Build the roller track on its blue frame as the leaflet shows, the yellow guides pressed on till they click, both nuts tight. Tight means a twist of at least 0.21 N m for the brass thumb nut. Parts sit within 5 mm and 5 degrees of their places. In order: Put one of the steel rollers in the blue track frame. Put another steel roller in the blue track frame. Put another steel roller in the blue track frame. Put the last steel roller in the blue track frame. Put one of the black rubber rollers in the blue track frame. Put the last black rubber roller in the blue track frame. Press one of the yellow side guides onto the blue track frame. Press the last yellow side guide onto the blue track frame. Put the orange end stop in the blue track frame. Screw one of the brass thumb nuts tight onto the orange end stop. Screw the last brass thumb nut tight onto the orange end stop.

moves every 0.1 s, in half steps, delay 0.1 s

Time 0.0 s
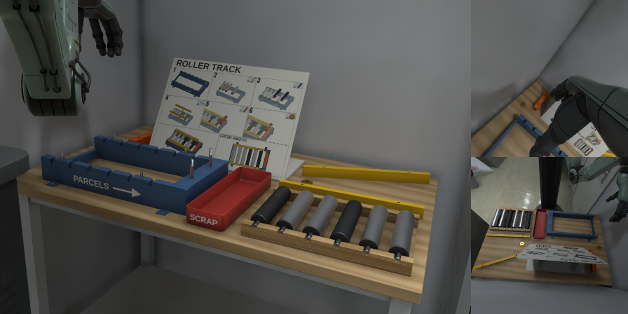C519 R412541552500600500528500596115t519487648i527625649m505626650r484626645e421546464

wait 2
Ri501500500m501500500r500488501
Ri502500500m502500500r500451492
Ri503500500m502500500r502430465
Rm502500500r503442438
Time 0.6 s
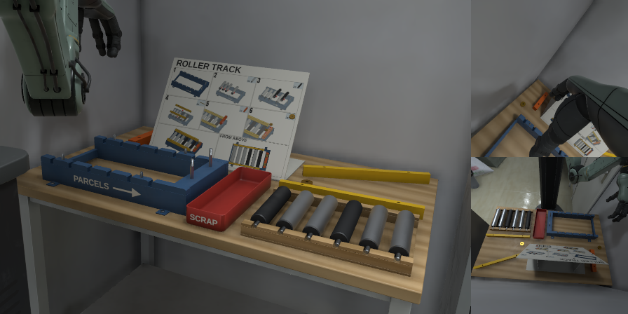C519 R412541552500600500528500596115t519487648i529625649m507626650r483590642e421546464

Rr503474446
hold
Rr500500492
Ri500499500
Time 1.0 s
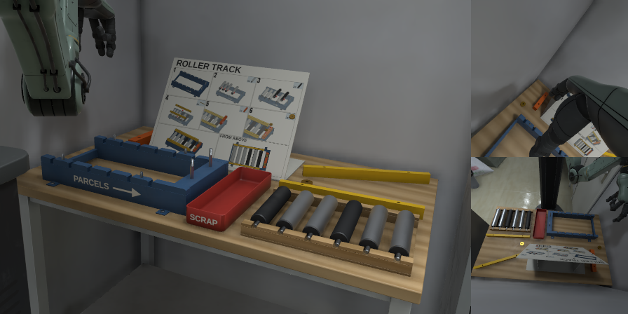C519 R412541552500600500528500596115t519487647i530625649m508626650r486548581e421546464

R509502495500502500500t500504501i500494501m500496500
R523506488501504502500t500507501i500491501m500493500
R548514475501508502500t500509501i500489500m500490500
R573520462502514504500t500510500i500490500m500490500
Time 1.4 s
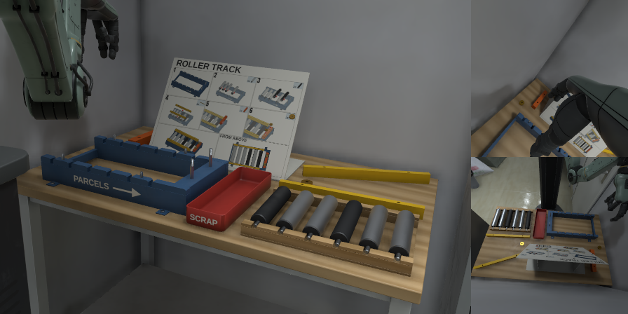C519 R415542550499600500530500596107t520493649i530617650m508620650r486548580e422547463

R591526450502518504500t500510500i500490500m500489500
R604528443502522504500t500511500i500490500m500489500
R612530442503526505500t500511500i500489500m500489500
R613532441503528505500t500511500i500489500m500490500
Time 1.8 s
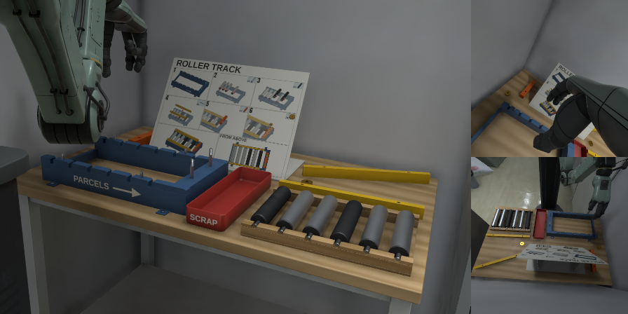C519 R436548539496600503544499590080t520506649i530603650m508606650r486548580e432556455

R611534440503530505500t500511500i500489500m500490500
R611534440501532506500t500510500i500490500m500489500
R611532440501532506500t500510500i500495500m500489500
R611532440503534505500t500509500i500495500m500495500
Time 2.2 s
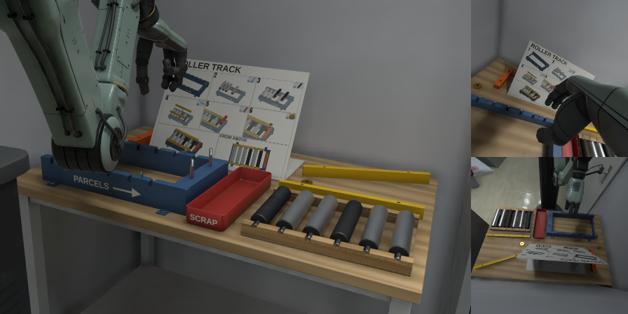C519 R461555526492599507563500578053t520519649i530589650m508592650r486548580e442564442

R611532440503536505500t500502500i500496500m500495500
R611532440503536505500t500503500
R612532442504536507500t500504499i500497499m500497499r500500499
R612532442504536507500t501517497i500492498m500492498r500500497
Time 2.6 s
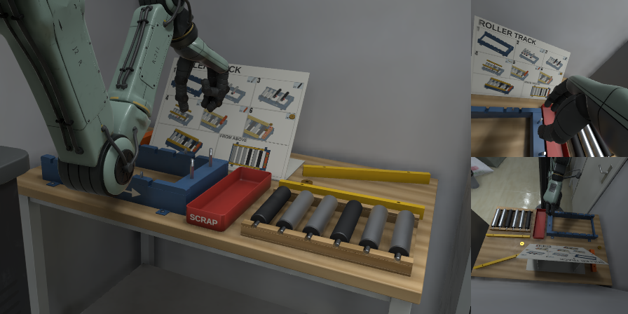C519 R485562513488599513581502558042t520525649i530585650m508586650r486548580e449568431

R612532439503538505500t500501500i501501500m500499500r500500499
R611534440505538504500t500506499i500498500m500497500r500500499
R611534440505536504500t499493501i500504501m500504501r500500501
R611532440503536505500r500500501
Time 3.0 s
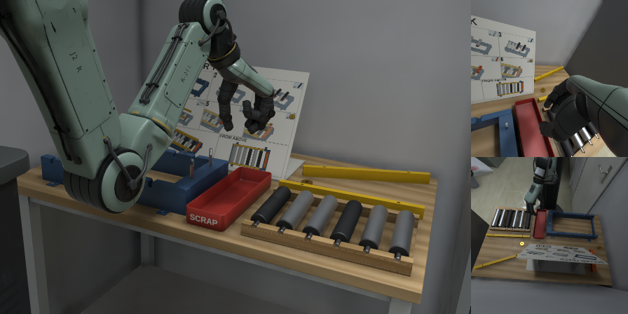C519 R509569500487597520594506534030t520533648i531582649m508582649r487548578e454571422

R611532440504536507500
R612532442503536505500
R611532440503536505500i500501500
R611532440505534504500
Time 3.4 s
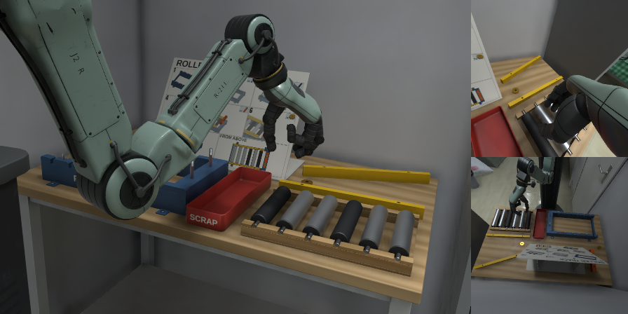C519 R534576487487596526599511508038t519528648i530585650m508585650r486548579e461571418

R611532440505534504500
R612532442502532504500
R612532442502530504500
R611532440502528504500
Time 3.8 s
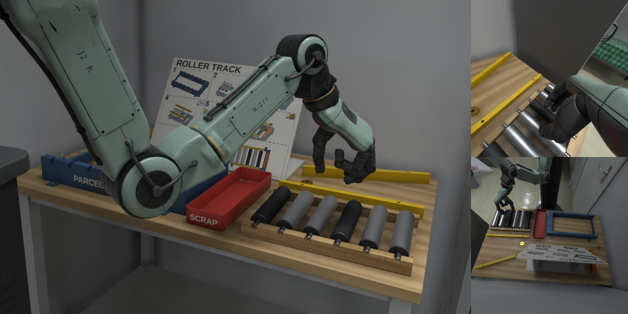C519 R558584474489594532597517484039t519528648i531585650m508585650r486548579e470568416

R609530441502526504500
R605530445501524502500
R589530454502520499500
R566530466502514499500
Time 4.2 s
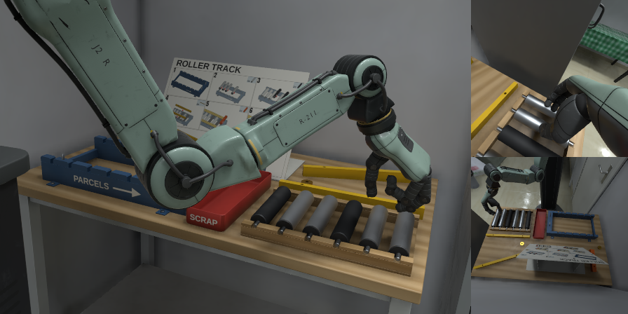C519 R582591462492593535592521467039t519528648i531585650m508586650r486548579e482563415

R538524482500508500500
R515514494
R504506500
hold
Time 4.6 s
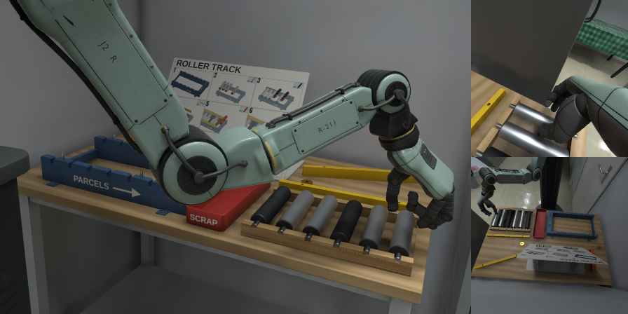C519 R589595458493593536590522463039t519528648i531585650m508585650r486548579e487561414

hold
R499502503
R499512503
R500522504
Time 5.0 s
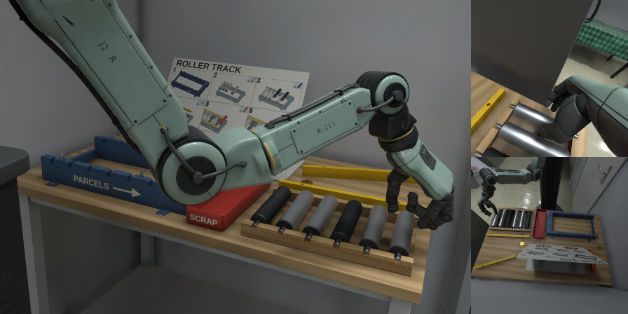C519 R589596458493593536590521463039t519528648i531585650m508585650r486548579e487561414

R500530504501500497500
R499534503
R498534501
R500530500
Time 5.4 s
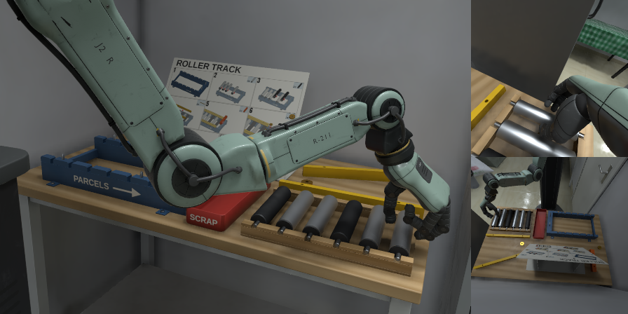C519 R589603459494593536591520463039t519528648i531585650m508585650r486548579e485562414

R500522500
R500512500
hold
hold
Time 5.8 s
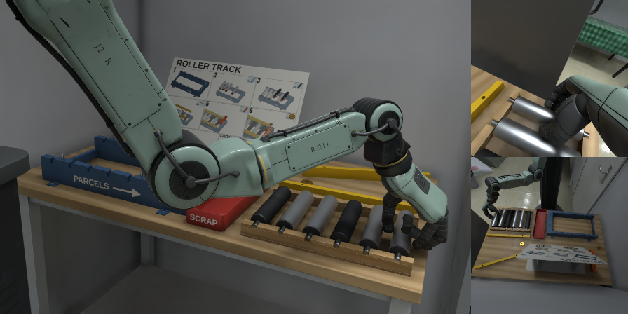C519 R589607459494593536591520463039t519528648i531585650m508585650r486548579e484563413

hold
Rt500502500i500497500m500497500
Rt500506500i500493500m500493500
Rt500509500i500490500m500491500
Rt501500500i500499500m500501500
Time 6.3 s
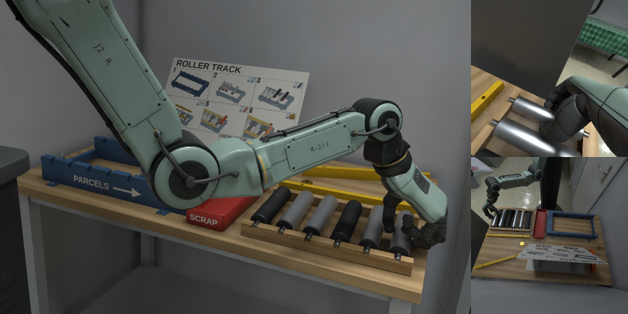C519 R589607459494593536591520463033t519530649i531581650m508581650r486548579e484563413

Rt501508498i499498499m500498498r500500499
Rt502517496i499495498m500494497r500500496
Rt502522494i499491497m500490496
Rr500500496
Rt502522494i499489497m499489497r500500497
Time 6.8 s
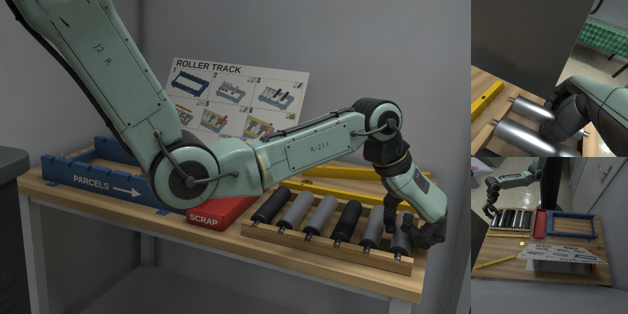C519 R589607459494593536591520463030t520532648i530581650m508581649r487548576e484563413

Rr500500497
R500492500r500501497
R500484500r500501497
R500474500
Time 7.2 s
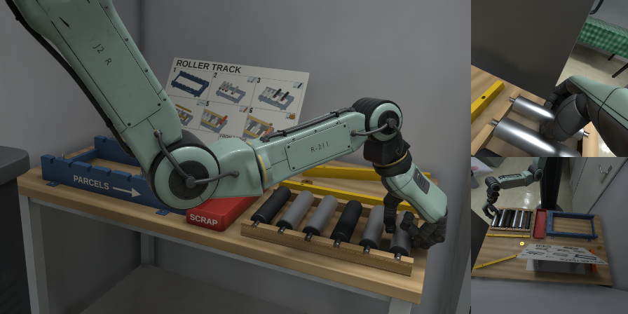C519 R589607459494593536591520463030t519532648i531580650m508581650r487549572e484563413

R500466500m500489496r500501497
R500458500
R500454500
R500458500r500502499
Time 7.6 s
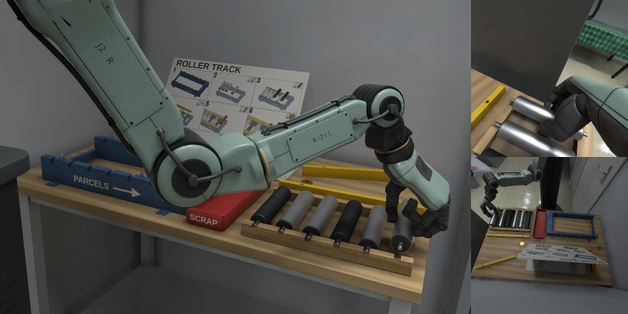C519 R589600459494593536591520463030t519532648i531580650m508581650r486550569e485562414

R499464498
R500474500
R500488500
hold
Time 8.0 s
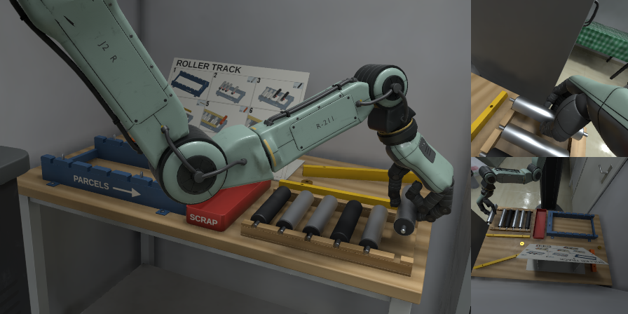C519 R589592459494593536591520463030t519532648i531580650m508581650r486552568e487561414

hold
R500494500
R500482500e503484501
R499468498e500466500
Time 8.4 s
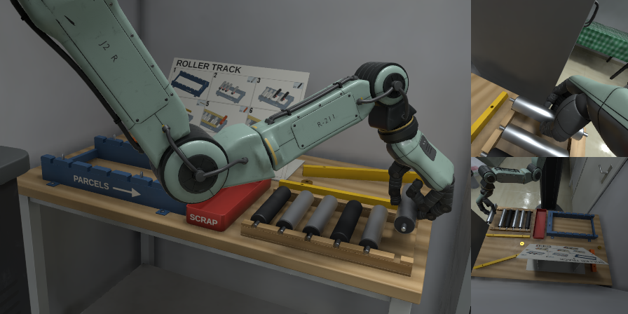C519 R589591459494593536591520463030t519532648i531580650m508581650r486552568e487561414

R499454498e500456500
R499446498e504454503
R500446500e505456502
R500456500e503458501
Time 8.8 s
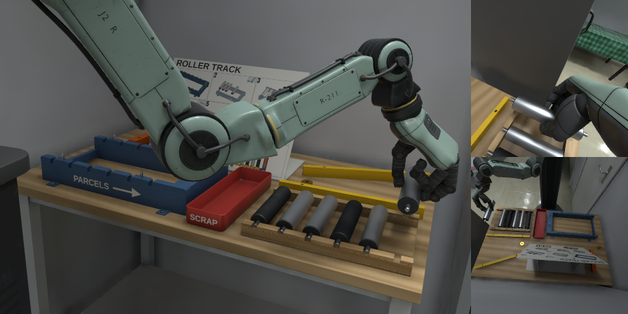C519 R589581459494593536591520463030t519532648i531580650m508581650r486552568e487552415

R498460501e500458500
R498458501e500458500
R499456498e503458501
R499460498e500460500
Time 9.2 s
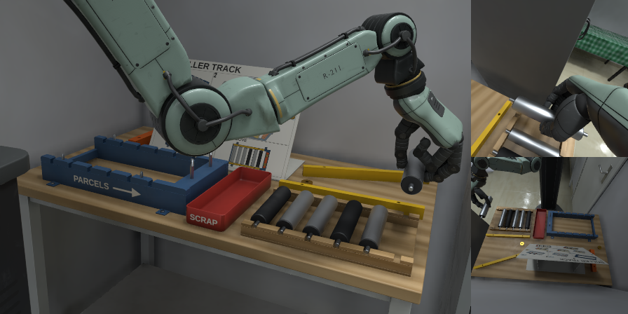C519 R589572459494593536591520463030t519532648i531580650m508581650r486552568e487543415

R500472500e497462499
R500488500
hold
hold
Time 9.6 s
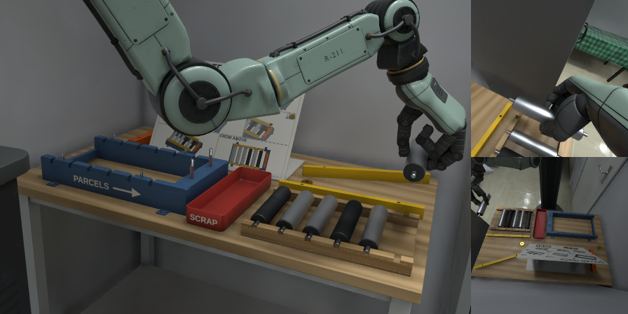C519 R589567459494593536591520463030t519532648i531580650m508581650r486552568e487536414

hold
hold
R483496507
R465494516
R441494526
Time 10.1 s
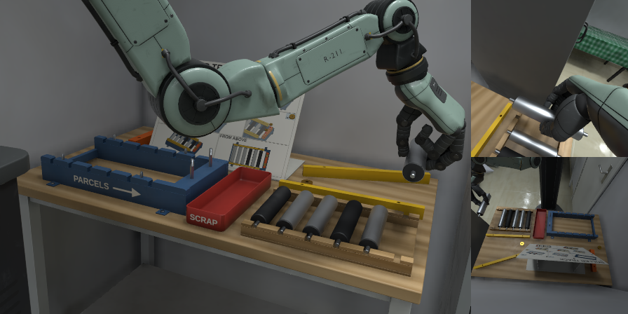C519 R588567459494593536591520463030t519532648i531580650m508581650r486552568e486536414

R418492538
R401492547
R390492553500500500500
R384494554
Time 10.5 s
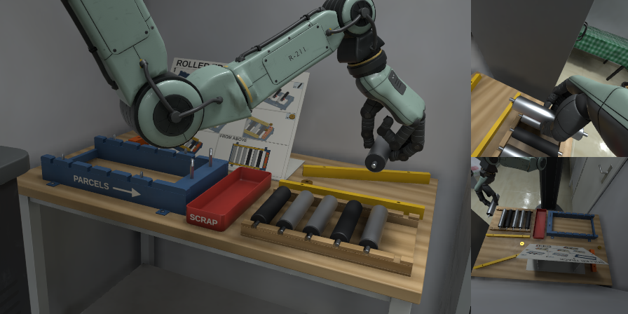C519 R571566467495593536591520462030t519532648i531580650m508581650r486552568e475541415

R384496554
R386498553
R386500553500500500500
R385500556
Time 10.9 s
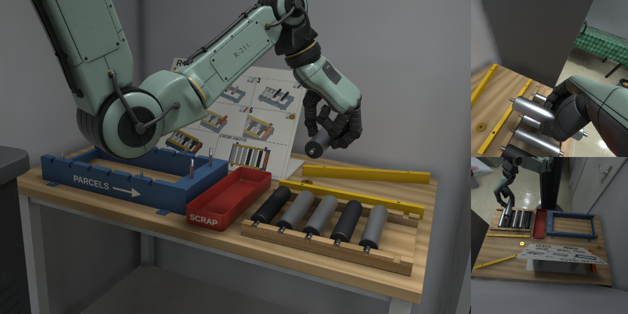C519 R546565479496593536591519462030t519532648i531580650m508581650r486552568e461546415

R385498556
R384498554
R386500553501500502500
R387500555
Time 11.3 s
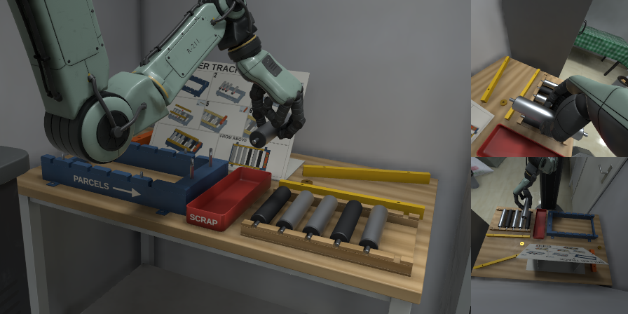C519 R520565491497593536591518462030t519532648i531580650m508581650r486552568e451548415

R385500556
R385500556
R385500556500500500500
R385504556
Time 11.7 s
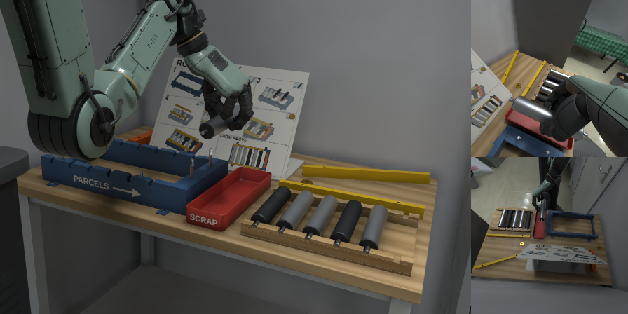C519 R495565503497593536590518461030t519532648i531580650m508581650r486552568e445548417

R386512553
R389530551
R399548548
R425574537501500502500
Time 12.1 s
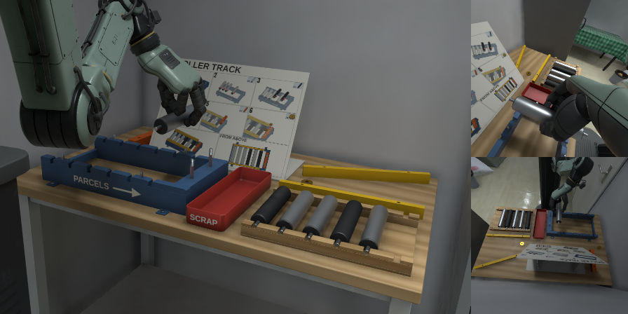C519 R470568514499593536590517460030t519532648i531580650m508581650r486552568e438547423

R451592523
R474588511
R487566505
R494538501
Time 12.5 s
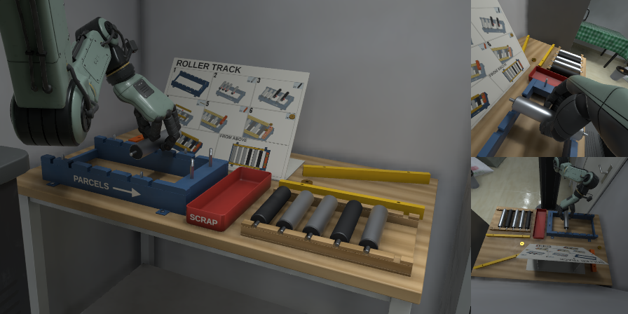C519 R458586520499593536590517460030t519532648i531580650m508581650r486552568e435547424

R497516499
hold
hold
hold
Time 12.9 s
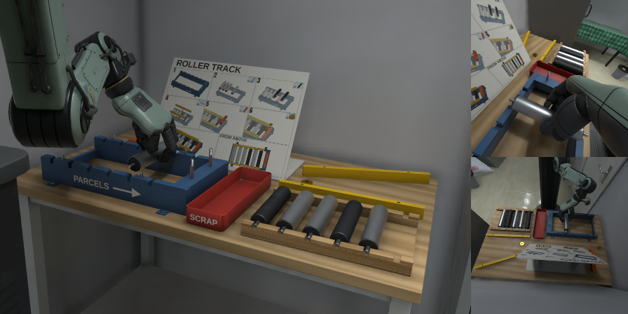C519 R457592520498593537590518460030t519532648i531580650m508581650r486552568e435547423

R501502502
R501506502
R500508500
R500510500
R500516500
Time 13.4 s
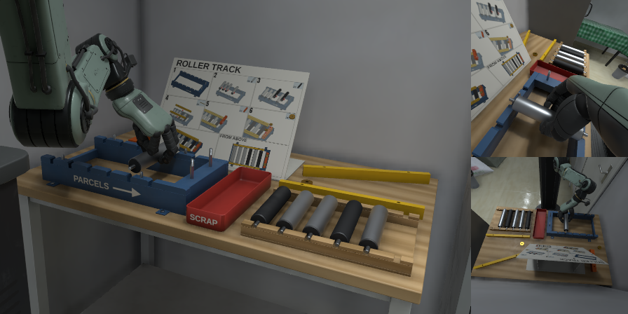C519 R457593521498593537590518460030t519532648i531580650m508581650r486552568e435547423

R500522500
R499524498
R499522498
R502516499
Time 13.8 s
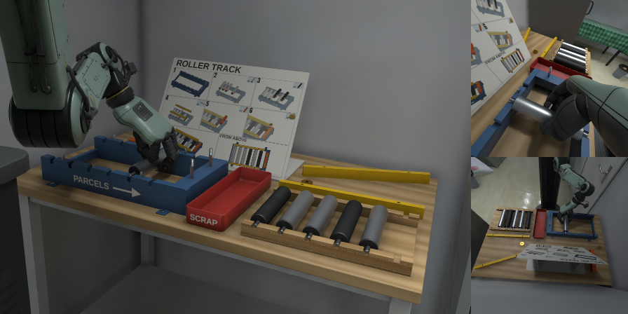C519 R457598521498593537590518460030t519532648i531580650m508581650r486552568e435547423

R502508499
R500502500
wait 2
Rt501511497i499495499m500494498
R500498500t499500500i500499500m500499500
R500486500t500499500i500501500m500501500
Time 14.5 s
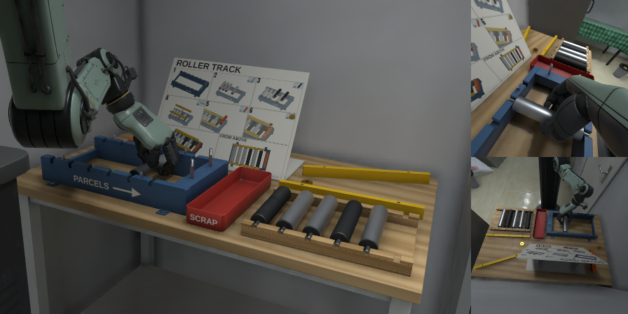C519 R457600521498593537590518460030t520531648i531580650m508581649r486552568e435547422

R502474499
R511462494t501500500i500501500m500501500
R525456487497500499500t500499500i500502500m500501500
R548448479494500501500t500497500i500503500m500503500r500498505
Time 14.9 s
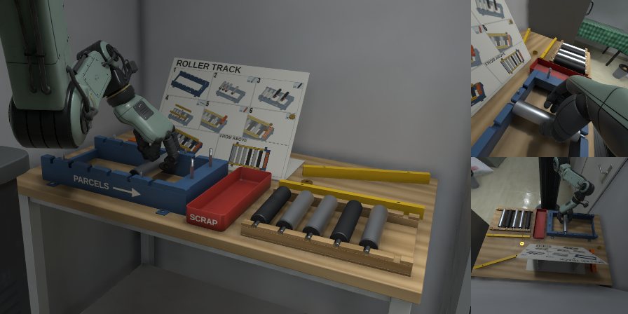C519 R458595520498593537590518460032t520530648i531581650m508582650r486552568e435547422

R572440469493498504500i500503500r500497508
R590440460491498505500r500497508
R600446454491498505500r500499506
R606458453488498504500r500500504
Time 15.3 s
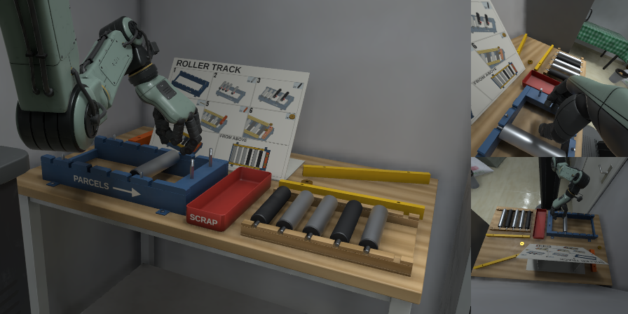C519 R473583513495595532590518461038t519528648i531584650m508585650r487549575e439548421

R610470451488498504500r500500503
R614480450488498504500
R615490449487496505500
R615496449487496505500
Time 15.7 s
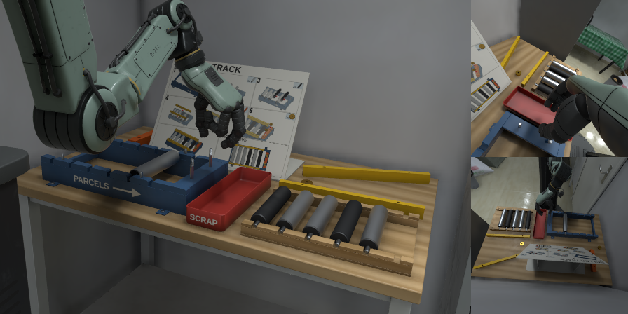C519 R497575502490597524590519461038t519527648i531585650m508585650r487549580e447547421

R615500449487498505500
R616500450488498504500
R616500450488498502500
R615500449486498503500
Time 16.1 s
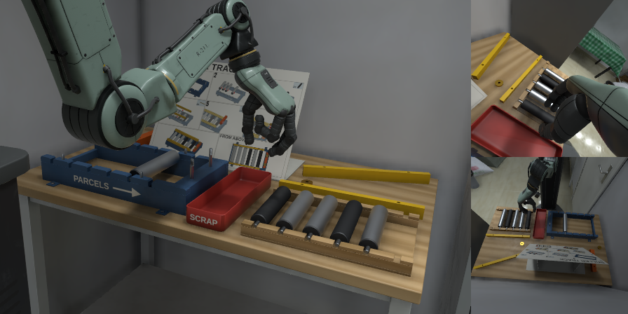C519 R522575490484598515590520462038t519527648i531585650m508585650r487549580e457545423

R615502449487498505500
R615504449490498503500
R615506449492498502500
R614512450489498501500
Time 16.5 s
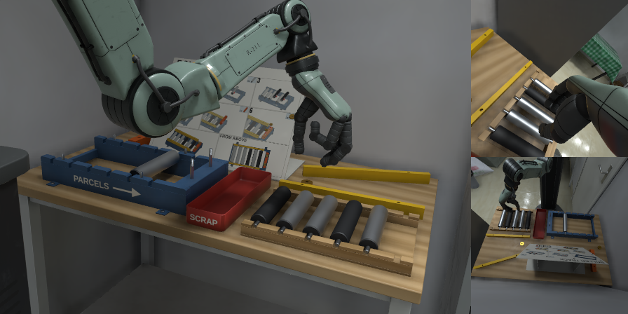C519 R547575478480598506590521462038t519527648i531585650m508585650r487549580e471540426

R610524451488498502500
R589548463490496503500
R567570472490496503500
R541574483491498500500
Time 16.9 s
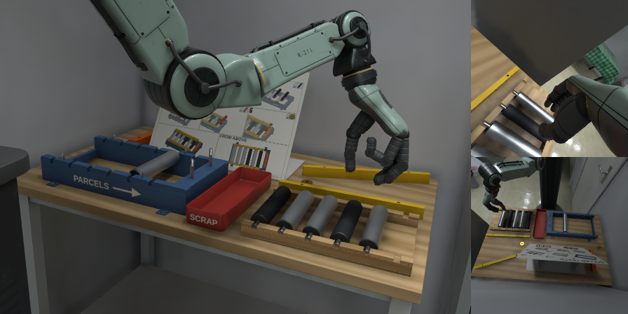C519 R570581468476597497590522463038t519527648i531585650m508585650r487549580e485533428

R521564493
R508542498
R502522499
hold
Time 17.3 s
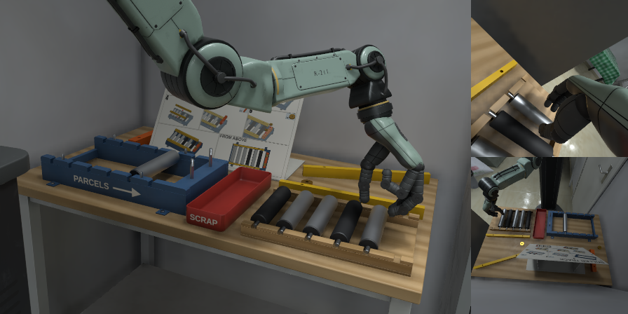C519 R577594465475597493590521463038t519527648i531585650m508585650r487549580e490529429

hold
hold
hold
R499514503
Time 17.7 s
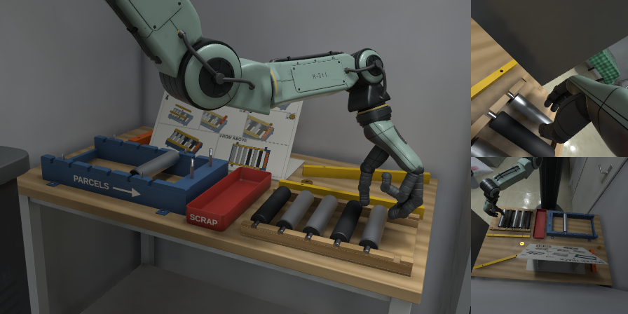C519 R577595465476597493591520463038t519527648i531585650m508585650r487549580e490530428

R499526503
R498530501499500503500
R498532501
R501532502
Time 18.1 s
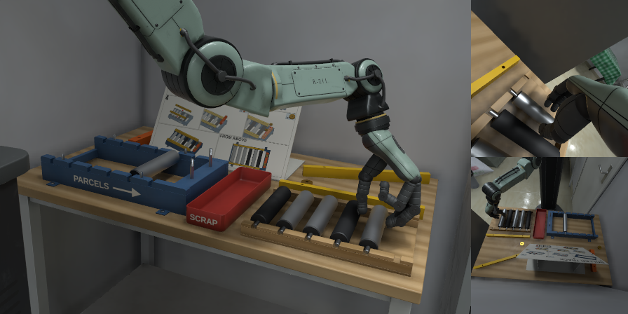C519 R576601465474596493590521463038t519527648i531585650m508585650r487549580e490529429

R500530500
R500520500
R500512500
hold
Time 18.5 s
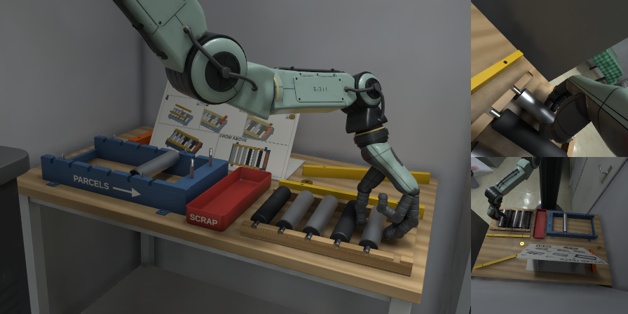C519 R577606465474596493590521463038t519528648i531585650m508585650r487549580e492528430

hold
Rt500498500
hold
Rt500500501i500499500m500499500
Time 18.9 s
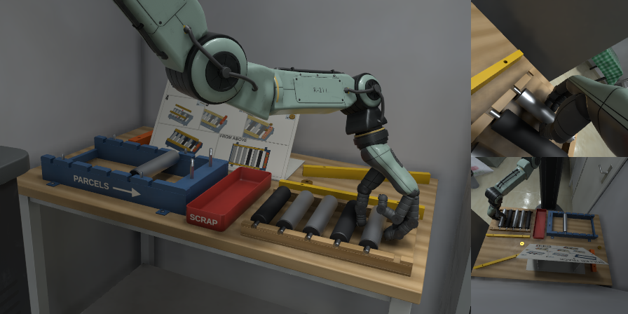C519 R577607465474596493590521463038t519528648i531585650m508585650r487549580e492528430

Rt500504500i500496500m500495500
Rt500508500i500492500m500492500
Rt500510500i500490500m500490500
Rt501504499i500500499m500499499
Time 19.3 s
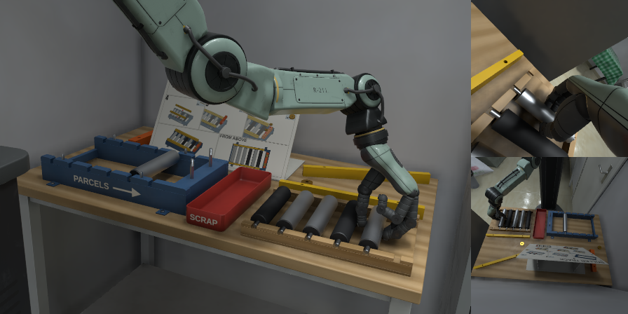C519 R577607465475596493590521463032t519530649i531581650m508581650r487549580e492528430

Rt501514496i499497498m499497497r500500497
Rt502523493i498493497m499493496r500500496
Ri498490497m499490496
Rt502522494i499489497m500489496r500500497
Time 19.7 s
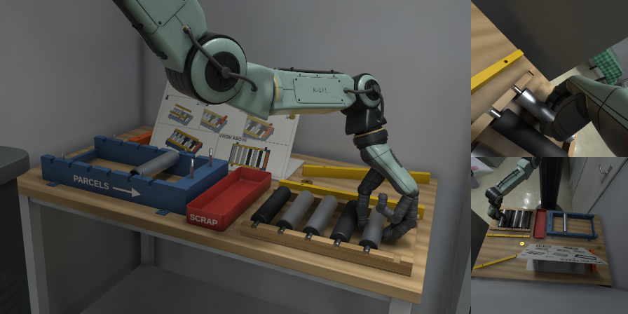C519 R576607465474596493590521463030t519532648i530582650m508582649r487549576e492528430

R500498500r500500497
R500494500r500500497
R500484500r500501497
R500470500r500501497
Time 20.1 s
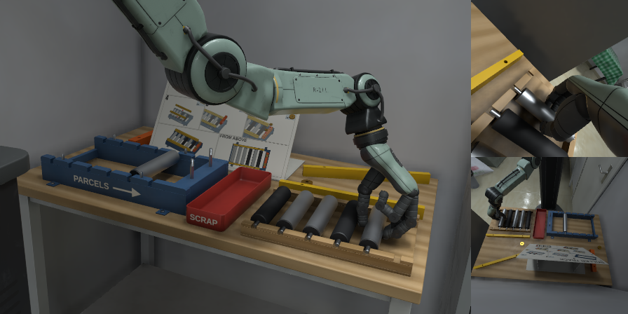C519 R576606465474596493590521463030t519532648i531581649m509581649r487549573e491528430

R497460504502498499500
R491454509502494499500r500501497
R475448526502484499500
R458442545502474499500
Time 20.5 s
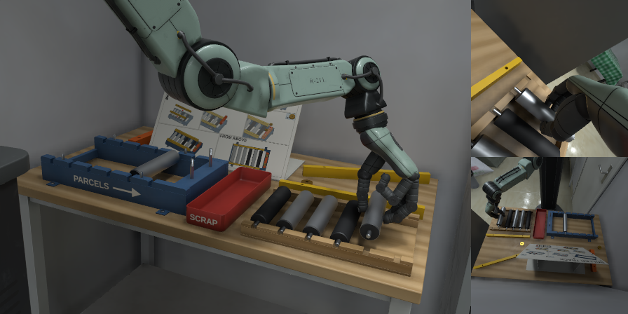C519 R575598467476597493592521466030t519532648i531581649m509581649r487550569e489530429

R441438560502462499500r500501498
R430438568504452498500
R424448567504448500500
R426458561504450500500
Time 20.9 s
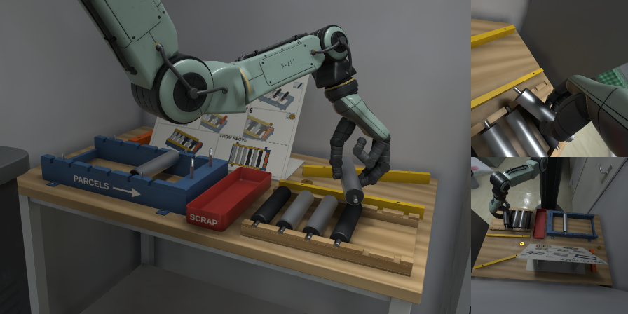C519 R562584480481597489598519497030t519532648i531581649m509581649r486551567e479536428

R425470560504450500500
R425478560506448499500
R424486558506448499500
R422490554504450500500
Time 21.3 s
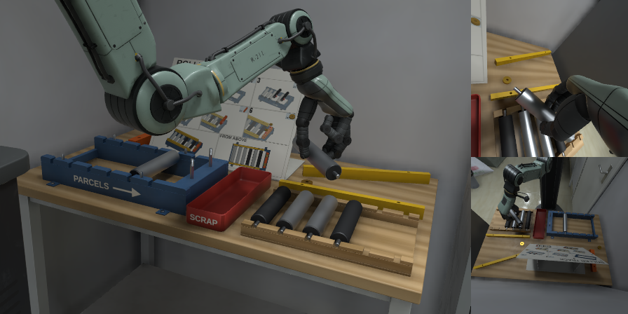C519 R545578493488598486592517535030t519532648i531581649m509581649r486551567e470540427

R421496552504450500500
R423498552506448499500
R424500549506448499500
R423500547506450499500
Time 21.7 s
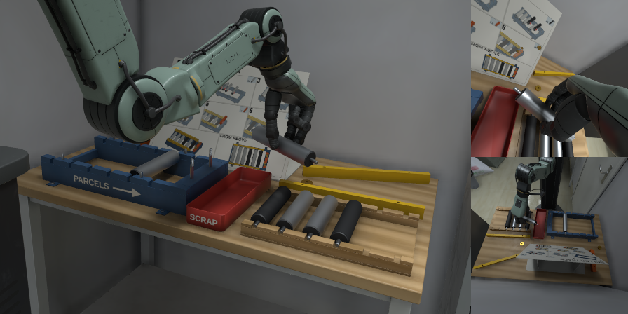C519 R528578504495599485572514568030t519532648i531581649m509581649r486551567e463543425

R422500545507450501500
R422500541504448500500
R421500539506448499500
R421500539506450499500
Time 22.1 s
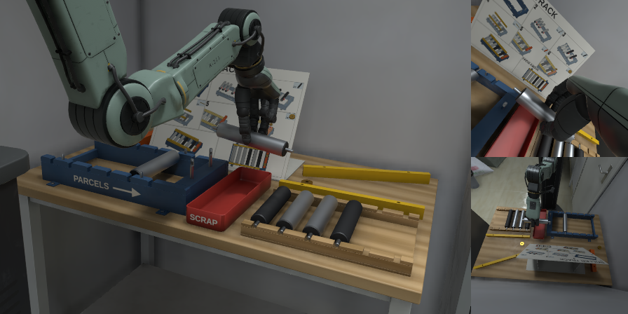C519 R511578514502599488540510591030t519532648i531581649m509581649r486551567e458545423

R420500537504450500500
R419498536505448502500
R417500532507448501500
R415500531506450499500
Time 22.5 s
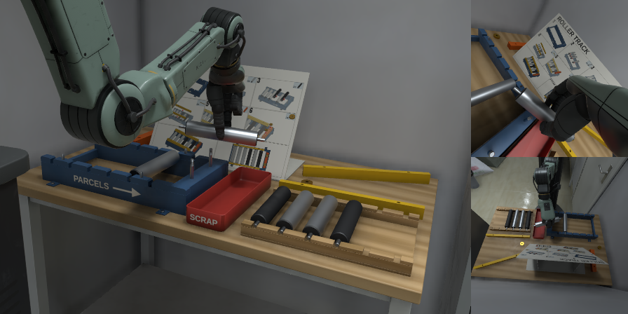C519 R494577522507600494502506600030t519532648i531581649m509581649r486551567e454545424

R412500530506450499500
R411498529504448500500
R407500529504450500500
R400500530504450500500
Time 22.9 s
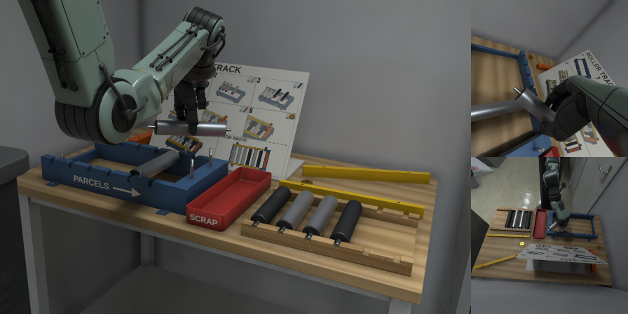C519 R474577528510599501464503593030t519532648i531581649m509581649r486551567e452545426

R389502529504452500500
R380504529504452500500
R384510525504452500500
R397518515504450500500
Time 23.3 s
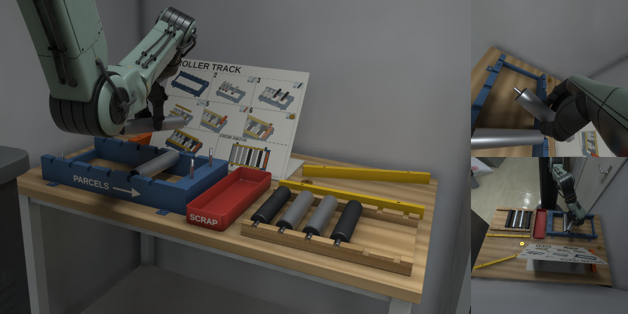C519 R449578535510599508432501574030t519532648i531581649m509581649r486551567e448544430

R420528499505450502500
R442536485505456502500
R461546477504468500500
R477548478502480499500
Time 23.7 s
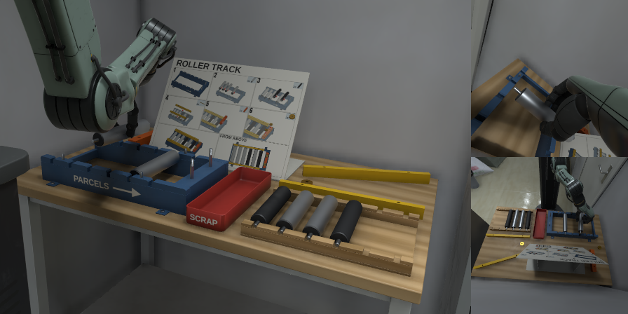C519 R433586534507599515411500546030t519532648i531581649m509581649r486551567e444543433

R488534486
R495516496501498502500
hold
hold
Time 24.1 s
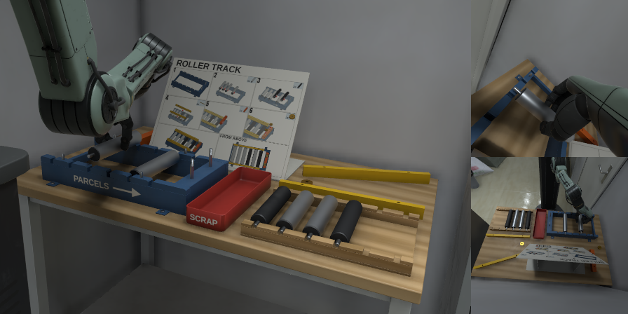C519 R431592532506599516409500540030t519532648i531581649m509581649r486551567e443544431

hold
hold
R500500500
R502502499
R502502499
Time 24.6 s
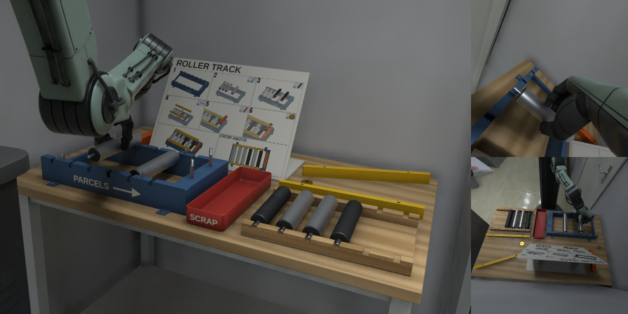C519 R431592532506599516409499540030t519532648i531581649m509581649r486551567e443544431

R502504499
R502506499499500498500
R502508499
R500514500
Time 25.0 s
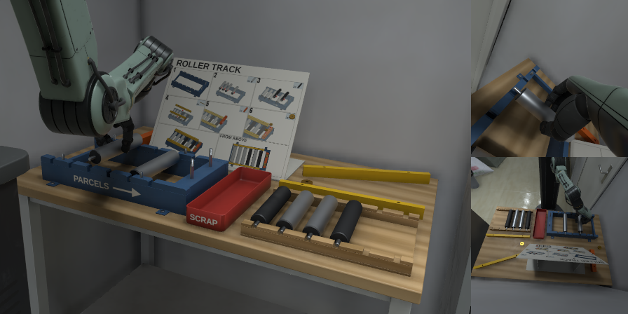C519 R431594532507599515409500540030t519532648i531581649m509581649r486551567e443544431

R500520500
R502522499
R502520499t503522494
R500514500
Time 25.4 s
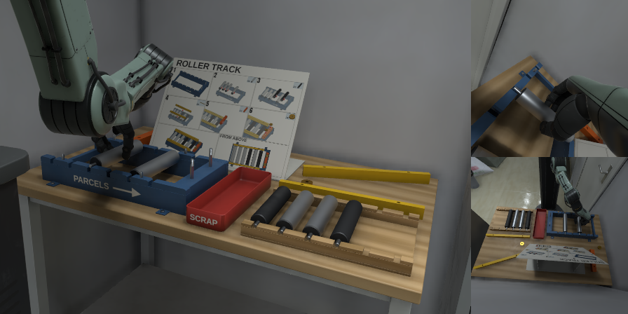C519 R431598532507599515409500540030t519532648i531581649m509581649r486551567e443544431

R500510500
hold
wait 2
Rt501511497i499494499m499494498
R502496499t501500500i500499500m500499500
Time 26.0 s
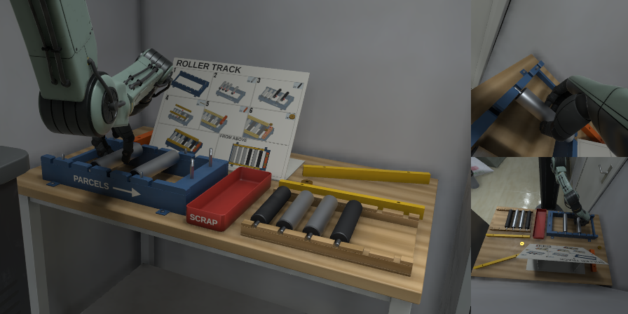C519 R431600532507599515409500540030t520532648i531581649m509581649r486551567e443544431

R502484499t500499500i500501500m500501500
R504472498
R512468494t500499500i500501500m500501500
R525466487t500498500i500502500m500502500r500500501
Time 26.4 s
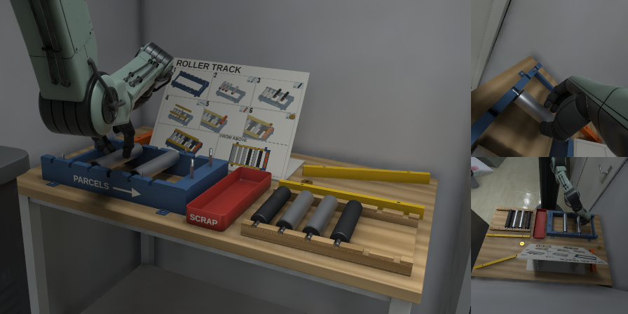C519 R432596532507599516409500540032t520531648i531583650m509582649r486551567e444544431

R548462475501500502500t500496500i500503500m500502500r500498506
R574460464i500501500m500502500r500497508
R592462456503500501500r500497508
R603466451503500501500r500499506
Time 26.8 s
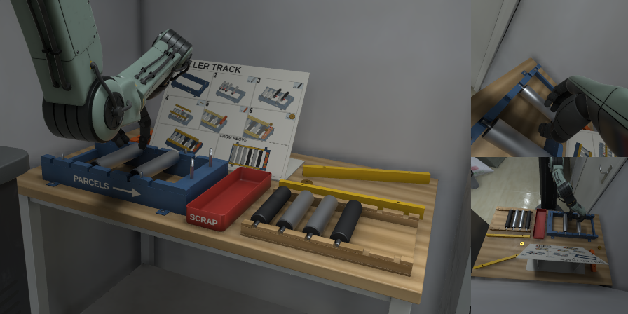C519 R445588526506598517409499541038t520528649i531585650m509585650r487549574e446545427

R605474447503500501500r500500504
R608482448502500499500r500501503
R610490447502500499500
R608496448502500499500r500500501
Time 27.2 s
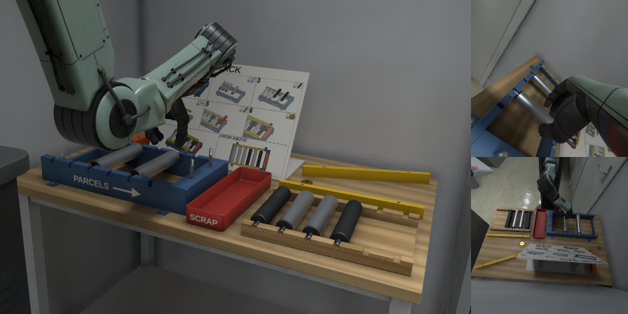C519 R468582514506598521409497540038t520527648i531585650m509585650r487549579e453546422

R610500447502500499500
R612500446504498500500
R612500446
R610502447502500499500
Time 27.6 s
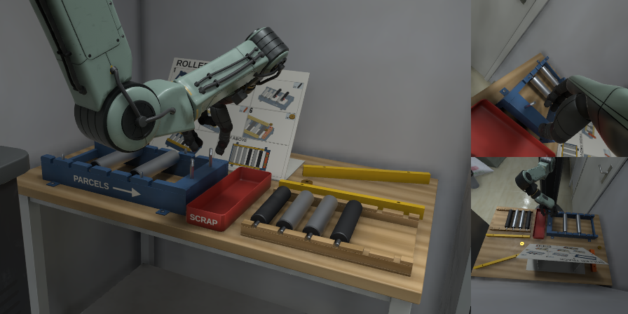C519 R492582502505597524408494539038t520527648i531585650m509585650r487548580e461545420

R610502447504500498500
R610502447504500498500
R610500447502500499500
R610502447502500499500
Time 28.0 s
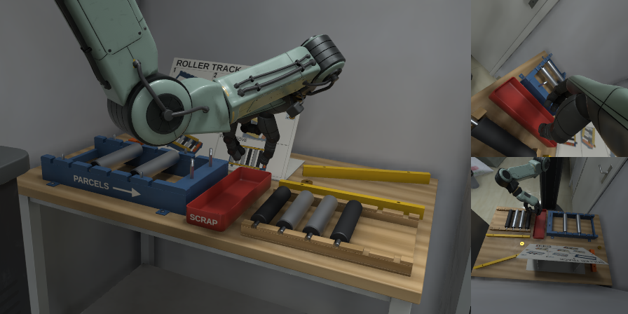C519 R516582491504596528408493539038t520527648i531585650m509585650r487548580e472542419

R610506447502500499500
R608512448502500499500
R594526455502500499500
R577540462504500498500
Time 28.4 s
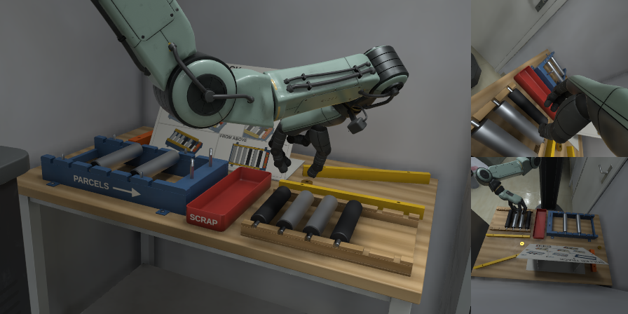C519 R540584479504595530408491539038t520527648i531585650m509585650r487548580e488534419

R556548473
R533550485
R512538494499500498500
R502520499
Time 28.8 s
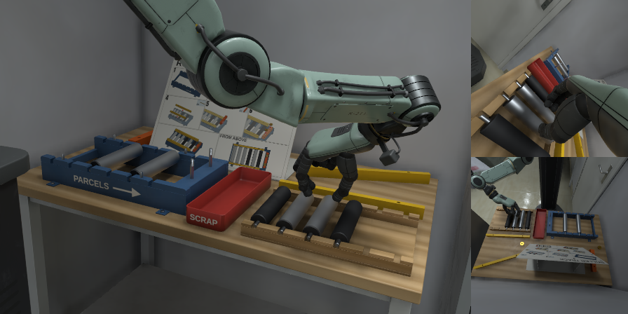C519 R551595474503595532408490538038t520527648i531585650m509585650r487548580e500526418

R500508500
hold
hold
hold
R498512501t500502500i500499500m500498500
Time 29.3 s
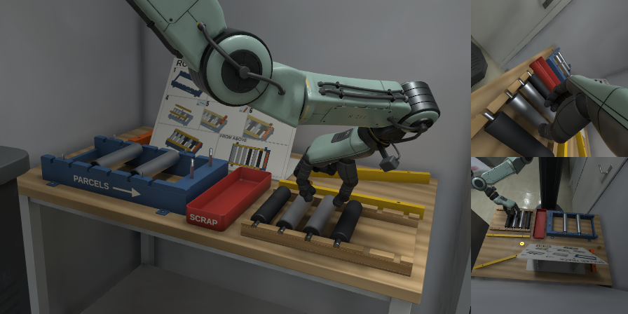C519 R551596474504595532408491538038t520527648i531585650m509585650r487548580e501525418

R498524501i499500500m500499500
R498532501t500509498i499496499m499496499r500500498
R501532502t499502500i500498500m500498500r500500501
R500532500t500504500m500498500r500500499
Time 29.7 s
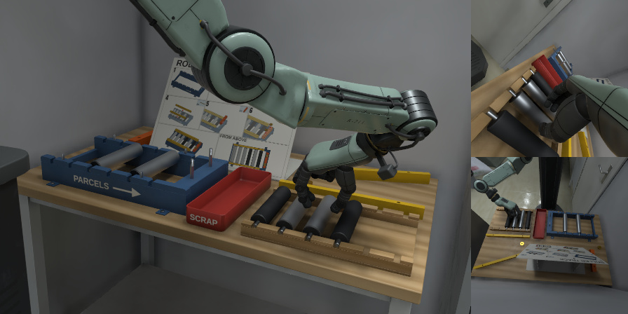C519 R550601474504595532408491538034t520531648i530583649m508583649r487548579e502524419

R500530500t501510498i500495500m500495499r500501497
R500522500i499495499r500500496
R500516500t500497501i500499500m500501501r500500502
hold
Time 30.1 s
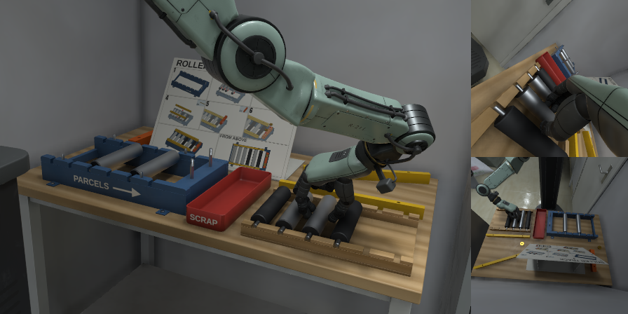C519 R551606475504595532408491538029t519534648i531583650m508581649r487549576e505521420

Rt501496501r500500503
Rt501496501m500502501
hold
Rt501502500i500498500m500500501
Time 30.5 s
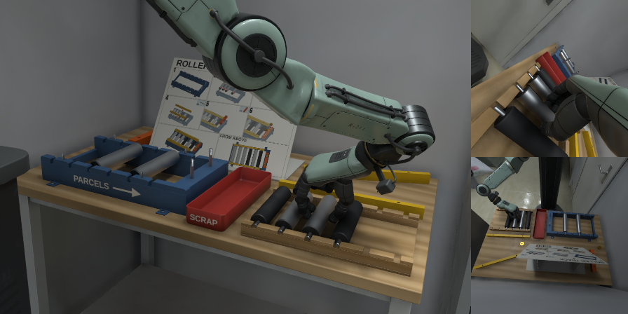C519 R551606475504595532408491538031t519532649i531583650m508581649r487549580e505520420

R498514501t502511498i499494499m500496499r500500497
Rt503520494i499490497m500492497r500500496
Rt503523493i499489497m500490496
R498512501r500500497
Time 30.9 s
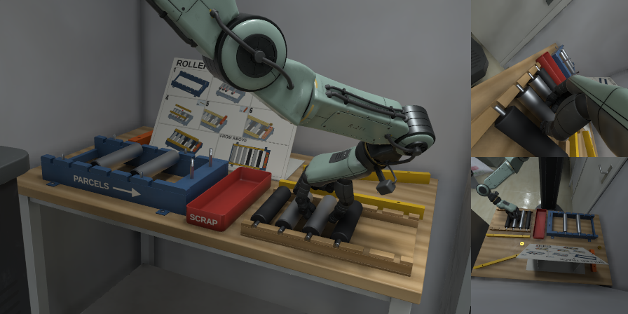C519 R551606475504595532408490538029t519533648i531582650m508581649r487549577e505520420

R498504501t503521494r500500497
R498496501r500500497
R498484501r500501497
R498470501r500501497
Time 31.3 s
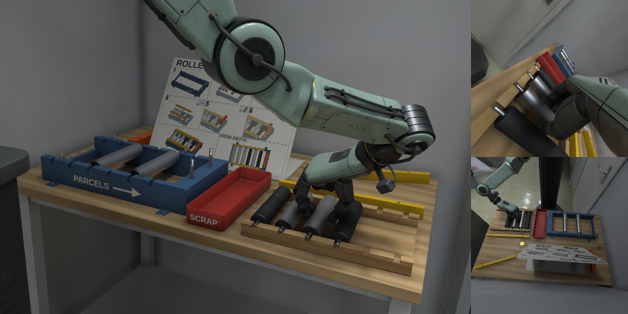C519 R551606475504595532408491538029t519533648i531582650m508581649r487549573e505521420

R496460502
R490456503m499491497r500501497
R474454511499500498500
R458456520
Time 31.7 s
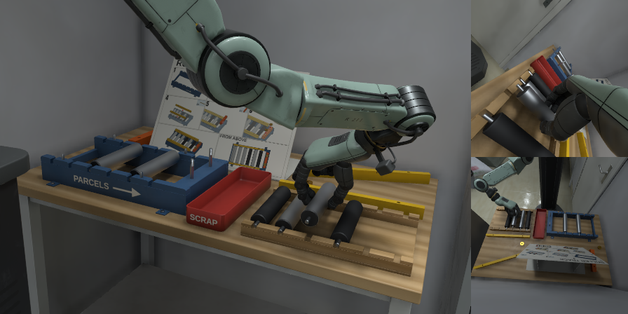C519 R549597475505595531408492538029t519533648i531582650m508581649r487550569e500526419

R448456525501500497500t501522493r500501498
R439454530501500497500
R431452532498500496500
R418454538498500496500
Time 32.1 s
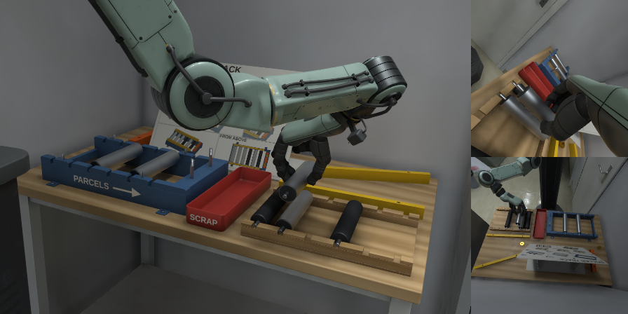C519 R537587481507595531408495539029t519534648i531582650m508581649r487551567e488535418

R403456548498500496500
R390464553497500495500
R387474555499500494500
R384486554500500496500
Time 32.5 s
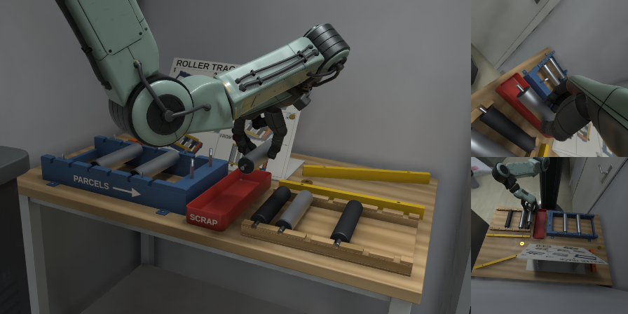C519 R515578492512595528408500539029t519534648i531582650m508581649r487551567e473542419

R384494554500500496500
R385498556499500494500
R385500556499500494500
R383500557499500494500
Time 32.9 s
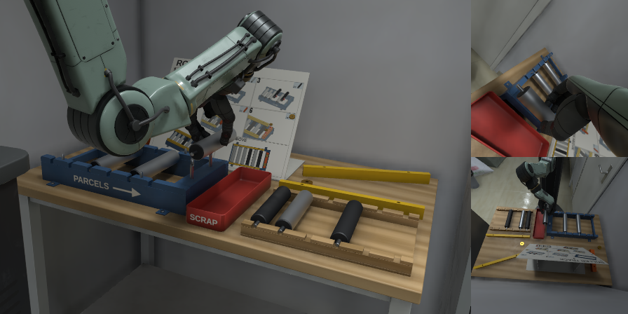C519 R489577504518595526408506540029t519534648i531582650m508581649r487551567e459546418

R383500557499500494500
R385498556499500494500
R385500556499500494500
R386500558500498496500
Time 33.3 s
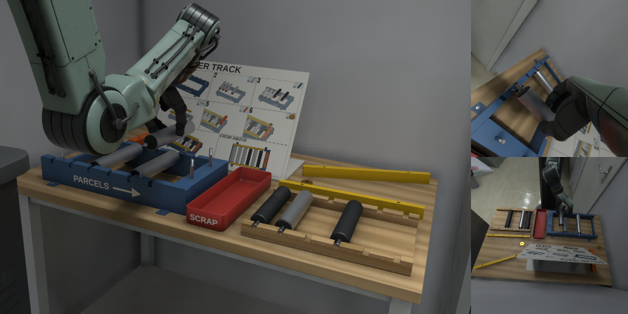C519 R464577516524594524409513540029t519534648i531582650m508581649r487551567e449547420

R386500558500498496500
R385504556500500496500
R383506557500500496500
R390520553500500496500
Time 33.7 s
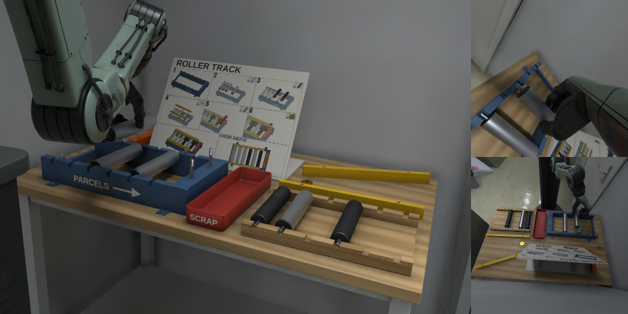C519 R438578528528593522410518540029t519534648i531582650m508581649r487551567e442546426

R400536550500500496500
R426550539500500496500
R457556522
R483544511
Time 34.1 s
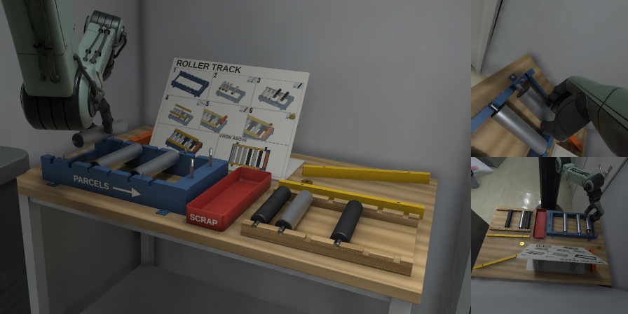C519 R419586537532592521411522540029t519534648i531582650m508581649r487551567e435543433

R497522504
R503506501
R502502499
hold
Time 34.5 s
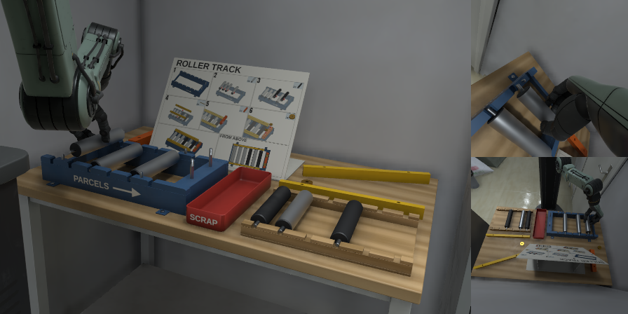C519 R418591538532592521411521540029t519534648i531582650m508581649r487551567e435543433

hold
hold
R502500499
R502502499
R502504499502498499500
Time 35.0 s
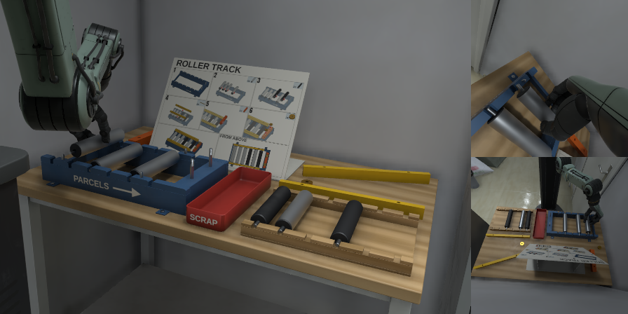C519 R418591538531592522411521540029t519534648i531582650m508581649r487551567e435543433

R502504499
R502506499
R500508500
R499514498
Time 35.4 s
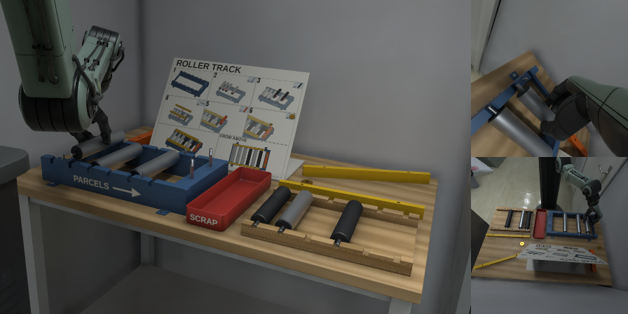C519 R418593538532592523410521539029t519534648i531582650m508581649r487551567e435544432

R499520498
R500522500
R500522500
R500514500
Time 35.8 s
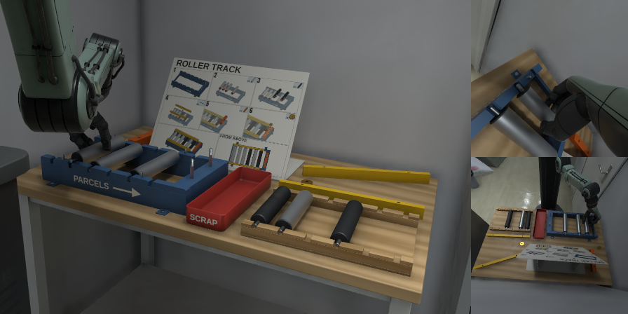C519 R418597538532592522410521539029t519534648i531582650m508581649r487551567e435544432

R499508498
hold
hold
R502500499t501516496i499491498m500492498
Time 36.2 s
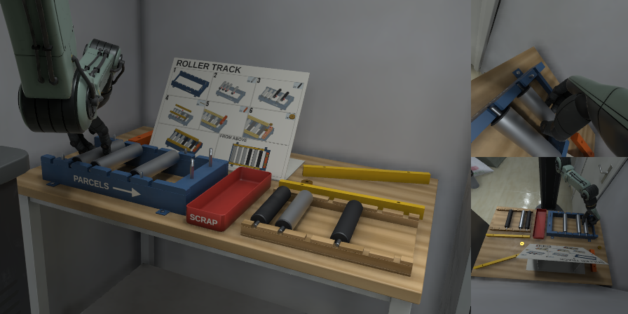C519 R418600538532592523410521539029t519534648i531582650m508581649r487551567e435544432

R502496499t500505499i500497499m500497499
R500486500t500499500i500501500m500501500
R502474499
R512466494501500502500t500499500m500501500
R528466485t500498500i500501500m500502500
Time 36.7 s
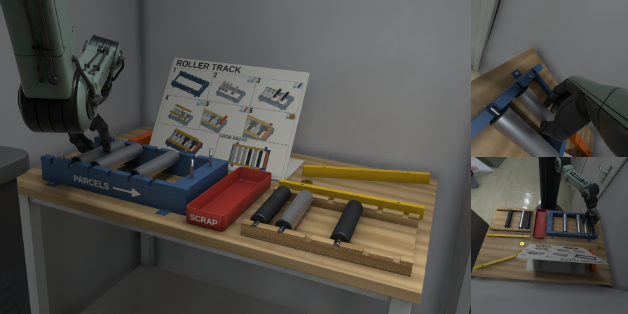C519 R418597538532592523410521539030t519534648i531584650m508582649r487551567e435544432

R552462475502500504500t500497500i500503500m500503500
R578460464501500506500t500497500m500501500
R596462454502500508500t500496500r500499502
R606468449502500508500i500499500m500501500r500498506
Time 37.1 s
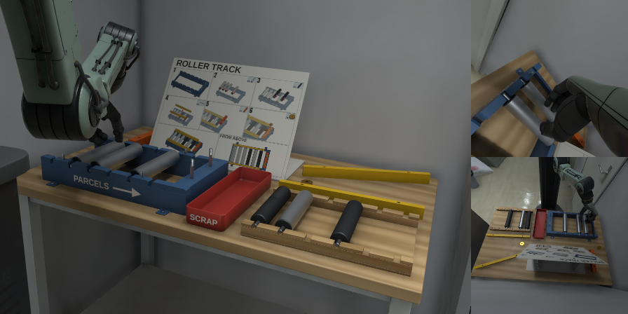C519 R429588532528593525410517539036t519531648i531586650m508584649r487551567e439546427

R610476447503500510500t501498500i500498500r500499508
R610482447503500510500r500499507
R612490446501500511500r500499506
R614494447501500511500r500499504
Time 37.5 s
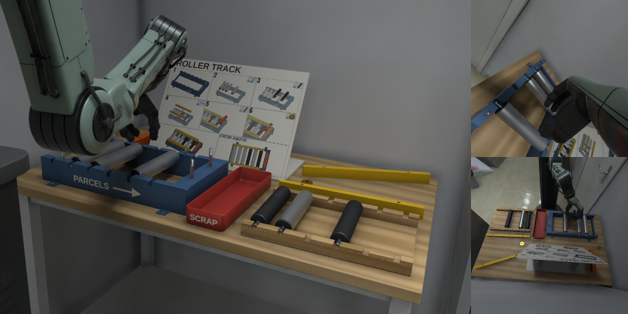C519 R452582521521594528408509539038t519528648i531585650m508585649r487550575e445548419

R614500447501500511500r500499503
R613502445503500510500
R613502445503500510500r500500501
R614500447501500511500
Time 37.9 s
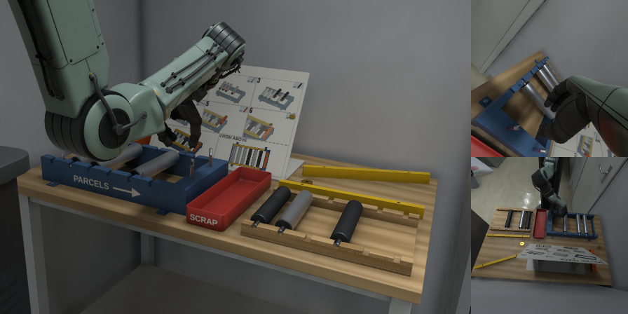C519 R477581509512594531408499539038t519528648i531585650m508585649r487548579e453548416

R614500447501500511500
R614502447503500510500
R613502445502500508500
R612502446502500508500
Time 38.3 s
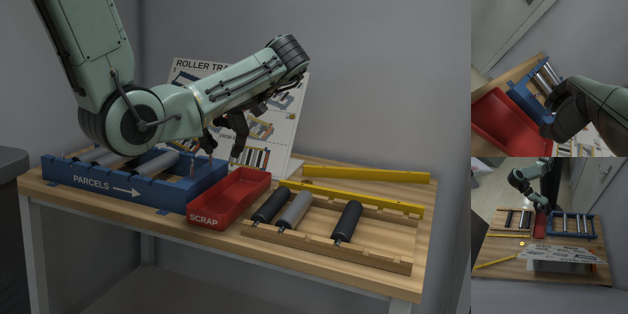C519 R501582498503594534408490538038t519528648i531585650m508585649r487548580e465545417

R612506446500500509500
R610512447499500507500
R592522456501502506500
R568532467501502506500
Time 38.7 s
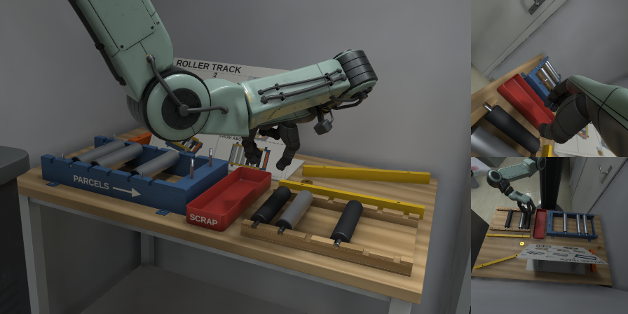C519 R525583486497593536409483537038t519528648i531585650m508585649r487548580e482538418

R554538474501500506500t500499500
R538544482
R523546488500500500500
R511532494
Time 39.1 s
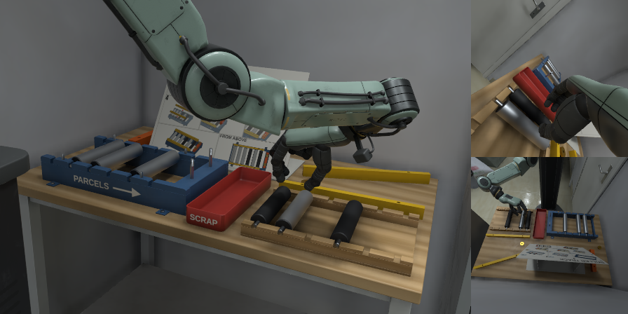C519 R537591480492592537410477537039t519527648i531585650m508585649r487548580e494530418

R504514498
hold
R498500501
hold
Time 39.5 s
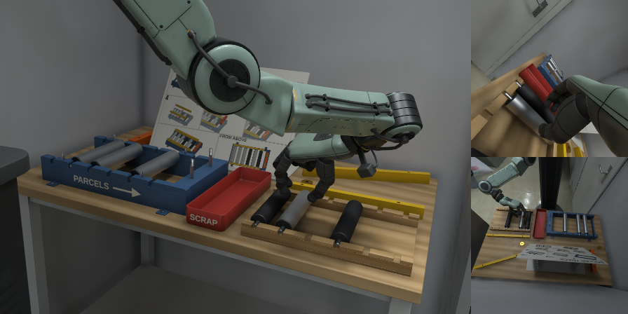C519 R539596479492592537410477537039t519527648i531585650m508585649r487548580e496529419

hold
R498512501
R497524504
R497530504498500501500
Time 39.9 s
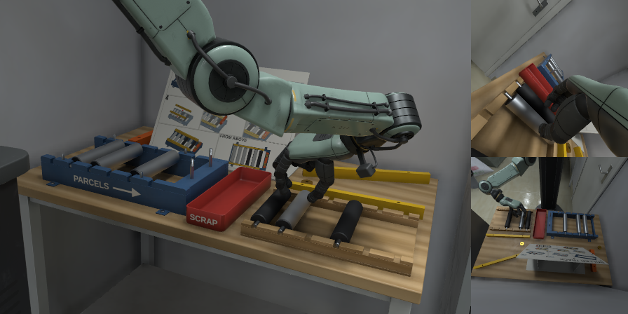C519 R539597479492593537410477537039t519527648i531585650m508585649r487548580e496529419

R498532501
R498532501
R500530500
R500520500
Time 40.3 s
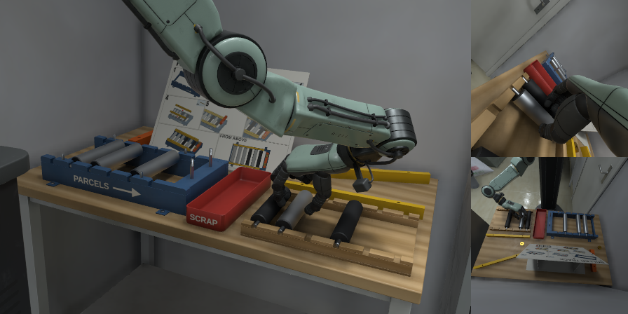C519 R538604480491593536410477537039t519527648i531585650m508585649r487548580e499526420

R497512499
Ri500502501m500500501
Ri500503501
hold
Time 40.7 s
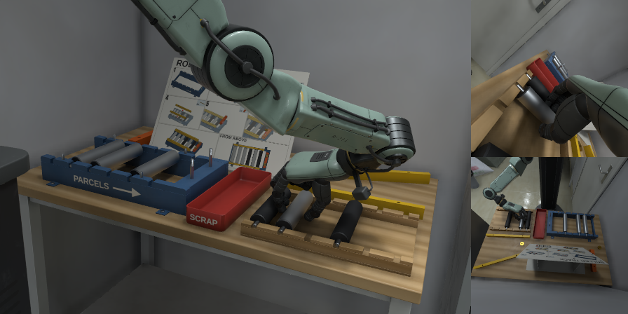C519 R538607480491593537410477537038t519527648i531583650m508585650r487548580e501524421

Ri500504501
Rt500501500i500499500m500498499
Rt500504501i500495500m500494500
Rt500508501i500499500m500491500
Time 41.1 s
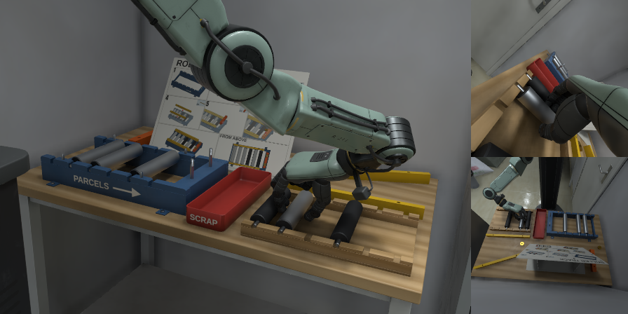C519 R538607480491593537410477537037t519527648i530583650m508585650r487548580e501524421

Rt500506500m500494500
Rt501508498i500496499m500499499r500500499
R501502502t501516496i499491498m500495497r500500496
Rt502522493i499487496m500491495
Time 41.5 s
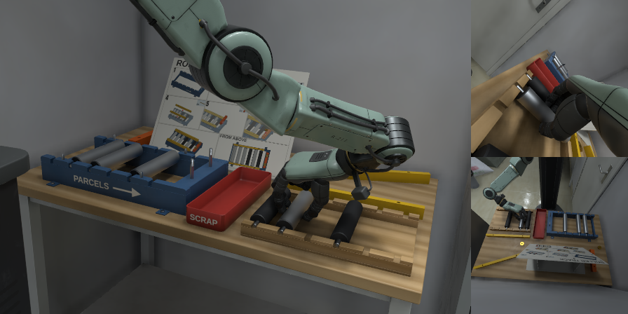C519 R538607480492593536410477537032t519529649i530581650m508581651r487548580e501525421

R500498500i499488497r500500496
R500494500t502523493i499486496m500489496r500500497
R500482500i498487497r500500497
R502470499t502523494i498487497r500501497
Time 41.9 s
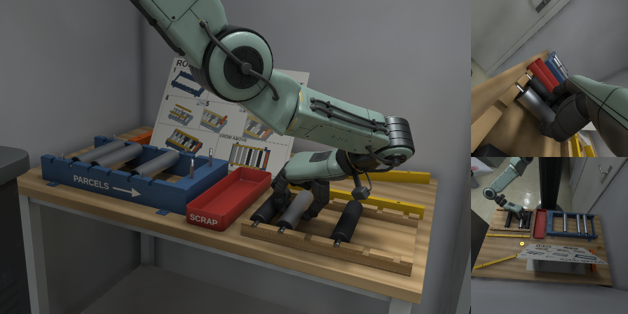C519 R538607480492593536410477537030t520531648i531579650m508580649r487548575e501525421

R498462501
R490456503r500501497
R474454511501500497500
R458456520498500496500m499490497r500501497
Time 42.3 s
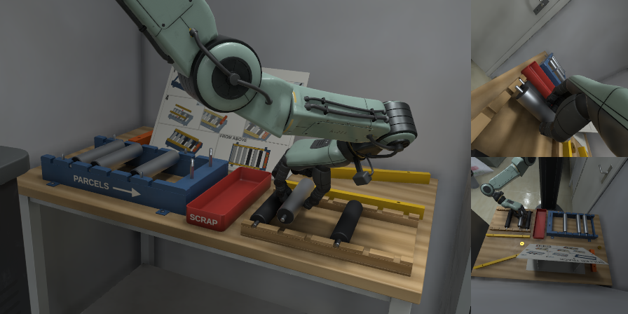C519 R538599480492593536410478537030t520530649i531579650m509580649r487549571e496529419

R448454525498500496500
R439452530500500496500
R431454532500500496500r500501499
R418454538497500495500
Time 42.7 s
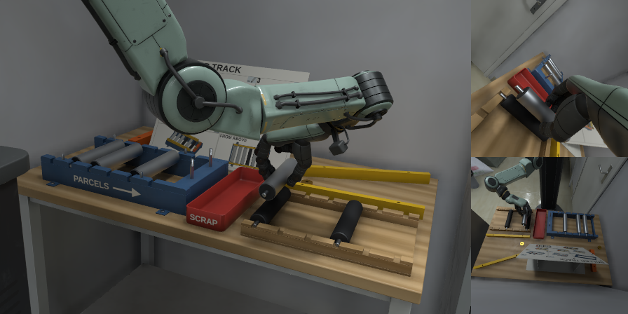C519 R527589485496594535409482538030t520530649i531579650m508580650r487550568e483537418

R402456547496500493500
R392462552498500492500
R387474555498500492500
R385484556498500492500
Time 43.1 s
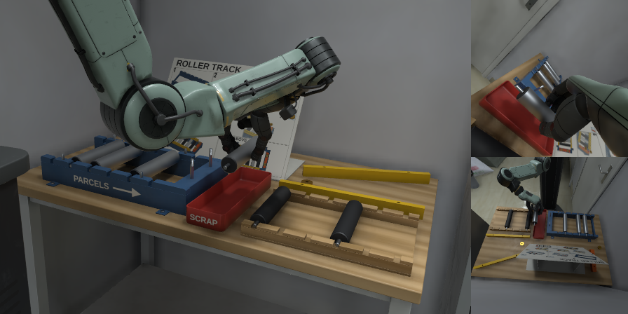C519 R506580495502595532409489539030t520530649i531579650m508580650r487551568e468544418

R384492554497500490500
R384498554497500490500
R383500557498500492500
R383498557498500492500
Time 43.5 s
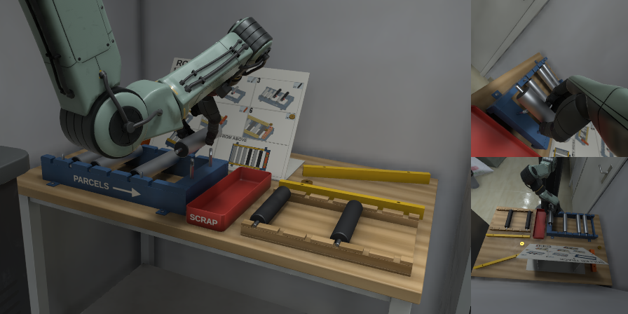C519 R481578507510595529408498540030t520530649i531579650m508580650r487551568e455547417

R383498557497500490500
R385500556499500489500
R383498557499500489500
R383498557498500492500
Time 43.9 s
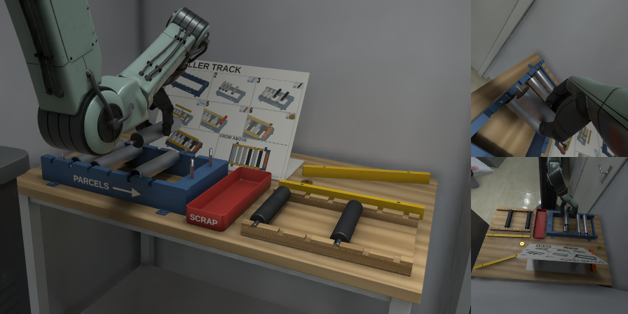C519 R455578519518595526409507540030t520530649i531579650m508580650r487551568e447547420

R384500559499500494500
R386504558499498494500
R385506556499498494500
R388516554498500492500
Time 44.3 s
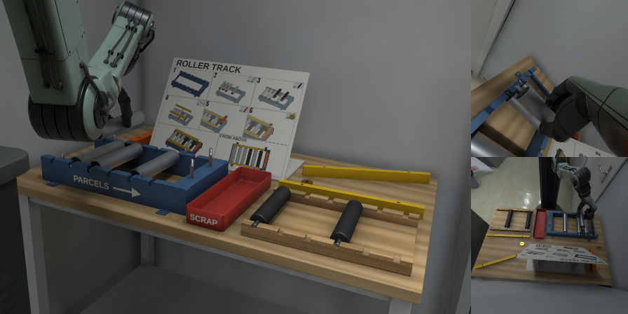C519 R429578531525594523409514540030t520530649i531579650m508580650r487551568e440545429

R398534551498500492500
R421548539499500494500
R456554523500500496500
R481546512
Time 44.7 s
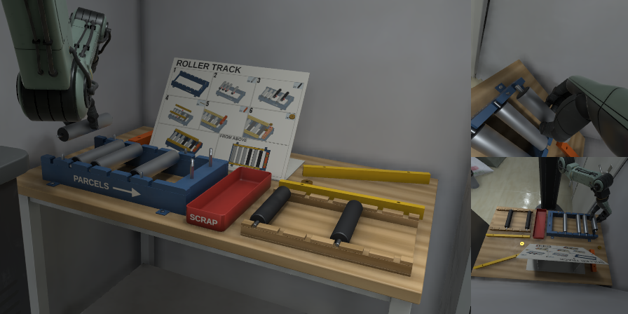C519 R407585542531593521411521540030t520530649i531579650m508580650r487551568e431541439

R496526505503498501500
hold
R502502499
hold
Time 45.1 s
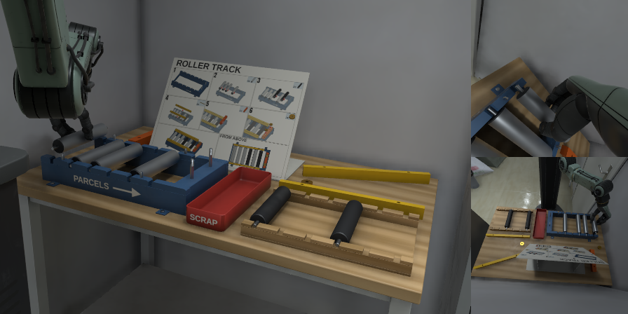C519 R405592543532592521411522539030t520530649i531579650m508580650r487551568e430540439

hold
hold
R502500499
R500502500500502500500
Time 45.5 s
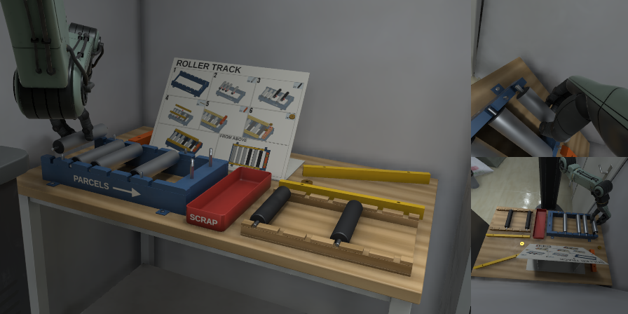C519 R405592543532592522411521539030t520531649i531579650m508580650r487551568e430540439

R500504500
R498502501
R500502500500502500500
R500502500
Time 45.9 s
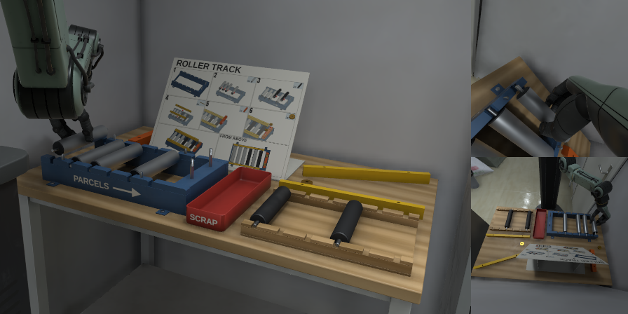C519 R405593543532592521411521540030t520531649i531579650m508580650r487551568e430540439

R500506500t503524493
R500510500
R500514500
R500520500
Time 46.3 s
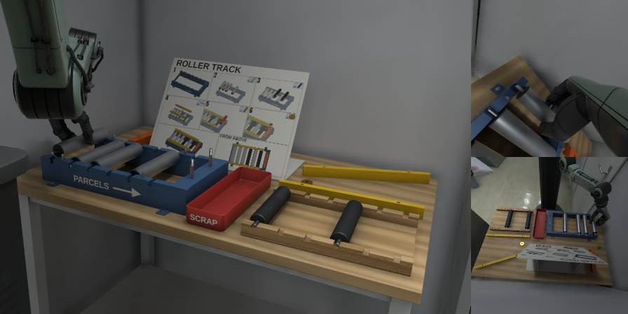C519 R405595543532592521411521541030t520531649i531579650m508580650r487551568e430540439

R500522500501500502500
R500520500
R499514498
R499508498
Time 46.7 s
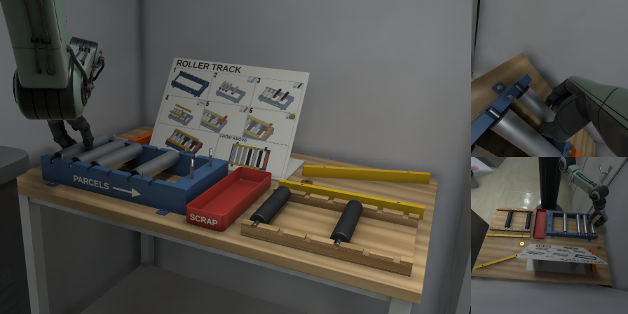C519 R405600544531593521411521541030t520531649i531579650m508580650r487551568e430541439

hold
R502500499
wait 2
Rt501512497i499493498m500495498
R500498500t501500500i500499500m500499500
R500486500t500499500i500501500m500501500
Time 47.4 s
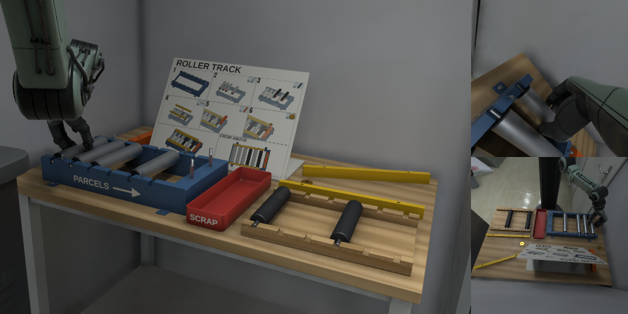C519 R405601543531593521411521541031t520530648i531580650m508580650r487551568e430541438

R502472499
R512462494t500499500i500500499m500501500
R528456485i500500499m500502500
R552448475502500504500t500495500i500503500m500505500r500500501
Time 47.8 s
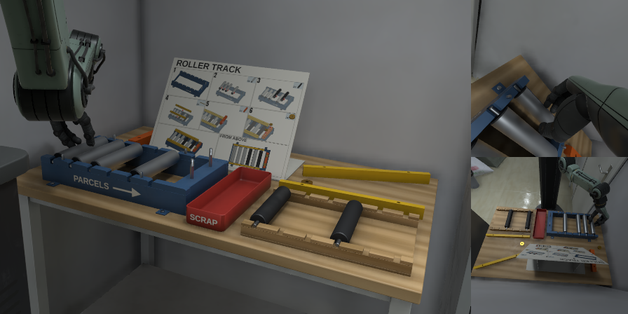C519 R406594543531593522411520541034t520529649i531583650m508581650r487551568e430541438

R576442465501500506500t500497500i499504500r500498506
R592442456501500506500i500504500r500499506
R603448451501500506500i500501500r500499507
R610458447502500508500r500499506
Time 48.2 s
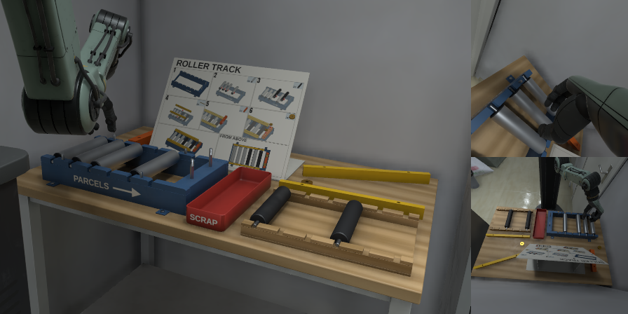C519 R424582534527593524410515541041t520526649i531587650m508586650r487550573e436544431

R613470445502500508500r500499505
R617484443502500508500r500499503
R617492443502498508500
R618498445502498508500
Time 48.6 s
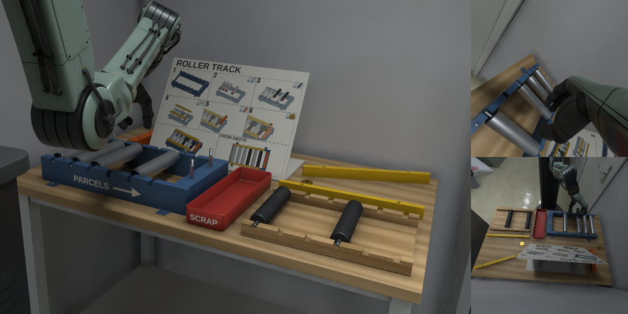C519 R448576522520594527409507541041t520526649i531586650m508586650r487548579e444547422

R618502445500500509500
R619502442500500509500
R619500442503500510500
R620502444503500510500
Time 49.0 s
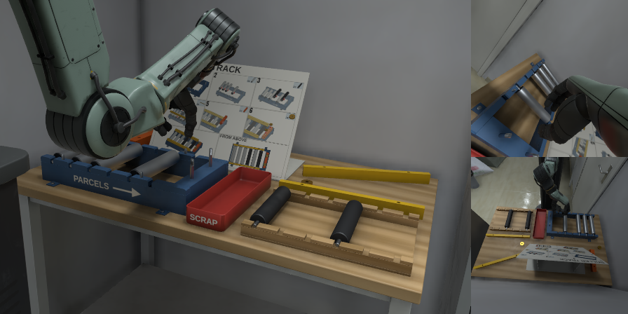C519 R474575510512595530408499540041t520526649i531586650m508586650r487548579e452547417

R618502445502500508500
R617504443501500506500
R617506443501500506500
R618514445501500506500
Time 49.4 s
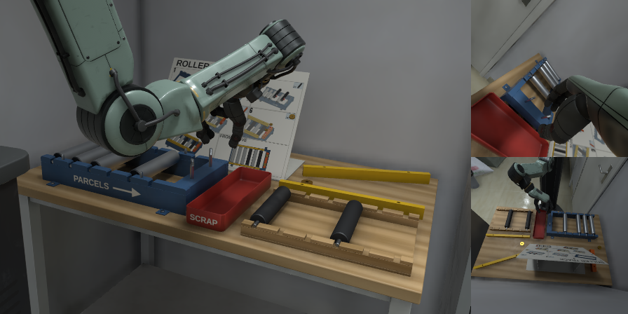C519 R499576498505594532408491539041t520526649i531586650m508586650r487548579e462545417

R613526445501500506500
R594548455501498506500
R568568467501498506500
R545572479500500504500
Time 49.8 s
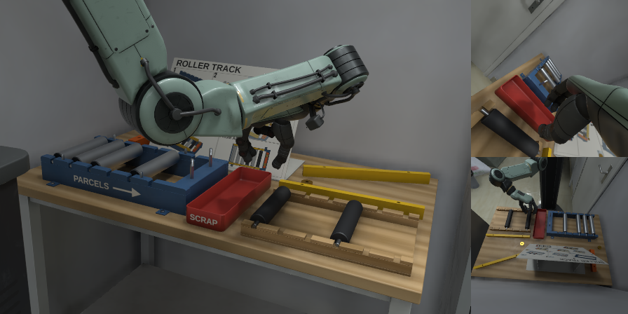C519 R521584487498594535409485538041t520526649i531586650m508586650r487548579e477540417

R525564487501502502500
R509544495
R502520499
hold
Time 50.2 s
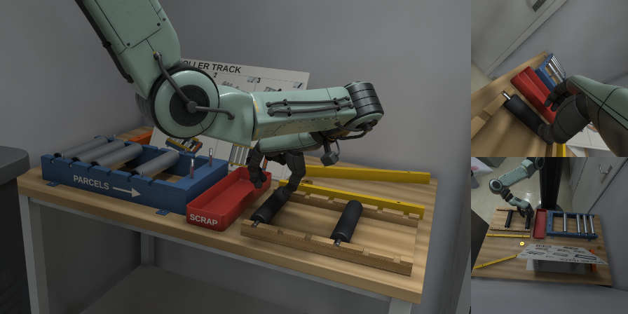C519 R526596485496593535409482538041t520526649i531586650m508586650r487548579e482538417

R500502500
hold
hold
R500510500500498500500
R497524499
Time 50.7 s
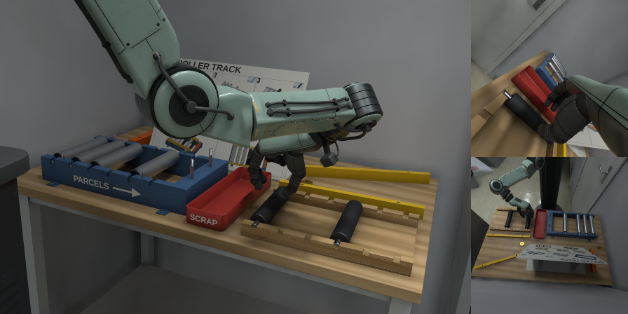C519 R526596485497594535409483538041t520526649i531586650m508586650r487548579e482538418

R497530499
R500532500
R500532500
R499530498
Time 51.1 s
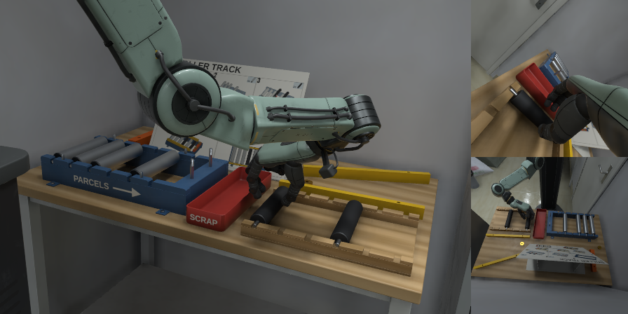C519 R526602485497594535409483537041t520526649i531586650m508586650r487548579e483537418

R500520500
R500510500
R500504500
hold
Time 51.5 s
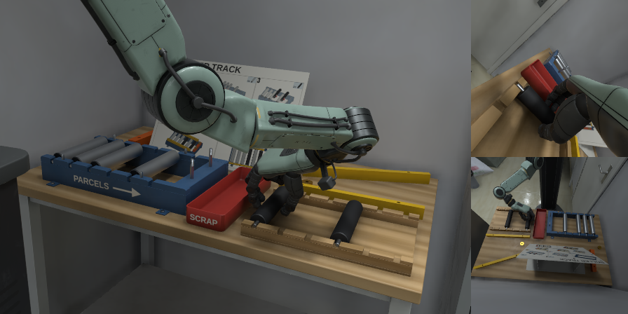C519 R526607485497594535409483537041t520526649i531586650m508586650r487548579e484536419

hold
Rt500502500i500497500m500498500
Rt500505500i500494500m500494500
Rt500508500i500491500m500491500
Rt499510500i500494500
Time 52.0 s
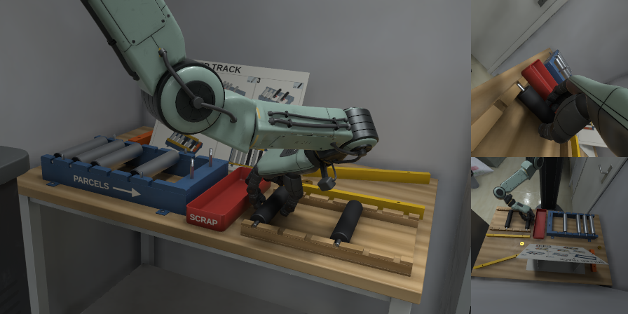C519 R526607485497594535409483538037t520528649i531583650m508584650r487548579e484536419

Rt500502499i499497499m500498499
Rt501511497i499494498m499495497r500500498
Rt502519494i498489496m499490495r500500496
Rt502522494i499489497m499489496
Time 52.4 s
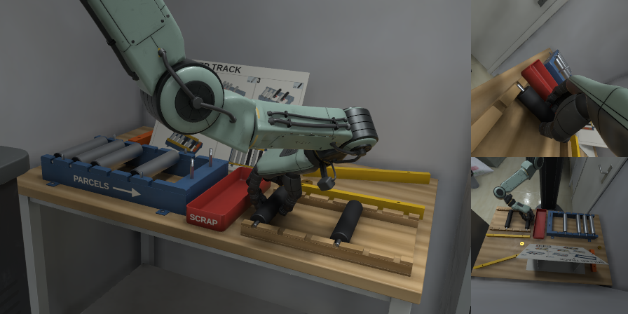C519 R526607485497594535409483538032t520530649i531581650m508581650r487548579e484536419

Rt502522494i499488497m500489496r500500496
Rr500500497
R500494500r500500497
R500484500r500501497
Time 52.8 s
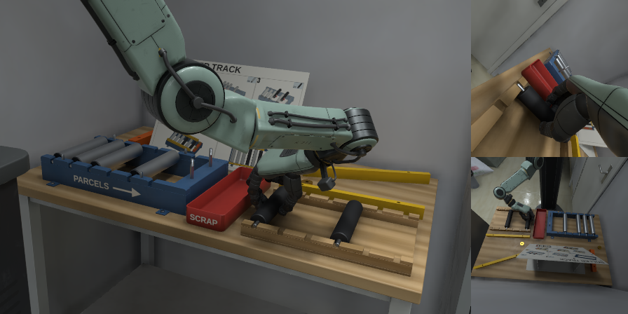C519 R526607485497594535409483538030t520531648i531580650m508580649r487548574e484536419

R500470500
R497460499r500501497
R492452502
R482436509r500501498
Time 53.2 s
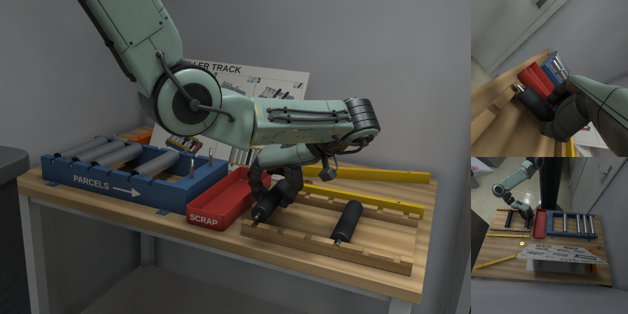C519 R526602485497594535409483538030t520531648i531579650m509580649r487549570e483537418

R471422518
R449412527501500502500r500502499
R429410537502500504500
R413422545502500504500
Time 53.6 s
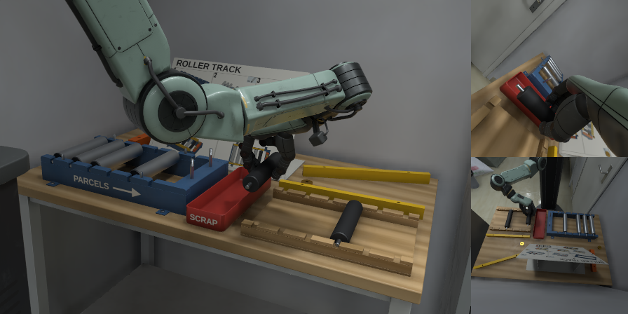C519 R519585489497594535409483538030t520531648i531579650m509580649r487551568e477540417

R402442554502502504500
R393468558503500505500
R389490560505500504500
R388506561
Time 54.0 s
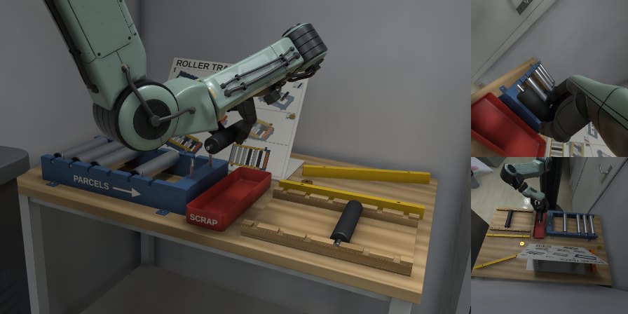C519 R498572500496593536410481538030t520531648i531579650m509580649r487552568e466544418

R392520557504500503500
R411550546505500504500
R436576533
R466580518502502504500
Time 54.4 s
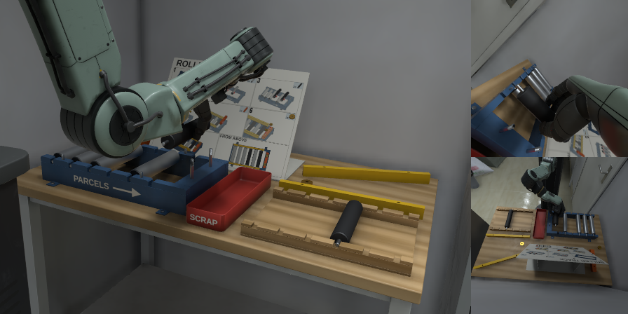C519 R475578512495593537410479538030t520531648i531579650m509580649r487552568e456547417

R488568506
R498542501503500501500
R500516500
R500504500
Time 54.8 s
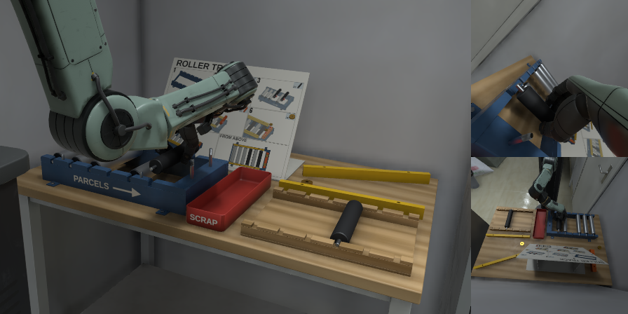C519 R470592515493592538411478539030t520531648i531579650m509580649r487552568e453548416

hold
hold
hold
R502500499
R502502499
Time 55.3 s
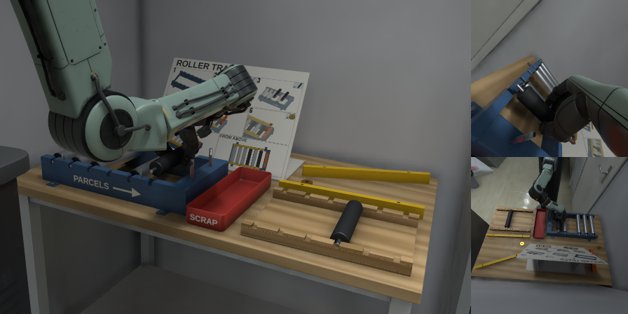C519 R470593515493592538411478539030t520531648i531579650m509580649r487552568e453548416

R500506500502500499500
R500508500
R499514498
R500520500
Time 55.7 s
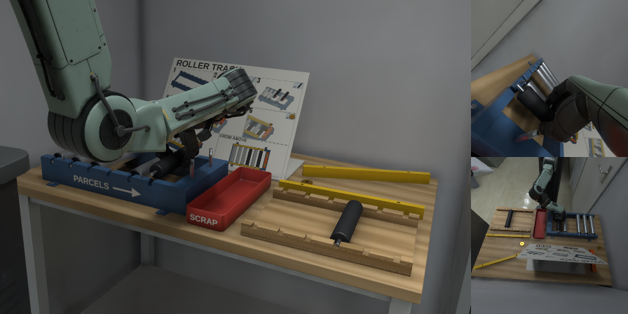C519 R470594515494592539410478538030t520531648i531579650m509580649r487552568e453548415

R500524500
R500522500
R499514498
R499508498
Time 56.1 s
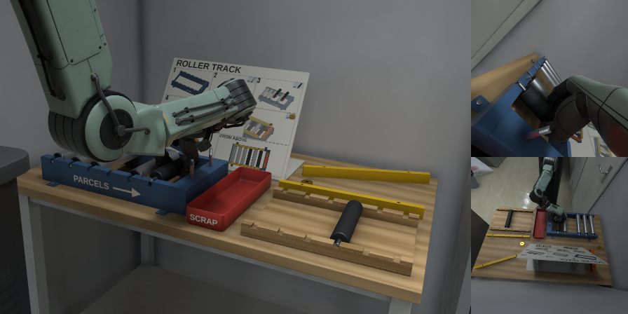C519 R470600515494592539410478538030t521531648i531580650m509580650r487552568e453548416

hold
R502500499
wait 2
Rt501512498i499494499m499495499
R502496499t500499500i500499500m500499500
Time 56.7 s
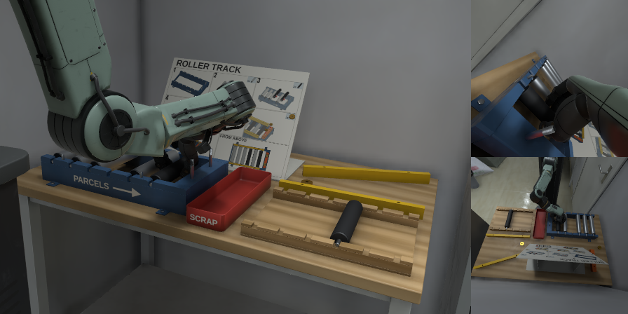C519 R470600515494592539410478539030t520531648i531580650m509580649r487552568e453548415

R502484499i500501500m500501500
R504472498
R516464492t500500499i500501500m500501500
R532464483498500496500t500498500i500504500m500503500r500499502
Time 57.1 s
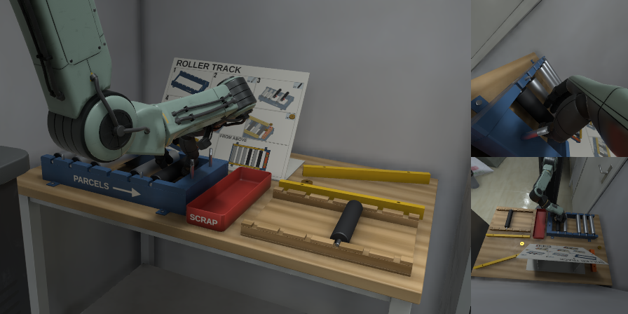C519 R470597515494592539410478539032t521529649i531581650m509581650r487552568e453548415

R560464473496500493500t499496500i500505500m500505500r500498506
R585466460494500492500r500499506
R601472452493500490500r500499507
R610478447494500488500r500499506
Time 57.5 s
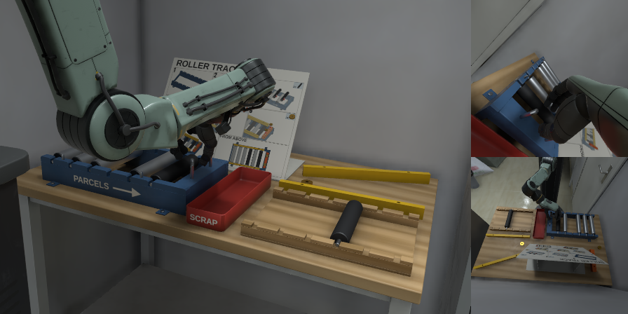C519 R483589509498593537410483539040t520526648i531586650m509586650r487550573e457547416

R613484445493500486500i499500500
R613492443491500487500r500499502
R613498445491498487500r500499501
R615500444490498485500
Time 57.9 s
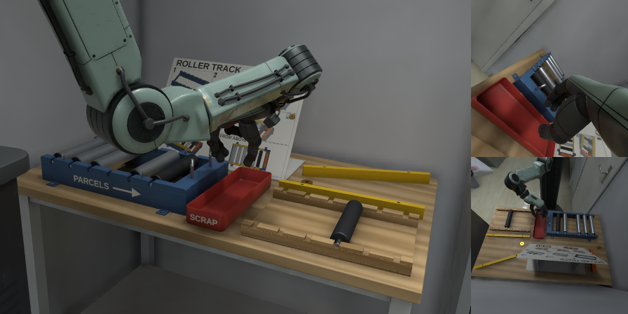C519 R508586496507594533408493539041t520526648i531586650m509586650r487549579e467544417

R615500444490500485500
R615500444493500486500
R615502444494500488500
R613506443494500488500
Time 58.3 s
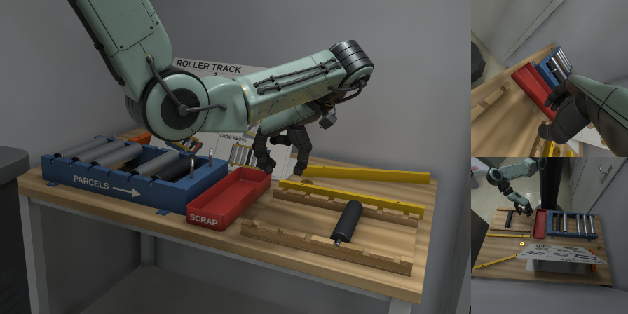C519 R534586484516595528408504539041t520526648i530586650m509586650r487548580e481538418

R609510445493500486500
R600518450493500486500
R570534466493500490500
R540544481495500491500
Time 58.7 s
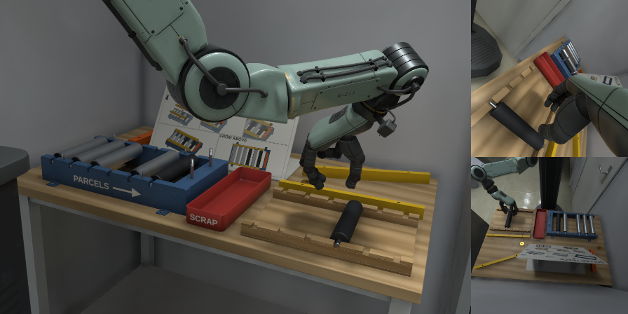C519 R558588472524594525408513538041t520526648i530586650m509586650r487548580e495530418

R516534492
R504516498
hold
R498502501
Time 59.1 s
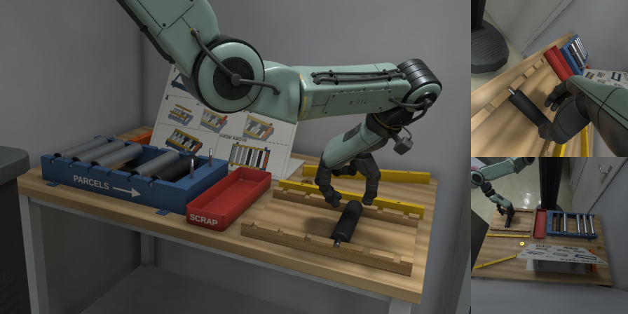C519 R563595469527594523409517538041t520526648i530586650m509586650r487548580e498528418

hold
hold
R498512501
R498524501498500501500
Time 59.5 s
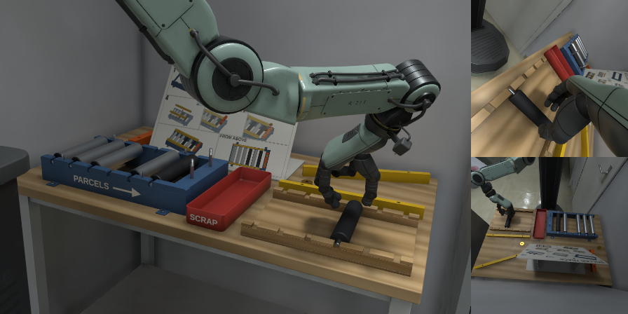C519 R563595470527593523409517538041t520526648i530586650m509586650r487548580e498528418

R498530501
R500532500
R499534498
R499530498
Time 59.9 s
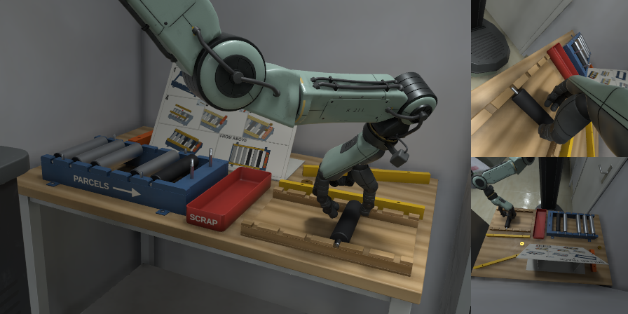C519 R563601470527594522409517538041t520526648i530586650m509586650r487548580e499527419

R500520500
R500510500
hold
hold
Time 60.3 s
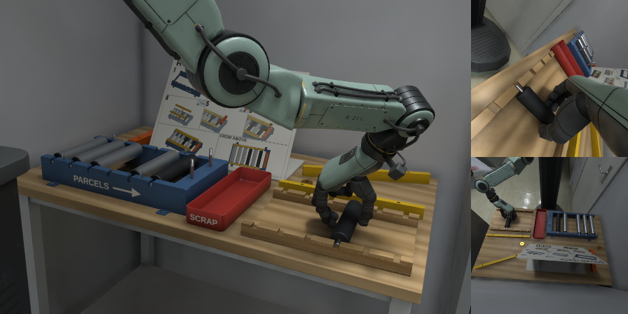C519 R563606470527594522409517538041t520526648i530586650m509586650r487548580e500526419

hold
Rt500503500i500495500m500496500
Rt500506500i500492500m500493500
Rt500509500i500490500m500490500
Rt500510500i500499499m500495500
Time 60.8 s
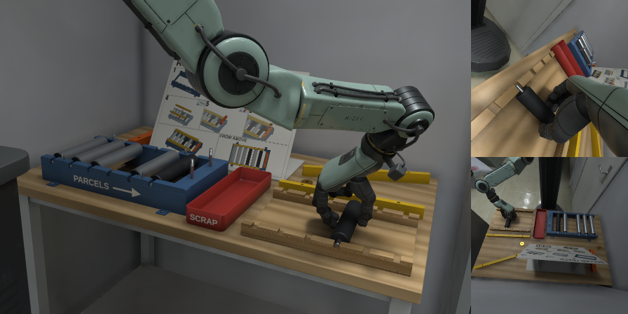C519 R563606470527594522409517538035t520528648i530582650m509583650r487548580e499526419

Rt500503500i500496499m499499499
Rt501511497i499492497m499495497r500501497
Rt501519494i499487497m499490496r500500496
Rt502521493i498486496m500489496
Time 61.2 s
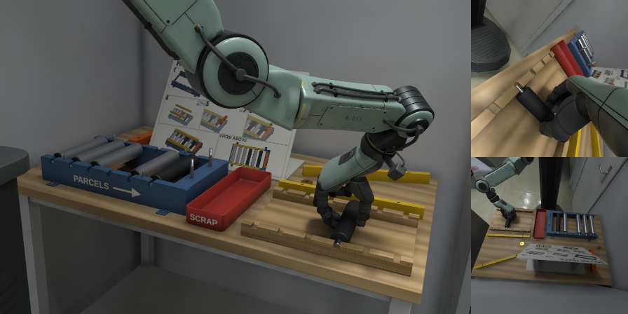C519 R563606470527594522409517538031t520531649i531581650m508581650r487548579e499526419

Rt502522493i498485496m500488496r500500497
Rt502522494r500500497
R500490500r500500497
R502478499m499489496r500501497
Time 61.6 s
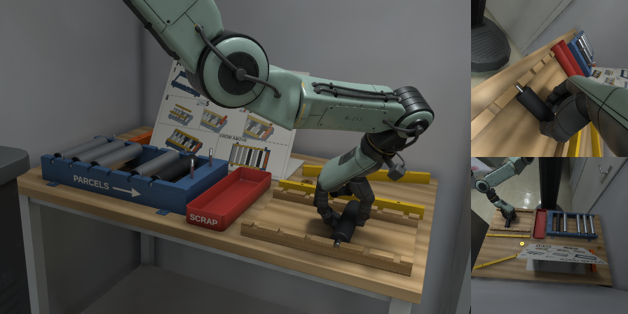C519 R563606470527594522409517538029t520532648i531580650m509580650r487549574e499526419

R500466500r500501497
R495458503
R481452510r500501497
R458444520501502502500
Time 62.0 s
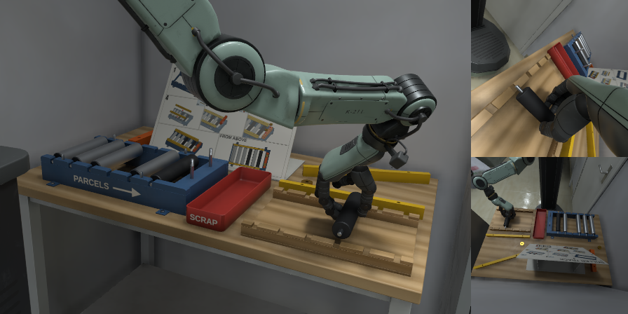C519 R563600470527594522409517538029t520531648i531580650m508579650r487549570e498528418

R436438529502502504500
R418436538503500505500r500502499
R406440545504500507500
R400450550504500507500
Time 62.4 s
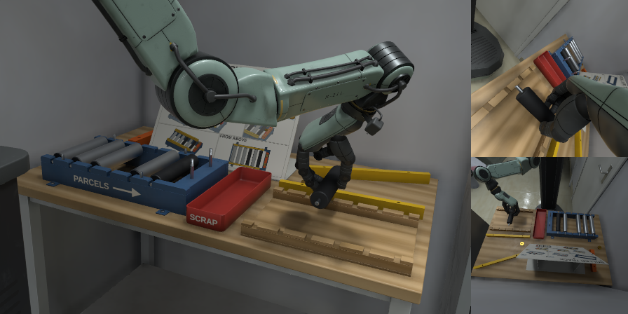C519 R550587476526594523409515539029t520531648i531580650m508579650r487551568e488535418

R393462554504500507500
R388474554505500509500
R386486553503500510500
R385494556505500509500
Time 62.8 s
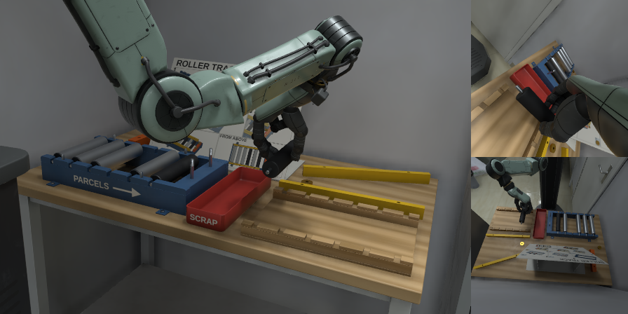C519 R526578487522594525409510539029t520531648i531580650m508579650r487552568e475541419

R385498556505500509500
R387500555505500509500
R387500555505500509500
R385500556506500511500
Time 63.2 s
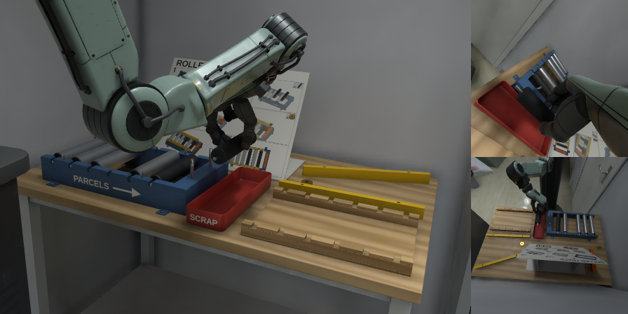C519 R501577499516595527408505540029t520531648i531580650m508579650r487552568e463545419

R385500556506500508500
R385500556505500506500
R384502554504500507500
R386506553504500507500
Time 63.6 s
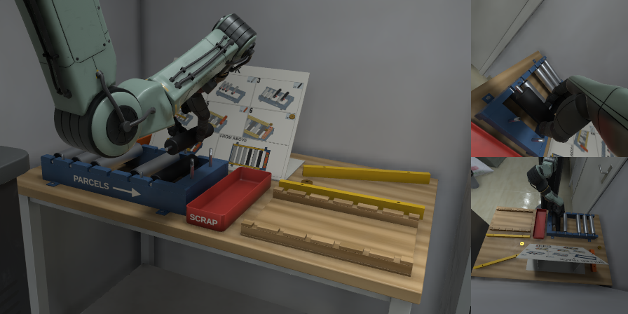C519 R475577511512595529408499540029t520531648i531580650m508579650r487552568e453547418

R390516553506500508500
R399532548506502508500
R420548537505500506500
R453556522505500504500
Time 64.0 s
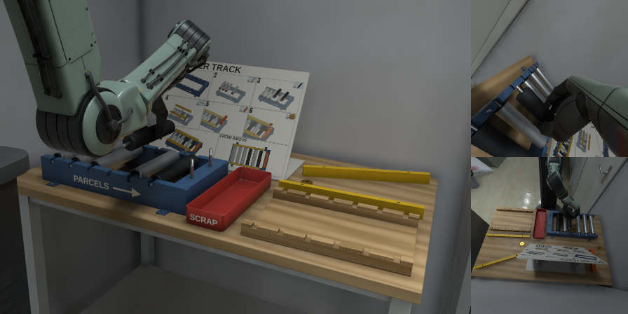C519 R451581523508595531409494541029t520531648i531579650m508579650r487552568e447548419

R479548511
R495528503502500504500
R500510500
hold
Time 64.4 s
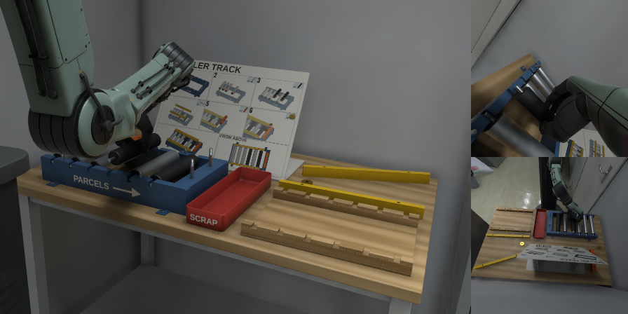C519 R444591526506595532409492541029t520531648i531579650m508579650r487552568e445548418

R500500500
hold
hold
R500502500
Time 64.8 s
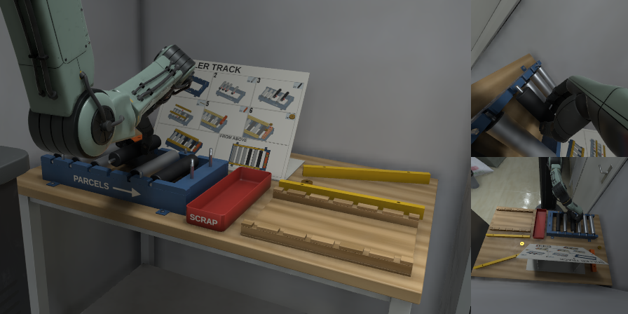C519 R444592526505594532409491541029t520531648i531579650m508579650r487552568e445548418

R498504501
R497508499
R499512498
R500518500
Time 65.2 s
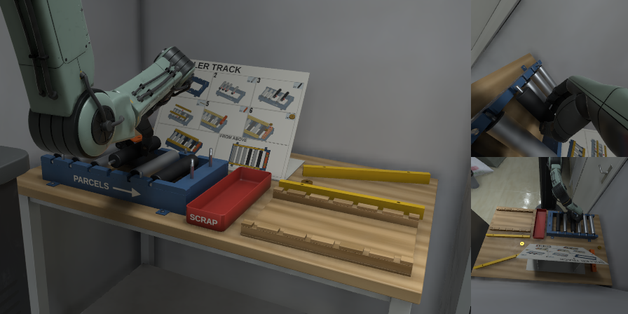C519 R444593526505594533409491541029t520531648i531579650m508579650r487552568e445548418

R500520500
R500522500502500499500
R499522498
R499514498
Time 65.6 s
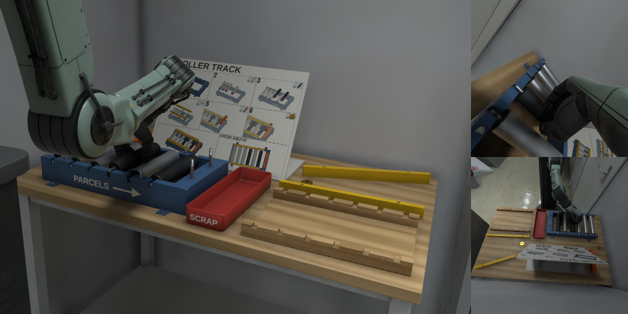C519 R444598526505594533409491541029t520531648i531579650m508579650r487552568e445548417

R500508500
hold
hold
Rt502518496i499490498m500493498
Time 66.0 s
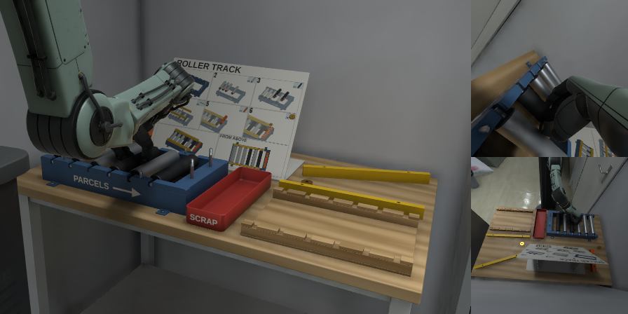C519 R444600526505594533409491541029t520531648i531579650m508579649r487552568e445548417

R500500500t500506499i500497499m500498499
R500488500t500499500i500501500m500501500
R503478501
R516470505499504498500m500501500
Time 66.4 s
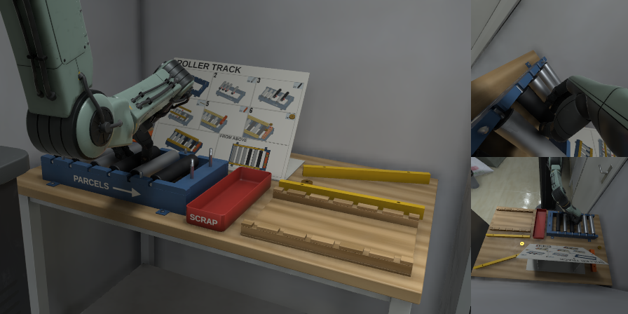C519 R444598526506594533409491541032t520529649i531581650m508580650r487552568e445548417

R531470508498508501500t500499500i500502500m500502500r500500501
R558476517498516501500t500498500i500504500m500504500r500498503
R586480523496524502500r500497507
R607482523496528502500r500497507
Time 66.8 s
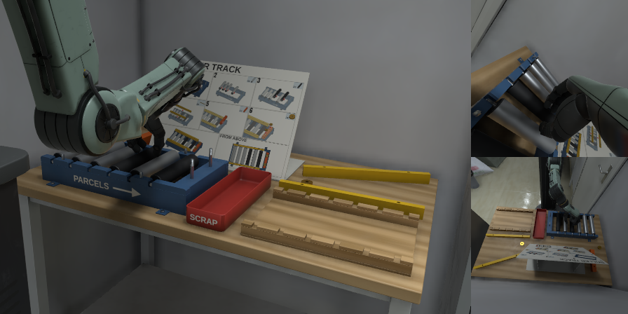C519 R454592529508595532413491549035t520529648i531583650m508583650r487551570e447548419

R617484520496532502500r500499506
R621486516496536502500r500500505
R621490511496538502500r500500503
R621494507496540502500r500500502
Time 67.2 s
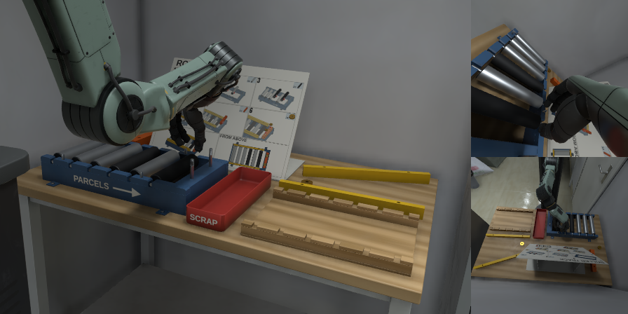C519 R480589533513596526429491570037t520528649i531585650m508584650r487549578e454545425

R622496504496540500500
R622498500496540500500
R622500495496542500500
R621500491496544500500
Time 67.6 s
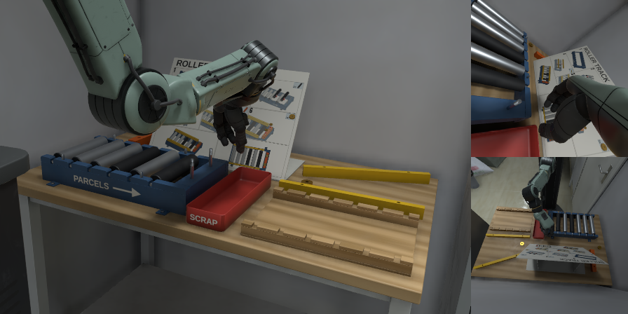C519 R507589533517597518453492588037t520528649i531585650m508584650r487549579e463541429

R620498487496544500500
R619498481496544502500
R620500475496544502500
R618500470496542500500
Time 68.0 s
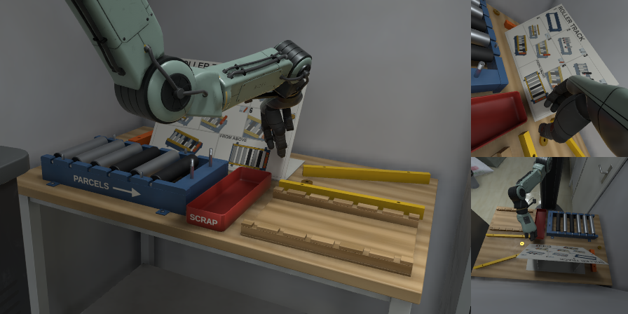C519 R534589529519598508485495599037t520528649i531585650m508584650r487549579e472537432

R616500467496538500500
R615502460497534499500
R611506453497532499500
R594520446496536500500
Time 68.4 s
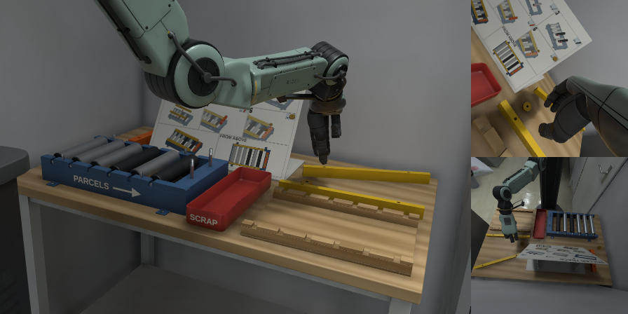C519 R560589521519598500513498599037t520528649i531585650m508584650r487549579e483531434

R571532445496538500500
R535542455497528499500
R507546469499514498500
R495536482
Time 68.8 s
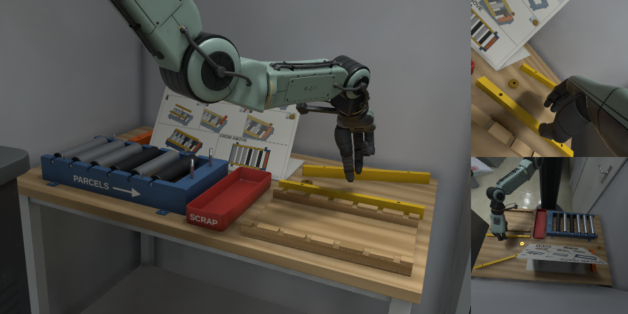C519 R573597510516598493536501593037t520528649i531585650m508584650r487549579e489528433

R495516496
hold
hold
hold
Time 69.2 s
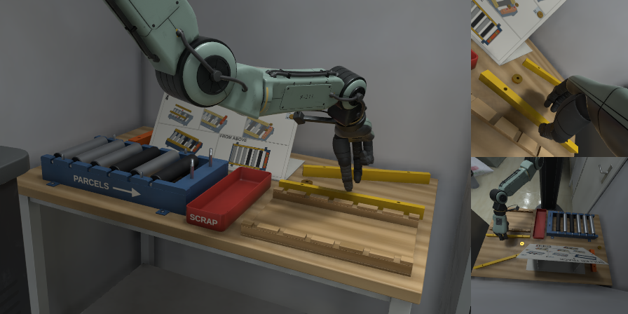C519 R572600508517598493536500593037t520528649i531585650m508584650r487549579e488530432

R497516499t500502500i500497500m500499500
R497532499499500498500t500505500i500494500m500495500
R498540501i500494500
R500538500t500504500m500496500
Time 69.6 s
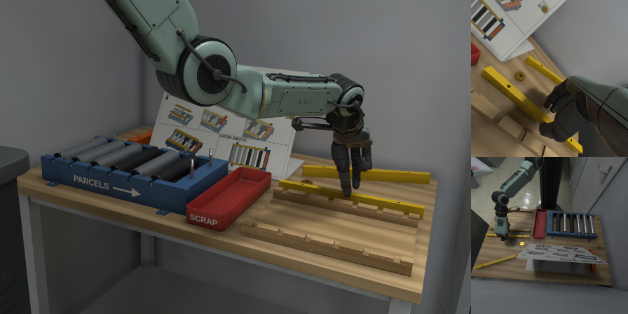C519 R572605508518598492536501593031t520531649i531580650m508581650r487549579e488529432

R500526500t500504499i500497499
R500512500t499500500i500499500
Rt500501500i500499500m500499500
Rt501508498i499496499m500496498r500500498
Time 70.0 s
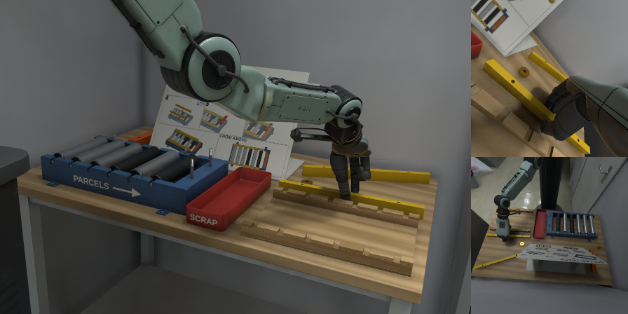C519 R572610508518598492537501593025t520534648i531577650m508578650r487549579e489528433

R500500500t500500501i500501500m500500501r500500501
Rt500498501m500501501
Rt499497501i500500501m500500501
Rt500503500i500496500m500496500
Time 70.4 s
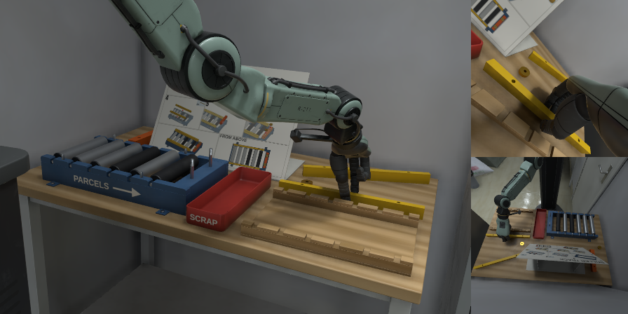C519 R572610508518598492536501593024t520535649i531578650m508578650r487549580e489528433

Rt500506500i500494500m500495500
Ri500494500m500495500
Rt500505500i500495500m500494500
Rt499500500i500499500m500497500
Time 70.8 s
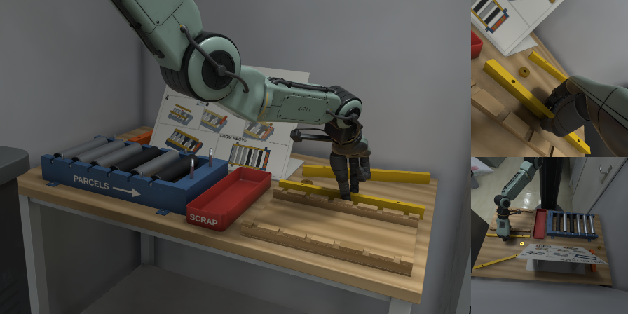C519 R572610508518598493536500593014t520539649i531572651m508572650r487549580e489528433

Rt500508497i499496498m500497498r500500499
Rt501515495i499493497m499495496r500500496
Rt502521493i498491497m499492496
R500498500t502519494r500500496
R500494500r500500497
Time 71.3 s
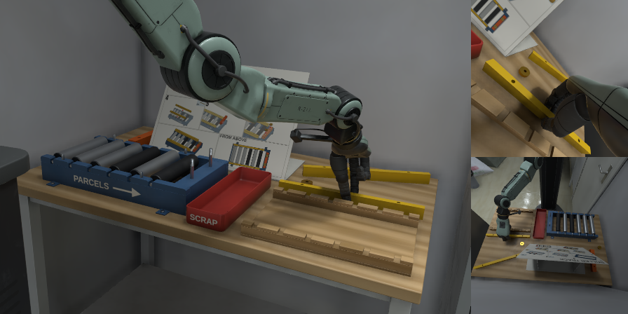C519 R572610508518598492536501593011t519541648i531571650m508571649r487549577e489528433

R498484501i499490496r500500497
R494470501r500500497
R482454500i499490497r500501497
R470440500
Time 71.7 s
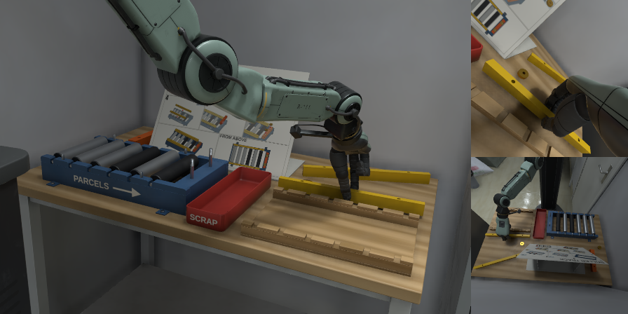C519 R571606508518598492536500593011t519541648i531571650m508571650r487549573e488529432

R462432500r500501497
R454426502500502500500
R448422500r500501497
R436422499
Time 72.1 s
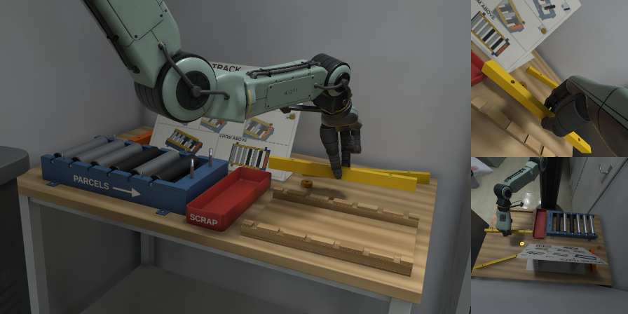C519 R563592508519598493537500593011t519541648i531571650m508571650r487550569e479536428

R422422502
R406428502
R392438500
R381456501497502504500
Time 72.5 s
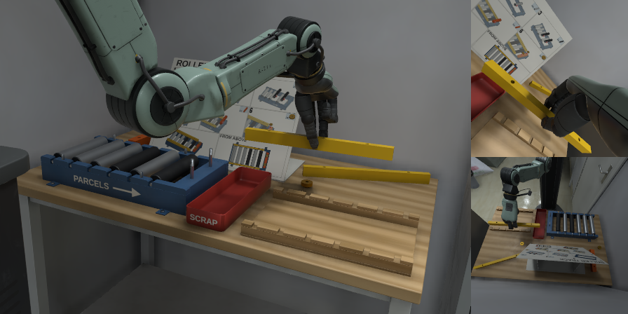C519 R547575508519598493537499593011t519541648i531571650m508571650r487551568e469541425

R375472502
R372486502
R371494500498500501500
R371498500
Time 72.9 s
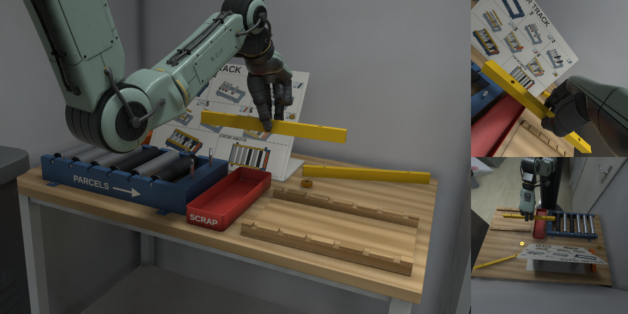C519 R520568508518598493538500592011t519541648i531571650m508571650r487551568e456546419

R369500501
R370502502499502503500
R370502502
R369502501
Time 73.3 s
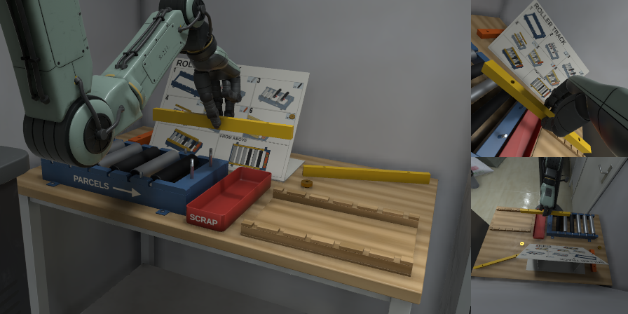C519 R491568508518598492539500592011t519541648i531571650m508571650r487551568e445549412

R371500500
R371502500
R370504502
R370512502
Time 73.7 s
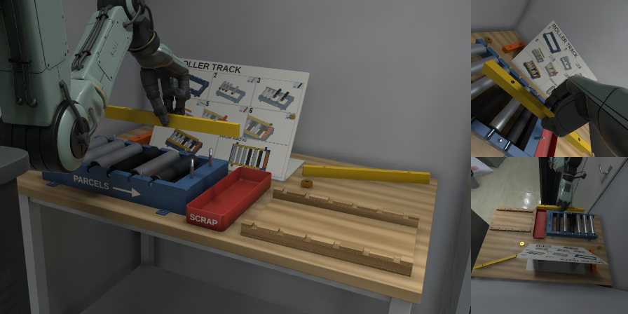C519 R463568508518598492540500592011t519541648i531571650m508571650r487551568e438550406

R374522501498502501500
R389544499
R411568502
R442576501
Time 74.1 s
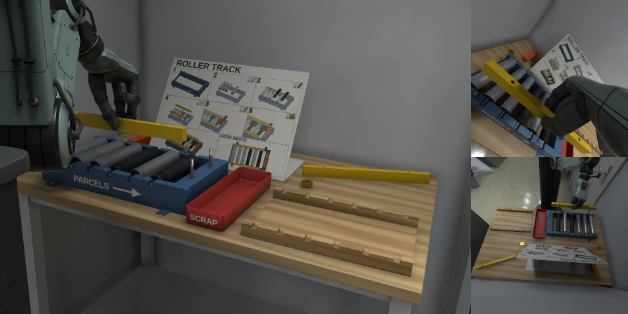C519 R436573508519598491541500591011t519541648i531571650m508571650r487551568e435550406

R469568501
R488546499
R497524499
hold
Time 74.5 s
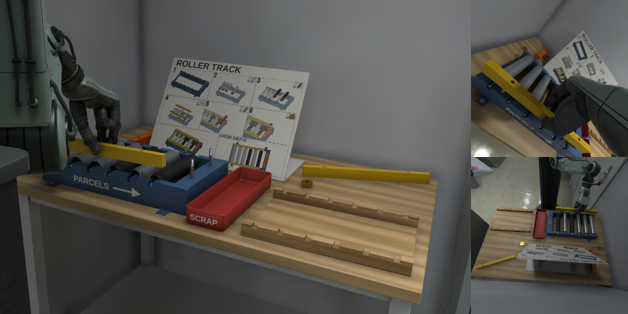C519 R428587508518598491541501591011t519541648i531571650m508571650r487551568e434551404

R500502500501500502500
hold
hold
R500500500504500500500
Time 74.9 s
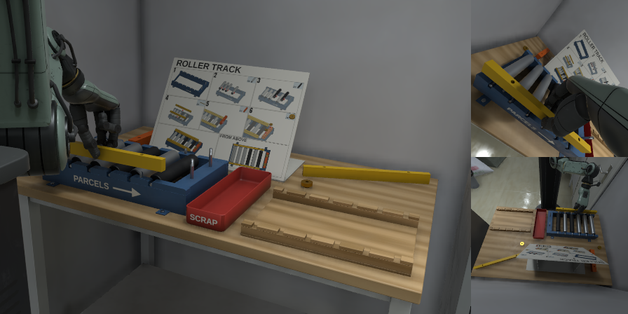C519 R428588508517598491541501591011t519541648i531571650m508571650r487551568e434551403

R499504498506500499500
R498504496506502499500
R499504498t503518494i498490496r500501500
R500508500504500498500
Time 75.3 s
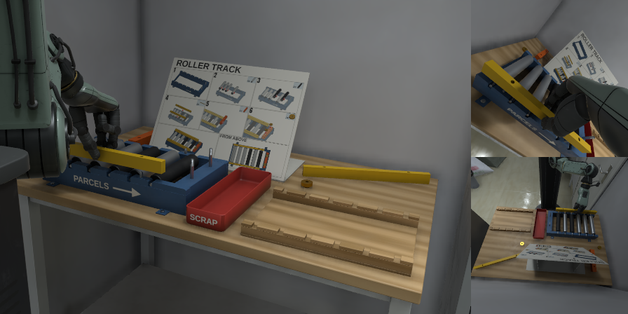C519 R428589507518598495541497591011t519541648i531571650m508571650r487551568e435551401

R500514500
R500516500
R500516500
R500512500
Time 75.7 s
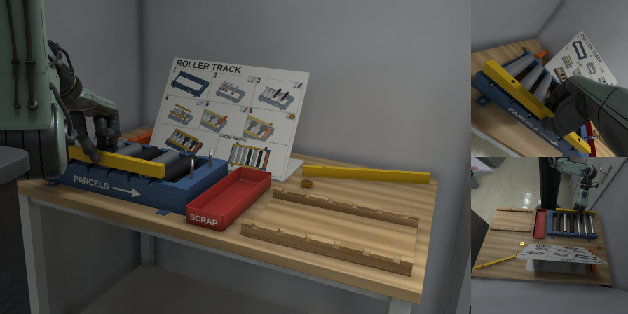C519 R427592508519598496541496591011t519541648i531571650m508571650r487552567e435551400

R500508500
R500504500
hold
hold
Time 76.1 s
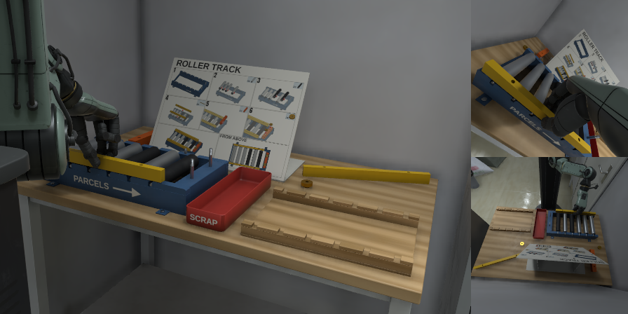C519 R427594508519598496541496591011t520541648i531571650m508571650r487552567e435551400

R500502500t504527489i497485494m499487493
R500506500t506534485i497481492m499483491
R500512500t506535485
R500518500m499483492
R500524500
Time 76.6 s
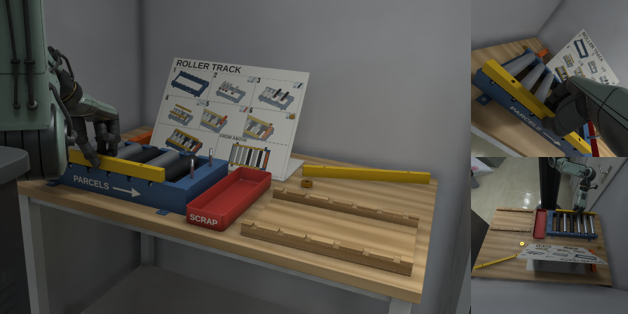C519 R428594508519598497541495591009t520542648i531570650m509571649r487552567e435551400

R500530500t505535484i496482493
R500534500498500501500
R500538500
R500540500
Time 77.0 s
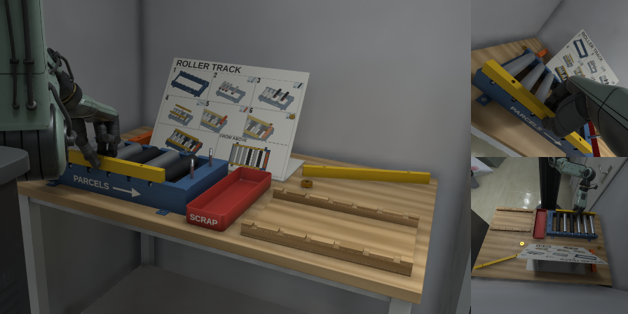C519 R427595508518598498542494591009t519542648i530570649m509570649r487552567e435551399

hold
R500528500
R500516500
R500506500
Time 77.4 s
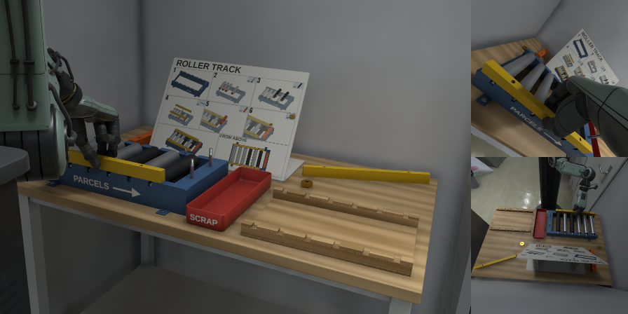C519 R427595508518598497542495591009t519542648i530570649m508570649r487552567e435551399

R500498500
R500494500
R500490500
hold
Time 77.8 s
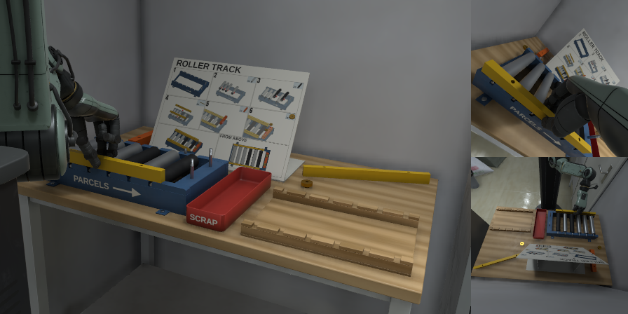C519 R428594508518598496542496591010t520542648i531570650m509571650r487552567e436551399

hold
R498494501t503527490i498486495m498487494
R498498501t501509497i499495498m499495498
Rt500499500i500501500m501500500
R500494500m501501500
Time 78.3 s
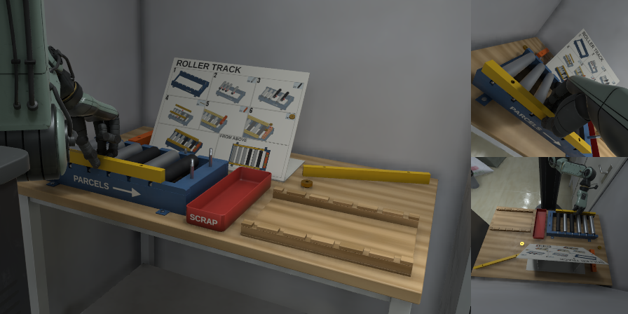C519 R428594508518598497541495591011t519540648i531571650m508571650r487552567e436551399

R500484500i500501500
R504476498t500500499i500501500m500501500
R516468496499498498500t500499500i500503500m500503500
R531462495499492498500t500495500i500506500m500506500r500499503
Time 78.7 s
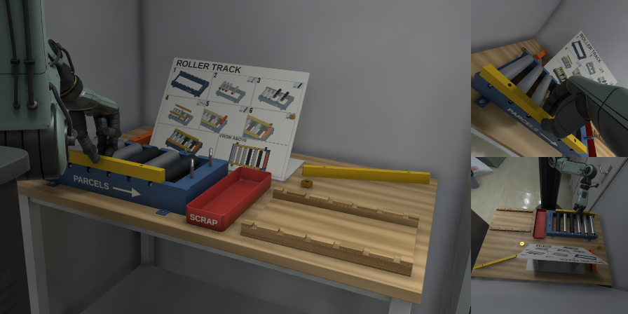C519 R428590508518598497541495591015t519539648i531572650m509573650r487552567e435551400

R558456494498484496500i500506500r500499506
R579448492496478493500r500499506
R586444491498474492500m499501500r500499506
R581448491499476494500r500498505
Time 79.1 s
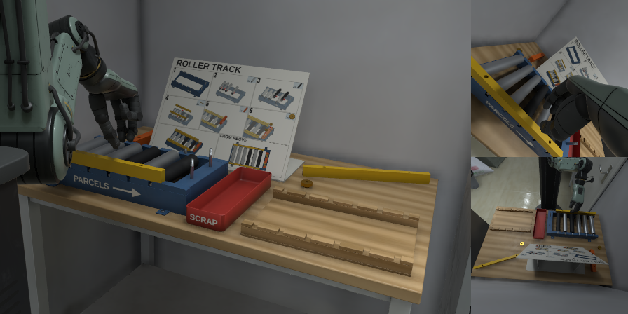C519 R442579506522598498528496596025t519534648i531579650m509578650r487551574e437551397

R564460493499484494500r500498505
R541474497500490496500
R520488499
R504496500499500498500
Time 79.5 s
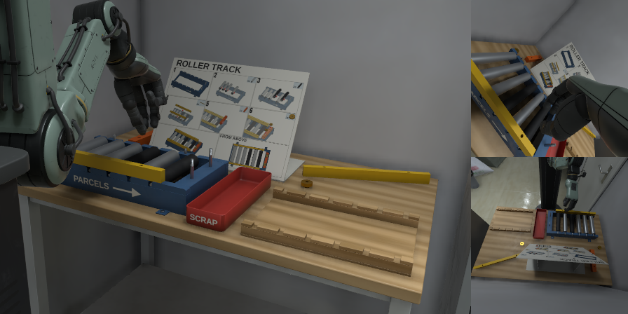C519 R455571505525597501517495598026t519534648i531579650m508578650r487548579e437551396

hold
hold
B500500499
B503500493
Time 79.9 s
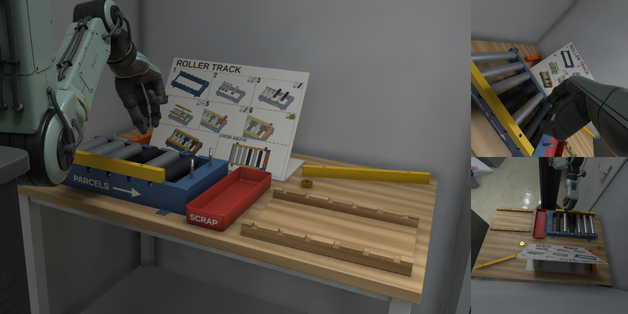C519 R455571505526597500517495598026t519534648i531579650m508578650r487548579e437551396

B509500481
R503502501 B516500468
B522499457
R505502504 B525499448
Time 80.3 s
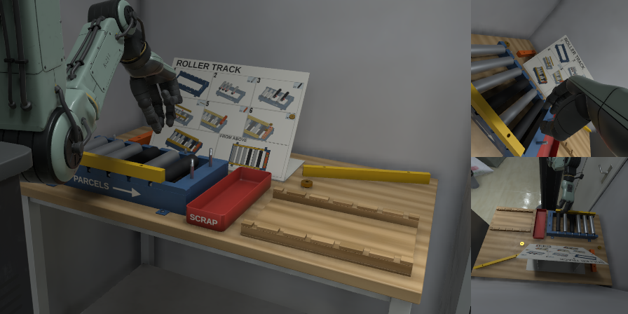C519 R465571508526597499524495597026t519534648i531579650m508578650r487548579e440551399

B527499444
B528499443
B527499445
B524499450
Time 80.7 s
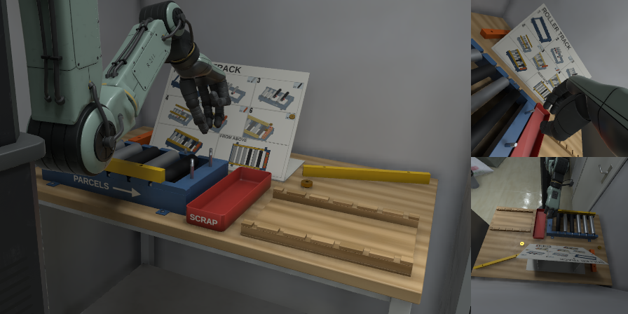C519 R492571512525597494540495592026t519534648i531579650m508578650r487548579e448551409

B520499458
B515499470
B509500484
R496498499
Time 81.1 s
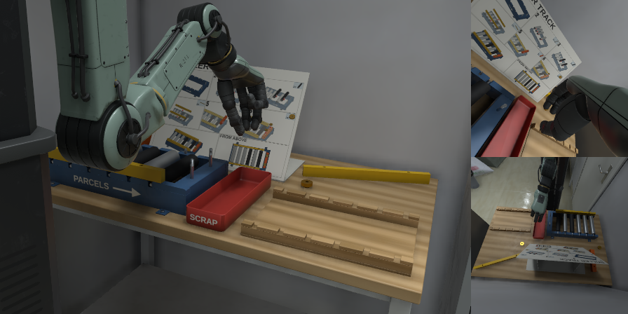C519 R510572511524597491550496586026t519534648i531579650m508578650r487548579e455551415

hold
hold
hold
hold
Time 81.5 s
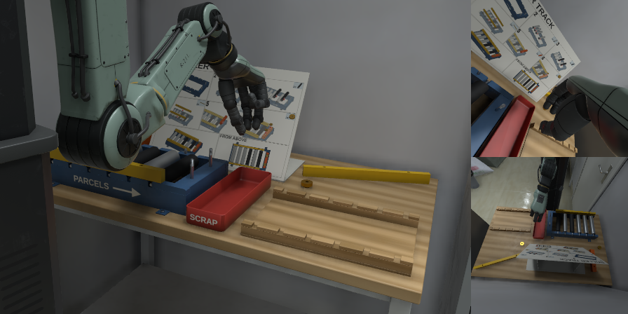C519 R510571511524597491550495586026t519534648i531579650m508578650r487548579e456551415

hold
R500508500e500508500
R499522499e500524500
R500538500e500538500
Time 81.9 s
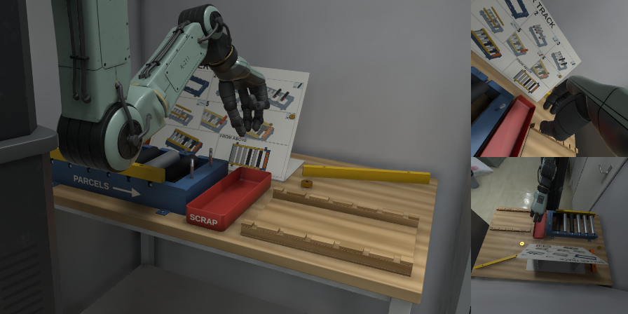C519 R510573512524597491550495586026t519534648i531579650m508578650r487548579e456552415

R501548501e500542497
R500552500e498542496
R500546500e500542497
R500540500e500542500
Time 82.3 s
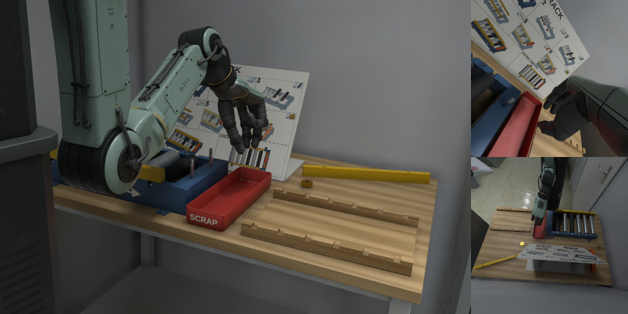C519 R510584511524597491550496586026t519534648i531579650m508578650r487548579e455561415

R500534500e500540503
R500522500e502536504
R500508500
hold
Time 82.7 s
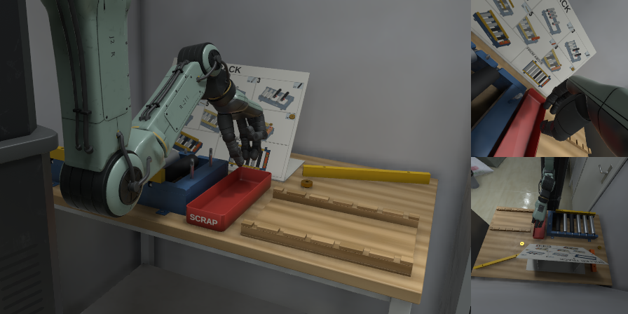C519 R510590512524597491550495586026t519534648i531579650m508578650r487548579e455569415

hold
hold
hold
R513500506500498500500i500499500
R531496514499496499500
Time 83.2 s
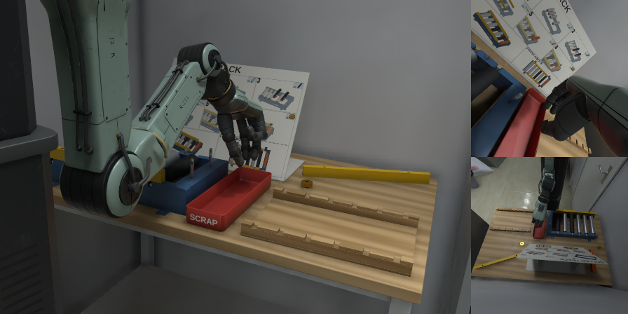C519 R510590511524597491550495586026t519534648i531579650m508578650r487548579e456570415

R551494524499492499500
R571494534499488499500
R590494543498486496500
R600496547498484496500
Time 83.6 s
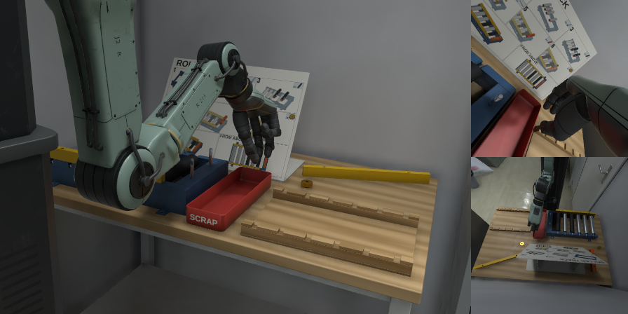C519 R521589517525596491545496589025t519534648i531578650m508578650r487548579e460569423

R603496550498484496500
R608496551498484496500
R608498551498484493500
R606500549498482493500
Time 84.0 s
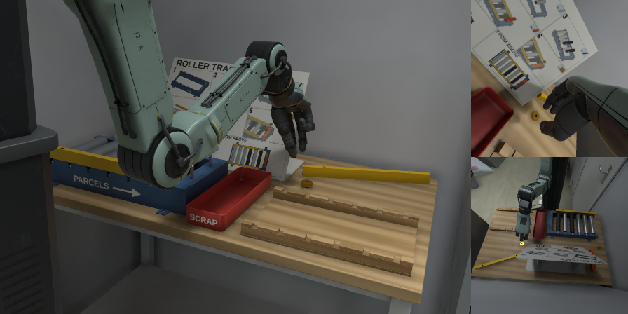C519 R544588528529596492533498594025t519534648i531578650m508578650r487548579e474565438

R605500551500482494500
R606500549500484494500
R599502546498486496500
R590506543500488497500
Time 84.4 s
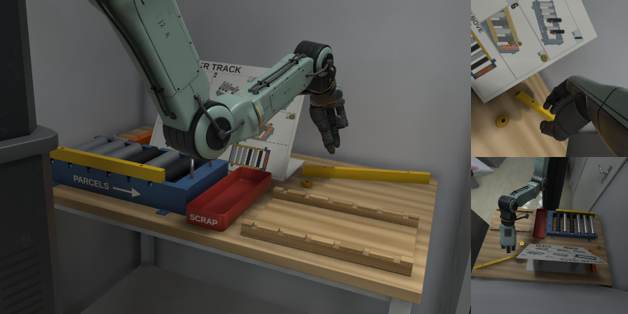C519 R568588539533594494521499598025t519534648i531578650m508578650r487548579e490556451

R579512538501488496500
R564518530500486494500
R554522527500484494500
R542532522501488496500
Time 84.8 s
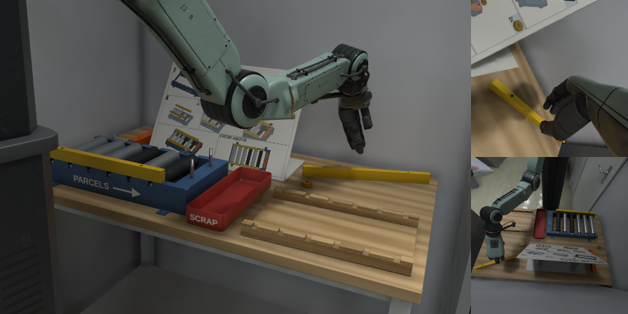C519 R586591547535593496511500599025t519534648i531578650m508578650r487548579e504544460

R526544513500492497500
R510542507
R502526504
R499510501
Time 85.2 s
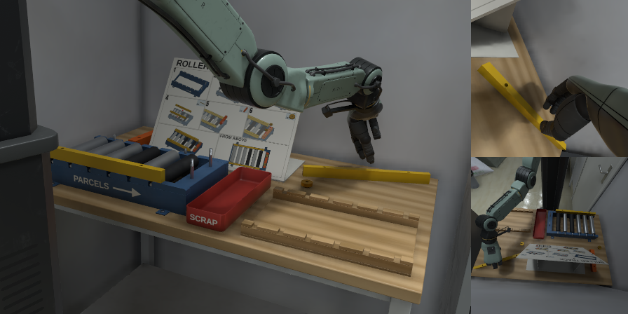C519 R593599551537593497505501600025t519534648i531578650m508578650r487548579e511536464

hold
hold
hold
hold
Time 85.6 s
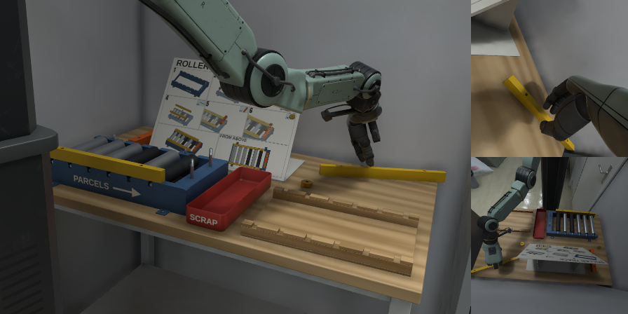C519 R593600551537593498505501600025t519534648i531578650m508578650r487548579e511536464

R503498500506500500500
R507496501511500499500
R511494499514500499500
R514494499520498499500
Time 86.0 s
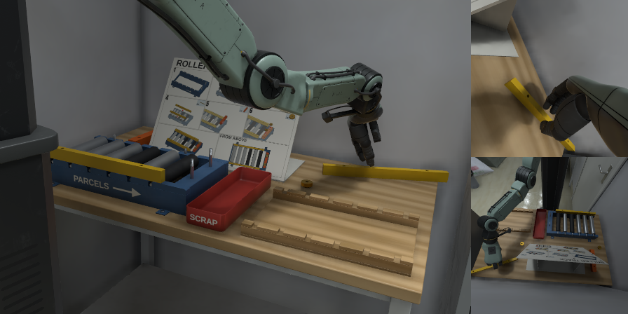C519 R593600551538593502505496600025t519534648i531578650m508578650r487548579e511537463

R513500501520498499500
R511506499514500499500
R507508498508500500500
R503508500
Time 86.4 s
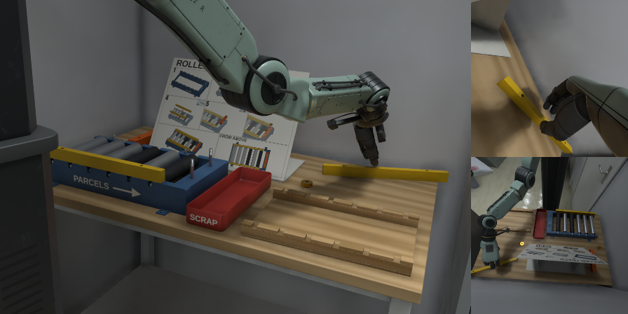C519 R596599552538591514504484599025t519534648i531578650m508578650r487548579e512539460

hold
hold
hold
R504486496
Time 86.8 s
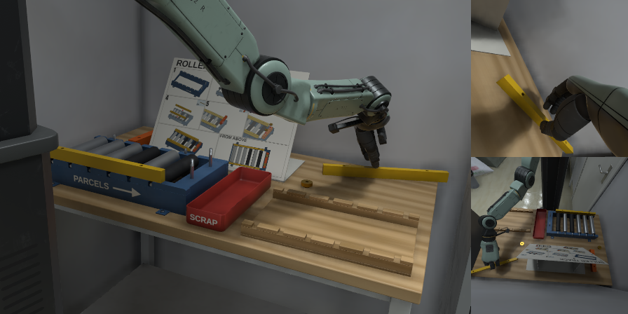C519 R597600552538591515504482598025t519534648i531578650m508578650r487548579e512539459

R509472490
R512464484
R513466482
R509480490
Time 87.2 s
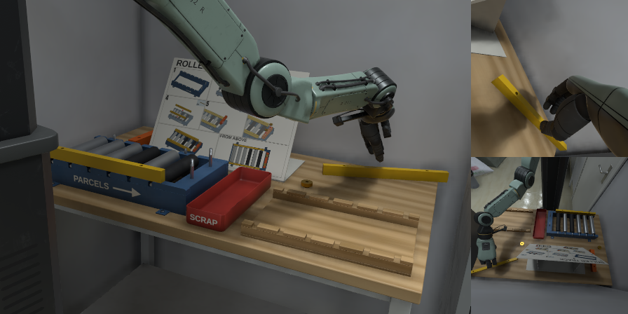C519 R599594549538591515504482598025t519534648i531578650m508578650r487548579e512539458

hold
hold
hold
B501500500
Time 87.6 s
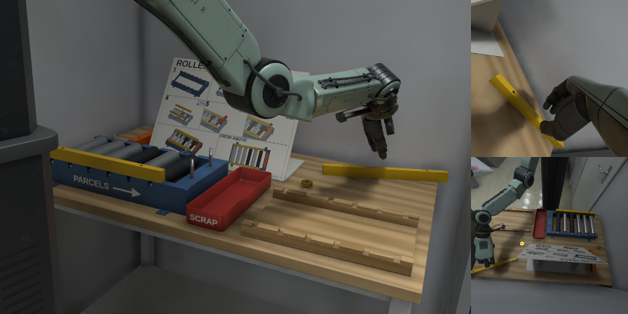C519 R599593548538591515504482598025t519534648i531578650m508578650r487548579e513539457

B508500500
B520500500
B527500498
B524500497
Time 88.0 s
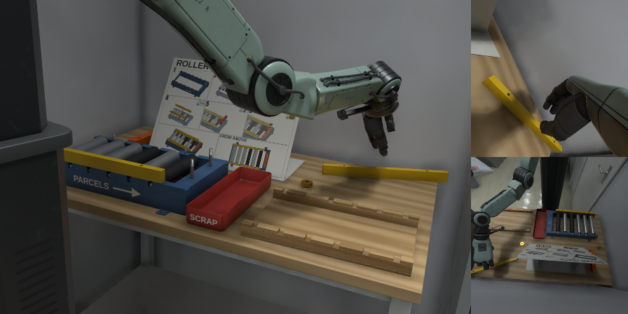C519 R602592553538591516503482598025t519534648i531578650m508578650r487548579e515539461

hold
hold
hold
hold
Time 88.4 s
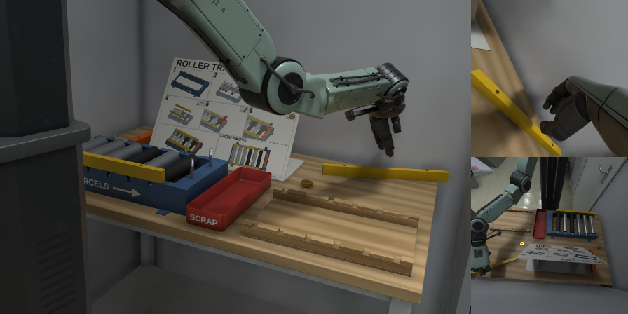C519 R606593556538591515504482598025t519534648i531578650m508578650r487548579e519539465

hold
R505508507
hold
hold
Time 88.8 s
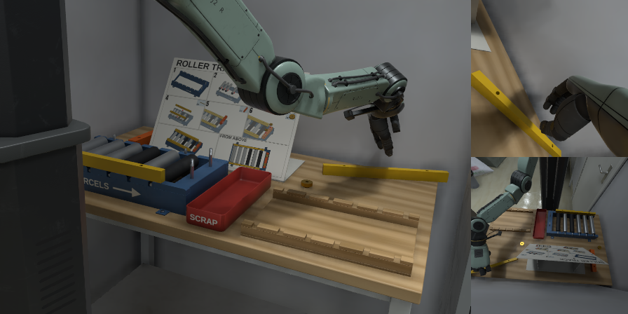C519 R606593557538591515504482598025t519534648i531578650m508578650r487548579e519539465

hold
hold
R504514501
R505522497
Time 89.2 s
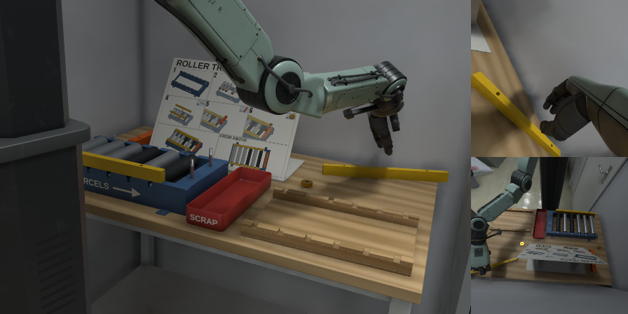C519 R606593556538591515504482598025t519534648i531578650m508578650r487548579e519539465

R505528494
R505532494
R503524497
R501514499
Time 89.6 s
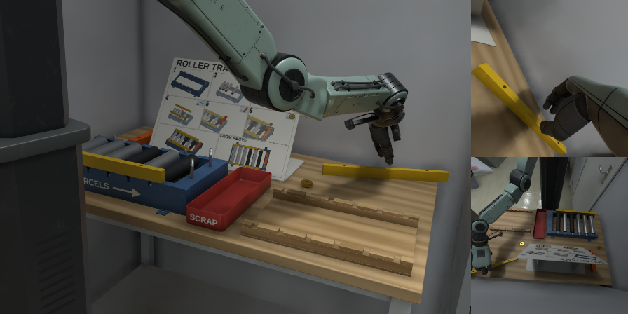C519 R607599555538591515504482598025t519534648i531578650m508578650r487548579e520538466

hold
hold
hold
hold
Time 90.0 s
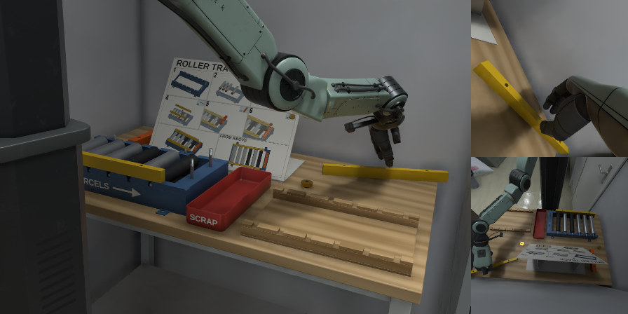C519 R607600555538591515504482598025t519534648i531578650m508578650r487548579e520538466

R499510501497500500500
R499522499
R499526499
R499528499
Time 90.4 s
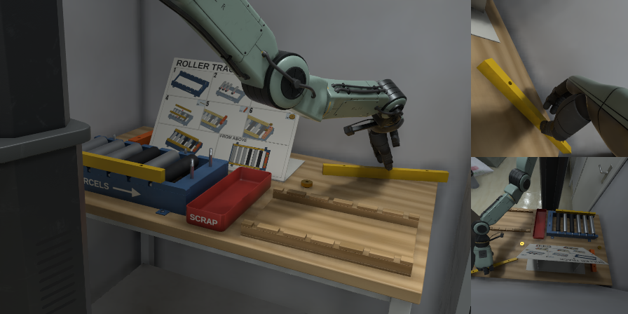C519 R607604555538591514504483599025t519534648i531578650m508578650r487548579e521537466

R500526500
R500524500
R500518500
R499512499
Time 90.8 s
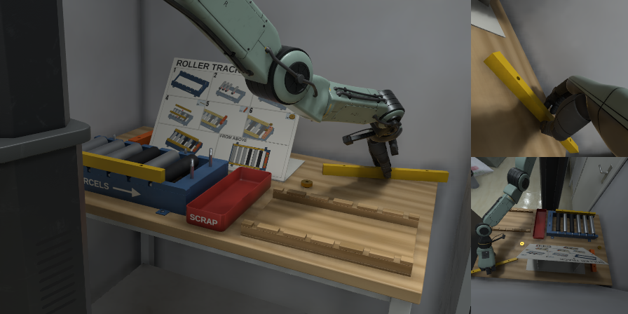C519 R607609555538591514504483599025t519534648i531578650m508578650r487548579e522535467

hold
Rt500500501
Rt501500501
hold
Rt501501500i500498500m500498500
Rt501505500i500495500m500495500
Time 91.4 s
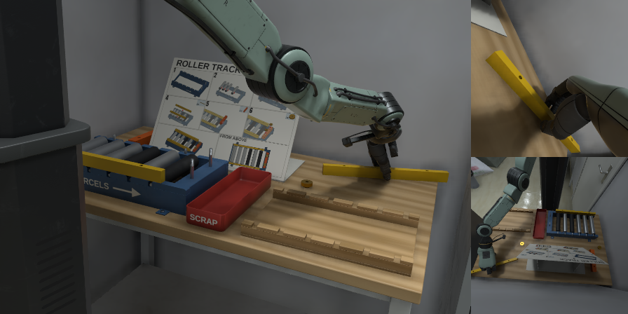C519 R607610555538591514504483599024t519534649i531578650m508578650r487548579e523535468

Ri500495500m500495500
Rt500505500i500494500m500495500
Rt500505500i500494500m500495500
Rt501505500i500494500m500500499
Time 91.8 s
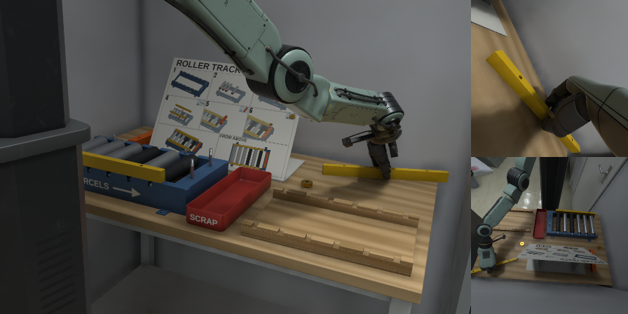C519 R607610555538591514504483599014t519539649i531572650m508573650r487548579e523535468

Rt501505499i499498499m500498499
Rt502512496i498495497m500495497r500500497
Rt503518493i498492496m500491496r500500496
Rt503519493i498491496m499491496
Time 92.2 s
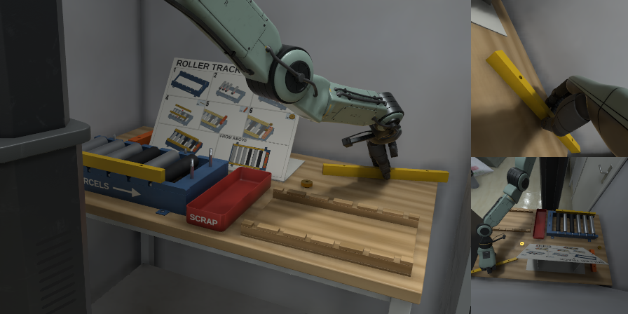C519 R607610555538591514504483599012t519541649i530571650m508572649r487548578e523535468

Ri499490497m499491497r500500497
Rr500500497
R499496501r500500497
R499484501t502515495i498492497m500492497r500501497
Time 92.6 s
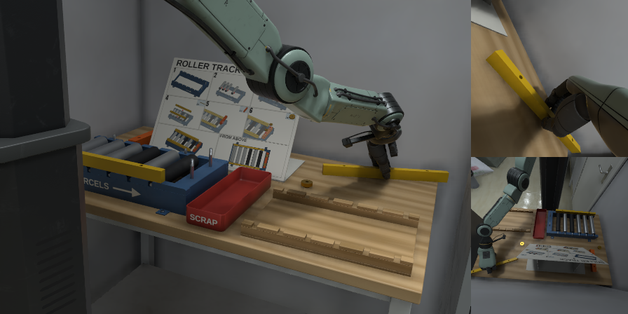C519 R606610555538591514504483599011t519541648i531570650m508572650r487548573e523535468

R497468500t502513496i498494498m500494498r500501497
R490452499r500501497
R483440501500502500500t502514496i499493498r500501497
R479430500t502517495i499492497m499493497
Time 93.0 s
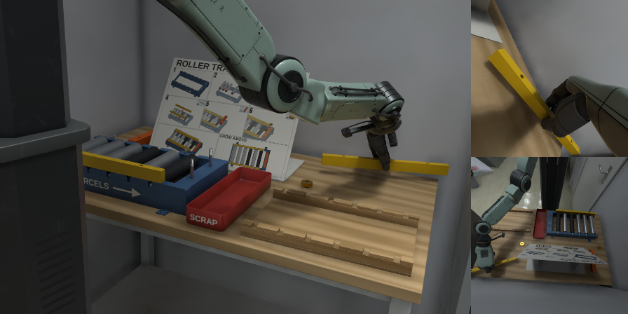C519 R605602555538591514504483599011t519540648i530570650m508571650r487550570e520539466

R476418500500502500500t502519494i499490497m499492497r500502498
R473410500499504501500
R469398502499504501500i498491497
R465384501499504501500
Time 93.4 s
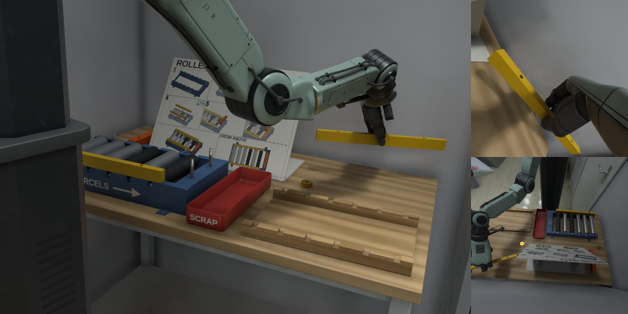C519 R599584555538592513506484598011t519541648i531570650m508571650r487552567e514544463

R462376501497504500500
R460374502497504500500
R453376501499506501500
R442382502499506501500
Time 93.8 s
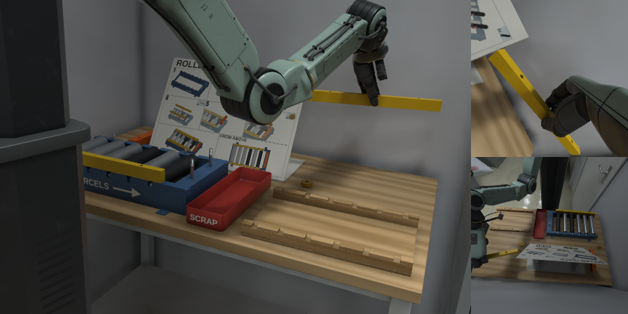C519 R590557555539591511509484598011t519541648i530570650m508571650r487552567e511544466

R425396500499506501500
R405410501497508500500
R390432501497508500500
R378452501496506502500
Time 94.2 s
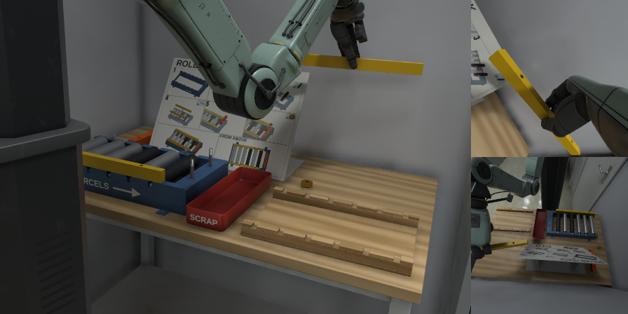C519 R572536554540591509515484598011t519541648i530570650m508571650r487552567e508544471

R373474501497506503500
R371488500499508501500
R370498499496506502500
R368500500496506502500
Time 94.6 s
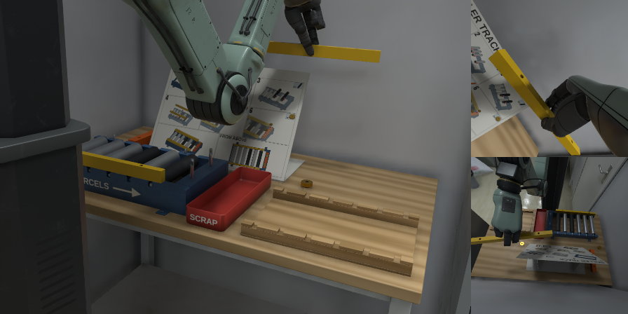C519 R544531554539592506520485597011t519541648i530570650m508571650r487552567e495548474

R367500502497506500500
R365500500497506500500
R368498500497506503500t501519494
R368500500497506503500
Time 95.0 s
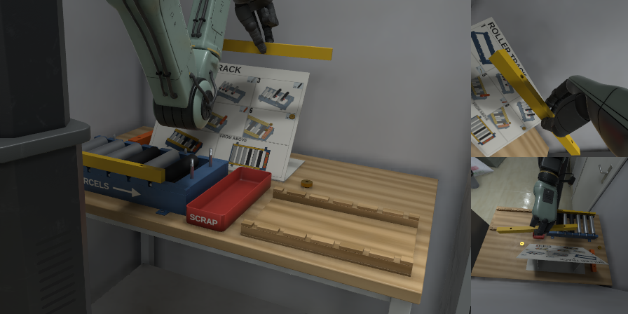C519 R515531553539592503525486596011t519541648i530570650m508571650r487552567e478552476

R368500500497506500500
R365500500497506500500
R367504499499506501500
R368510500499506501500
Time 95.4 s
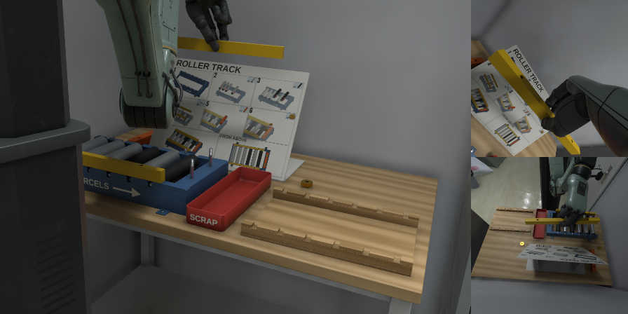C519 R486531553539592500530487595011t519541649i530570650m508571650r487552567e462553477

R377528500496506502500
R385550499497506500500
R404578500499506501500
R425600500499506501500
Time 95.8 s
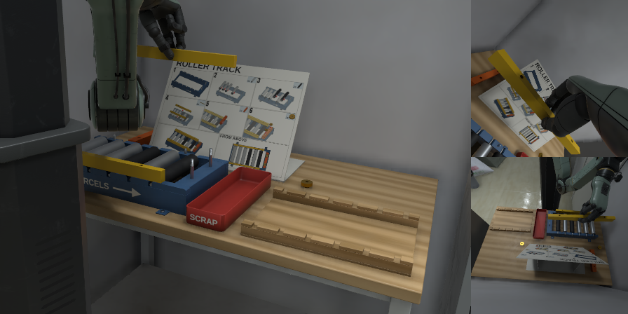C519 R459540552539592497535488593011t519541649i530570650m508571650r487552567e447554473

R450616499499504501500
R469624499499504501500
R482626500
R484624499500502503500
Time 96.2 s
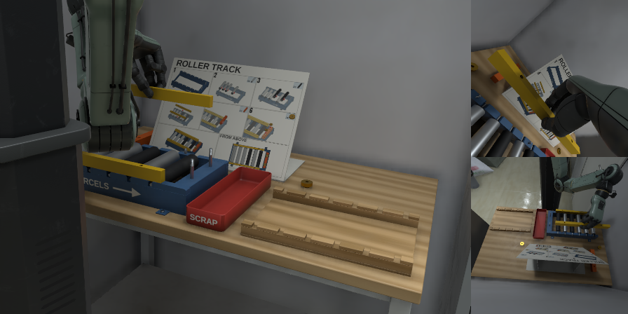C519 R449566552539592494539490592011t519541649i530570650m508571650r487552567e445561461

R487606499500502503500
R493582499501502501500
R497552500
R500524500
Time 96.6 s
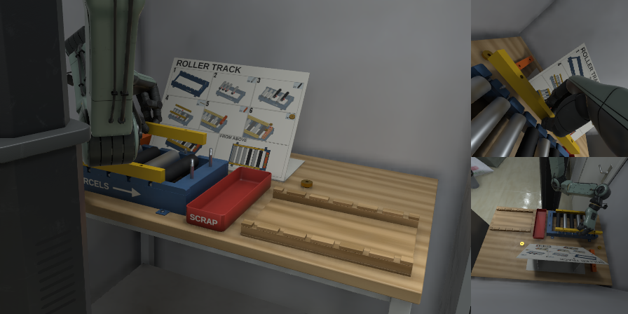C519 R447587552538592493540490591011t519541649i530570650m508571650r487552567e448564452

R500506500
hold
R500500500
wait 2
R500500500
R500502500503498497500
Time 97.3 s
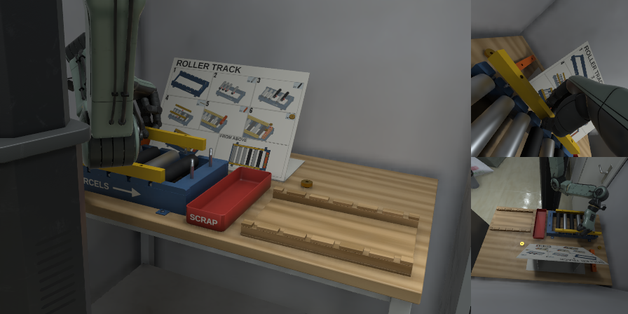C519 R447589552538592494540490591011t519541649i530570650m508571650r487552567e448565451

R499504499504498496500
R500506497504498496500
R500506500
R500510500
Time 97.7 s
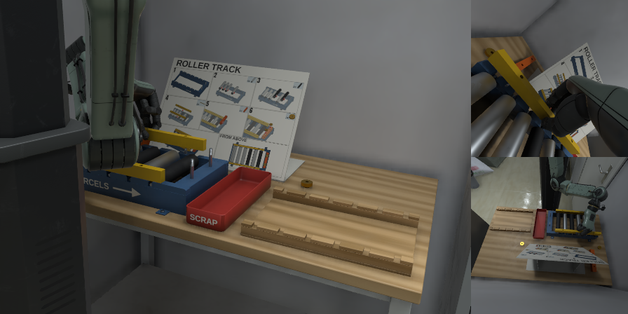C519 R447590552540591496539487591011t519541649i530570650m508571650r487552567e449565449

R500512500
R500514500
R500512500
R500510500
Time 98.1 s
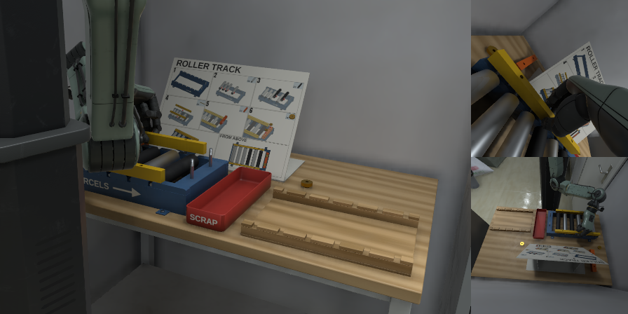C519 R447593552540591496539486591011t519541649i530570650m508571650r487552567e449565448

R500506500t500519494i499491497
hold
hold
R500502500t501523492i498489496m500490496
R500506500t503534485i497484493m499485492r500500501
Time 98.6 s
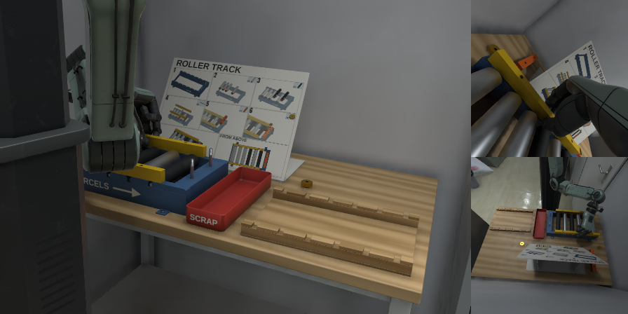C519 R447594552540591497539486591011t518541649i531570650m508571650r487552567e449565448

R500512500t503536484i497483493m499484492
R500518500t504537484i497482493m499483492
R501524499
R501530499
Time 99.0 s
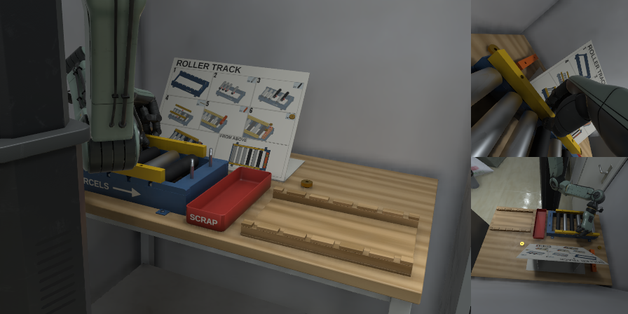C519 R447595552541591497539485591009t518541648i531569650m508571649r487552568e449565448

R500534500t506537484r500500499
R500538500
R500540500
hold
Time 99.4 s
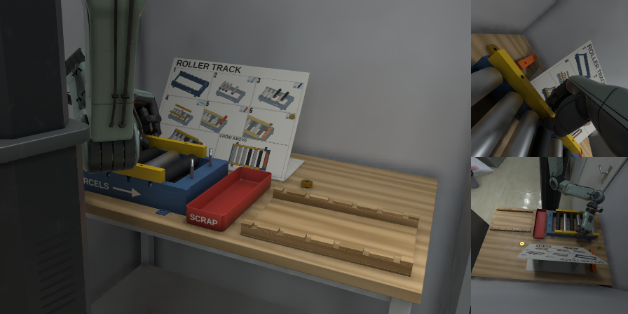C519 R447595552541591498539484591009t517542648i531569650m508571649r487552567e449565448

R501528501
R503516500
R503506500
R500498500
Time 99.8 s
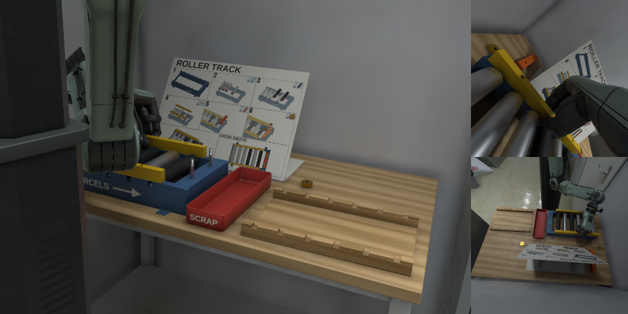C519 R447595552540591497539486591009t517542648i531570650m508571650r487552567e449566448

R500494500
R500490500
hold
hold
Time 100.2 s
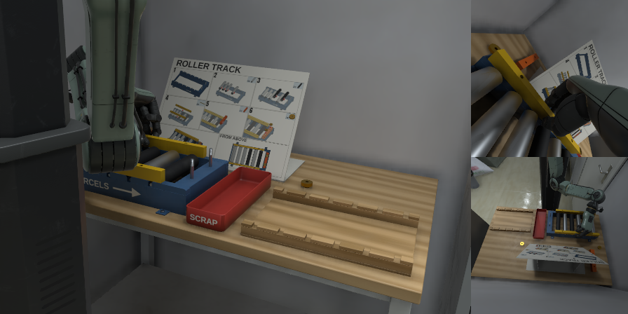C519 R447595552540591496539487591010t519542648i532570650m508571650r487552567e449566448

R500494500t503528489i496485494m499486493
R500498500t501510497i499495498m500495498
R500496500t500499500i501500500m500501500
R500494500i501501500
R499484499i500501500m500501500
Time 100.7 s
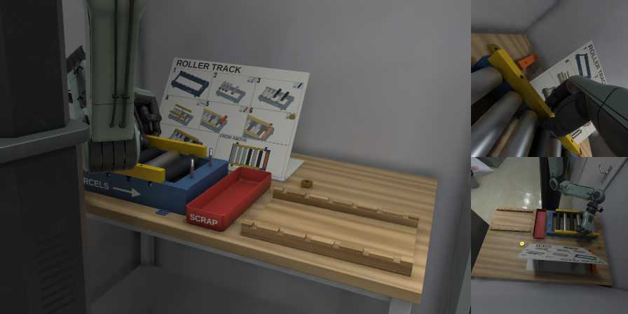C519 R447594552540591497539486591012t519540649i532571650m509572650r487552567e449565448

R499474499t500501500i499501500m500501500
R499460504499496499500t500498500i500503500m500503500
R498446514497488497500t500494499i499507499m500506499r500499504
R495428530493476496500t500492500i499509500m500509500r500498506
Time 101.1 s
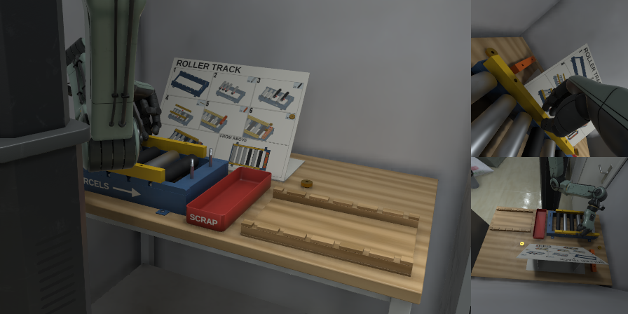C519 R447589552541591497537486592015t519539649i532573650m508574650r487552567e449565449

R493414547490466493500t501492500i499509500m500508500r500499506
R490412566487454491500i500505500r500499507
R486424579484446491500i500502500r500499506
R486444587484444491500
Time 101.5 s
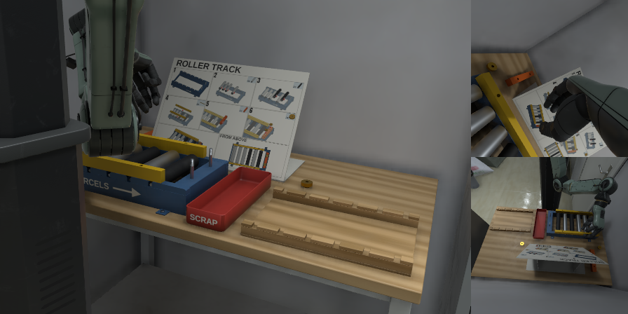C519 R445571563546589501512492599034t519530649i531583650m508583650r487550575e446561460

R485464594487442491500r500499502
R486486603485442492500r500499501
R483502609485442492500
R484520601487444494500
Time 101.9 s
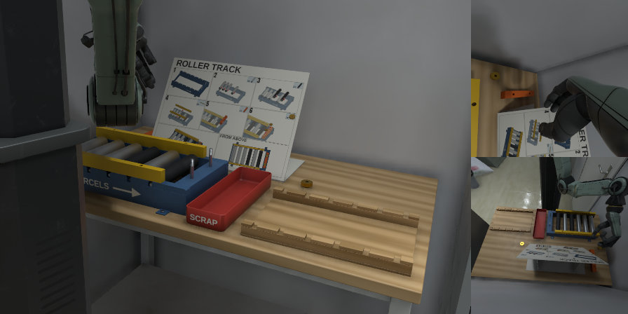C519 R442562584550586511469506595035t520529649i531583650m508584650r487548579e446551478

R488534588487446494500
R491552570488446492500
R493570550488446495500
R495592530488450495500
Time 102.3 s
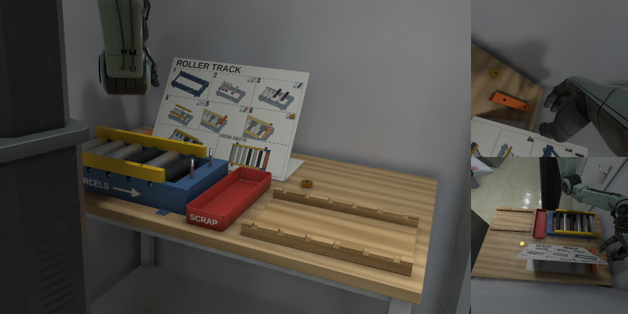C519 R439568604549584522434519573035t520529649i531583650m508584650r487548579e448540493

R498608517490454493500
R499606507493466496500
R499586501496480499500
R500558497497488500500
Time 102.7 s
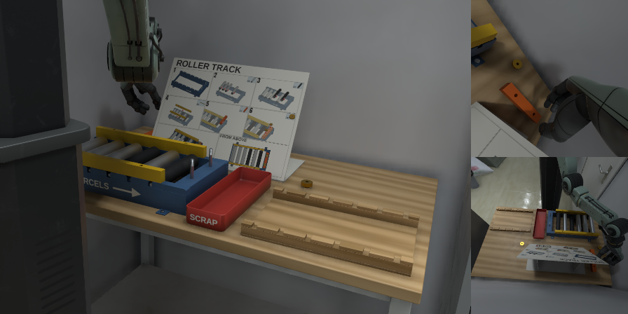C519 R438589610545584530416528546035t520529649i531583650m508584650r487548579e451535498

R500530497
hold
R500504497
hold
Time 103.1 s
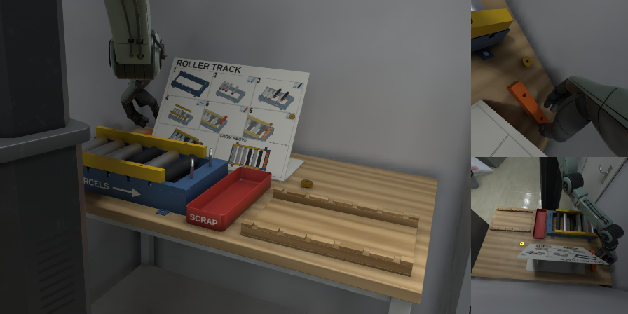C519 R438597610543584532413529541035t520529649i531583650m508584650r487548579e451534499

hold
R500502500
R500512500500502500500
R500522500
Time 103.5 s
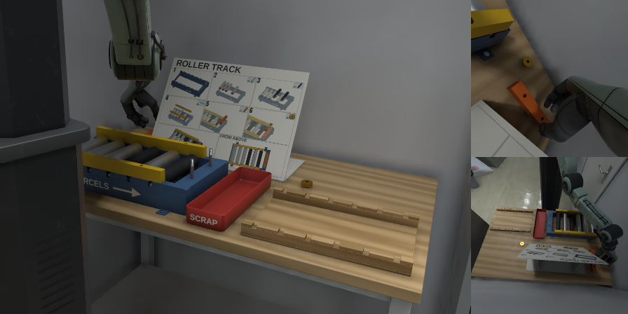C519 R438597610543584532413529541035t520529649i531583650m508584650r487548579e451534498

R500528500
R501530501
R501530499
R501528499
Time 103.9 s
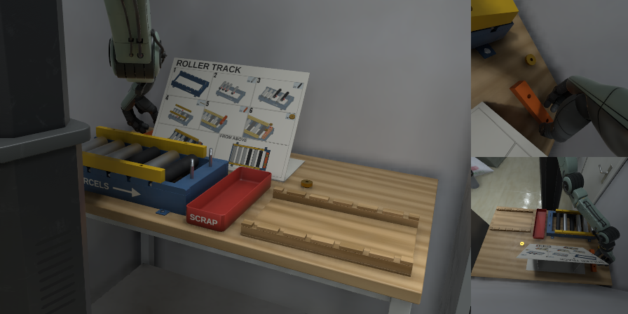C519 R438603610544584531414529542035t520529649i531583650m508584650r487548579e451533499

R500520500
R500512500
hold
hold
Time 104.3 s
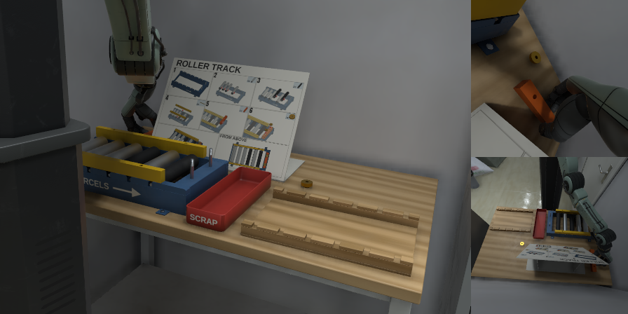C519 R438608610544584531414529542035t520529649i531583650m508584650r487548579e451532500

Rt500502500i500498500m500498500
Rt500505500i500495500m500494500
Ri500495500
Rt500505500i500501500m500494500
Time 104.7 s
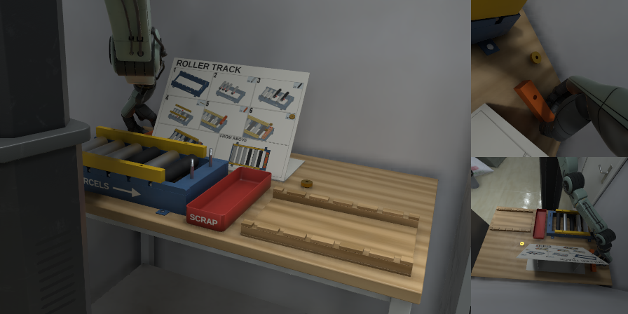C519 R438608610543585531414529542029t520532649i531580650m508580650r487548579e451532500

Rt500499500i500501500m500494500
Rm500498500
Rt500508498i499494499m500497498r500500499
Rt501518496i499490498m499495497r500500497
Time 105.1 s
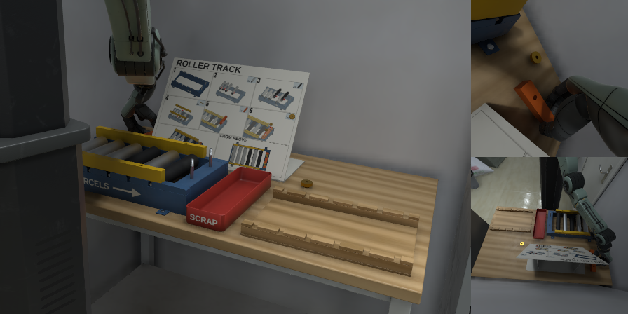C519 R438608610543584531414529542029t520530649i531581650m508576651r487548579e451532500

Rt502524493i499489497m499492496r500500496
R500498500t502522494
R500496500i499489497m500490496r500500497
R500486500r500500497
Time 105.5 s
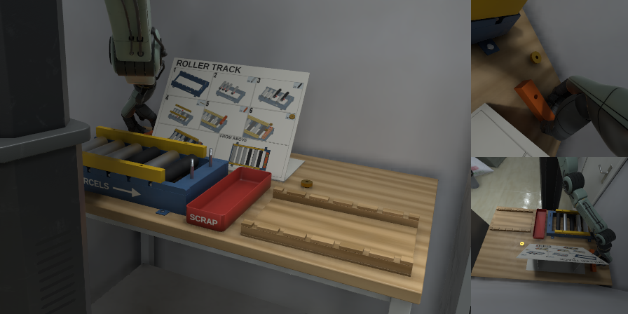C519 R438608610543584531414529542024t519535648i531579650m508576650r487548575e451532500

R500468500r500500497
R500444500r500501497
R500420500r500501497
R500396500
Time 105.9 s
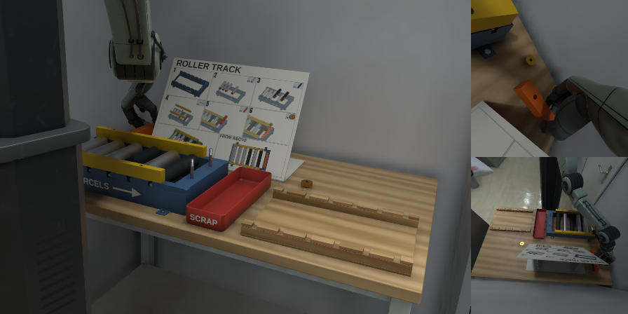C519 R438599610543584532414529541024t519534648i531579650m509576650r487549571e451534499

R499382499r500501497
R492384482
R482398463
R478436437497502500500r499502499
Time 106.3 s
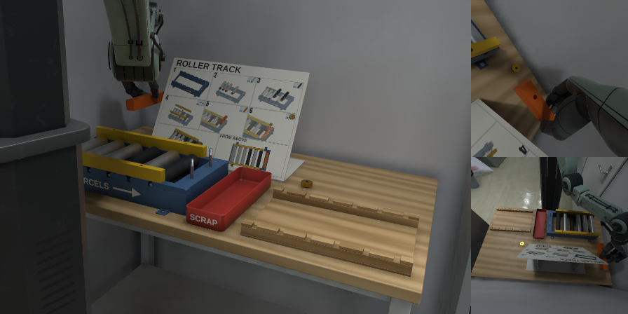C519 R437575607543584532413528541024t519534648i531579650m509576650r487550568e451535498

R476472419
R483494407
R510498402
R534500399499500499500
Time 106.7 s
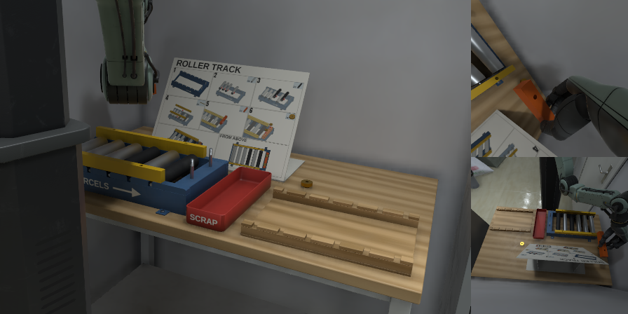C519 R433568589543585532414528542024t519534648i531579650m509576650r486552567e449544488

R555502396
R569502396
R575500398
R577500399496500499500t504520495m499490496
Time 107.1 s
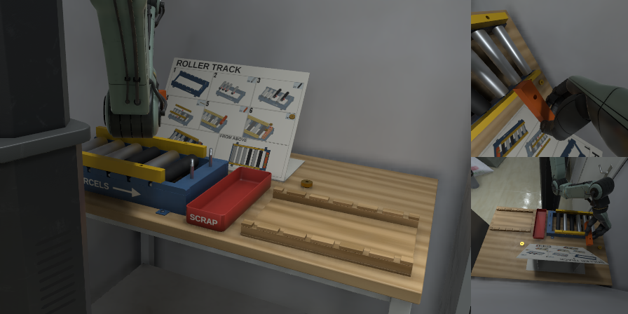C519 R446568566543584533413528541024t519534648i531579650m509576650r486552567e455557471

R576502397496498499500
R576502397
R576500397499500499500
R578500398
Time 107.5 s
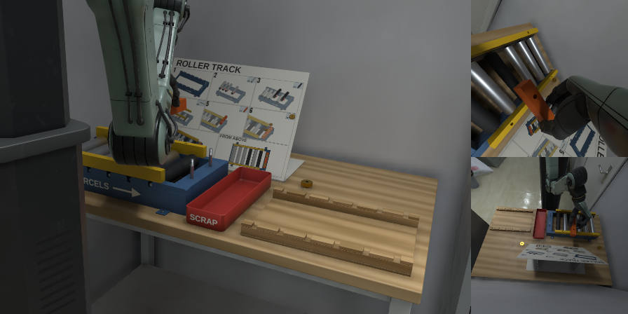C519 R463569544542585533413528540024t520535649i531579650m509576650r486552567e462564454

R577500399
R575502398496500499500
R571512403
R563524414497500497500
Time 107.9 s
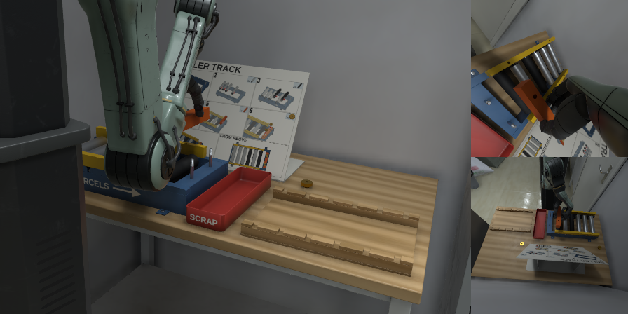C519 R479569521542585533412528539024t520535649i531579650m508576650r486552567e465568437

R538542448
R513552482
R501540499
R499518501
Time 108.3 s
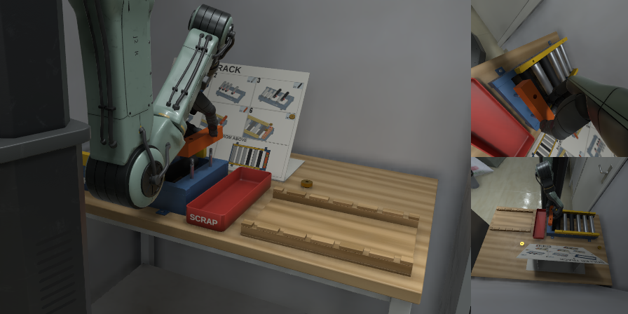C519 R486578512542585532412529539024t520535649i531579650m508576650r486552567e462570424

R500504500500500500500
R501500499
hold
hold
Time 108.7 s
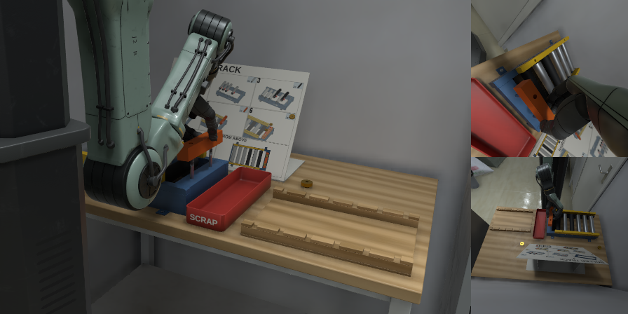C519 R486579512542585532413529539024t520535649i531579650m508576650r486552567e461570423

Rt502519494i498488496
R501500499500498503500
R504502498500498506500
R505504497500498508500
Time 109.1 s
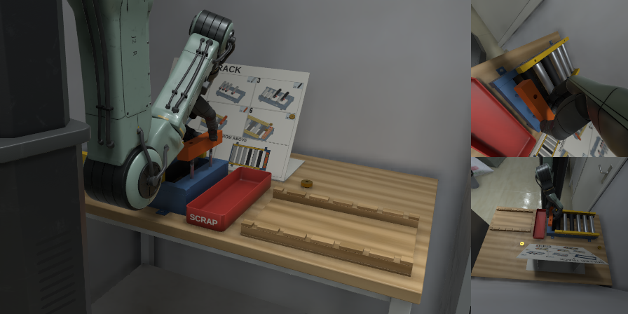C519 R486579512541585533412528538024t520535648i531579650m508576650r486552567e461570423

R504504498500498508500
R503506500
R500508500
R499510499
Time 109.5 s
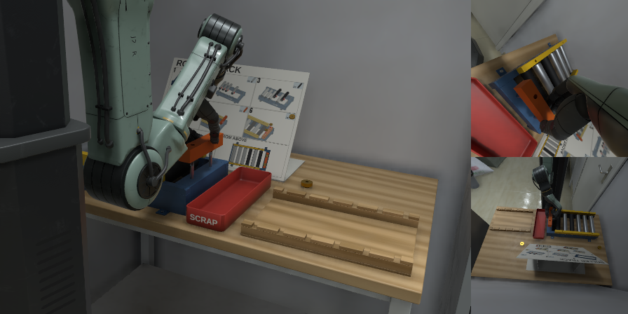C519 R487581512537587534410523537024t520534648i531579650m508576650r486552567e462570423

R500510500
R500512500
R501512499
R500510497
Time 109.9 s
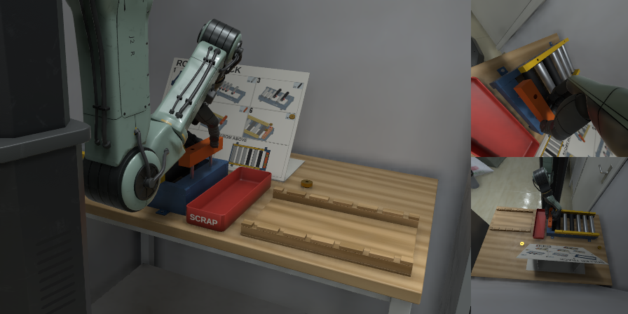C519 R487583512537587534410524537024t520534648i531579650m508576650r486552567e461570421

R499510499
R500510500
R500510500
R500510500
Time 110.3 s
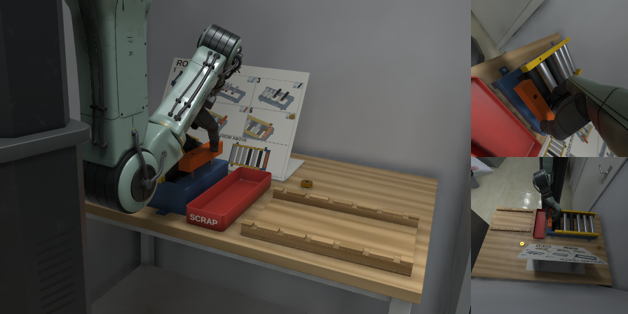C519 R487586512537587533410524537024t520534648i531579650m508576650r486552567e460570420

R500510500
R500510500
R500510500
R500510500
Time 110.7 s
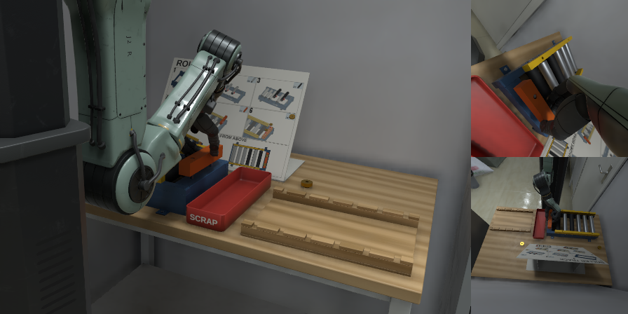C519 R487588512537587534410524537024t520534648i531579650m508576650r486552567e459570419

R499510499
R499510499
R500510500
R500510500
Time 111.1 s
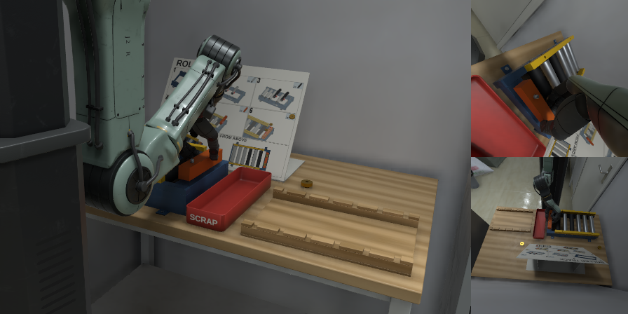C519 R487591512537587533410524537024t520534648i531579650m508576650r486552567e459570418

R500508500
R500504500
R500502500
hold
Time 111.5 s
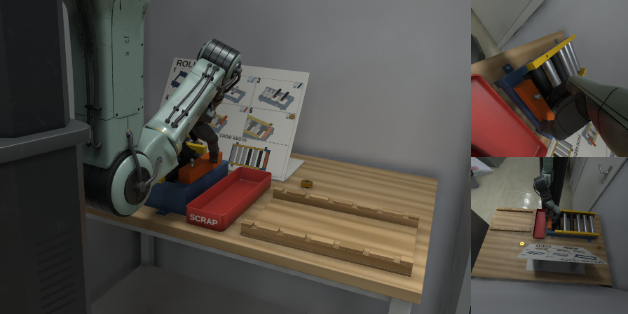C519 R487593512537587533410524537024t520534648i531579650m508576650r486552567e458570417

hold
Rt501514497i499491498m499493498
R500496500t500504499i500498499m500498499
R500484500t500499500i500501500m500501500
R497472500
R485468505499502501500t500499500i500501500m500501500
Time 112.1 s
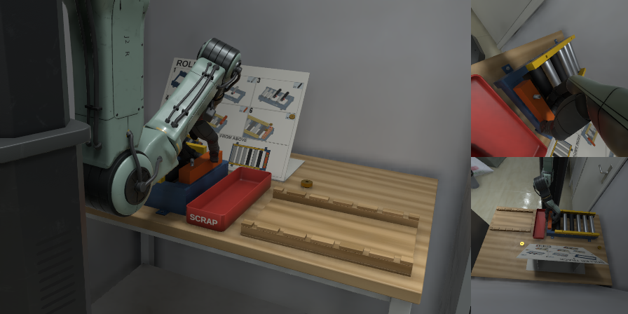C519 R487591512537587534410524538026t520533649i531580650m508577650r486552567e459570417

R465468512499506504500i500501500
R436470526497512506500t500496500i500504500m500506500r500498505
R414472539498516509500r501497508
R405478552496520513500i500502500r501497508
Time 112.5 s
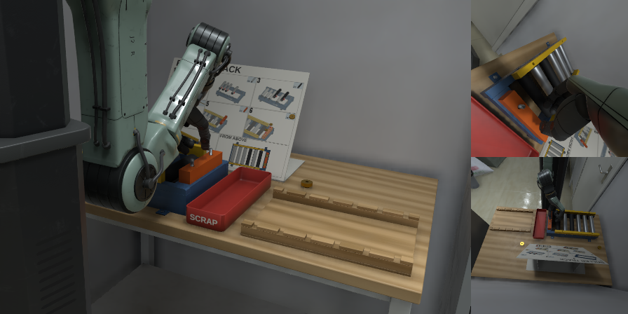C519 R479584515536588531412522542030t520532649i531582650m508579650r486551568e460570420

R404486562497522516500r500499506
R404492575498526517500r500500504
R404496583497530519500r500500503
R409498590497532521500
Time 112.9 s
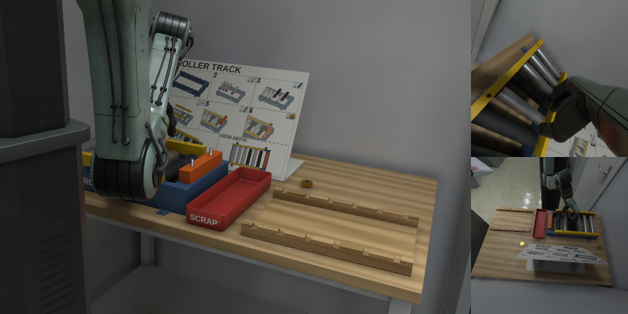C519 R458581528533592522419515556035t520529648i531584650m508583650r486549578e461569431

R412500596497532521500r500500501
R416500600497530519500
R421500604497530519500
R425502605500528518500
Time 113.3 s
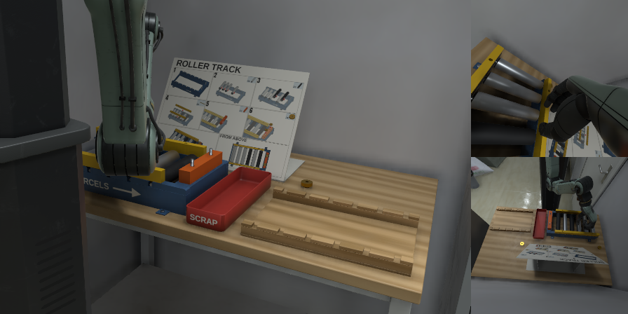C519 R437581548524597511433508574035t520529649i531584650m508584650r487549579e457566449

R427506606501526517500
R431516602498526517500
R437528597498526517500
R451546588499526516500
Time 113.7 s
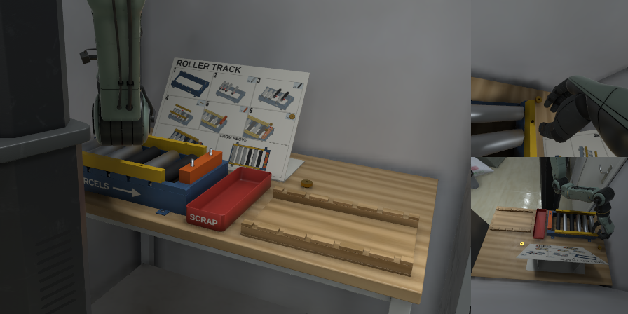C519 R420583570513599503450504586035t520529649i531584650m508584650r487549579e450558468

R463566574499526516500
R476576559501522514500
R487570542502514510500
R494554524503508505500
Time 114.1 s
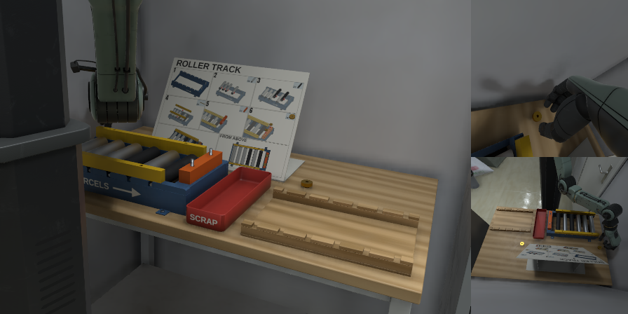C519 R410596587503600499466502594035t520529649i531584650m508584650r487549579e446551478

R499532510
R501514501
hold
hold
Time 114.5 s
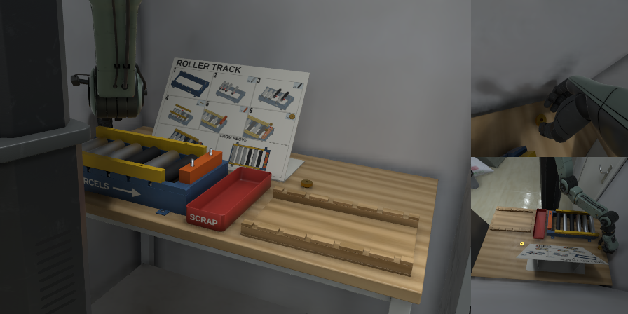C519 R409603590500600499470501595035t520529649i531584650m508584650r487549579e445550480

R503502500
hold
hold
R501512499
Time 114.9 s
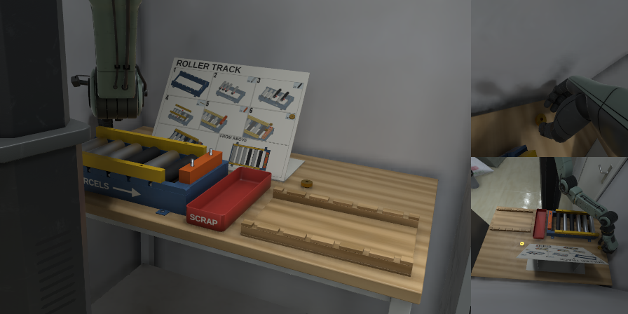C519 R409603590500600500470500595035t520529649i531584650m508584650r487549579e445550480

R501524499
R500530500
R500530500
R500522500
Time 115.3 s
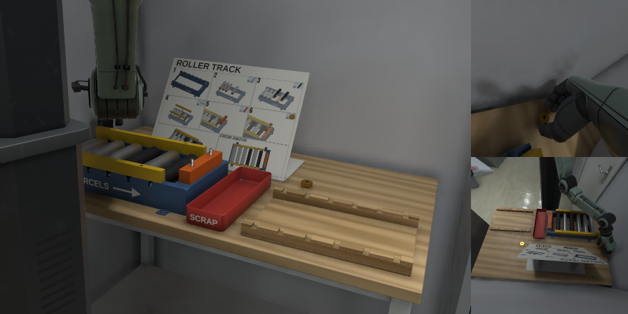C519 R410608590500600500470500595035t520529649i531584650m508584650r487549579e445550480

R500510500
R500502500
hold
Rt499499500
hold
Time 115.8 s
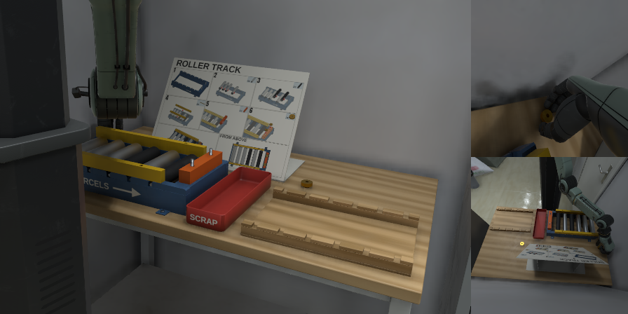C519 R409611590500600500470500595036t520529648i531584650m508584650r487549579e445550480

Rt499501500i500498500m500498500
Rt500504500i500495500m500495500
Rm500495500
Rt500504500i500495500m500495500
Rt500504500i500495500m500495500
Rt500504500i500495500m500495500
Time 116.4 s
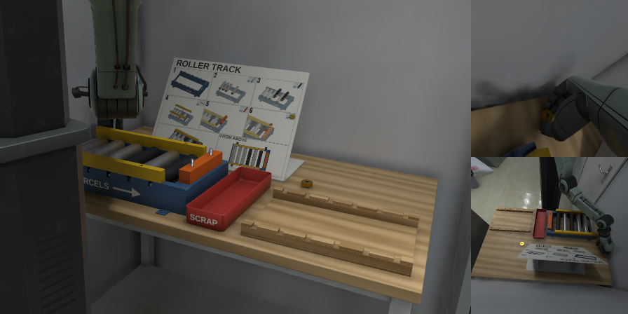C519 R410611590500600500470500595027t520532649i531579650m508578650r487549579e445550480

R500502500t500501500i500495500m500499500
Rt500502499i500499499m500498499
Rt501509498i499497499m500496498r500500498
Rt501514496i499495498m499493497r500500496
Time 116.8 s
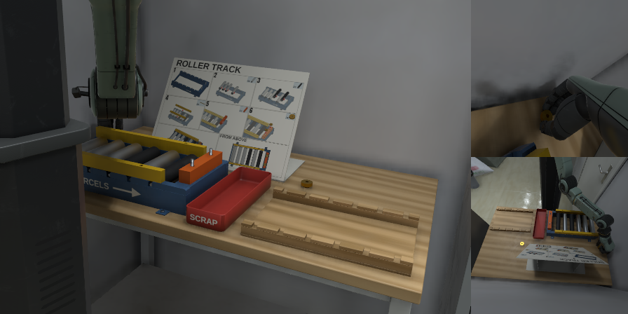C519 R409611590500600500470500595023t519533649i531575650m508576650r487549579e445550480

Rt501516496i499493498m499493497
R500500500m499493497r500500497
R500496500r500500497
R500486500m500493498r500500497
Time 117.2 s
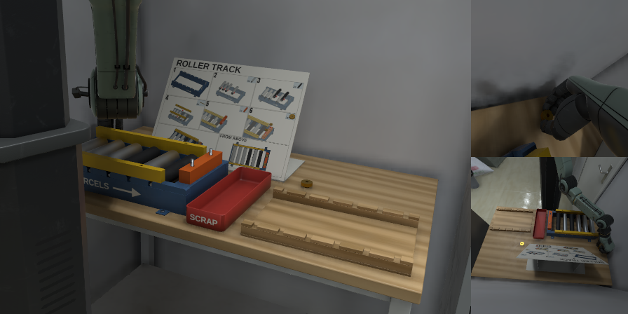C519 R410611590500600500470500595020t519536648i531575650m508574649r487549575e445550480

R500470500i498493498r500501497
R500448500r500501497
R500424497
R501402490r500501497
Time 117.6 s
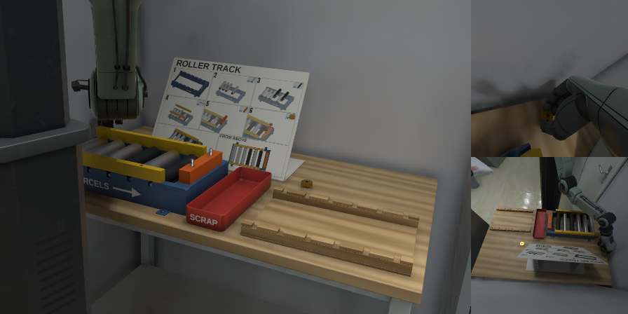C519 R410605590500600500470500595020t519535648i531575650m508574650r487550571e445550479

R505392480
R509400457
R513418434r500501498
R517452418
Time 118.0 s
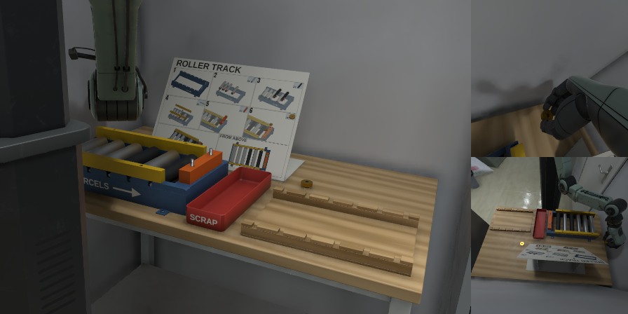C519 R411583585500600501470499595020t519536648i531575650m508574650r487550569e446552478

R518486414
R515506433
R509512460
R503510481
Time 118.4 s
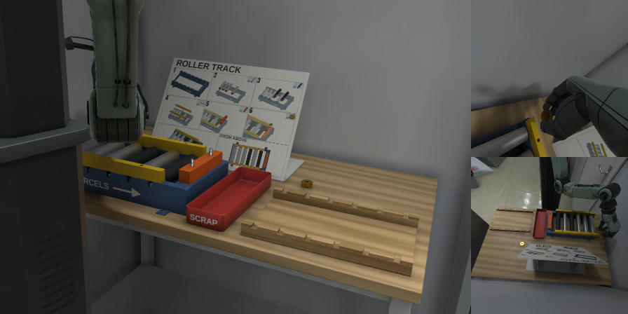C519 R414577568500600501470499595020t519535648i531575650m508574650r486551567e448559466

hold
R500502500
hold
hold
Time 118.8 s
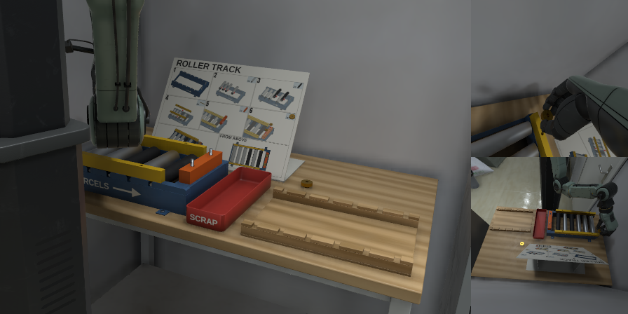C519 R415579566500600500470500595020t519536648i531575650m508574650r486551567e449560464

B494500493
B482500479
R500496497 B470501465
R499494492 B462502455
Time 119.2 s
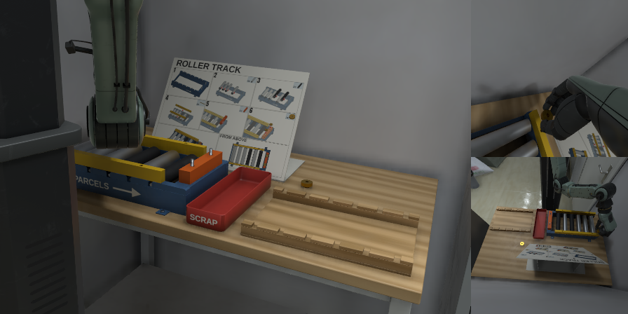C519 R417579565500600499472501596020t519536648i531575650m508574650r486551567e448560461

B457502451
R500500500 B457502452
B462501457
B471501467
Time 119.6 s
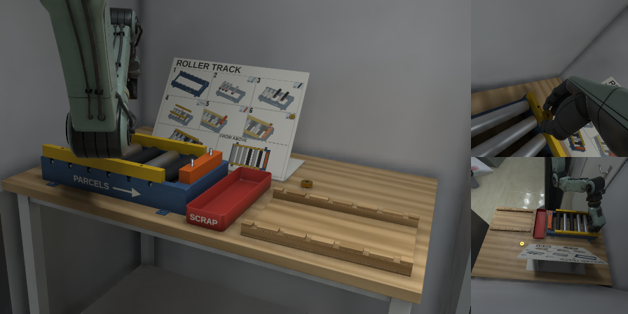C519 R429578553500600500487500599020t519536648i531575650m508574650r486551567e445560447

B483500480
hold
R501502503
hold
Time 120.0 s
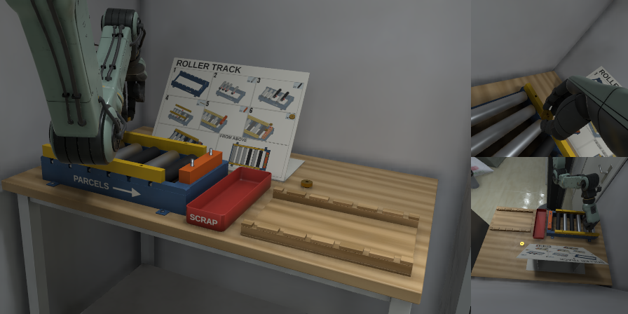C519 R433578547500600500493500600020t519535648i531575650m508574650r486551567e443560441

hold
hold
hold
hold
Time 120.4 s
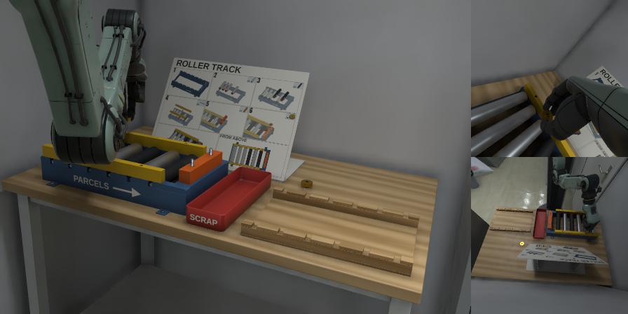C519 R433579547500600500493500600020t519536648i531575650m508574650r486551567e443560441

hold
hold
hold
R508498489
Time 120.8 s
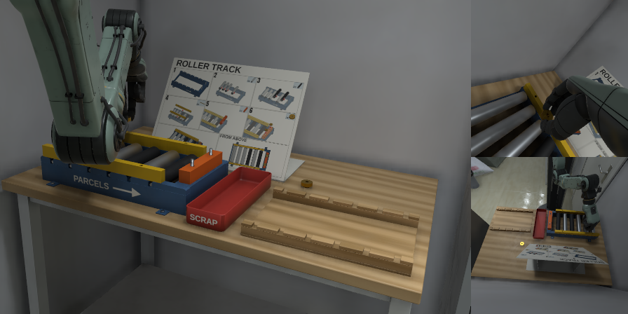C519 R433579548500600500493500600020t519536648i531575650m508574650r486551567e443560441

R524500476
R540500460
R554500445
R567500429500498500500
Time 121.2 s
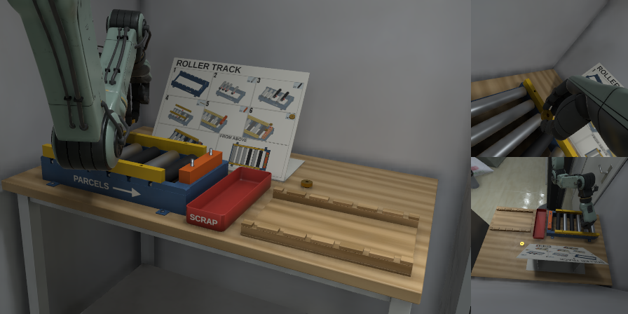C519 R438579543500600500493500600020t519536648i531575650m508574650r486551567e444562437

R576500421
R580500418498498499500
R581502416497496501500
R581502416
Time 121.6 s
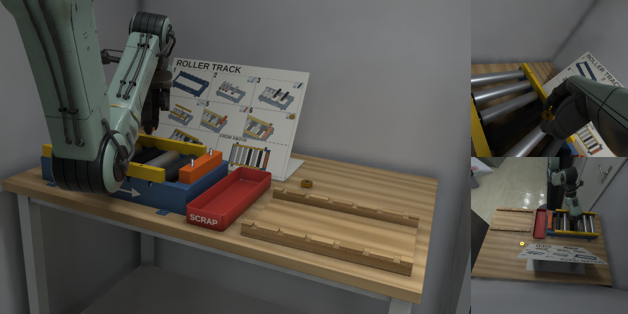C519 R454579526500600501492499600020t519536648i531575650m508574650r486551567e449566423

R581502416498498499500
R577502419
R571502427
R558510443
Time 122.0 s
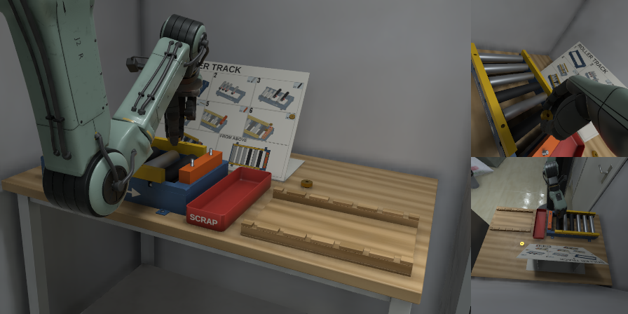C519 R472579508500600501490499599020t519535648i531575650m508574650r486551567e450568411

R541516461498498499500
R520516479
R506510492
hold
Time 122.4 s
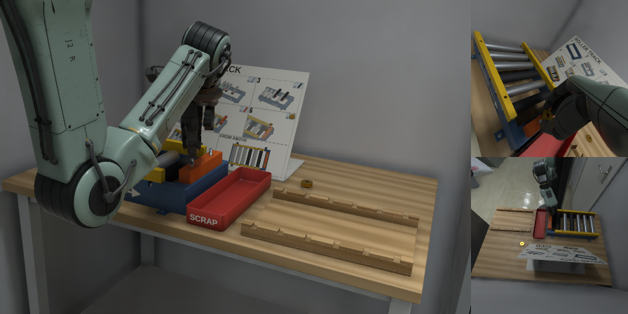C519 R481581498500600501489499599020t519535648i531575650m508574650r486551567e450569406

hold
R501500503498500499500
hold
R500500500
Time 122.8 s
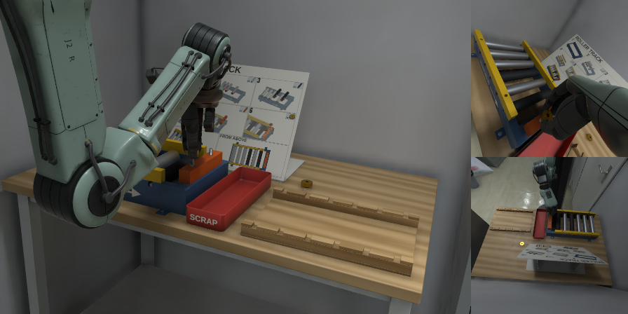C519 R481582498500600500489500599020t519535648i531575650m508574650r486551567e450569406

R501502498
R501506498
R500510500
R500512500
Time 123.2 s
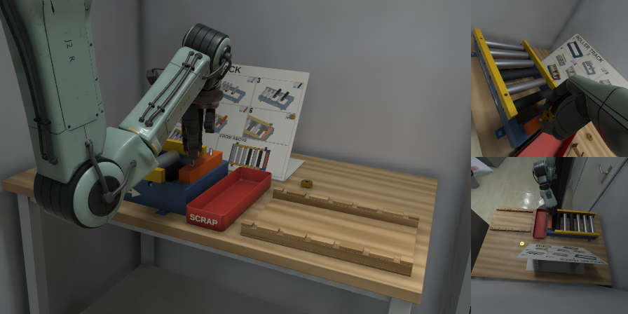C519 R481583498500600500489500599020t519535648i531575650m508574650r486551567e450569406

R500514500
R500516500500502500500
R500514500
R500510500
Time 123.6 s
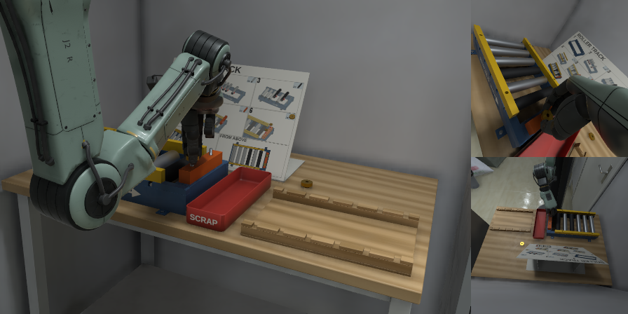C519 R481586498500600500490500599020t519535648i531575650m508574650r486551567e449569405

hold
hold
R500500500t500507499i499496499m500497499
R499498502t500501500i500499500m500499500
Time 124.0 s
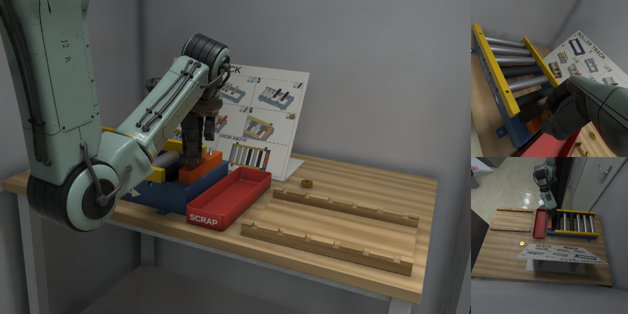C519 R481587498500600500490500599020t519535648i531574650m508574650r486551567e449569404

R493502505499498502500t500499500i500501500m500501500
R485506510
R479506518t501501500i500502500m500502500
R477502526t501502499i500502500
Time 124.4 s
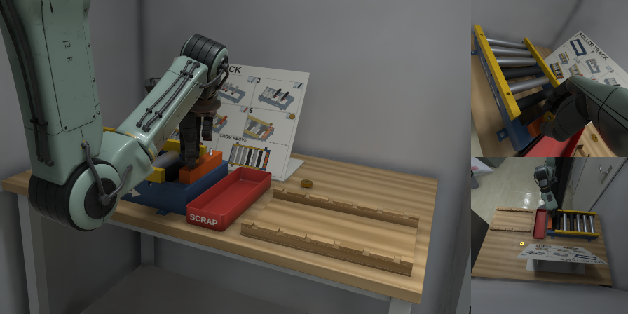C519 R479587499500600499489501599027t518529649i531575650m508575650r486551567e449569405

R483500532t502503499i500504500m500504500
R495502536t501506498m500503500
R509500534t499508498
R523498528t496509498
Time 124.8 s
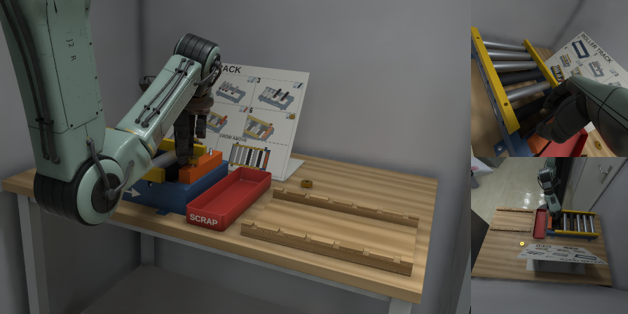C519 R476588506500600499489501599033t524527649i531579650m508578650r486551567e450569408

R533500515t493508498
R538500505t489508498
R537500490t486501500
R528502477t488493501
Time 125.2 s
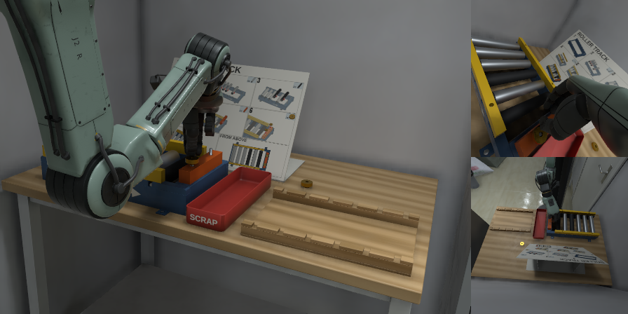C519 R482587508499600499490500599019t523541645i531580650m508579650r486551567e452568412

R515502467t492490502
R498500465t496489502
R484500471t501492502
R476500481t505495502
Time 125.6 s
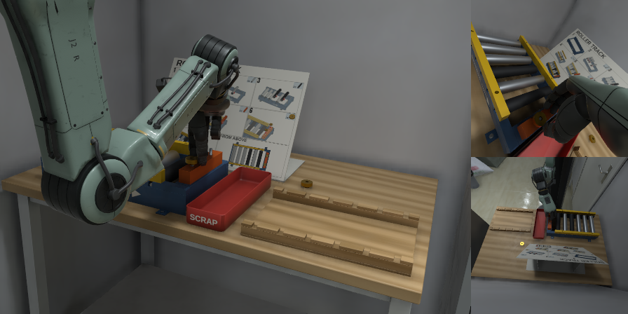C519 R484587502500600500489500599028t512532647i531579650m508579650r486551567e452569409

R472502494t507498501
R469500506t507500501
R474500518t506504500
R483500527t505506499
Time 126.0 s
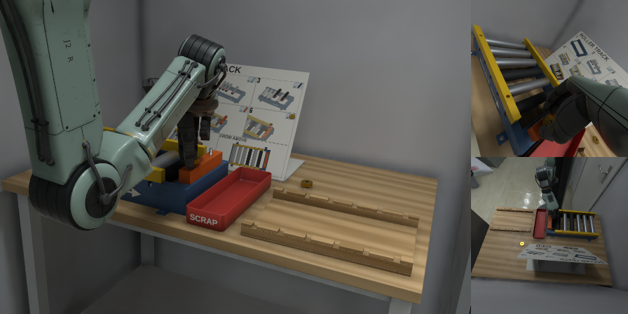C519 R478588501500600499489500599036t518524649i531579650m508579650r486551567e449569405

R496500534t503508499
R509500534t500509499
R522498527t497510498
R532498517t493508498
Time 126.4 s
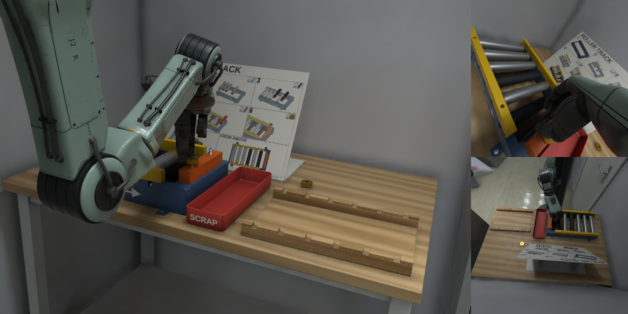C519 R477588507499600499489501599032t527528649i531580650m508579650r486551567e450569409

R539500503t490504499
R538502489t489498500
R528502477t490493501
R515502467t493489502
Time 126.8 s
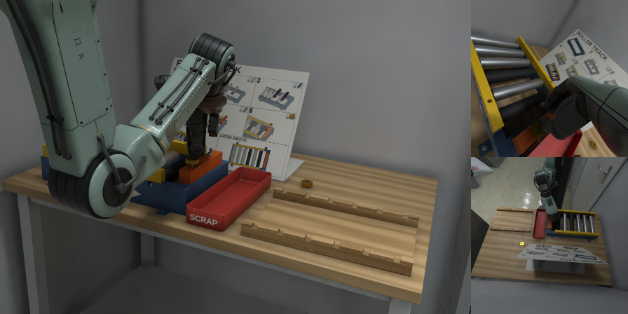C519 R484587507499600499489500599019t519541646i531580650m508579650r486551567e453568412

R497502467t497488503
R485502469t501488503
R476500481t504492502
R471500491t506496501
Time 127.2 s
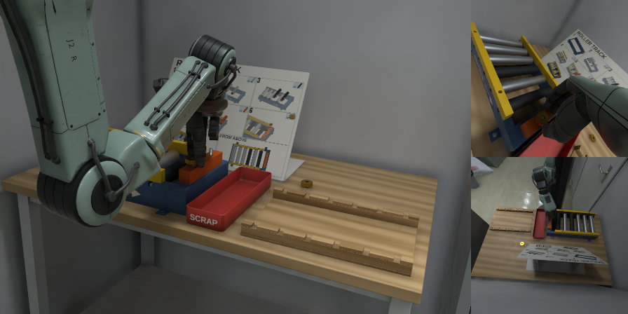C519 R483588501500600500489500599032t513528649i531580650m508579650r486551567e451569407

R471500507t505499500
R474500518t505502499
R484500526t503505499
R493500530t502507499
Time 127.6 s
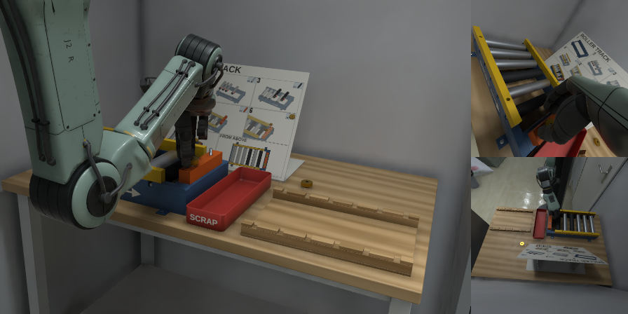C519 R477588502500600499489501599038t519522649i531580650m508579650r486551567e449569405

R499498522t500510499
Rt498511499
R505500503t496510498
Rt495508498
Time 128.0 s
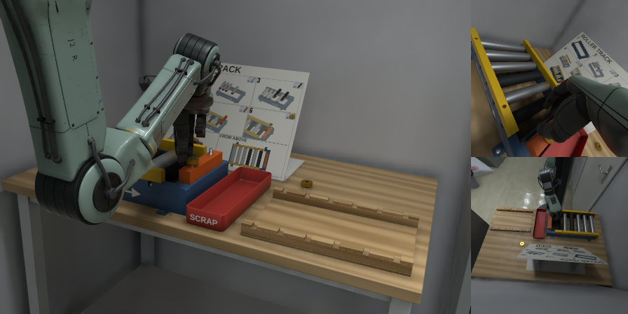C519 R476588506500600499489501599032t524528649i531580650m508579650r486551567e450569408

Rt494506498
R504500502t493504499
Rt493502500
Rt493500500
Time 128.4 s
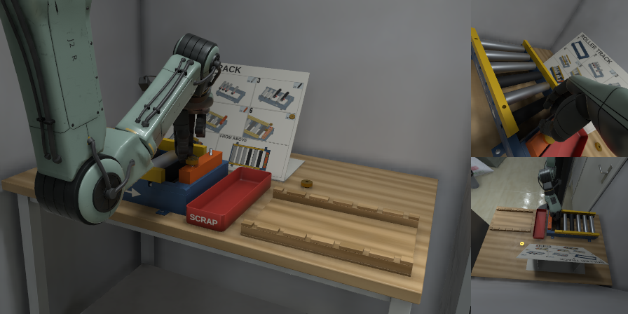C519 R476588506499600499489500599025t522535647i531580650m508579650r486551567e450569408

R509500505t492499500
R520500513t492497500
R530500516
R538502509t491494501
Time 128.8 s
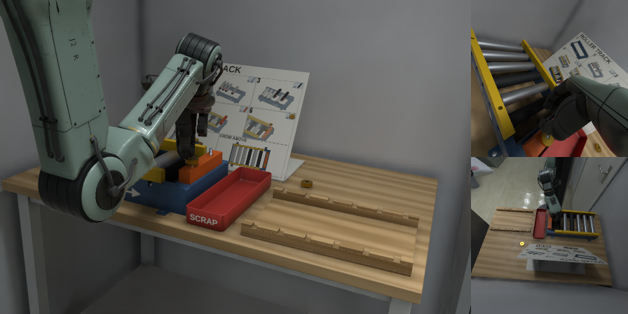C519 R477587508499600500489500599023t522537647i531580650m508579650r486551567e451569410

R537504495t491492501
R531502480t494490502
R520500470t498489502
R506500467t501490501
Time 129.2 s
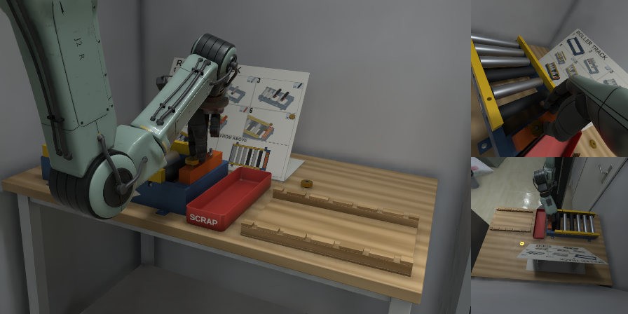C519 R484587506499600499489501599028t512532648i531580650m508579650r486551567e453568412

R494500469t504497500
R483502477t506502500i500501500m500501500r500499503
R475500487t505504500m500502500r500498505
R470500497t504505500r500498506
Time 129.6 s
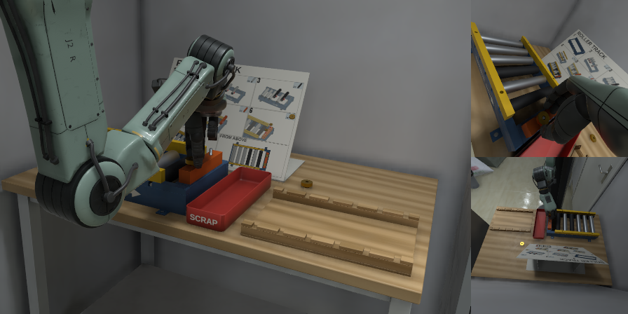C519 R482588501500600500489500599034t515527648i531580650m508579650r487551569e450569407

R469500511t505506500
R474500523t506507500
R488500532t505509499
R502500535t502511499
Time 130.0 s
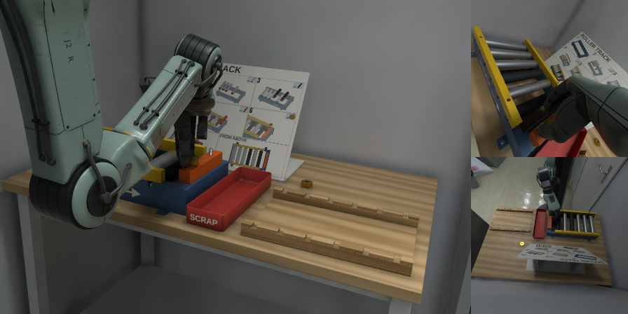C519 R476588503500600499489501599036t521526649i531580650m508581650r487549573e449569406

R516498534t499510498
R528500524t495508498
R535500512t493504499
R534500496t492499500
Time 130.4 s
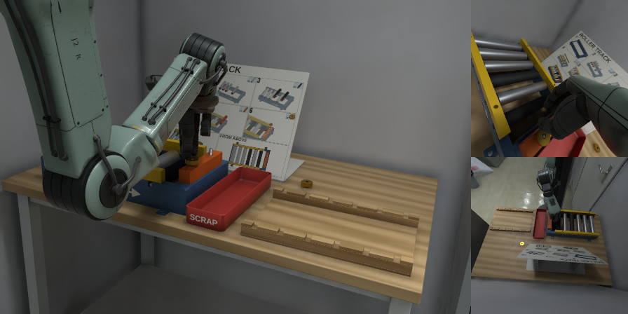C519 R479588508500600499489501599023t525539647i531580650m508581650r487549573e451568411

R530500482t492495501
R521500473t494491502
R508502468t496489502
R493502467t499487502
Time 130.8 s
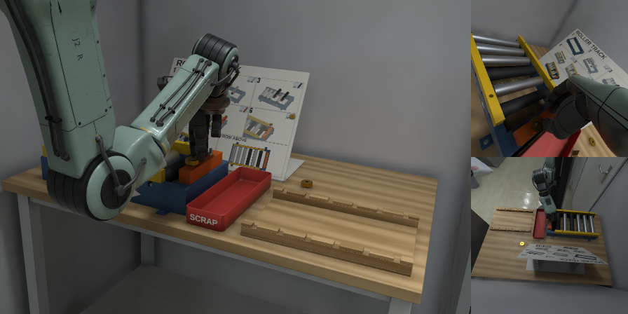C519 R485587505500600500489500599021t516540647i531580650m508581650r487549573e453568411

R480502474t501488502
R472500485t505491502
R468502496t507496501
R471500512t506500500
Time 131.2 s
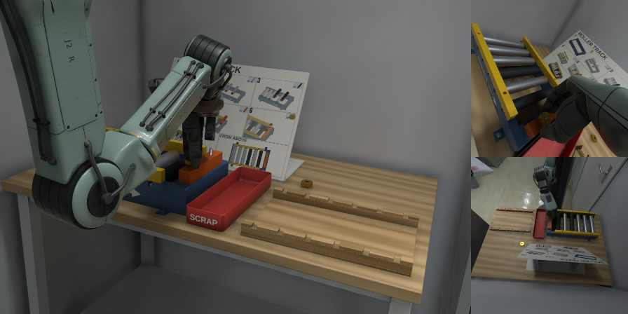C519 R481587500500600500489500599036t516525649i531580650m508581650r487549573e450569406

R479500523t504503500
R489500528t503505500
R501500532t501508499
R515500531t499511499
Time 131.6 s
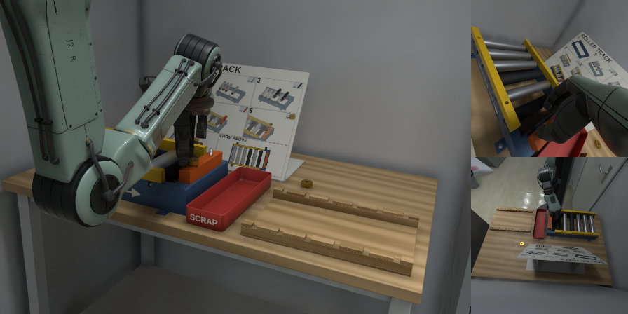C519 R476588504500600499489501599040t523522650i531580650m508581650r487549573e449569407

R526500523t495512498
R535498512t492511498
R540500501t489509498
R537500486t487501500
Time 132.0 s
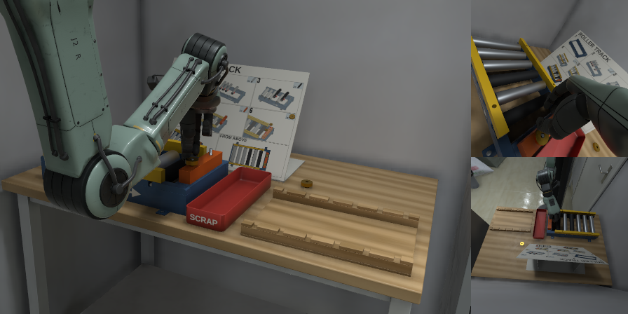C519 R481587508499600499490501599023t527538647i531580650m508581650r487549573e452568411

R526502477t489495501
Rt492492502
R501500494t496490502
Rt502494501
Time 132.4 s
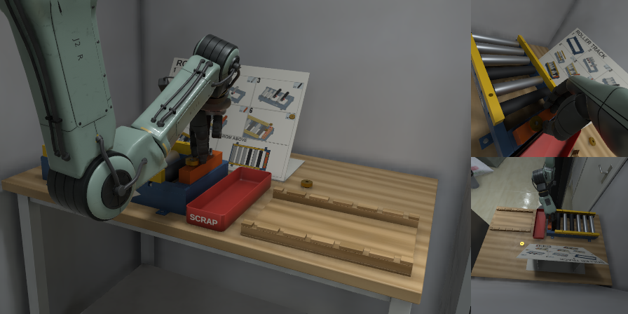C519 R485588505499600500489500599026t514535648i531580650m508581650r487549573e453568411

Rt505497500
R501500498t506499500
R500500491t505499500
R499502488t505499501
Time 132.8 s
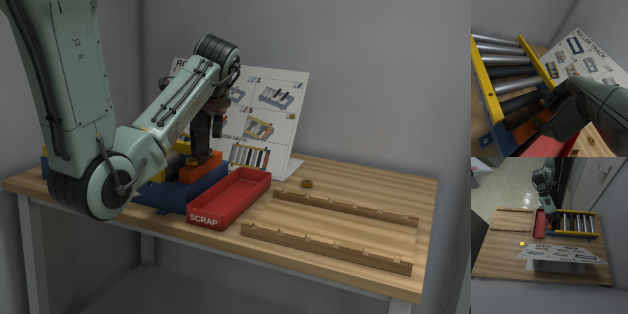C519 R485588505500600500489500599029t517532648i531580650m508581650r487549573e453568411

R498502487t505497501
R498502487501500498500
R496502486t506496501
R490500488
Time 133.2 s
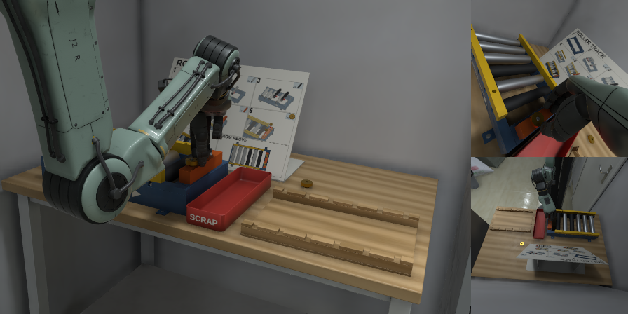C519 R485588503500600500489500599030t518532648i531580650m508581650r487549573e452569409

R490500490
R490500490
R490500490t505501500
R488502493
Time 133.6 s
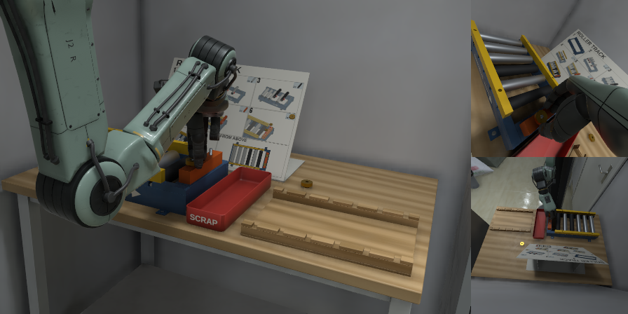C519 R484588501501600500489500599033t520528649i531580650m508581650r487549573e450569407

R488500498t504502500
R488500498t503503500
R488500498
R487500500t502505499
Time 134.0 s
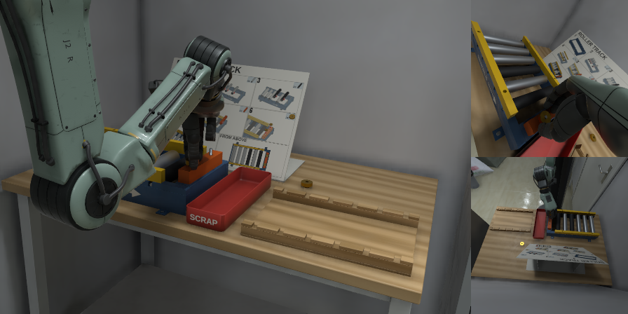C519 R482588500501600500489500599034t521528649i531580650m508581650r487549573e449569405

R486500501
R486500504t502505499
R487500507t501505499
R489500508t501506499
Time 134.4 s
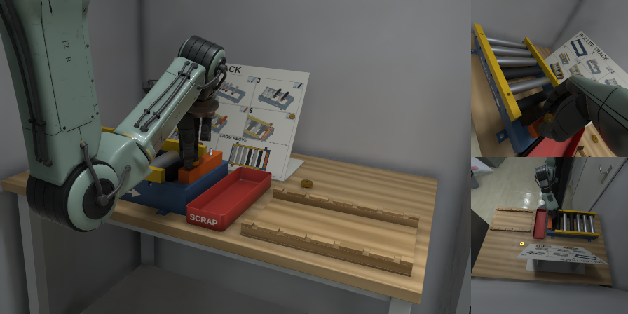C519 R479588500500600500489500599033t521529649i531580650m508581650r487549573e448569404

R491500509t500506499
R492500511t500506499
R493500512t499507499
R493500512
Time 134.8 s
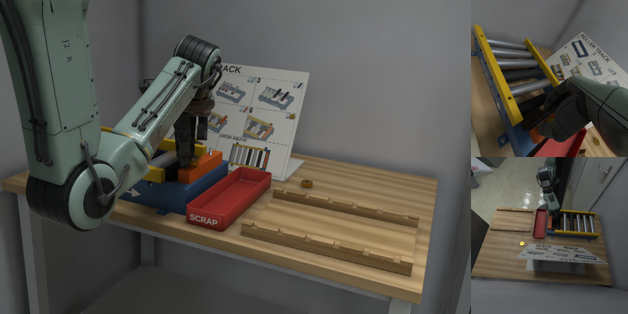C519 R477588501500600500489500599033t522529649i531580650m508581650r487549573e448569404

R495500513
R499500515t498507499
R501500514t497506499
R504500514t496505499
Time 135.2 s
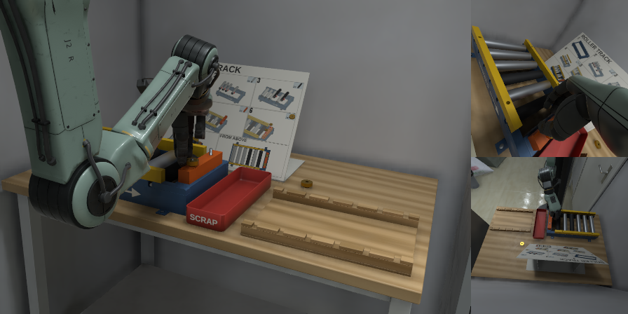C519 R476588504500600500489500599029t522532649i531580650m508581650r487549573e449569406

R504498514
R507498513t495502499
R510500512t494501499
R510500510t493499499
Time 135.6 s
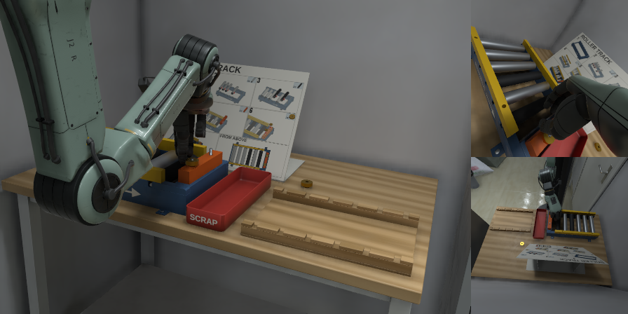C519 R476588506500600500489500599025t523536648i531580650m508581650r487549573e449569408

R510500510t493497500
R511500508t493495500
R515500506t493494501
R516500504t493493501
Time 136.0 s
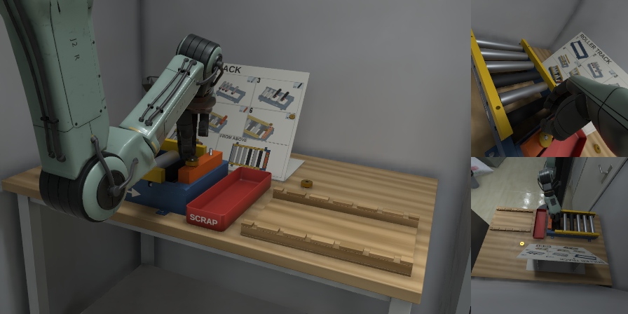C519 R478588508500600500489500599024t520537647i531580650m508581650r487549573e451569410

R515502501t494492501
R515502501t494491501
R516502500t494490501
R516502495t495489502
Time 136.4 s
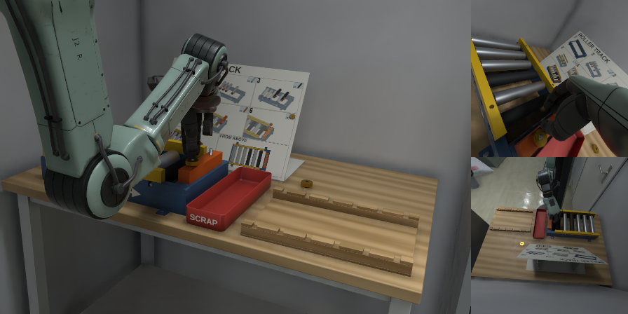C519 R480588509500600500489500599025t519536647i531580650m508581650r487549573e452568411

R515504492t495488502
R514504491t498488502
R511502492t501489501
R508502489t502489501
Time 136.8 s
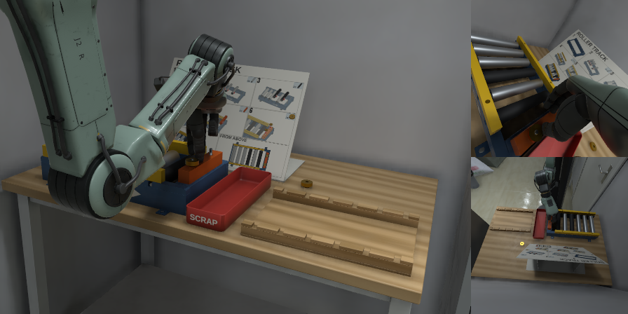C519 R483588509500600500489500599029t514533648i531580650m508581650r487549573e453568412

R507502488t503490501
R507502488t505493501
R506500489t505497501
R504500488t505498501
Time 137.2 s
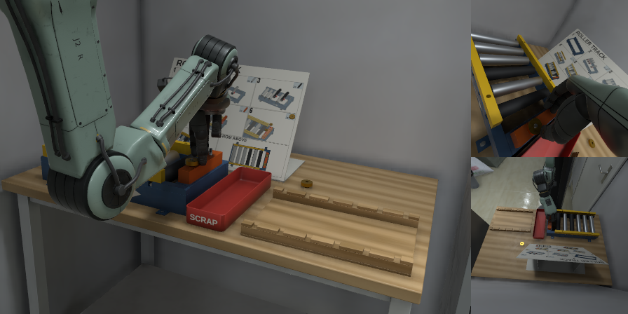C519 R485588507501600500489500599036t516525649i531580650m508581650r487549573e453568411

R500500487t505500501
R499500486t505501500
R498500487t505502500
R497500489t505504500
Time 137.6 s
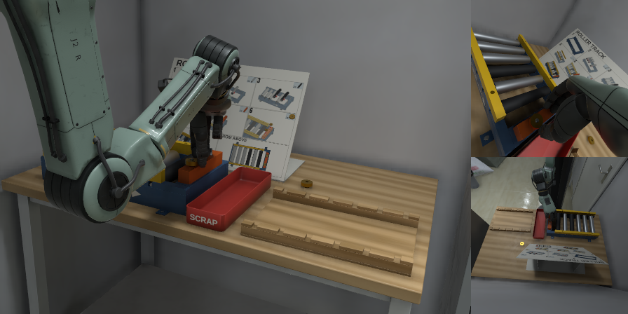C519 R485588504500600500489500599036t518525649i531580650m508581650r487549573e452569409

R496500491t504504500
R494500490t504504500
R492500489t504504499
R490500490
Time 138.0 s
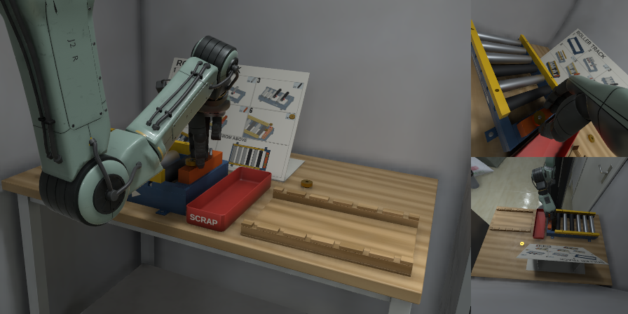C519 R485588502501600500489500599033t519529649i531580650m508581650r487549573e451569408

R489500492t504503499
R488500493t505503500
R486500497t506503500
R485500499
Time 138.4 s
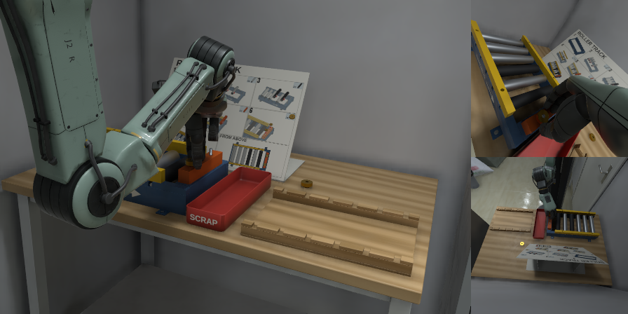C519 R483588500500600500489500599033t520529649i531580650m508581650r487549573e450569406

R488500498t504505499
R487500500t503506499
R487500502
R487500507
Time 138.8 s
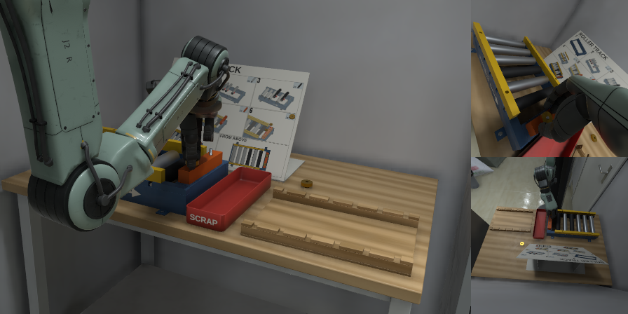C519 R480588499501600500489500599033t521529649i531580650m508581650r487549573e449569404

R486500509t502507499
R489500508
R492500507t499507499
R493500510t498506499
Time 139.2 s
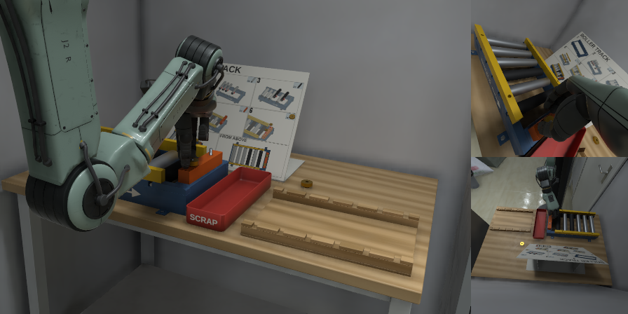C519 R478588500500600500489500599031t523530649i531580650m508581650r487549573e448569404

R493500512
R494500515t499507499
R493500517t499509498
R498500517502500501500t499511498
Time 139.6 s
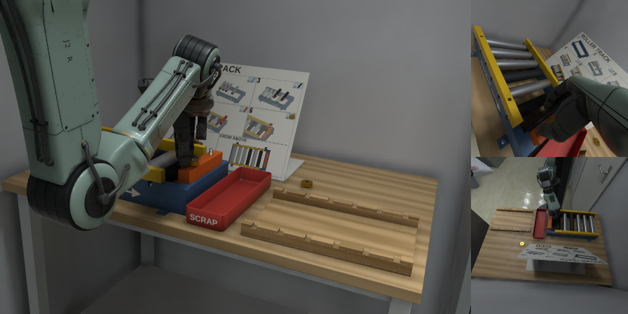C519 R476588502500600500489500599034t521527649i531580650m508581650r487549573e448569405

R500500516
R504500514t496506499
R504498514t495505499
R506498514t495504499
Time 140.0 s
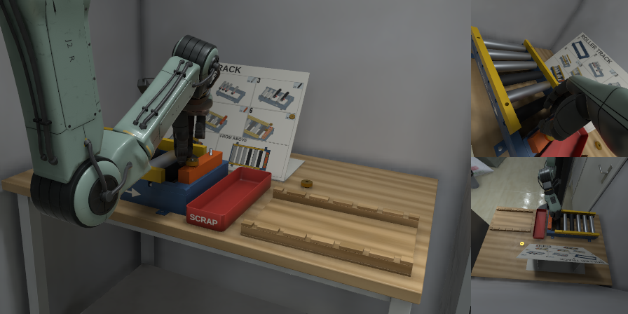C519 R476588504500600500489500599028t523533648i531580650m508581650r487549573e449569406

R510500515t494503498
R511500513t493501499
R514502512t491502499
R516500513t490503499
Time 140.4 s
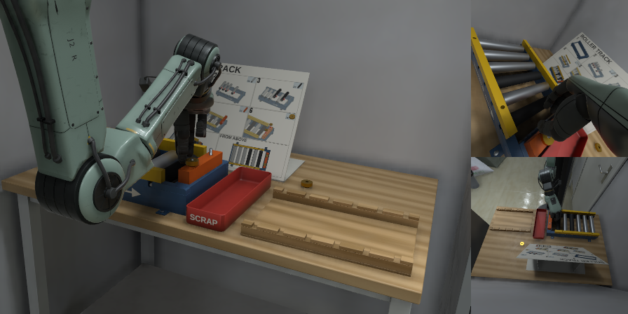C519 R476588507500600500489500599029t525532648i531580650m508581650r487549573e450569408

R500502500500500500500t488503499
R499502497t486504498
Rt488503498
hold
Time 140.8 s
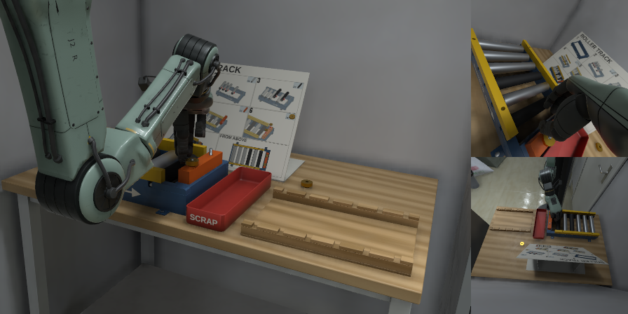C519 R475588507499600500490500600029t522533648i531580650m508581650r487549573e450569408

Rt488502499
Rt488501499
hold
R506500510501498498500t488501499
R507498517502496496500t488500499
R524498522t488502499
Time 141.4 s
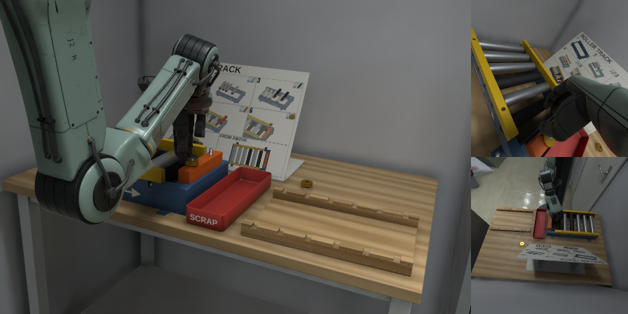C519 R475588507499600500490500600031t520531648i531580650m508581650r487549573e450569409

R542498523t488505498
R554500513t485507497
R562500499t480509497
R561500480t477508497
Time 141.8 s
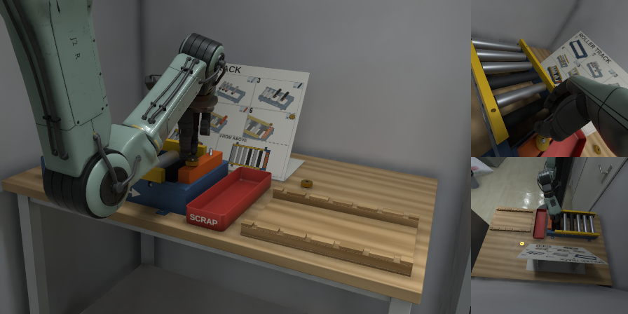C519 R479588510499600500490500599034t533527649i531580650m508581650r487549573e452568412

R540504463t485500499
R510500456t505497501r500500503
R487500457t509496502m500501500
R467500469t510497502r500500504
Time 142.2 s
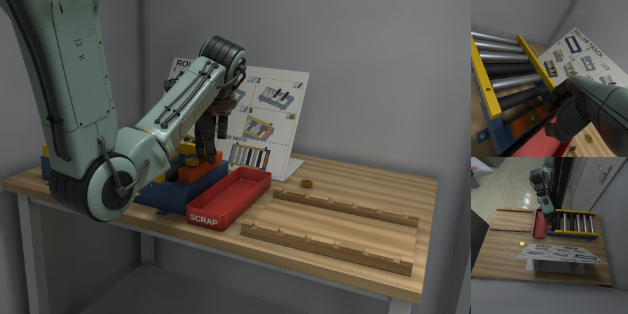C519 R488588503500600501489499599027t509534647i531580650m508581650r487549574e453569409

R462502482r500499503
R478502490i500501500
Rt501500500r500500502
Rr500500501
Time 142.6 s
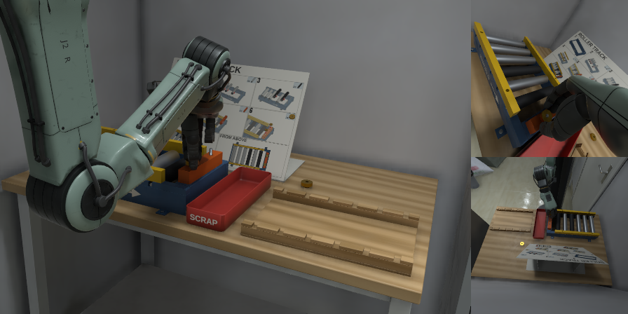C519 R481588498501600501489499599031t519531649i531581650m508581650r487548579e448569403

hold
Rt500503500i500499500m500499500
R500502500499500502500t500506500i500495500m500495500
R497502501499502502500
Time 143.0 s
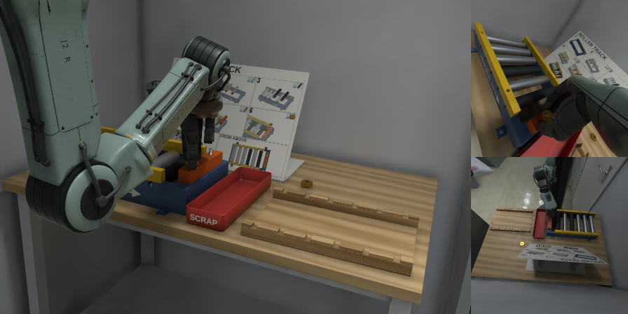C519 R481588498501600500489500599031t519531649i531581650m508581650r487548580e448569404

Rt500500499i500495500m500495500
Rt501499499i500495500m500495500
Ri500495500m500495500
Ri500495500m500501500
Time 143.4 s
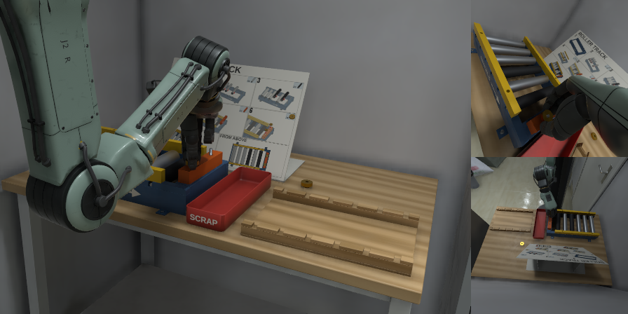C519 R481588498500600500489500599024t518532649i531575650m508575650r487548580e448569404

Rt501508499i499497499m500497499
R499502497t502524493i498491496m500490495r500501497
R498502499500508500500t503530491i498487495m499485494r500500496
R500502500500516500500t504532489i498485495m499484493
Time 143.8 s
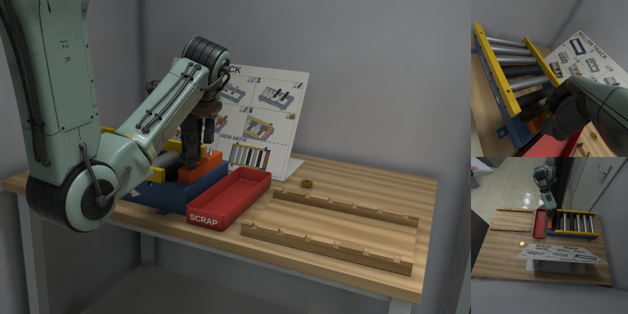C519 R481588498500600500490500600020t519534648i530573650m508574650r487549578e448569404

R500500500500520500500t503529490i498486495m499485493r500500497
R500500500500520500500t505533488i497485494m499483492r500500497
R500500500500520500500t505532488i497486494r500500497
R502500501500520500500r500501497
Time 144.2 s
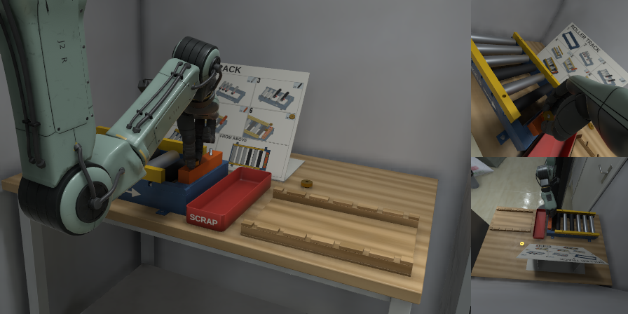C519 R481588498500600500505500600019t517535648i531571649m507574650r487549574e447570402

R503500499500520500500t508536486i497485494m500481491r500501497
R503500499500520500500t509538484i497484494m500480490r500501497
R503500499500520500500r500501497
R503500499500520500500t511538485m499479490
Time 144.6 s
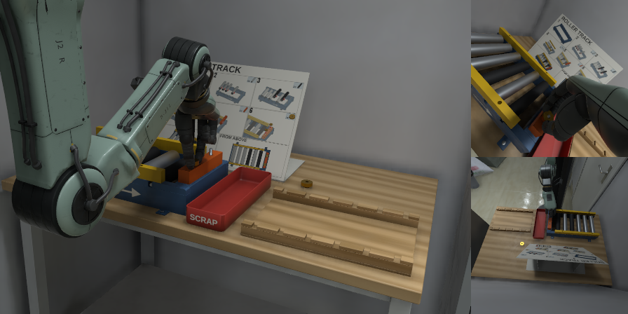C519 R481588498499600500519500598018t514535648i531570649m508575650r487550570e445570400

R503500499500520500500
R503500499500522500500r500502499
R503500499500522500500
R503500499500520500500t515538484i497486494m497477489
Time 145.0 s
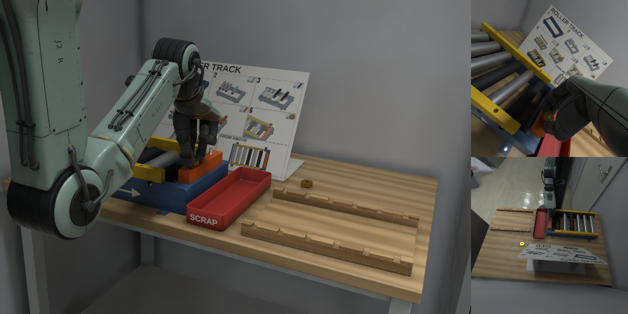C519 R480588499499600500534500594017t512536647i531569649m510576650r486552568e445570398

R503500499500516500500
R505500498500512500500
R504500500498508499500t518537485m500479490
R504500500498508499500
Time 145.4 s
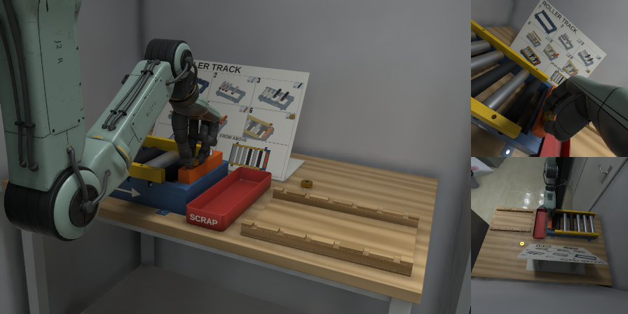C519 R480588498500600501542500591016t512537647i531569649m507574649r487552567e444570397

R504500500500508500500
R503500499500508500500
R503500499500510500500t519537484i496485493
R503500499500510500500
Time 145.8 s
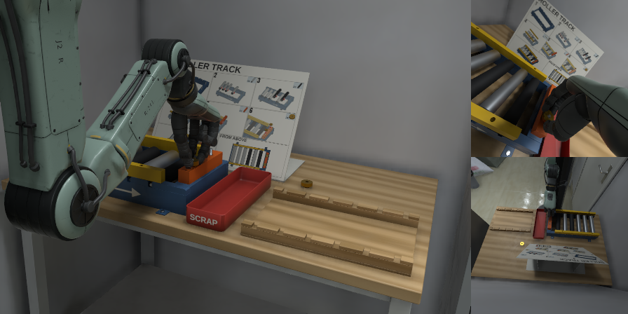C519 R481588498500600500546500589016t512537647i532569649m509575650r487552567e444570397

R503500499499510502500
R503500499499508502500t520538484m498478489
R503500499500508500500
R503500499498510499500t521538484
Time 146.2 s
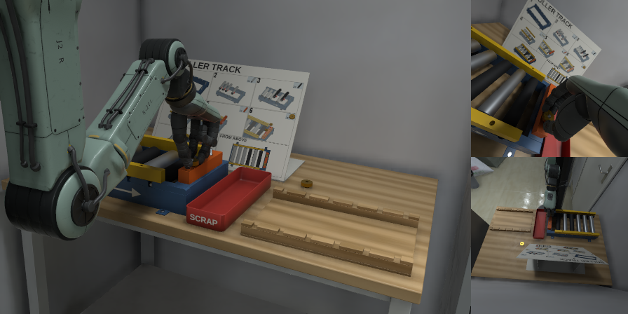C519 R480588498499600501550500586016t512537647i532569648m508575650r487552567e444570397

R504500500498510499500
R504500500500510500500t522538484
R504500500500510500500
R504500500500510500500
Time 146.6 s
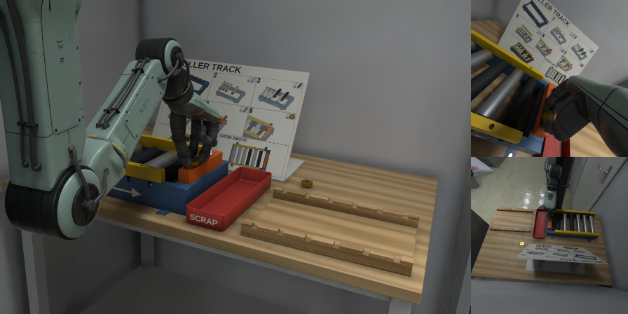C519 R480588498500600500555500584016t514536647i532569648m508575650r487552567e444570397

R504500500500510500500t522538483
R503500499500512500500
R504500500500516500500
R504500500499522502500
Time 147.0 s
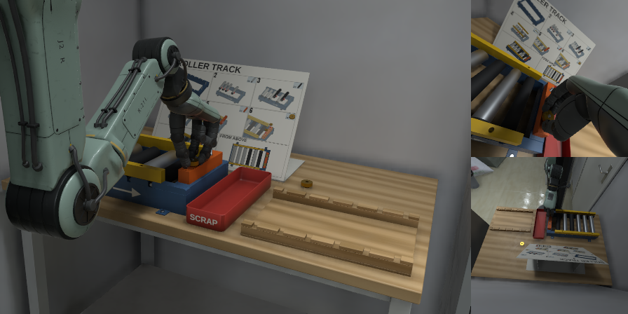C519 R480588498500600500559500581017t515536648i532569648m508575650r487552567e444570397

R504500500500524500500
R504500500500524500500
R503500499500518500500
R504500500500514500500
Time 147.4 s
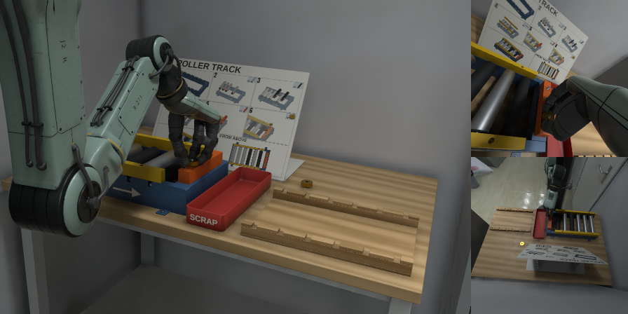C519 R480588499500600501570500572013t527540647i531568648m508575650r487552567e444570399

R504500493497512501500t491524490i497485495m499478491
R498498490499508502500t489515494
R495498488500508500500t489515493i497482493m499482492
R495500488498508499500t490517492i496480492m499480491
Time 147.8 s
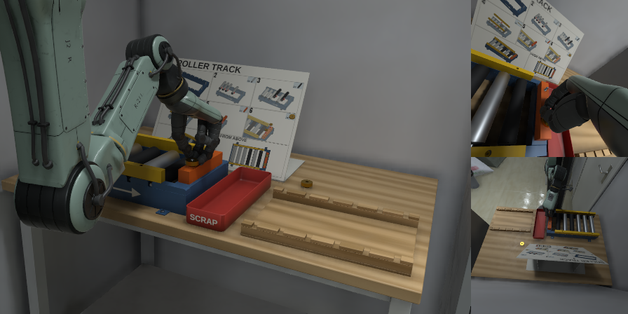C519 R482588500500600501575500567000t535558641i531568649m508569649r487552567e445570400

R495500488497512501500t490518491
R495500488497516501500t490519491i497480492
Ri497479492m494478490
R490502488497504501500t490518491
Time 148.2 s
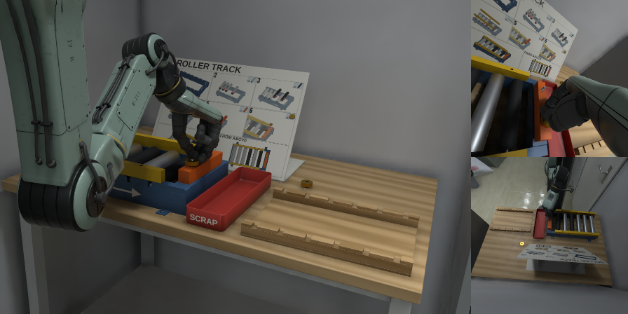C519 R482588500500600501581499559000t535560641i531565649m512568650r487552567e445570402

Rt490518491m497478489
R492504489i494479491
R491502491t492517492
R490488493t489508497i496487494m502488493r500498503
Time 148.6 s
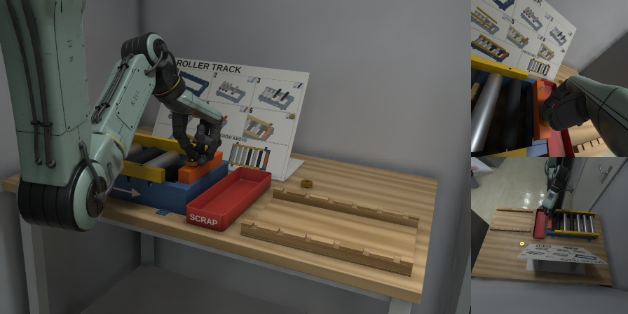C519 R482588499500600501581499558000t538560641i531567650m506566650r487552567e445570402

R489476494t485487504i499502498m502504497r500497508
R489478494t484471507i500511499m501515499r500499508
R491488495t488470507i501514500m500516500r500498508
Rt493481504i501511501r500499505
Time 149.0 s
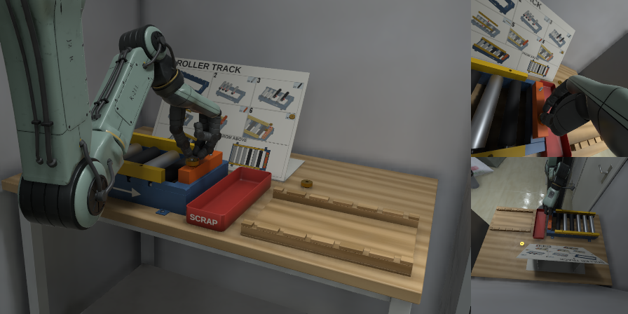C519 R481584498500600500581500559014t524542647i530574649m508576649r487550575e445569403

Rt496493501m500503500
hold
hold
hold
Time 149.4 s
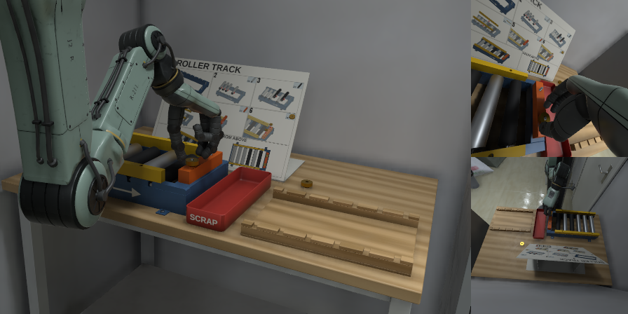C519 R481584499500600500581500559033t520530649i531582650m508582650r487549579e445569404

hold
hold
R500500500500494500500
R496502495500470500500
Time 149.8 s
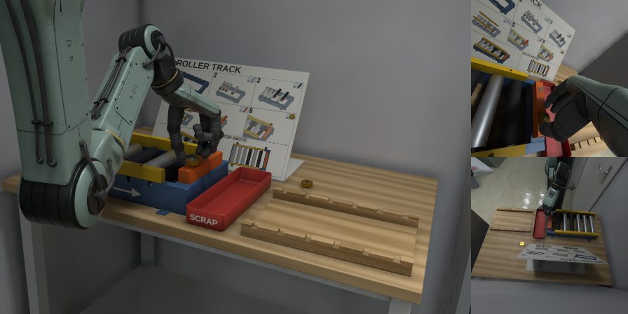C519 R481584499500600500581500559033t519530649i531582650m508582650r487549579e445569404

R491502491499446502500
R495500493499434502500
R499500497500432500500
R501502498502432501500
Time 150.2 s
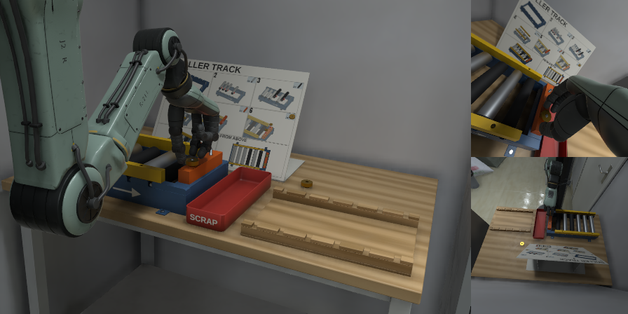C519 R480584497500600499550501586033t519530649i531582650m508582650r487549579e445570399

R500500500502432501500
R500498500502432501500
R501502498500436500500
R501516498500460500500
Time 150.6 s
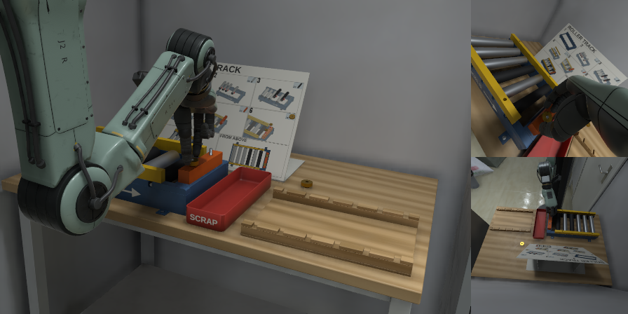C519 R480585497500600500500500600033t519530649i531582650m508582650r487549579e447570401

R500528500
R500520500
hold
hold
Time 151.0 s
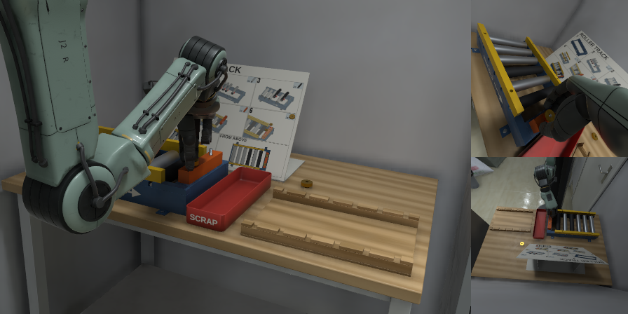C519 R480588497501600500489500599033t519530649i531582650m508582650r487549579e448569403

hold
R497504501t501501500i500499500m500498501
R494504503
R490504506m500499500
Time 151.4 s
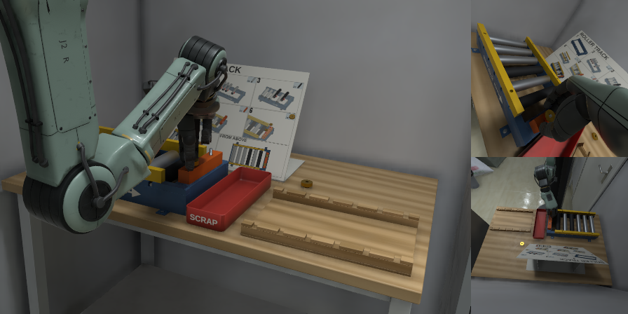C519 R480588497501600499489501599032t519530649i531581650m508582650r487549579e448569403

R490504506
R490502506501502503500m501501500
R489502508t501502500
R491502509t501502500
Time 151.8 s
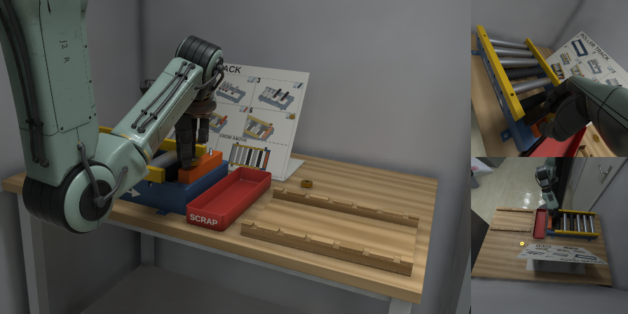C519 R478588499500600500489500599031t519530649i531581650m508581650r487549579e448569403

R493502510
R493502510
R493502510t502501500
R493502510
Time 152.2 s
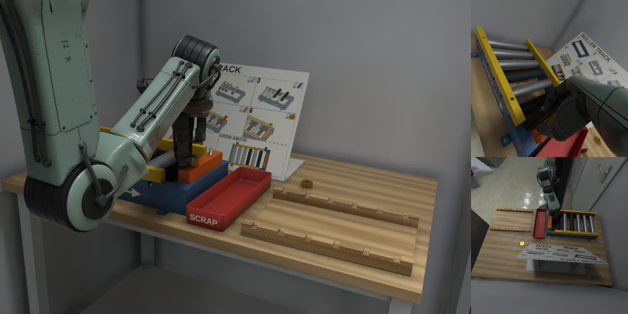C519 R476588500499600499489501599031t519531649i531581650m509581650r487549579e448569404

R496502512
R498502512
R498502512
R499502511t500502499
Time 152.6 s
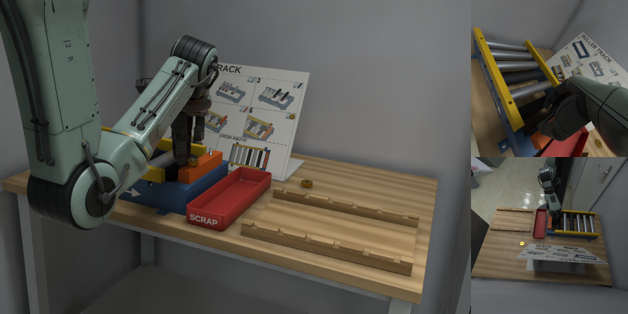C519 R475588503499600500489500599031t521531649i531581650m509581650r487549579e448569405

R502502510
R503502511t499502499
R507500513
R508498511t498501500
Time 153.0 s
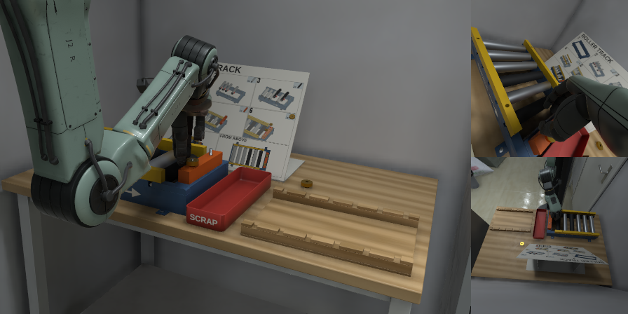C519 R475588505499600499490500599030t522532648i531581650m509581650r487549579e449569407

R510500510t496500500
R512500507
R513500505t494499501
R516500504
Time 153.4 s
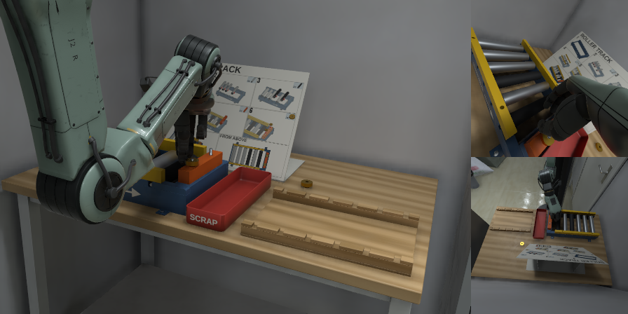C519 R476588507499600500490500599029t525533648i531581650m509581650r487549579e450569409

R518500505t490498500
R519502503t488498500
R501502498500500500500t485498499
Rt483498499
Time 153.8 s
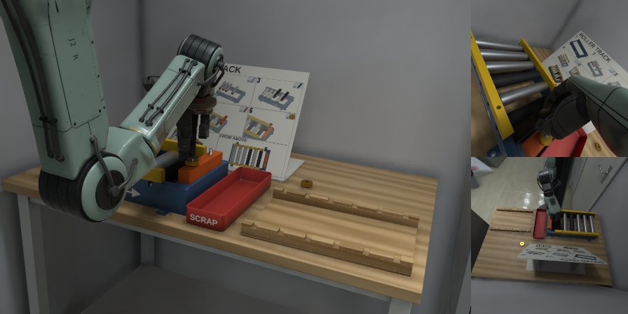C519 R477588507499600499491500600030t528532649i531581650m509581650r487549579e451569410

Rt484498499
R507500499t485497499
Rt485497499
Rt485496499
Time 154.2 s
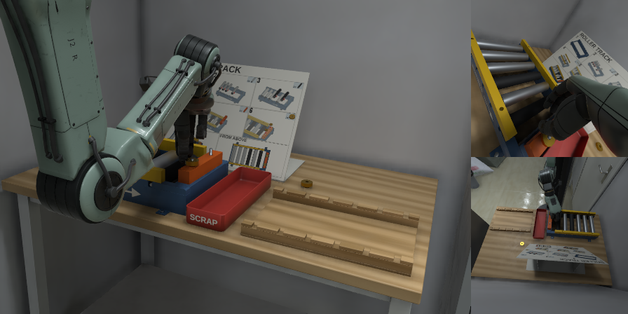C519 R476588507499600499491501600029t522533649i531581650m509581650r487549579e450569409

R509498505
R505498512502496496500t484496499
R513496518502494496500t485497498
R533498520
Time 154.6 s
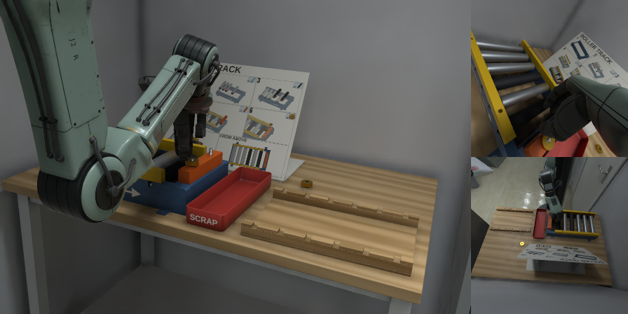C519 R475588509500600500490500599032t519530649i531581650m509581650r487549579e450569409

R549500510
R548500494t498497500
R536498479t509501502
R525500466t512502502
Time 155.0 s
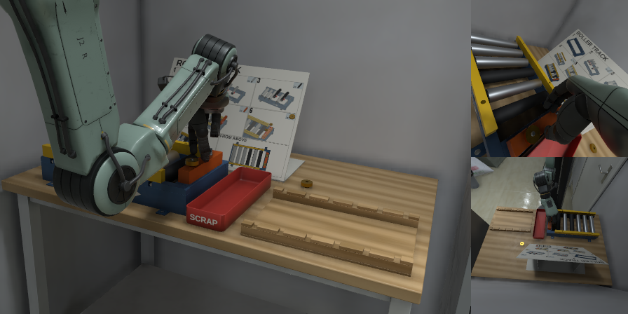C519 R485588510500600500488500599034t507529647i531581650m509582650r487549579e454568413

R511500458t510502501m499499500
R498500458t505501500
R483500464
R466502475
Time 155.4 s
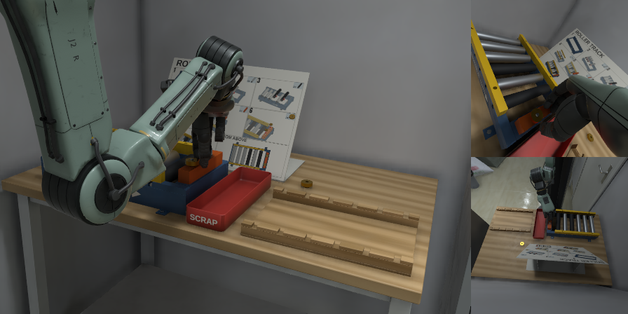C519 R486588501500600501488499599031t519531649i531581650m508581650r487549579e452569408

R466502487
hold
R498500499
hold
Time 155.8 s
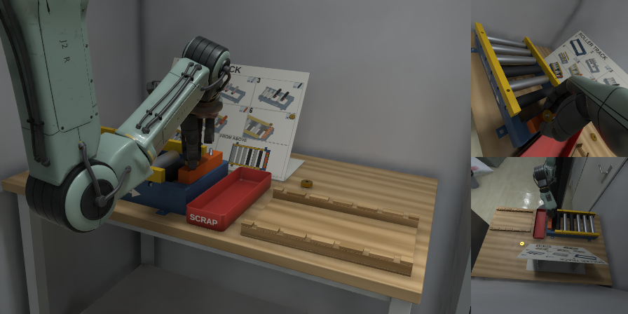C519 R481588498500600500488500599031t519531649i531581650m508581650r487549579e448569404

hold
R498502499t500503500i500496500m500496500
R496502500500502500500t500505500i500494500m500494500
Ri500494500m500494500
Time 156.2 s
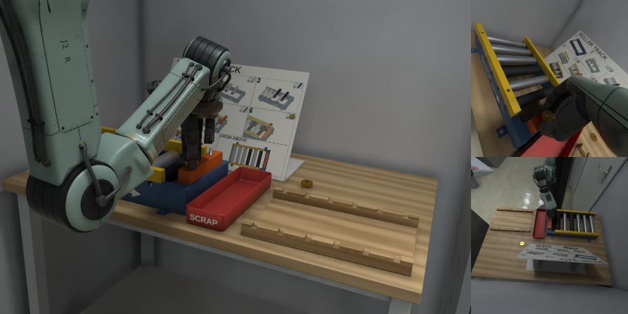C519 R481588498500600500489500599028t519532649i531579650m508579650r487549579e448569404

Rt501500500i500494500m500494500
Rt501502499i500498499m500499499
Rt502517495i498492497m500493496r500500499
Rt504532489i497486494m499487493r500500496
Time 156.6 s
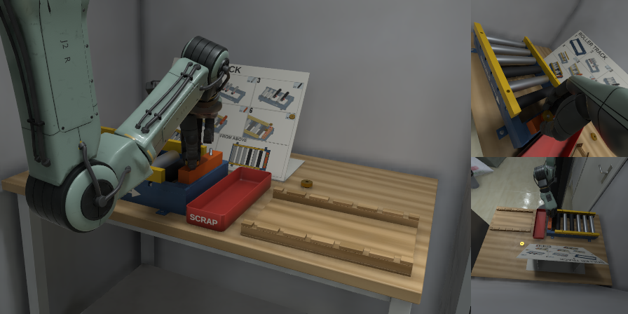C519 R481588498500600500489500599023t519532649i531574650m508575650r487549579e448569403

R500502500500502500500t505542483i497481493m499482491
R500500500500508500500t506540484r500500496
R499500502500516500500i497481493m499482492r500500497
R499500502500520500500r500500497
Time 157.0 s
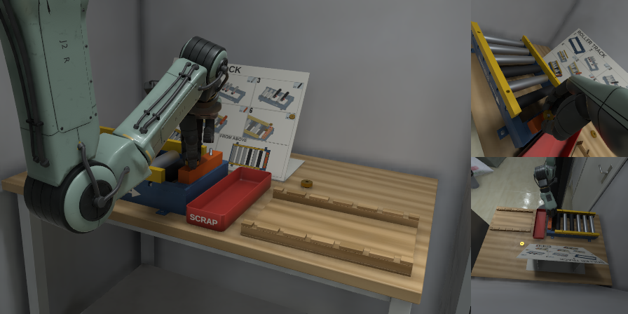C519 R481588498500600500493500600019t517536648i531573650m508574649r487549575e448569403

R500500500500520500500r500501497
R502500501500520500500
R502500501500520500500t510539484m500481491r500501497
R502500501501520498500
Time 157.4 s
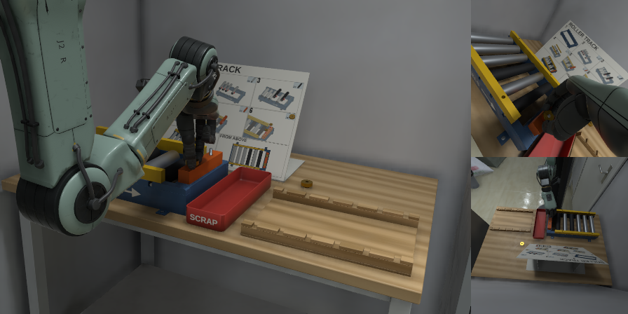C519 R481588498500600499508501600019t515536648i531572649m507575649r487550571e446570401

R502500501501520498500r500501497
R502500501500522500500
R504500502500522500500t512540484r500502498
R504500500500520500500
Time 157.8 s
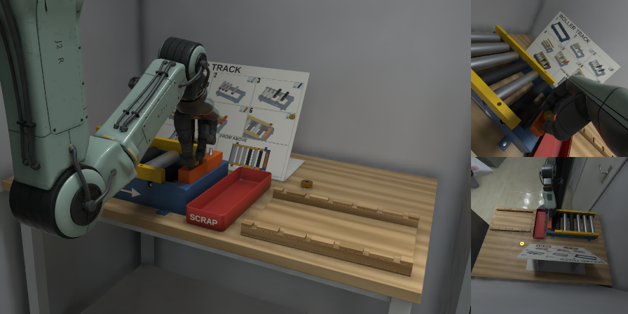C519 R480588498500600500523500597018t513536648i531570649m507575650r487551568e445570399

R504500500500520500500t514540483i497485494m499479490
R504500500500522500500
R504500500500522500500
R504500500500522500500
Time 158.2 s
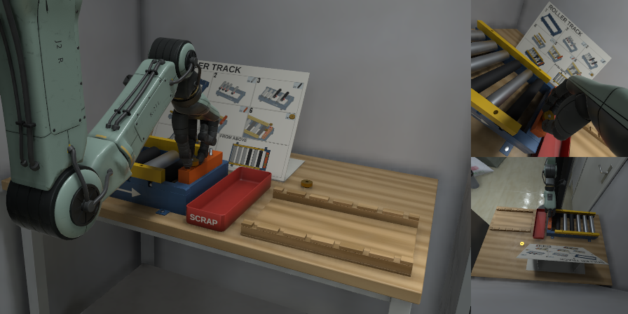C519 R480588498500600500537501593017t516537648i532569649m506576650r487552567e444570398

R504500500501520498500
R504500502501520498500
R504500502500522500500
R506500501500522500500
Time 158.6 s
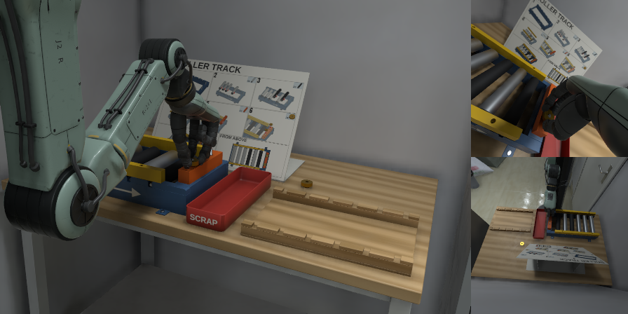C519 R480588498500600500550500586015t514538647i532569649m506575649r487552567e444570397

R506500501500522500500t515537484
R504500500500522500500
R506500501500522500500
R506500501500522500500t518537484i495485494
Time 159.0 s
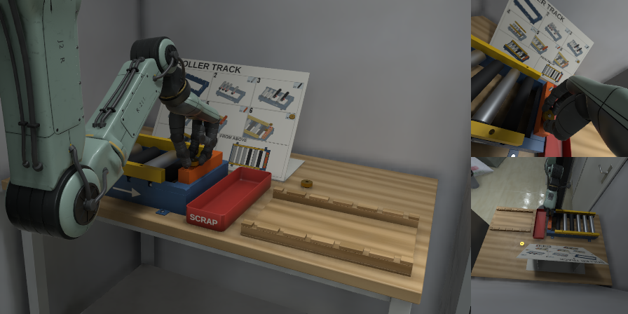C519 R480588498500600500562500578015t512538647i532569649m506575649r487552567e444570398

R504500500500522500500
R504500500498522499500t520538483
R507500499498524499500
R508500498500524500500
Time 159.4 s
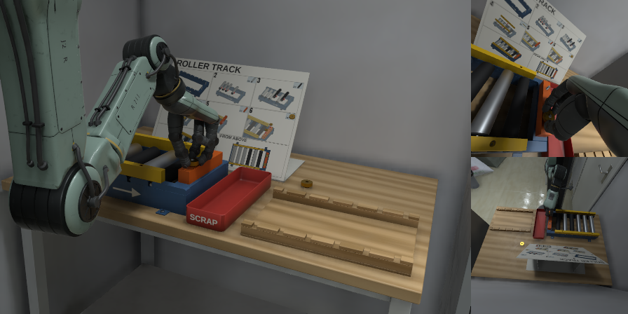C519 R480588499500600500573500569015t510538647i531568648m506576650r487552567e444570399

R508500498499524502500t523539483i497487494m501478490
hold
Rt526539482m500477489
hold
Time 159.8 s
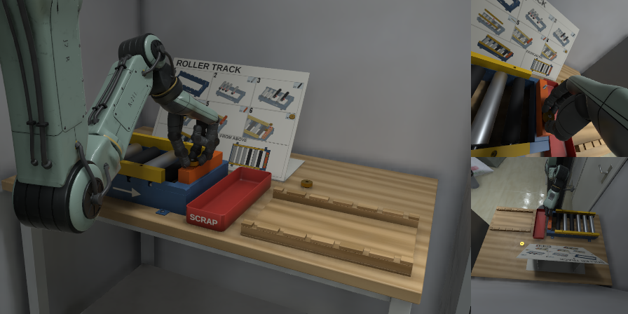C519 R480588499500600500579500561015t509538647i532567648m509576650r487552567e445570401

hold
R502500501500500500500t526540482i495487494
hold
R503500499
hold
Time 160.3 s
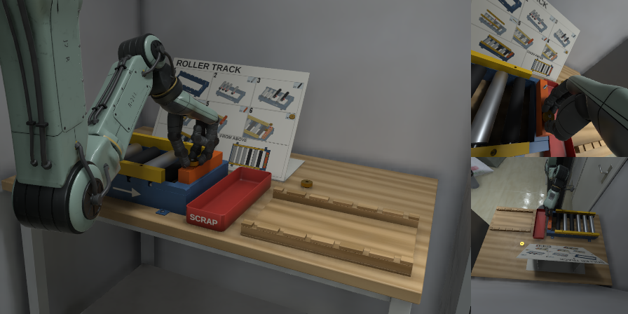C519 R480588499500600501578500562015t510538647i532567648m510576650r487552567e445570401

R500500500500500500500m497476489
hold
R502500501
hold
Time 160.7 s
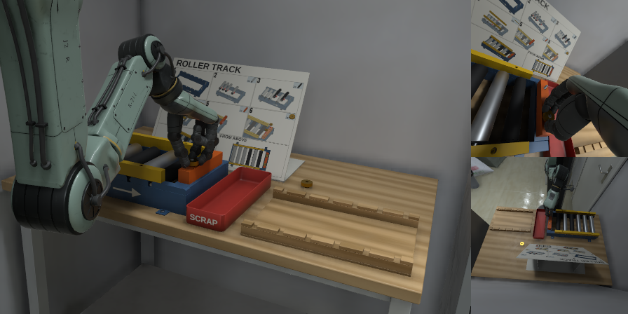C519 R480588499501600501577499563015t510538647i532568648m509577650r487552567e445570400

R500500500500500500500
hold
hold
Ri495485493m498475488
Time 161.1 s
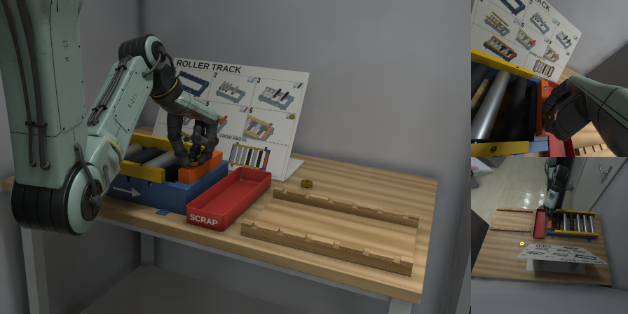C519 R480588499501600501576499565016t511538647i532568648m508577650r487552567e445570400

Rt519533488i496488495m498480491
R503500499499510502500t509513497i499495498m500492497
R508498498499516502500t501500500i501500500m501500500
R506498497499514502500t501499500i501501500m501500500
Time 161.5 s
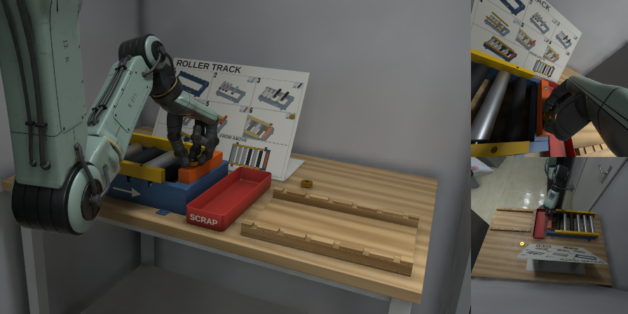C519 R480588499500600501577499564016t510537647i531568648m507577650r487552567e445570400

Ri500502500m501501500
Rt502500500m501501500
Rt502499500i499503500m501502500
R504500497t504494500i500508500m500506499r500499503
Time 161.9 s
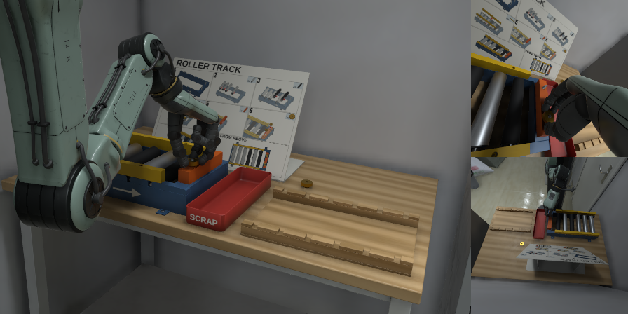C519 R480588499500600500581500559021t509535647i533571649m508579650r487552567e445570401

Rt508492501i499513501m500508500r500498506
Rt508494501i498512501m500505500r500499506
Rt505498501i498505501m500501500r500499507
Rt502501500i499500500m500498500r500499506
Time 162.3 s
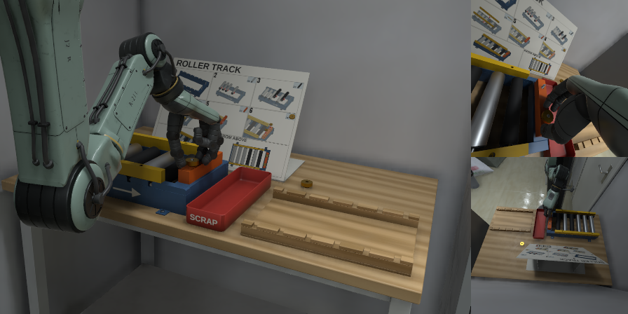C519 R481588498499600500581500559038t517527648i531584650m509586650r487550572e445570401

R500498500r500498505
hold
R500496500
R497488501r500500501
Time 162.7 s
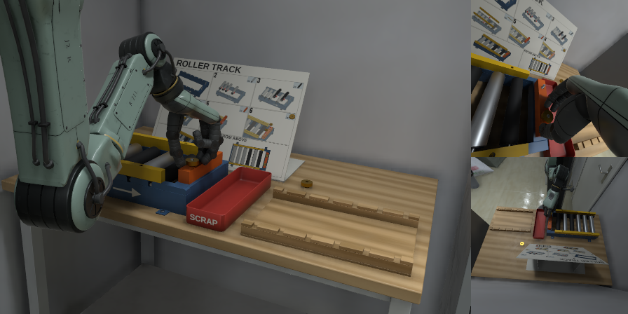C519 R481588498499600500581500559037t519528648i530584650m509584650r487548579e445570401

R496478503
R510474498498498499500
R531476494498494499500
R563482497500488500500
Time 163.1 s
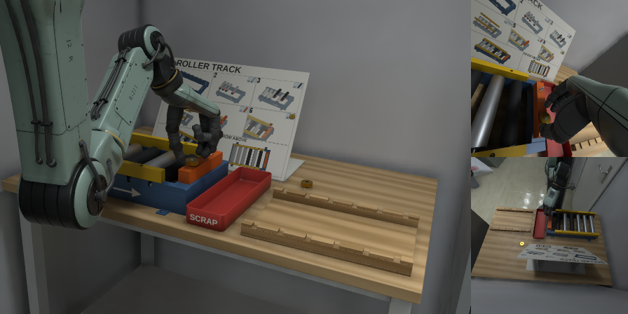C519 R481584498500600500581500559037t519528648i530584650m509584650r487548580e445569404

R594488507500484500500
R610494523500478500500
R615498539500472500500
R616500551501472498500
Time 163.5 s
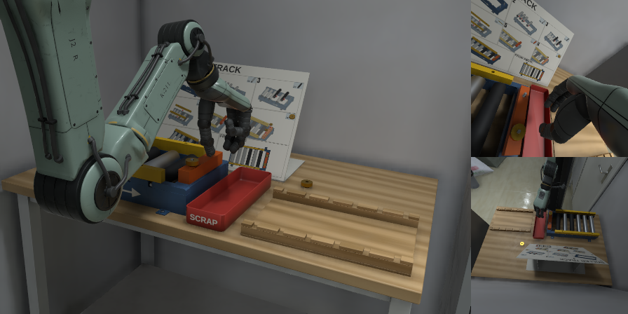C519 R500581500499600500572501569037t519528648i530584650m509584650r487548580e450569410

R612500558501472498500
R607502562501472498500
R606504565503474499500
R596516563503476499500
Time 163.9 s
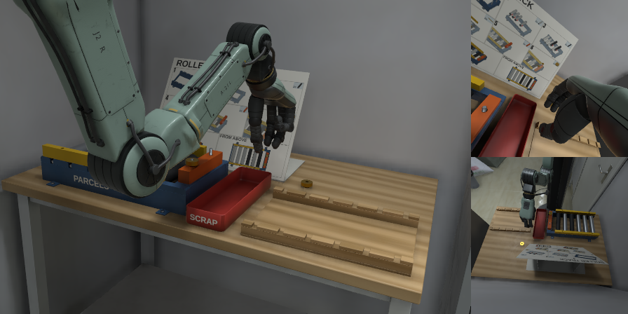C519 R525581513499600499555502583037t519528648i530584650m509584650r487549580e466563425

R583528558502476496500
R568542550502476496500
R552558543504480497500
R541570538503482499500
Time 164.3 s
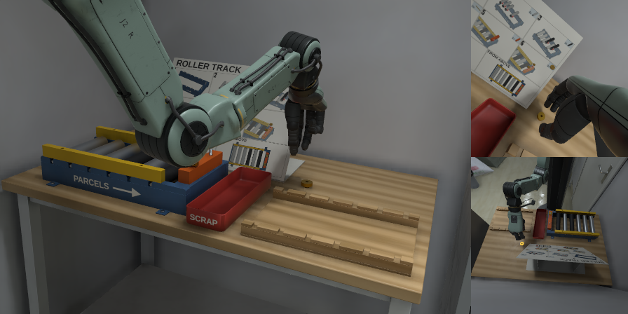C519 R544587525500600498538502592037t519528648i530584650m509584650r487549580e481554436

R528568528503486499500
R519560519504492497500
R506542510
R500518504501500498500
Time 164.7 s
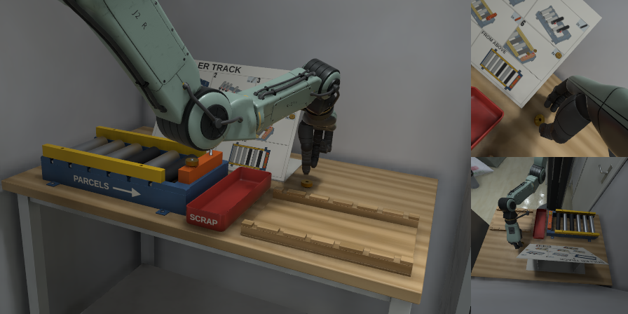C519 R551601532500600499528501596037t519528648i530584650m509584650r487549580e487549440

R496506503
R497502501
hold
hold
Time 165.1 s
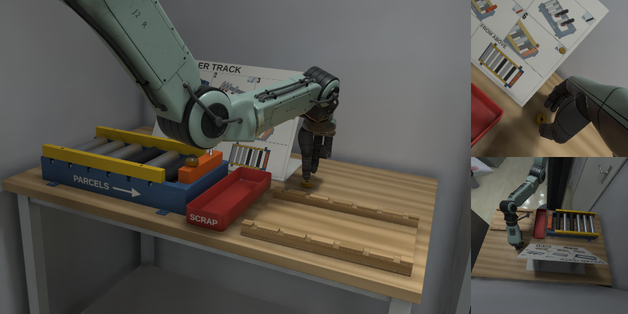C519 R551604532500600500528500596037t519528648i530584650m509584650r487549580e487549440

R500512500500498500500
R500524500500494500500
R500530500
R500528500
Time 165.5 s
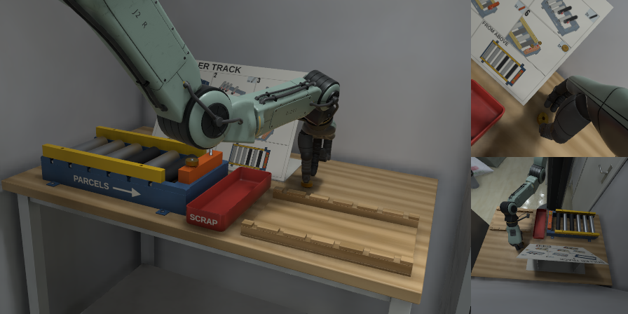C519 R551606532500600500526500597037t519528648i530584650m509584650r487549580e487549441

R498520499
R498512499
hold
hold
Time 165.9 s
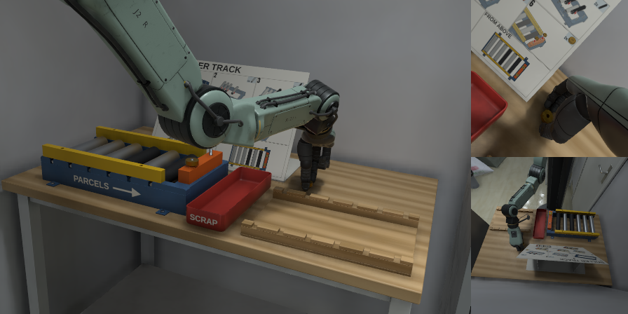C519 R551611532500600500526500597037t519528648i530584650m509584650r487549580e487549441

Rt501504500i500499500m499498500r500500499
Rt501510498i500496499m499495498r500500497
Rt502515497i499493499m499492498r500500496
R500500500t501513497i499493499m500493498
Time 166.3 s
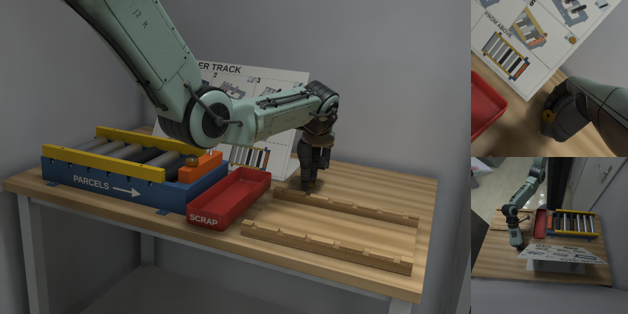C519 R551611532500600500526500597027t520535647i530581649m508580649r487549578e487549440

R502496501i500495499m500495499r500500497
R500484500i500495499m500494498r500500497
R496468500t500508498r500500497
R488444498500496500500m500493498r500501497
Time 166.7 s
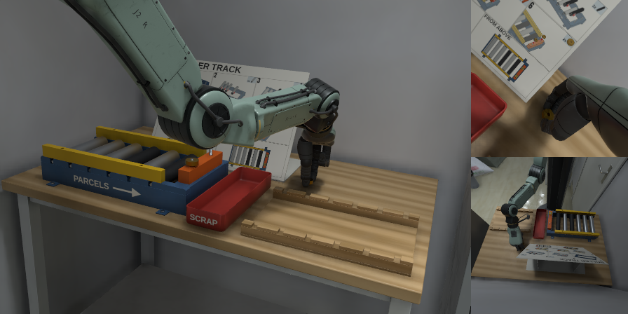C519 R551609532500600500526500597021t520538647i530577649m508579649r487549574e487549440

R480422496500492500500t500509498r500501497
R464404492499490502500t500510498r500501497
R448396488499486502500r500501497
R431400486499482502500
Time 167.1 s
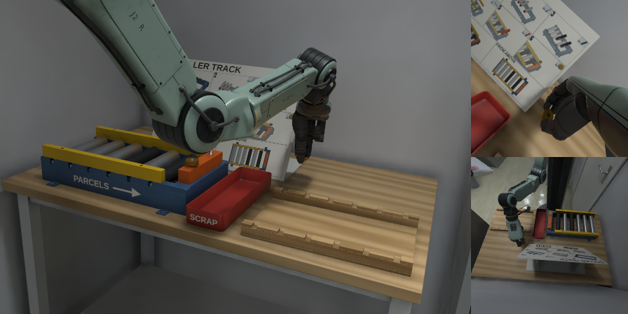C519 R545591531501600500520499598021t520538647i530577649m508578649r487550570e485551439

R414416483499480502500t500511497i500495499m500493498r500501498
R396442478498480504500
R384464475498480504500
R375484474498482504500
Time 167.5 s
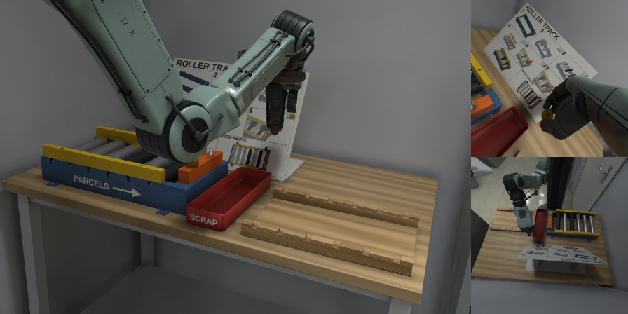C519 R525574526501600501506499600021t520538648i531577649m508578649r487551567e479555437

R375498474498486504500
R380510474499486502500
R390518477499486502500
R424534485498488504500
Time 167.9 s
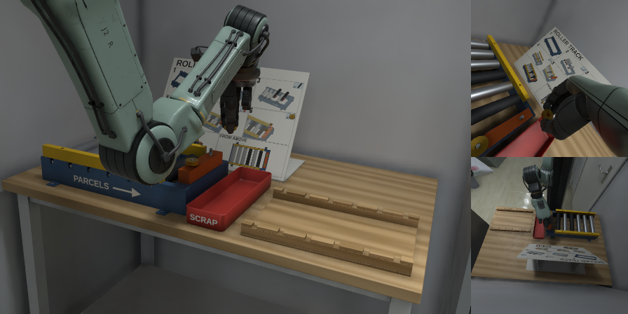C519 R498574521501600501494499600021t520538648i531577649m508578649r487551567e466562430

R464546492498492504500
R488538498499496502500
R496518500
R498506499
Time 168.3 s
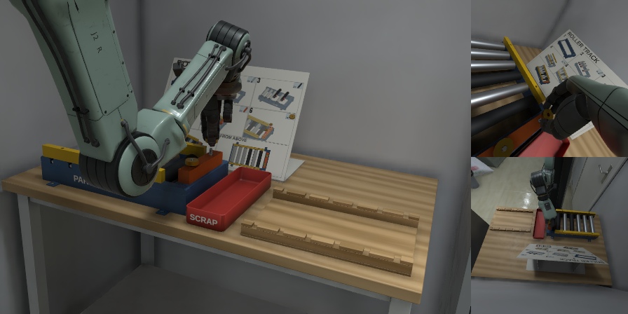C519 R490582519500600500490500599021t520538648i531577649m508578649r487551567e460565424

hold
Rt501512497i499495499m500492497r500501500
hold
hold
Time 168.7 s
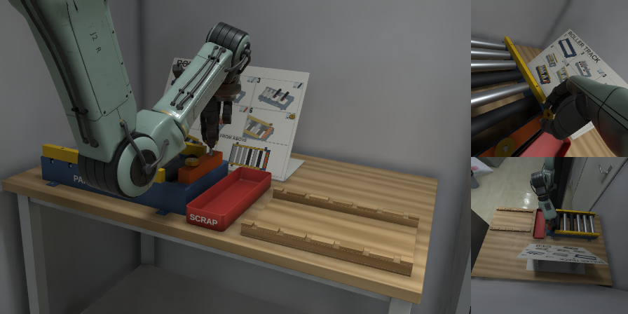C519 R490582519500600500489500599020t520538648i531576649m508578649r487552567e460565423

R501500498
R500502496
R498504495
R500504496498500499500
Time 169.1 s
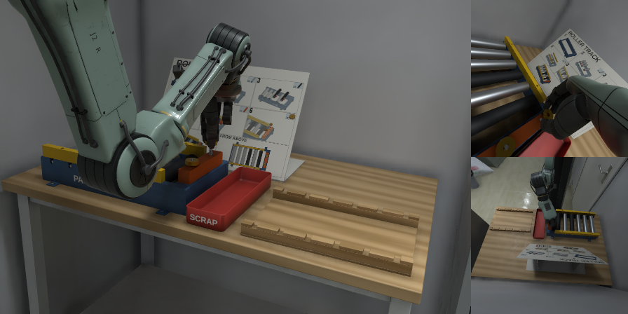C519 R490583519500600500489500599020t520538648i531576649m509578649r487552567e460565423

R501504498
R501508498
R499514497
R498516499
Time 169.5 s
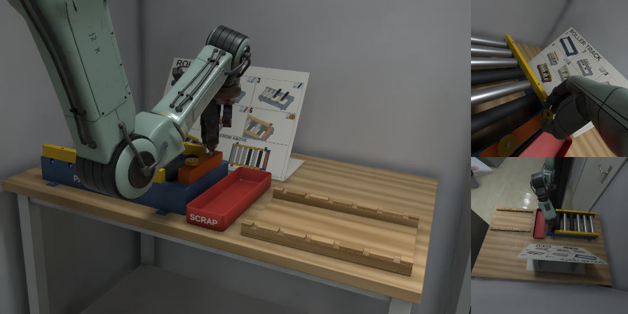C519 R490585518500600500490500599020t520538648i531576649m509578649r487552567e459565422

R500512500
R500508500
hold
hold
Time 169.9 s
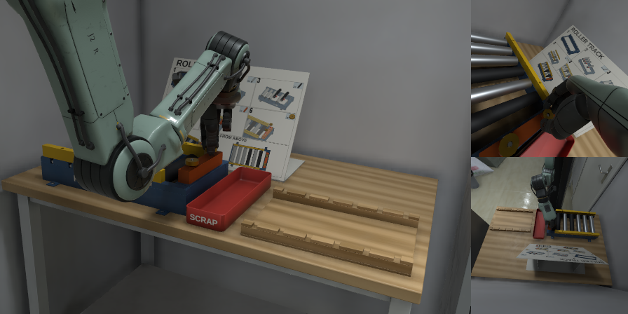C519 R490587518500600500489500599020t520538648i531576649m508578649r487552567e459566421

Rt501509497i499497499m499494498
Rt500503500i500499500m500498500
R492506507t500499500i500501500m501500500
R485508515500498500500m500501500
R480506521i500502500
R479502527t501502499m500502500
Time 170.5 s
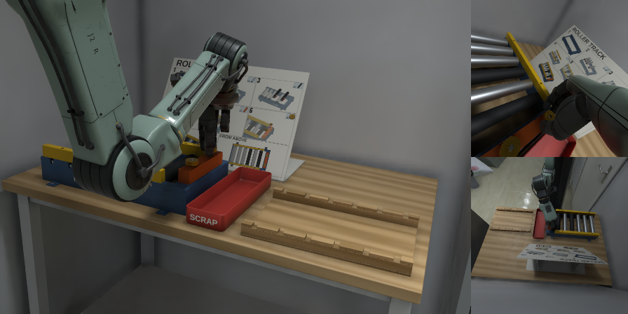C519 R489588519500600499489501599025t519533649i531577649m509578649r487552567e458565422

R485502533
R495500536t500507499i500501500
R509500534t498509498
R523500528t496509498
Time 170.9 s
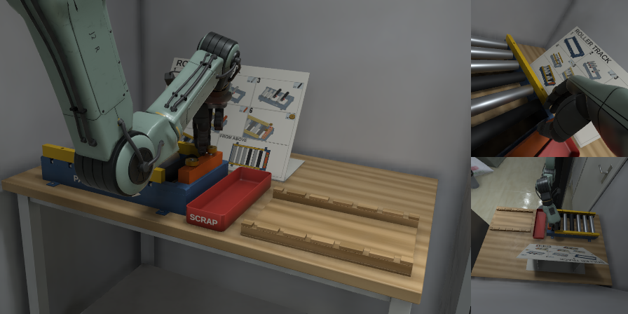C519 R485588525500600499489501599031t523529649i531579649m509580649r487552567e458565425

R534498516t494507498
R538500502t492502499
R536500488t492497501
R528500477t493493502
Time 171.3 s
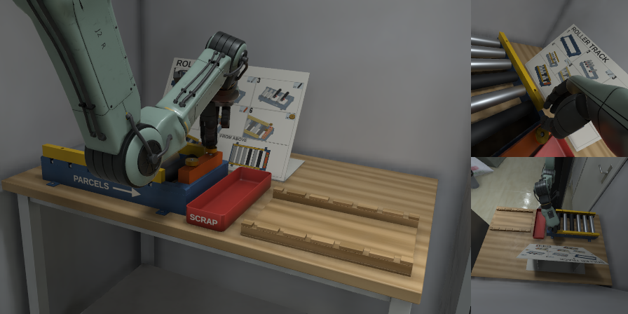C519 R490588529500600499489501599017t523544645i531579649m509580649r487552567e461563429

R513502468t496490503
R497502467t499489503
R484502471t502489502
R473502479t504492502
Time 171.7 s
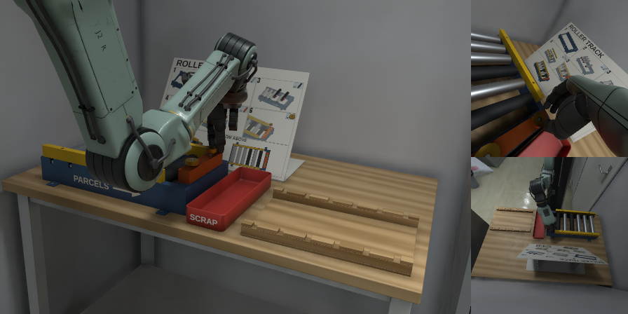C519 R494588523500600500489500599022t514539647i531579649m509580649r487552567e461564426

R466500491t507495501
R466500504t509500500
R472498519t509504500
R476498528t514508500
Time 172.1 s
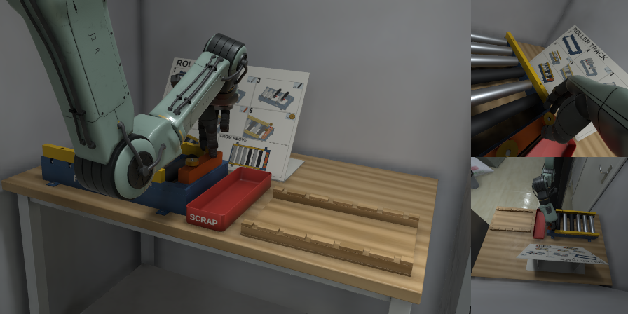C519 R489588521501600500489500599035t511525648i531579649m509580649r487552567e458565423

R485498533t518514499
R495498536t516515500i500501501m499501501r500497512
R509500534t505523498i499499500m499498500r500497511
R527500526t495523496i499495499m499495499r500499505
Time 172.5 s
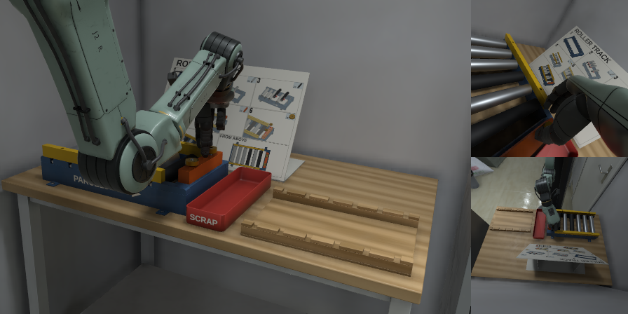C519 R486588525500600499488501599042t526519650i531580650m509580649r487551570e459564426

R537500506t494518496i499494498m500494498r500500497
R539498487t492494501i501503501m500503501r500499503
R525498475t494486503i501506501
R510500469t496482504r500500504
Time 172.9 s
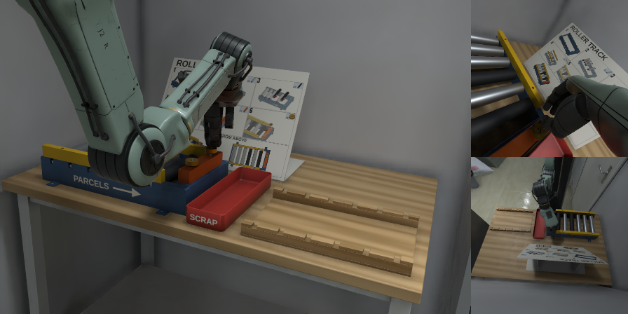C519 R493588528500600499489500599013t521544645i530576649m508576648r487549576e462563429

R496504466t499482503
R484502471t502487502
R474500481t504493501
R470498493t503502500
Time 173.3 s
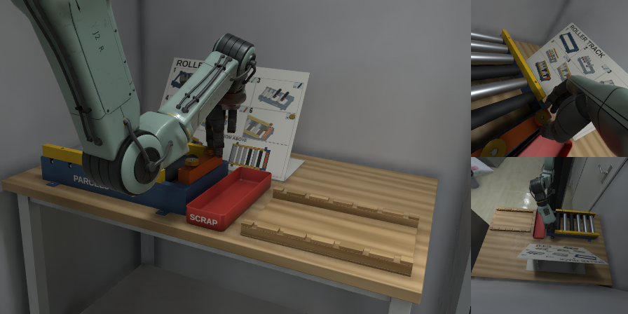C519 R493588522500600500489500599037t516525649i531581650m508581650r487548580e460565424

R469500506t502507499
R473500517t505509499
R479500527t509512499
R485498533t513517499m501502500
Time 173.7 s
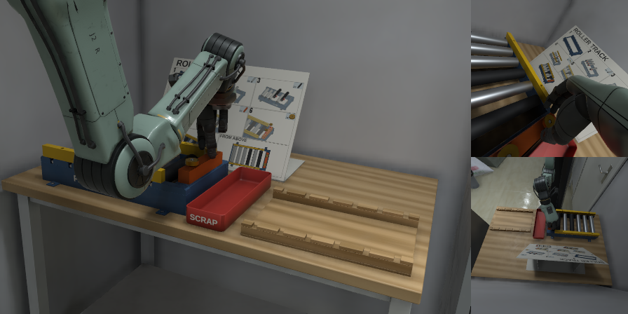C519 R488588521501600499488501599043t509519649i531581650m508580650r487548580e458565423

R489498528t515522498
Rt507524497
R503500506t501517497
Rt498505499
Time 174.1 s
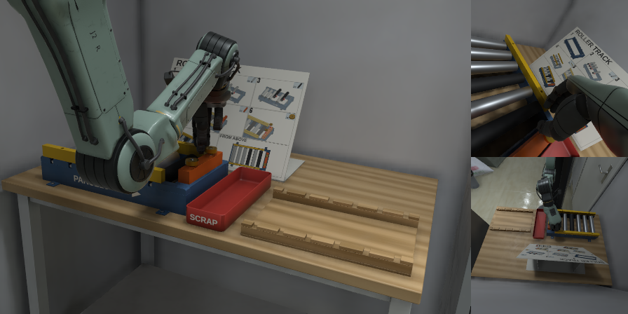C519 R485588526500600499488501599027t525535648i531581650m509582650r487548580e458564426

Rt495494501
Rt495490502
R505500507t495490502
R518502514t496489502
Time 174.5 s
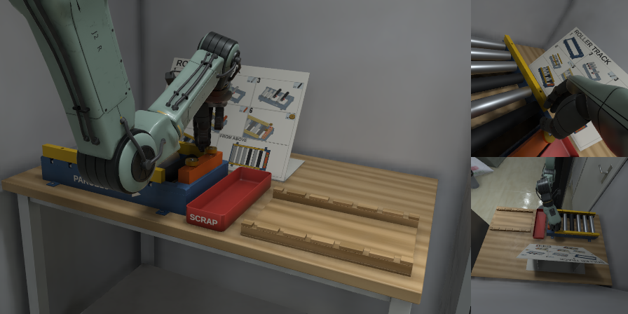C519 R485588526500600500489500599023t523539647i531581650m509582650r487548580e459564426

R529502513t495491501
R538502505t491492501
R540504492t488491501
R536504479500500500500t486487501
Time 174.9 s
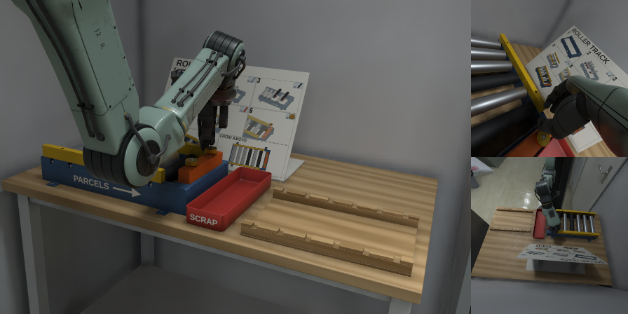C519 R489587529500600500489500599025t528537648i531581650m509582650r487548580e461563429

R523506465t488483502
R505506462t494483502
R487502468t500492501
R477500479t505504500
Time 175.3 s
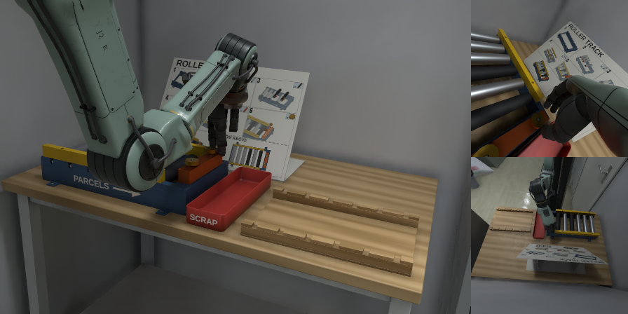C519 R494588524500600500489500599038t512525649i531581650m509582650r487548580e462564426

R473500490t507508500
R471500498
R472500510t505506499
R474500523t509507499
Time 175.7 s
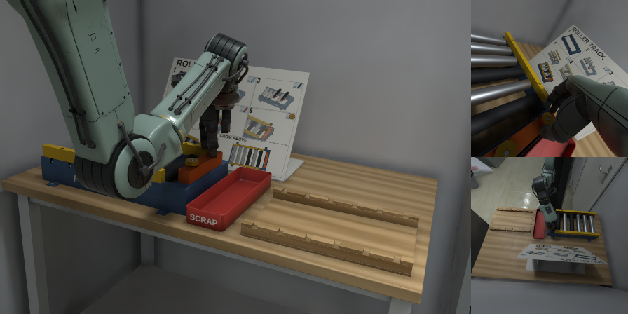C519 R489588521500600500489500599037t512525649i531581650m509582650r487548580e458565422

R480498533t513510499
R489498537t516516499
R504500536t513523498
R526500528t503522497
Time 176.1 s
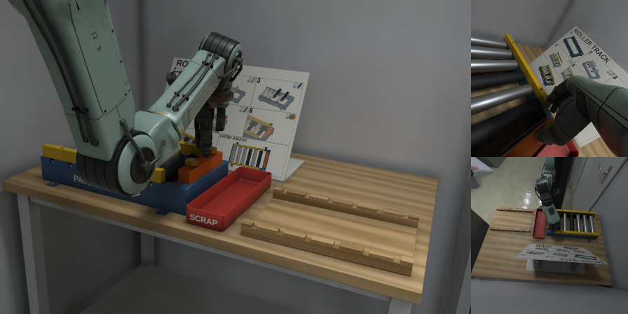C519 R486588525500600499489501599043t523519650i531581650m509581649r487548580e459564426

R537500511t499513498
R537500495
R530500482t495499501
R520500472t493493502
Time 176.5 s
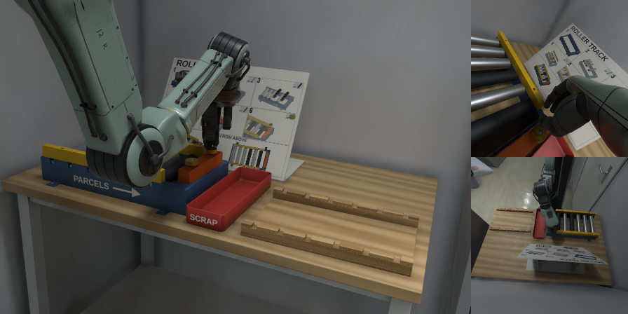C519 R491588528500600500489500599017t529545646i531581650m509582649r487548580e461563429

R508502468t491487503
R496504466t493482504
R481504467t496477505
R468506476t501474505
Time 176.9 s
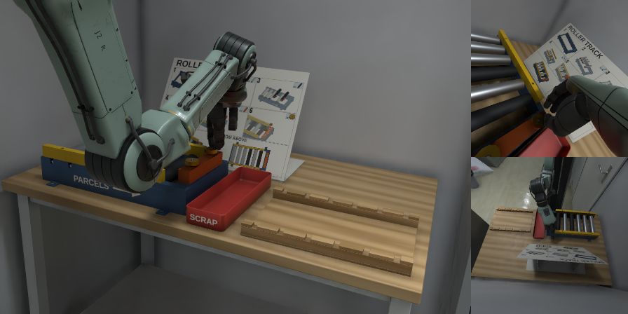C519 R494587524500600501489499599013t516549644i531581650m509582649r487548580e461564425

R461508493t504479504
R464504512t508490502
R478500524t504501500
R491500529t505506500
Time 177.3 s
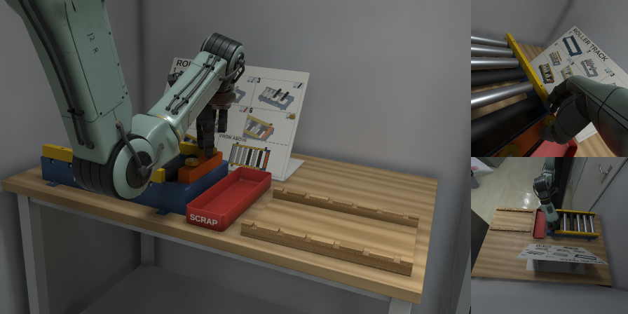C519 R487588521500600500489500599041t516521649i531581650m509582649r487548580e458565423

R505500530t503509499
R514500528t501512499
R526500523t496515498
R536502513t494512498
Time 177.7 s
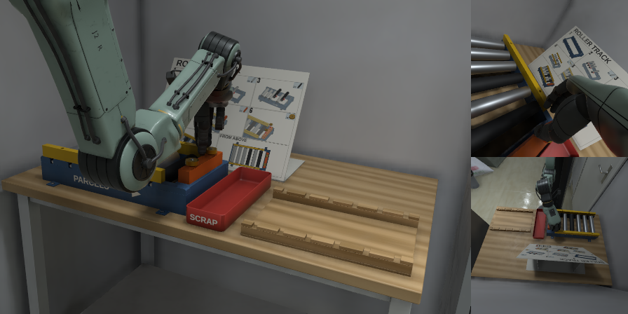C519 R486588527500600499489501599039t526524650i531581650m509582649r487548580e459564427

R540502497t489511498
R537500481t487502500
R527500476t489495501
R508502484t493490502
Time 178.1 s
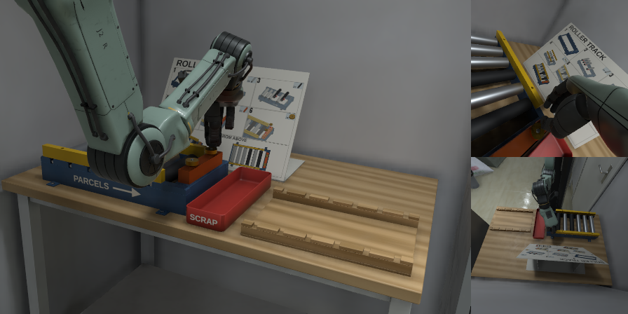C519 R493588528500600500490500599019t522543646i531581650m509582649r487548580e462563429

Rt496489502
Rt500491502
hold
R502500496t503495501
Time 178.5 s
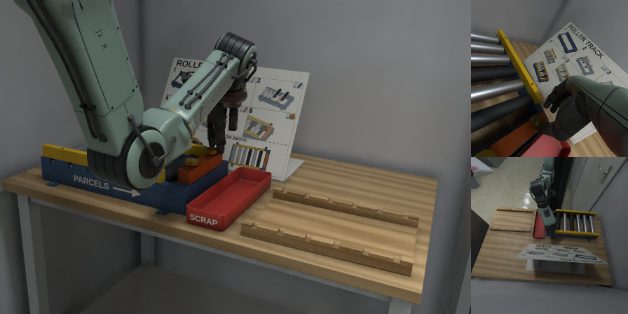C519 R494588526500600500489500599030t514533648i531581650m509582649r487548580e462563428

R500500491t504497500
R499500488t505498500
R499500488
R498500487t506499501
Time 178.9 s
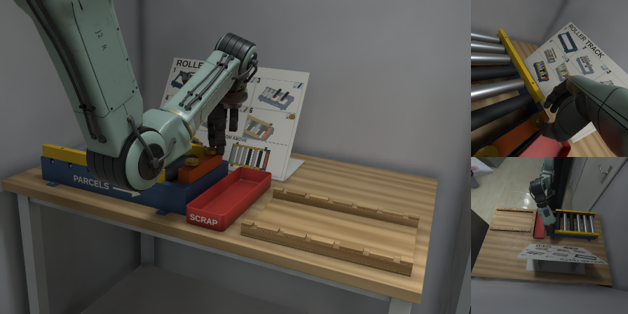C519 R494588525500600500489500599032t515530648i531581650m509582649r487548580e462564427

R495500488
R492500489t505500500
R491500491t505500500
R490500493t505501500
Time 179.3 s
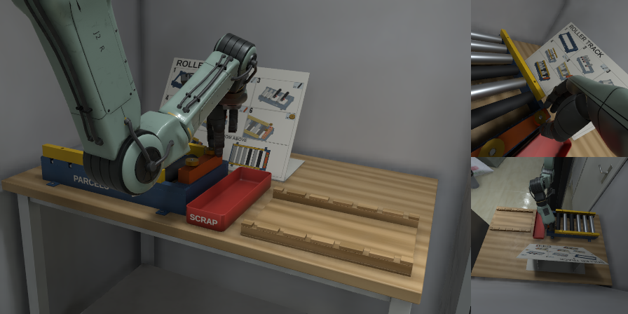C519 R494588522500600500489500599033t518529649i531581650m509582649r487548580e461564425

R488500493
R487500495t504503500
R487500495
R488500498t504504500
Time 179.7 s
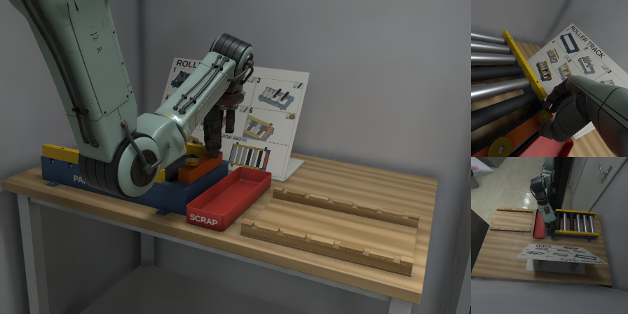C519 R492588521500600500489500599034t520528649i531581650m509582649r487548580e460565423

R485500499t504505499
R484500500
R484500505t508506499
R483498507t510506500
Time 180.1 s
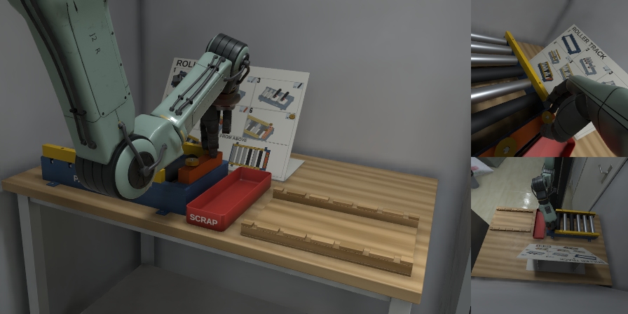C519 R490588520500600500489500599034t515528649i531581650m509582649r487548580e459565422

R481498506t512508500
R500500500500500500500t514510499
Rt517511499
Rt515511498
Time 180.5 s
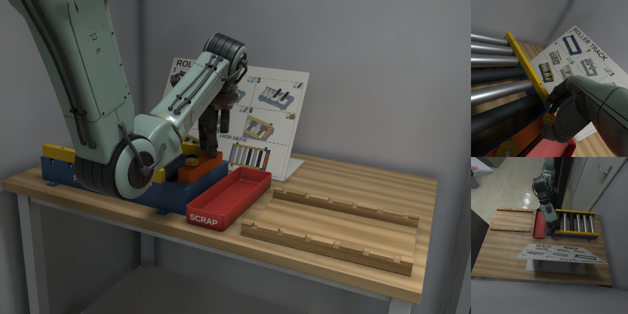C519 R490588520501600500488500599036t514527649i531581650m509582649r487548580e459565423

R492500502t514511498
Rt515512498
hold
R492500502t515512498
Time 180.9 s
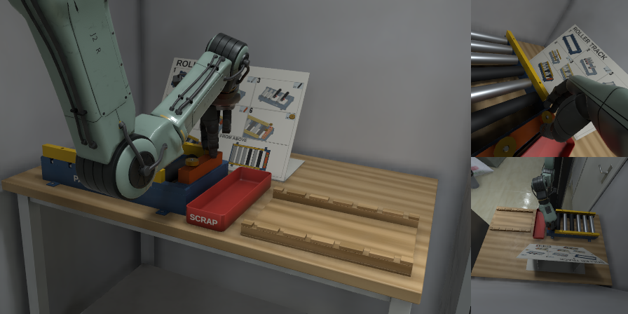C519 R490588520501600499488501599034t517528649i531581650m509582649r487548580e459565423

R497498496501504503500t516513497
R503498490503504504500
R496498495t515512497
R486498501501502503500
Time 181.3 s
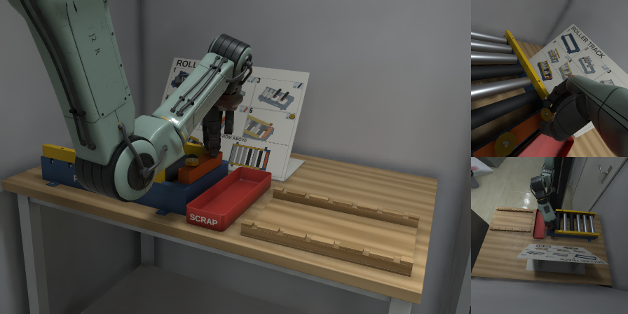C519 R492588519500600500489500599029t521533648i531582650m509582649r487548580e459565422

R482498504t513509498
Rt513508498
hold
Rt514508498
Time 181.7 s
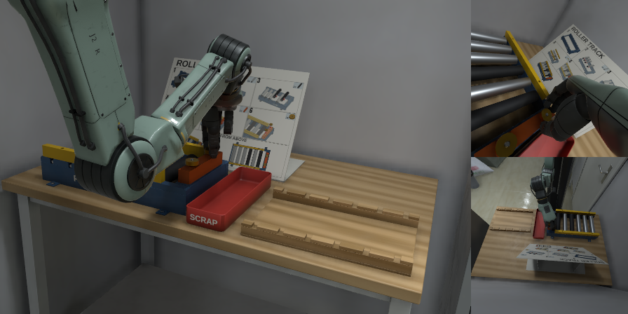C519 R491588519500600500489500599030t519532648i531582650m509582649r487548580e459566421

Rt515506498i500501500m500502500
R486500501i500502500
R484500500498504504500t515505499
Rt515505499
Rt516505499
Rt516505499
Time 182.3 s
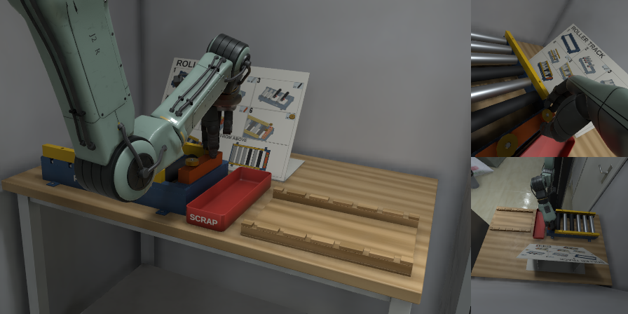C519 R491588519500600500490500599034t518530648i531583650m509583649r487548580e459566422

hold
Rt517505499
hold
Rt510504499i500499500m500499500
R484500500501502503500t504502500i500495500m500496500
R482500500t502501500
Ri500495500m500496500
R491500500i500495500m500496500
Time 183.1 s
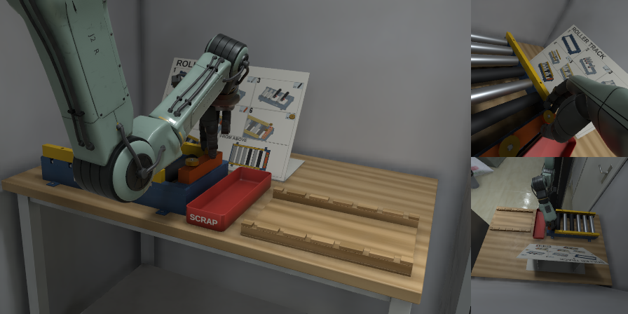C519 R489588519500600500489500599033t514528649i531580650m509580649r487548580e458566421

Rt507502500i500495500m500496500
R496500500i500495500m500496500
Ri500495500m500501500
Ri500495500
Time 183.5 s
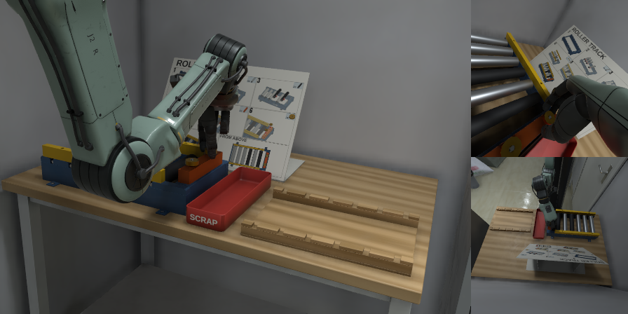C519 R489588519499600500490500599029t513527648i531574650m509577650r487548580e458566421

R496500500500510500500i500495500
R496500500500518500500t507504500i500499500m499499500
R494500499499520502500t508519497i498493497m499492498r500500498
R497500501500520500500t505533490i497486494m499485494r500500496
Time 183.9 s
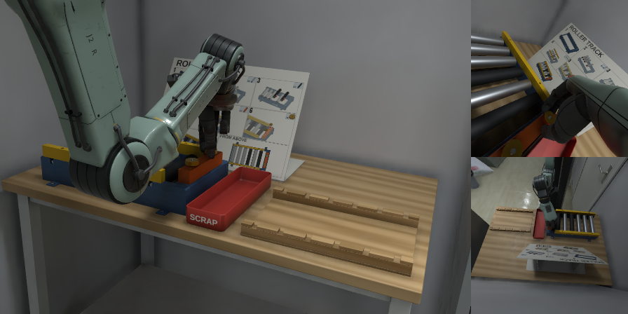C519 R489588519499600500496500600026t517529648i531570650m508578650r487548580e457566420

R500500500500520500500t505538485i496482492m499480491
R503500499500520500500t504532487i498488495m499482492r500500496
R503500499500520500500t503528489i498490496m499481492r500500497
R503500499500520500500t502529489r500500497
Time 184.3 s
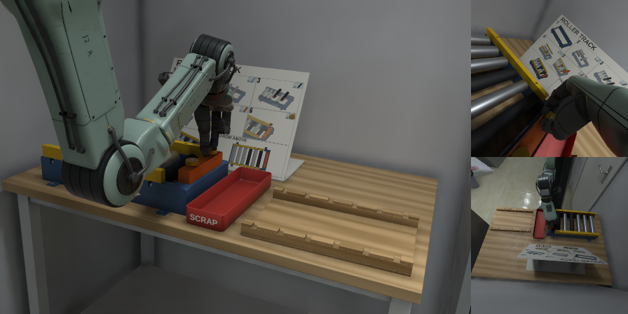C519 R488588519499600500511500599013t520538647i530563648m507577650r487549575e455567418

R503500499500520500500t502527490r500501497
R501500498500520500500t502528489m500480492r500501497
R501500498500520500500t502532487i498488495m500478491r500501497
R501500498500520500500t502533485i497487494m500477489r500501497
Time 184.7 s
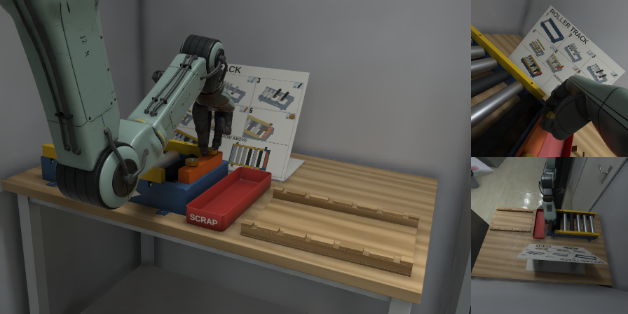C519 R488588519499600501526500597012t520539647i530564648m507577650r487549571e453567417

R501500498498520499500t502535485i497485494m499475489
R501500498498518499500r500501498
R501500498500520500500
R502500496500520500500t503535485i497489495m500474488r500501499
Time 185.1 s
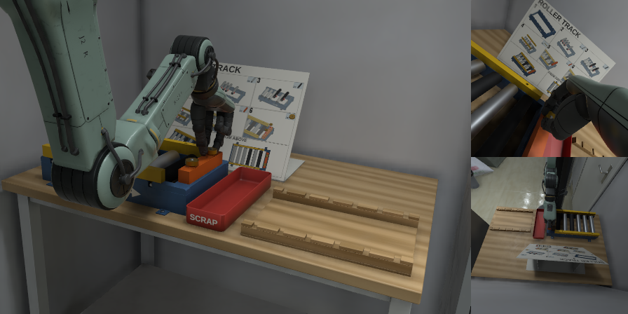C519 R488588519499600501540500592011t520539647i530561648m507577650r487551568e452567417

R502500496499520502500
R502502496499520502500
R501502498498518499500m496475489
R500502496497518501500
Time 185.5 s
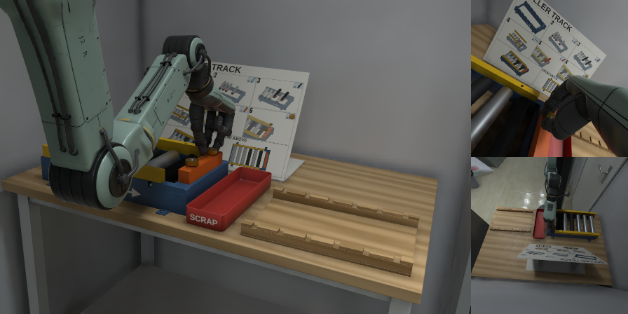C519 R488588519499600502554499584011t519539647i530560648m512578650r487552567e451567417

R502502496499520502500i497491496m496473488
R502502496499520502500t506535485m498471486
R503502495497520501500
R503502495497520501500i498491496m494473488
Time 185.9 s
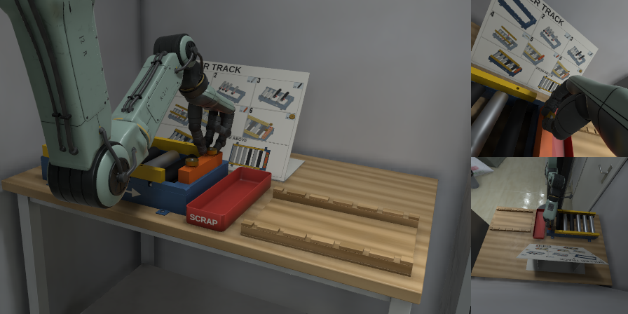C519 R488588520500600502565499576011t517539647i530560648m513579651r487552567e450567417

R503502495497520501500
R503502495499520502500t509536484i499494497
R502502492499520502500m496470486
R502502492497520501500
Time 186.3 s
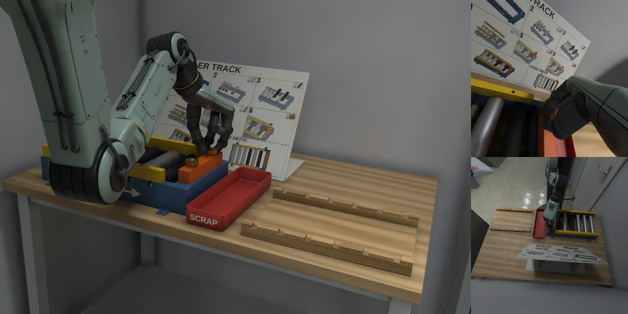C519 R488588520500600502576499565010t518540647i530560648m510579651r487552567e450567419

Rt505534485i496487495m499468485
Rt499530486m505471486
Rt496529487i496486494m505473488
Rt495528487i497488494m500470486
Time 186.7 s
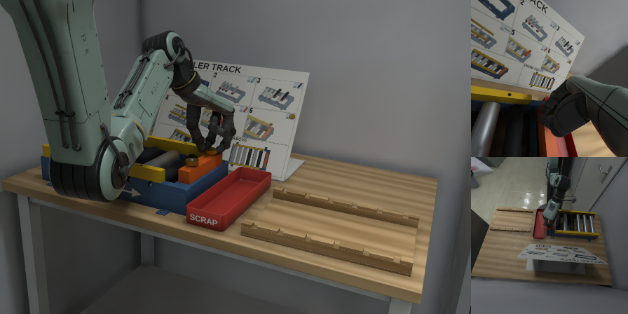C519 R488588520501600502581498559005t526545646i530560649m506580651r487552567e449567421

R501500489498502504500t499524490m496479492
R501488489t500509497i499497499m496492498
R499474488t500499500i500501501m501500500
R500476491i499501500m501500499
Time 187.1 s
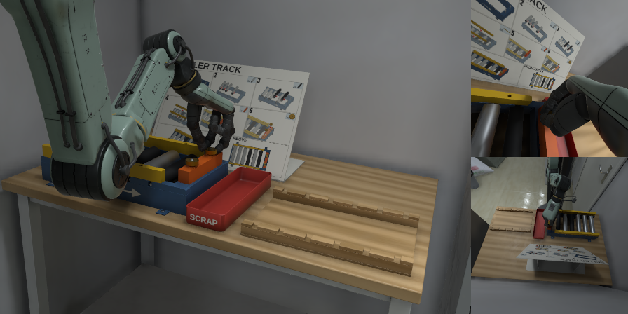C519 R488587520500600501581499558004t527547646i531560648m508579652r487552567e450566422

R498490495t501498500i499501500m500501499
Rt499496501i500506500m500503500r500499504
Rt496491502i502513501m499505499r500499506
Rt495487502i500517501m499506499r500499506
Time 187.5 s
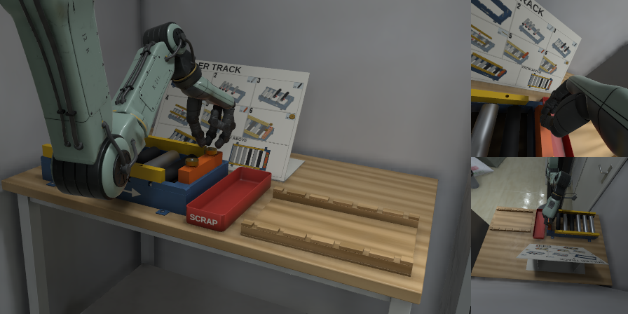C519 R488584519499600501582500558008t526544646i530563649m509580651r487551568e450566422

Rt496489501i500514501r500499506
Ri499508500m500502499r500499506
Rt498497501m500499500r500498505
Rt499499500m500498500r500499503
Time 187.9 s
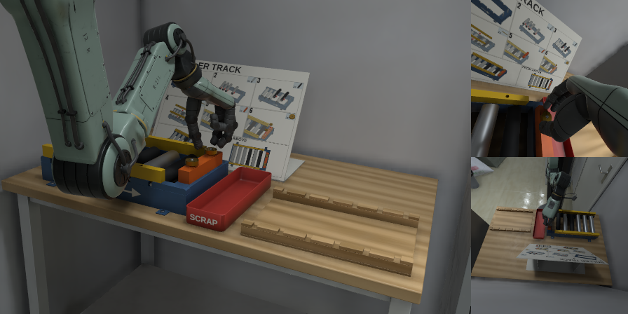C519 R488584519499600501582500558033t521531648i531581650m508585650r487549577e450566422

R500500500500494500500t499500500m500497500
R506500497497470501500
R512502490496446500500
R509502491497434501500
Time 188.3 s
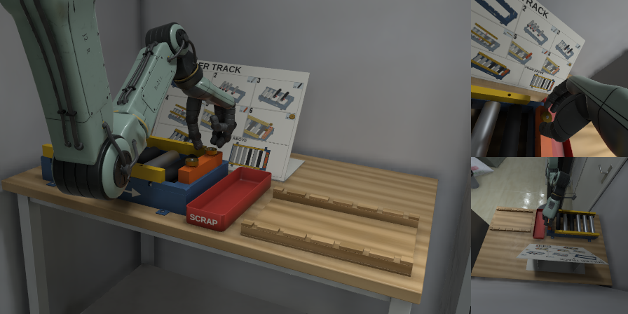C519 R489584519499600500575501566033t520530648i530582650m508583650r487548579e450566422

R505500496499432502500
R501500498502432501500
R500500500502432501500
R500500500500432500500
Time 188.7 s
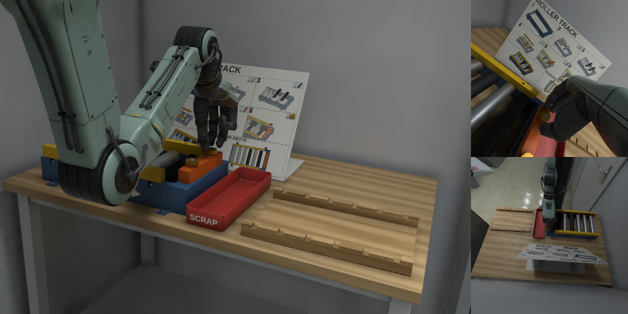C519 R490584518500600498533502594033t520530648i530582650m508582650r487548579e454567419

R501502498500438500500
R501516498501462503500
R500526500
R500520500
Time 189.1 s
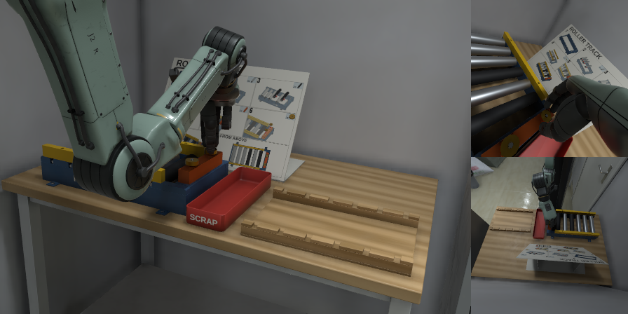C519 R490586518501600499491501600033t520530648i530582650m508582650r487548579e458566422

R498506499500500500500
hold
hold
Rt500501500m500499500
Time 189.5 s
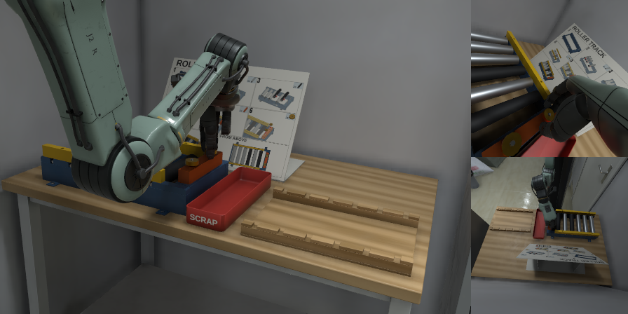C519 R490588517500600499490501599032t519530648i530582650m508582649r487548579e458566421

R496502503t500506499i500497499m500497499r500500499
R493502505t501514497i499494499m500494498r500500497
R492502507t502519495i499491498m500492497r500500496
R492500507t500495501i500502501m500502501r500500502
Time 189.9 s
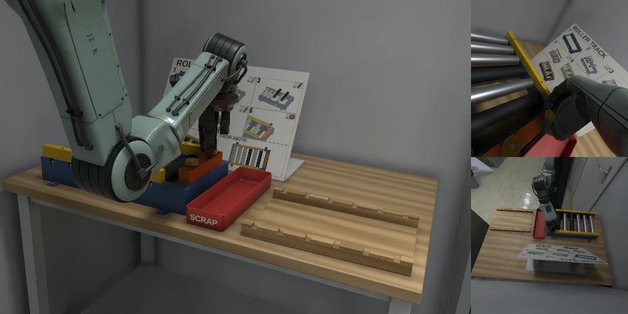C519 R489588518500600498490502599022t520537647i530577649m508579648r487548577e458566421

R489498508502498501500t500493502r500500503
R488500510t500492502i501506501m500504502
Rm500501501
hold
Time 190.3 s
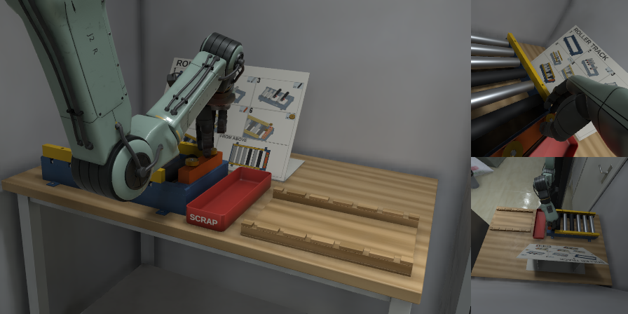C519 R487588520500600499489501599032t518530649i530581650m508582650r487548580e458566422

R501502498t502498500
R500500500t502499500
R500500500
Rt500502500
hold
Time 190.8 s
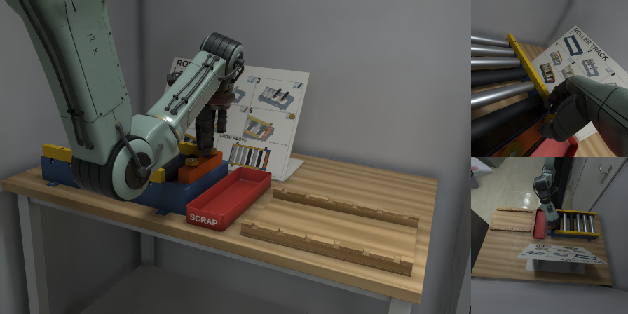C519 R487588520500600499489501599034t520528649i531581650m508581650r487548580e458566422

Rm500500499
R501500498t499501499
R499500493
R502500492503500499500
R514500496
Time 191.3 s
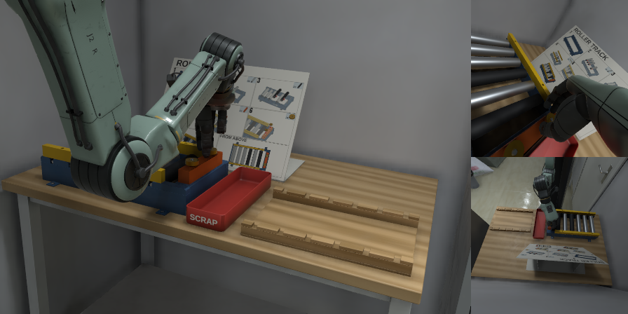C519 R487588519500600499489501599031t519531648i531581650m508581649r487549580e458566421

R519502499500500500500
R513502500
Rm500500501
Rt500500501
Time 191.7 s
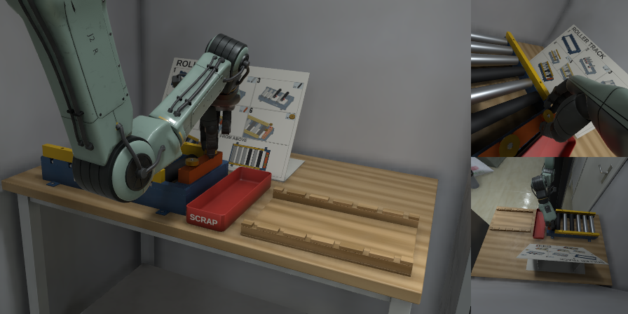C519 R490588519500600500489500599031t520531648i531581650m508581649r487548580e458566421

hold
hold
hold
R499502502
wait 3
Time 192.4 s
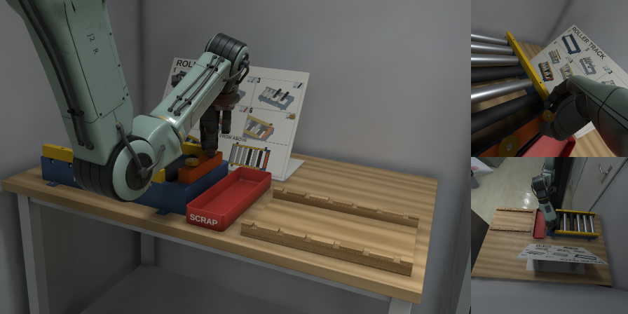C519 R490588519500600500489500599031t519531649i531581650m508581650r487549580e459566421

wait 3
Rt500500499
hold
hold
R500502500500502500500
R500502500500510500500
R500502500500516500500
R500502500500520500500t500500501
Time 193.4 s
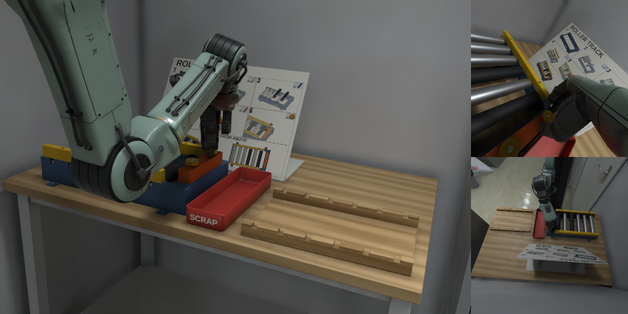C519 R490588519500600500494500600031t519531648i531581650m508581650r487549580e458566421

R503502499500520500500
R500502500500520500500
R500502500500520500500
R500502500500520500500
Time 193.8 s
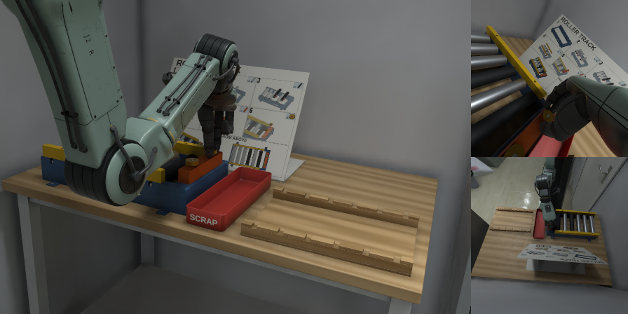C519 R490588519500600500509500600031t518531649i531581650m508581650r487549580e456566419

R499502502500520500500t502500500
R497502501500520500500
R498502499500518500500
R500502500501512498500
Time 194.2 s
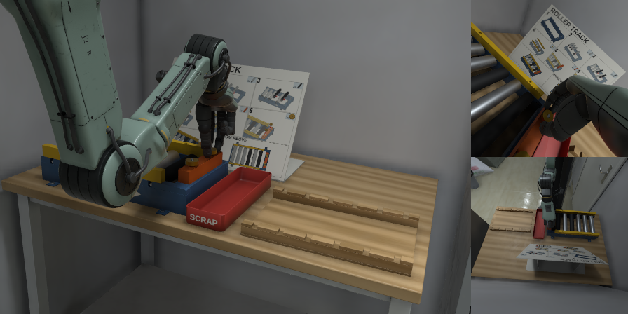C519 R490588519500600499524501597031t519532649i531581650m508581650r487549580e454567418

R499502502501508498500
R499502502502506501500
R500502500502506501500t501499500
R500502500500508500500
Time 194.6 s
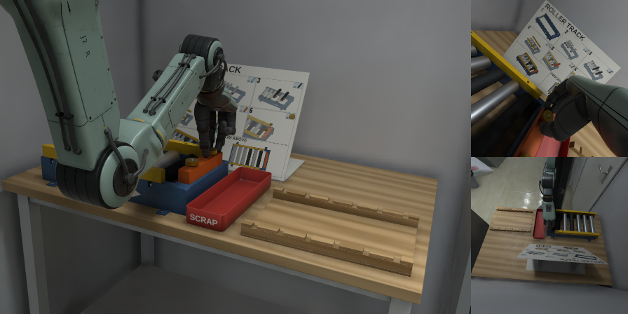C519 R490588519500600500530500595031t519531649i531581650m508581650r487549580e453567418

R499502502500508500500
R499502502500512500500
R500502500500518500500
R500502500500520500500t501500500
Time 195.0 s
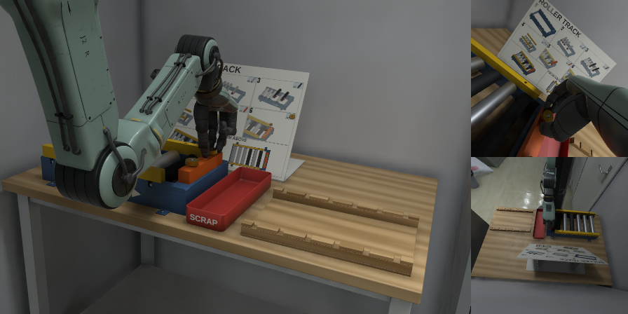C519 R490588519500600500538500592031t520531649i531581650m508581650r487549580e453567417

R500502500500520500500
R499502502500520500500
R499502502501520498500
R500502500501520498500t501501500m500500499
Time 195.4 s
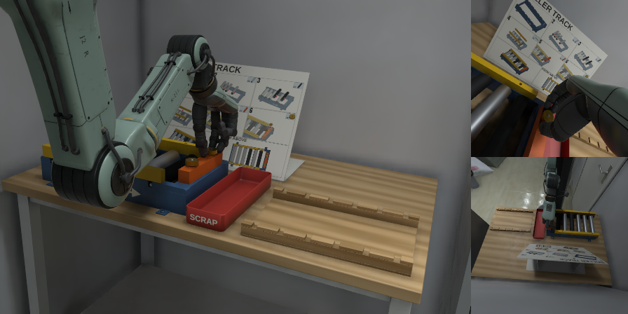C519 R490588519500600500552500585032t520531649i531581650m508581650r487549580e452567418

R500502500500518500500
R500502500500518500500
R499502502500518500500
R499502502500514500500m500500501
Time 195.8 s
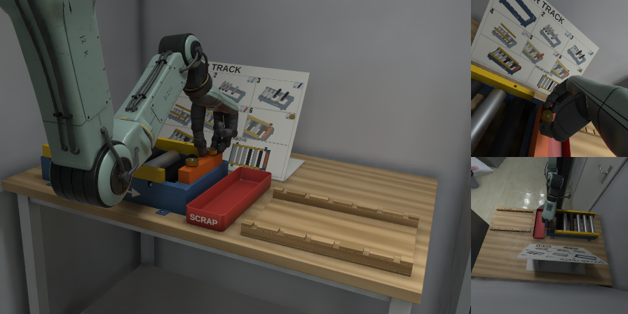C519 R490588519500600500564500577031t520531649i531581650m508581649r487549580e451567418

R500502500500508500500
R500502500500506500500
R502502501500506500500
R502502501500506500500
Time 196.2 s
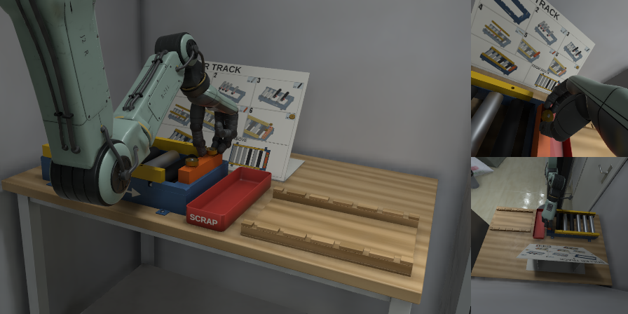C519 R490588519500600500569500572031t520531649i531581650m508581650r487549580e451567419

R499502502501508498500t500501500
R499502502501512498500t500501500
R499502502500518500500
R501502503500520500500t501500500
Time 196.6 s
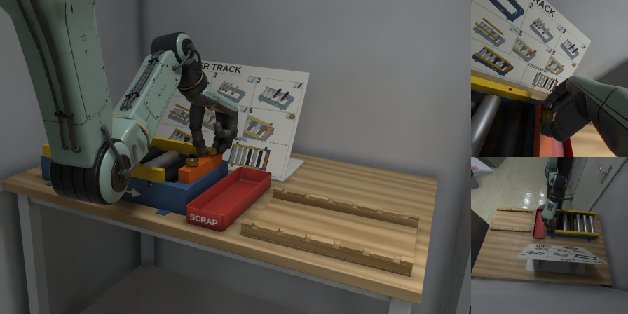C519 R490588519500600500575500567030t519532649i531581650m508581650r487549580e450567419

R501502503500516500500
R500500500500508500500t501499500m500501500
hold
hold
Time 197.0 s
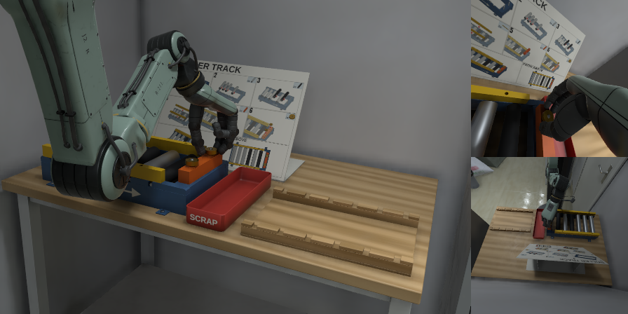C519 R490588519500600500581500559031t520531649i531581650m508581650r487549580e450567421

R500500500498508499500
R500502500498516499500
R500502500500518500500
R500500500500518500500
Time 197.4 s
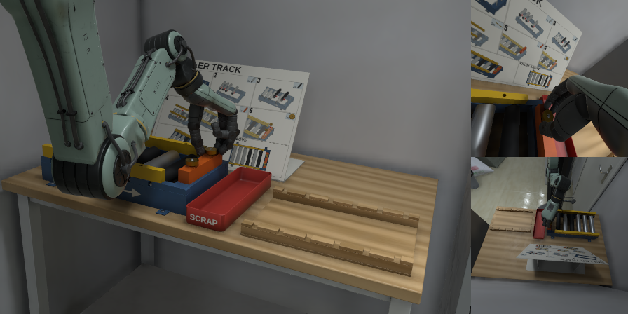C519 R490588519500600500585500553031t520531649i531581649m508581650r487549580e450566422

R502500501498518499500t499500500i500500501
R502500501500516500500
R500500500500510500500i500501501
hold
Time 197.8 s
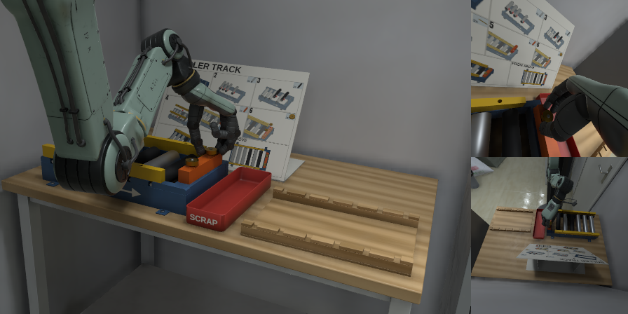C519 R490588519500600500591500541031t519531649i531580650m508582650r487549580e449566425

Ri500501500
hold
hold
Ri500501500
hold
Rt500499500i500502500m500501500
hold
Ri500502500
Ri500502500
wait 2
R500502500500494500500
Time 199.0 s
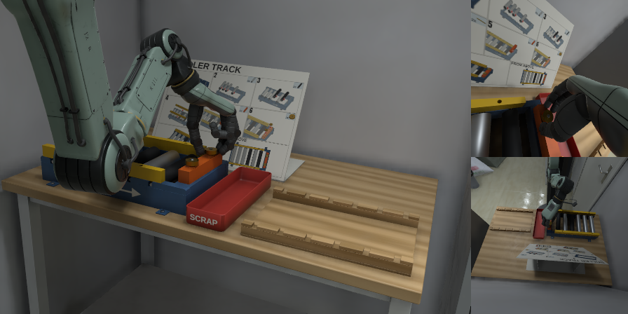C519 R490588519500600500591500541033t519530649i531583650m508582650r487549580e449565425

R500502500500470500500
R500502500499446502500
R501502498499434502500
R500504500500434500500i500499500
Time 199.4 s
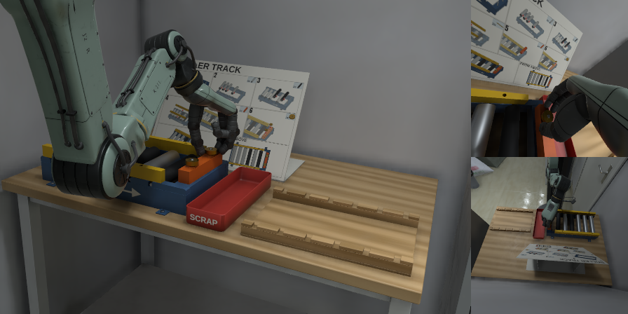C519 R490588519500600499580500560034t519530649i531584650m508582650r487549580e450566422

R498504499500434500500
R498504499499434502500
R501504498501434503500
R501504498501434503500
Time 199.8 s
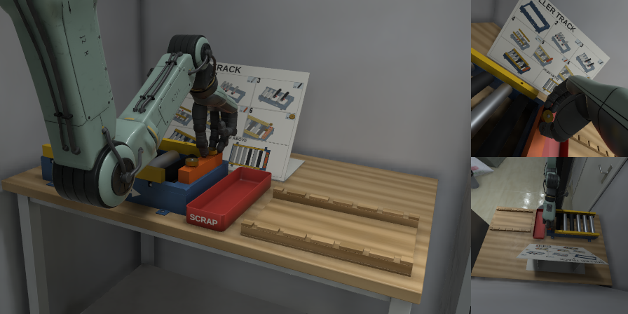C519 R490588519501600499541501591033t519530648i530583650m508582650r487549580e452567418

R501504498500434500500i501499500
R501502498500440500500
R501502498500466500500
R502502501501490503500
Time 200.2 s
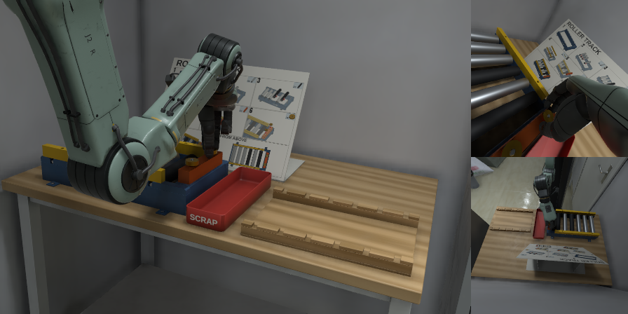C519 R490588519501600499494501600032t520531648i531582650m508582650r487549580e458566421

R500502500501498503500i499500500
Rt499499501
hold
hold
R501504498t499502500i500499500m500498500
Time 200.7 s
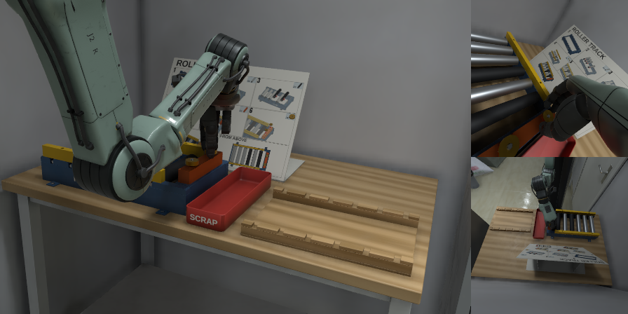C519 R490588519500600500489500599032t520531649i530582650m508582650r487549580e459566421

R501506498t499506500i500496500m500495500
Rm500495500
R502506501t499506499i500496500m500495500
Rt499507499i500496500m500495500
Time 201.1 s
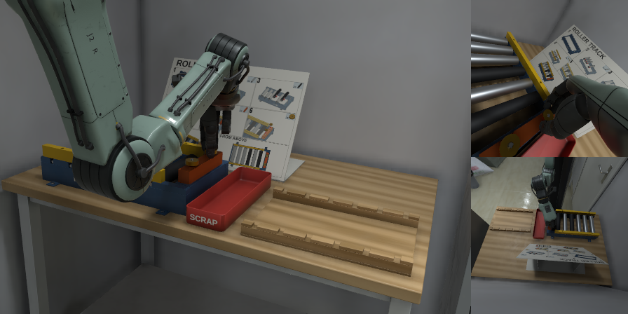C519 R490588518500600500489500599026t520533650i530578650m508578650r487549580e459566421

Rt499502499i500496500m500500499
Ri500495500m500501499
R500506500500502500500t500510497i500497499m500495498
R500506500500508500500t502526492i499491497m499487496r500500497
R500504500501516498500t504539485i497484494m499481493r500500496
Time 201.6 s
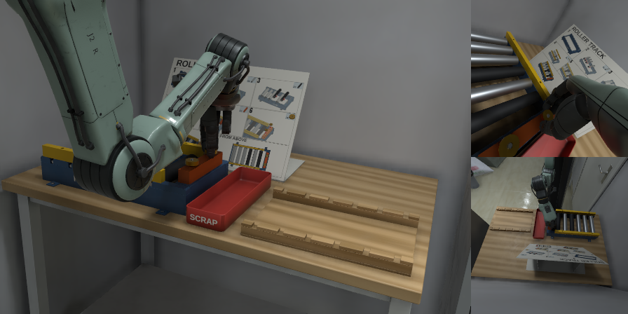C519 R490588518500600499490501599023t520534649i531575650m508577649r487549580e459566422

R500504500501520498500t505542482i497482493m499480491
R501504503502522501500r500500497
R501504503502522501500t505540483r500500497
R501504503500520500500r500500497
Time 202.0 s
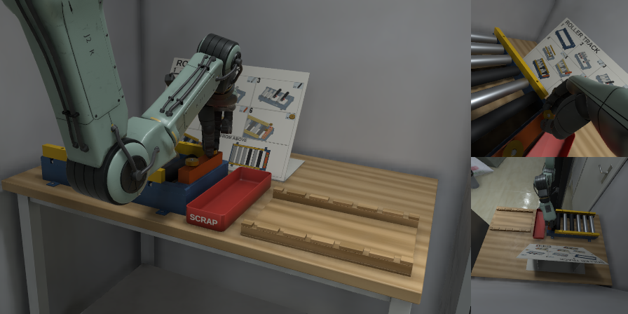C519 R490588518500600500503500600019t519537648i531573649m509576650r487549575e456566420

R501504503500520500500r500501497
R502504501500522500500r500501497
R502504501501522498500
R502504501501520498500t506540482m498479490r500501497
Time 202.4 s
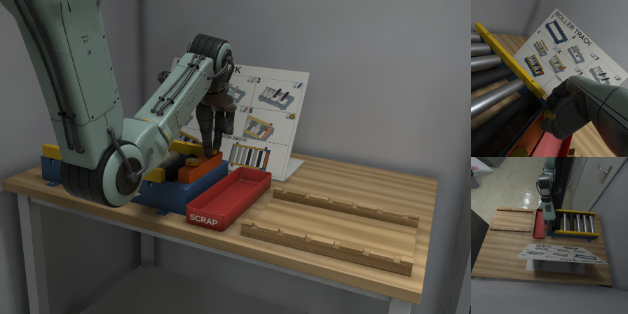C519 R490588518500600499519501598019t519537648i531573649m509576650r487549571e455567418

R504504502500520500500
R504504502500522500500
R502504501500522500500t507540482r500501499
R502504501502522501500
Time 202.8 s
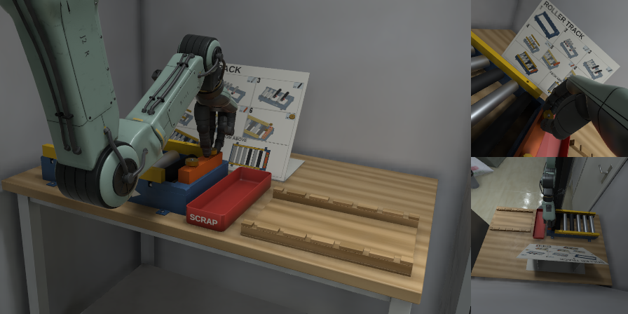C519 R490588519500600499534501594018t519537648i531573649m509576650r487550568e453567418

R504504502501520498500
R502504501501520498500
R502504501500522500500
R504504502500520500500
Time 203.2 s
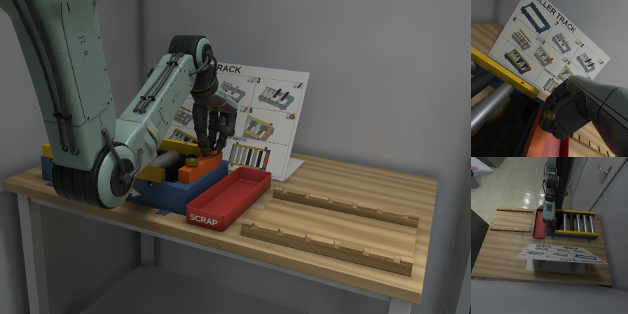C519 R490588519500600500547500588018t520537648i531573649m509576650r487551568e452567417

R504504502500512500500
hold
hold
R502504501501510498500
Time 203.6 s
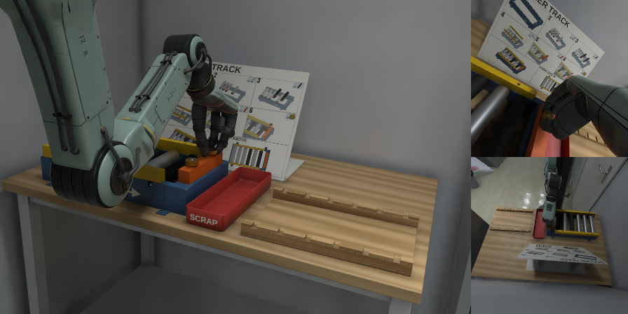C519 R490588519500600499555501583018t520537648i531573649m509576650r487551568e451567418

R502504501503518499500
R502504501503520499500
R504504502500518500500
R504504502500518500500
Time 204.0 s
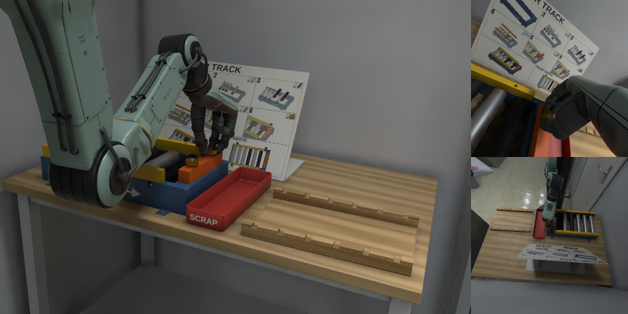C519 R490588519500600500563500577018t520537648i531573649m509576650r487551568e451567418

R504504502501518498500
hold
hold
R502500501500500500500
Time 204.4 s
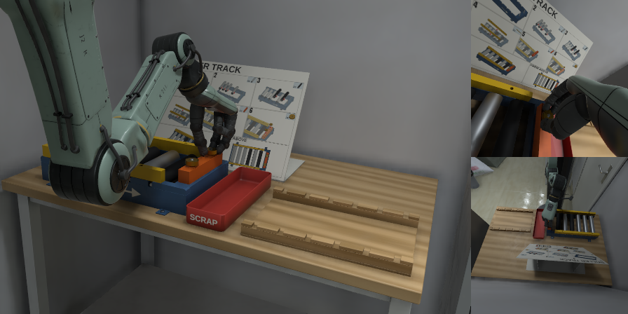C519 R490588519500600500571500570018t520537648i531573649m509576650r487551568e450567419

hold
Rt507539483m498478489
hold
R500500500500500500500
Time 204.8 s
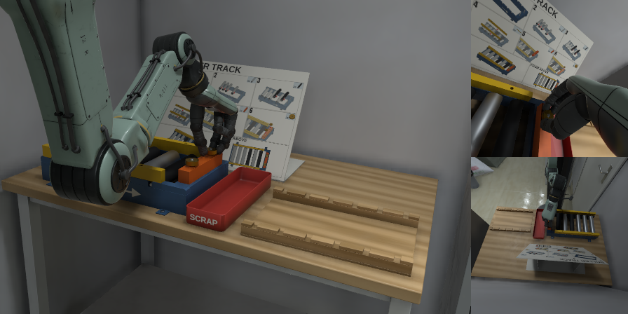C519 R490588519500600500571500571018t520537648i531573649m509576650r487551568e450567419

hold
hold
hold
Rt505537485i497484494m498479490
Rt502519495i499492498m499490496
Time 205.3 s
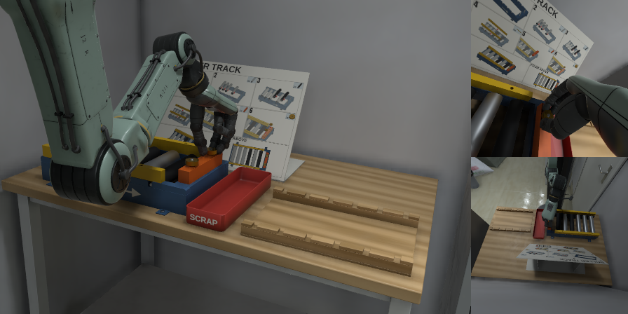C519 R490588519500600500571500571018t521537648i531573649m510575649r487551568e450567419

Rt499500500i501500500m500499500
Rt500499500i500501500m500501500
hold
Rt500500499i499501499m500500499
Rt500499500i500501500m500501500
Rt500495500i500505500m500505500r500499501
Rt500494500i500507500m499507500r500498506
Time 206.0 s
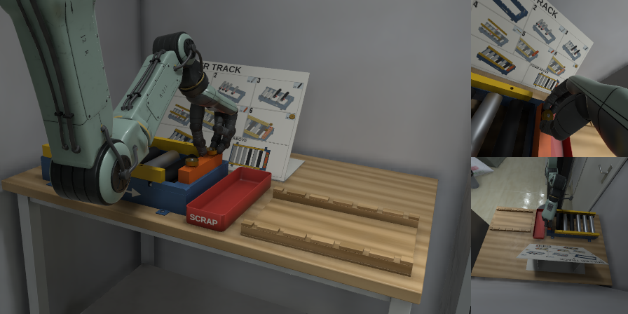C519 R490588519500600500571500571024t521534648i531576649m509578650r487551568e450567419

Rt499494500i500505500m499505500
Rt499498500m499500500r500499507
Rt499501500r500499506
Rt500503500m500499500r500499505
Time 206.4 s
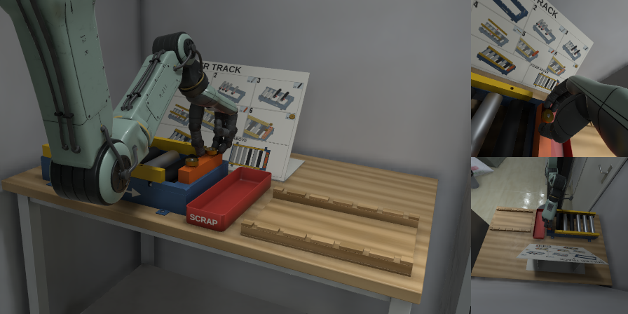C519 R490588519500600500571500571035t520528649i531582649m508584650r487549574e450567419

Rt500510499i499497500m500497499r500500501
Rt500501500i500500501m499500500r500500502
R502502501500484500500m500501500r500500501
R504504502500454500500t499495500i500502500
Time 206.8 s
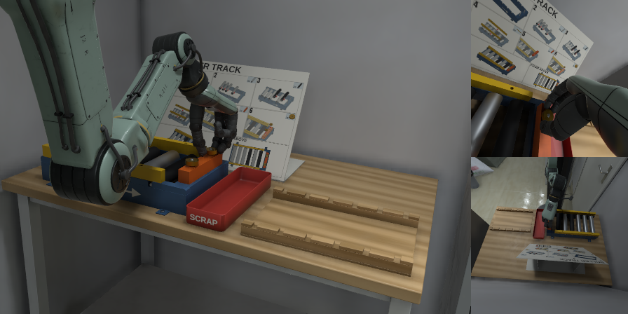C519 R490588519500600500571500571028t520534648i531581650m508581649r487548579e450567419

R502506501500436500500t500498500
R500506500500430500500
R501504498500428500500m500499500
R501504498499428502500
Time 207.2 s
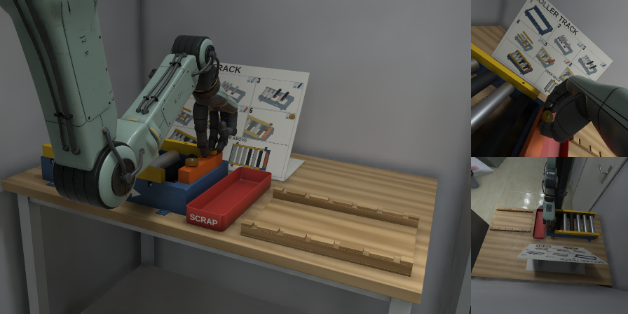C519 R490588519501600500535500594033t521531648i531582650m508583650r487548580e453567418

R503504499499434502500
R503504499502458501500t498498501
hold
Rt497498501
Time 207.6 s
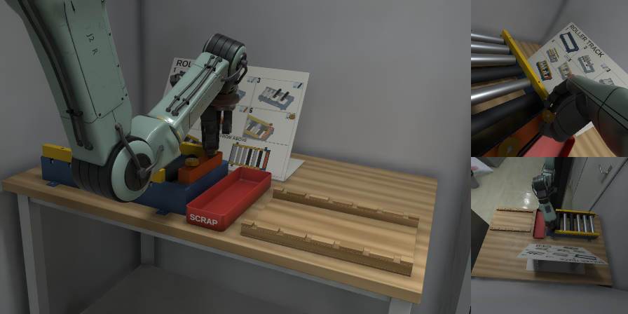C519 R490588519501600500491500600032t521531648i531582650m508582650r487548580e458566421

Rt496498500
hold
Rt497497500
Rt497497500i500501500m500501500
R499504497500498500500t497497500
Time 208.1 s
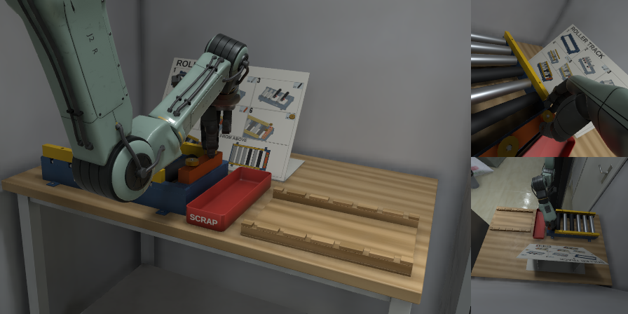C519 R490588519500600500490500600033t520530649i531582650m508582650r487548580e458566421

Rt498497500
R499504497499498502500
Rt499497501
Rt500497501
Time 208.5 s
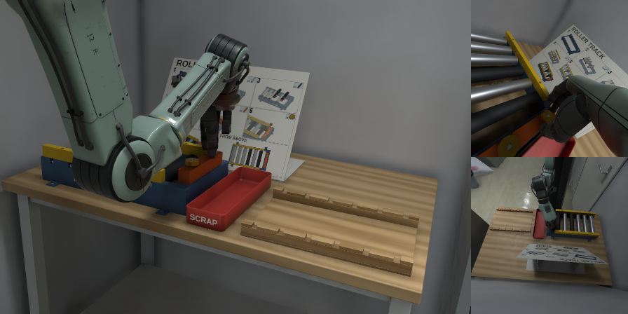C519 R490588519500600500489500599035t518529648i531583650m508583650r487548580e459566421

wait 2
R498506499t501504500i500497500m500497500
R496506498t502506500i500496500m500496500
R496506498500502500500i500496500m500496500
Rt502507499i500496500m500495500
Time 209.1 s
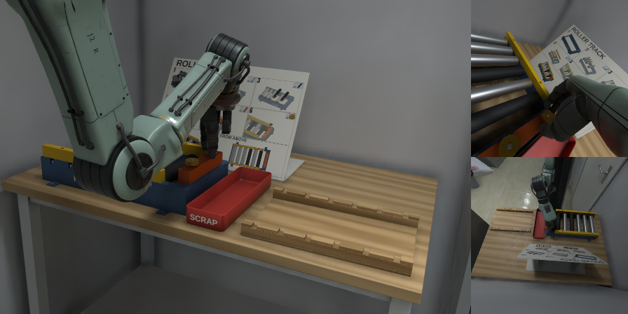C519 R490588519500600500489500599032t518530649i531581650m508580650r487548580e459566421

R499506502500500500500t501506499i500496500m500496500
Rt501506500i500496500m500495500
R500506500t501500500i500496500m500501500
R498506499500502500500i500496500
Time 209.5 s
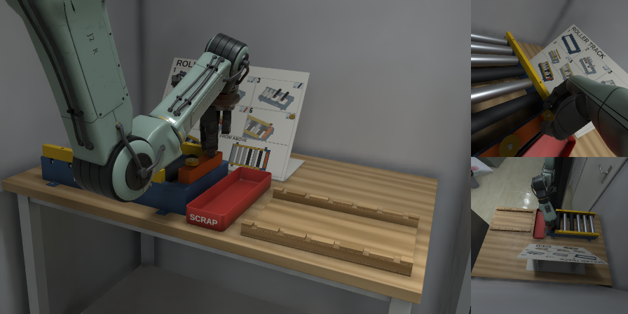C519 R490588519500600500490500599024t519533649i531576650m508576650r487548580e459566421

R498506499500508500500t501509498i500498499m500496498
R498506499500516500500t503525493i499491497m499488496r500500497
R498506499500520500500t505539486i497484494m499482493r500500496
R500506500500520500500t507542482i497481493m499480491
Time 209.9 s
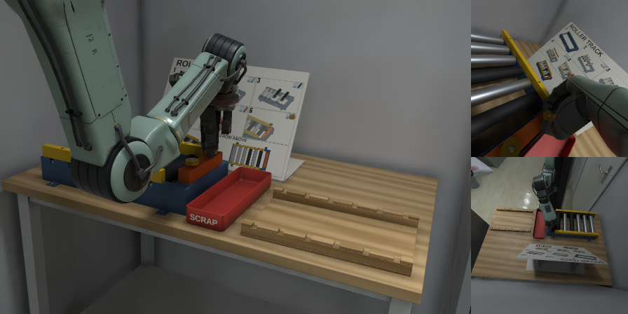C519 R490588518500600499496501600021t518535649i531574650m508576649r487548579e458566421

R499506502500520500500m499479491r500500497
R501506503500522500500r500500497
R502506501500522500500m498478490r500500497
R500506500501520498500r500501497
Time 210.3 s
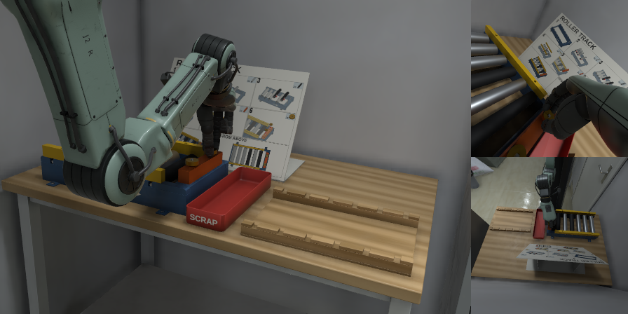C519 R490588518500600499511501599018t517537648i531572649m509576650r487548574e455567419

R502506501500520500500m497478490r500501497
R502506501500522500500
R502506501500522500500t510540483r500501497
R502506501500522500500
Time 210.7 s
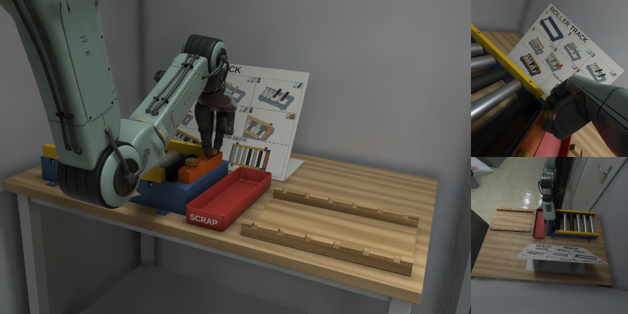C519 R490588518500600500526500596018t516537648i531572649m508576650r487549570e454567418

R502506501500522500500
R502506501500520500500r500502499
R502506501500520500500
R503506499500522500500
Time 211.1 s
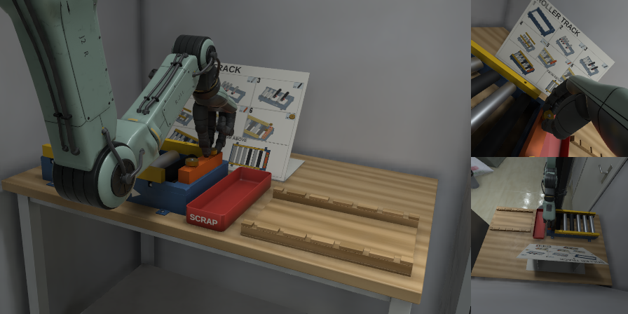C519 R489588519500600500541500591018t517537648i531572649m508576650r487551568e452567417

R503506499500522500500
R503506499500520500500
R503506499500514500500
hold
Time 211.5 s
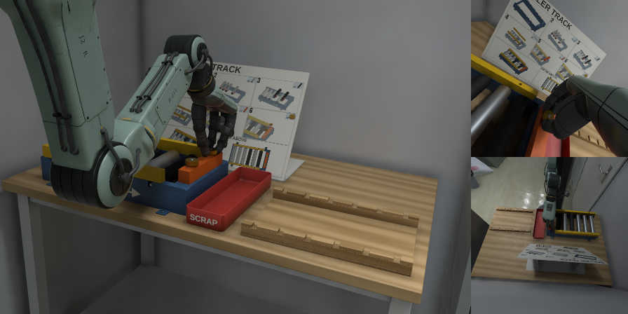C519 R489588519500600500554500584018t517537648i531572649m508577650r487552568e451567417

Rt511540482m499477489
hold
R503506499500504500500
R503506499500510500500
R503504499500518500500
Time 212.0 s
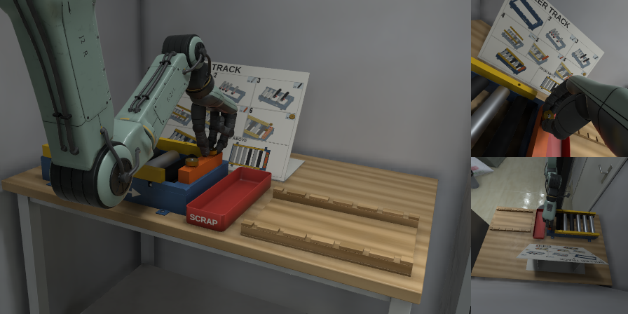C519 R489588519500600500556500583018t516537648i531571649m508577650r487552568e451567418

R503504499500520500500t512540482
R503504499500520500500
R503504499500520500500
R503504499498518499500
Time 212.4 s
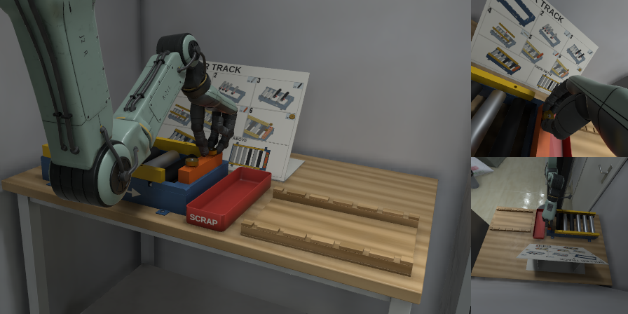C519 R489588519500600500566500576018t517537648i531571649m509577650r487552568e451567418

R503504499498512499500
hold
hold
Rt509531488i497488495m499482492
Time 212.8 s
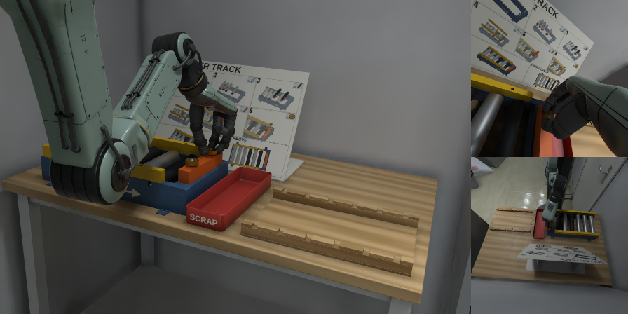C519 R489588519500600500571500570017t518537648i531571649m509577650r487552568e450567419

Rt503511498i499496499m499494498
R503502499t499500500i500501500m499500500
R504500497t499500500m500501500
R502500496t500500499i500501500
R501498498t500500499m500501500
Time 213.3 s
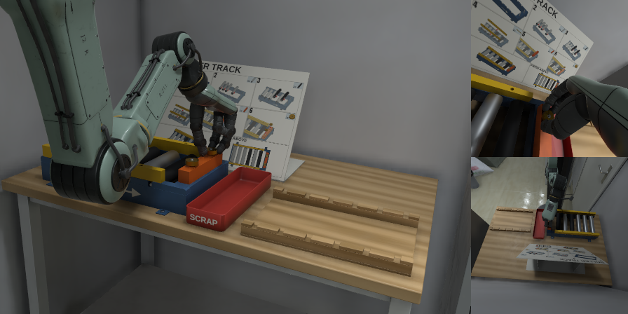C519 R490588519500600500571500570022t518535649i531573649m508578650r487552568e450567420

R498490499t500498500i500502500m500502500
R498478499t500493500i500507500m500506500r500498503
R498466499t501491500i500512500m500509499r500499506
R497456501t501490500i499513500m500510499r500499506
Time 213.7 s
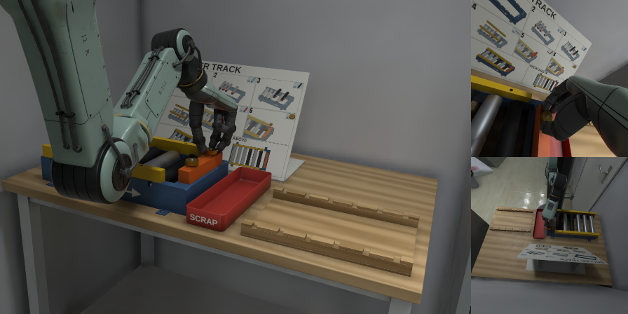C519 R490586519500600500572500570027t518532648i531576649m509581650r487551568e450567420

R499436502t501491500i499512500m499510500r500499507
R500418500t501491500i499510500m500510500r500498505
R500410500m500506500r500498504
R500414500m500501500r500499503
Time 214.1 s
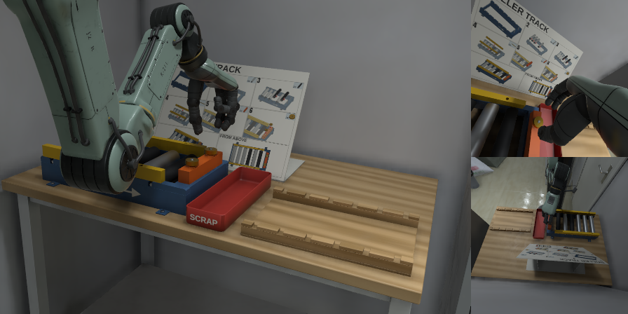C519 R489572519500600500572500570054t519520648i531592650m508595650r487549577e452565427

R502434501
R502456501
R500478500
R500494500
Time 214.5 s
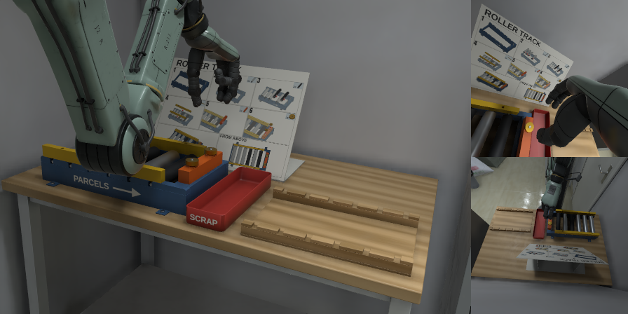C519 R489557519500600500572500570059t519517648i530595650m508596650r487548580e455561436

hold
hold
R500512500500492500500t500504500i500497500m500497500
R500524500500482500500t500508500i500493500m500493500
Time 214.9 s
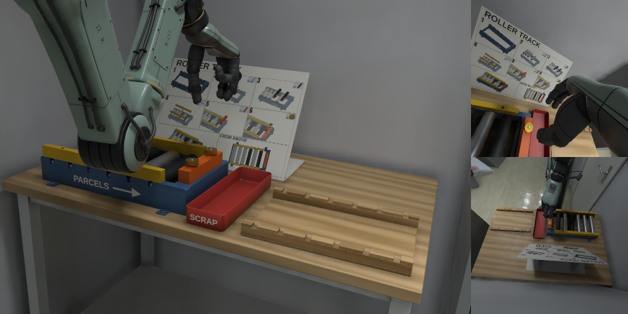C519 R489557519500600500571500570059t519517648i530595650m508596650r487548580e455561437

R501530498500472500500t500511500i500490500m500490500
R501532498502466501500t500503500i500499500m500499500
R503532499502464501500t501515497i500494499m500493498r500500497
R503532499500464500500t500499500i500499500m500497500r499500500
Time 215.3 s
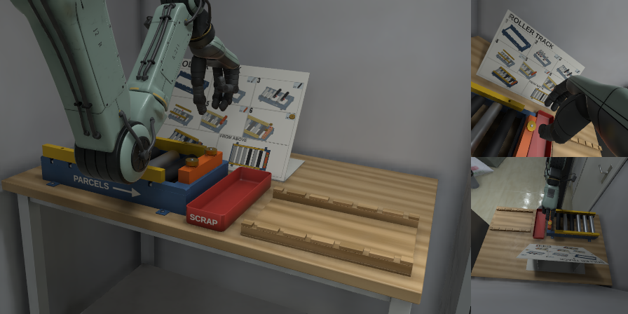C519 R489563519500600500554500584043t519526648i530588650m508589650r487548580e456563431

R500530500500464500500t500501501i500497501m500496501r500500501
R500528500502464501500t500502500i500499500m500499500r500500501
R501528498502464501500t502521495i499490498m499491497r500501497
R501528498502464501500t500499500i500499500m500499500r500501500
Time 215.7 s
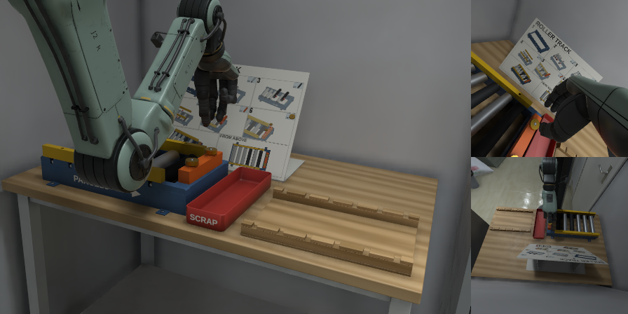C519 R490570519500600500528500596033t520532648i530584650m508583649r487548580e457564427

R503530499502464501500m500502501r500500501
R503532499500466500500i501504501
R500538500500466500500
R500544500500470500500
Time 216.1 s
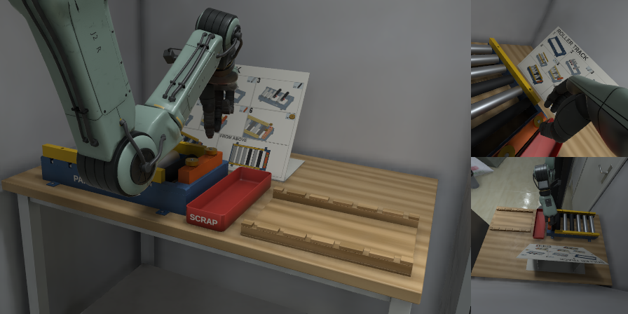C519 R490577519500600500501500600035t519529648i531584650m508583649r486549580e459565424

R501548498500482500500
R501546498
R500532500
R500516500
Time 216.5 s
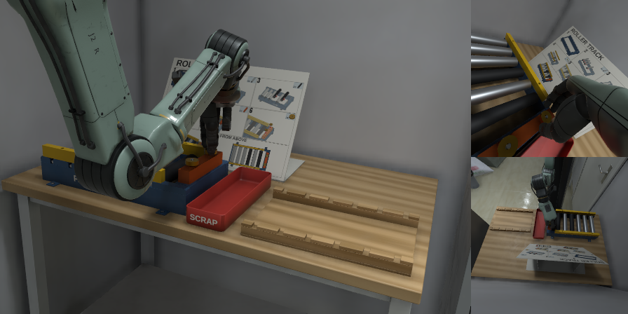C519 R490587519500600500489500599036t519529648i531584650m508583650r486549580e459565422

hold
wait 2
R500502500t500503500i500497500m500497500
R500504500t500505500i500496500m500496500
R500506500i500496500m500496500
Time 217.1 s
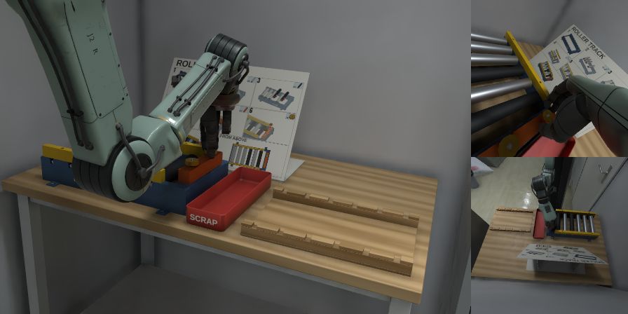C519 R490588519500600500490500599034t519529648i531582650m508582650r486549580e458566421

Ri500496500m500496500
Rt500505500i500496500m500496500
Ri500496500m500496500
Rt500505500i500496500m500499500
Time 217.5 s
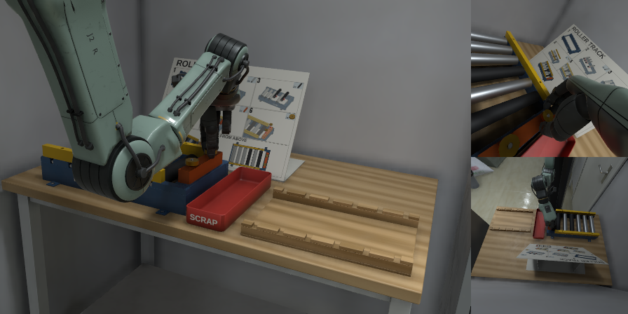C519 R490588519500600500490500599027t519531649i531577650m508577650r486549580e458566421

R500506500501500503500t500506500i500496500m500501500
Rt500507500i500498500m500501500
Rt500507500i500501500
Rt501509498i499496499m500497499
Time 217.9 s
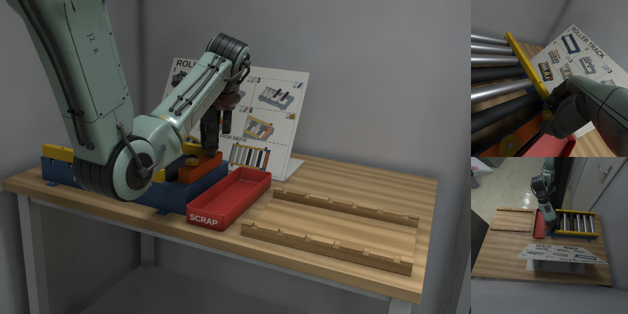C519 R490588518499600500490500599023t519534650i531575650m508578650r486549580e459565422

Rt502522493i498488496m500490496r500500497
Rt504534486i497481493m499483493r500500496
Rt504538484i497480493m499482492
R499506502501502498500t504539483i497480492r500500497
R499504502501508498500t505539483m499482492r500500497
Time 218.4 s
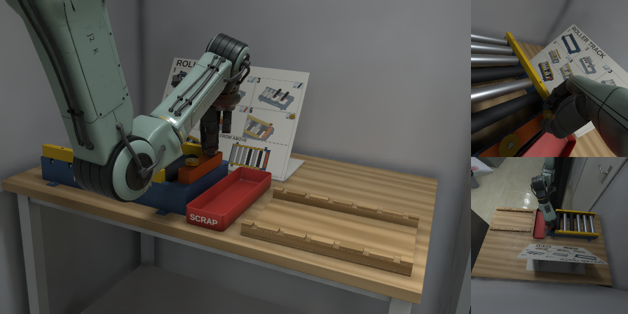C519 R490588518499600500490500599018t520537649i531573650m508576649r487549576e459566421

R499502502503514499500t505540482i496480492r500500497
R501502503503518499500r500501497
R501502503503520499500r500501497
R501502503500522500500
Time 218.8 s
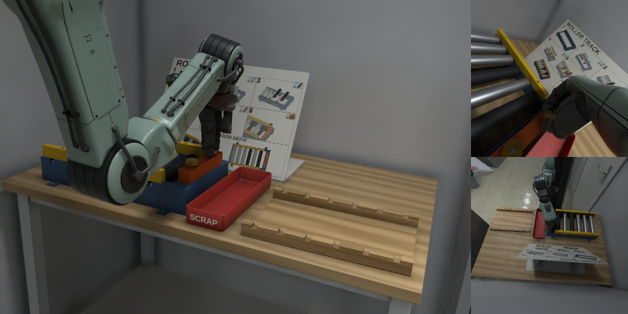C519 R490588518500600500501500600018t517537649i531573649m507576649r486549572e457566420

R503502504500520500500m500481491r500501497
R503502504503520499500
R504502502501520498500
R504502502500520500500t511540483i497482493r500501499
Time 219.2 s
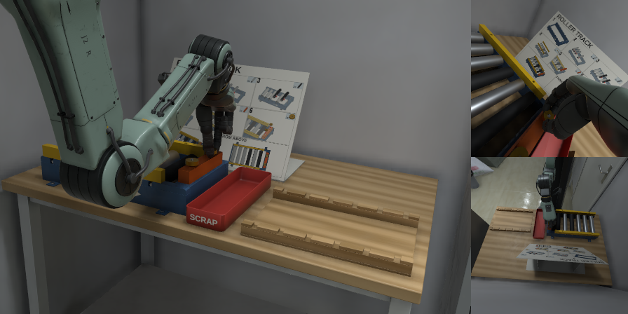C519 R490588518500600500516500599017t514538648i531572649m508577650r486550569e455567418

R504500502500522500500
R504500502501522498500t514539483m499480491r500501499
R504500502501520498500
hold
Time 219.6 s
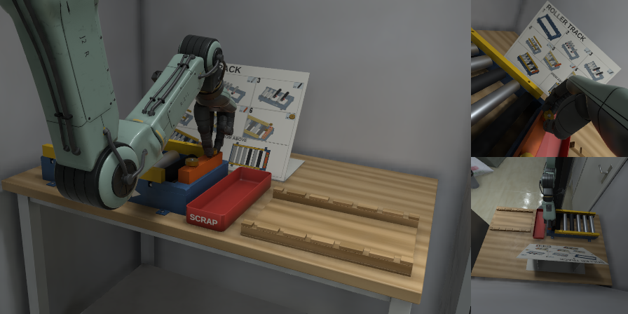C519 R490588518501600500530500595016t513538648i532570649m509577649r486552568e453567417

Rt516539483
hold
hold
R504500502502504501500t517540482
hold
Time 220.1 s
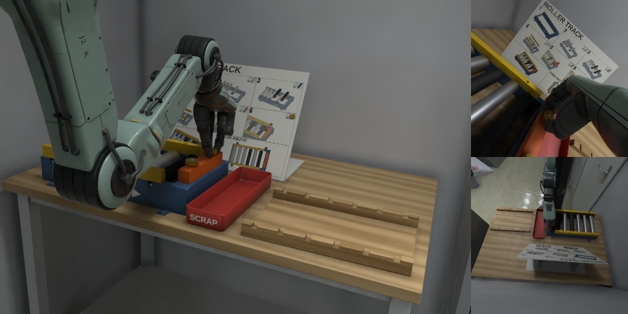C519 R490588518501600500532500595016t513538648i532570649m509577649r486552567e453567417

R505500503500502500500t518540482i495483493
hold
R504500502500504500500t519540482m498480491
R504500502500510500500
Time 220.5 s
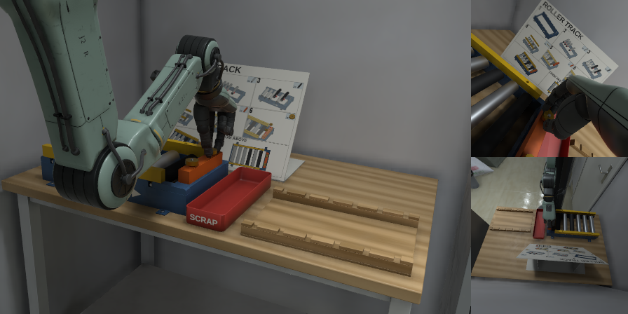C519 R489588519500600500533500594017t513538648i531571649m509577649r486552567e453567417

R505500503500518500500
R505500503500520500500t520540481i496481492
R505500503501520498500
R505500503501522498500
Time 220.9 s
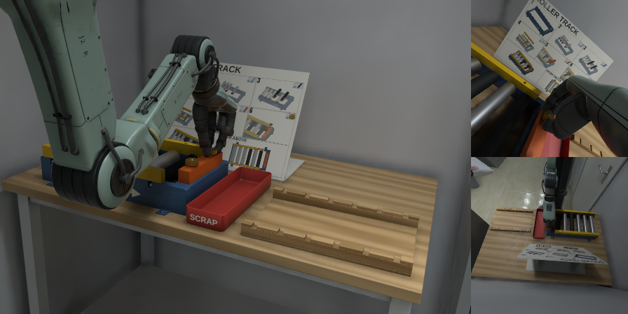C519 R489588519500600500543500591017t515538648i531571649m507576649r486552567e452567417

R505500503500522500500
R506500501500520500500
R506500501501520498500
hold
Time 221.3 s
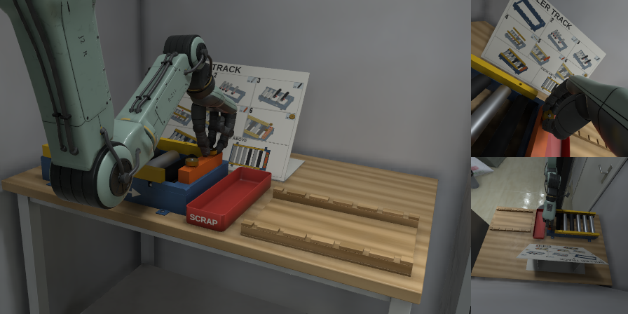C519 R489588519500600500554500584016t516538648i531571649m507576649r486552567e451567417

R506500501500508500500
Rt520541481
hold
hold
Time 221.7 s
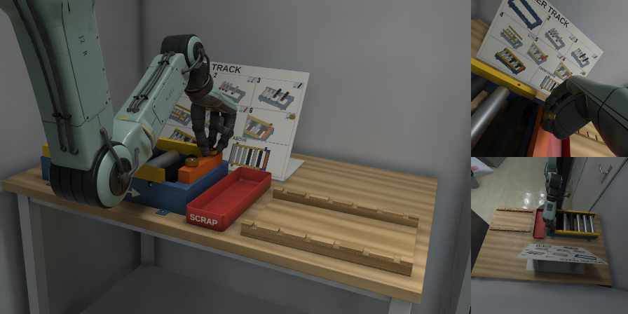C519 R489588519500600500557500582016t516538648i531571649m507576649r486552567e451567417

hold
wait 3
R502500501500500500500
hold
hold
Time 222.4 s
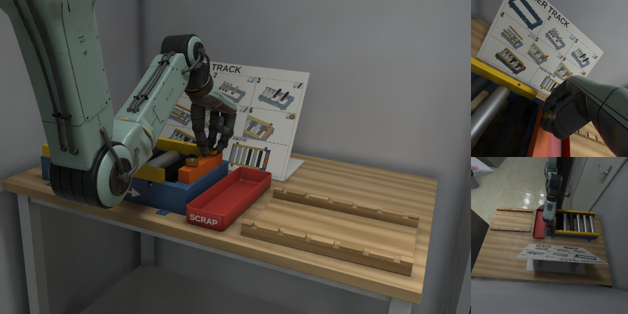C519 R489588519500600500556500583017t517538648i531571649m507576649r486552567e451567417

hold
R500500500500500500500t520541481i496480492
hold
hold
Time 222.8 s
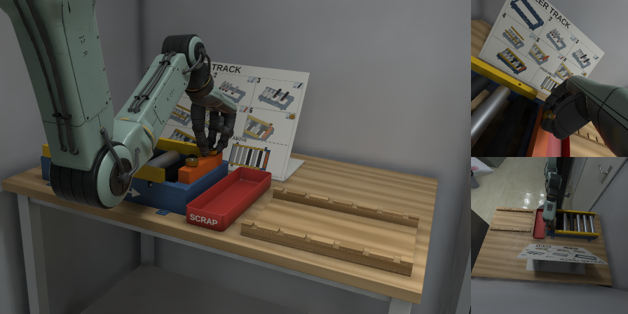C519 R489588519500600500554500584017t518538648i532571649m507576649r486552567e451567417

hold
hold
R500500500500500500500
Rt489515493i496485494m500481492
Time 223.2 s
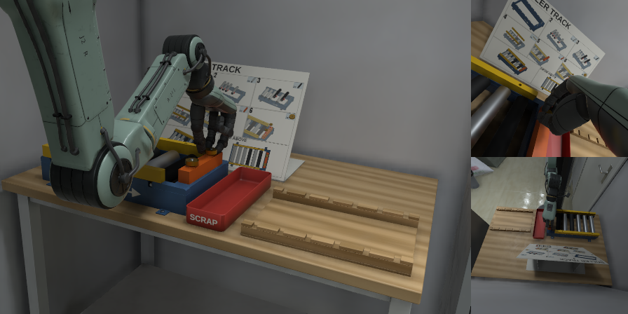C519 R489588519500600500554500584000t537561640i531567649m506574649r486552567e451567417

Rt488514492
hold
Rt490513491m501482492
Ri497483494
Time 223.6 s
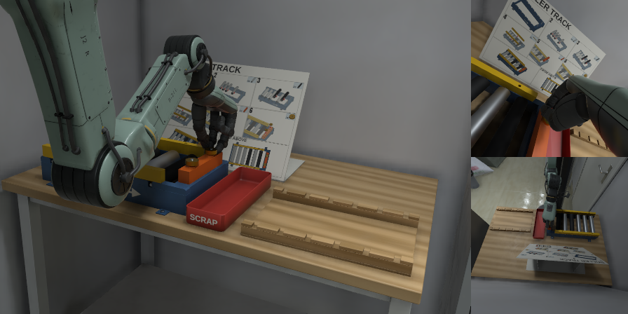C519 R490588520500600500554500584000t535562640i529569649m506572649r486552567e451567418

Rt492508494i498487496m500485493r500500501
Rt490491501i499500500m500496497r500498505
Rt490471506i501515502m501508500r500497509
Rt490466507i502519503m501512501r500500508
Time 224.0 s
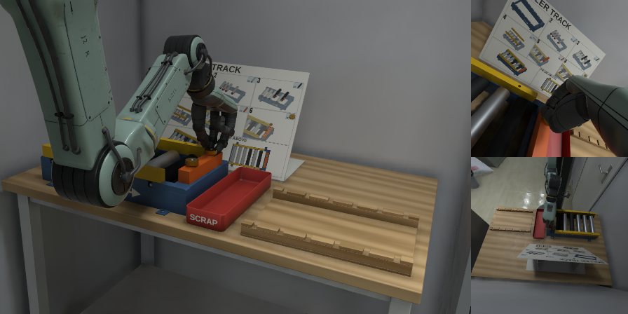C519 R490588520500600501554500584000t535560639i528569650m506572649r486551569e451567418

Rt488466508i502518502m502511501r500499507
Rt486475505i501507500m501508501
Rt494494502i501502499m501502500
Rt498503500i501499498
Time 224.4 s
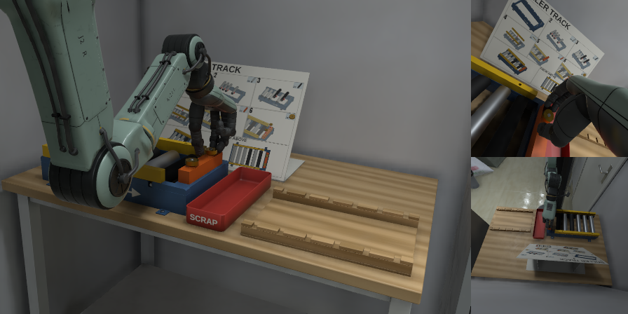C519 R489588518500600500554500584044t521523647i530587652m508585650r487549579e451567417

Rt501506500i501498498m500498499
Rt501504500
Ri500498499m500499500
Ri500500501
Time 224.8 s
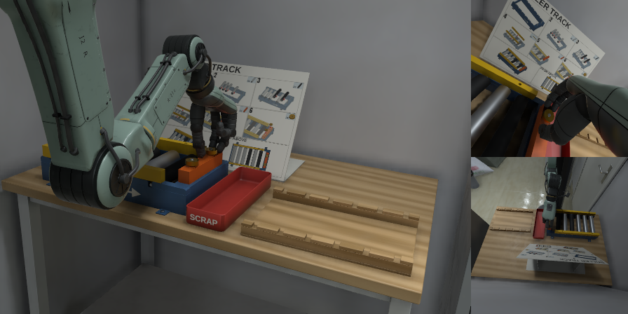C519 R489588518500600500554500584039t520527648i531584649m508584650r487548579e451567417

Rt500501501
R502494501t500495501i500506500m500506500
R504482502t500491501i500511500m500510500
R505466503t500491500i500511500m500510500
R504452502t500494500i500506500
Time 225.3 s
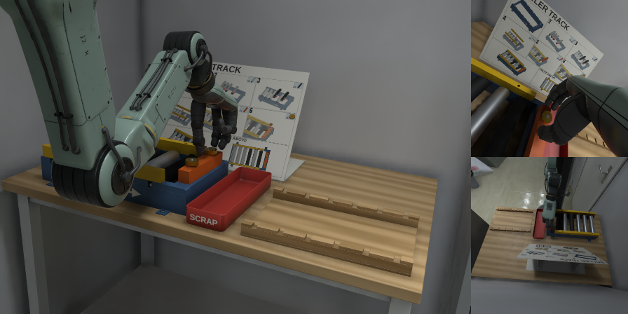C519 R490585519500600500554500584052t519521649i531592650m508592650r487548579e452567418

R500440500
R500428500
R500422500
R500424500
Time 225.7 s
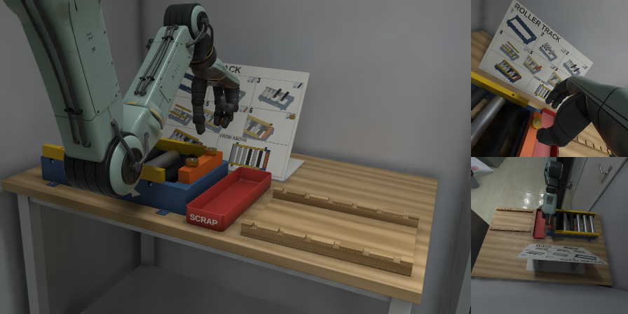C519 R490571519500600500554500584060t519517649i531596650m509595650r487548579e454565424

R500434500
R499446502
R499462502
R500478500
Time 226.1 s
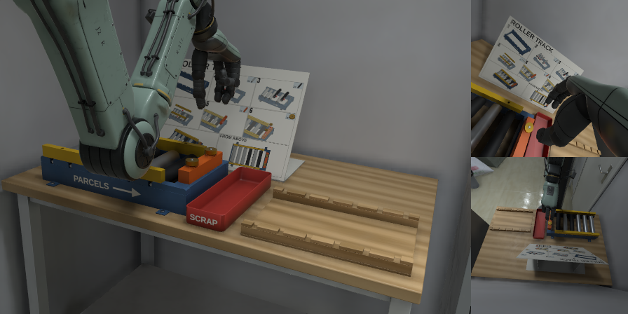C519 R490558519500600500554500584060t519517649i531596650m509595650r487548579e457562433

R502490501
hold
hold
hold
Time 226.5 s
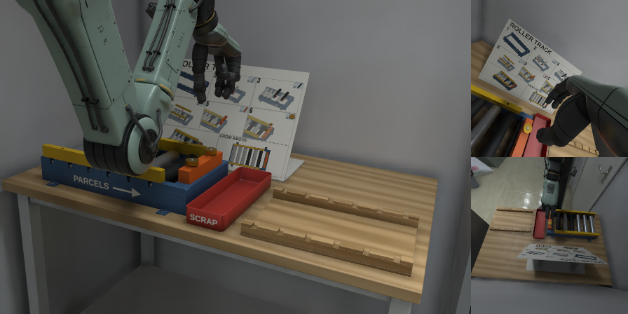C519 R490556519500600500554500584060t519517649i531596650m509595650r487548579e458561436

hold
hold
hold
hold
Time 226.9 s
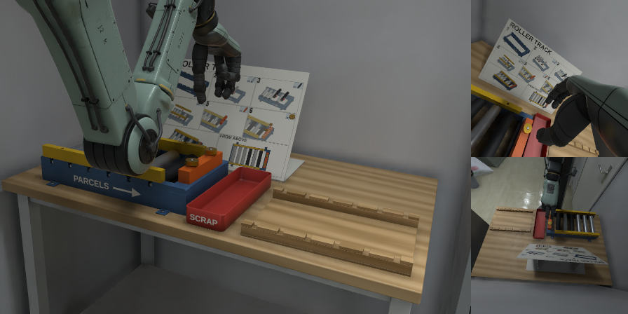C519 R490556519500600500554500584060t519517649i531596650m509595650r487548579e458561436

hold
hold
hold
hold
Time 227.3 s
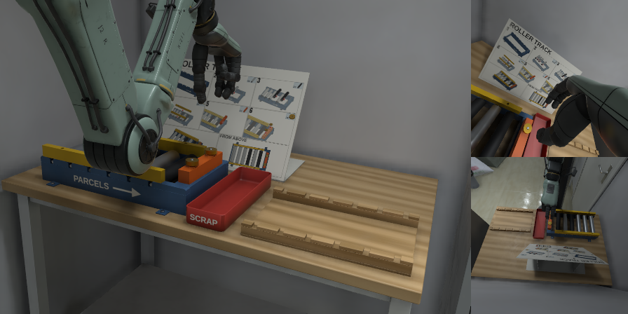C519 R490556519500600500554500584060t519517649i531596650m509595650r487548579e458561436

done
